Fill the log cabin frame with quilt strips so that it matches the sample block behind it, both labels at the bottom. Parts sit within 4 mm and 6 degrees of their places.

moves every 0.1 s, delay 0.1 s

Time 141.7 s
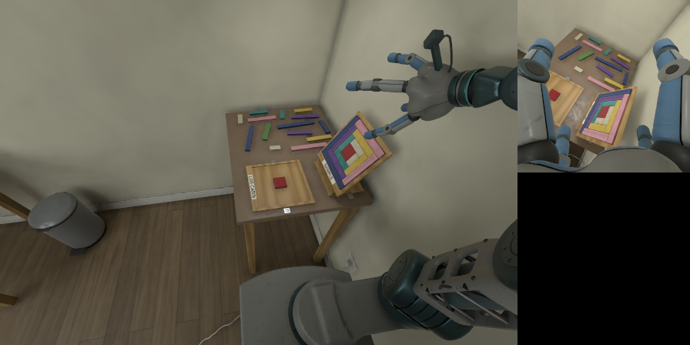C551 R575572370467557576592538511161t500407658i593500658m500593658r407500658e570547263

hold
B500500502
B500500507
B500500515
B500500524
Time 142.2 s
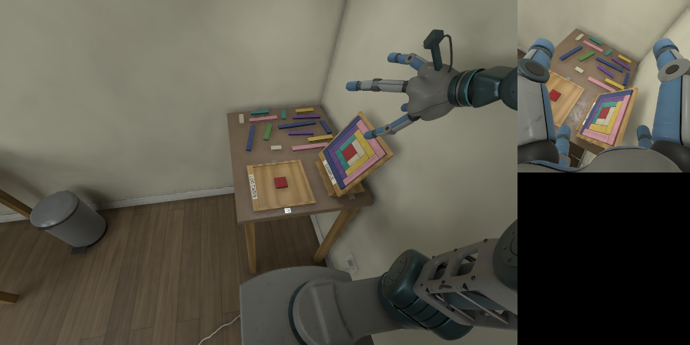C551 R575572370467557576592538511161t500407658i593500658m500593658r407500658e571547263

R499500500 B500500531
B500500537
B500500543
B500500550
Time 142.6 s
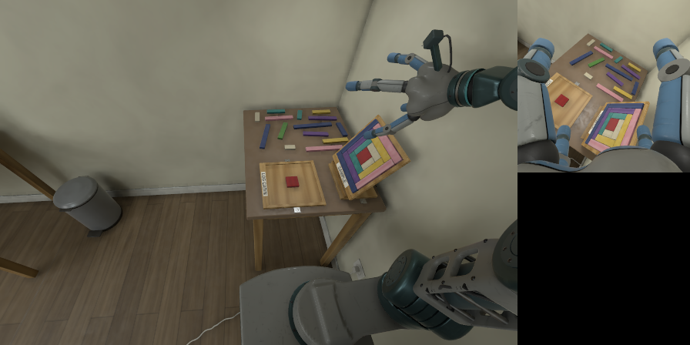C551 R574572370467557576592538511161t500407658i593500658m500593658r407500658e571547263

B500500556
R499500501 B500500561
B500500565
B500500570
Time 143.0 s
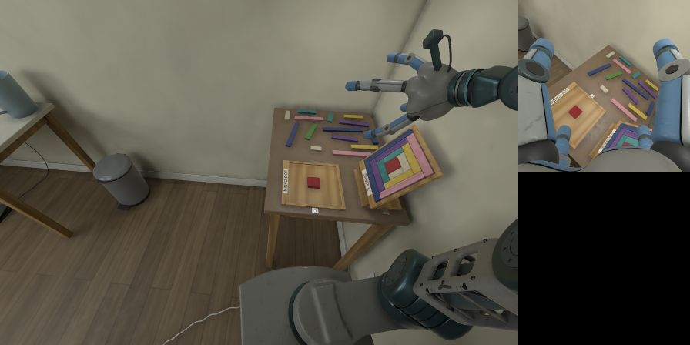C551 R574572370467557576592538511161t500407658i593500658m500593658r407500658e571547263

B500500574
B500500577
B500500579
B500500582
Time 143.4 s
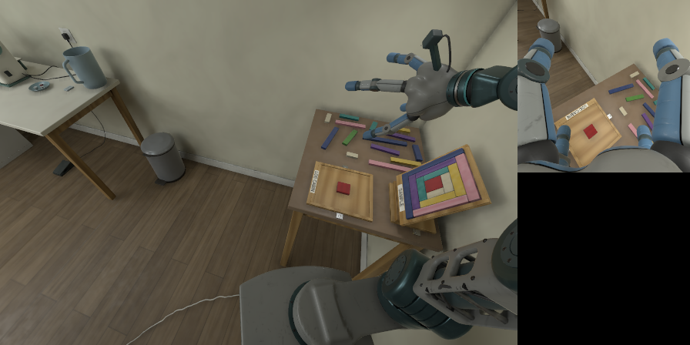C551 R574572370467557576592538511161t500407658i593500658m500593658r407500658e571547262

B500500583
B500500584
B500500584
B500500583
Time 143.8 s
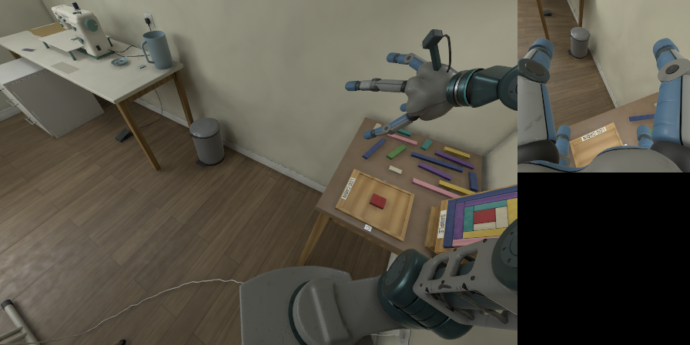C551 R574572370467557576592538511161t500407658i593500658m500593658r407500658e571547262

B500500581
B500500579
B500500577
B500500573
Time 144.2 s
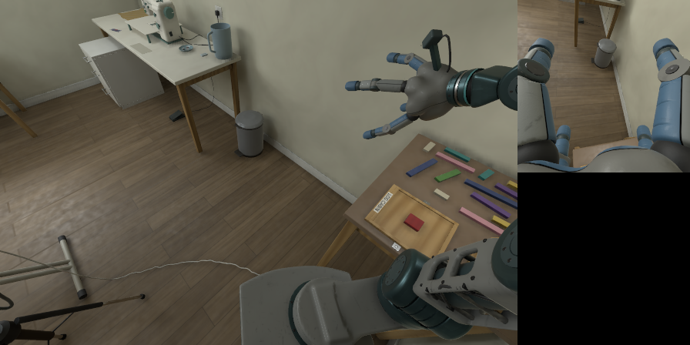C551 R574572370467557576592538511161t500407658i593500658m500593658r407500658e571547262

B500500569
B500500564
B500500559
B500500553
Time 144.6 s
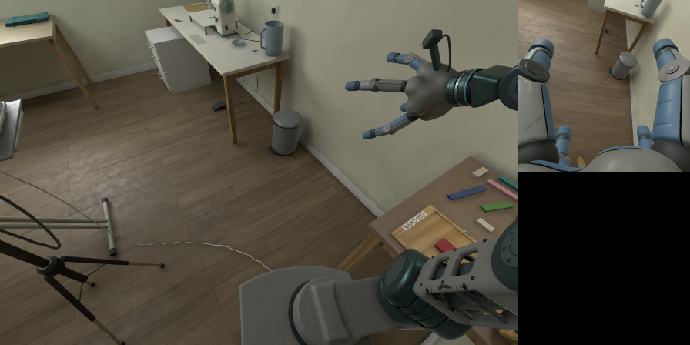C551 R574572370467557576592538511161t500407658i593500658m500593658r407500658e571547263

B500500548
B500500541
R501500499 B500500534
B500500527
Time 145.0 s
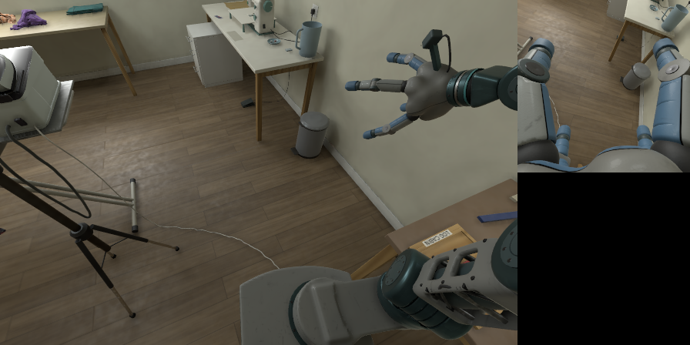C551 R574572370467557576592538511161t500407658i593500658m500593658r407500658e571547263

B500500520
B500500513
R501500500
hold
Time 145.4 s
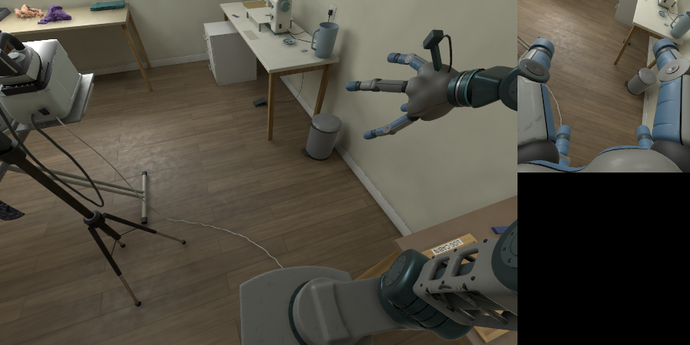C551 R574572370467557576592538511161t500407658i593500658m500593658r407500658e570547263

hold
hold
R503505498500501498500t500504500i496500500m500496500r504500500 B500500500
R507511497501503495500t500512500i488500500m500488500r512500500
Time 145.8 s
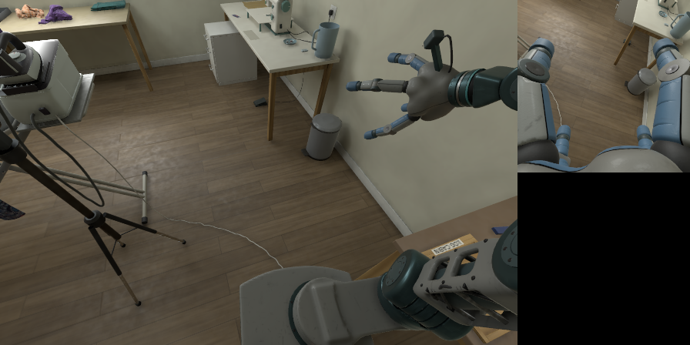C551 R575573370467557576592538511161t500407658i593500658m500593658r407500658e570547263

R513518494501506491500
R517525492501508488500t500511500i489500500m500489500r511500500
R519529490501508486500t500511499i490500499m500490499r510500499
R520530490502508485500t500511500i489500500m500489500r511500500
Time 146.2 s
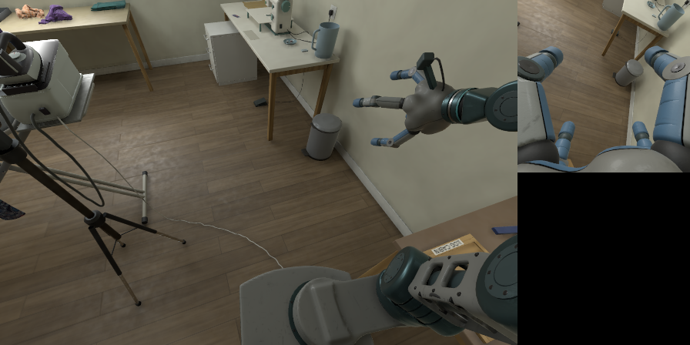C551 R581581367482559579597525504141t500421658i580500658m500580658r420500658e564549258

R520530491502509485500t500511500i489500500m500489500r511500500
R520529491501509486500t500512500i489500500m500489500r511500500
R516523492501507489500t500512500i489500500m500489500r511500500
R512516494501505492500t500512500i489500500m500489500r511500500
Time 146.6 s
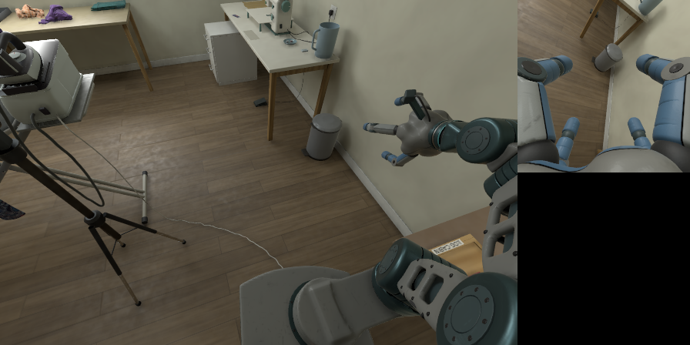C551 R590593364503558581600505493113t500435658i567500658m500567658r433500658e555556250

R506508497500503496500t500512500i489500500m500489500r511500500
Rt500512500i489500500m500489500r511500500
Rt500512500i488500500m500488500r512500500
Rt500512500i488500500m500488500r512500500
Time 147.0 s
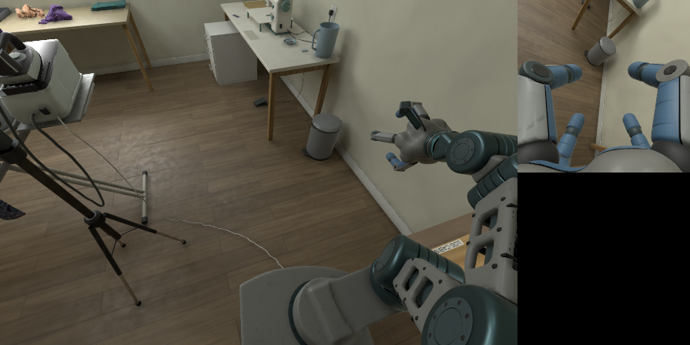C551 R592597362508557582599500490086t500450658i555500658m500555658r445500658e552560248

Rt500512500i488500500m500488500r512500500
Rt500511500i487500500m500487500r513500500 B501500500
Rt500506500i487500500m500487500r513500500 B505500499
Rt500503499i495500499m500495499r505500499 B511500497
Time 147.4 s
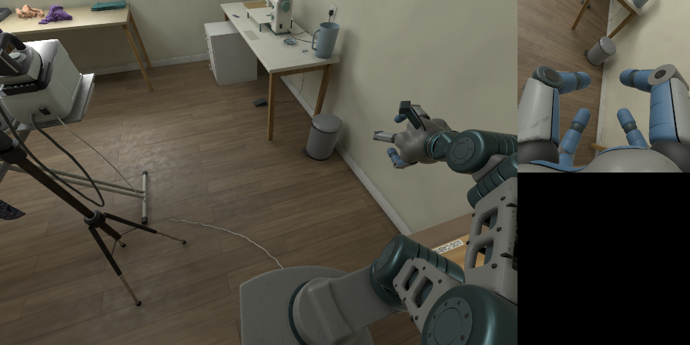C551 R592596363508557581599500490057t500464658i540500658m500540658r460500658e552560248

Rt500513496i482500494m500482494r518500494 B517500495
Rt500504499i493500498m500493498r507500498 B523500493
Rt500510497i482500494m500482494r518500494 B529500492
Rt500494502i505500503m500505503r495500503 B535500491
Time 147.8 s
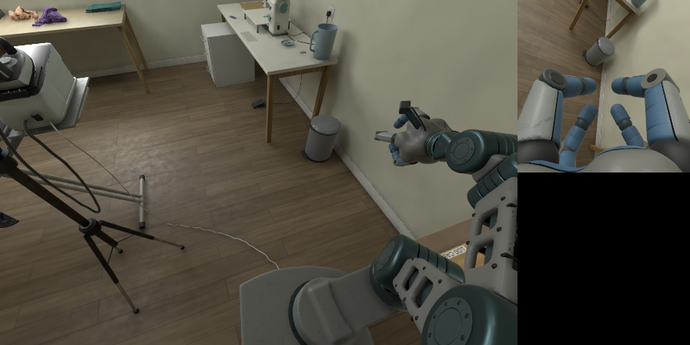C551 R592596363508557582599500490036t500473656i527500655m500527655r473500655e552560247

Ri507500503m500507503r493500503 B541500489
B546499488
B550499487
B554499487
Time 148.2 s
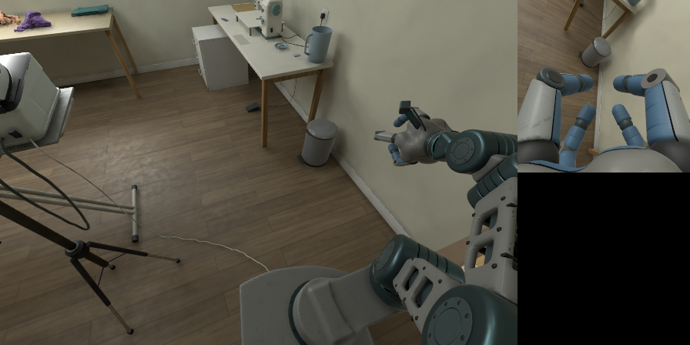C551 R592596363508557581599500490045t500468657i532500657m500532657r468500657e552560246

B558499486
B562499485
B565499484
B568499483
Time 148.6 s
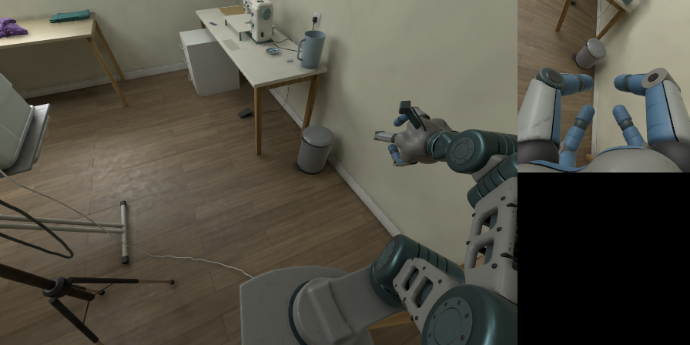C551 R592596363508557581599500490046t500467657i533500657m500533657r467500657e552560245

B570499483
B571499483
B572499482
B572499481
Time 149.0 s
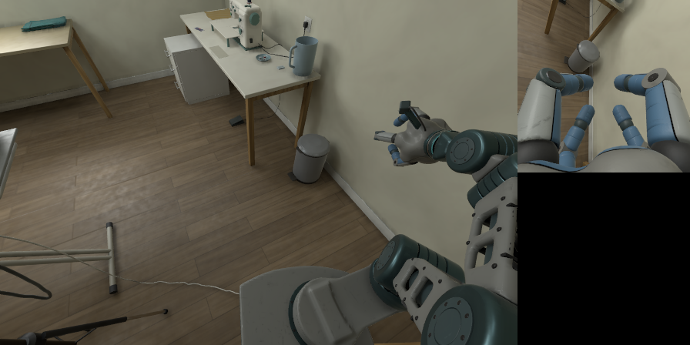C551 R592596363508557581599500490046t500467657i533500657m500533657r467500657e552560244

B572499481
B572499481
B571499482
B569499483
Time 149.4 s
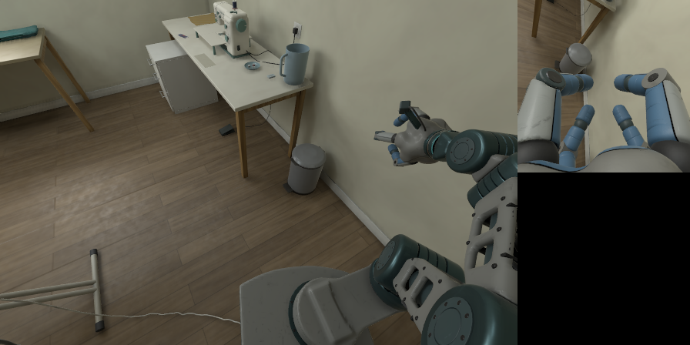C551 R592596362508557581599500490046t500467657i533500657m500533657r467500657e552560244

B567499483
B565499484
B561499484
B557499486
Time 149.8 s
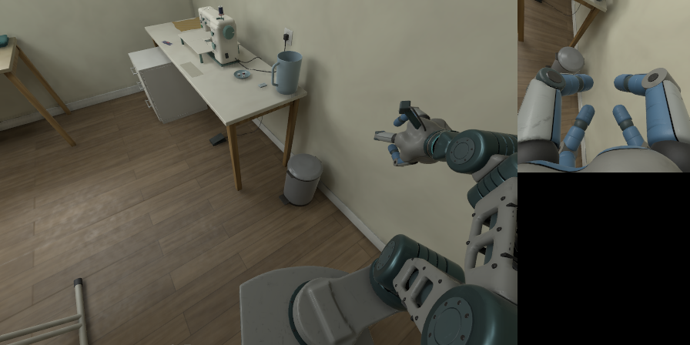C551 R592597362508557581599500490046t500467657i533500657m500533657r467500657e552560245

B554499487
B549499488
B544499489
B539499491
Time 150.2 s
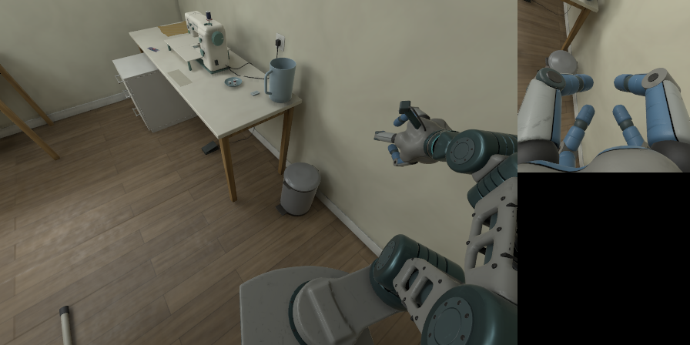C551 R592597362508558581599500490046t500467657i533500657m500533657r467500657e552560245

B534499493
B528500495
B522500496
B516500496
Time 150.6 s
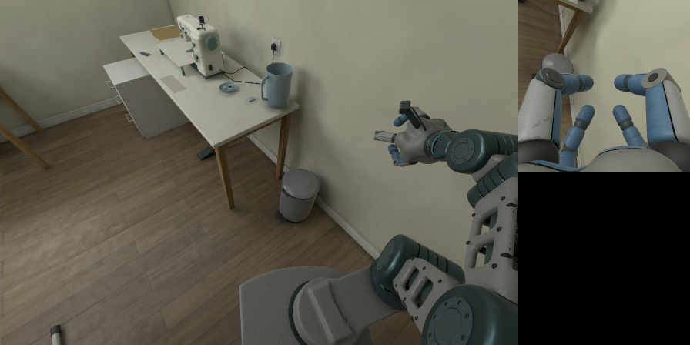C551 R592597362508558581599500490046t500467657i533500657m500533657r467500657e552560247

B510500496
hold
B501500497
B502500494
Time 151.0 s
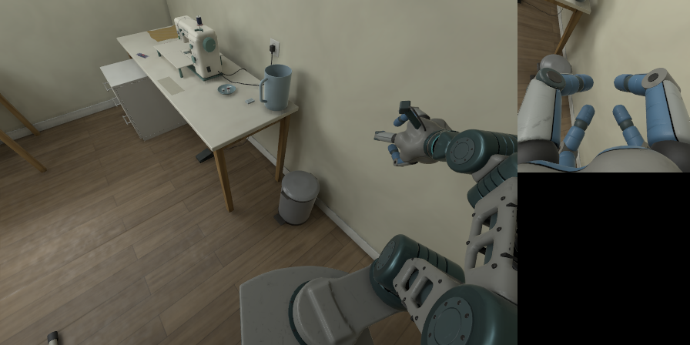C551 R592597362508557581599500490046t500467657i533500657m500533657r467500657e552560248

B504500488
B506500484
B508500480
R501500500 B510499476
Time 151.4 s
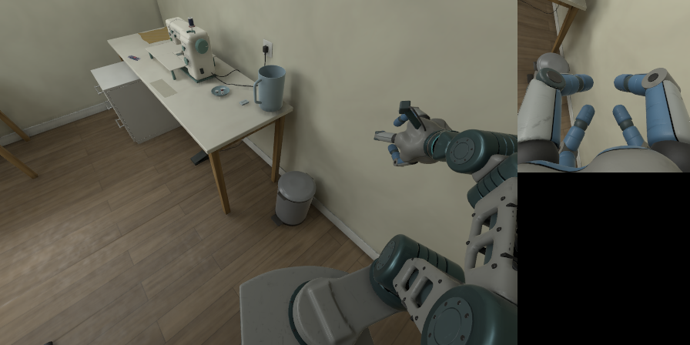C551 R592596363508557581599500490046t500467657i533500657m500533657r467500657e552560248

B511499471
B513499468
B514499465
B516499461
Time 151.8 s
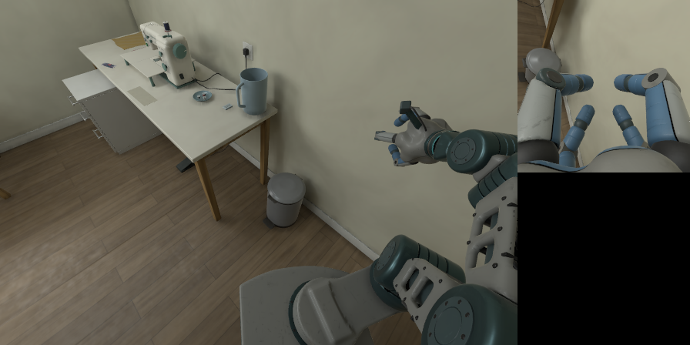C551 R592596362508557581599500490046t500467657i533500657m500533657r467500657e552559248

R500500500500501500500 B518499457
B519499453
B520499450
R501500499 B522499446
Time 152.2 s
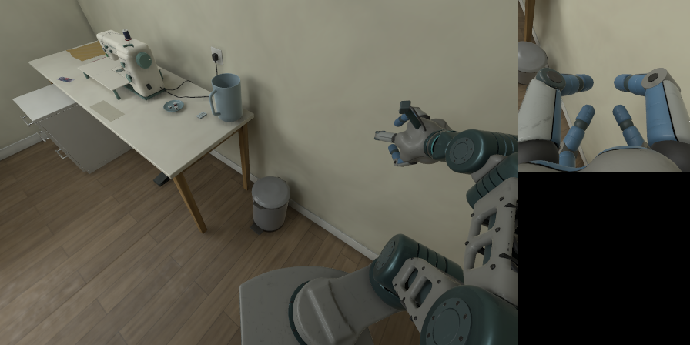C551 R593596362509557581599500489046t500467657i533500657m500533657r467500657e552560247

B524498443
B525498439
B526498438
B527498435
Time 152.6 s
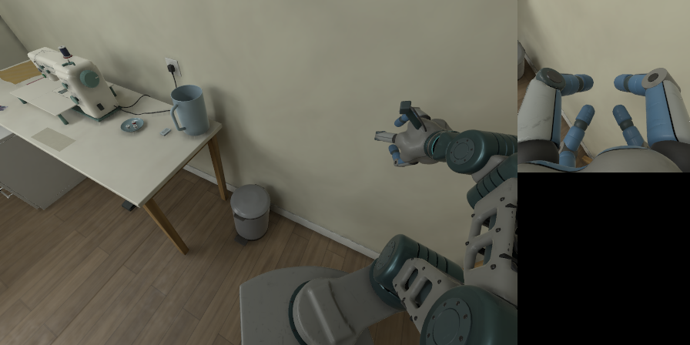C551 R593597362509557581599500489046t500467657i533500657m500533657r467500657e552560247

B528498432
B528498429
B529498426
B531497423
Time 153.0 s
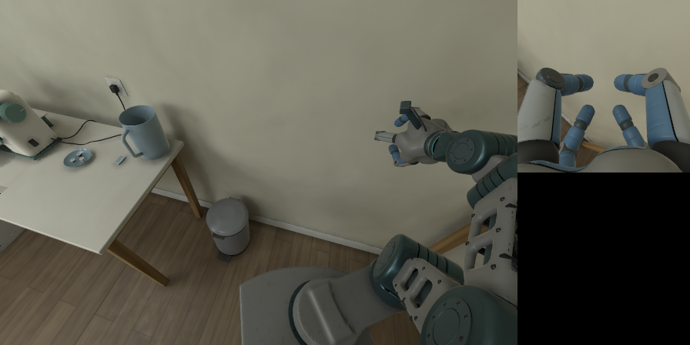C551 R593597362509557581599500489046t500467657i533500657m500533657r467500657e552560247

B532497422
B532497421
B532497420
B533497418
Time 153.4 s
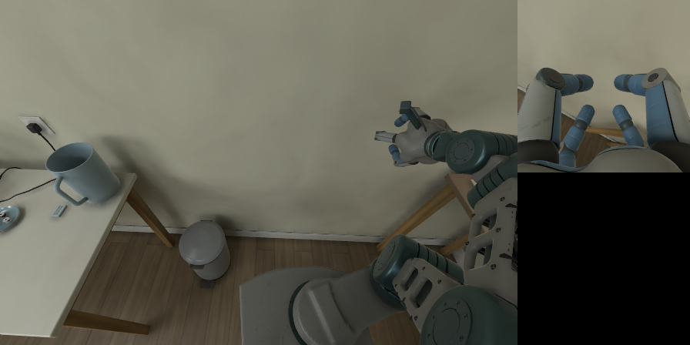C551 R593596362509557581599500489046t500467657i533500657m500533657r467500657e552560247

B534497418
B534497416
R501500500 B534496415
B534496415
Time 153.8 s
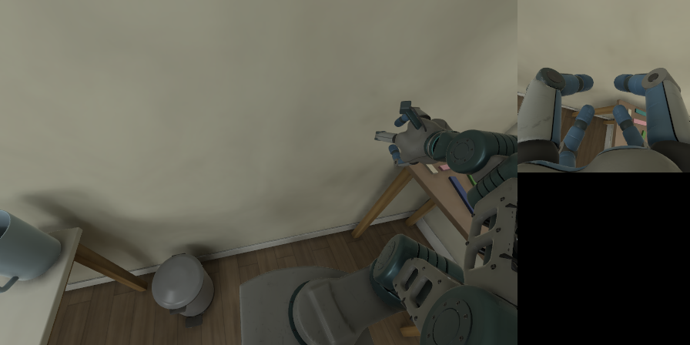C551 R593597362509557581599500489046t500467657i533500657m500533657r467500657e552560247

B534496417
B534496417
B534496417
B534496419
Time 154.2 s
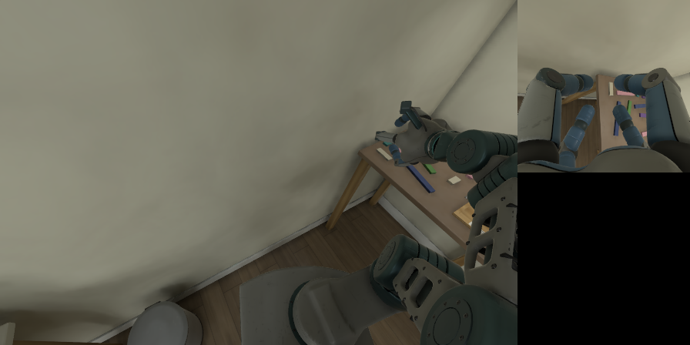C551 R593596362509557581599500489046t500467657i533500657m500533657r467500657e552560247

B533497421
B533497422
B532497422
B532497424
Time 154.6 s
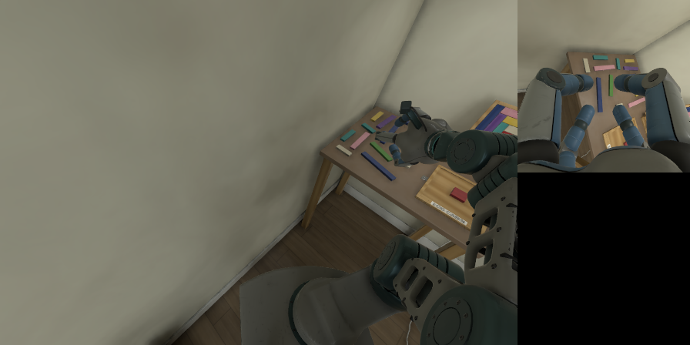C551 R593596362509557581599500489046t500467657i533500657m500533657r467500657e552560247

B531497426
B530497428
B529497430
B529497434
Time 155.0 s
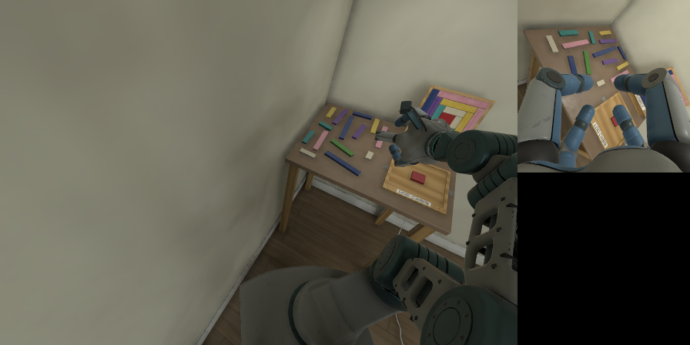C551 R593597362509557581599500489046t500467657i533500657m500533657r467500657e552560247

B528498436
B527498439
B525498441
R499500500 B524498444
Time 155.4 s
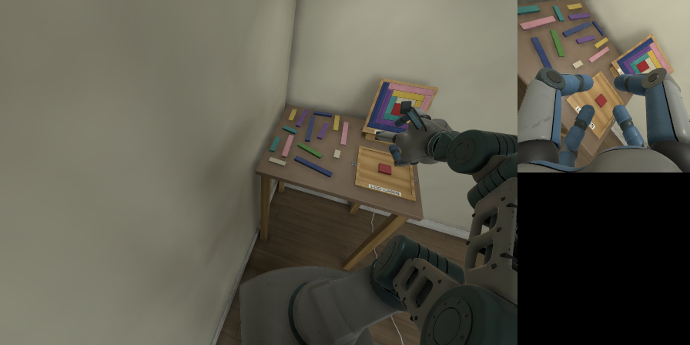C551 R593596362509557581599500489046t500467657i533500657m500533657r467500657e552560247

B523498448
B522498451
B521499454
B519499457
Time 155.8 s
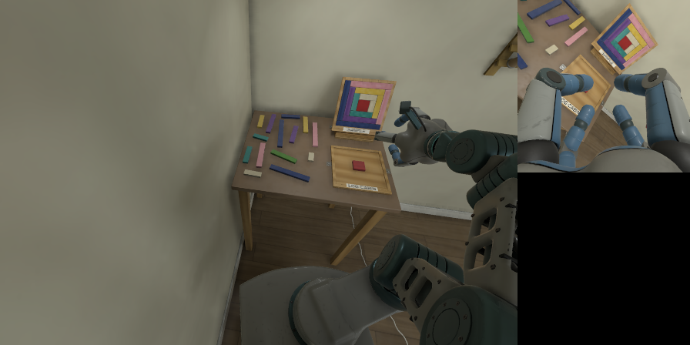C551 R593597362509557581599500489046t500467657i533500657m500533657r467500657e552560247

B517499459
B516499461
B515499465
B513499469
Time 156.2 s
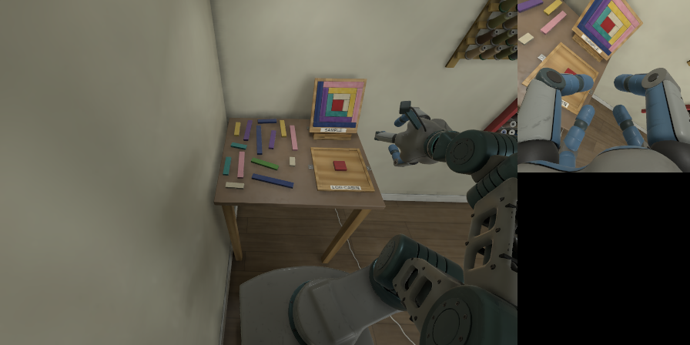C551 R593597362509557581599500489046t500467657i533500657m500533657r467500657e552560247

B511499473
B510499476
B508499479
B506499484
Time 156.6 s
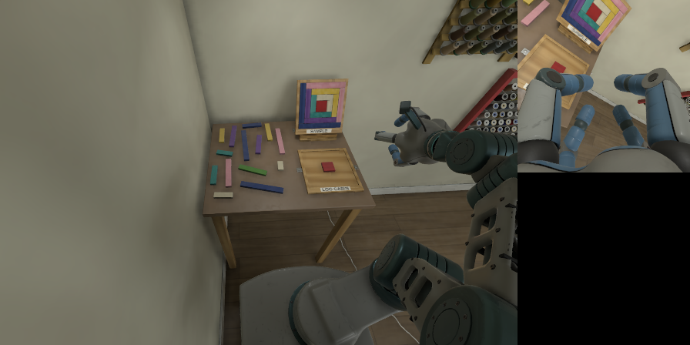C551 R593597362509557581599500489046t500467657i533500657m500533657r467500657e552560248

R499500500 B505499487
B503499490
hold
hold
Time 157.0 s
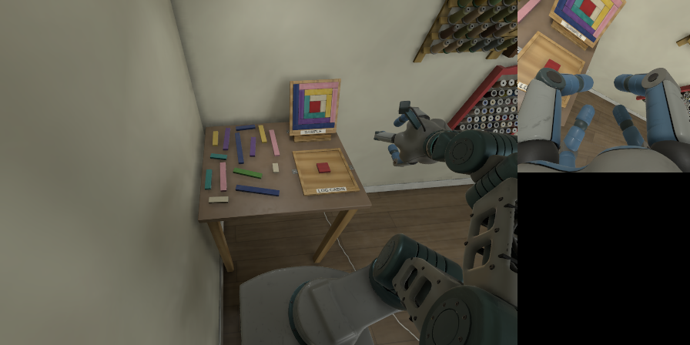C551 R592597362509557581599500489046t500467657i533500657m500533657r467500657e552560248

hold
hold
B502500500
B511500501
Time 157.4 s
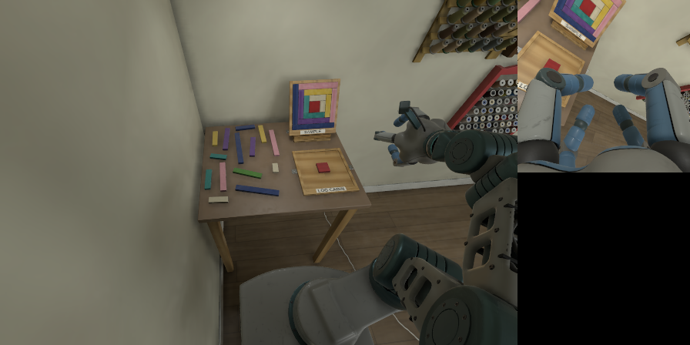C551 R592597363509557581599500489046t500467657i533500657m500533657r467500657e552560248

B526500501
B540500505
B549501510
B552501509
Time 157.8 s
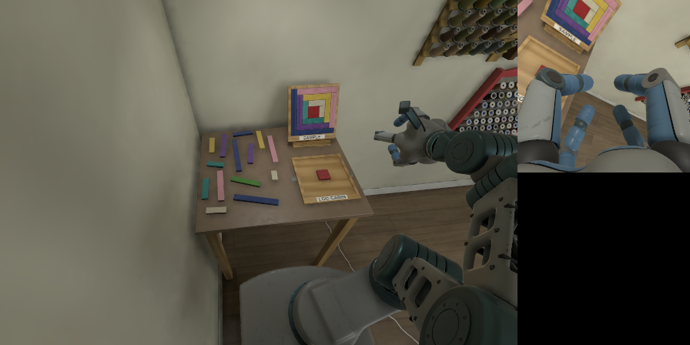C551 R592597362509557581599500489046t500467657i533500657m500533657r467500657e552560245

B550502508
B541502506
B528502504
hold
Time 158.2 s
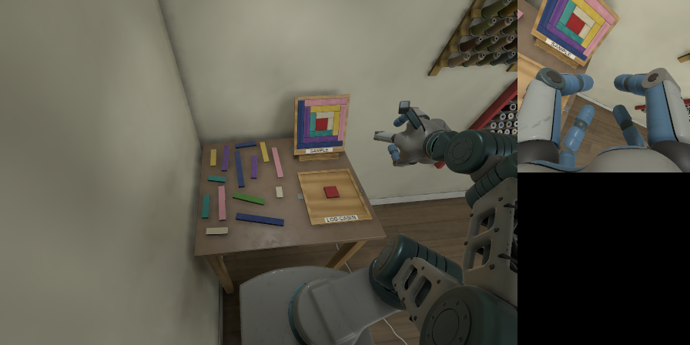C551 R592597362509558581599500489046t500467657i533500657m500533657r467500657e552560246

hold
hold
hold
hold
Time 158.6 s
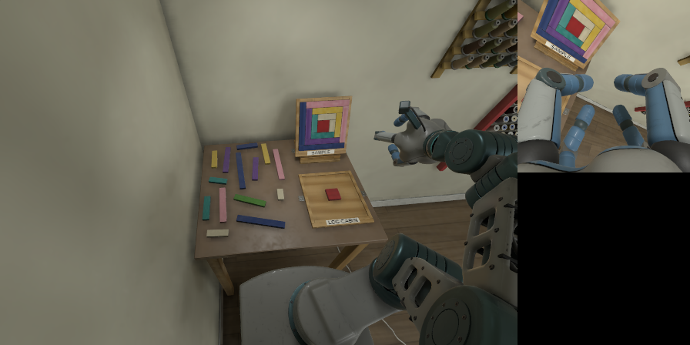C551 R592597362509557581599500489046t500467657i533500657m500533657r467500657e551560248

hold
hold
hold
hold
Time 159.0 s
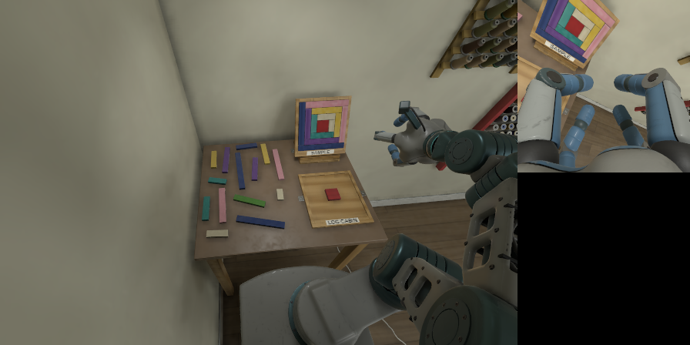C551 R592597362509557581599500489046t500467657i533500657m500533657r467500657e552560248

R498502500499499498500 B500500500
R494505501497497496500
R489510501495493492500
R484515501493490488500
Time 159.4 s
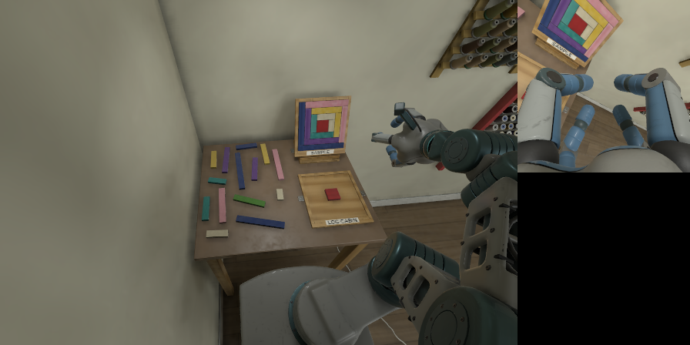C551 R591598363509559580600496492046t500467657i533500657m500533657r467500657e552561248

R479519502490487484500
R475522503488485483500e508509501
R478520503490486485500e534503495
R483516502492488488500e556497493
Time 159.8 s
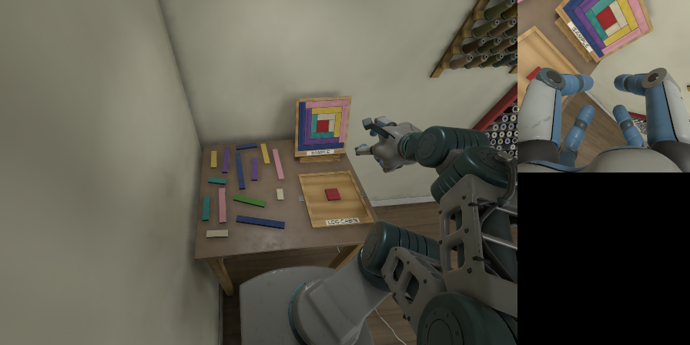C551 R582607363508568573596474513046t500467657i533500657m500533657r467500657e553564248

R486513501493489490500e558493501
R483515502492488489500e550491512
R478519503490484486500e540489523
R475523503489481485500e529485530
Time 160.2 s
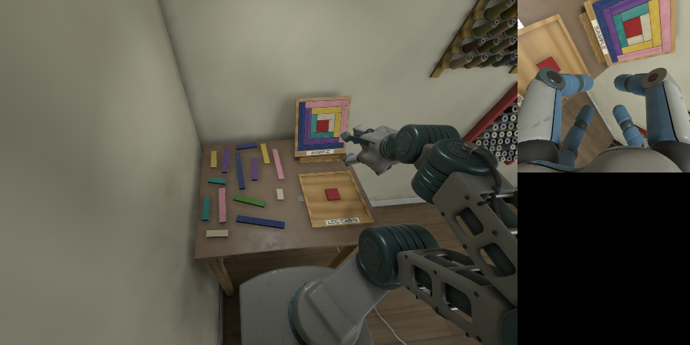C551 R575613364507575566586462534047t500467657i533500657m500533657r467500657e574561248

R474524503488480485500e518482535
R473524503488479485500e508480538
R473525503488478486500e499480538
R473525503489477487500e493481536
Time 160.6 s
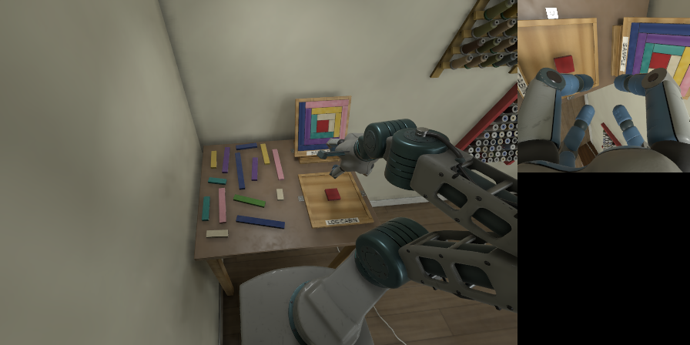C551 R564624365506584554561454564047t500467657i533500657m500533657r467500657e583554262

R473524503489477488500e488484535
R473524503489476489500e484488535
R473525503488476490500
R474525502488476491500
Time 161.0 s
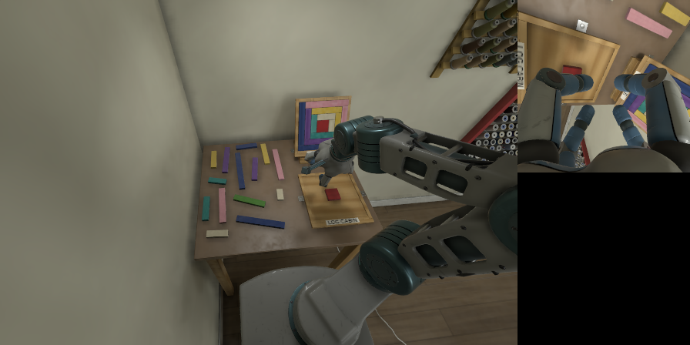C551 R552634366505591542527459587047t500467657i533500657m500533657r467500657e578547278

R473524503489475493500
R473524503489475494500
R474524503489475494500
R474525503490474495500
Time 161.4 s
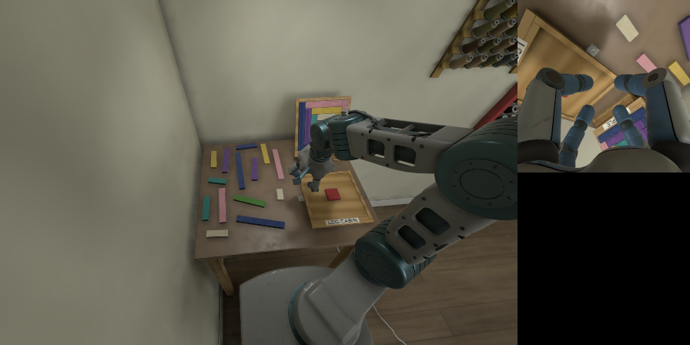C551 R541645367503596527490473596047t500467657i533500657m500533657r467500657e569546292

R473525503490474496500
R474524503490474497500
R474524503490474497500
R475522503491475498500
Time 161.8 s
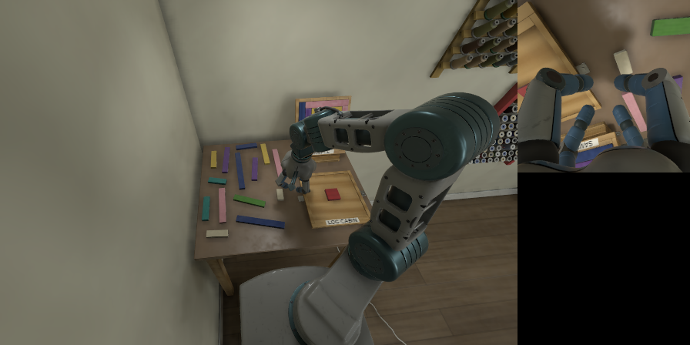C551 R530655368501599513453489587047t500467657i533500657m500533657r467500657e560548307

R478518502492478500500
R482514502493482501500
R488512502495488501500
R493509501498493500500
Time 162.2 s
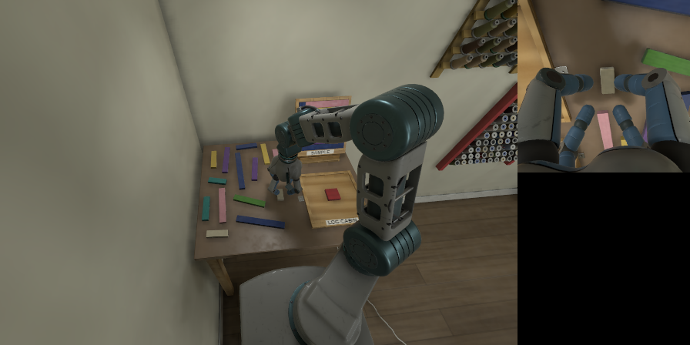C551 R521663368500600501429499570047t500467657i533500657m500533657r467500657e551551319

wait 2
R500500500
hold
R500501500
R500508499499500500500
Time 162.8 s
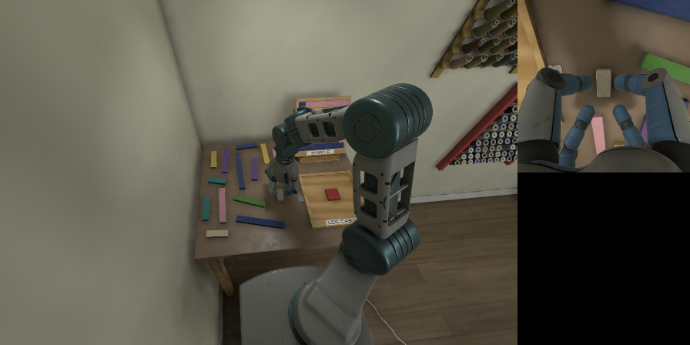C551 R520665368500600501426500567047t500467657i533500657m500533657r467500657e549553321

R500516498
R500519499
R500516499
R500513499
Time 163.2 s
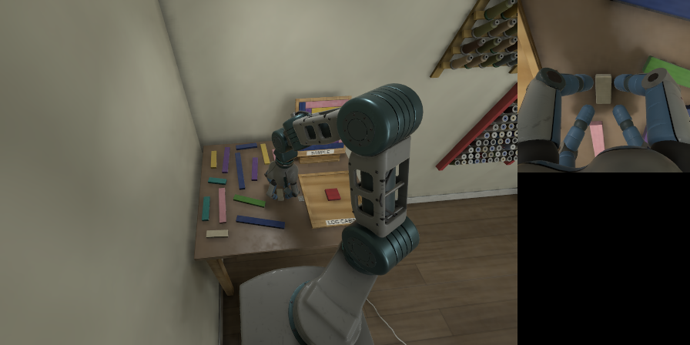C551 R520670368500600500426500567047t500467657i533500657m500533657r467500657e547554324

R500511500
R500507500e500505502
hold
hold
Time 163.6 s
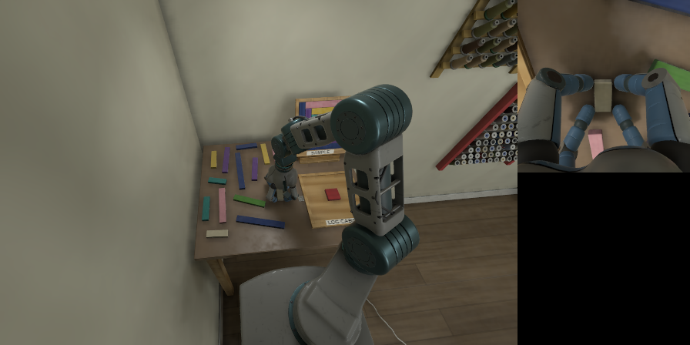C551 R520674368500600500426500567046t500467657i533500657m500532657r468500657e546556326

hold
R501499500i501500500
R501496500
R500497500
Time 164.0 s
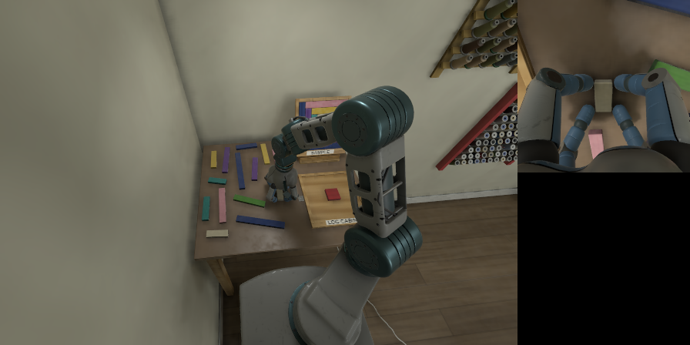C551 R520674368500600500426500567046t500467657i533500657m500533657r467500657e547556326

R500500500
R500502500t500505500i494500500m500494500r506500500
Rt500501500i498500500m500498500r502500500
Rt500504499i493500498m500493498r507500498
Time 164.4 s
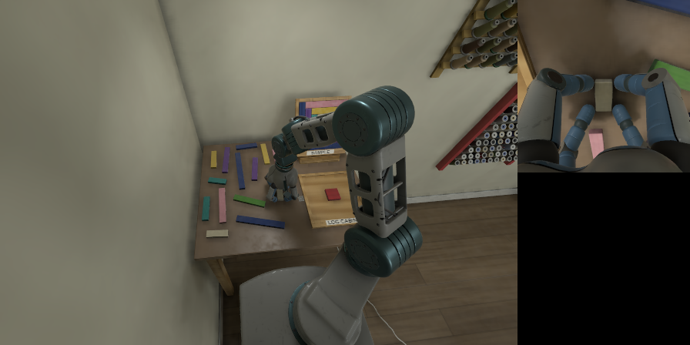C551 R520674368500600500426500567042t500469657i531500657m500531658r469500658e547556326

Rt500505500i495500500m500495500r505500500
Rt500504500m500500501r501500500
Rt500500499i498500499m500498499r502500499
Rt500502498i494500497m500493497r507500497
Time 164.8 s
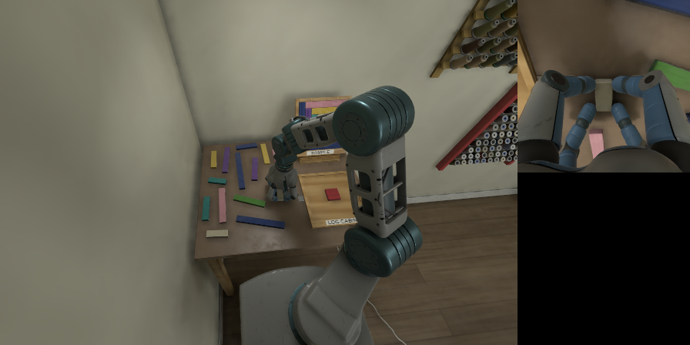C551 R520674368500600500426500567039t500472658i529500658m500529658r471500658e547556326

Rm500492496
Ri495500498m500494498
hold
hold
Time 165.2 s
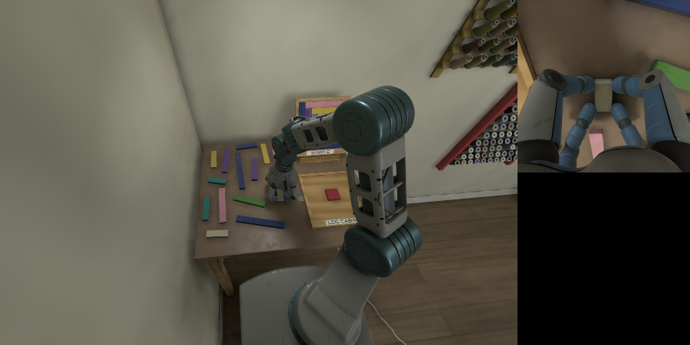C551 R520674368500600500426500567038t500471657i528500657m500528657r472500657e547556326

R500492500r506500498
R501484500
R505479500500500501500
R512478500
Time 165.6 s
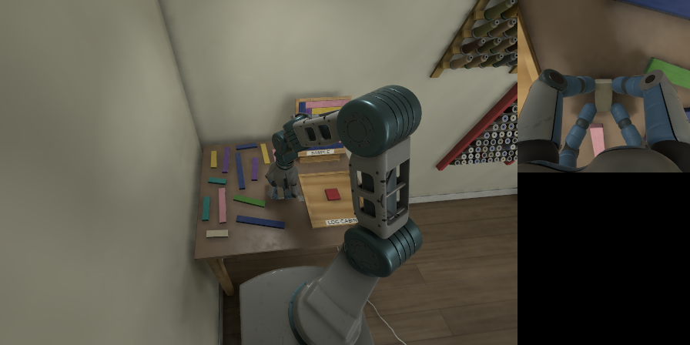C551 R520669368500600500426500567037t500472656i527500657m500528657r472500657e548555324

R525479501499499503500
R538482501499499504500
R551490501499499505500
R558496500499499506500
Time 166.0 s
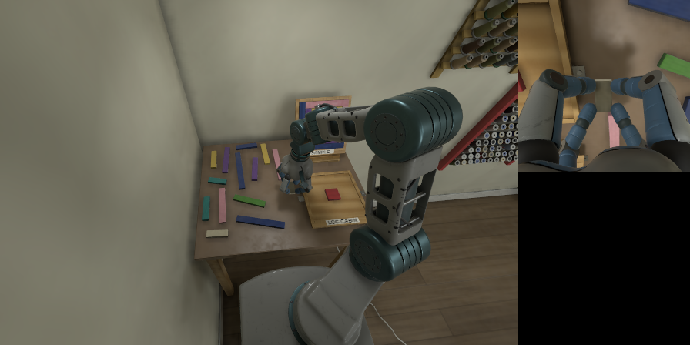C551 R532661368495600499425497566037t500472656i526500656m500528657r472500657e557552318

R561500501499499507500m500494498
R562500501500499507500
R562500501500499507500
R561501501499499507500
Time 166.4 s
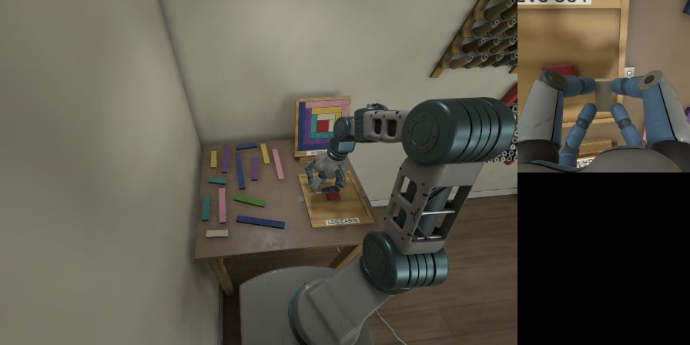C551 R558661368485599498425490565036t500472656i526500656m500528657r472500657e571552313

R554505501499499506500
R545509501500499505500
R532510500500499503500e521511504
R522510500
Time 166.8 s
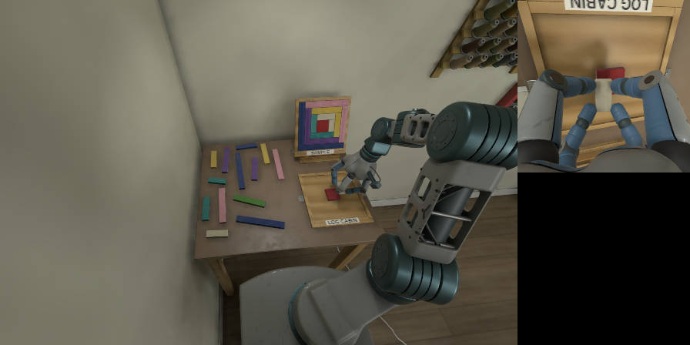C551 R579663368477597497425484564036t500472656i526500656m500528657r472500657e583555315

R510507500500500501500
hold
R500500500m499495498
Rm499495498
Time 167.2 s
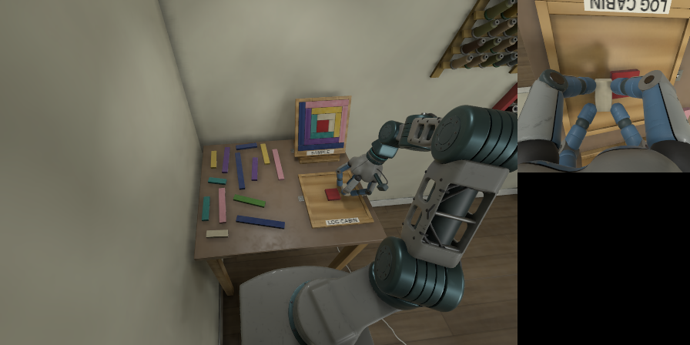C551 R583666368475597497425483564036t500472656i526500656m500528657r472500657e587558316

Rm499495498
R500504500m499495498
R500510499500500501500m499495498
R500512499499500502500m499495498
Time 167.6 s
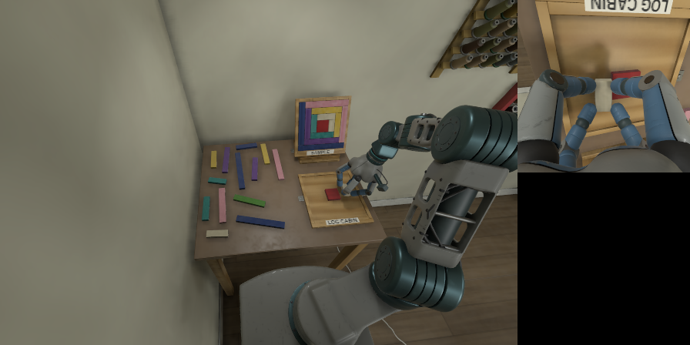C551 R583667368476597497425483564036t500472656i526500656m500528657r472500657e587558316

R501511500499500503500m499494498
R499507500m499495498
R497504500m499495498
R496501499m499495498
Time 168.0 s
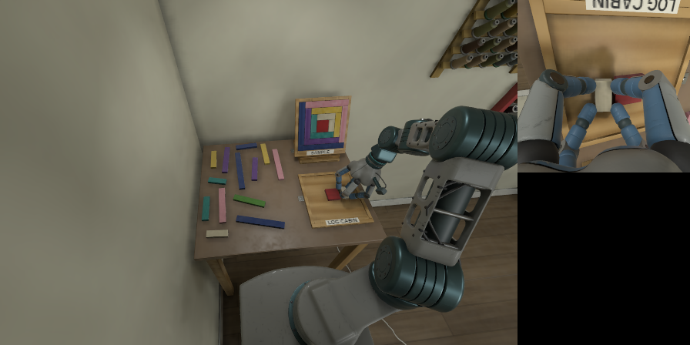C551 R582671368473596496425481564036t500472656i526500656m500528657r472500657e589560319

R496501500m499494498
R498501500m499494498
Ri498500500m499494498
R500501500m499495498
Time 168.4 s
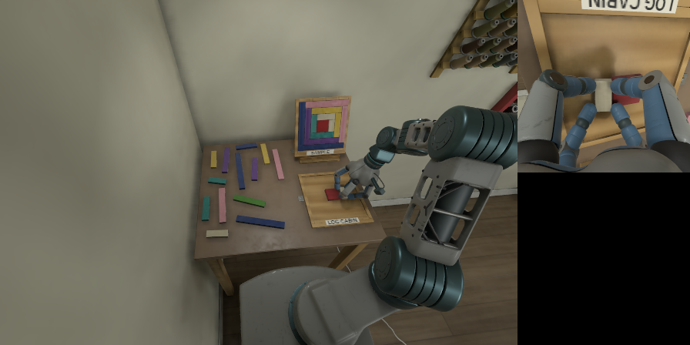C551 R582671368473596496425482564036t500473656i526500656m500528657r472500657e589560319

R500501500500500501500m499494498
Ri499500500m499497499r503500499
Rt500499500i500500499m500499500r499500500
R500501500t500498500i502500500m500502500r498500500
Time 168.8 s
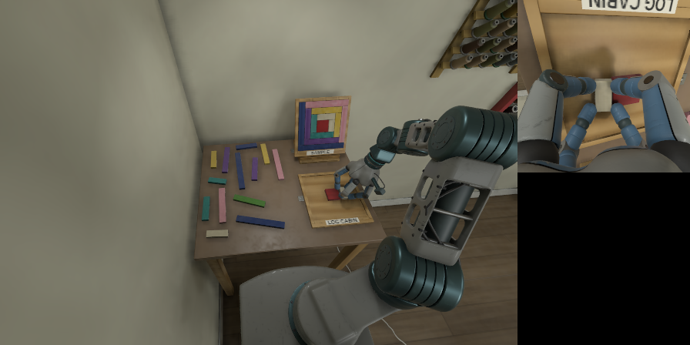C551 R582671368472596496425481564037t500473656i526500656m500528657r472500657e589560319

Rt500495500i505500500m500504500r496500500
Rt500491501i510500501m500509500r492500500
Rt500490501i511500501m500510500r490500500
Rt500495501i507500501m500506500r489500501
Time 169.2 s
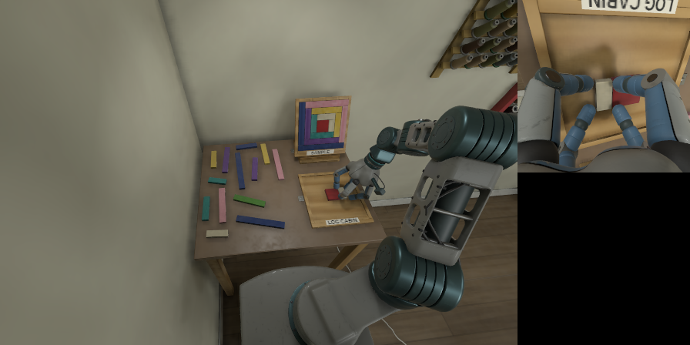C551 R582671368472596496425481564048t500466656i532500657m500534657r469500656e589560319

Rt500497501r491500501
Rt500498501r492500501
Rt500498501
R501500500r493500502
R501501500500500500500t500498501r494500502
R500501500t500498501
Rr496500502
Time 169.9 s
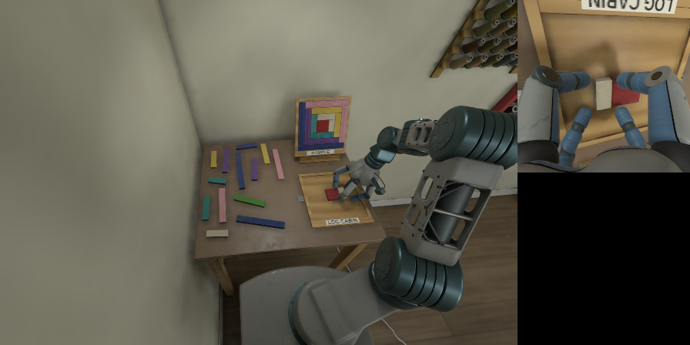C551 R582671368472596496425481564056t500463657i537500657m500538657r461500657e589560319

hold
R500500500r497500502
R500492500
R499483500t500505500i496500500m500495500r503500501
R495477498500498500500r507500499
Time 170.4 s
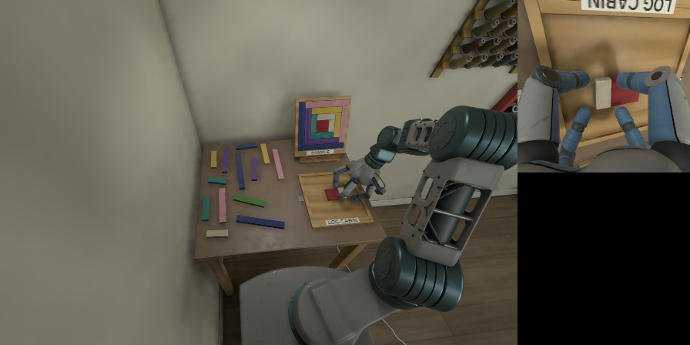C551 R582669368472596496425481564058t500461658i537500657m500538657r459500659e589559318

R488477496500495499500t500504499i496500499m500497499r507500498
R474484492500490498500t500506498i492500498m500492498r511500497
R461492487500486498500t500501499i499500500m500499500r503500499
R448497483501482497500i501500501r501500500
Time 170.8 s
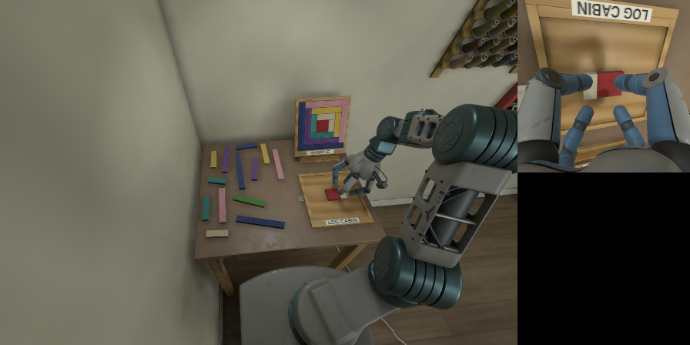C551 R576661366474596495421482558047t500467657i532500657m500533657r466500657e584555313

R440499480501478497500t500498501r498500501
R437500479502477496500
R436500479502477496500
R436499479502477497500
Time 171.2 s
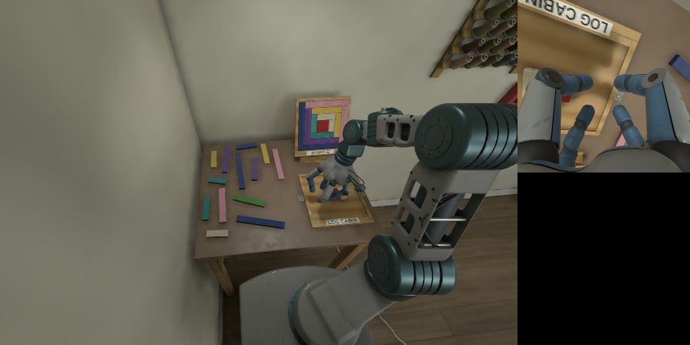C551 R553660358481598490406485532047t500467657i533500658m500532657r467500657e573551310

R436499478502477497500
R436500478503477497500
R436500478503476498500
R436500478503476498500e471503505
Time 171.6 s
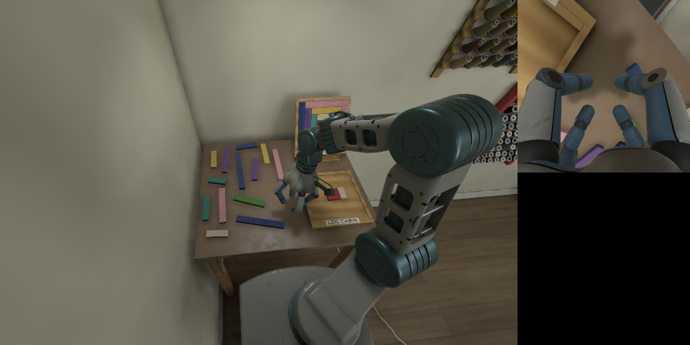C551 R526660349490599489401490498047t500467658i533500658m500532657r467500657e560549309

R437499479503477498500
R437499478504477499500
R436500478504477499500
R436500478504477499500
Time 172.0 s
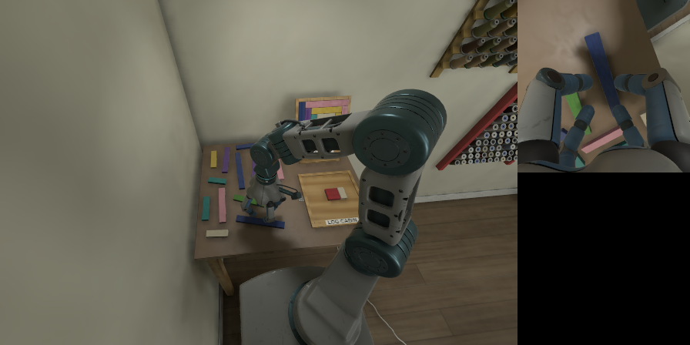C551 R499660340497600492407494464047t500467658i533500658m500532657r467500657e547550312

R438500478504478500500
R445504480504480500500
R454509484503483500500
R466512488502488501500
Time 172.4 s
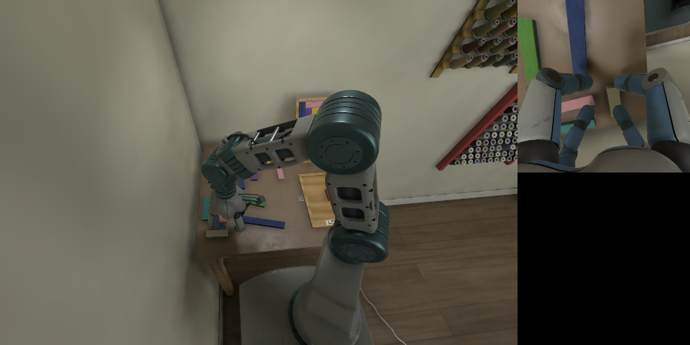C551 R474660331500600497423498437047t500467658i533500658m500532657r467500657e529552314

R478511493502492501500
R490507496501496501500
hold
hold
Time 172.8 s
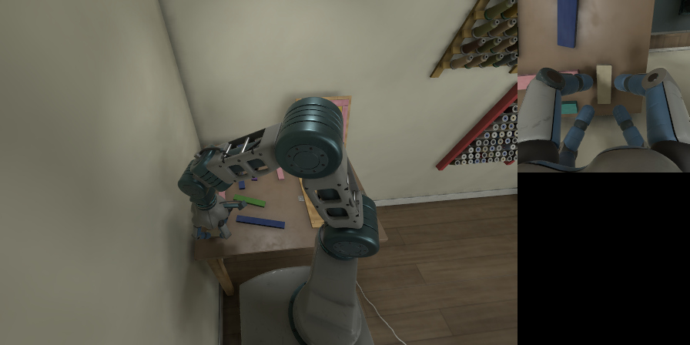C551 R464665328500600500432500427047t500467658i533500658m500532657r467500657e519555314

hold
hold
R501508500
R501517500501499499500
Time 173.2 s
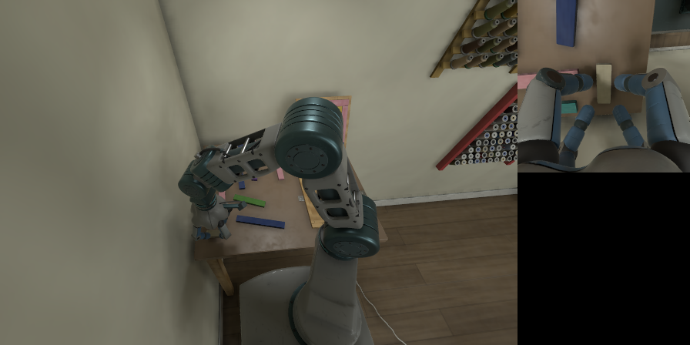C551 R464665328500600499432499427047t500467658i533500658m500532657r467500657e519555314

R500519500
R500515500500500500500e494508501
R501510500
R501507500
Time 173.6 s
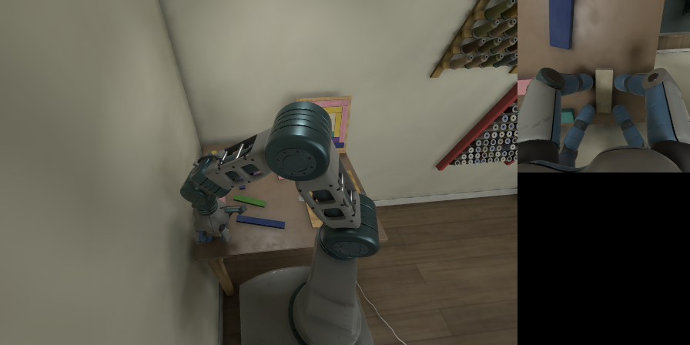C551 R464672328501600500432501426047t500467658i533500658m500532657r467500657e515558314

hold
hold
hold
Rt500511500i489500500m500490500r511500500
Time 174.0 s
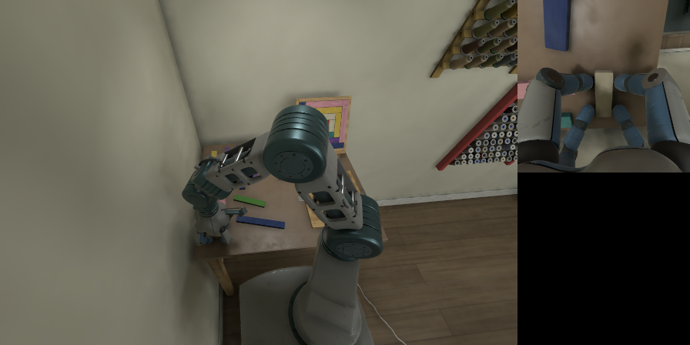C551 R464674328500600500432500427047t500467658i533500658m500532657r467500657e515559315

Rt500503499i495500499m500496499r504500499
Rt500504500i496500500m500497500r504500500
Rt500503499i496500499m500497499r503500499
Rt500507498i492500497m500493498r508500497
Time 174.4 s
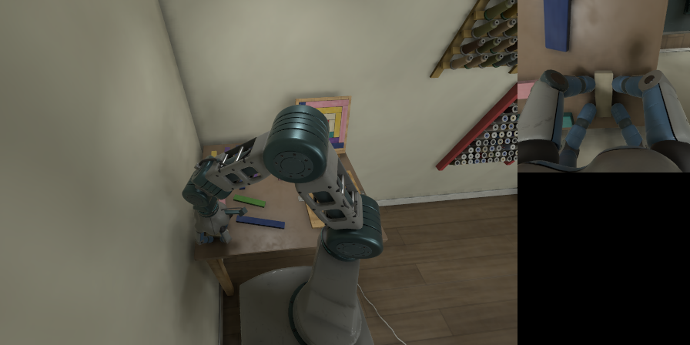C551 R464673328500600500432500427040t500471658i529500658m500529657r471500658e515559315

hold
Rt500505498i492500497
hold
hold
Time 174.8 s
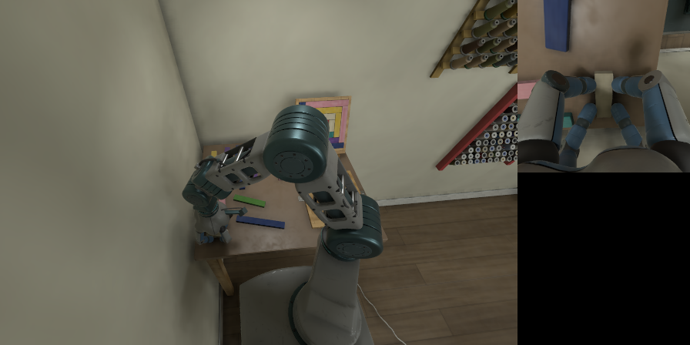C551 R464674328500600500432500427037t500473657i528500658m500528657r472500657e515559315

R500493500
R501485500
R504479502500503500500
R508477504501506500500
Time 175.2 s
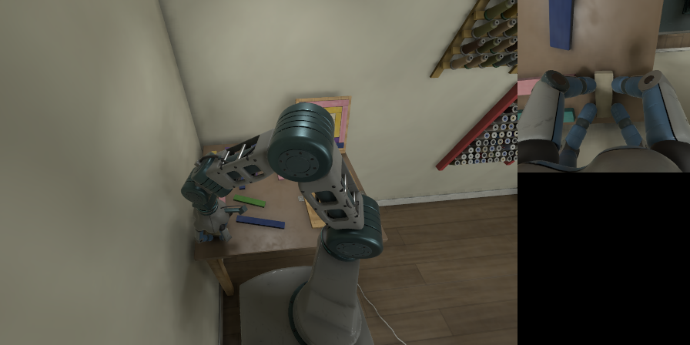C551 R464669328500600500432500427037t500473657i528500658m500528657r472500657e516558314

R515479507501512500500
R522483510501518500500
R530491514502524499500
R535497516502528499500
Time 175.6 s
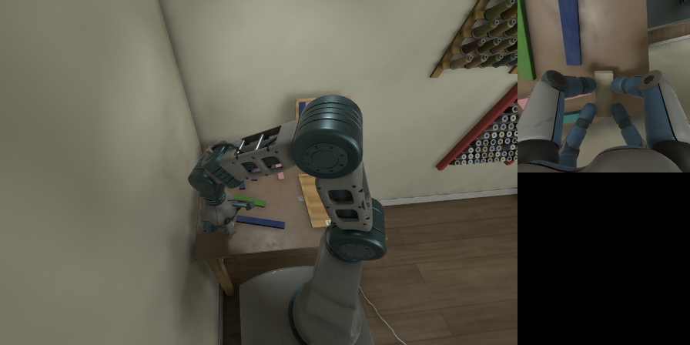C551 R471661332500600502418501443037t500473657i528500658m500528657r472500657e525554313

R537500517502530499500
R537500517502530499500
R537500517502530498500
R537500518502531498500
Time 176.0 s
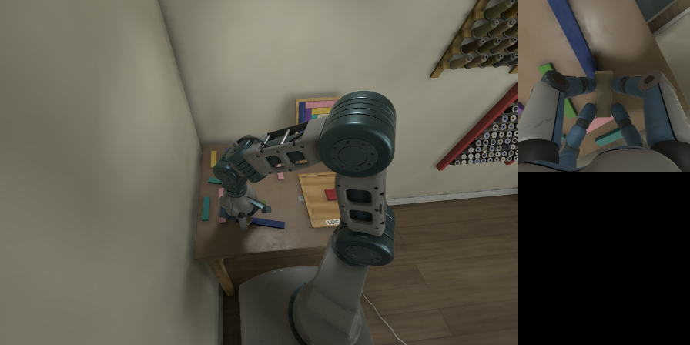C551 R487661339502600504402503482037t500473657i528500658m500528657r472500657e535551312

R537500518502531498500
R538500518501530497500
R537499518501530497500
R537500518501530497500
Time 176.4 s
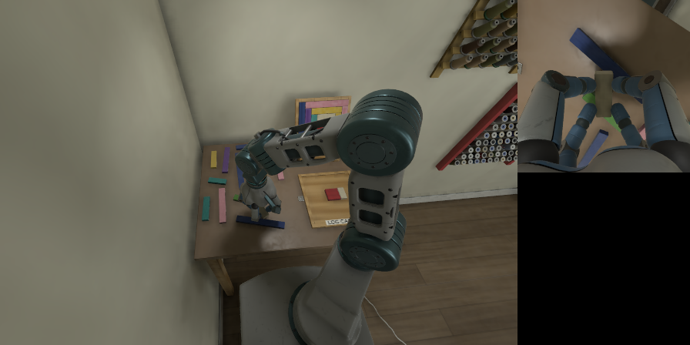C551 R503661346508600504404506527037t500473657i528500658m500528657r472500657e542550311

R537500517501530498500m500493497
R537500517501530498500
R537499518501530497500
R537500519500530497500e512504505
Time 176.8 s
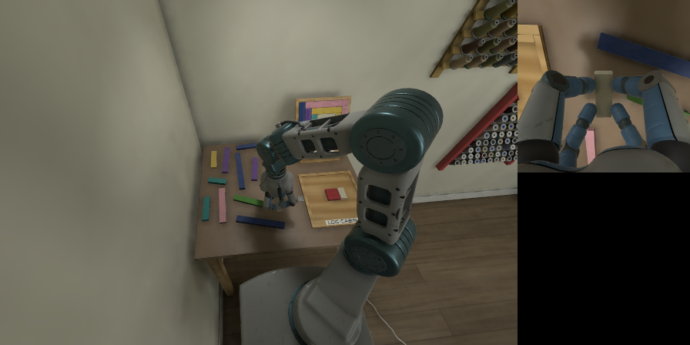C551 R518661353512599501425508566036t500473657i528500658m500528657r472500657e548550312

R537500518500530497500
R538500518500530497500
R536499518499530497500
R537500518499530498500
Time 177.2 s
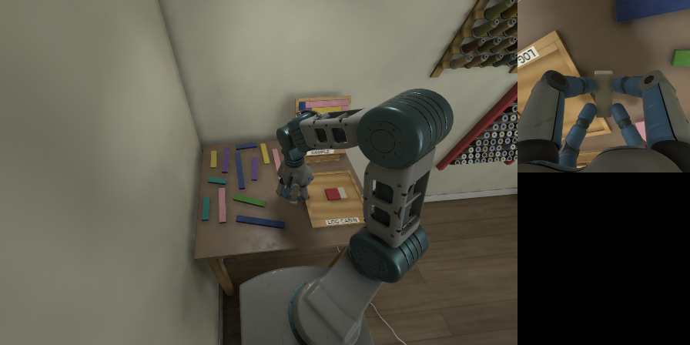C551 R534661361515599494461511591036t500473657i528500658m500528657r472500657e553551315

R538500518499530498500
R538500518499530498500
R537500519499530498500
R537500518499530498500
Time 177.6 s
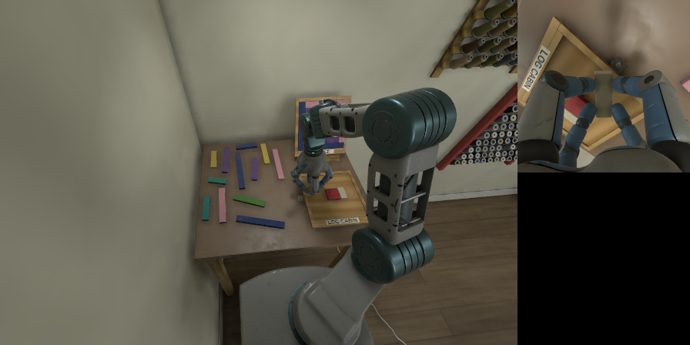C551 R550661368513598486505514599036t500473657i528500658m500528657r472500657e558553321

R538500518498530498500
R537501518498529499500e519512517
R533504516499526499500
R529507513499522499500
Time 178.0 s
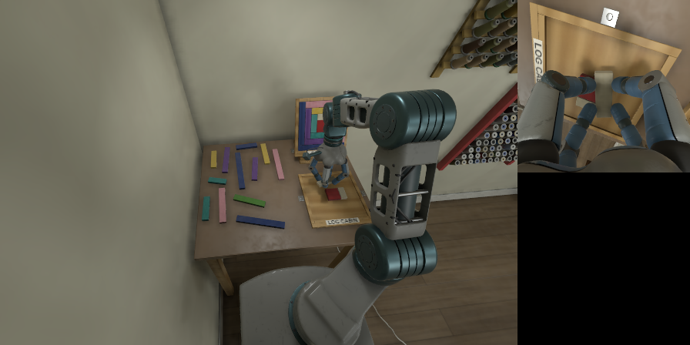C551 R565661375507597478546516587036t500473657i528500658m500528657r472500657e564557328

R520509509499516499500
R513510506500510500500
R506507503500505500500
hold
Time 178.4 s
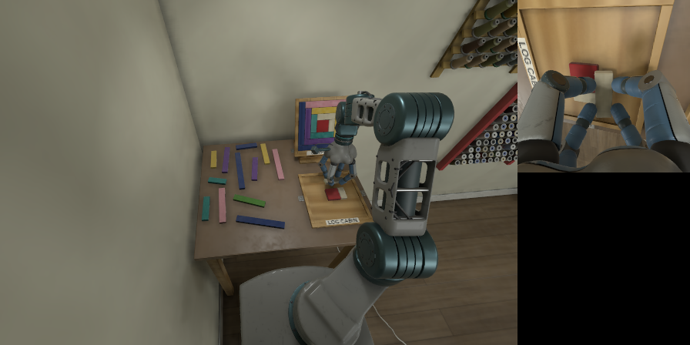C551 R573665379503597476563517576036t500473657i528500658m500528657r472500657e569561334

hold
Ri492501497r506501498
hold
R500504500
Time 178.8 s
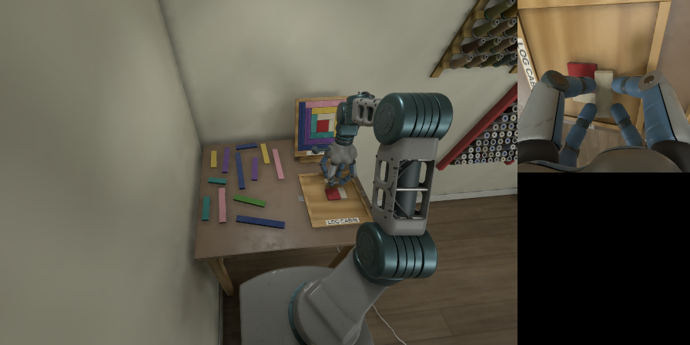C551 R573665379503597476564517575036t500473657i528500658m500528657r472500657e570562335

R500510500498500501500
R500513500497500501500
R500511501497500500500
R500508499
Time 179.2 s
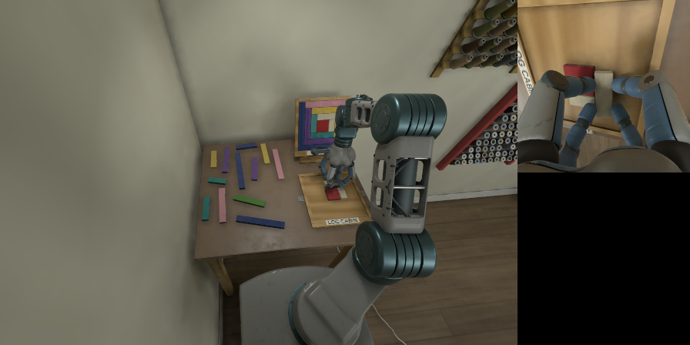C551 R573669379502596473564520575036t500473657i528500658m500528657r472500657e570564337

R500504497500500498500
R500502495
R500500497500500498500
R500500499500500498500
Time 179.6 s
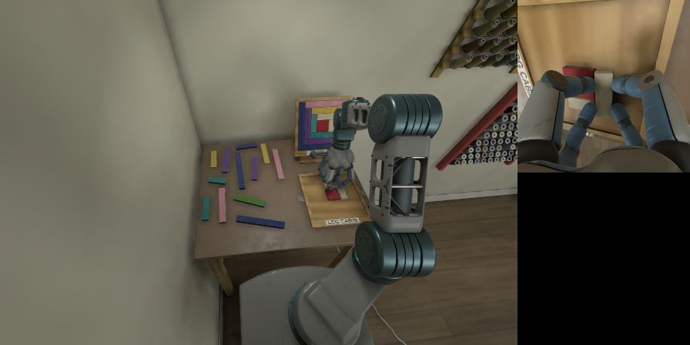C551 R573671378504596472564519575036t500473657i528500658m500528657r472500657e569565338

R499500500500500497500
R499500500
hold
R500501500t500502499i496500498m500497499r503500499
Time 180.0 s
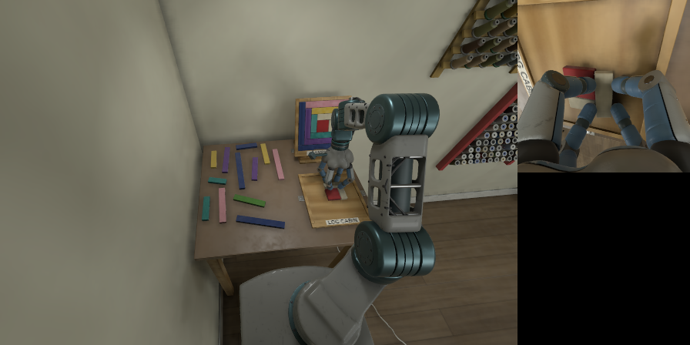C551 R573671378507596472564517575036t500473657i528500658m500528657r472500657e568565338

Rt500501500i501500500m500499500r501500500
Rt500498500i502500500m500502500r498500500
Rt500495500i504500500m500504500r496500500
Rt500490500i509500500m500509500r491500500
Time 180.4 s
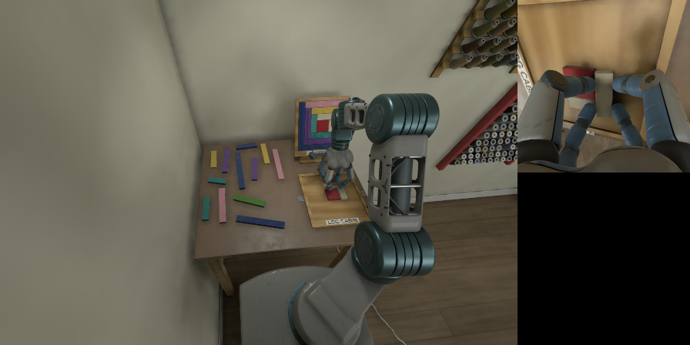C551 R573671378507596472564517575039t500471657i529500658m500529657r471500658e568565338

Rt500489500i511500500m500511500r490500500
Rt500494500i511500500m500506500r494500500
Rt500499500i510500501m500502500
Ri509500501m500499500
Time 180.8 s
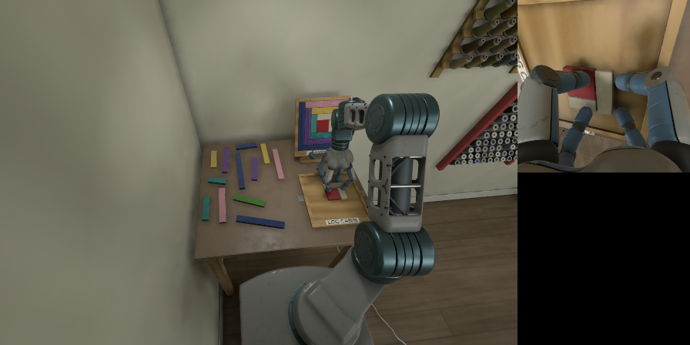C551 R573671378507596473564517575058t500461657i536500656m500539657r462500658e568565338

R500500501
Ri507500502
R499500500i506500502
hold
hold
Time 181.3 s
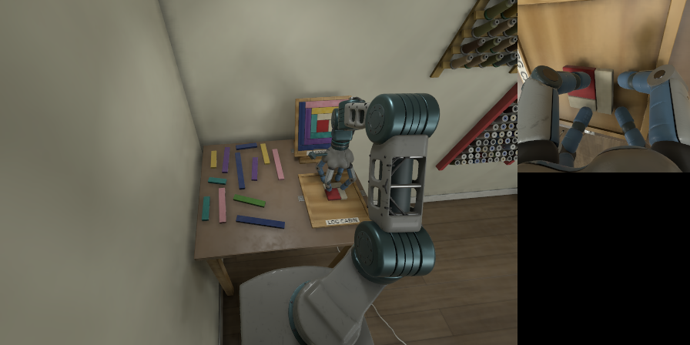C551 R573670378507596473565517575056t500462657i539500657m500538657r462500658e568564338

Ri504500502
R500499500i503500502
R500491500
R499482501t500504500i497500501m500496500r505500500
R496477500500498499500i493500499
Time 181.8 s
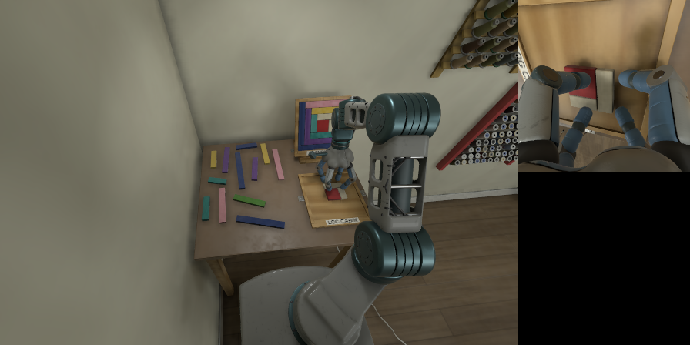C551 R573669378507596473564517575056t500462657i541500658m500538657r462500658e568564337

R491478500500494500500t500504500i492500499m500496500
R482485501501487500500t500503499i492500498m500495499r505500499
R474493502501481500500t500499500i498500499m500501500r501500500
R464498502502476501500t500500501i499500500m500500501
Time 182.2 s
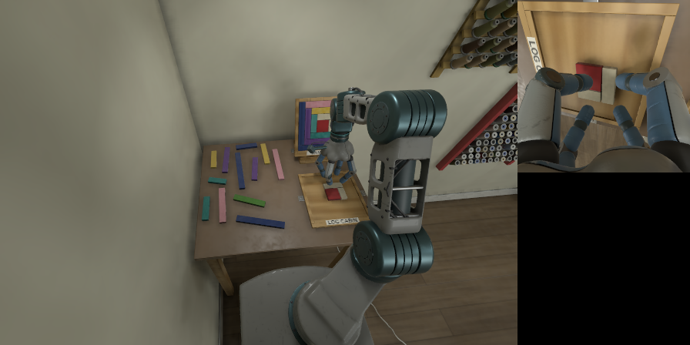C551 R569660378509596474557516580047t500467657i534500658m500533657r467500657e565560334

R459500502502472502500
R457500501502469502500t500501500
R457500502502469502500r499500500
R457500502502469502500e481500494
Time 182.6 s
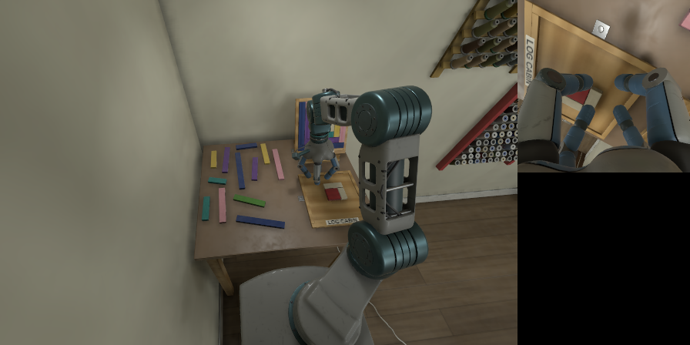C551 R553660379516597482521514597048t500467658i533500658m500533658r468500657e556558332

R457500502501469503500m500500499
R457500501501470503500
R456500502501470503500
R457500502501470503500
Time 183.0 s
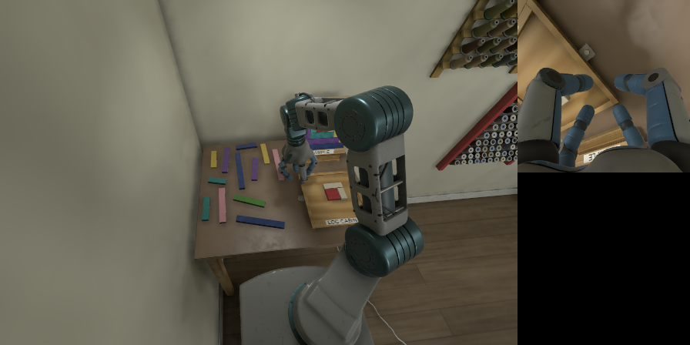C551 R535660380518598492477512596047t500467657i533500658m500533657r467500657e547558330

R458500502501469504500
R458500502500469504500
R457500502499470503500
R458500503499470503500
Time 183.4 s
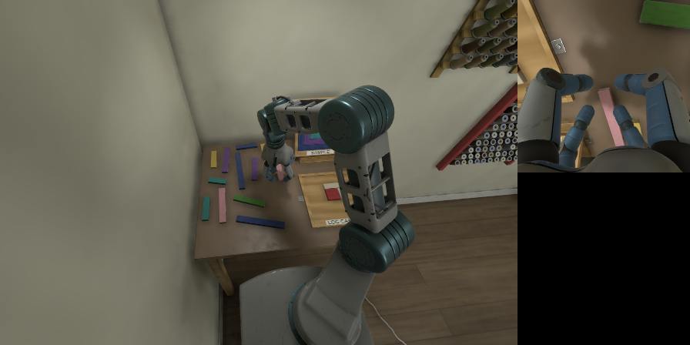C551 R517660381515599501436509576047t500467657i533500658m500533657r467500657e540558329

R458501503499469503500
R458500502499469503500
R457500502499470503500
R458500503498470503500
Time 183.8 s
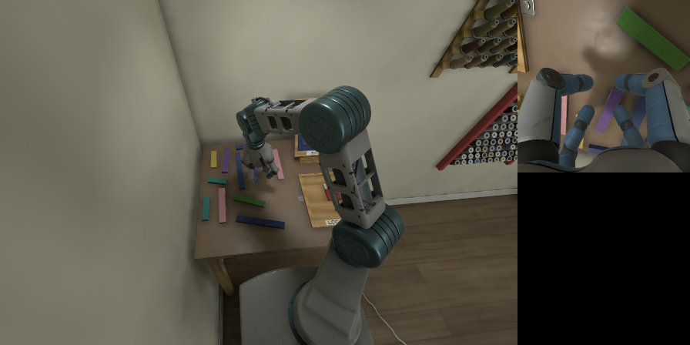C551 R499660383510599505409507541047t500467657i533500658m500533657r467500657e532560331

R458500503498470503500e481511508
R458500503498470503500
R458500502498469502500
R457501503497469502500
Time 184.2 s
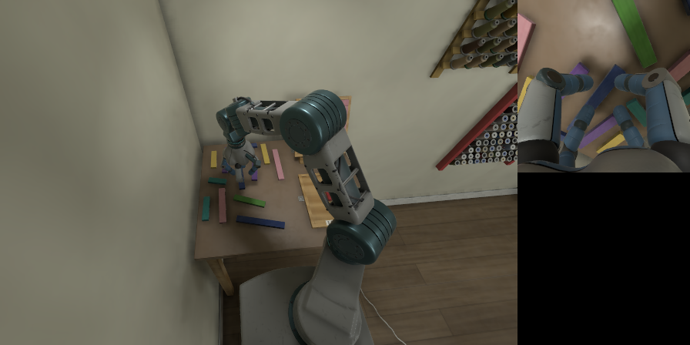C551 R481661384504600504400504498047t500467657i533500658m500533657r467500657e523564334

R458502503497470502500
R463505503498474501500
R469509502498478501500
R477512501498484501500
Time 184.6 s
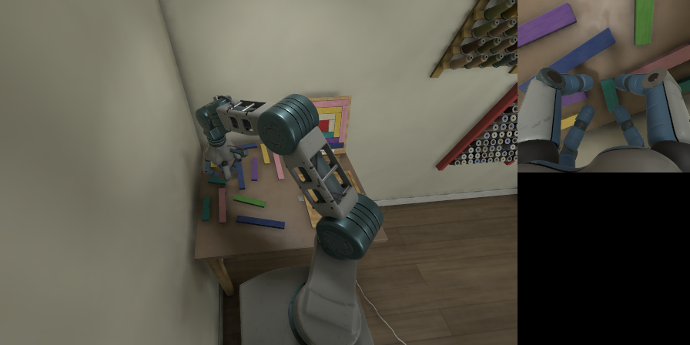C551 R464661385501600501410502456047t500467657i533500658m500533657r467500657e512569339

R486511501499490501500
R494506501500495501500
R498502500
hold
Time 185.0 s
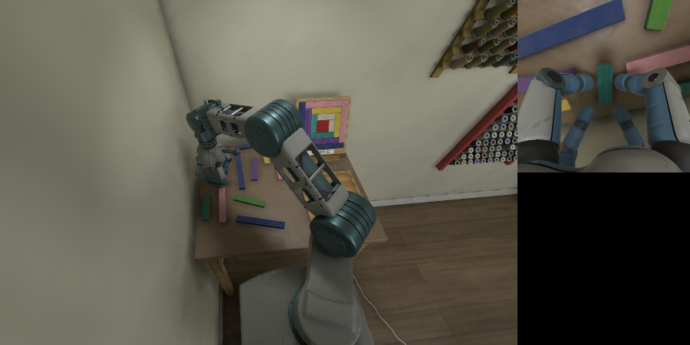C551 R457666385501600499419500441047t500467657i533500658m500533657r467500657e507573342

hold
R501507498501499500500
R502514497
R501517498
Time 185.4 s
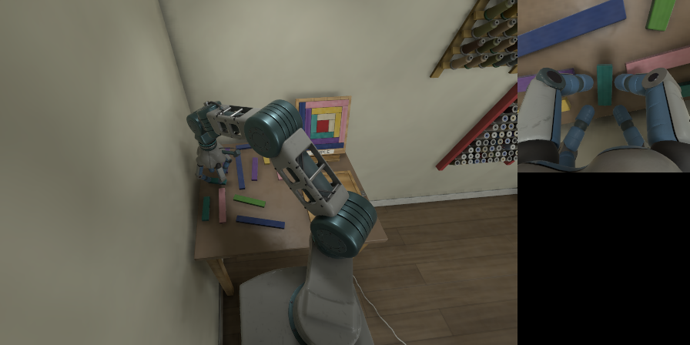C551 R457668385500600500420500440047t500467657i533500658m500533657r467500657e507573341

R500514500
R500511500
R501507500
R500503500
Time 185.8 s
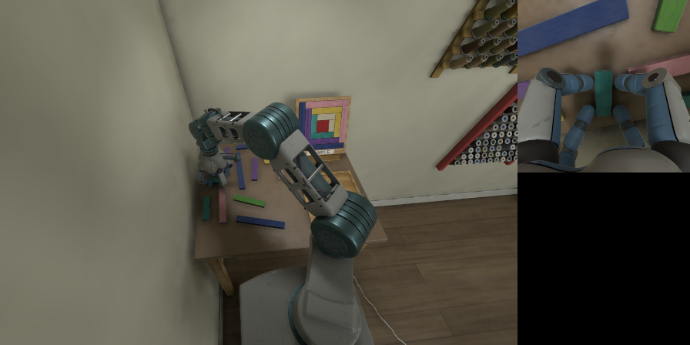C551 R457673384500600500420500440047t500467657i533500658m500533657r467500657e506575342

R500501500
hold
Rt500505500i494500500m500495500r506500500
Rt500511500i489500500m500489500r511500500
Rt500501500i497500499m500499500r502500500
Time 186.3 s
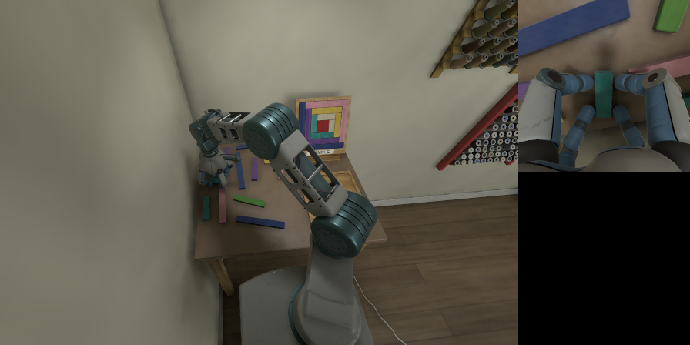C551 R457674384500600500420500440046t500468657i532500658m500533657r468500657e506576342

Rt500503498i494500497m500495498r505500497
Ri493500496m500494497r506500497
Rt500506498i491500497m500492497r508500497
Rt500505499i492500498m500493498
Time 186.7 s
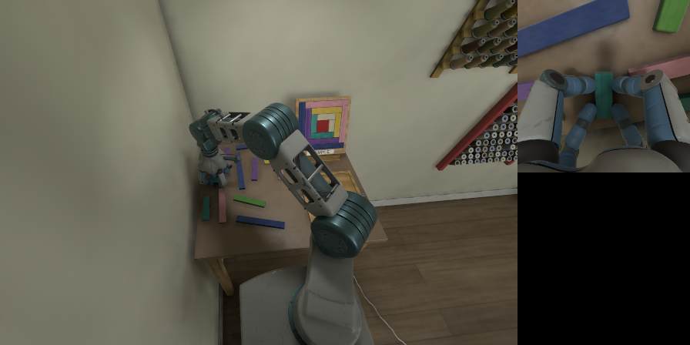C551 R457674384500600500420500440038t500472657i528500657m500529657r472500657e506576342

hold
hold
hold
R500492500
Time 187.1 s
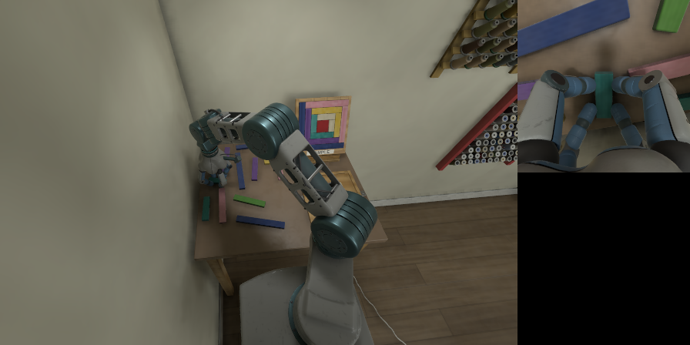C551 R457674384500600500420500440037t500472657i528500658m500528657r472500657e506576342

R501484500
R506478499500502500500
R513478498501505499500
R525479496502509499500e524486487
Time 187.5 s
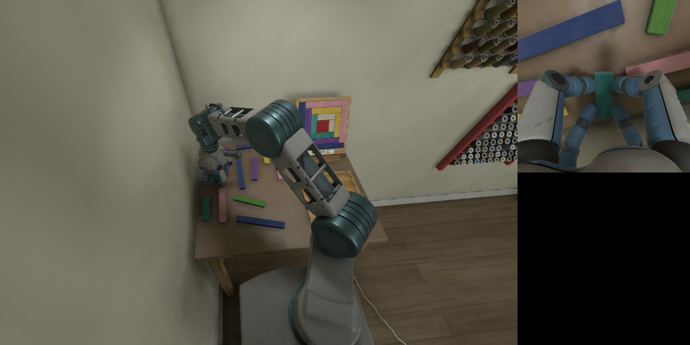C551 R459667384500600501419501442037t500472657i528500658m500528657r472500657e508573341

R536482494502513499500e531483485
R550489493503518499500
R557496491503522499500
R561499490503523498500
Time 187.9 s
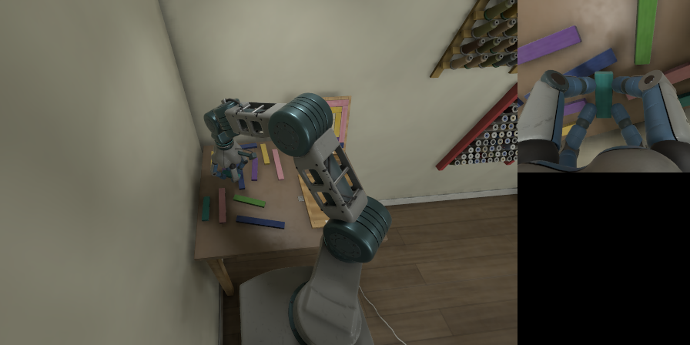C551 R476661382502600505408504461037t500472657i528500658m500528657r472500657e519565335

R562499490503523497500
R561500491503523497500
R561500491503523497500
R562499491503523496500
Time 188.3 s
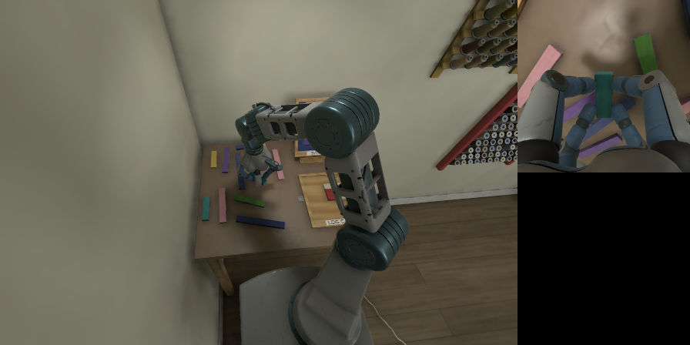C551 R502661378507599508400507494037t500472657i528500658m500528657r472500657e535558327

R561499490502523496500
R561500491502523496500
R561500491502523496500e527497485
R561499491501523496500
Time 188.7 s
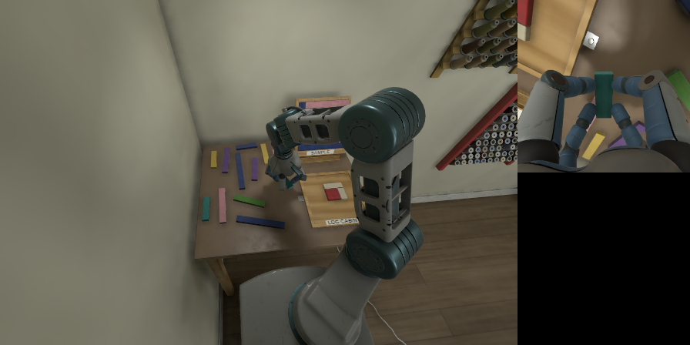C551 R528661374515599509405512528037t500472657i528500658m500528657r472500657e547554320

R560500491501522495500
R553504493501520496500
R544508494500517496500
R533510495500512497500
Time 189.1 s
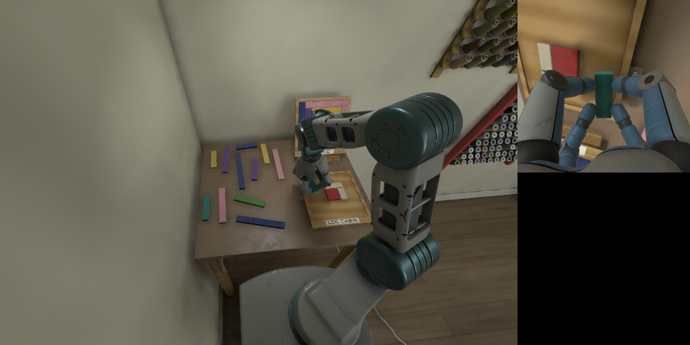C551 R551662370522597505418516556037t500472657i528500658m500528657r472500657e557553316

R521510497500508498500
R510507498
hold
hold
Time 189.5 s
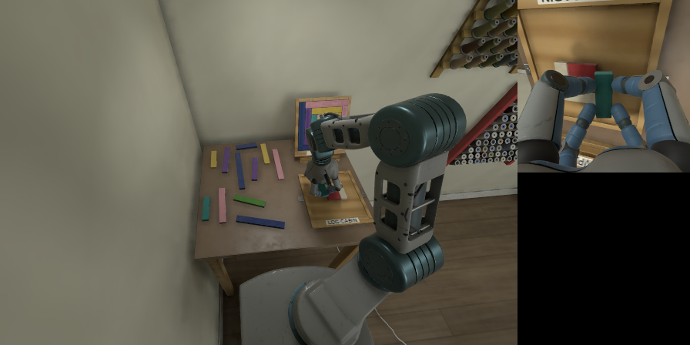C551 R559665369524597502425518563037t500472657i528500658m500528657r472500657e559554317

hold
hold
R500507500500501499500
R499514501500501497500
R499514501500501497500
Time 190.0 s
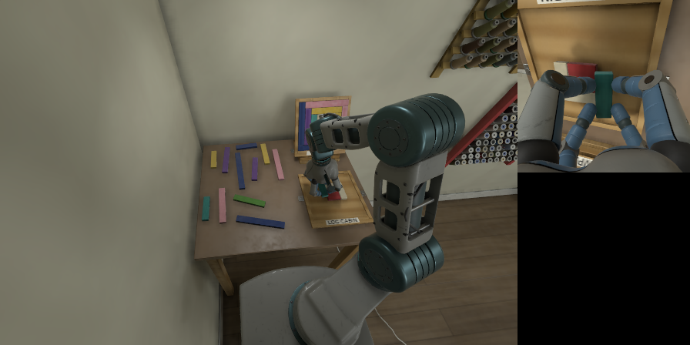C551 R559666369525597502425518564037t500472657i528500658m500528657r472500657e559554318

R500509500501500497500i492499497r506499499
R503504499
R504502500502500500500
R503501500
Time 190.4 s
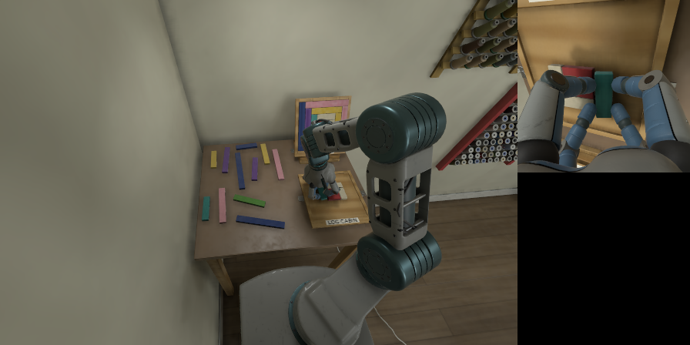C551 R560670369529596502426521564037t500472657i528500658m500528657r472500658e556556321

R502501499502500500500
R500500499503500500500
R500500499503500500500
R500500499
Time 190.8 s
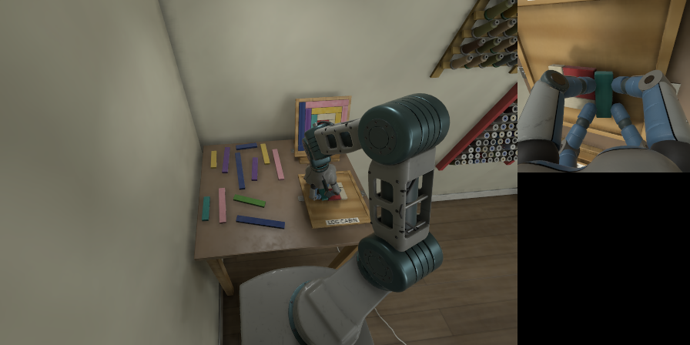C551 R560671369529596506426518565037t500472657i528500657m500528657r472500658e557556320

Rt500503499i494499498m500495498r505499498
Rt500501499i498500499m500498499r502500499
Rt500499500i501500500m500501500r499500500
Rt500497500i503500500m500503500r497500500
Rt500495500i505500500m500505500r495500500
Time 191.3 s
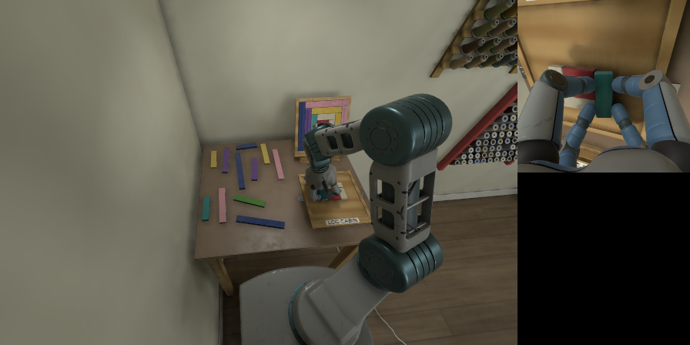C551 R560671369529596507426517565039t500472657i529500658m500529657r471500658e557555319

Rt500491500i510500500m500510500r490500500
Rt500492500i511500500m500507500
Rt500496500i511500500m500504500r495500499
hold
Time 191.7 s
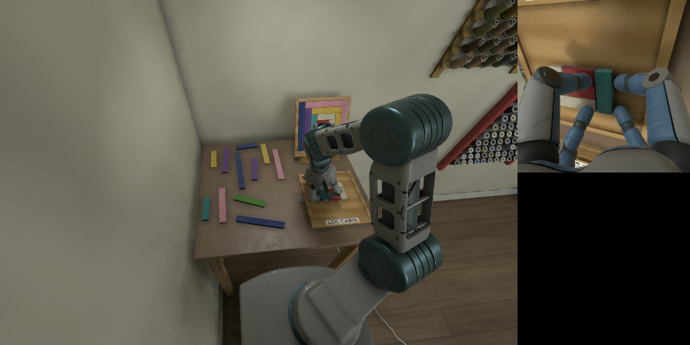C551 R560671369528596507426517565055t500463657i534500657m500537657r463500658e557555319

Ri507500501
R500500500
Ri506500502
Ri505500502
hold
Ri504500502
hold
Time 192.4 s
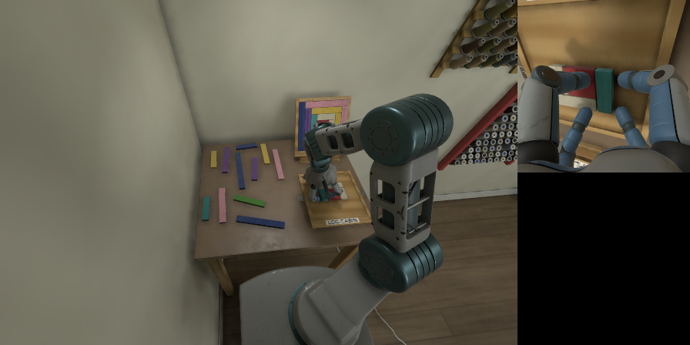C551 R560670369528596507426517565056t500462657i539500657m500538657r462500657e557555319

R500496500i503500502
R500487500
R497479499t500504500i495500500m500496500r504500500
R491476498500500501500i492500499
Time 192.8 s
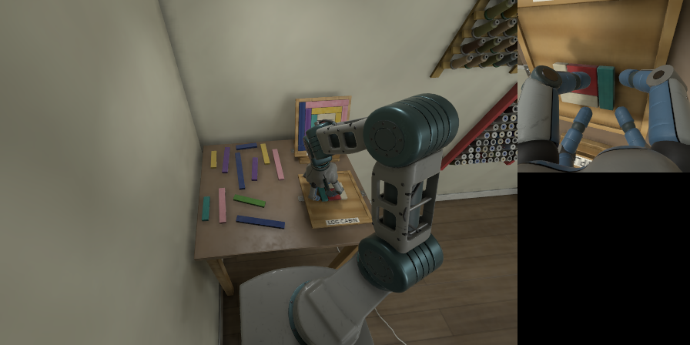C551 R560667369528596507426517565056t500463657i542500659m500538657r462500657e557554318

R480481497500500502500m500496500
R467489496500500503500i495500499
R454496494499500504500t500504499i492500497m500493498r506500498
R443499492498500505500t500501500i497500499m500498500r501500500
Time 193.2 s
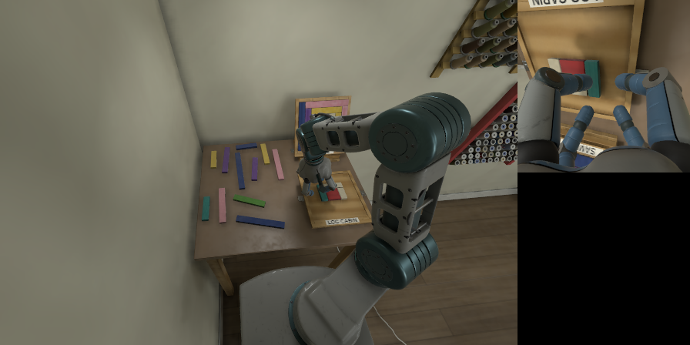C551 R550660368525597507426514565048t500466657i534500658m500533657r466500657e557551313

R437500491498500506500t500504499i493500498m500494499r505500499
R434500490498500506500t500499501i503500501m500503501r499500501e480505506
R434500490498500507500i503500501
R435500490499500507500
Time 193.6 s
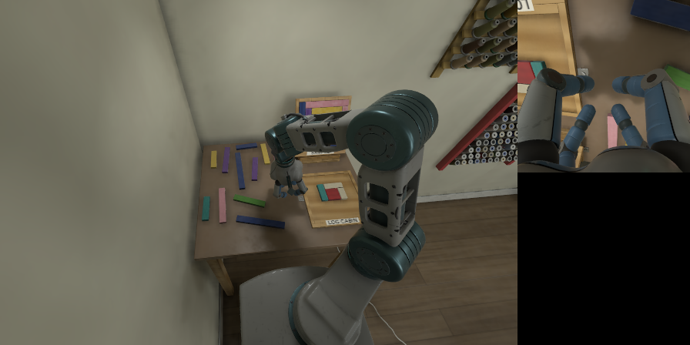C551 R523660363517598505425510565042t500469657i530500656m500530657r469500656e549552315

R434500491499500507500t500499500
R434500491498500507500
R435499491498500507500
R435500491499499507500
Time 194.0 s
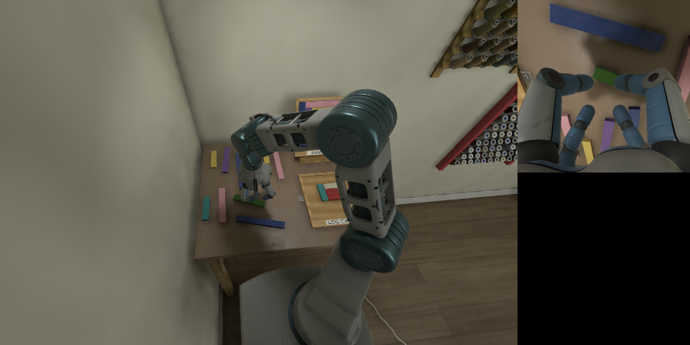C551 R495660359509600503424505565047t500467657i533500657m500533657r468500657e538554319

R435500491499499507500
R435500491498500507500
R439503491499500506500e469515507
R446508492499500506500
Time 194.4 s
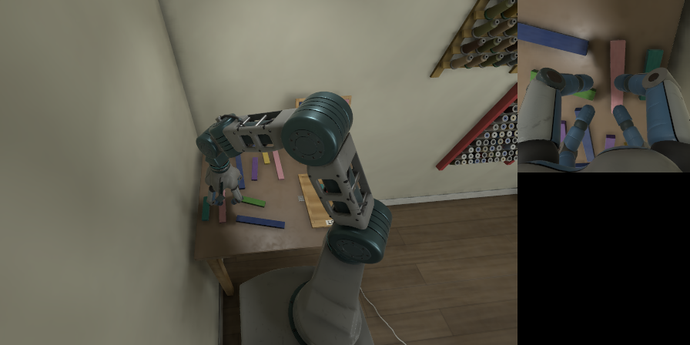C551 R468660355500600501424500565047t500467657i533500657m500533657r468500657e524558323

R459511494499500505500
R472512497500500504500
R484510499
R494504499500500502500
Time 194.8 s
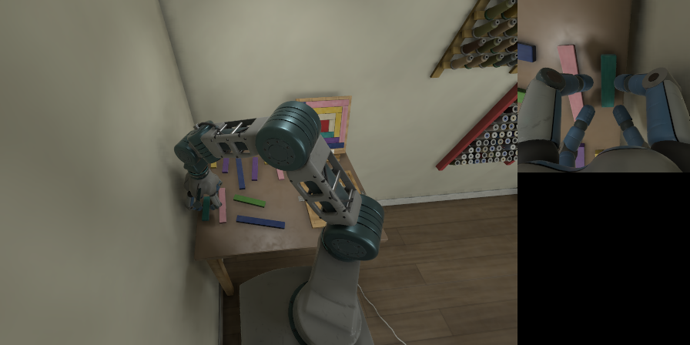C551 R452664353495600500424496565047t500467657i533500657m500533657r468500657e513564325

hold
hold
hold
R500509500
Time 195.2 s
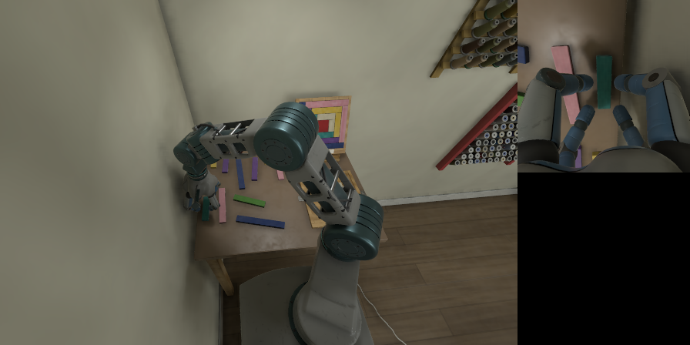C551 R451665353494600500424495565047t500467657i533500657m500533657r468500657e512564325

R501517500499500499500
R501519500
R500515500500500500500
R500511499
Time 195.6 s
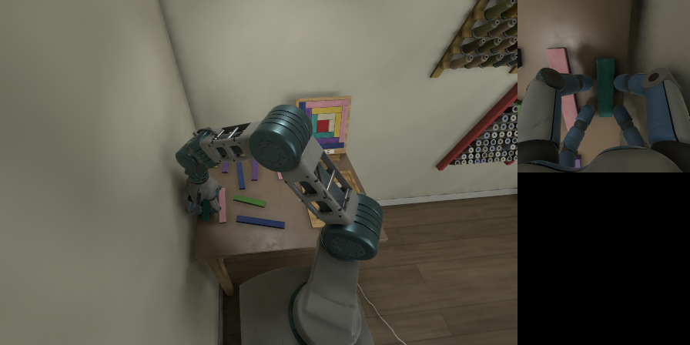C551 R451671353495600499424497565047t500467657i533500657m500533657r468500657e510567327

R500507500
hold
R501502500
Rt500505500i501500500r505500500
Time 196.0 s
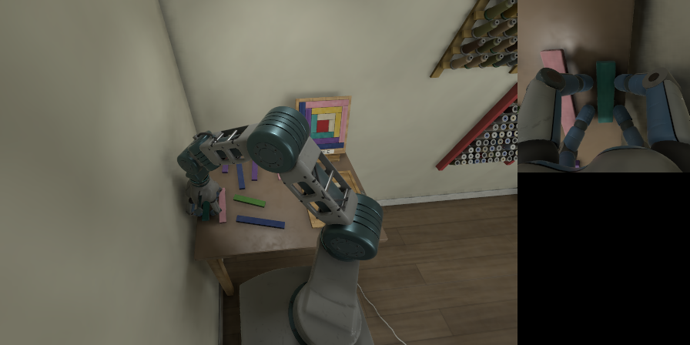C551 R451674353494600499424496565047t500467657i533500657m500533657r468500657e509568327

Rt500501500i499500500m500499500r501500500
Rt500504499i493500498m500493498r505500498
Rt500504499i491500498m500491498r506500498
hold
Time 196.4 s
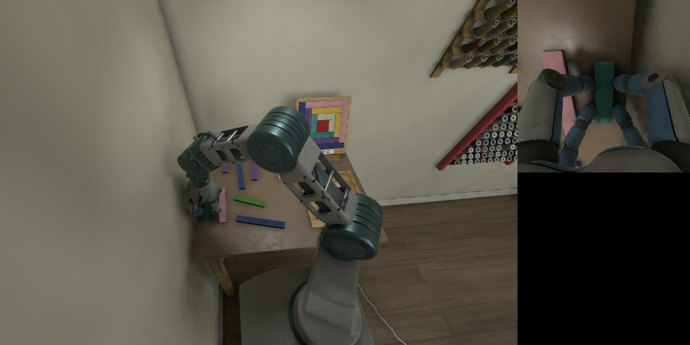C551 R451674353494600499424496565041t500470657i530500657m500530657r471500656e509568327

Rt500503499
hold
hold
R500492500
R501484500
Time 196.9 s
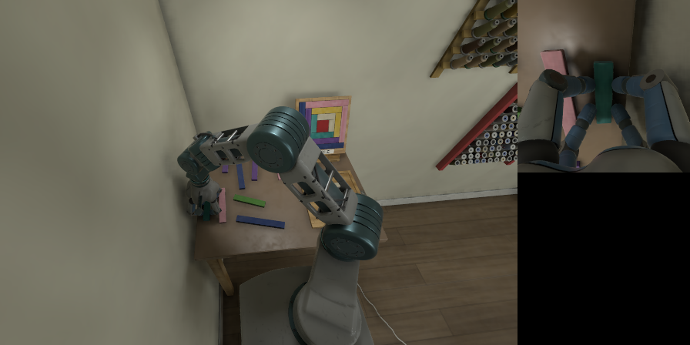C551 R451674353494600499424496565038t500472657i529500657m500529657r472500656e509568327

R506478500500502500500
R513478500500505501500
R526479501500510501500
R539481501500514501500
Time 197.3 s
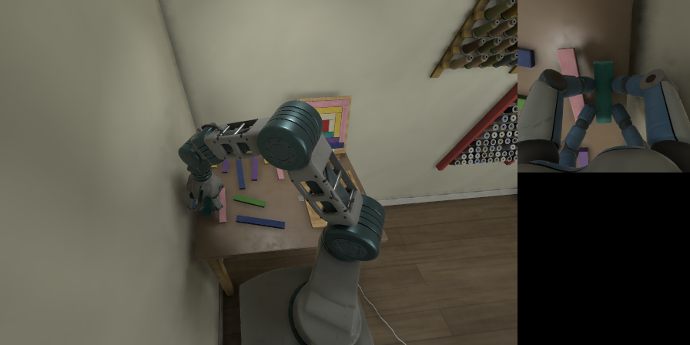C551 R455665353493600500427495568038t500472657i529500657m500529657r472500656e514564325

R553488501500519502500
R561496501500522503500
R565500501500524503500
R565500501500524502500
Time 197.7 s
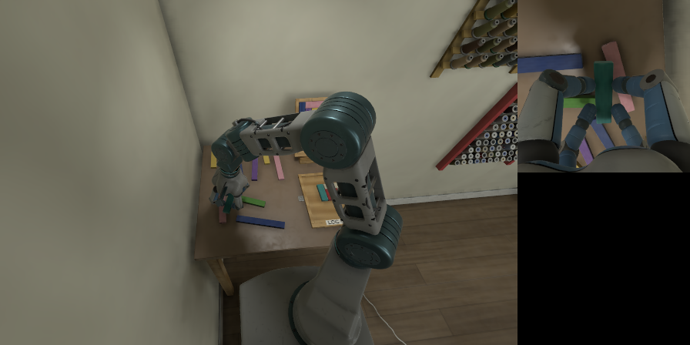C551 R477661353490599503450492586038t500472657i529500657m500529657r472500656e531556320

R565500501500524502500
R565500502501524502500e543492476
R565500501501524502500e540494475
R565500500501524501500e536494474
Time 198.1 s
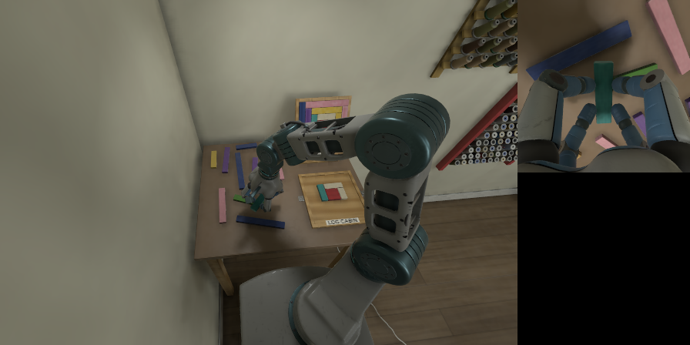C551 R505661354488599508483490598038t500472657i529500657m500529657r472500656e550551311

R564500501502523501500
R565500501502523501500
R565500502502524501500
R564500502502524501500
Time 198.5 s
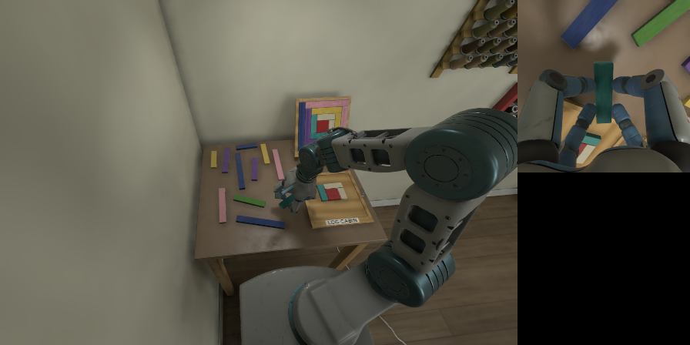C551 R532661355489598515518487598038t500472657i529500657m500529657r472500656e564549300

R564500501503524501500
R563501501503524501500
R557504501502521500500
R548508501502517500500m499495498
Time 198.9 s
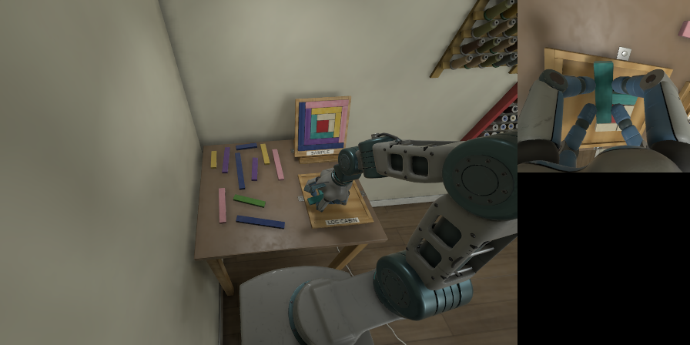C551 R559662355493597521550485585038t500472657i529500657m500529657r472500656e573548291

R534511501502513499500m499495498
R522511500501509499500m499495498
R510507500m499495498
Rm499495498
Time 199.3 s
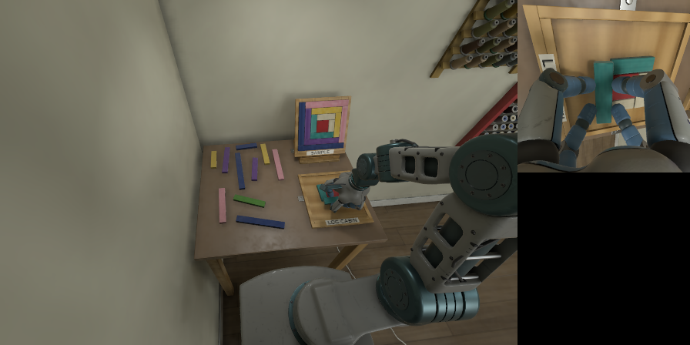C551 R572666356498597524564483575038t500472657i529500657m500529657r472500656e576549292

Rm499495498
hold
Rt500502500
hold
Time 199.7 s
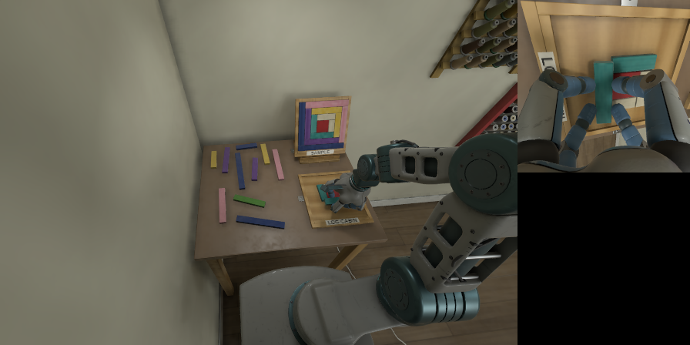C551 R572666355498597524564483575038t500472657i529500657m500529657r472500656e577549292

R500501500m499495498
R500506500502501500500t500502499m499496499
R501510499503501501500m499496499e502505500
R501511499503501501500m499496499
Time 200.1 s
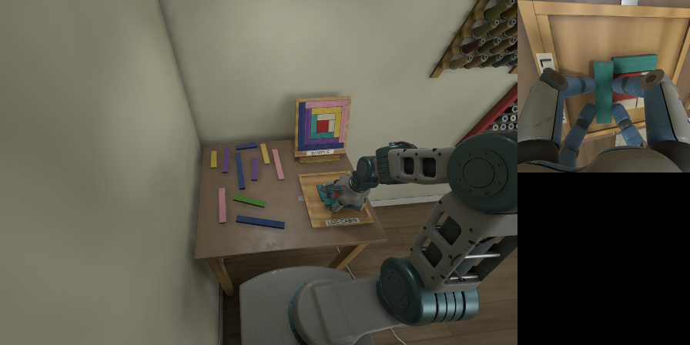C551 R572668355498597525564482575038t500471657i529500657m500529657r472500656e576549293

R500508499503500500500m499495498
R499505503m499495498
R499502504501500499500m499495498
R500501503m499495498
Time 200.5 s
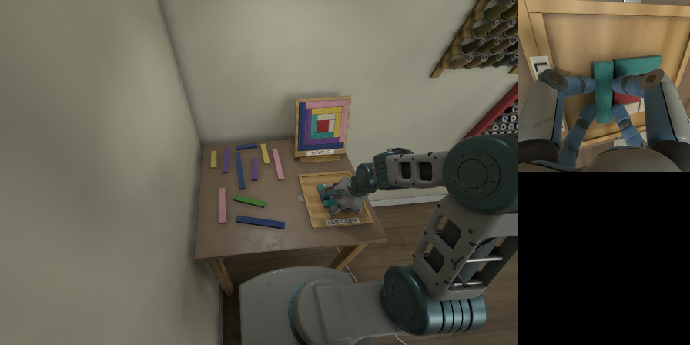C551 R572671356498596528564480574038t500471657i529500657m500529657r472500656e577551294

R499500502500500498500m499495498
R499500501500500498500m499496498
R499500500501500498500m499496498
Rm499496498
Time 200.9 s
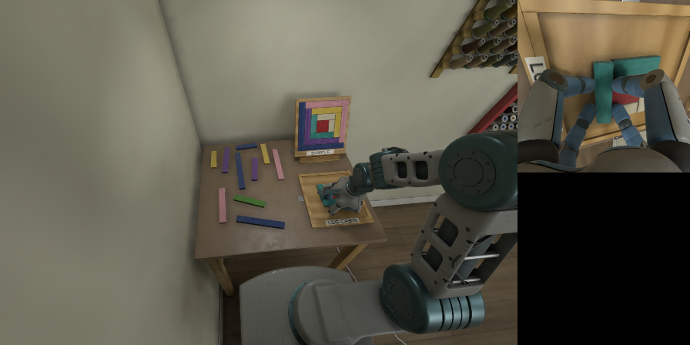C551 R572671357500596529564478574039t500471657i528500657m500529656r472500656e576551295

R500500499500500499500i497500499m499497499r503500499
Rt500501500i499500500m500499500r501500500
Rt500499500i501500500m500501500r499500500
Rt500496500i503500500m500503500r497500500
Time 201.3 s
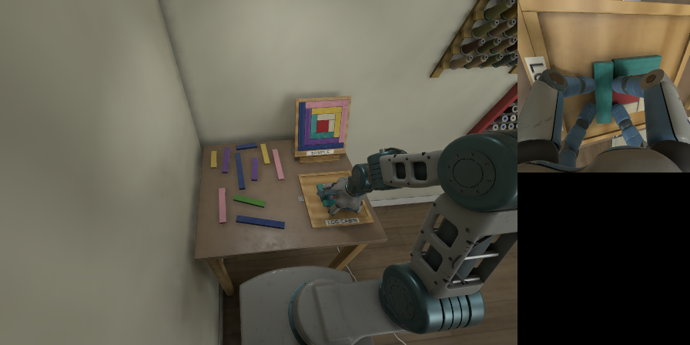C551 R572671357501596529564477574039t500471657i529500657m500529657r472500656e575551295

Rt500494500i505500500m500505500r495500500
Rt500492500i508500500m500508500r492500500
Rt500492501m500505501r493500501
R500501500t500493501m500503501
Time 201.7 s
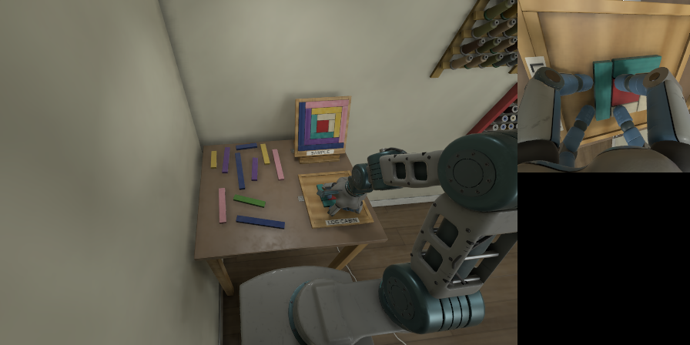C551 R572671357501596529564477574051t500466656i535500657m500535657r466500657e575551295

Rt500494501i501500501
Rt500494501m500501500
R499500499
Rt500494502
R500501500
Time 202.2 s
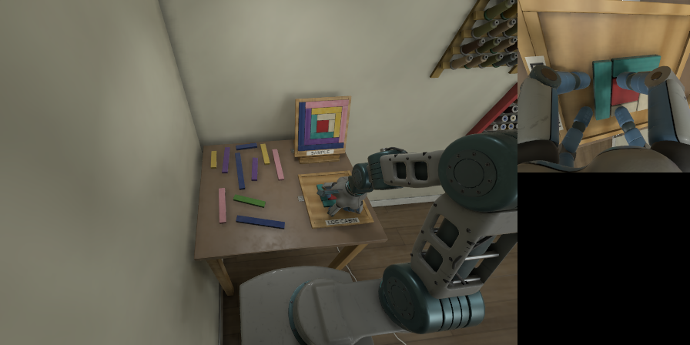C551 R572671357501596529564477574057t500461657i537500658m500537657r463500657e575551294

hold
Rt500497501
hold
R500497500t500498501
R500487500
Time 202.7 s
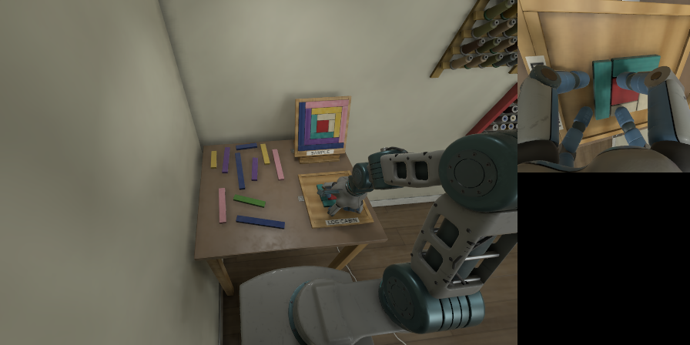C551 R572670357501596529564477574058t500460658i537500658m500538657r463500657e575551294

R497479501500499500500t500505500i496500500m500496500r504500500
R492476504500497500500t500507499
R482481509499493500500t500507499m500496500
R470489515498489500500t500504499i494500499m500496499r504500499
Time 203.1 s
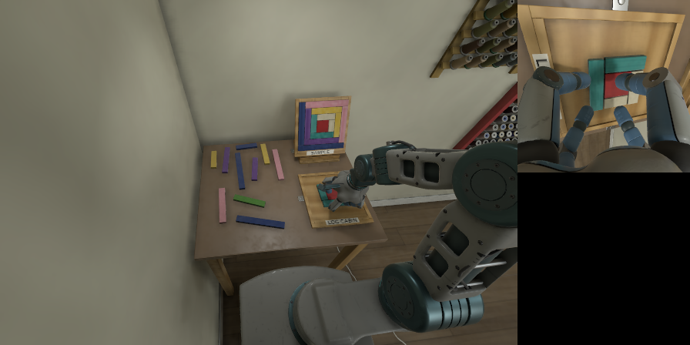C551 R570662358500596529561477576052t500464658i534500658m500535657r466500657e576549289

R458496520497485499500t500501500i499500500m500501500r501500500
R449500525496481499500t500501500m500499500
R443500528496479499500i502500500
R441500529496478499500
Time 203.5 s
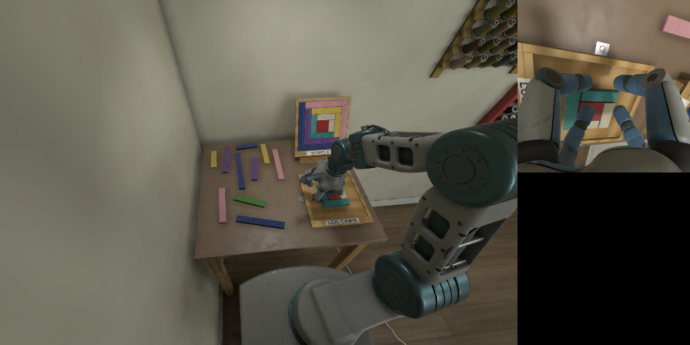C551 R551660366495597524541481589048t500466657i532500658m500533657r467500657e571549297

R441500529496478499500e475513539
R441500528496478499500
R441500528497478498500
R440500529497478498500
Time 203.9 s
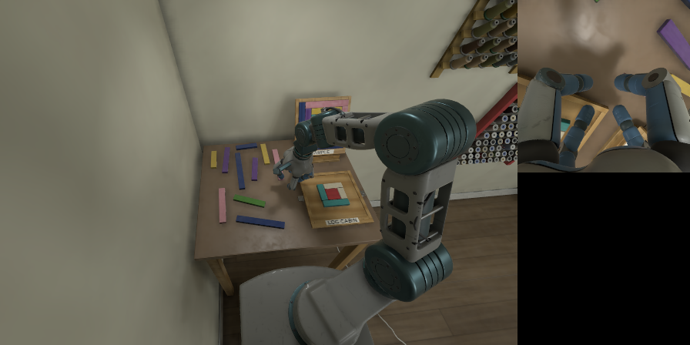C551 R526660378491598515511486598047t500467657i533500657m500533657r467500657e560554314

R440500529498479498500
R442500528498479498500
R441500528498478497500
R440500528498478497500
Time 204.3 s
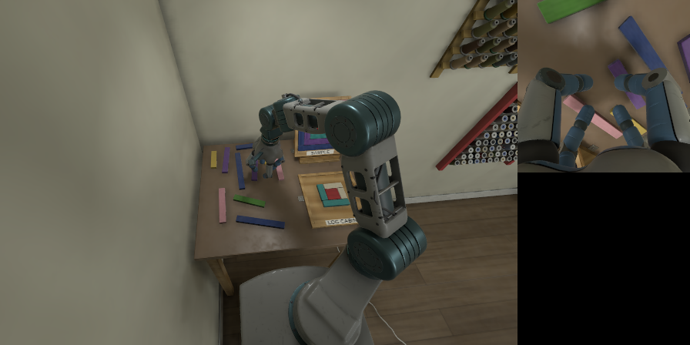C551 R502660390491599508479491597047t500467657i533500657m500533657r467500657e545560330

R440500528499478497500
R441500528499478497500e452529532
R441500528499479497500e450534531
R440501528499479496500
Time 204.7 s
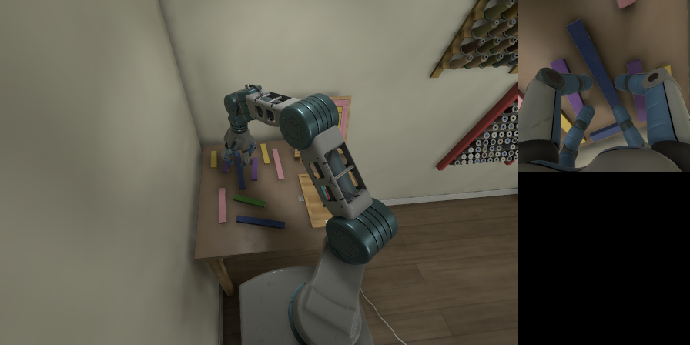C551 R477660402494600502448496586047t500467657i533500657m500533657r467500657e525571345

R444503526500480497500
R450508523501482497500
R463510518501486498500
R474512512501491499500
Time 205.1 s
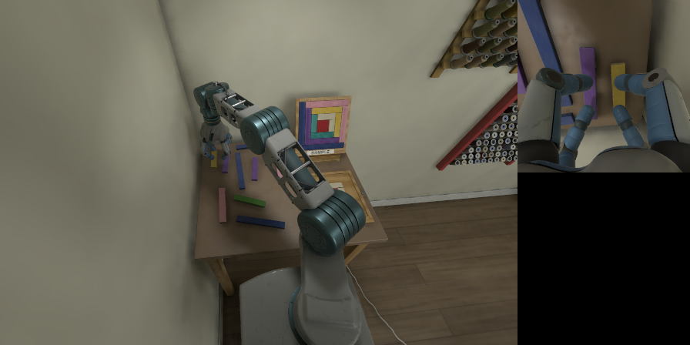C551 R455662412499600499427500568047t500467657i533500657m500533657r467500657e503586356

R485509508501495499500
R494504504
hold
hold
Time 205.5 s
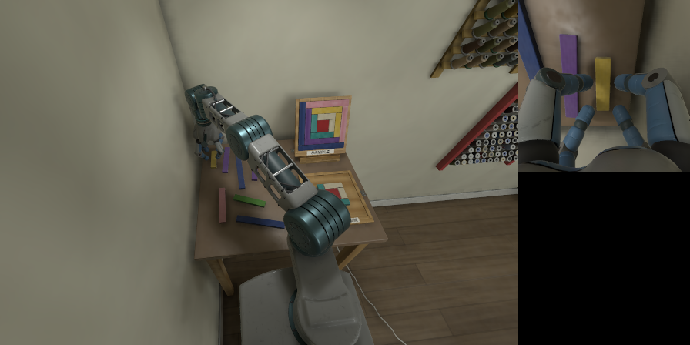C551 R449665414500600499422501563047t500467657i533500657m500533657r467500657e494594358

hold
hold
R500508501
R500516502501501501500
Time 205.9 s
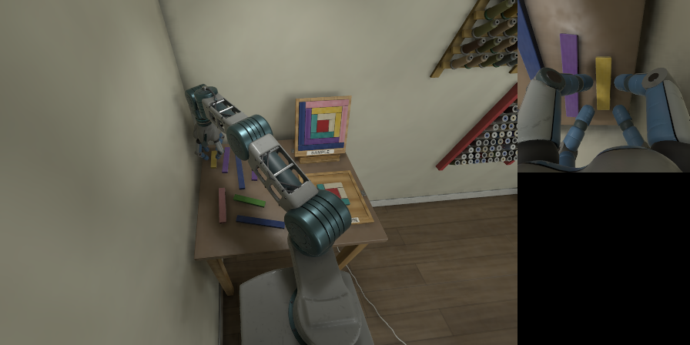C551 R449665414500600500422500563047t500467657i533500657m500533657r467500657e494594358

R500519501
R501515500
R500511500
R500507501
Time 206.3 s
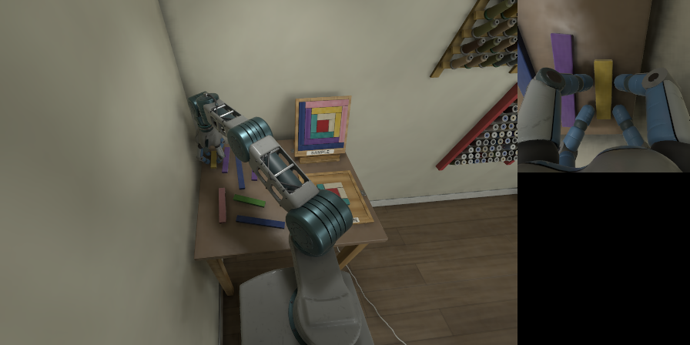C551 R449672415500600500423499564047t500467657i533500657m500533657r467500657e494596358

R500503500
hold
hold
Rt500506500i494500500m500495500r505500500
Rt500502500i498500500m500499500r501500500
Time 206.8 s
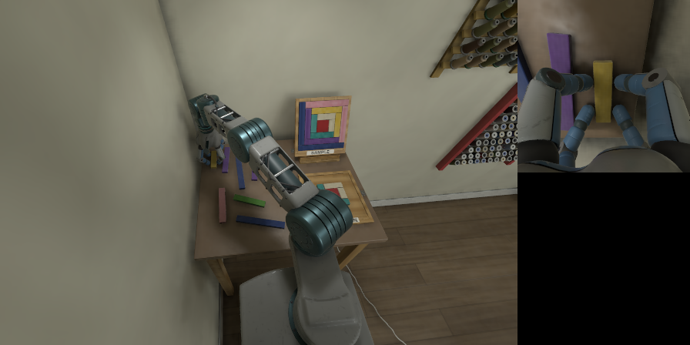C551 R449674415499600500423499564047t500467657i533500657m500533657r467500657e494597358

Rt500504499i493500498m500494498r507500498
Rt500505500i495500500m500496500r505500500
Rt500504500i498500500r504500500
Rt500501500i498500500m500499500r501500500
Rt500503498i493500497m500494497r506500497
hold
Rm500495498
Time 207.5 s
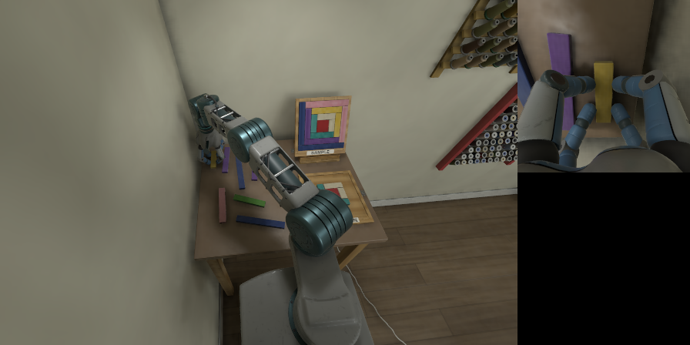C551 R449674415499600500423499564038t500472657i528500657m500528657r472500657e494597358

Rr505500498
Ri495500498
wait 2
R500492500
R501484500
R506478498
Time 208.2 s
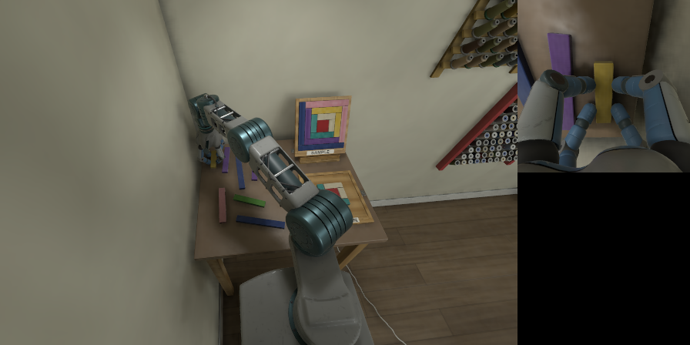C551 R449673415499600500423499564038t500472657i528500657m500528657r472500657e494596358

R513478496
R525479492500500501500e528478494
R537482488499500502500e541474492
R551488484499500503500e552470488
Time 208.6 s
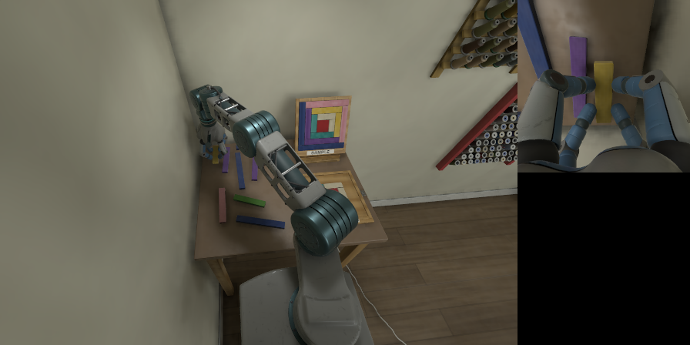C551 R455664413499600501423499563038t500472657i528500657m500528657r472500657e500589356

R558495481499500503500e556472484
R561499479499500503500e555473481
R562500480499500503500e552474480
R562500480498500503500e551477479
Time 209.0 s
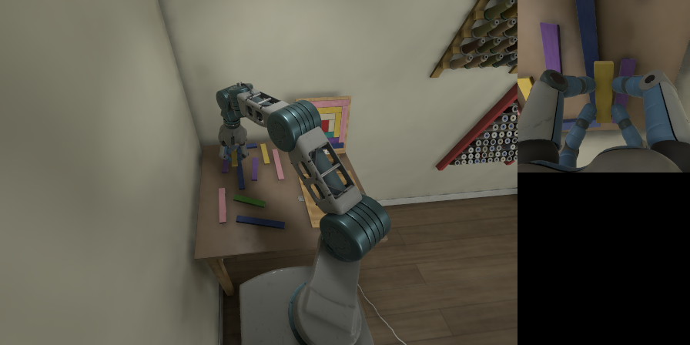C551 R477661406495600501423496564038t500472657i528500657m500528657r472500657e522577349

R562499480498500503500e549482479
R562499479498500503500
R562499479499500503500
R562500480499500503500
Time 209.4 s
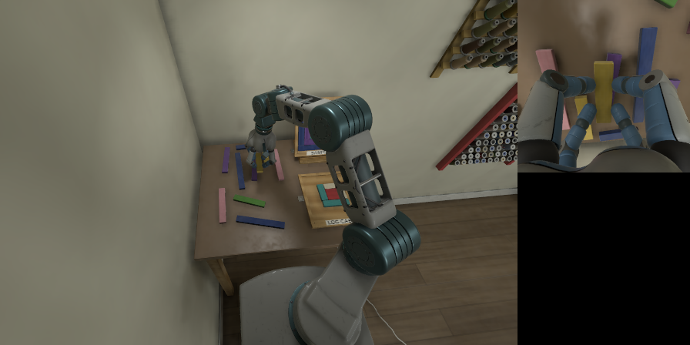C551 R503661397490600500423493564038t500472657i528500657m500528657r472500657e543568340

R562500480
R561500481499500502500
R561499481499500503500
R562499480499500503500
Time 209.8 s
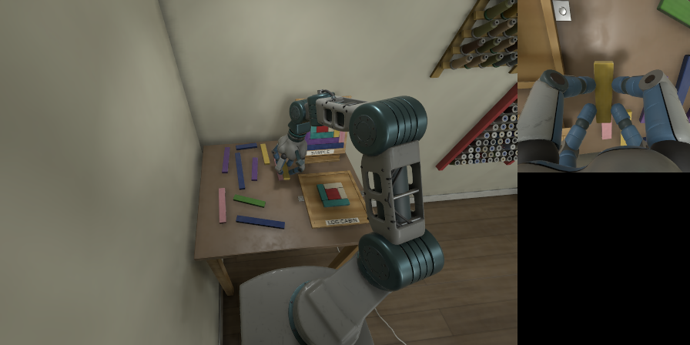C551 R529661389487599500423490564038t500472657i528500657m500528657r472500657e559562330

R562499480499500503500
R561500480499500503500e534500479
R561500480499500503500
R562500480499500503500
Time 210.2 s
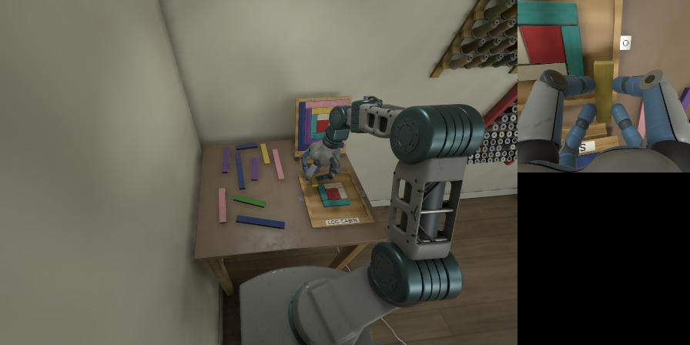C551 R554661380482598499424487564038t500472657i528500657m500528657r472500657e574560320

R560500481499500502500
R553504482499500502500
R545508485499500502500
R532511490
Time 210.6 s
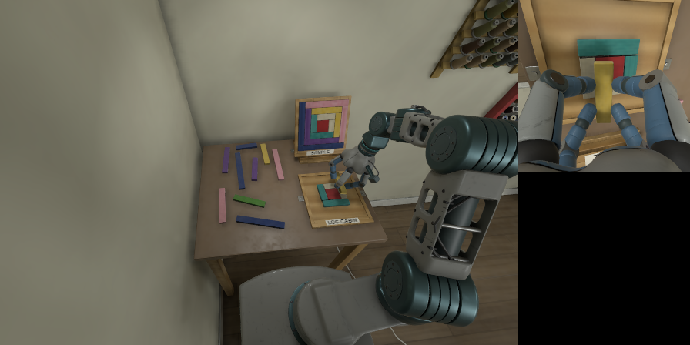C551 R579661372478598498425484564038t500472657i528500657m500528657r472500657e586560313

R521511494
R510506497500500500500
R504502499
hold
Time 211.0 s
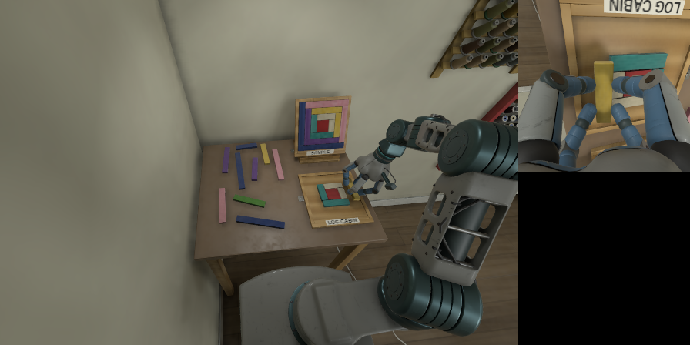C551 R589665369476597497425483564038t500472657i528500657m500528657r472500657e592562313

hold
hold
hold
R500506501500500502500
R500513502499501503500
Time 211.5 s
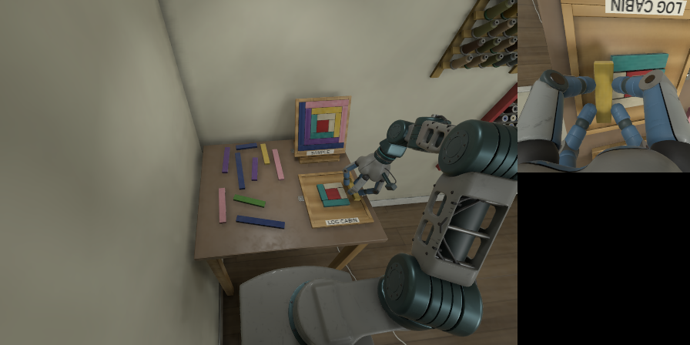C551 R589665369476597497425483564038t500472657i528500657m500528657r472500657e592562313

R500514501499501503500
R499510500500500503500
R498505499501500502500
R497503499502500501500
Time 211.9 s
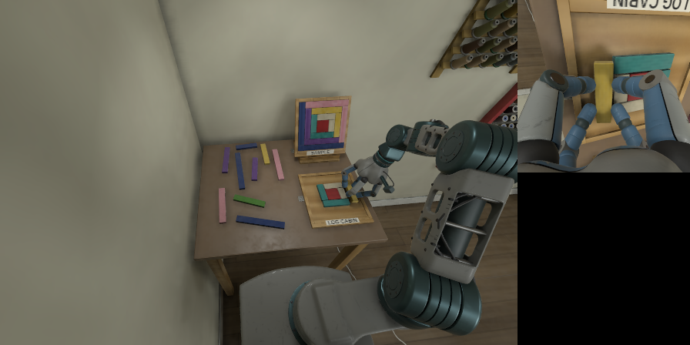C551 R589670369472596497426481564038t500472657i528500657m500528657r472500657e594565316

R496501499
R497500499502500500500
R500500500502500500500
R501500499502500500500
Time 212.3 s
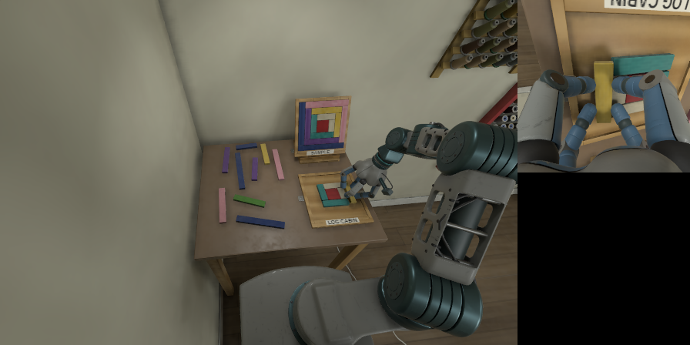C551 R588671369471596499426478564038t500472657i528500657m500528657r472500657e594565315

R501500499502500500500
Rt500502499i496500498m501497499r503500499
Rt500501500i498500500m500499500r501500500
Rt500499500i501500500m500501500r499500500
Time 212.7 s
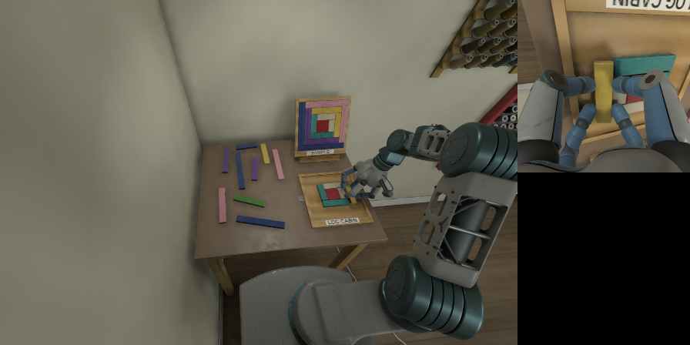C551 R588671369471596502426477563038t500472657i528500657m500528657r472500657e594564314

Rt500497500i503500500m500503500r497500500
Rt500495500i505500500m500505500r495500500
Rt500491500i509500500m500509500r491500500
Rt500492500i507500500m500506500r493500500
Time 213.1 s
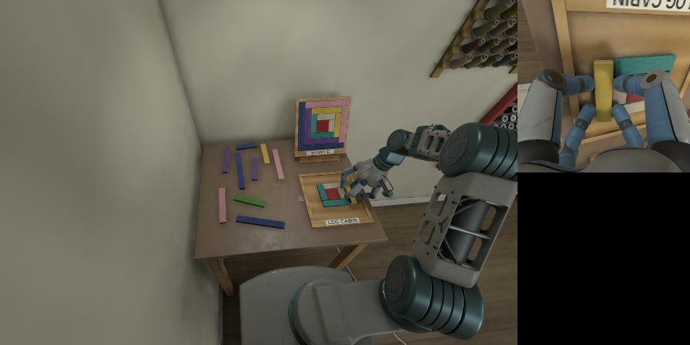C551 R588671369471596502426477563043t500469657i531500657m500531657r469500657e594564314

Rt500492500i504500500r496500500
Rt500494501
hold
R500500500
hold
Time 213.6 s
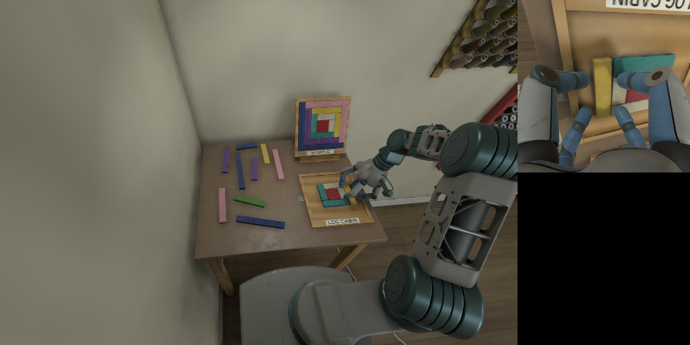C551 R588670369472596502426477563056t500462657i537500657m500537657r463500657e594564313

Rt500497501
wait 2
R500491500t500498501
R500481500t500502501i496500500m500496500r504500500
R495476501t500505500
R487478503t500506499
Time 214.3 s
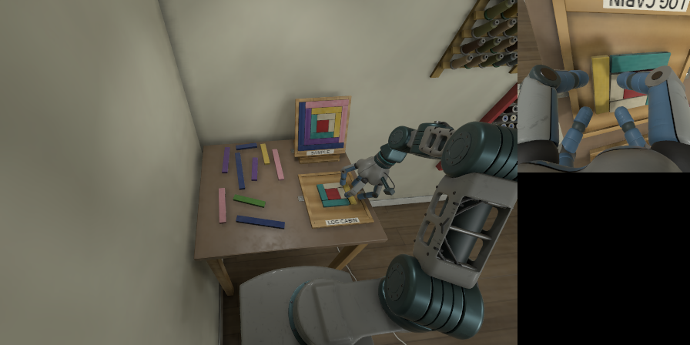C551 R588667369472596502426477563058t500460658i537500657m500536657r463500657e593563312

R475485507499500498500t500503499m500499500e486495498
R463493511499499497500t500505498i493500498m500494498r506500498
R452498515500499496500t500501500i498500500m500499500r502500500
R445500519500499495500t500504499i494500498m500495498r506500498
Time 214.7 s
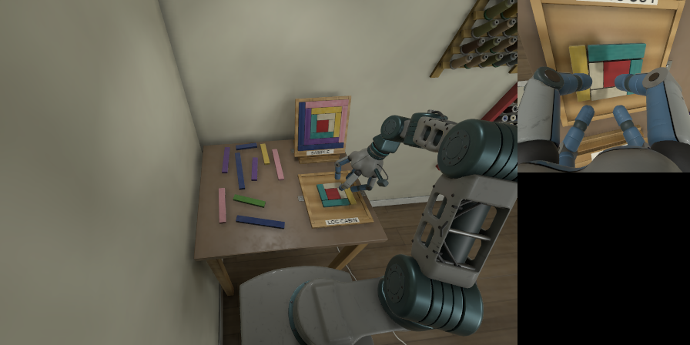C551 R578660372474597501425479563048t500466657i533500657m500533657r467500657e588560311

R444499523500499495500t500498501i502500501m500503501r498500501
R445499525500499495500t500501500i498500500m500498500r502500500
R447500527500499495500t500499501i504500501m500503501r496500501
R447500529500499495500m500502501r497500501
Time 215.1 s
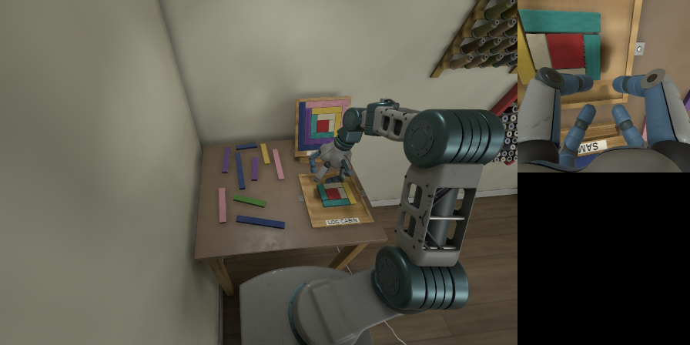C551 R556660381481598500423485562045t500467657i530500657m500531656r470500656e575559319

R449500532500499495500r497500501
R451500534500499495500
R453500537500499495500e466518532
R455500539501499495500
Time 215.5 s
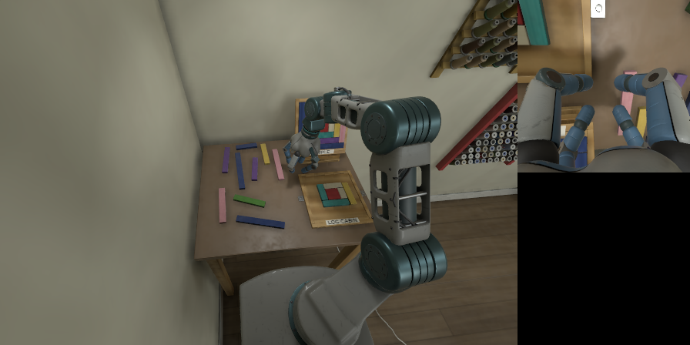C551 R535660394488599499421491561047t500467657i533500657m500533657r467500657e561563333

R457500542501500495500
R458501543501500495500
R463506540501499496500
R471510535501499496500
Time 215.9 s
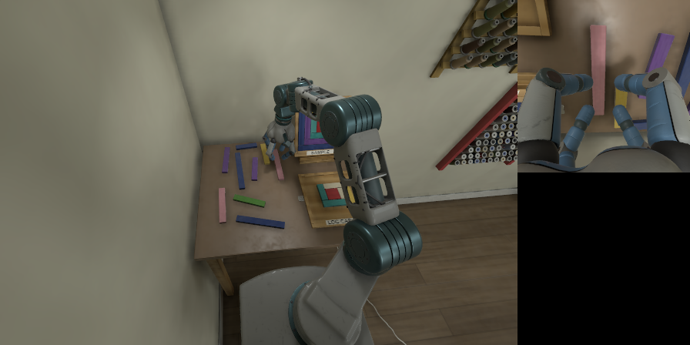C551 R517660411495600499420497560047t500467657i533500657m500533657r467500657e545573348

R481512526
R487511517501500498500
R495507508501500499500
R499502503
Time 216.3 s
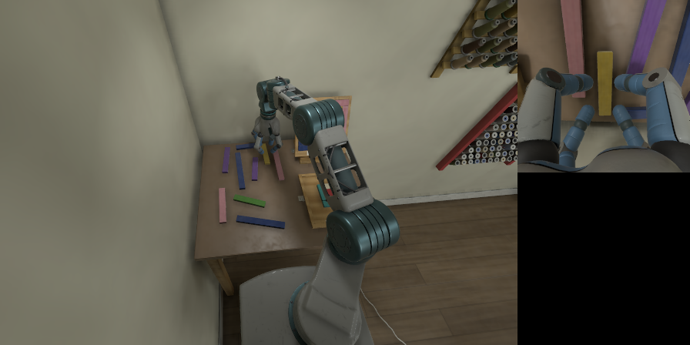C551 R507664422499600499420500560047t500467657i533500657m500533657r467500657e534582358

hold
hold
hold
R500509500
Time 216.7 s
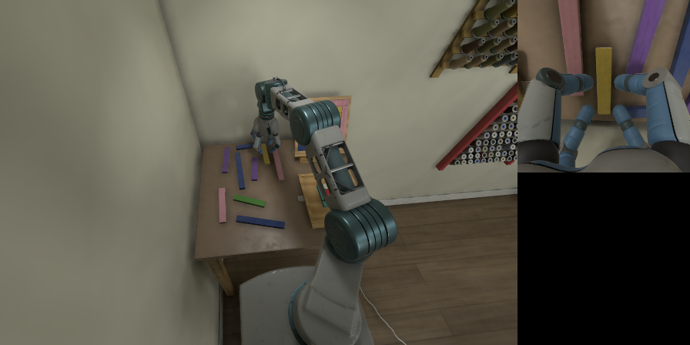C551 R507665423500600499420500560047t500467657i533500657m500533657r467500657e533583358

R500517500
R500519500
R500515499
R500510499
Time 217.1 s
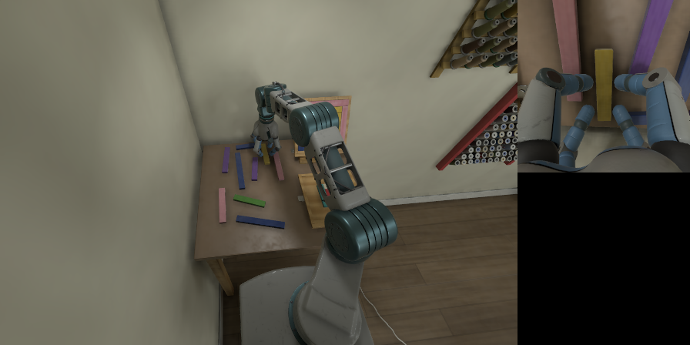C551 R507670423500600499420500560047t500467657i533500657m500533657r467500657e533585359

R500507500
R500504500
hold
hold
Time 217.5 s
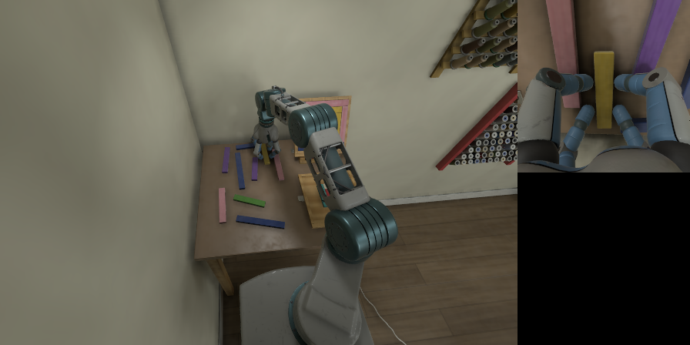C551 R507674423500600500420500560047t500467657i533500657m500533657r467500657e533586360

Rt500506500i495500500m500495500r506500500
Rt500502500i499500500m500499500r502500500
Rt500504499i494500498m500494498r507500498
Rt500505500i496500500m500496500r505500500
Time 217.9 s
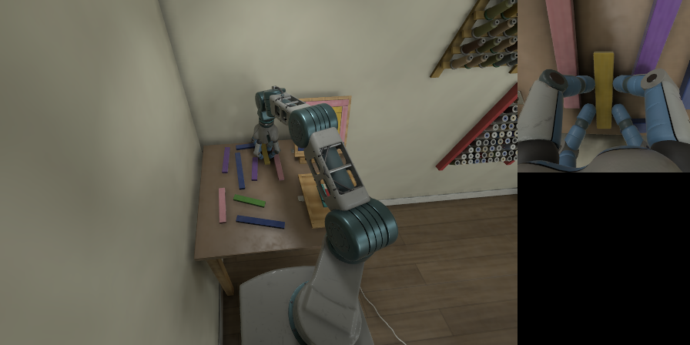C551 R507674423500600500420500560042t500470657i531500657m500531657r470500657e533586360

Rt500505500
Rt500501500i499500500m500499500r501500500
Rt500502498i495500497m500494497r506500497
hold
Ri495500498
Rr505500498
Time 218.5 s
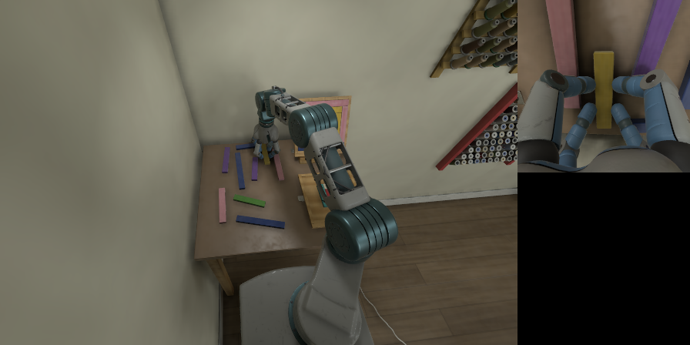C551 R507674423500600500420500560038t500472657i529500656m500529657r472500657e533586360

hold
hold
R500492500e502500498
R500484499
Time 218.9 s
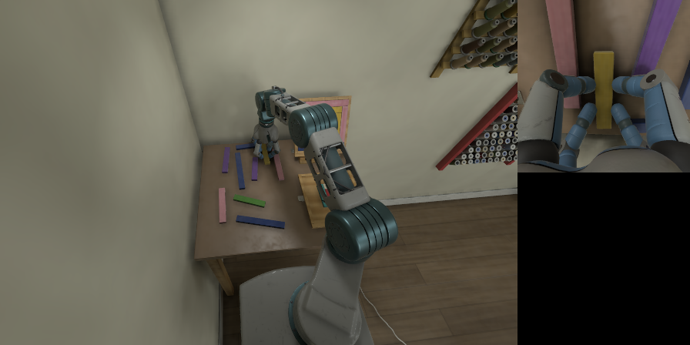C551 R507674423500600500420500560038t500472657i529500656m500529656r472500657e533586360

R501479494501502499500
R504478487500505499500
R508479476500511498500
R513482467500517497500
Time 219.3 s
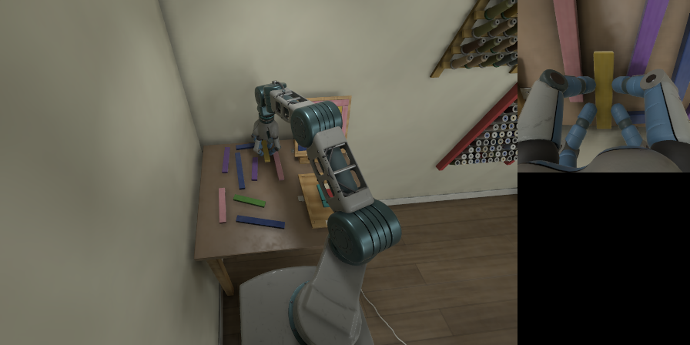C551 R507666420500600500422500562038t500472657i529500656m500529656r472500657e534581356

R518489460500522497500
R524496457499526496500
R531499461498528496500
R534500466498529496500
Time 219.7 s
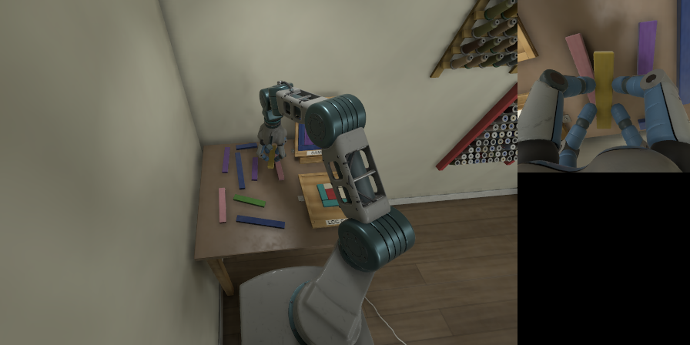C551 R515661405505600500444503583038t500472657i529500656m500529656r472500657e540570344

R537500473497529496500m500496499e521492483
R539500478497528496500
R542500482496528496500
R544500486496528497500m500495498
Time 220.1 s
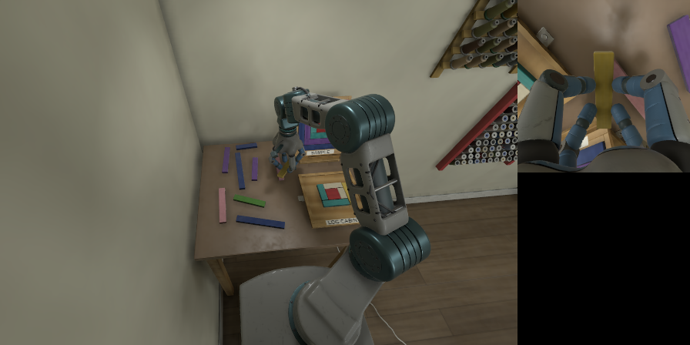C551 R530661393509599495483507598038t500472657i529500656m500529657r472500657e549565336

R547500490496528497500
R549499493496528497500
R549500494496528498500
R549501496496527498500
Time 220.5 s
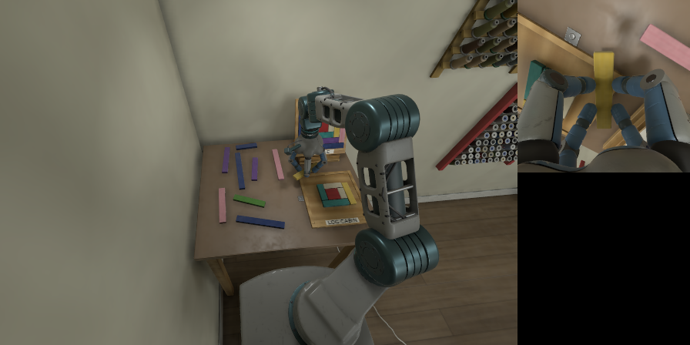C551 R549661387509598485524512596038t500472657i529500656m500529657r472500657e558564335

R545504497496524498500
R538507498497520499500
R527510499498515499500e517511503
R518511500499510499500e511509503
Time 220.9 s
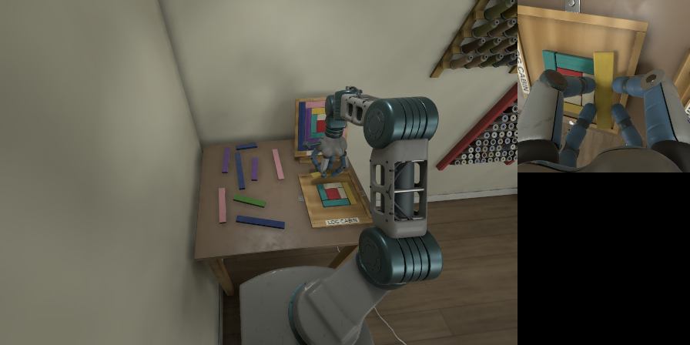C551 R568662386505597477556516581038t500472657i529500656m500529657r472500657e568566336

R508507500
R502503500500501500500
hold
hold
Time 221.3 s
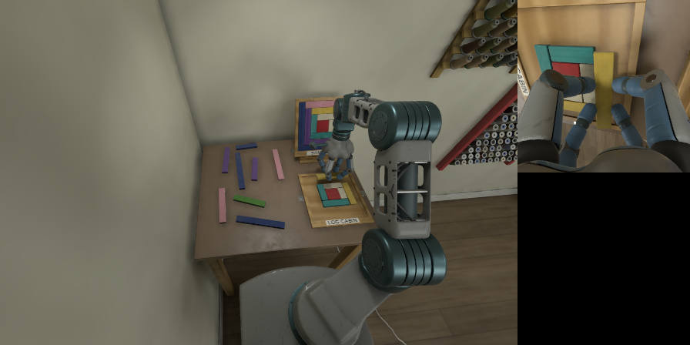C551 R572665386503597476563517576038t500472657i529500656m500529657r472500657e571568337

hold
R500506500499500500500
R500512500497501500500
R500513500496501500500
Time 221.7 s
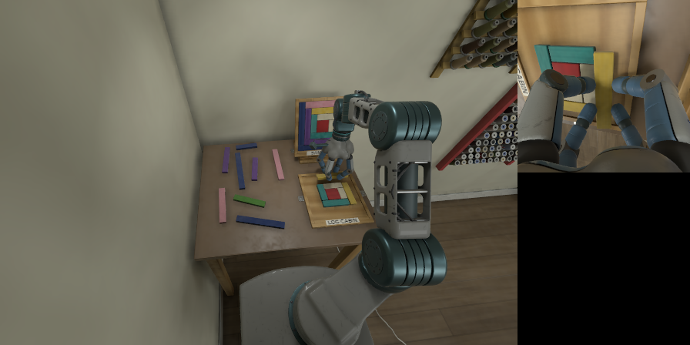C551 R573666386503597476564517575038t500472657i529500656m500529657r472500657e571569338

R499509500497500500500
R500505498
R500503495500500499500
hold
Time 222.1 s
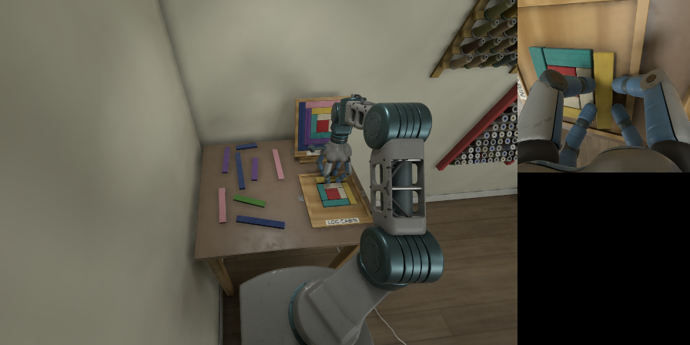C551 R572671385503596472564520574038t500472657i529500656m500529657r472500657e570572341

R500500498500500499500
R500500500500500498500
hold
R499500501500500498500
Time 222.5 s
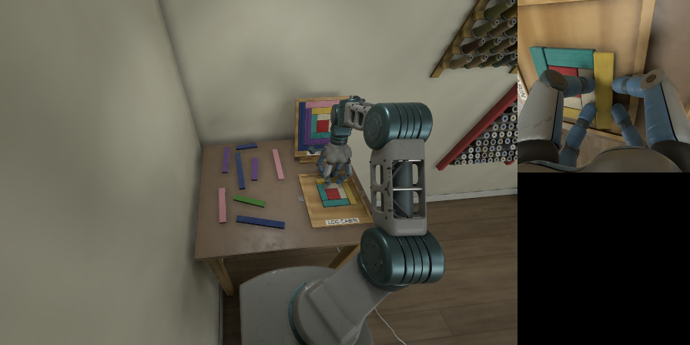C551 R573671384505596472564519574038t500472657i529500656m500529657r472500657e570571341

Rt500502500i497500499m500496499r504500499
Rt500501500i499500500m500499500r501500500
Rt500499500i501500500m500501500r499500500
Rt500497500i503500500m500503500r497500500
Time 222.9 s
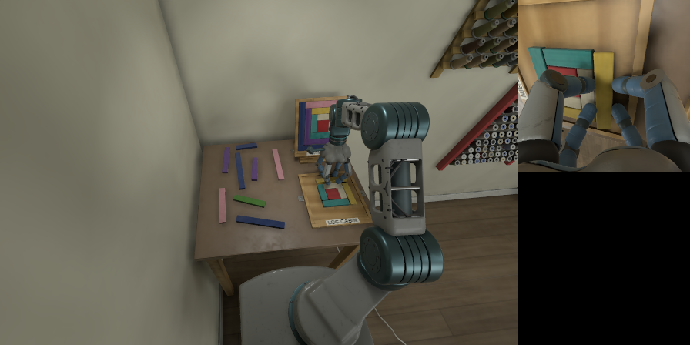C551 R573671384506596472565518574038t500472657i529500657m500529657r472500657e569571341

Rt500495500i505500500m500505500r495500500
Rt500492500i508500500m500508500r491500500
Ri509500500m500506500r493500500
Ri509500501
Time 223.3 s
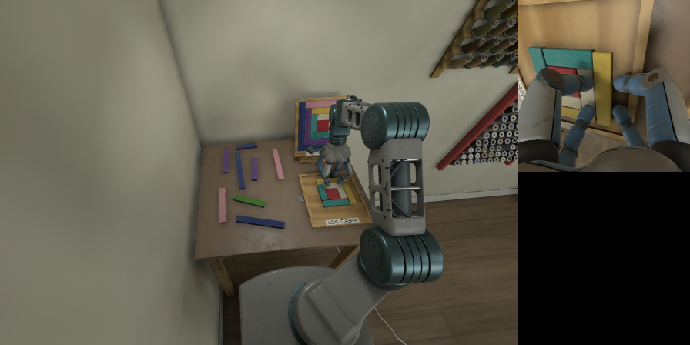C551 R572671384506596472565518574048t500467657i533500656m500534657r467500657e569571341

Ri509500501
Ri508500502
R500500500
hold
Ri506500502
hold
R499501500i506500502
hold
R499496500
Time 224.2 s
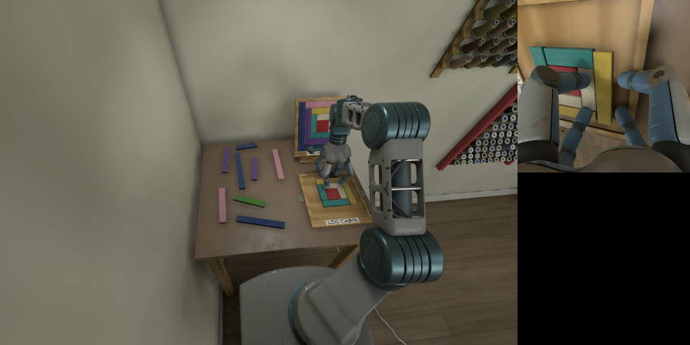C551 R573670384506596472565518574056t500463657i539500657m500537657r463500657e569571341

R499486500i506500502
R497479500500498500500t500504500i496500500m500496500r504500500
R493476501501496500500i493500499
R484481503502491501500i492500499
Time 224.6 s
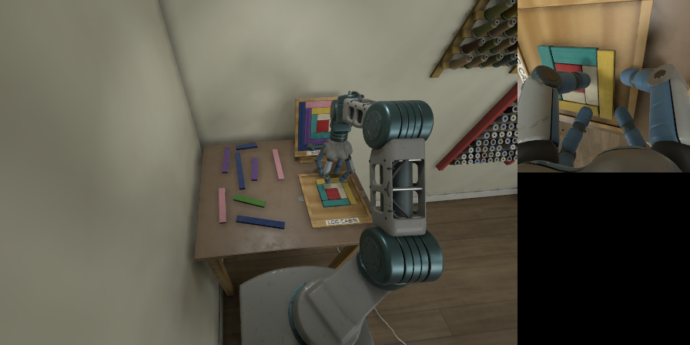C551 R572666384506596472564518575055t500463657i543500659m500537657r463500657e568569339

R472489506503485501500t500499500i497500499m500500501r501500500
R461495508503480501500t500503499i493500498m500495499r505500498
R452498510504475502500t500501500i497500499m500499500r501500500
R448500510505472503500t500502500i495500499m500496499r504500499e475500498
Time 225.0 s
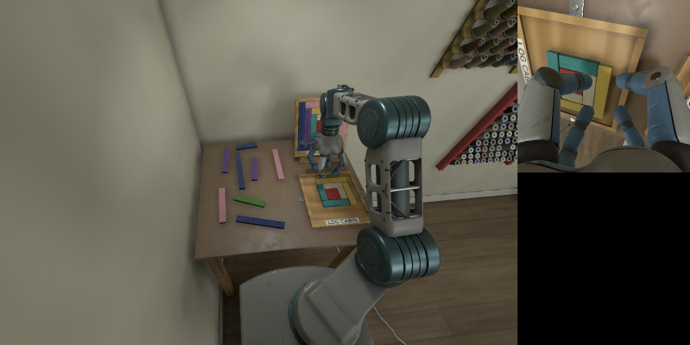C551 R562660387510597478548515587049t500466657i535500657m500534657r467500657e562565337

R446500510505471504500t500503500i495500499m500495499r505500499e475500499
R447499510504471504500t500499501i502500501m500501501r499500501e476502500
R446500511504471504500t500499501i502500501r497500501
R447500510504471505500
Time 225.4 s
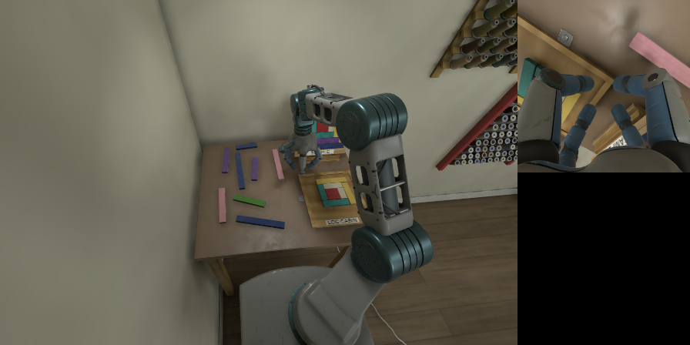C551 R539660391512599489508510599042t500469657i530500656m500529656r471500656e552565337

R447500511503471506500
R447499511502471506500m500501500
R447500511502471506500
R450502510502473506500
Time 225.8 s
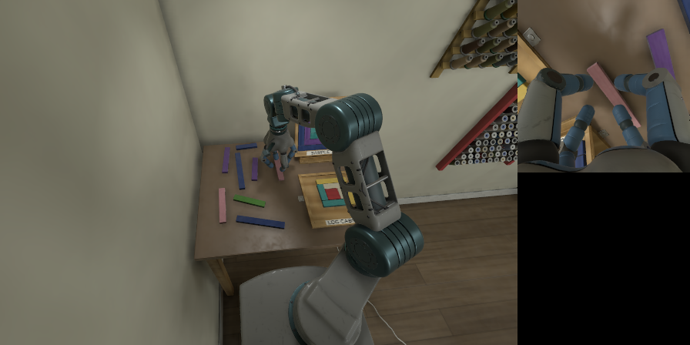C551 R517660396508600497465506594046t500467658i533500657m500532658r467500657e542567339

R457507509501477505500
R467511507500482504500
R477512505500488503500
R487509503500493502500
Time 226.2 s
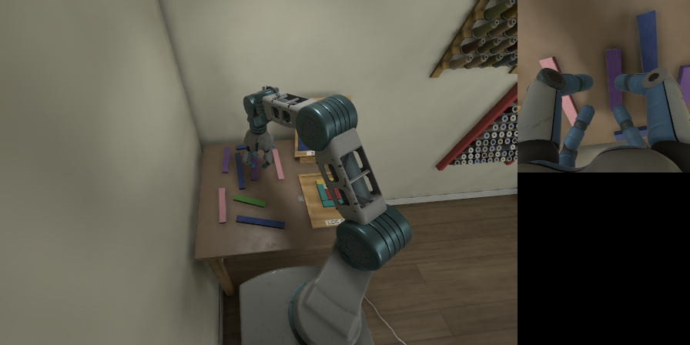C551 R498663400502600500435501576047t500467658i533500657m500533658r467500657e533571343

hold
hold
R501500500
hold
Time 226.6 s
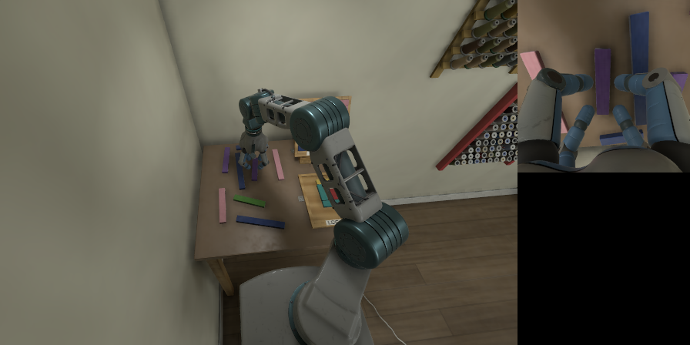C551 R495665401500600500431500572047t500467658i533500657m500533658r467500657e531572345

R500502500
R501509501e501507501
R501516501
R501518501
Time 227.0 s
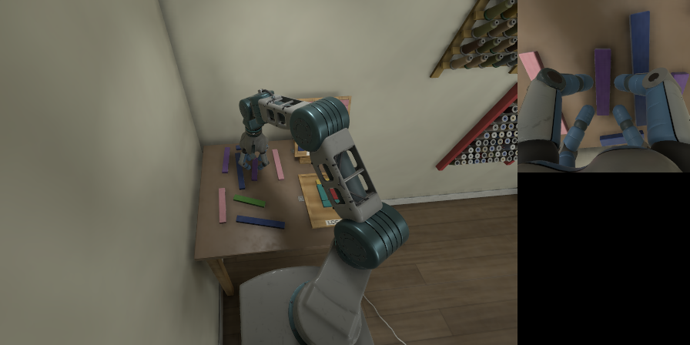C551 R495666401500600500431500572047t500467658i533500657m500533658r467500657e531573345

R500515500
R500511500
R500507500
R500504500
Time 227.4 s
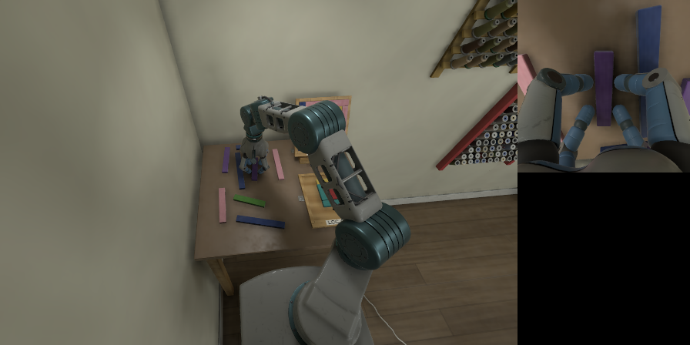C551 R495673401500600500431500572047t500467658i533500657m500533658r467500657e531576347

hold
hold
Rt500507500i495500500m500494500r505500500
Rt500502499i499500499m500498499r501500499
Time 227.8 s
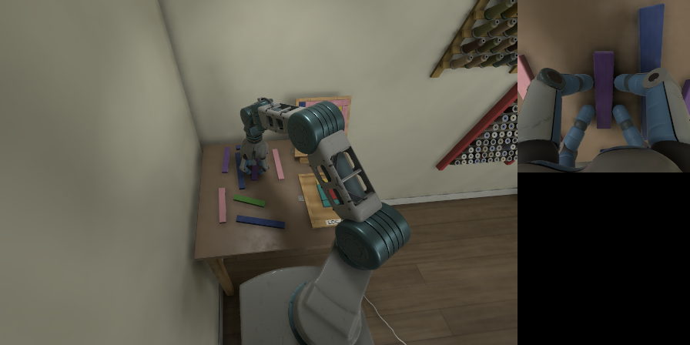C551 R495674401500600500431500572047t500467658i533500657m500533658r467500657e531577347

Rt500505498i493500498m500493498r507500498
Rt500501500i496500500m500495500r504500500
Rt500499501i492500501r508500501
Rt500501500i499500500m500498499r501500500
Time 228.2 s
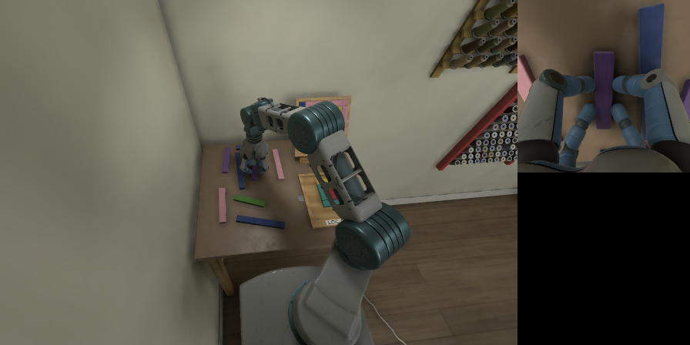C551 R495674401500600500431500572039t500471657i529500657m500529657r471500657e531577347

Rt500504498i496500498m500495497r504500498
hold
Rr504500497
hold
hold
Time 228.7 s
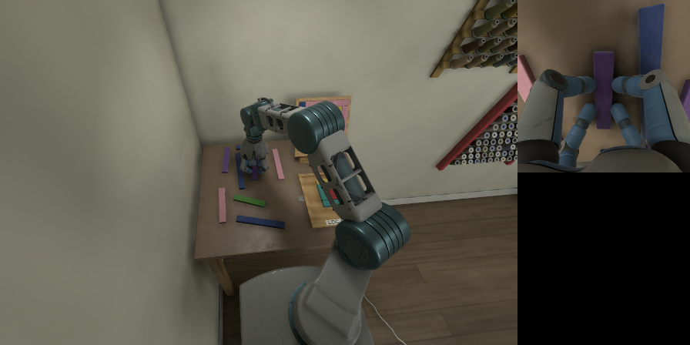C551 R495674401500600500431500572038t500472657i529500657m500528657r471500657e531577347

R500492500
R501484499
R505478497
R511477494500499499500
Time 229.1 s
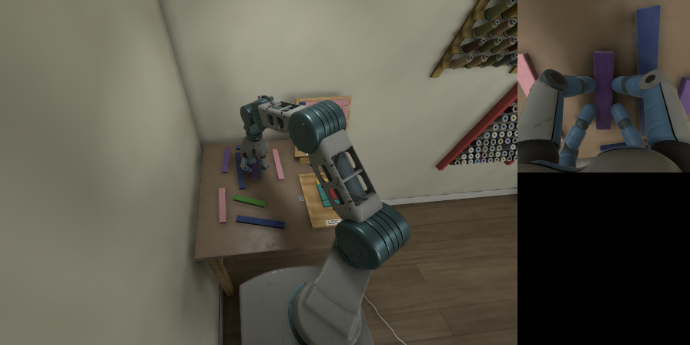C551 R495670401500600500431500572038t500472657i529500657m500528657r471500656e531575346

R523479487500499497500
R534482481500498495500
R545489474500497494500
R552496470500497493500
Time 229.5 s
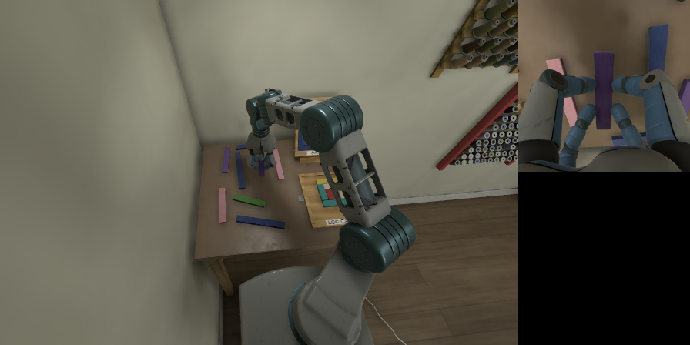C551 R504662396503600500430502571038t500472657i529500657m500528657r471500656e537568339

R555500468500497493500
R556500468500497493500
R556500468500497492500e524488471
R555501469499497492500e523490472
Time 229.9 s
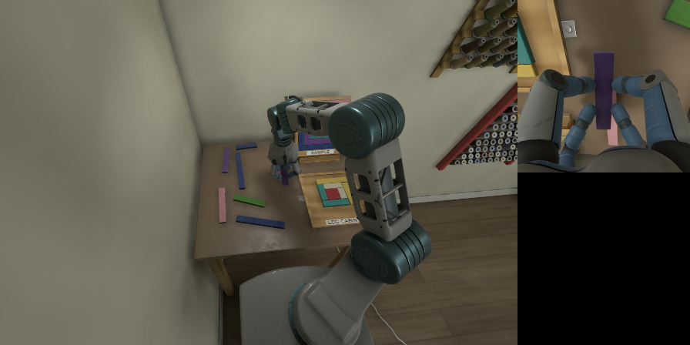C551 R527661383512599502427508568038t500472657i529500657m500528657r471500656e548560327

R549504472499497493500
R541509476500498495500
R529511483500499496500
R519510489500499497500
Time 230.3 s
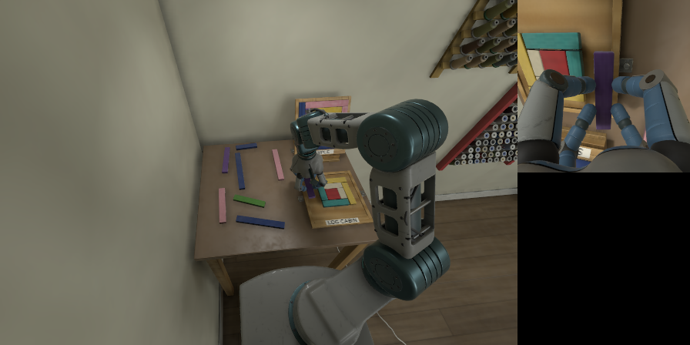C551 R548663371521598502425515565038t500472657i529500657m500528657r471500656e556557317

R509507495
Ri496499498r503499499
hold
hold
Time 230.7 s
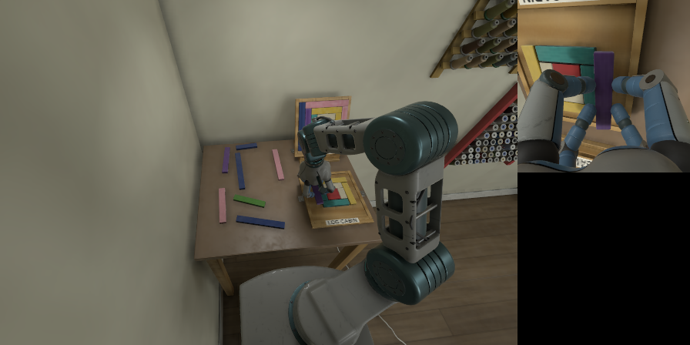C551 R553666368524597503425516564038t500472657i529500657m500528657r471500656e558557316

hold
R500506500499500498500
R499511500499500496500
R499512501500499496500
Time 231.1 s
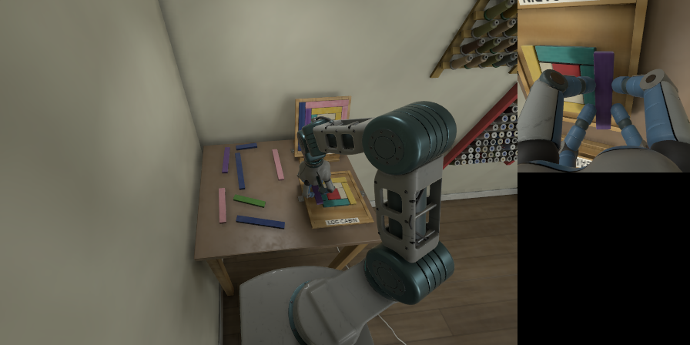C551 R553667368525597502425518564037t500472657i528500656m500528657r471500656e557557317

R500509501500499497500
R502505500500500499500
R504502500501500500500
R504500499502500500500
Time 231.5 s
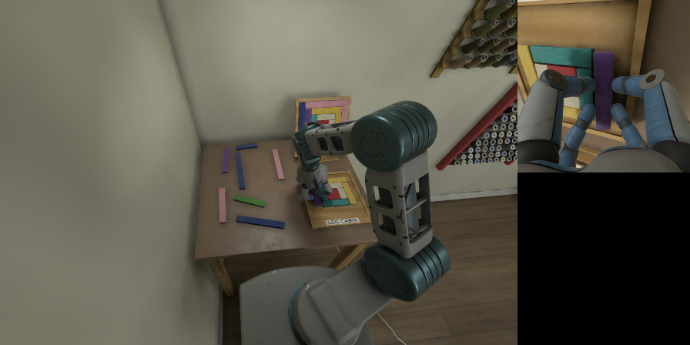C551 R553671369529596502425521563037t500472657i528500656m500528657r471500656e554559320

R502500499
R500501500502500500500
R500501500
hold
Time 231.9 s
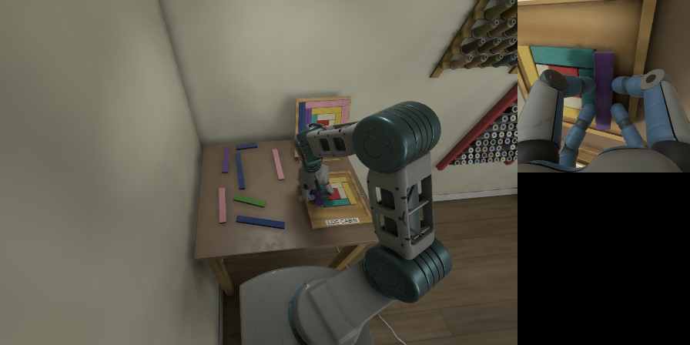C551 R554671368529596504425519564037t500472657i528500656m500528657r471500656e555559318

R499501500t500502499i497499498m499497499r503499499
Rt500501500i499500500m500499500r501500500
Rt500499500i501500500m500501500r499500500
Rt500497500i503500500m500503500r497500500
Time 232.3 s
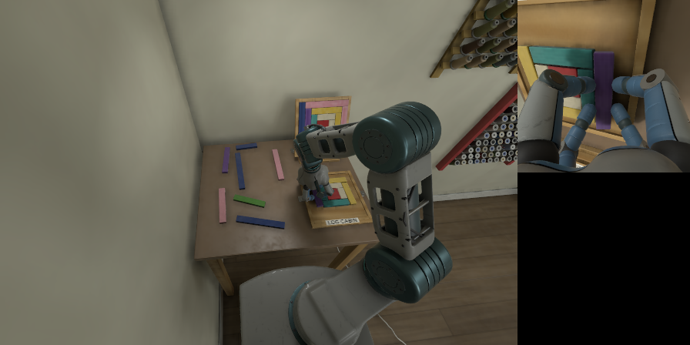C551 R554671368529596505425519564038t500471657i529500656m500529657r471500656e554559318

Rt500495500i505500500m500505500r495500500
Rt500492500i508500500m500508500r492500500
Ri507500501r494500501
Rt500496501i507500502
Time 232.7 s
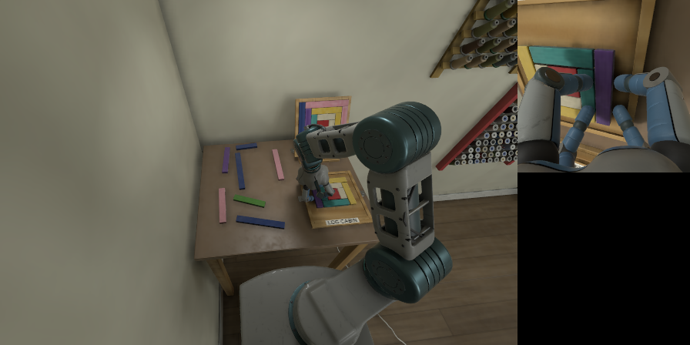C551 R554671368528596505425519564050t500465657i534500656m500534657r465500656e554558318

Ri506500502
Ri506500502
R500500499i507500501
Ri507500502
hold
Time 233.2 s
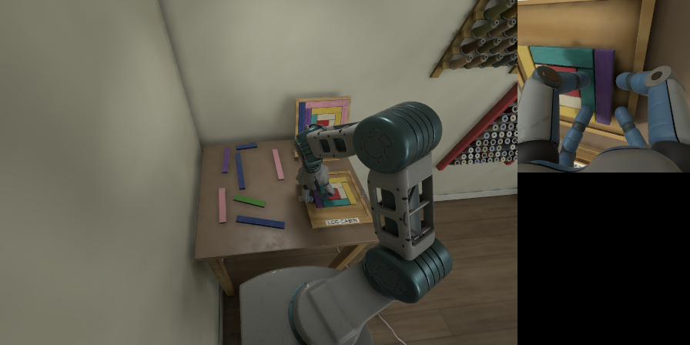C551 R554671368528596505425519564056t500462658i537500657m500537657r463500657e555558318

Ri506500501
hold
R500501500i506500501
R500496500i505500502
R500486500
R497478501t500505499i496500500m500496500r504500500
R493476504500501501500t500505500i493500499
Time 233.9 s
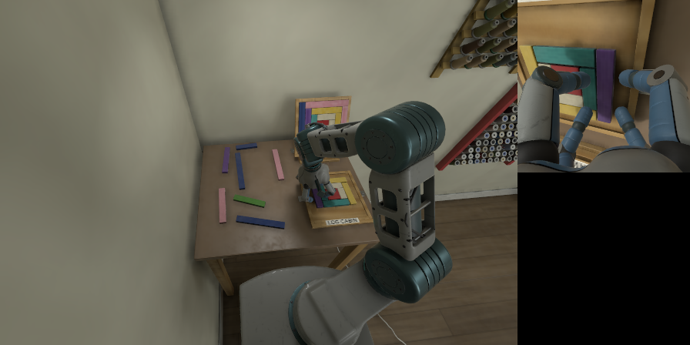C551 R554668368528596505425519564056t500462658i542500659m500537657r463500657e555557317

R484481509t500504500i492500499
R473489514500501502500t500501500i495500499r503500500
R461496520500501503500t500505498i492500497m500494498r507500498
R452499525499501504500t500500499i498500500m500499501r501500500
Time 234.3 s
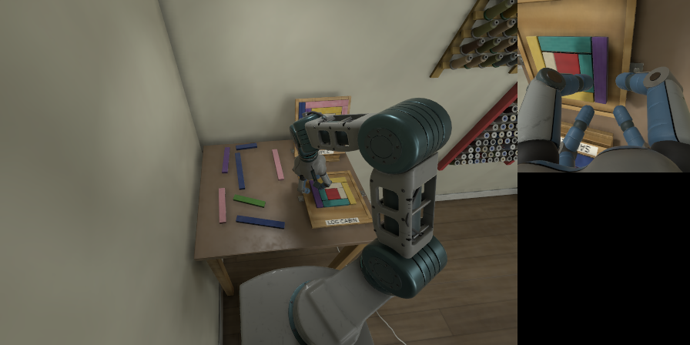C551 R547660372526596505426517565048t500467658i535500658m500534657r467500657e554556317

R447500528499501505500t500499501m500500501e476516525
R446500528499502505500t500497501r497500501
R447500527500502506500t500499501
R446501528500501506500
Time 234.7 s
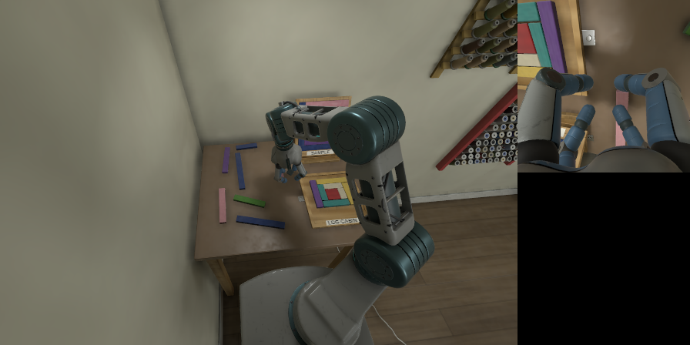C551 R526660383521598503426514566047t500467657i533500657m500532657r468500657e544561327

R446501528500501505500
R446500528500501505500
R445500528500502506500
R446500528500502506500
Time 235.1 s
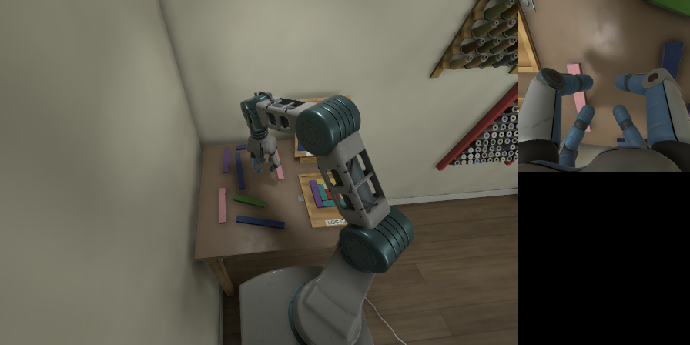C551 R503660394514599501427509567047t500467658i533500658m500533658r467500657e531568338

R446500528500501506500
R446500528500501506500e469527524
R450503527500501505500
R456508524501501505500
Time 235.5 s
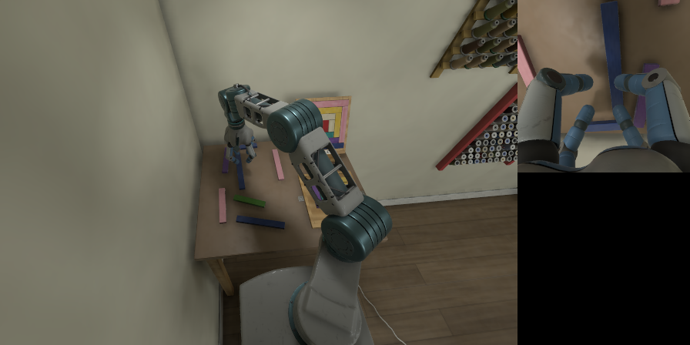C551 R480660406506600500428504569047t500467658i533500658m500533658r467500657e517578349

R465511518501501504500
R477512512501501503500
R488509508
R495505504
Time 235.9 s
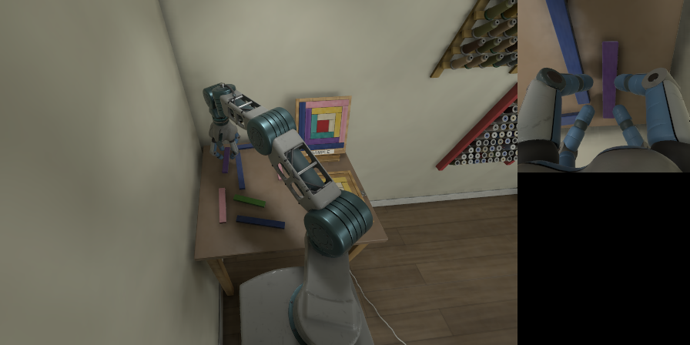C551 R465664414501600500429501570047t500467658i533500658m500533658r467500657e507588356

hold
hold
hold
R500508499500500501500
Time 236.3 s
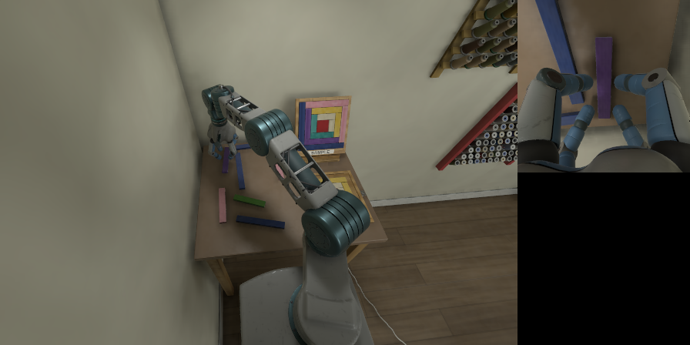C551 R463665415501600500429500570047t500467658i533500658m500533658r467500657e506589357

R500516498499499501500
R501518498
R500515500
R500510500
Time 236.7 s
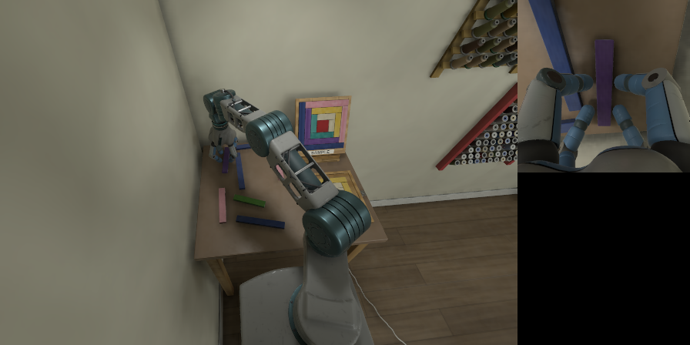C551 R463670414500600500428500570047t500467658i533500658m500533658r467500657e506591358

R500507500
R500504500
hold
hold
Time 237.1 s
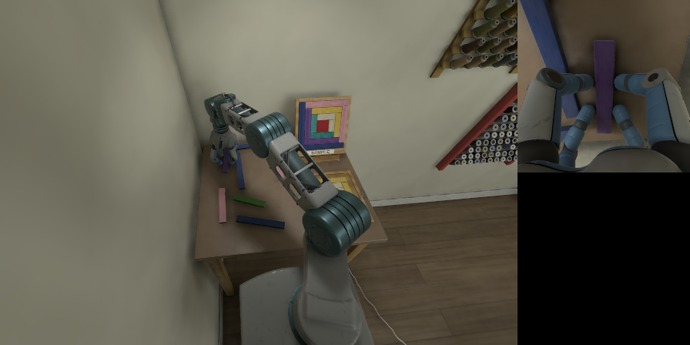C551 R463674414500600500428500570047t500467658i533500658m500533658r467500657e506592358

Rt500506500i494500500m500494500r506500500
Rt500502499i498500499m500498499r502500499
Rt500505498i493500498m500493498r507500498
Rt500505500i495500500m500495500r505500500
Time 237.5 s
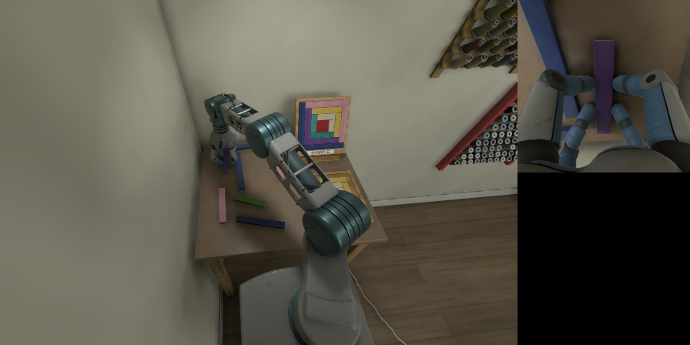C551 R463674414500600500428500570041t500470657i530500657m500530657r470500657e506592358

Rt500503501i499500501m500501501r499500501
Rt500500499i497500499m500497499r502500499
Rt500502498i494500497m500493497r506500497
hold
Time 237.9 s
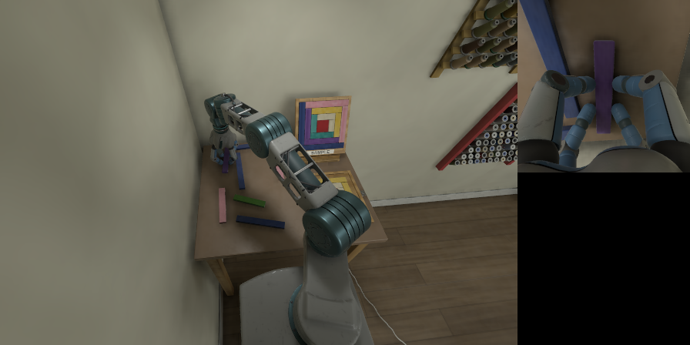C551 R463674414500600500428500570039t500471657i529500658m500529658r471500657e506592358

Rt500505499i492500497m500492497r508500498
Rr507500498
hold
hold
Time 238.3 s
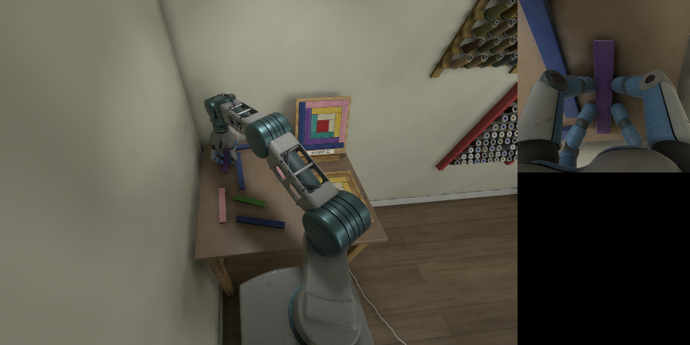C551 R463674414500600500428500570037t500472657i528500657m500528657r472500657e506592358

R500492500
R501484499
R505478496500502500500
R512477493500505501500e517485492
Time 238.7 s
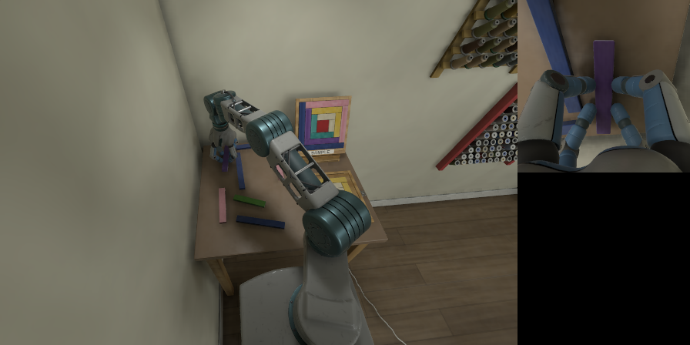C551 R464669414500600500428500570037t500472657i528500657m500528657r472500657e506590358

R525479486500510502500
R537483479500514502500
R548489472500518503500
R555496467500521503500
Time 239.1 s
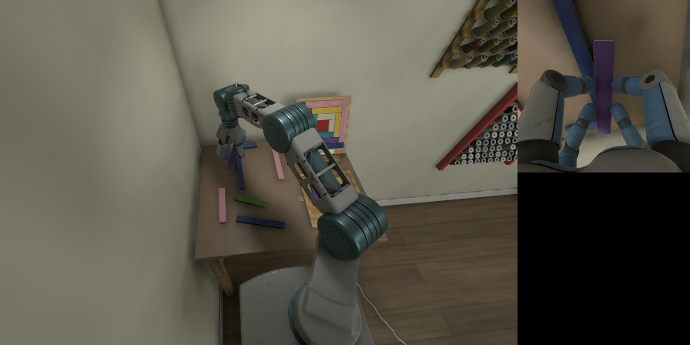C551 R475661407497600501440497580037t500472657i528500657m500528657r472500657e517581352

R560499465500523504500
R560499464500523504500
R559499464501523503500
R559500464501523503500
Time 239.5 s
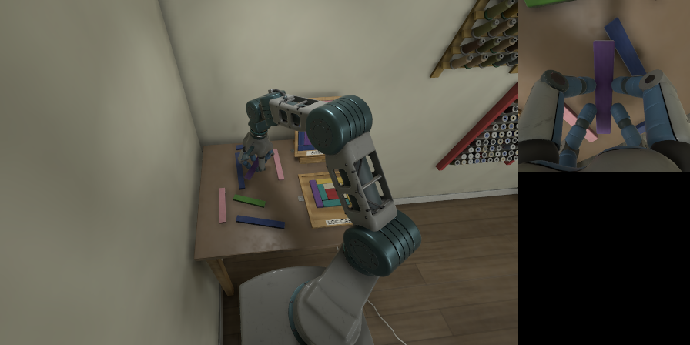C551 R499661393492600505470493595037t500472657i528500657m500528657r472500657e538567337

R559500464501523503500e543481458
R559500465501523503500
R559500464502523503500
R558500465502522502500
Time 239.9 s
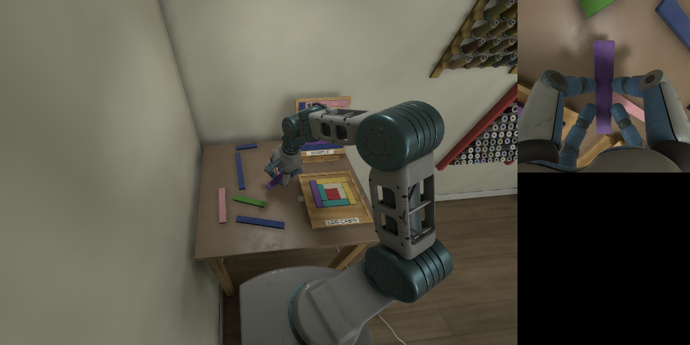C551 R524661378490599511504490599037t500472657i528500657m500528657r472500657e556559320

R559499464502522502500
R559500465502523502500
R559500465502523501500
R557501465503522501500
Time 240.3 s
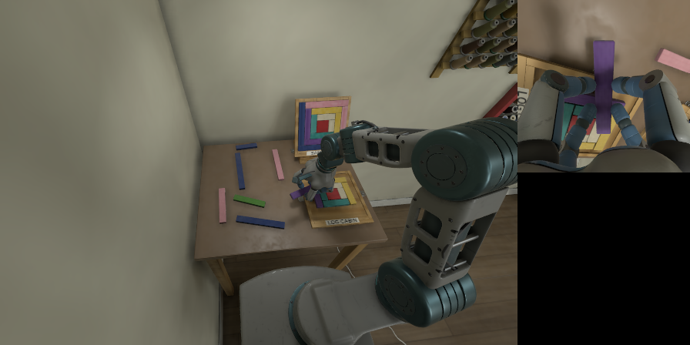C551 R549661363492598518537486592037t500472657i528500657m500528657r472500657e569552301

R551504469503520500500
R543507474502517500500
R530510482501512500500
R520510488500508500500
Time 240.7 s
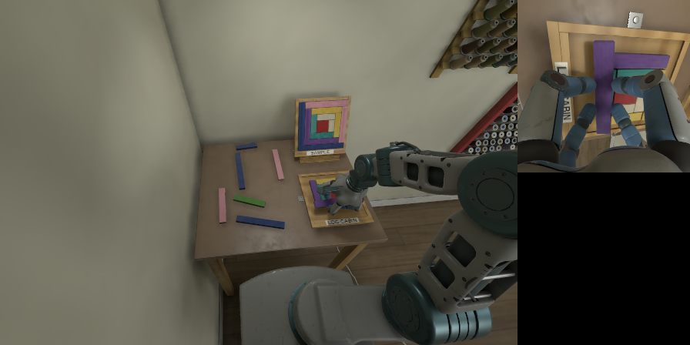C551 R569663351496597523560483578037t500472657i528500657m500528657r472500657e576549286

R510507494
hold
hold
hold
R500506500502500500500e499504499
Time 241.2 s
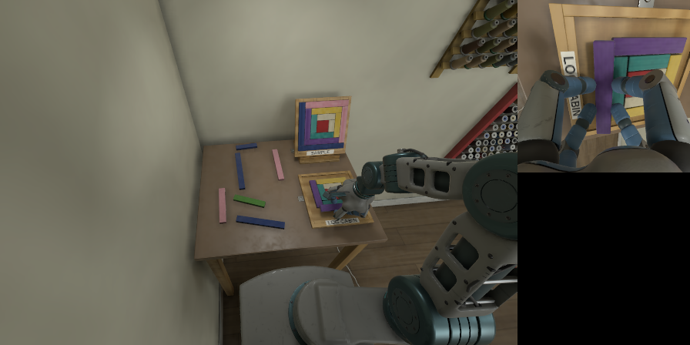C551 R573666349498597524564483575037t500472657i528500657m500528657r472500657e577549285

R500512500504500500500
R500512499504500500500
R500509501503500500500
R500506503
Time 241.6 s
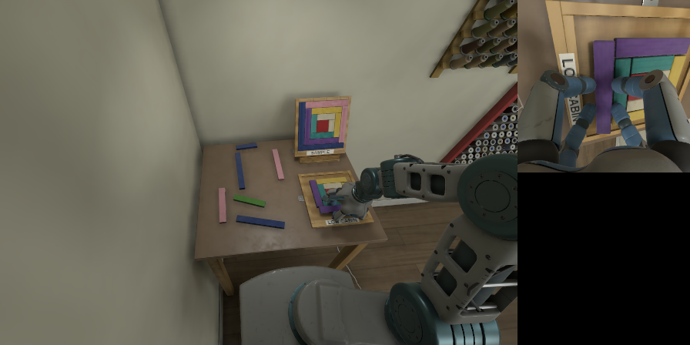C551 R573669349498596527564480575037t500472657i528500657m500528657r472500657e577550286

R500503504501500499500
R499501504
hold
R500500500500500499500
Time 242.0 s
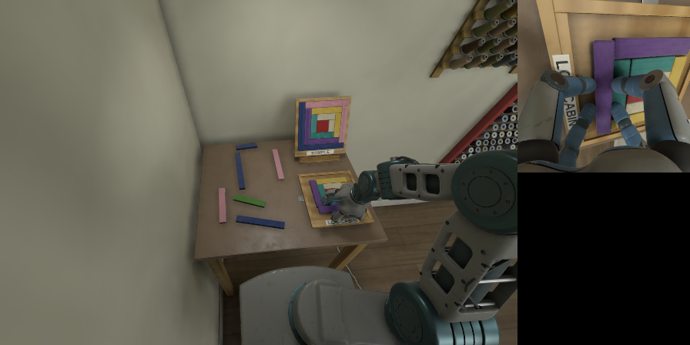C551 R573671350498596529564479574037t500472657i528500657m500528657r472500657e576551287

hold
hold
R499501500i495500499m499495499r506500498
Rt500501500i498500500m500498500r502500500
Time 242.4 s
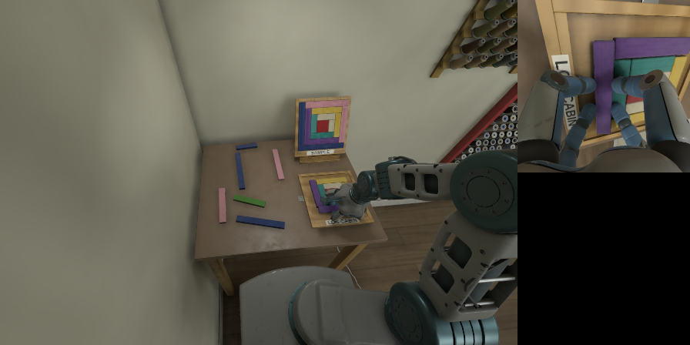C551 R573671350499596529563478574037t500472657i528500657m500528657r472500657e576551288

Rt500499500i501500500m500501500r499500500
Rt500497500i503500500m500503500r497500500
Rt500495500i505500500m500505500r495500500
Rt500490500i509500500m500509500r491500500
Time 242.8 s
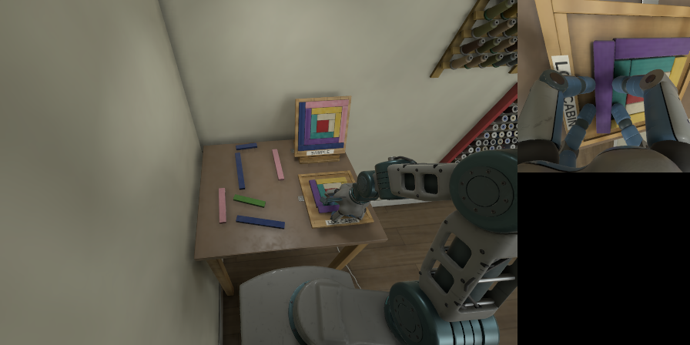C551 R573671350499596529563478574040t500471657i530500657m500530657r470500657e576551288

Rt500489501i509500500
Rt500490501i505500500m500504500r492500500
R500501499t500492501r494500500
Rt500492501r495500500
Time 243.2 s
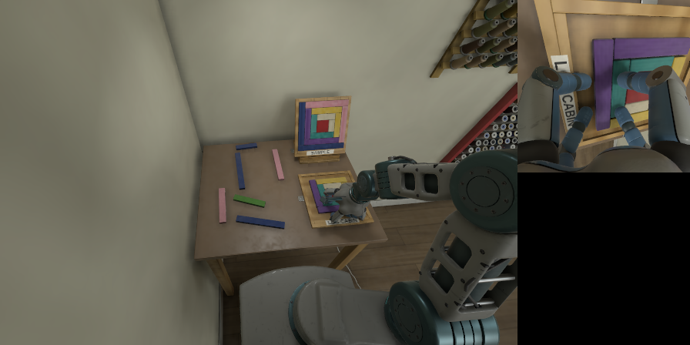C551 R573671351499596529563478574055t500464657i538500657m500537658r462500657e576551288

hold
R500501499t500498501i497500499m500497499r501500500
Rt500503500i493500498m500492498r508500499
R500501499t500504500m500493498
Ri495500499
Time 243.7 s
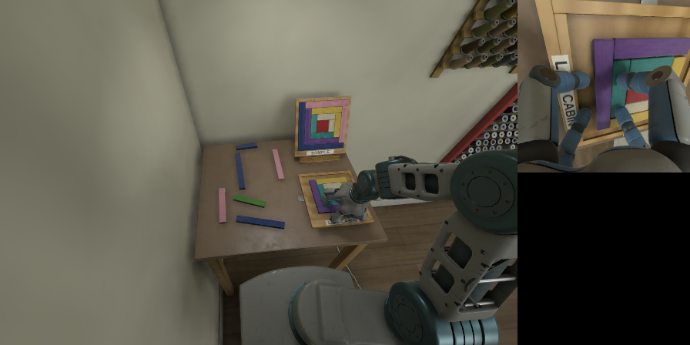C551 R572671350499596529563478574054t500462657i536500657m500535657r461500657e576551288

Rt500499501i504500501m500506501r498500501
hold
Rt500497501
R500495500t500497501i503500501
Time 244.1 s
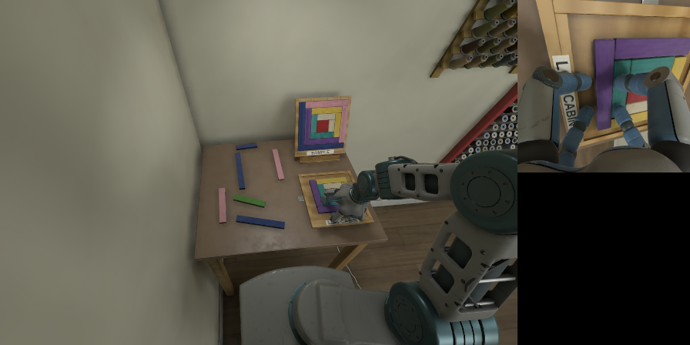C551 R573671350499596529563478574051t500465657i535500656m500535657r465500657e576551288

R500486500t500496501
R497478500500498499500t500501500i499500500m500498500r502500500
R491476500500496499500t500506498i494500498m500493498r507500498
R480481502499492500500t500505500i496500500m500496500r504500500
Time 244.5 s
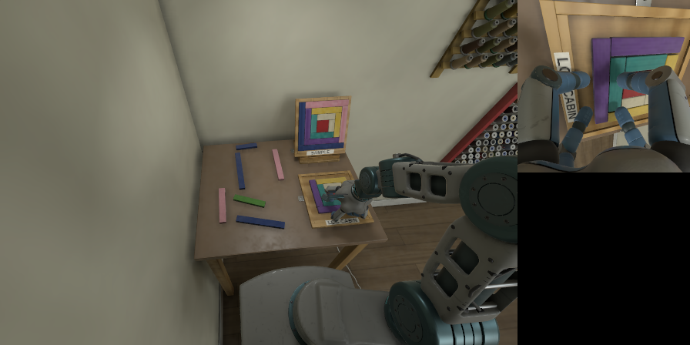C551 R572666350499596529563478575057t500462658i537500657m500537657r463500657e576549283

R468489503497486500500t500502499i497500499m500497499r503500499
R455495504496480499500t500501501i499500501m500500501r500500501
R443498504495476499500t500502500i498500500m500498500r503500500
R437500504495474498500t500499501i502500501m500502501r498500501
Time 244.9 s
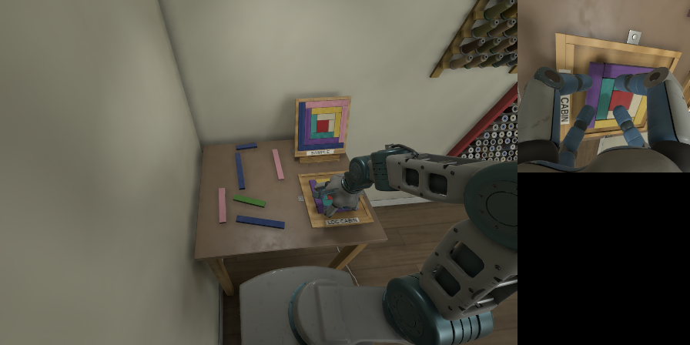C551 R559660351495597525547480586048t500466657i533500656m500533656r468500657e574548283

R435501505495472498500t500502499i496500499m500496499r504500499
R435501504495472497500t500500501i501500501m500501501r498500501
R435500504496472497500
R435500504496472497500t500499501e469510530
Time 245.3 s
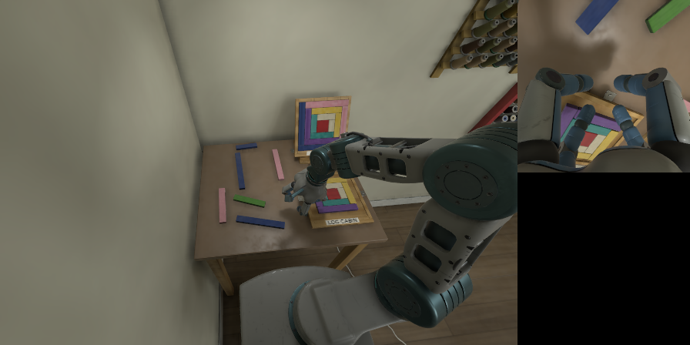C551 R533660352490598515509486599045t500468657i531500657m500531657r469500657e567549295

R435500504496473497500r499500500
R435500504497473496500
R434501505498472496500
R434501505498472496500
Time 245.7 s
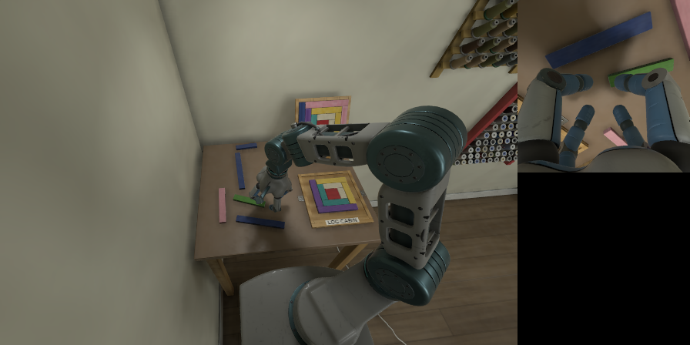C551 R505660354492599506469492595047t500467658i533500658m500533658r467500658e552554308

R435500504498473496500
R439503503499475496500
R446508503500477496500
R459511502501482497500e463518512
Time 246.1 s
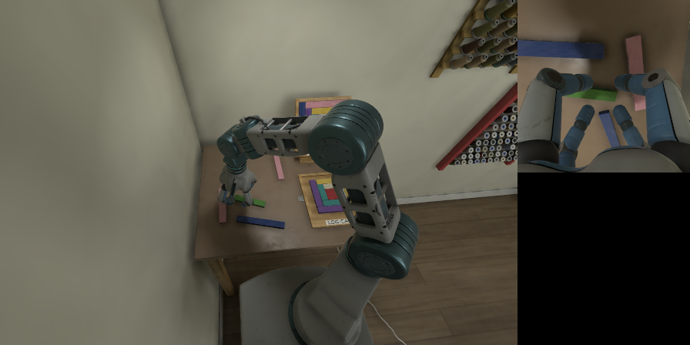C551 R478661355497600500434498575047t500467658i533500658m500533658r467500657e532560320

R472512502501488498500e474516507
R485509501500494500500
R494504500500497501500
R499501500
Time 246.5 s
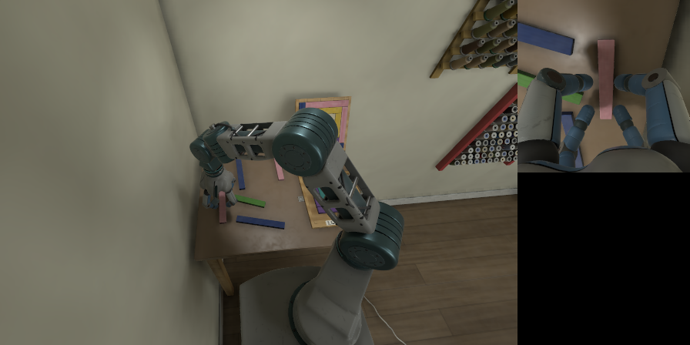C551 R465666356501600500421501561047t500467658i533500658m500533658r467500657e520567324

hold
hold
R500508501500501500500
R500516501
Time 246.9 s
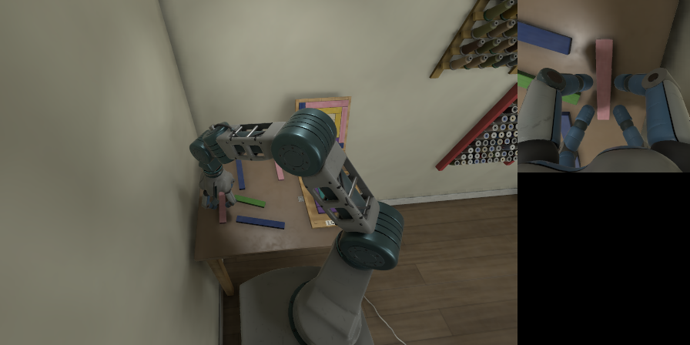C551 R465666356500600500420500560047t500467658i533500658m500533658r467500657e520567324

R500518501500501500500
R500515501
R500511500
R500507500
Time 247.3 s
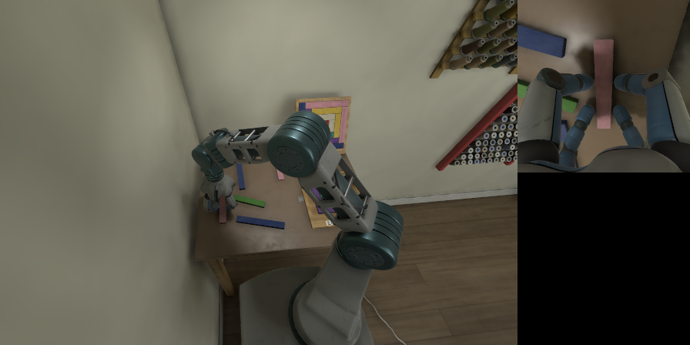C551 R465672357500600500421500561047t500467658i533500658m500533658r467500657e518569326

R500503500
hold
hold
Rt500506500i489500500m500489500r511500500
hold
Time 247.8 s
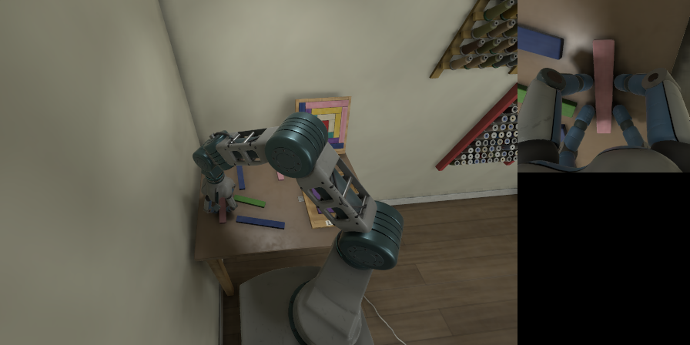C551 R465674357500600500421500561047t500467658i533500658m500533658r467500657e517570326

Rt500506500i494500500m500494500r505500500
Rt500503498i497500498m500497498r503500498
Rt500506497i492500496m500492496r508500496
Rm500491496r509500496
Rr508500497
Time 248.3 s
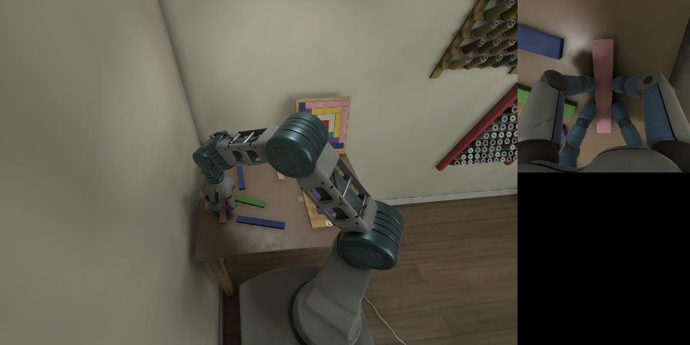C551 R465674357500600500421500561038t500471658i528500658m500528658r472500658e517570326

hold
hold
R500492500
R501484500
R506479500
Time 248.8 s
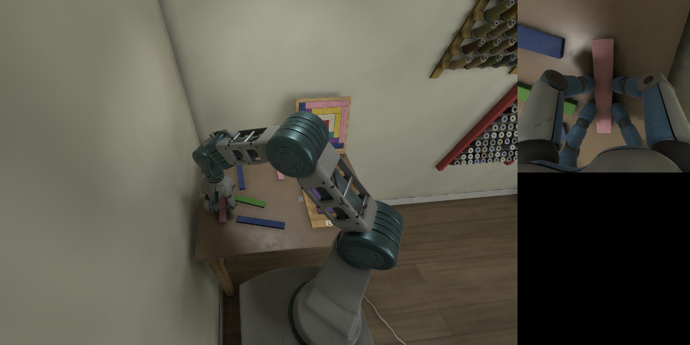C551 R465672357500600500421500561038t500472657i527500658m500528658r472500658e518569325

R513478501
R525479503
R538482504499501501500
R551489505
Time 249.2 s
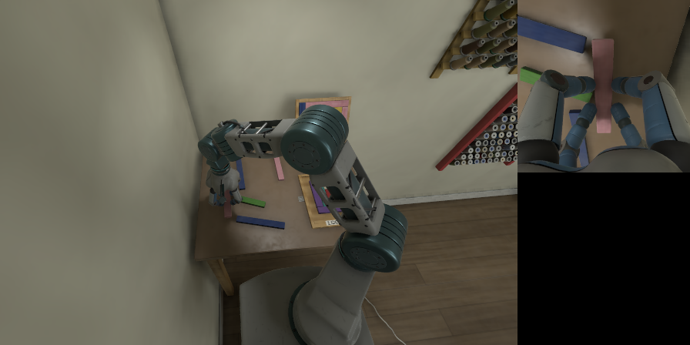C551 R473663357500600500421500561038t500472657i527500658m500528658r472500658e524564323

R559496506499500501500
R562500506500500501500e541490487
R562500506500500501500e540493485
R563500506499501501500
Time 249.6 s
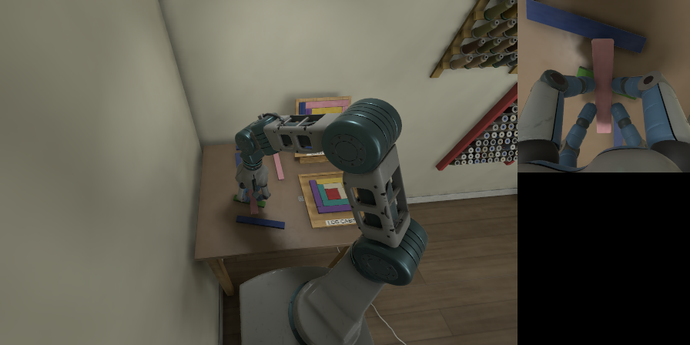C551 R497661360497600500421498562038t500472657i527500658m500528658r472500658e541558318

R563500506499501501500
R562500506
R562499506500500501500
R563500506500501501500
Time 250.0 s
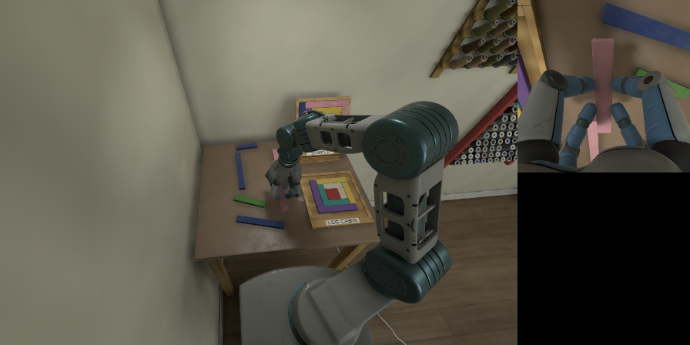C551 R523661362495600499422497562038t500472657i527500658m500528658r472500658e556555313

R563500506500501501500
R562500506499500501500
R562500506499500501500
R563500506500501501500e526505494
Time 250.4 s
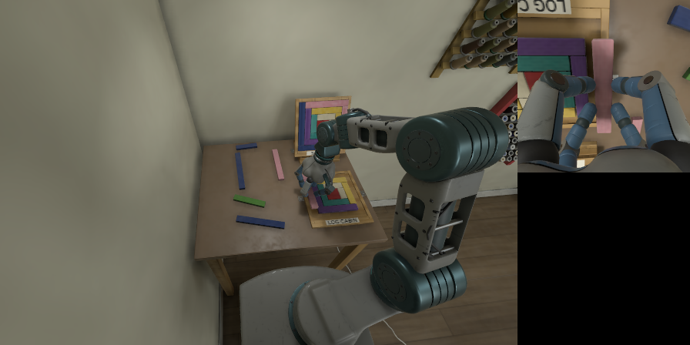C551 R549661365493600499422495563038t500472657i527500658m500528658r472500658e568554309

R563500506500501501500
R562500506
R561501507500501501500
R554504506t500504499i492501497r508501497
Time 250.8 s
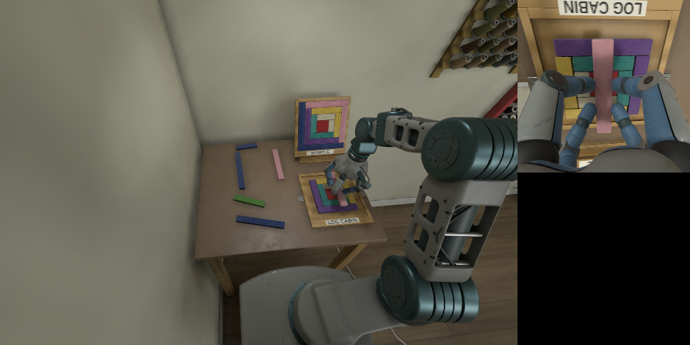C551 R575661367491600499423494563038t500472657i527500658m500528658r472500658e579556308

R546508503
R533511503500500500500
R521511503
R511507501
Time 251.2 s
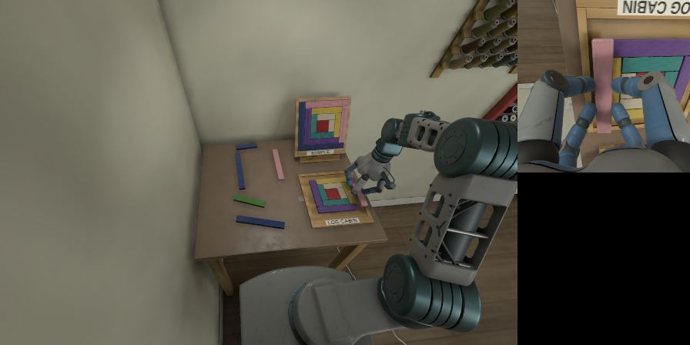C551 R593665369489599498423493563038t500471658i527500658m500528658r472500658e587559311

hold
hold
hold
Ri493501497m499491497r508501497
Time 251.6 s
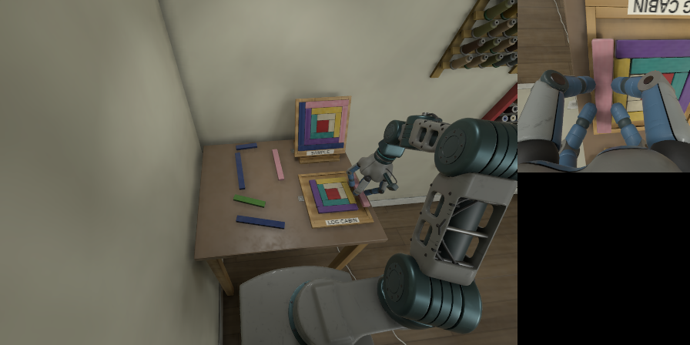C551 R595666369490599499423493564038t500471658i527500658m500528658r472500658e588560312

R499503501
R499508502500501500500
R499510503
R499509502
R498506500
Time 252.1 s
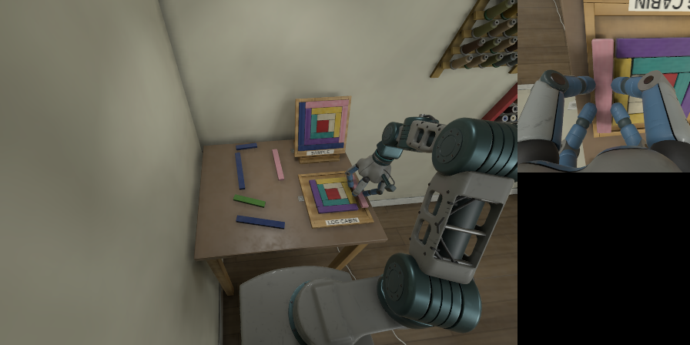C551 R594669370490599499424493564038t500471658i527500657m500528658r472500658e589561313

R497503499
R496501500
R496501500500500502500
R497501500500500504500
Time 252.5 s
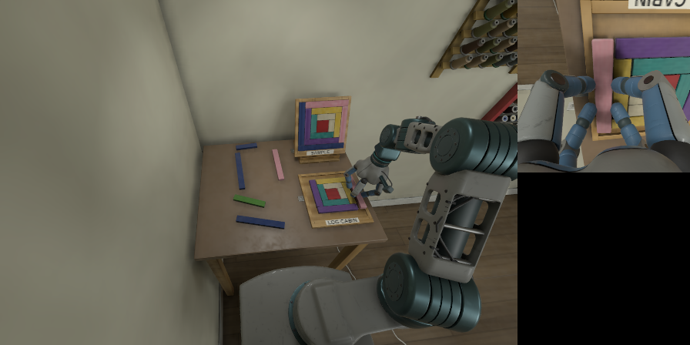C551 R593670370490599499424493564037t500471658i527500657m500527658r472500658e588562314

R501502500500501506500
R501502500499500506500
R501501500499500504500
R501501500
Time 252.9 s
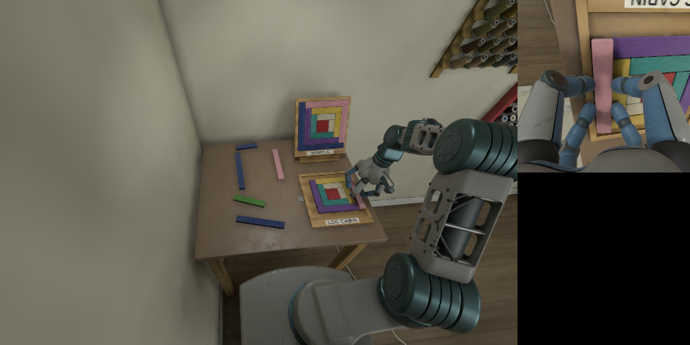C551 R593670370483599499425488565037t500471658i527500657m500528658r472500658e591563315

hold
Rt500502500i497501499m499496499r504501499
Rt500499500i499500500m500499500r499500500
Rt500498500i502500500m500502500r498500500
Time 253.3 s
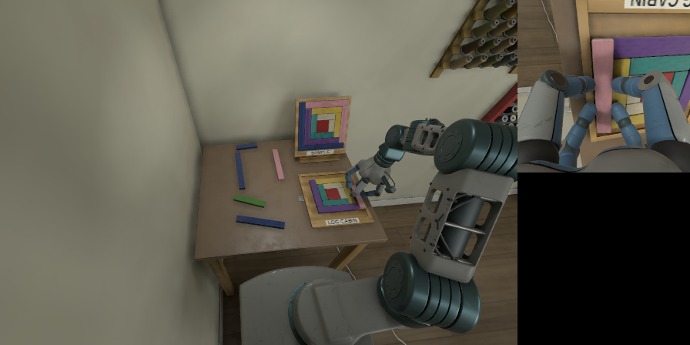C551 R593670370482598498425487565038t500471658i528500658m500528658r472500658e592563315

Rt500495500i504500500m500504500r496500500
Rt500490500i510500499m500510499r490500500
Rt500489500i510500499m500510499r489500500
Rt500490500i507500500m500507499r489500500
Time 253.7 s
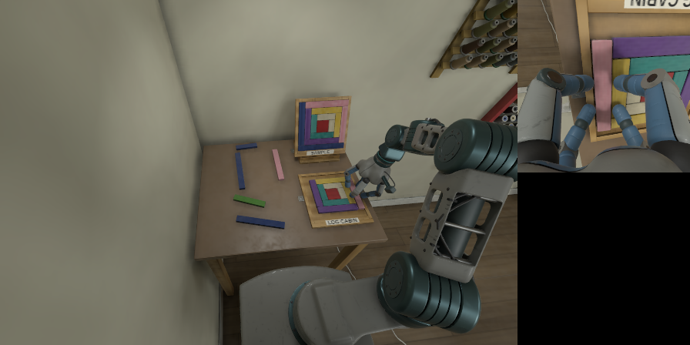C551 R593670370482598498425487565049t500466657i534500657m500534658r468500657e592563315

Rt500494500i502500500m500502500r492500500
Ri501500500r496500500
Rt500503500i495500499m500494499r506500499
R500500500t500506499i493500498m500492498r510500498
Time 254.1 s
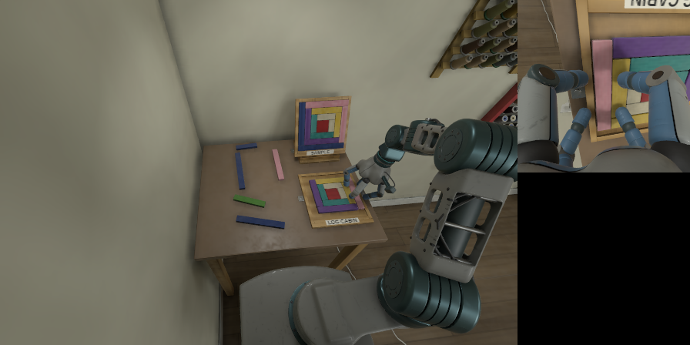C551 R593670370482598498425487565060t500459657i538500657m500538658r460500657e592563315

hold
Rt500504499r506500499
Rt500499501i505500502m500505501r495500502
hold
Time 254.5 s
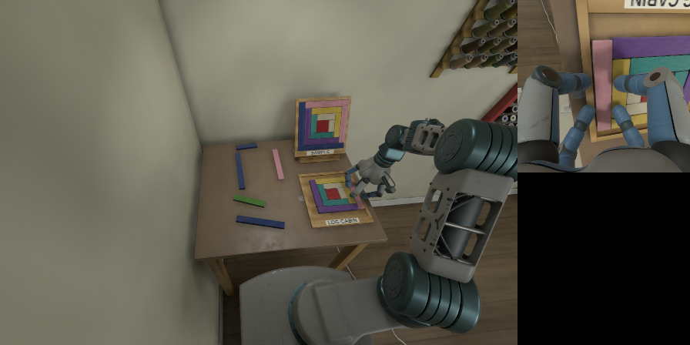C551 R593671370481598498425487565047t500465656i532500655m500531656r469500655e592563315

R500498500
R500490500m500503501e500500494
R500482500t500504500i496500500m500497500r503500500
R496477502t500503499i495500498m500496499r505500498
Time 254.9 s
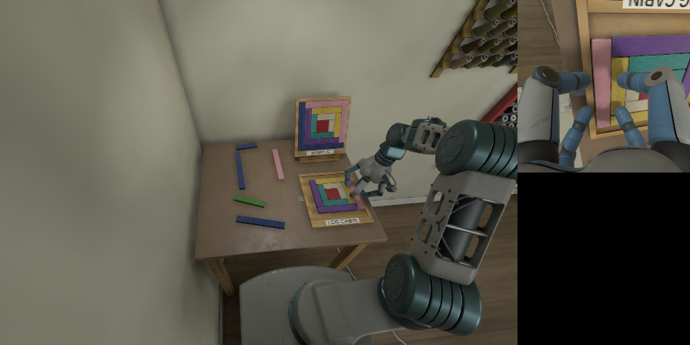C551 R593668370481598498425487565055t500463657i537500658m500537657r463500657e592563314

R489477505t500503500i496500500m500496500r504500500
R478485509500499499500t500502500i496500499m500497499r504500499
R467493511500499498500t500501501i500500501m500499501r500500501
R454498513500499497500t500502499i496500499m500497499r503500499
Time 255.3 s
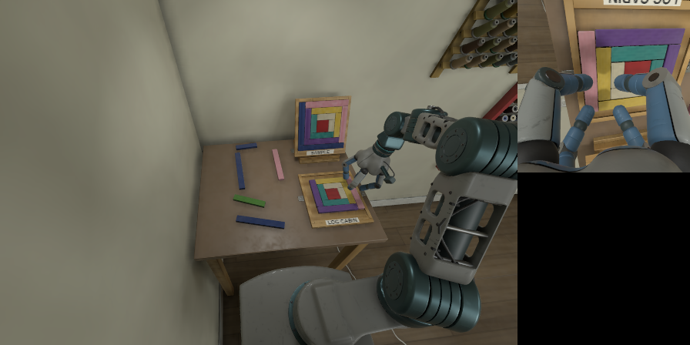C551 R587660372483598499425488564047t500467657i532500657m500533657r468500657e589560312

R446499513500500496500t500500501i501500501m500502501r499500501
R441499511500499496500m500501500
R440499510501499497500t500499501m500501501
R441500511501499497500i501500500
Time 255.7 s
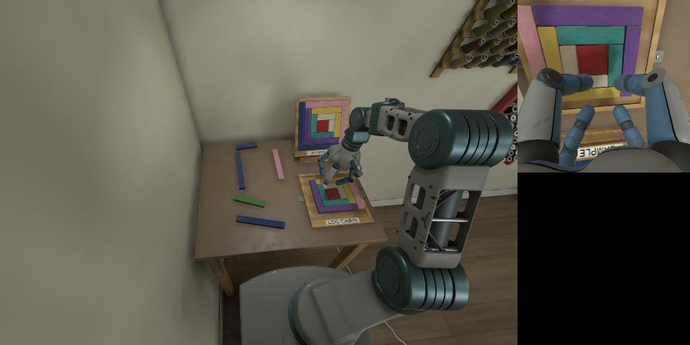C551 R564660377488599498423492564047t500467658i532500658m500533657r467500657e578558316

R442500513500499496500
R444500518500499496500e470509519
R447500523501499496500e469512523
R452500530501499497500
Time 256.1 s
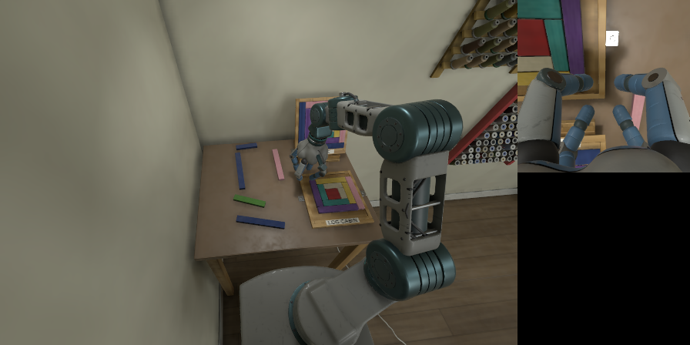C551 R541660384493600499422496563047t500467658i533500657m500533658r467500658e565559323

R456501538501499497500
R465505542501500497500
R473509540501500497500
R483512532
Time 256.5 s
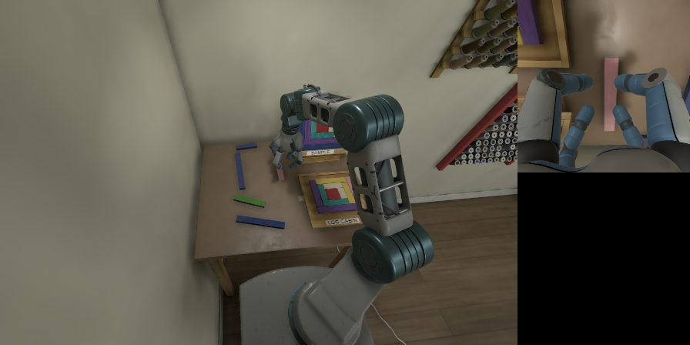C551 R524661399498600499422499562047t500467658i533500657m500533658r467500658e552566337

R490511523501499499500
R497507512
hold
hold
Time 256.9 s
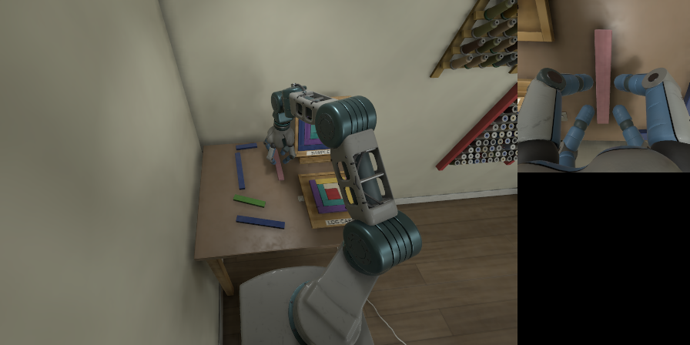C551 R520665408500600499421500562047t500467658i533500657m500533658r467500658e545572346

R501499500
hold
R500505500
R501514500500501500500
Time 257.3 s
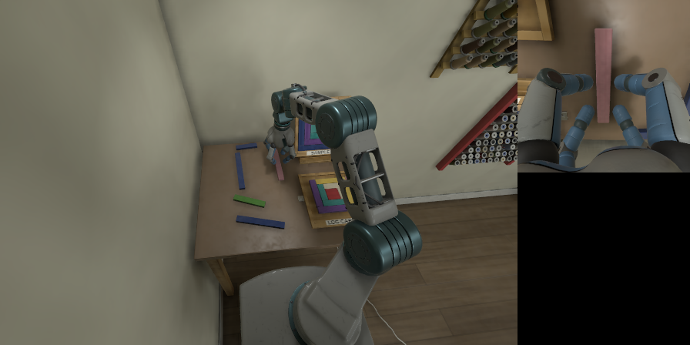C551 R520665408499600500421500562047t500467658i533500657m500533658r467500658e545572346

R501518500
R501517500
R500513500
R500509500
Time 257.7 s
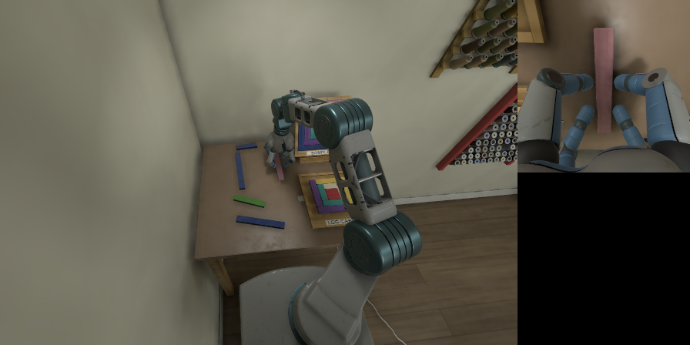C551 R520671408500600500422500562047t500467658i533500657m500533658r467500658e545574347

R500505500
R500502500
hold
hold
Rt500511500i489500500m500489500r511500500
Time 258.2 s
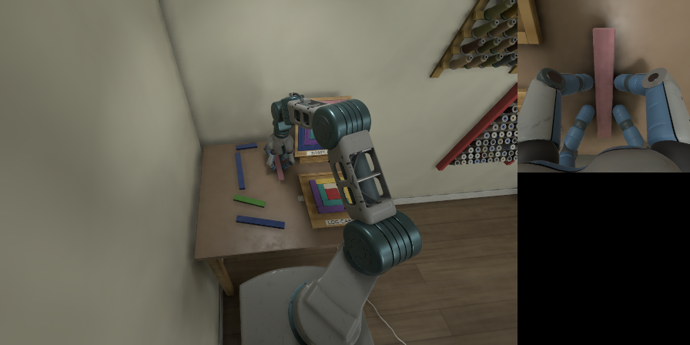C551 R520674408500600500422500562047t500467658i533500657m500533658r467500658e545576348

Rt500504499i496500499m500495499r505500499
Rt500505500i496500500m500496500r504500500
Rt500503498i497500498m500496498r503500498
Rt500507498i492500497m500491497r508500497
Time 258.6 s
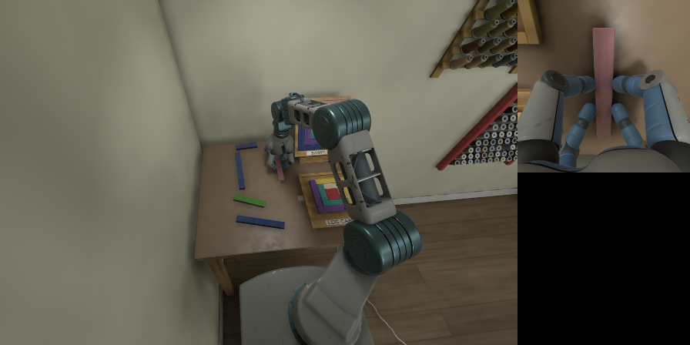C551 R520673408500600500422500562039t500471658i529500658m500529658r471500658e545576348

hold
hold
hold
R500492500
R500484499
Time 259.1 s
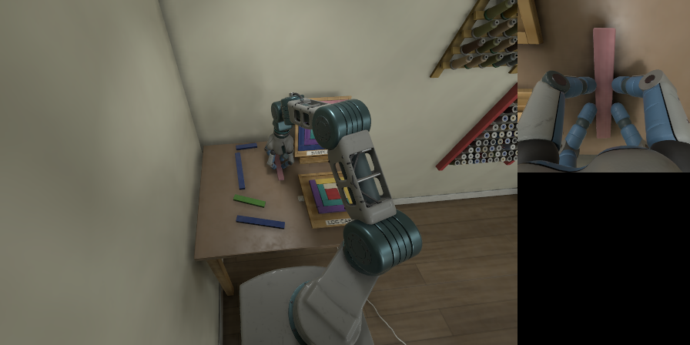C551 R520673408500600500422500562036t500473658i528500657m500528658r472500657e545576348

R500478492500503499500
R501478482500506499500
R504479469500511499500e510481472
R507483459500516499500
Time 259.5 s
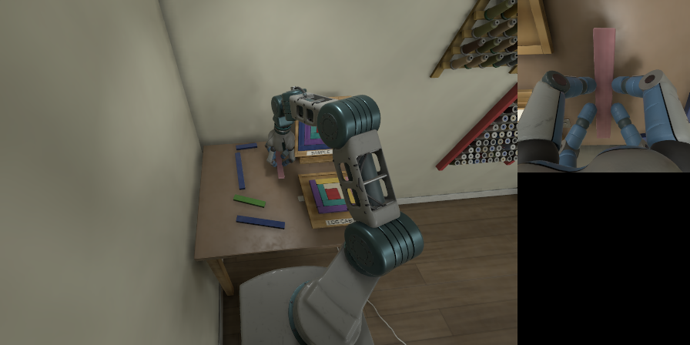C551 R521665403500600500426500567036t500473658i528500657m500528658r472500657e546570343

R513490455500522499500
R518497458499526498500
R524500469499527498500
R528500480499527498500
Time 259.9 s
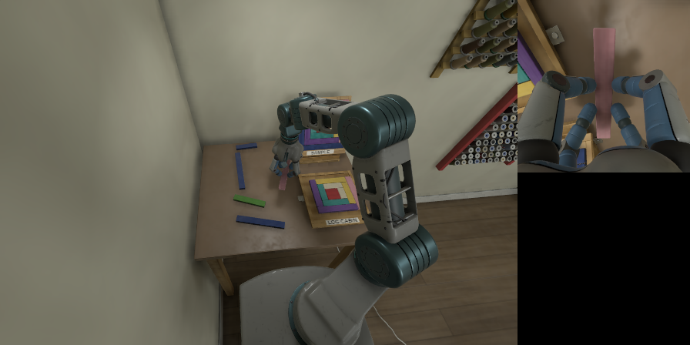C551 R527661385503600500451501587036t500473658i528500657m500528658r472500657e551562329

R532500491498528499500
R534500500498528499500
R537500508498527498500
R538500512498527498500
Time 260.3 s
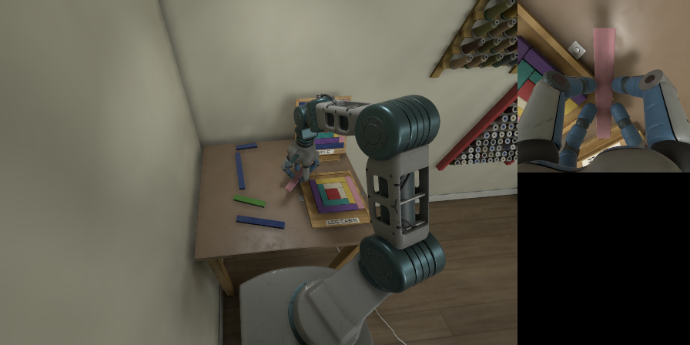C551 R540661382504600497490503599036t500473658i528500657m500528658r472500657e558559325

R539500515498527499500
R540500516499527499500e517511511
R540499515499527498500
R538500511499527499500
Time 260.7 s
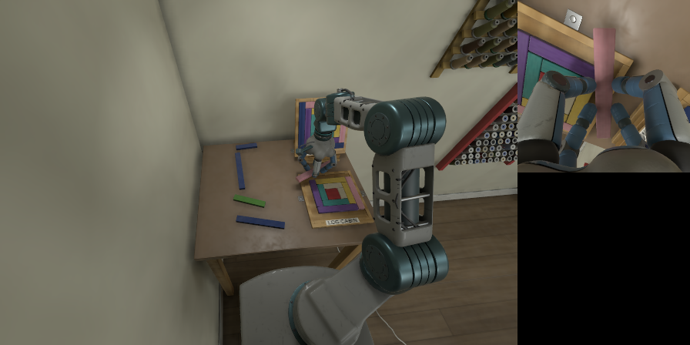C551 R557661388504600493529505596036t500473658i528500657m500528658r472500657e564562329

R532504508499524499500
R527508503499520499500
R519511500499515500500
R512511499500510500500
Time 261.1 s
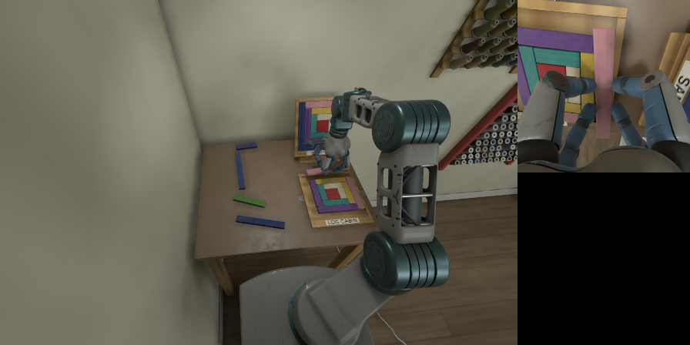C551 R570663391502599490559507581036t500473658i528500657m500528658r472500657e570565333

R505507499
hold
hold
hold
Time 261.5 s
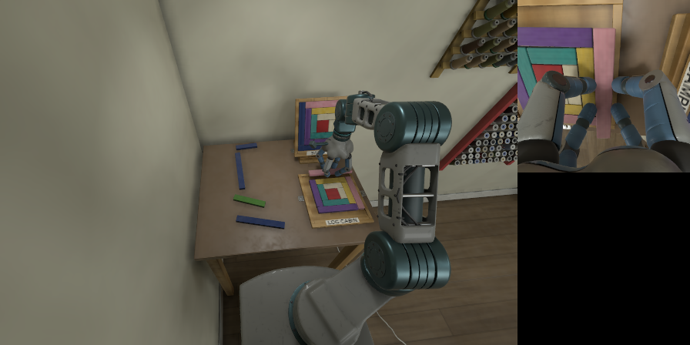C551 R572666391502599490563507577036t500473658i528500657m500528658r472500657e572566334

R499505500
R498511500
R498512500
R499509500500500501500
R500504498
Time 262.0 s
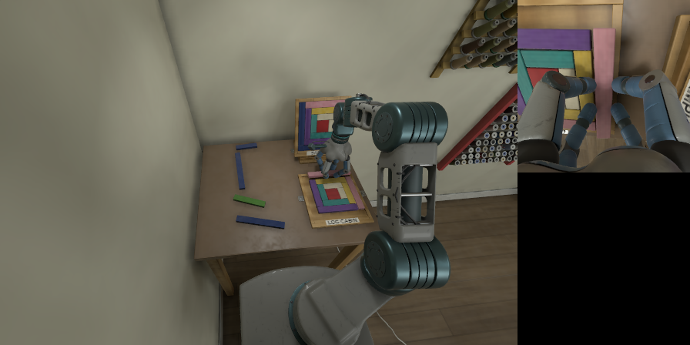C551 R571669391502599490563507577036t500473658i528500657m500528658r472500657e571567335

R501501496
R501500496499499500500m501492497
R500501498497499500500
R500501500495500499500
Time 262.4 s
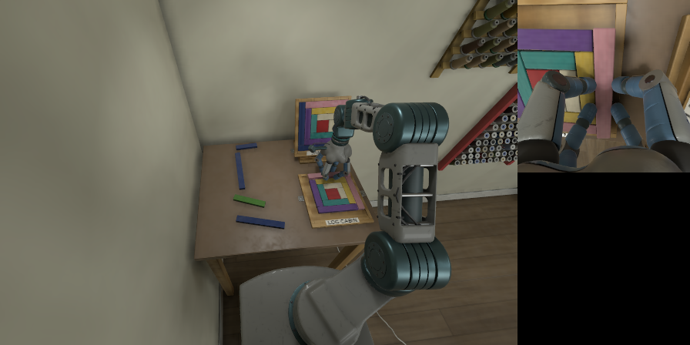C551 R571670390501599489563508577036t500473658i528500657m500528658r472500657e572567335

R500501501494500499500m501492497r506501498
R499502502495500499500m501492497r506501498
R500501502497500500500t500505498m501492497r506501498
R500501501
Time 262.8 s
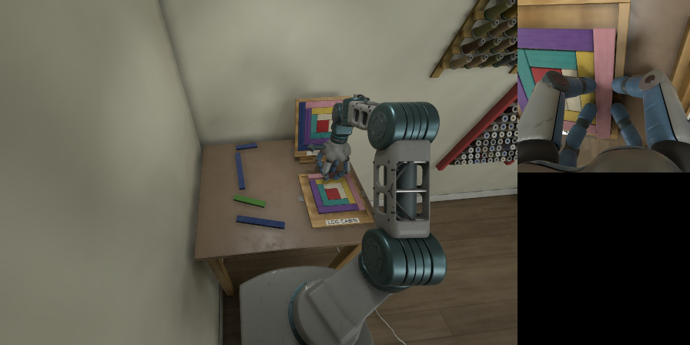C551 R571670390502598482563513577036t500473658i528500657m500528657r472500657e571570339

Rt500504499i494500498m501494498r505500499
Rt500501500i498500500m500498500r502500500
Rt500499500i501500500m500501500r499500500
Rt500497500i504500500m500504500r497500500
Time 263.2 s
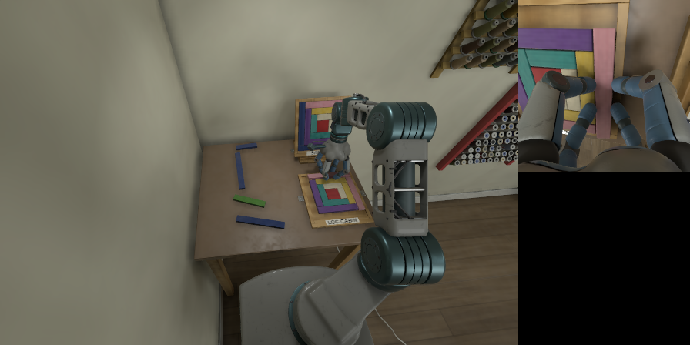C551 R571670390502598481563514577036t500472658i528500657m500528657r472500658e571570340

Rt500495500i506500500m500506500r495500500
Rt500490499i511500500m500511500r490500499
Ri512500500m500512500r491500499
Rt500495500i511500501m500511501r495500500
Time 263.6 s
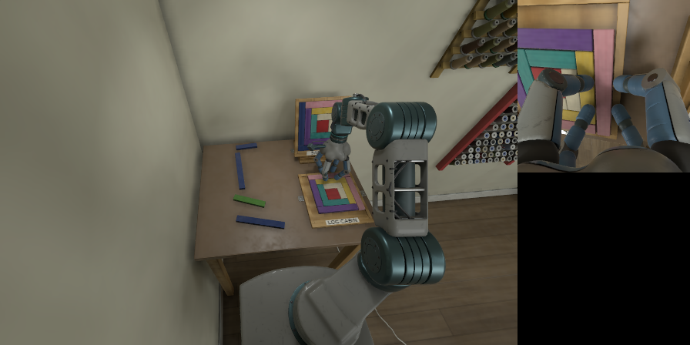C551 R571670390502598481563514577046t500467658i533500657m500532657r467500658e571570340

Rt500499500i508500500m500508500r499500500
Rt500501500m500506501
R500500500i498500500m500503501
Ri495500500m500497500
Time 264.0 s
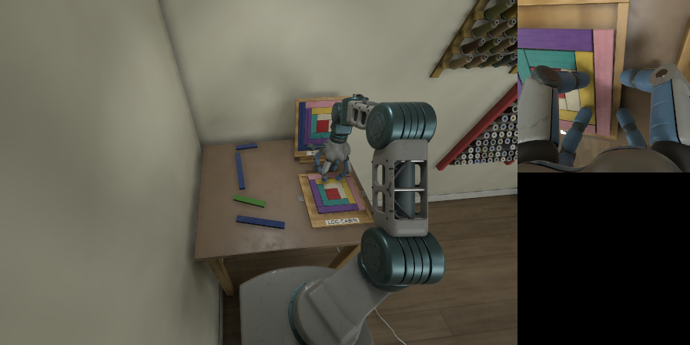C551 R571671390502598481563514577061t500462657i544500657m500542657r462500657e571570340

Ri494500500m500495500
Rm500495500
Ri497500500
Ri497500500
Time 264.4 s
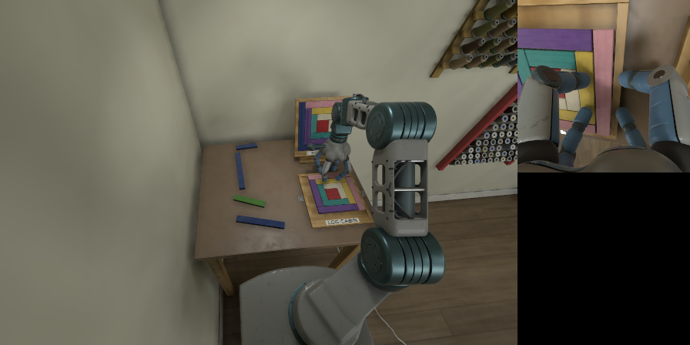C551 R571671390502598481563514577058t500462657i540500657m500539658r462500657e571570340

R500495499i497500500
R500485499i496500500m500498500
R497478498t500505500i501500500m500499500r505500500
R493476496500501500500i502500500
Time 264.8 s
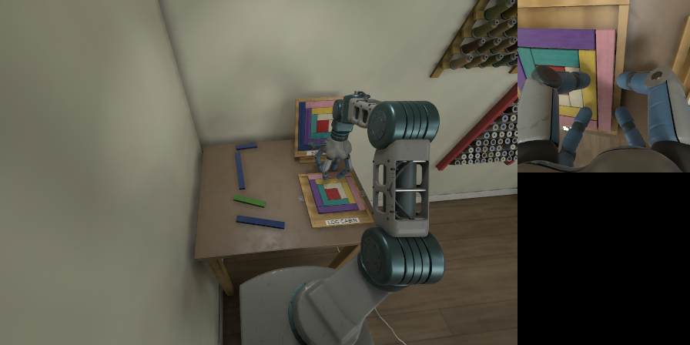C551 R571667390502598481563514577056t500463657i537500657m500538658r462500657e571569339

R485481490501502500500t500501500i499500500m500499500r501500500
R476489482502503500500t500502499i491500498m500492498r504500499
R466495474502504500500t500501500i495500500m500496500r501500500
R457498469503505500500t500503499i498500499m500497499r504500499e488486474
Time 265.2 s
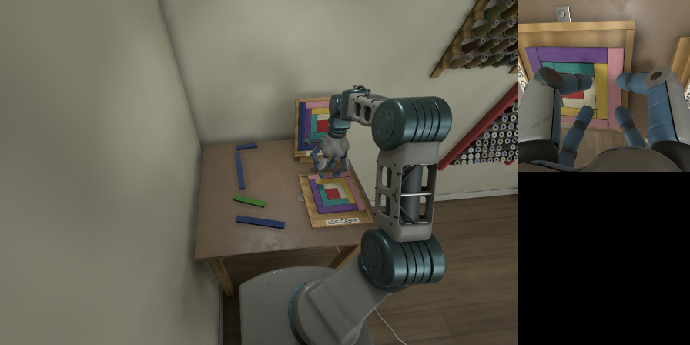C551 R564660384501599484565512575049t500466657i534500657m500534657r466500657e569563333

R452499466503505500500t500505499i497500498m500496498r507500498e487486472
R451500464503505500500t500499501i500500501m500500501r500500501e487487472
R451500464503505501500t500498501i500500501m500501501r498500501
R451500464503505501500
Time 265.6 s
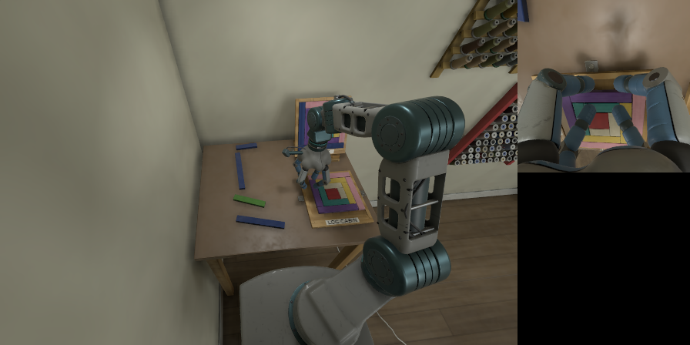C551 R544660370501599488571507570044t500469657i532500656m500532657r470500657e563557321

R451499464504505501500
R451500465504505500500
R451500464503505500500
R451500464503505500500
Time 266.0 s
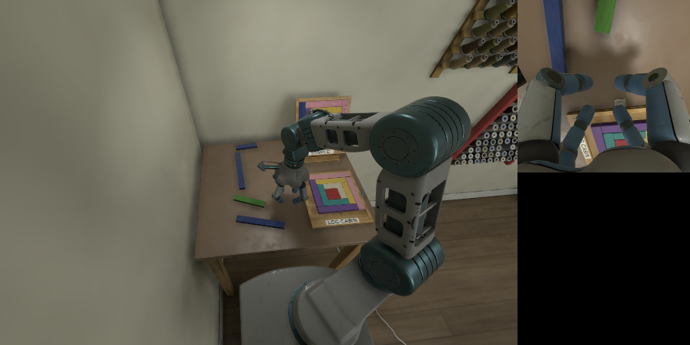C551 R523660355500600494576503565047t500467657i533500657m500533657r467500657e557552312

R454502467503505500500
R460507471502505500500
R469511478502504500500
R479512484
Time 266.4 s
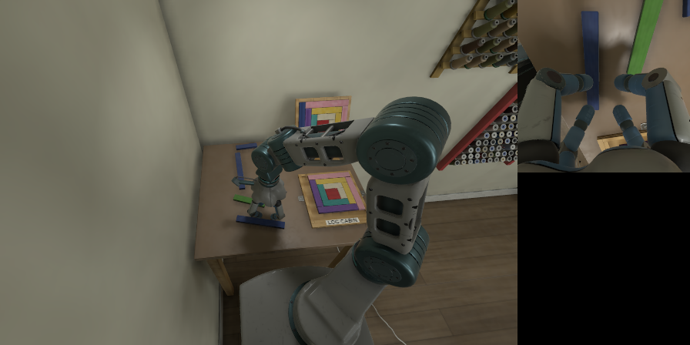C551 R505662342501600499581500559047t500467657i533500657m500533657r467500657e550551308

R488509491
R495504497500500501500
hold
hold
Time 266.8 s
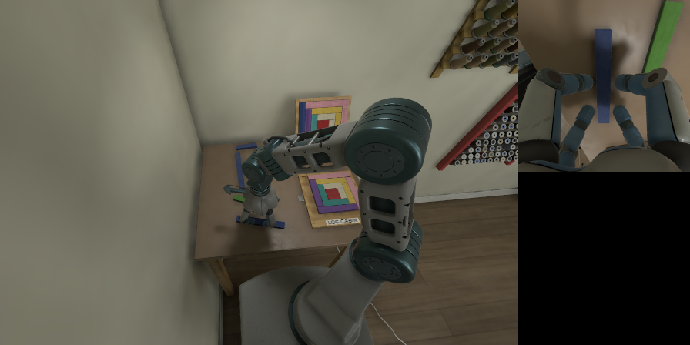C551 R500665339501600500581500558047t500467657i533500657m500533657r467500657e545552309

R501509500
R501517499500500501500
R501519499
R500515500e494507503
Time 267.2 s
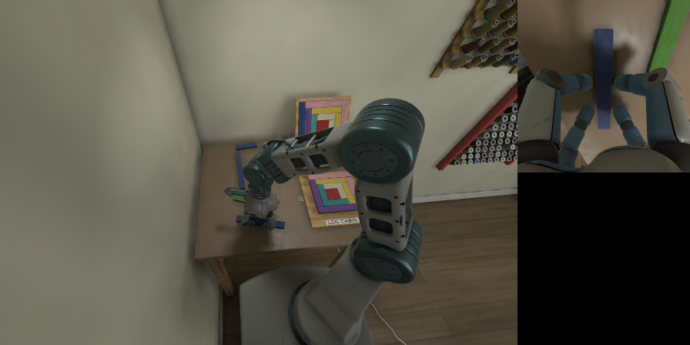C551 R501669339500600500581500558047t500467657i533500657m500533657r467500657e544553310

R500511500
R500507500
R500503500
hold
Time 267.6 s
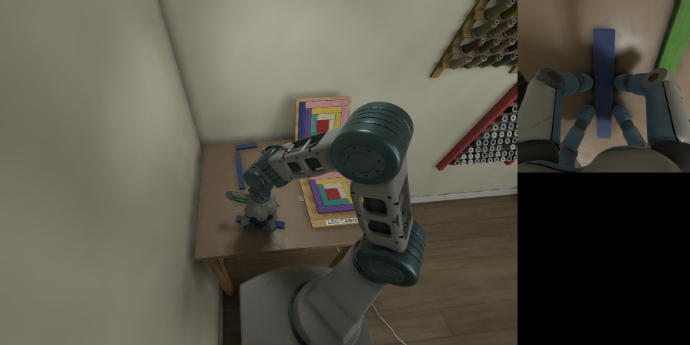C551 R500673339500600500581501558047t500467657i533500657m500533657r467500657e541555311

hold
Rt500511500i489500500m500489500r511500500
Rt500503499i496500499m500496499r504500499
Rt500504500i496500500m500496500r504500500
Rt500502499i497500499m500497499r503500499
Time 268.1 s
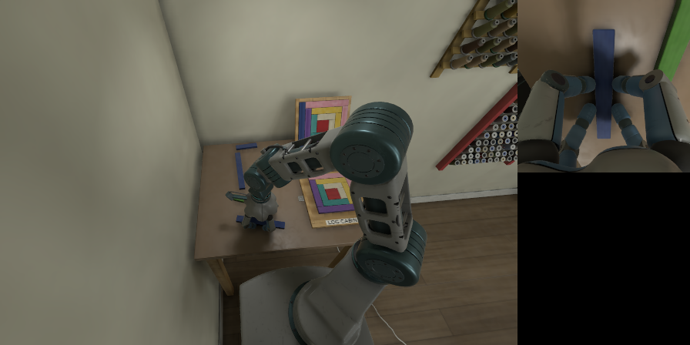C551 R501673339499600500581501558038t500472658i529500658m500529658r471500658e541555311

Rt500506498i492500497m500492497r508500497
hold
hold
hold
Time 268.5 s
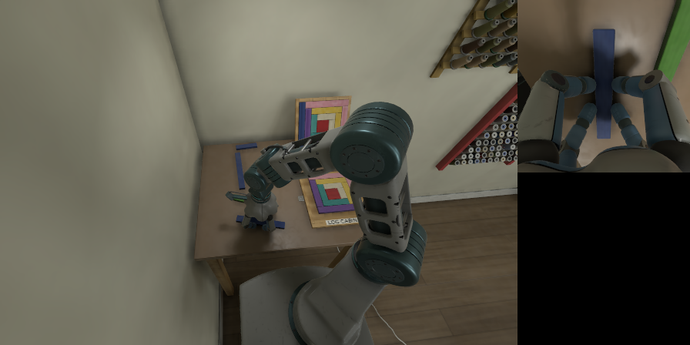C551 R501673339499600500581501558037t500472657i528500657m500528657r472500657e541555311

R500492500
R500484500
R502479501500498500500
R505478503500494500500
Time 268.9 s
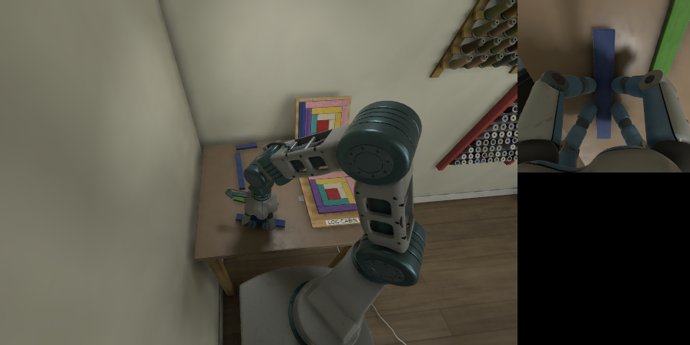C551 R501669339499600500581501559037t500472657i528500657m500528657r472500657e543554310

R510479507500489500500
R515483510499483500500
R520490513498478499500
R524497515498474499500
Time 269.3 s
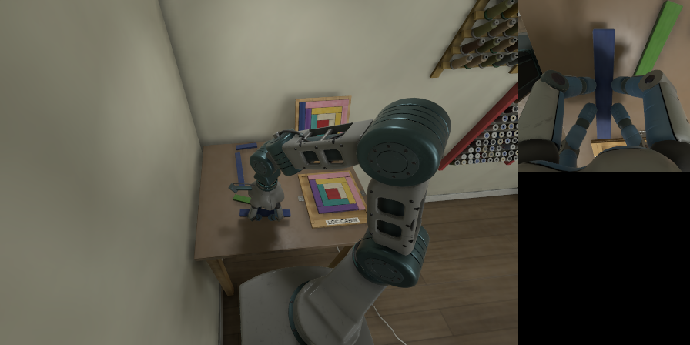C551 R506661342499600499568501573037t500472657i528500657m500528657r472500657e549551308

R525500515499472499500
R525500515499472499500
R525500516499472499500
R525500516499472499500
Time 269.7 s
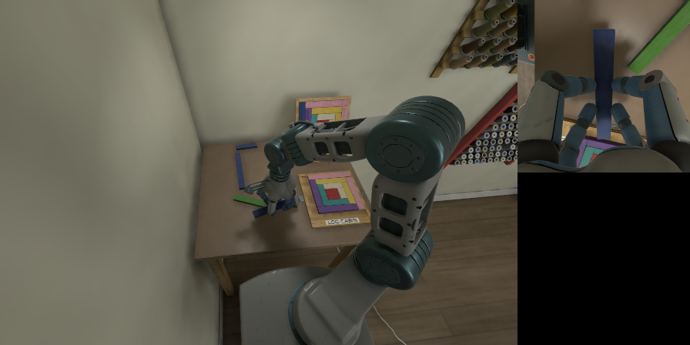C551 R516661348501600497534502594037t500472657i528500657m500528657r472500657e553551309

R525500515499471499500
R525500515499471498500
R525500516499472498500
R525500516499472498500
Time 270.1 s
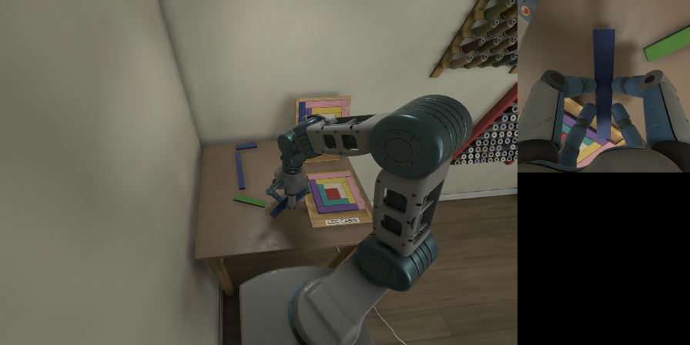C551 R527661355504600496493504600037t500472657i528500657m500528657r472500657e556551310

R525500516500472498500
R525500515500472498500
R524500515500472498500
R524500515500472498500
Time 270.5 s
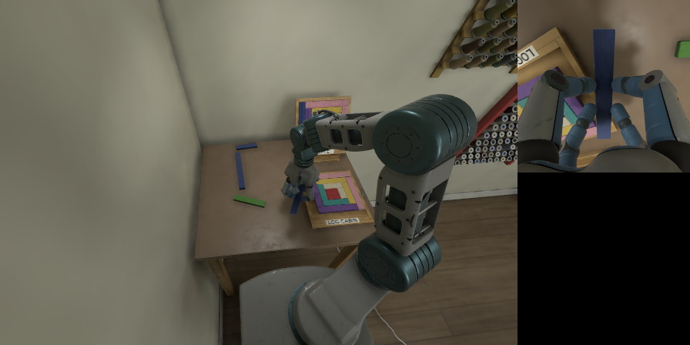C551 R537661361507600498454505589037t500472657i528500657m500528657r472500657e558551312

R521504514500475498500
R519508512500479498500
R513511508500485499500
R509511505501491499500e502507503
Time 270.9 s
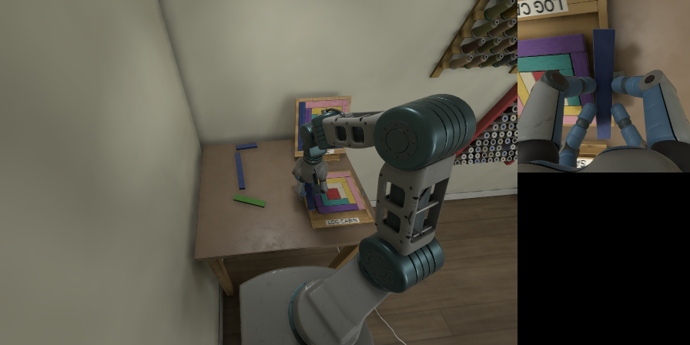C551 R546663367510600500427507568037t500472657i528500657m500528657r472500657e560552314

R504507502501496499500e501505500
Re500500499
hold
R499500500500500500500
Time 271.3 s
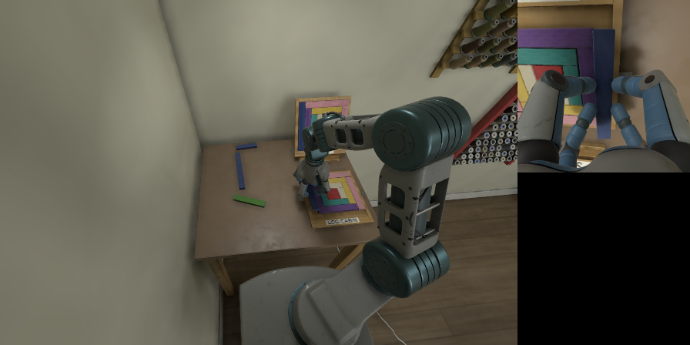C551 R548666368510599502423507564037t500472657i528500657m500528657r472500657e560554316

hold
R500503499
R500508498499499500500
R500510497498499500500
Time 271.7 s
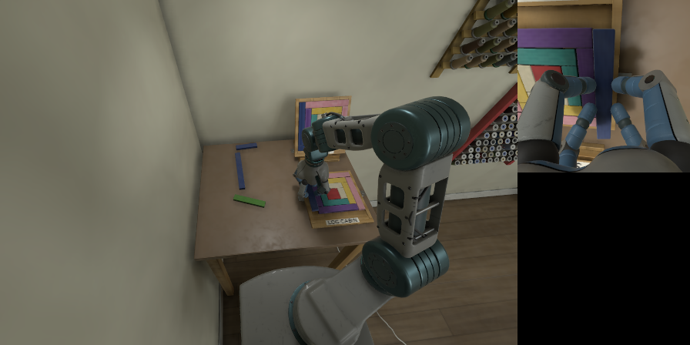C551 R548667368510599501423507564037t500472657i528500657m500528657r472500657e560554316

R500509499499500500500
R501506500
R503503500
R504501500
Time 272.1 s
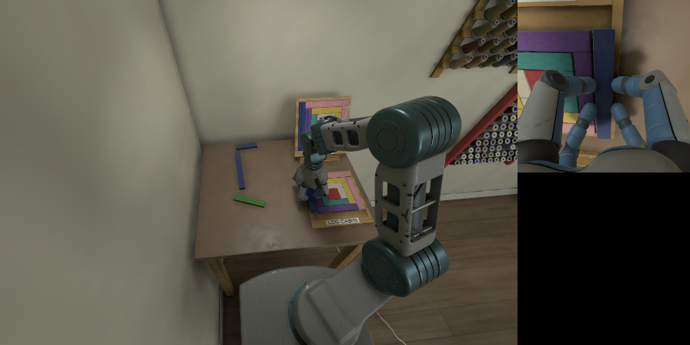C551 R548670367511599500423508563037t500472657i528500657m500528657r472500657e559555318

R504500500500500499500
R502501500500500496500
R499501500500500494500
R498501500501500494500
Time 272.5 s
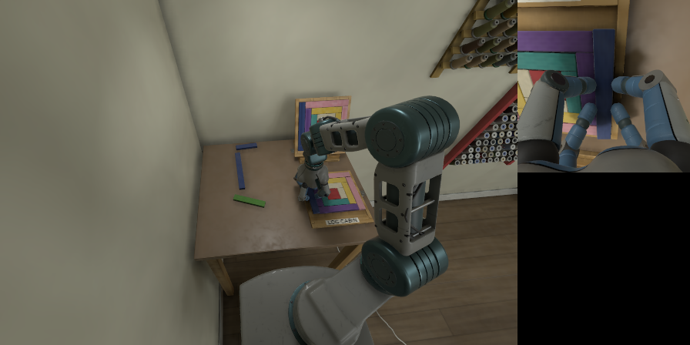C551 R549670367514599500423511563037t500473657i528500657m500528657r473500657e559556318

R499501500501500496500
R499501500
R499501500500500499500
Rt500502500i496500499m500497499r503500499
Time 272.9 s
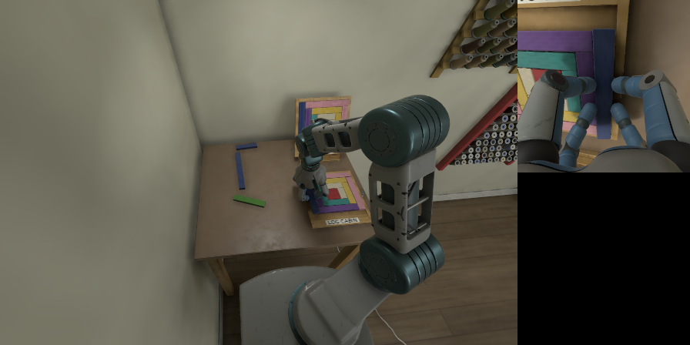C551 R549670367519598501424514564037t500472657i528500657m500528657r472500657e556556319

Rt500501500i501500500m500501500r501500500
Rt500498500i502500500m500502500r498500500
Rt500496500i505500500m500505500r496500500
Rt500491499i509500500m500509500r491500499
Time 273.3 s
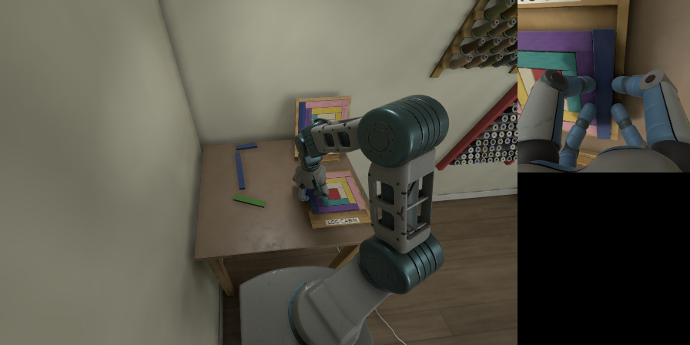C551 R549670367519598501424514564039t500471657i529500657m500529657r471500657e556556319

Rt500491500i510500501m500511501r490500500
Rt500494500i510500501m500511501r494500500
Rt500498500i508500500m500509501
Ri506500500
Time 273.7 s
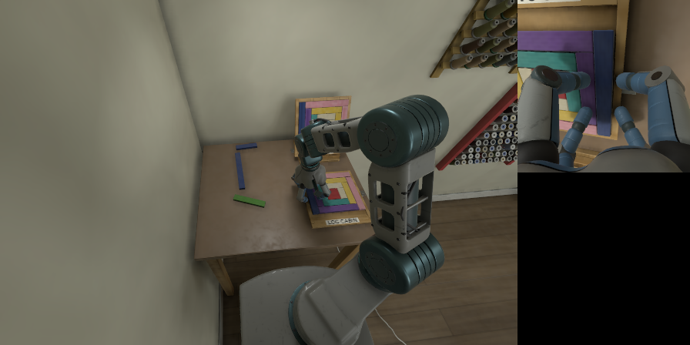C551 R549670367519598501424514564056t500462657i537500657m500537657r462500657e556556319

R500500500m500505501
Ri500500501
Ri497500500
Ri496500500m500498500
Rm500496500
Ri496500500m500495500
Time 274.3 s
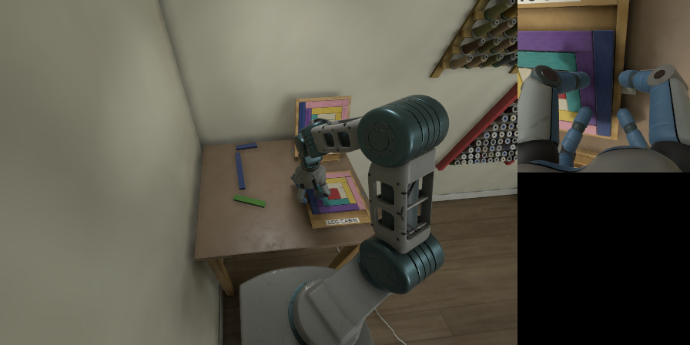C551 R549670367519598501424514563060t500462657i540500657m500541658r462500657e556556319

R500498500i496500500
R500490500i496500500
R500481501t500504501i499500500m500499500r504500501
R495477503i501500500
R488478506500500501500t500504500i502500500r504500500
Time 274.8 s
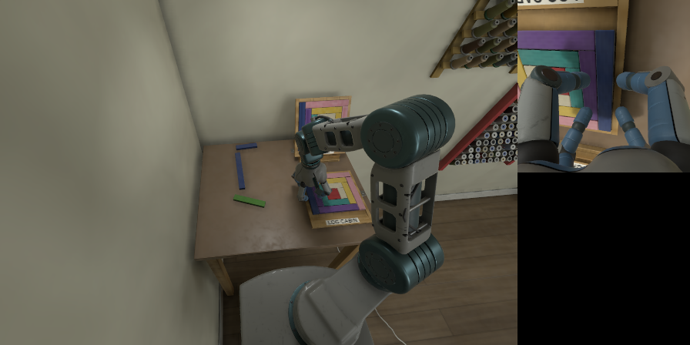C551 R548666367519598501424514563056t500463657i537500658m500538658r463500657e557554317

R477485512499500502500i493500499m500493499r504500499
R466493518499499502500i495500500m500495500r501500500
R455499525499499503500t500503499i496500499m500496499r505500499
R447500528500499504500t500500501i501500500r500500501
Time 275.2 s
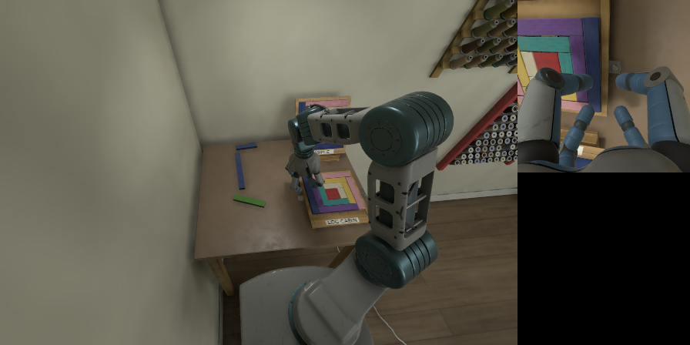C551 R539660372517599501423512563049t500467657i534500657m500534657r467500657e554554319

R444500529500499505500t500500501i500500501m500499500r499500500
R443500530500498505500t500499500r498500500e472516526
R444501530500498505500e472519526
R445501530500499505500i499500500
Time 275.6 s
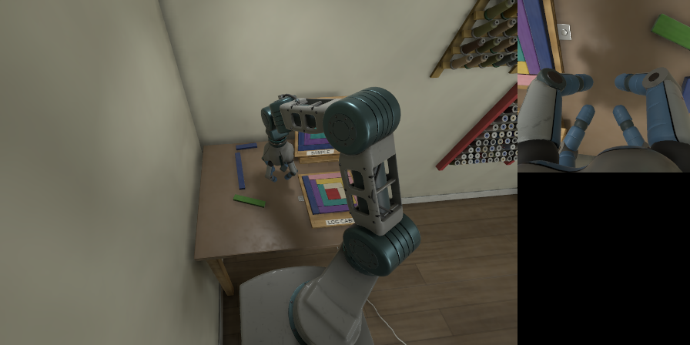C551 R516660384511599500422508561047t500467658i534500658m500533657r467500657e542559330

R444500530500499505500
R444501529500498505500
R450505526501498504500
R459509522501499504500
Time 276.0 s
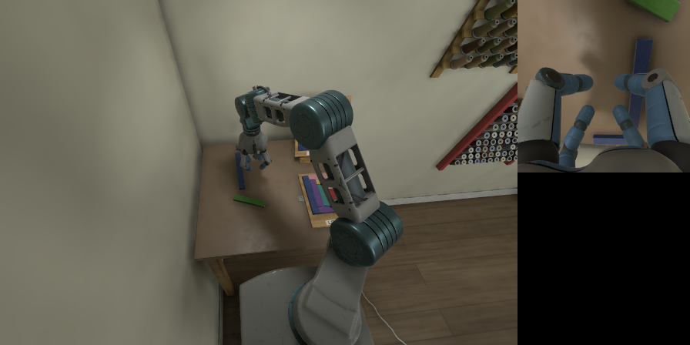C551 R493660396504600499420504560047t500467657i533500658m500533657r467500657e528568342

R471512516
R482512510500500502500
R491507505
hold
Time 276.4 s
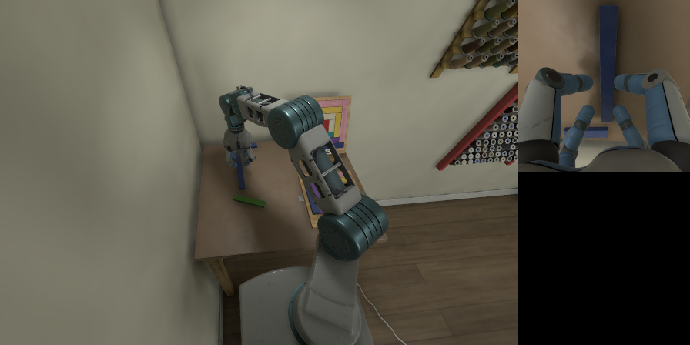C551 R479664403501600499419502559047t500467657i533500658m500533657r467500657e519575349

R501500500501500501500
R501500500
hold
R500504500
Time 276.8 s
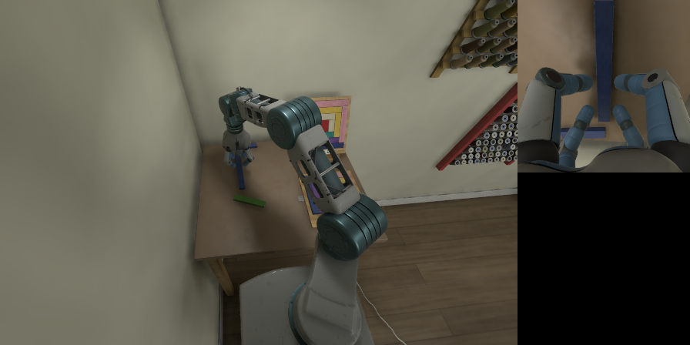C551 R478665404500600499419500559047t500467657i533500658m500533657r467500657e519575350

R500512499
R500518499501500500500
R500517499
R500513500
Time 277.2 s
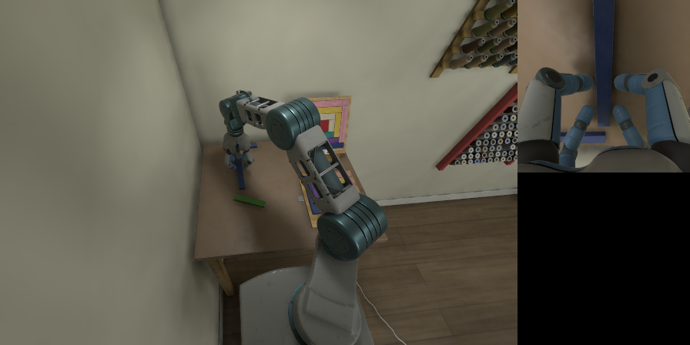C551 R478669404500600500419500559047t500467657i533500658m500533657r467500657e518577350

R500509500
R500506500
hold
hold
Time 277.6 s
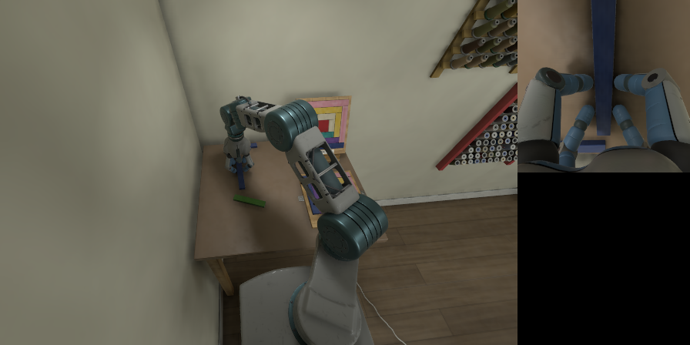C551 R478674404500600500419500559047t500467657i533500658m500533657r467500657e518578351

Rt500505500i494500499m500494500r505500500
Rt500511500m500489500r511500500
Rm500493500
Rt500499500i499500500m500499500r501500500
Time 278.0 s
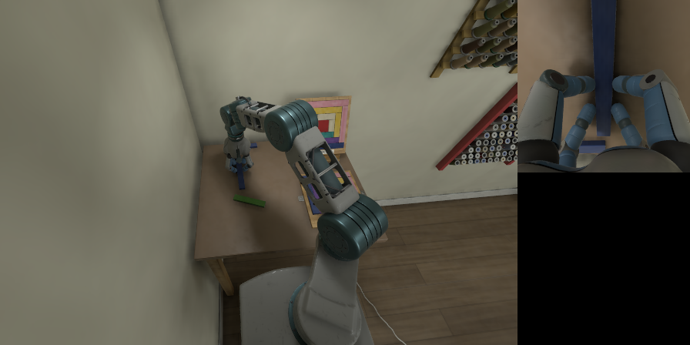C551 R478674404500600500419500559037t500472658i529500657m500528658r471500658e518578351

Rt500502498i494500498m500494497r504500497
Rt500503497i491500497m500491496r506500496
Ri492500497m500492496
Rm500493497
Ri494500498
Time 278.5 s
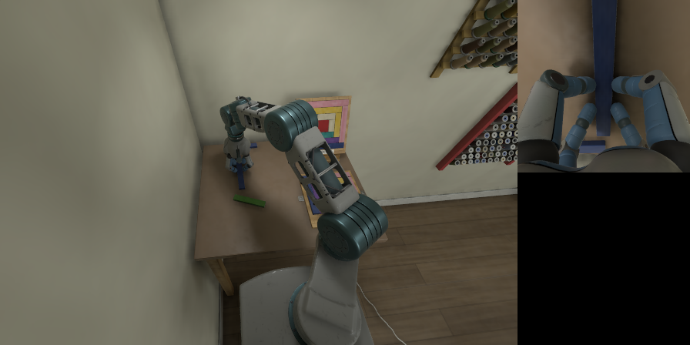C551 R478674404500600500419500559037t500472657i528500657m500528658r472500657e518578351

hold
hold
R500492500
R501484499
R505478497500502500500e509492493
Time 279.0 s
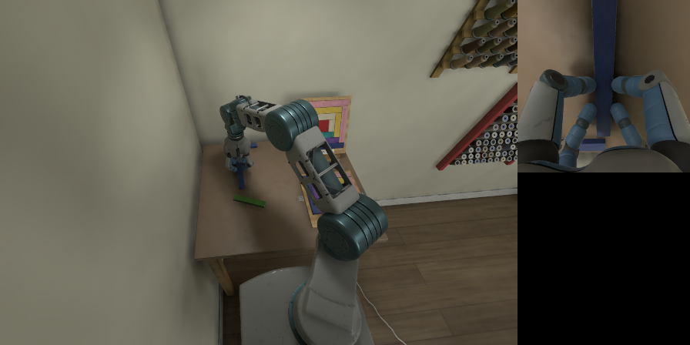C551 R478672404500600501419500559037t500472657i528500657m500528657r472500657e518578350

R511477494499505501500
R522479488499511501500
R533482481500516501500
R543489474500520501500
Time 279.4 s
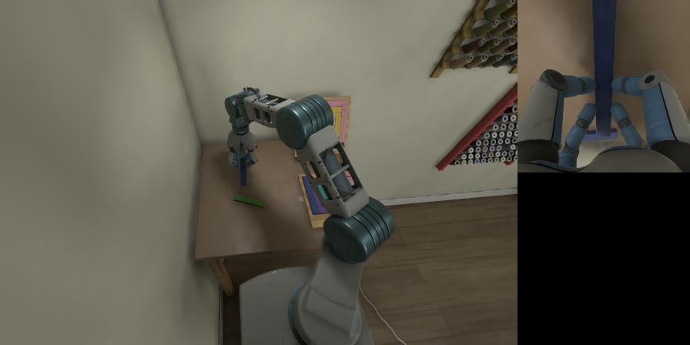C551 R485663400499600500426499568037t500472657i528500657m500528657r472500657e524573346

R551495470499523501500
R553500468499524502500
R553500468500525502500
R554499468500525501500
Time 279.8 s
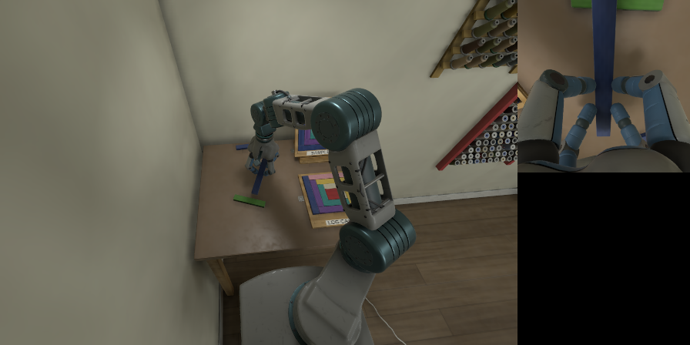C551 R506661387497600502453497588037t500472657i528500657m500528657r472500657e540562335

R554499468499525501500
R553500468499525501500
R553500468500525501500
R553500468500525501500
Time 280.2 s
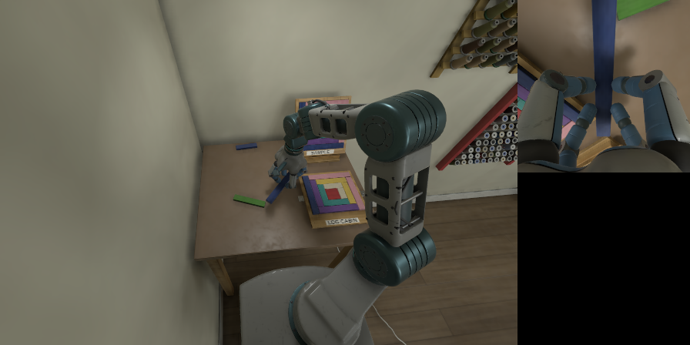C551 R528661374496600503488496599037t500472657i528500657m500528657r472500657e555555321

R554500468500525501500
R554500468501525501500
R553500468501525501500
R553499467501525500500
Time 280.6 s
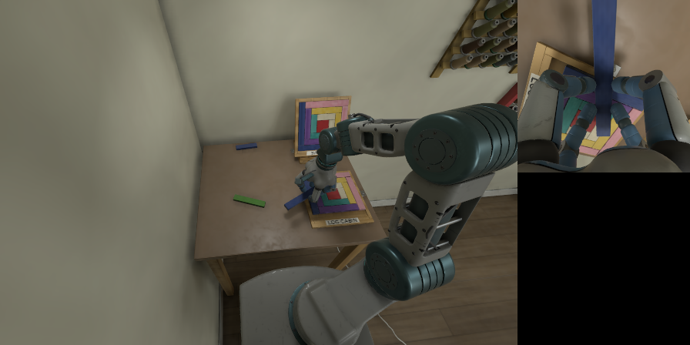C551 R550661360496600507524494597037t500472657i528500657m500528657r472500657e567550305

R552500468500524500500
R546504472500521500500
R539509477500518500500
R528511484501513500500e509503489
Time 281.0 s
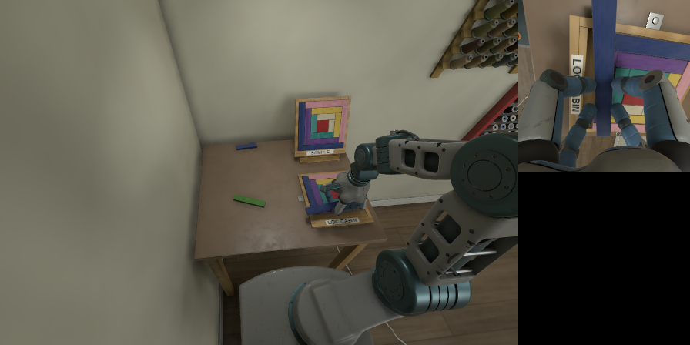C551 R571662348497600509555494584037t500472657i528500657m500528657r472500657e575548291

R518511489501509500500e507505493
R509507493e503503498
hold
hold
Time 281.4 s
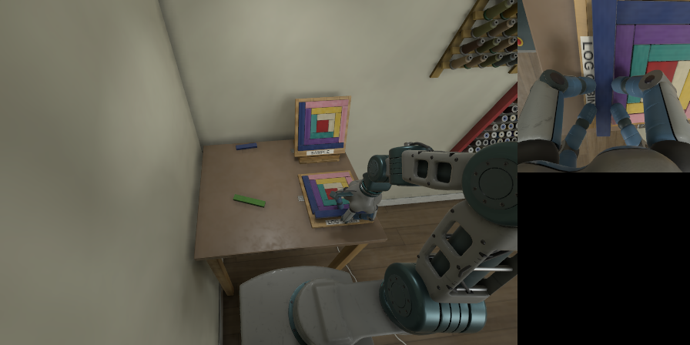C551 R578666344498599510564493577037t500472657i528500657m500528657r472500657e578548288

hold
R501505500500500499500
R502510501
R501511500
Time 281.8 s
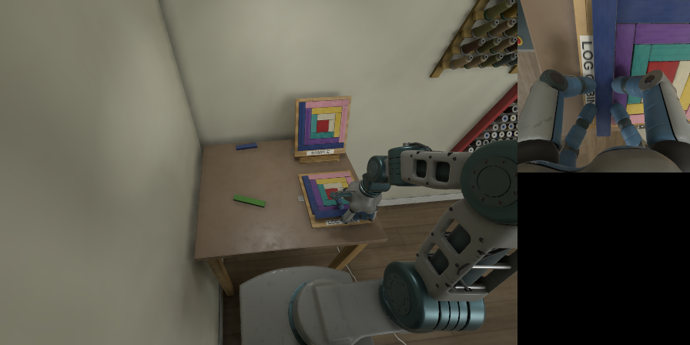C551 R578667344499599510563493577037t500472657i528500657m500528657r472500657e578549288

R501508500
R500504502
R500502504e501504500
R499500504501500499500e499502499
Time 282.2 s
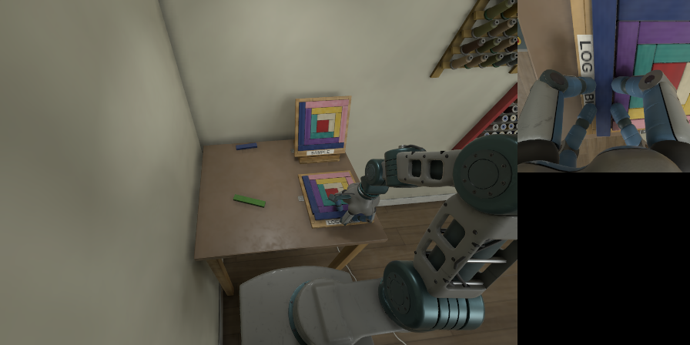C551 R578670345499599510563493577037t500472657i528500657m500528657r472500657e578549292

R499500502502500499500e499501498
R499501502505500499500
R500501498507500498500
R498501498506500498500
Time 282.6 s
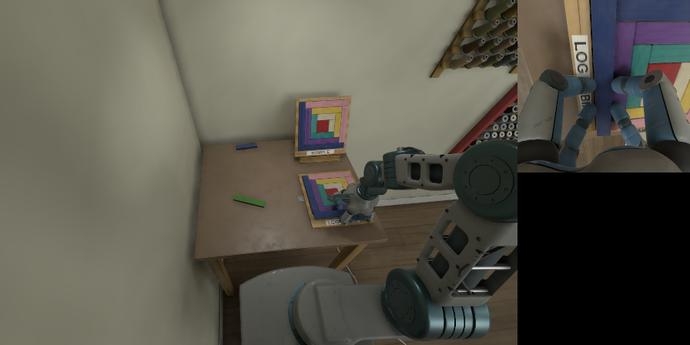C551 R578670345501599515563488576037t500472657i528500657m500528657r472500657e578550290

R496500499
R497500499
hold
hold
R500501499t500502500i495500498m501494498r504500499
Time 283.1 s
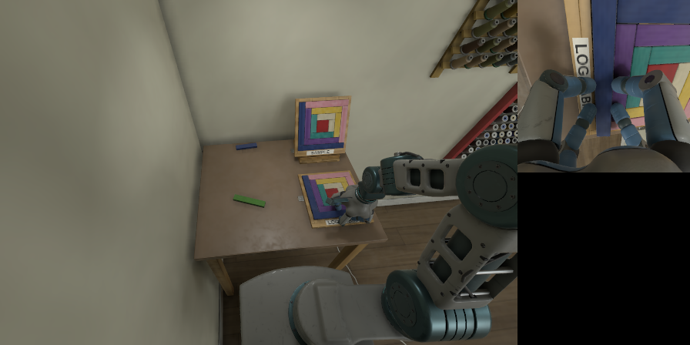C551 R577670345502598519563484576037t500472657i528500657m500528657r472500657e577549288

Rt500501500i498500500m500498500r501500500
Rt500499500i501500500m500501500r499500500
R500500500500500500500t500496500i503500500m500503500r497500500
Rt500494500i505500500m500505500r495500500
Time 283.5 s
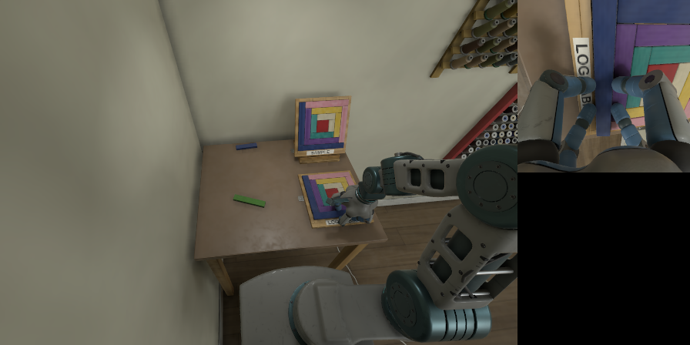C551 R577670345502598519563484576039t500472657i529500657m500529658r471500657e577549288

Rt500491500i509500500m500509499r491500500
Rt500490501m500508500r493500500
Rt500490501i505500500m500505500r496500500
Rt500492501
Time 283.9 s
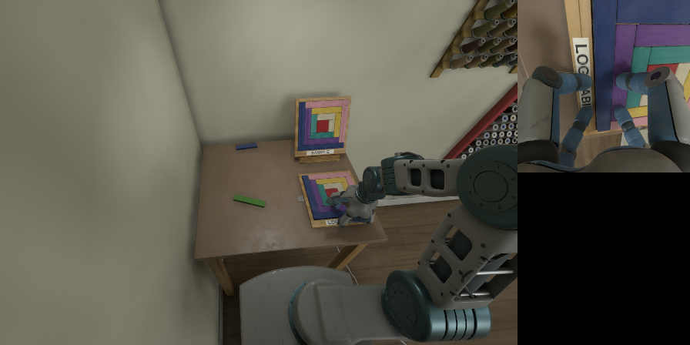C551 R577670345502598519563484576054t500464656i537500657m500537657r463500657e577549288

Rt500493501
R500501499
Rt500495502
Rt500496502
Rt500497502
hold
Rt500497501
R500496500t500497501
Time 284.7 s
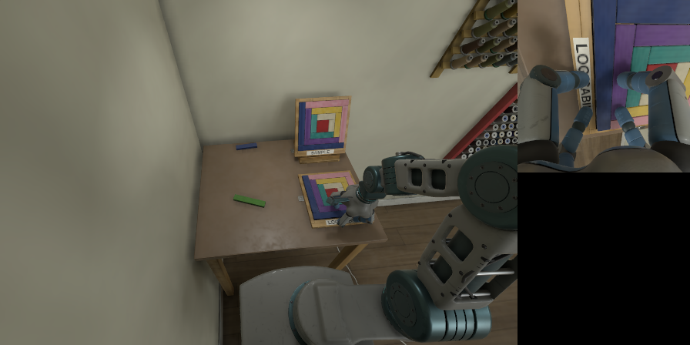C551 R577670345502598519563484576058t500461658i538500657m500538658r463500657e577549288

R500487500t500498501
R502479501501500499500t500502500
R505476503503500498500t500504499
R512476508505500496500
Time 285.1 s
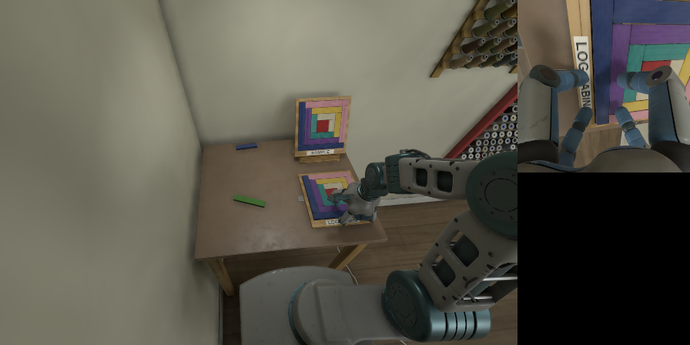C551 R578665345502598519563484576060t500459658i538500657m500538658r463500657e578548283

R520477513508501493500
R529481517512501490500t500501500
R536488521515501487500
R540489524517501486500e499503497
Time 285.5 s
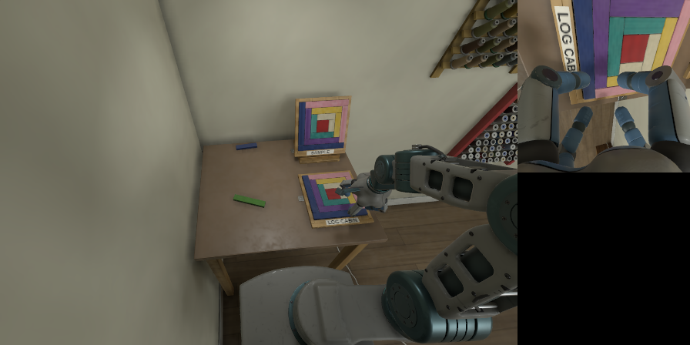C551 R586655350511595530561469573057t500462657i538500657m500538658r463500657e578547276

R541482526518501485500e499504496
R542475524518502485500
R541473526518502485500
R539476524517501486500
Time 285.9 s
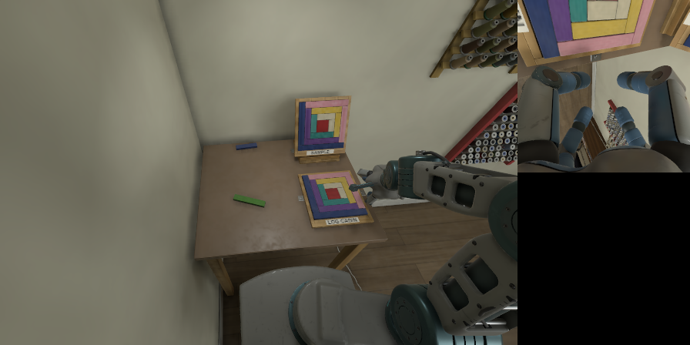C551 R603648361530580551553441561056t500462658i538500657m500538658r463500657e578548275

R534478520515501488500
R527483516512501490500
R518488512509500493500
R510493507505500496500
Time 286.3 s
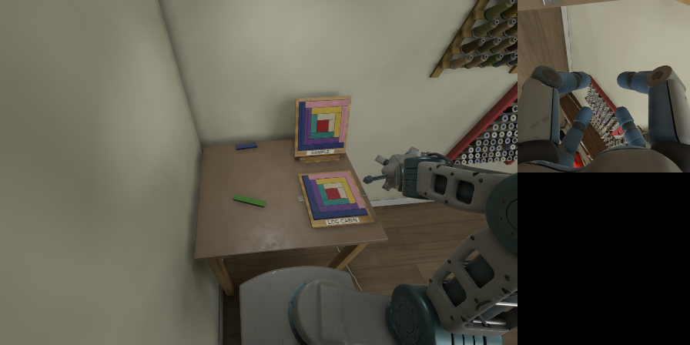C551 R618638370543562566542422546056t500462658i538500657m500538658r463500657e579548277

hold
hold
R500500500
hold
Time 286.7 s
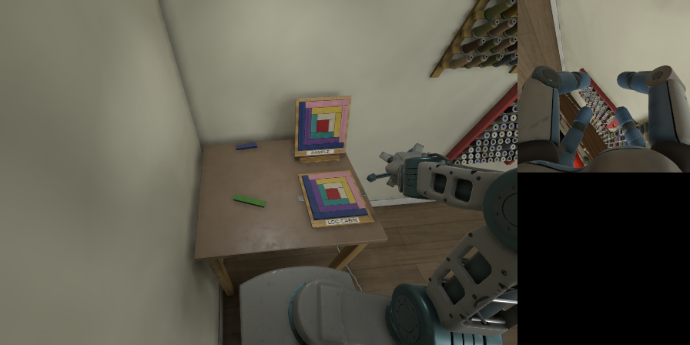C551 R621636372545558568540419542056t500462658i538500657m500538658r463500657e579549278

hold
hold
hold
hold
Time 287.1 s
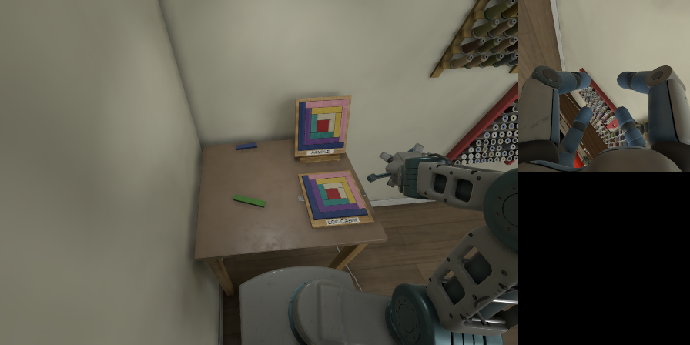C551 R621636372545558568540419542056t500462658i538500657m500538658r463500657e579549278

hold
hold
hold
hold
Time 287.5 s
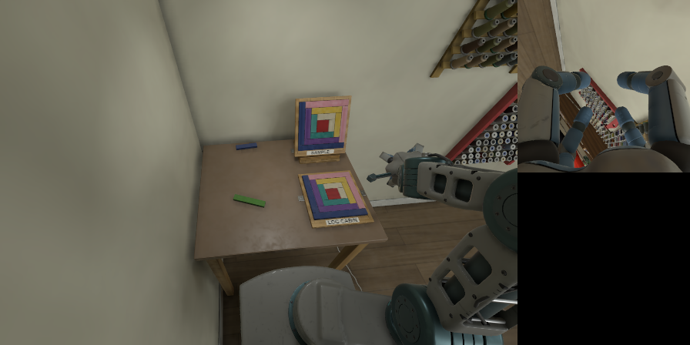C551 R621636372545558568540419542056t500462658i538500657m500538658r463500657e579549278

done
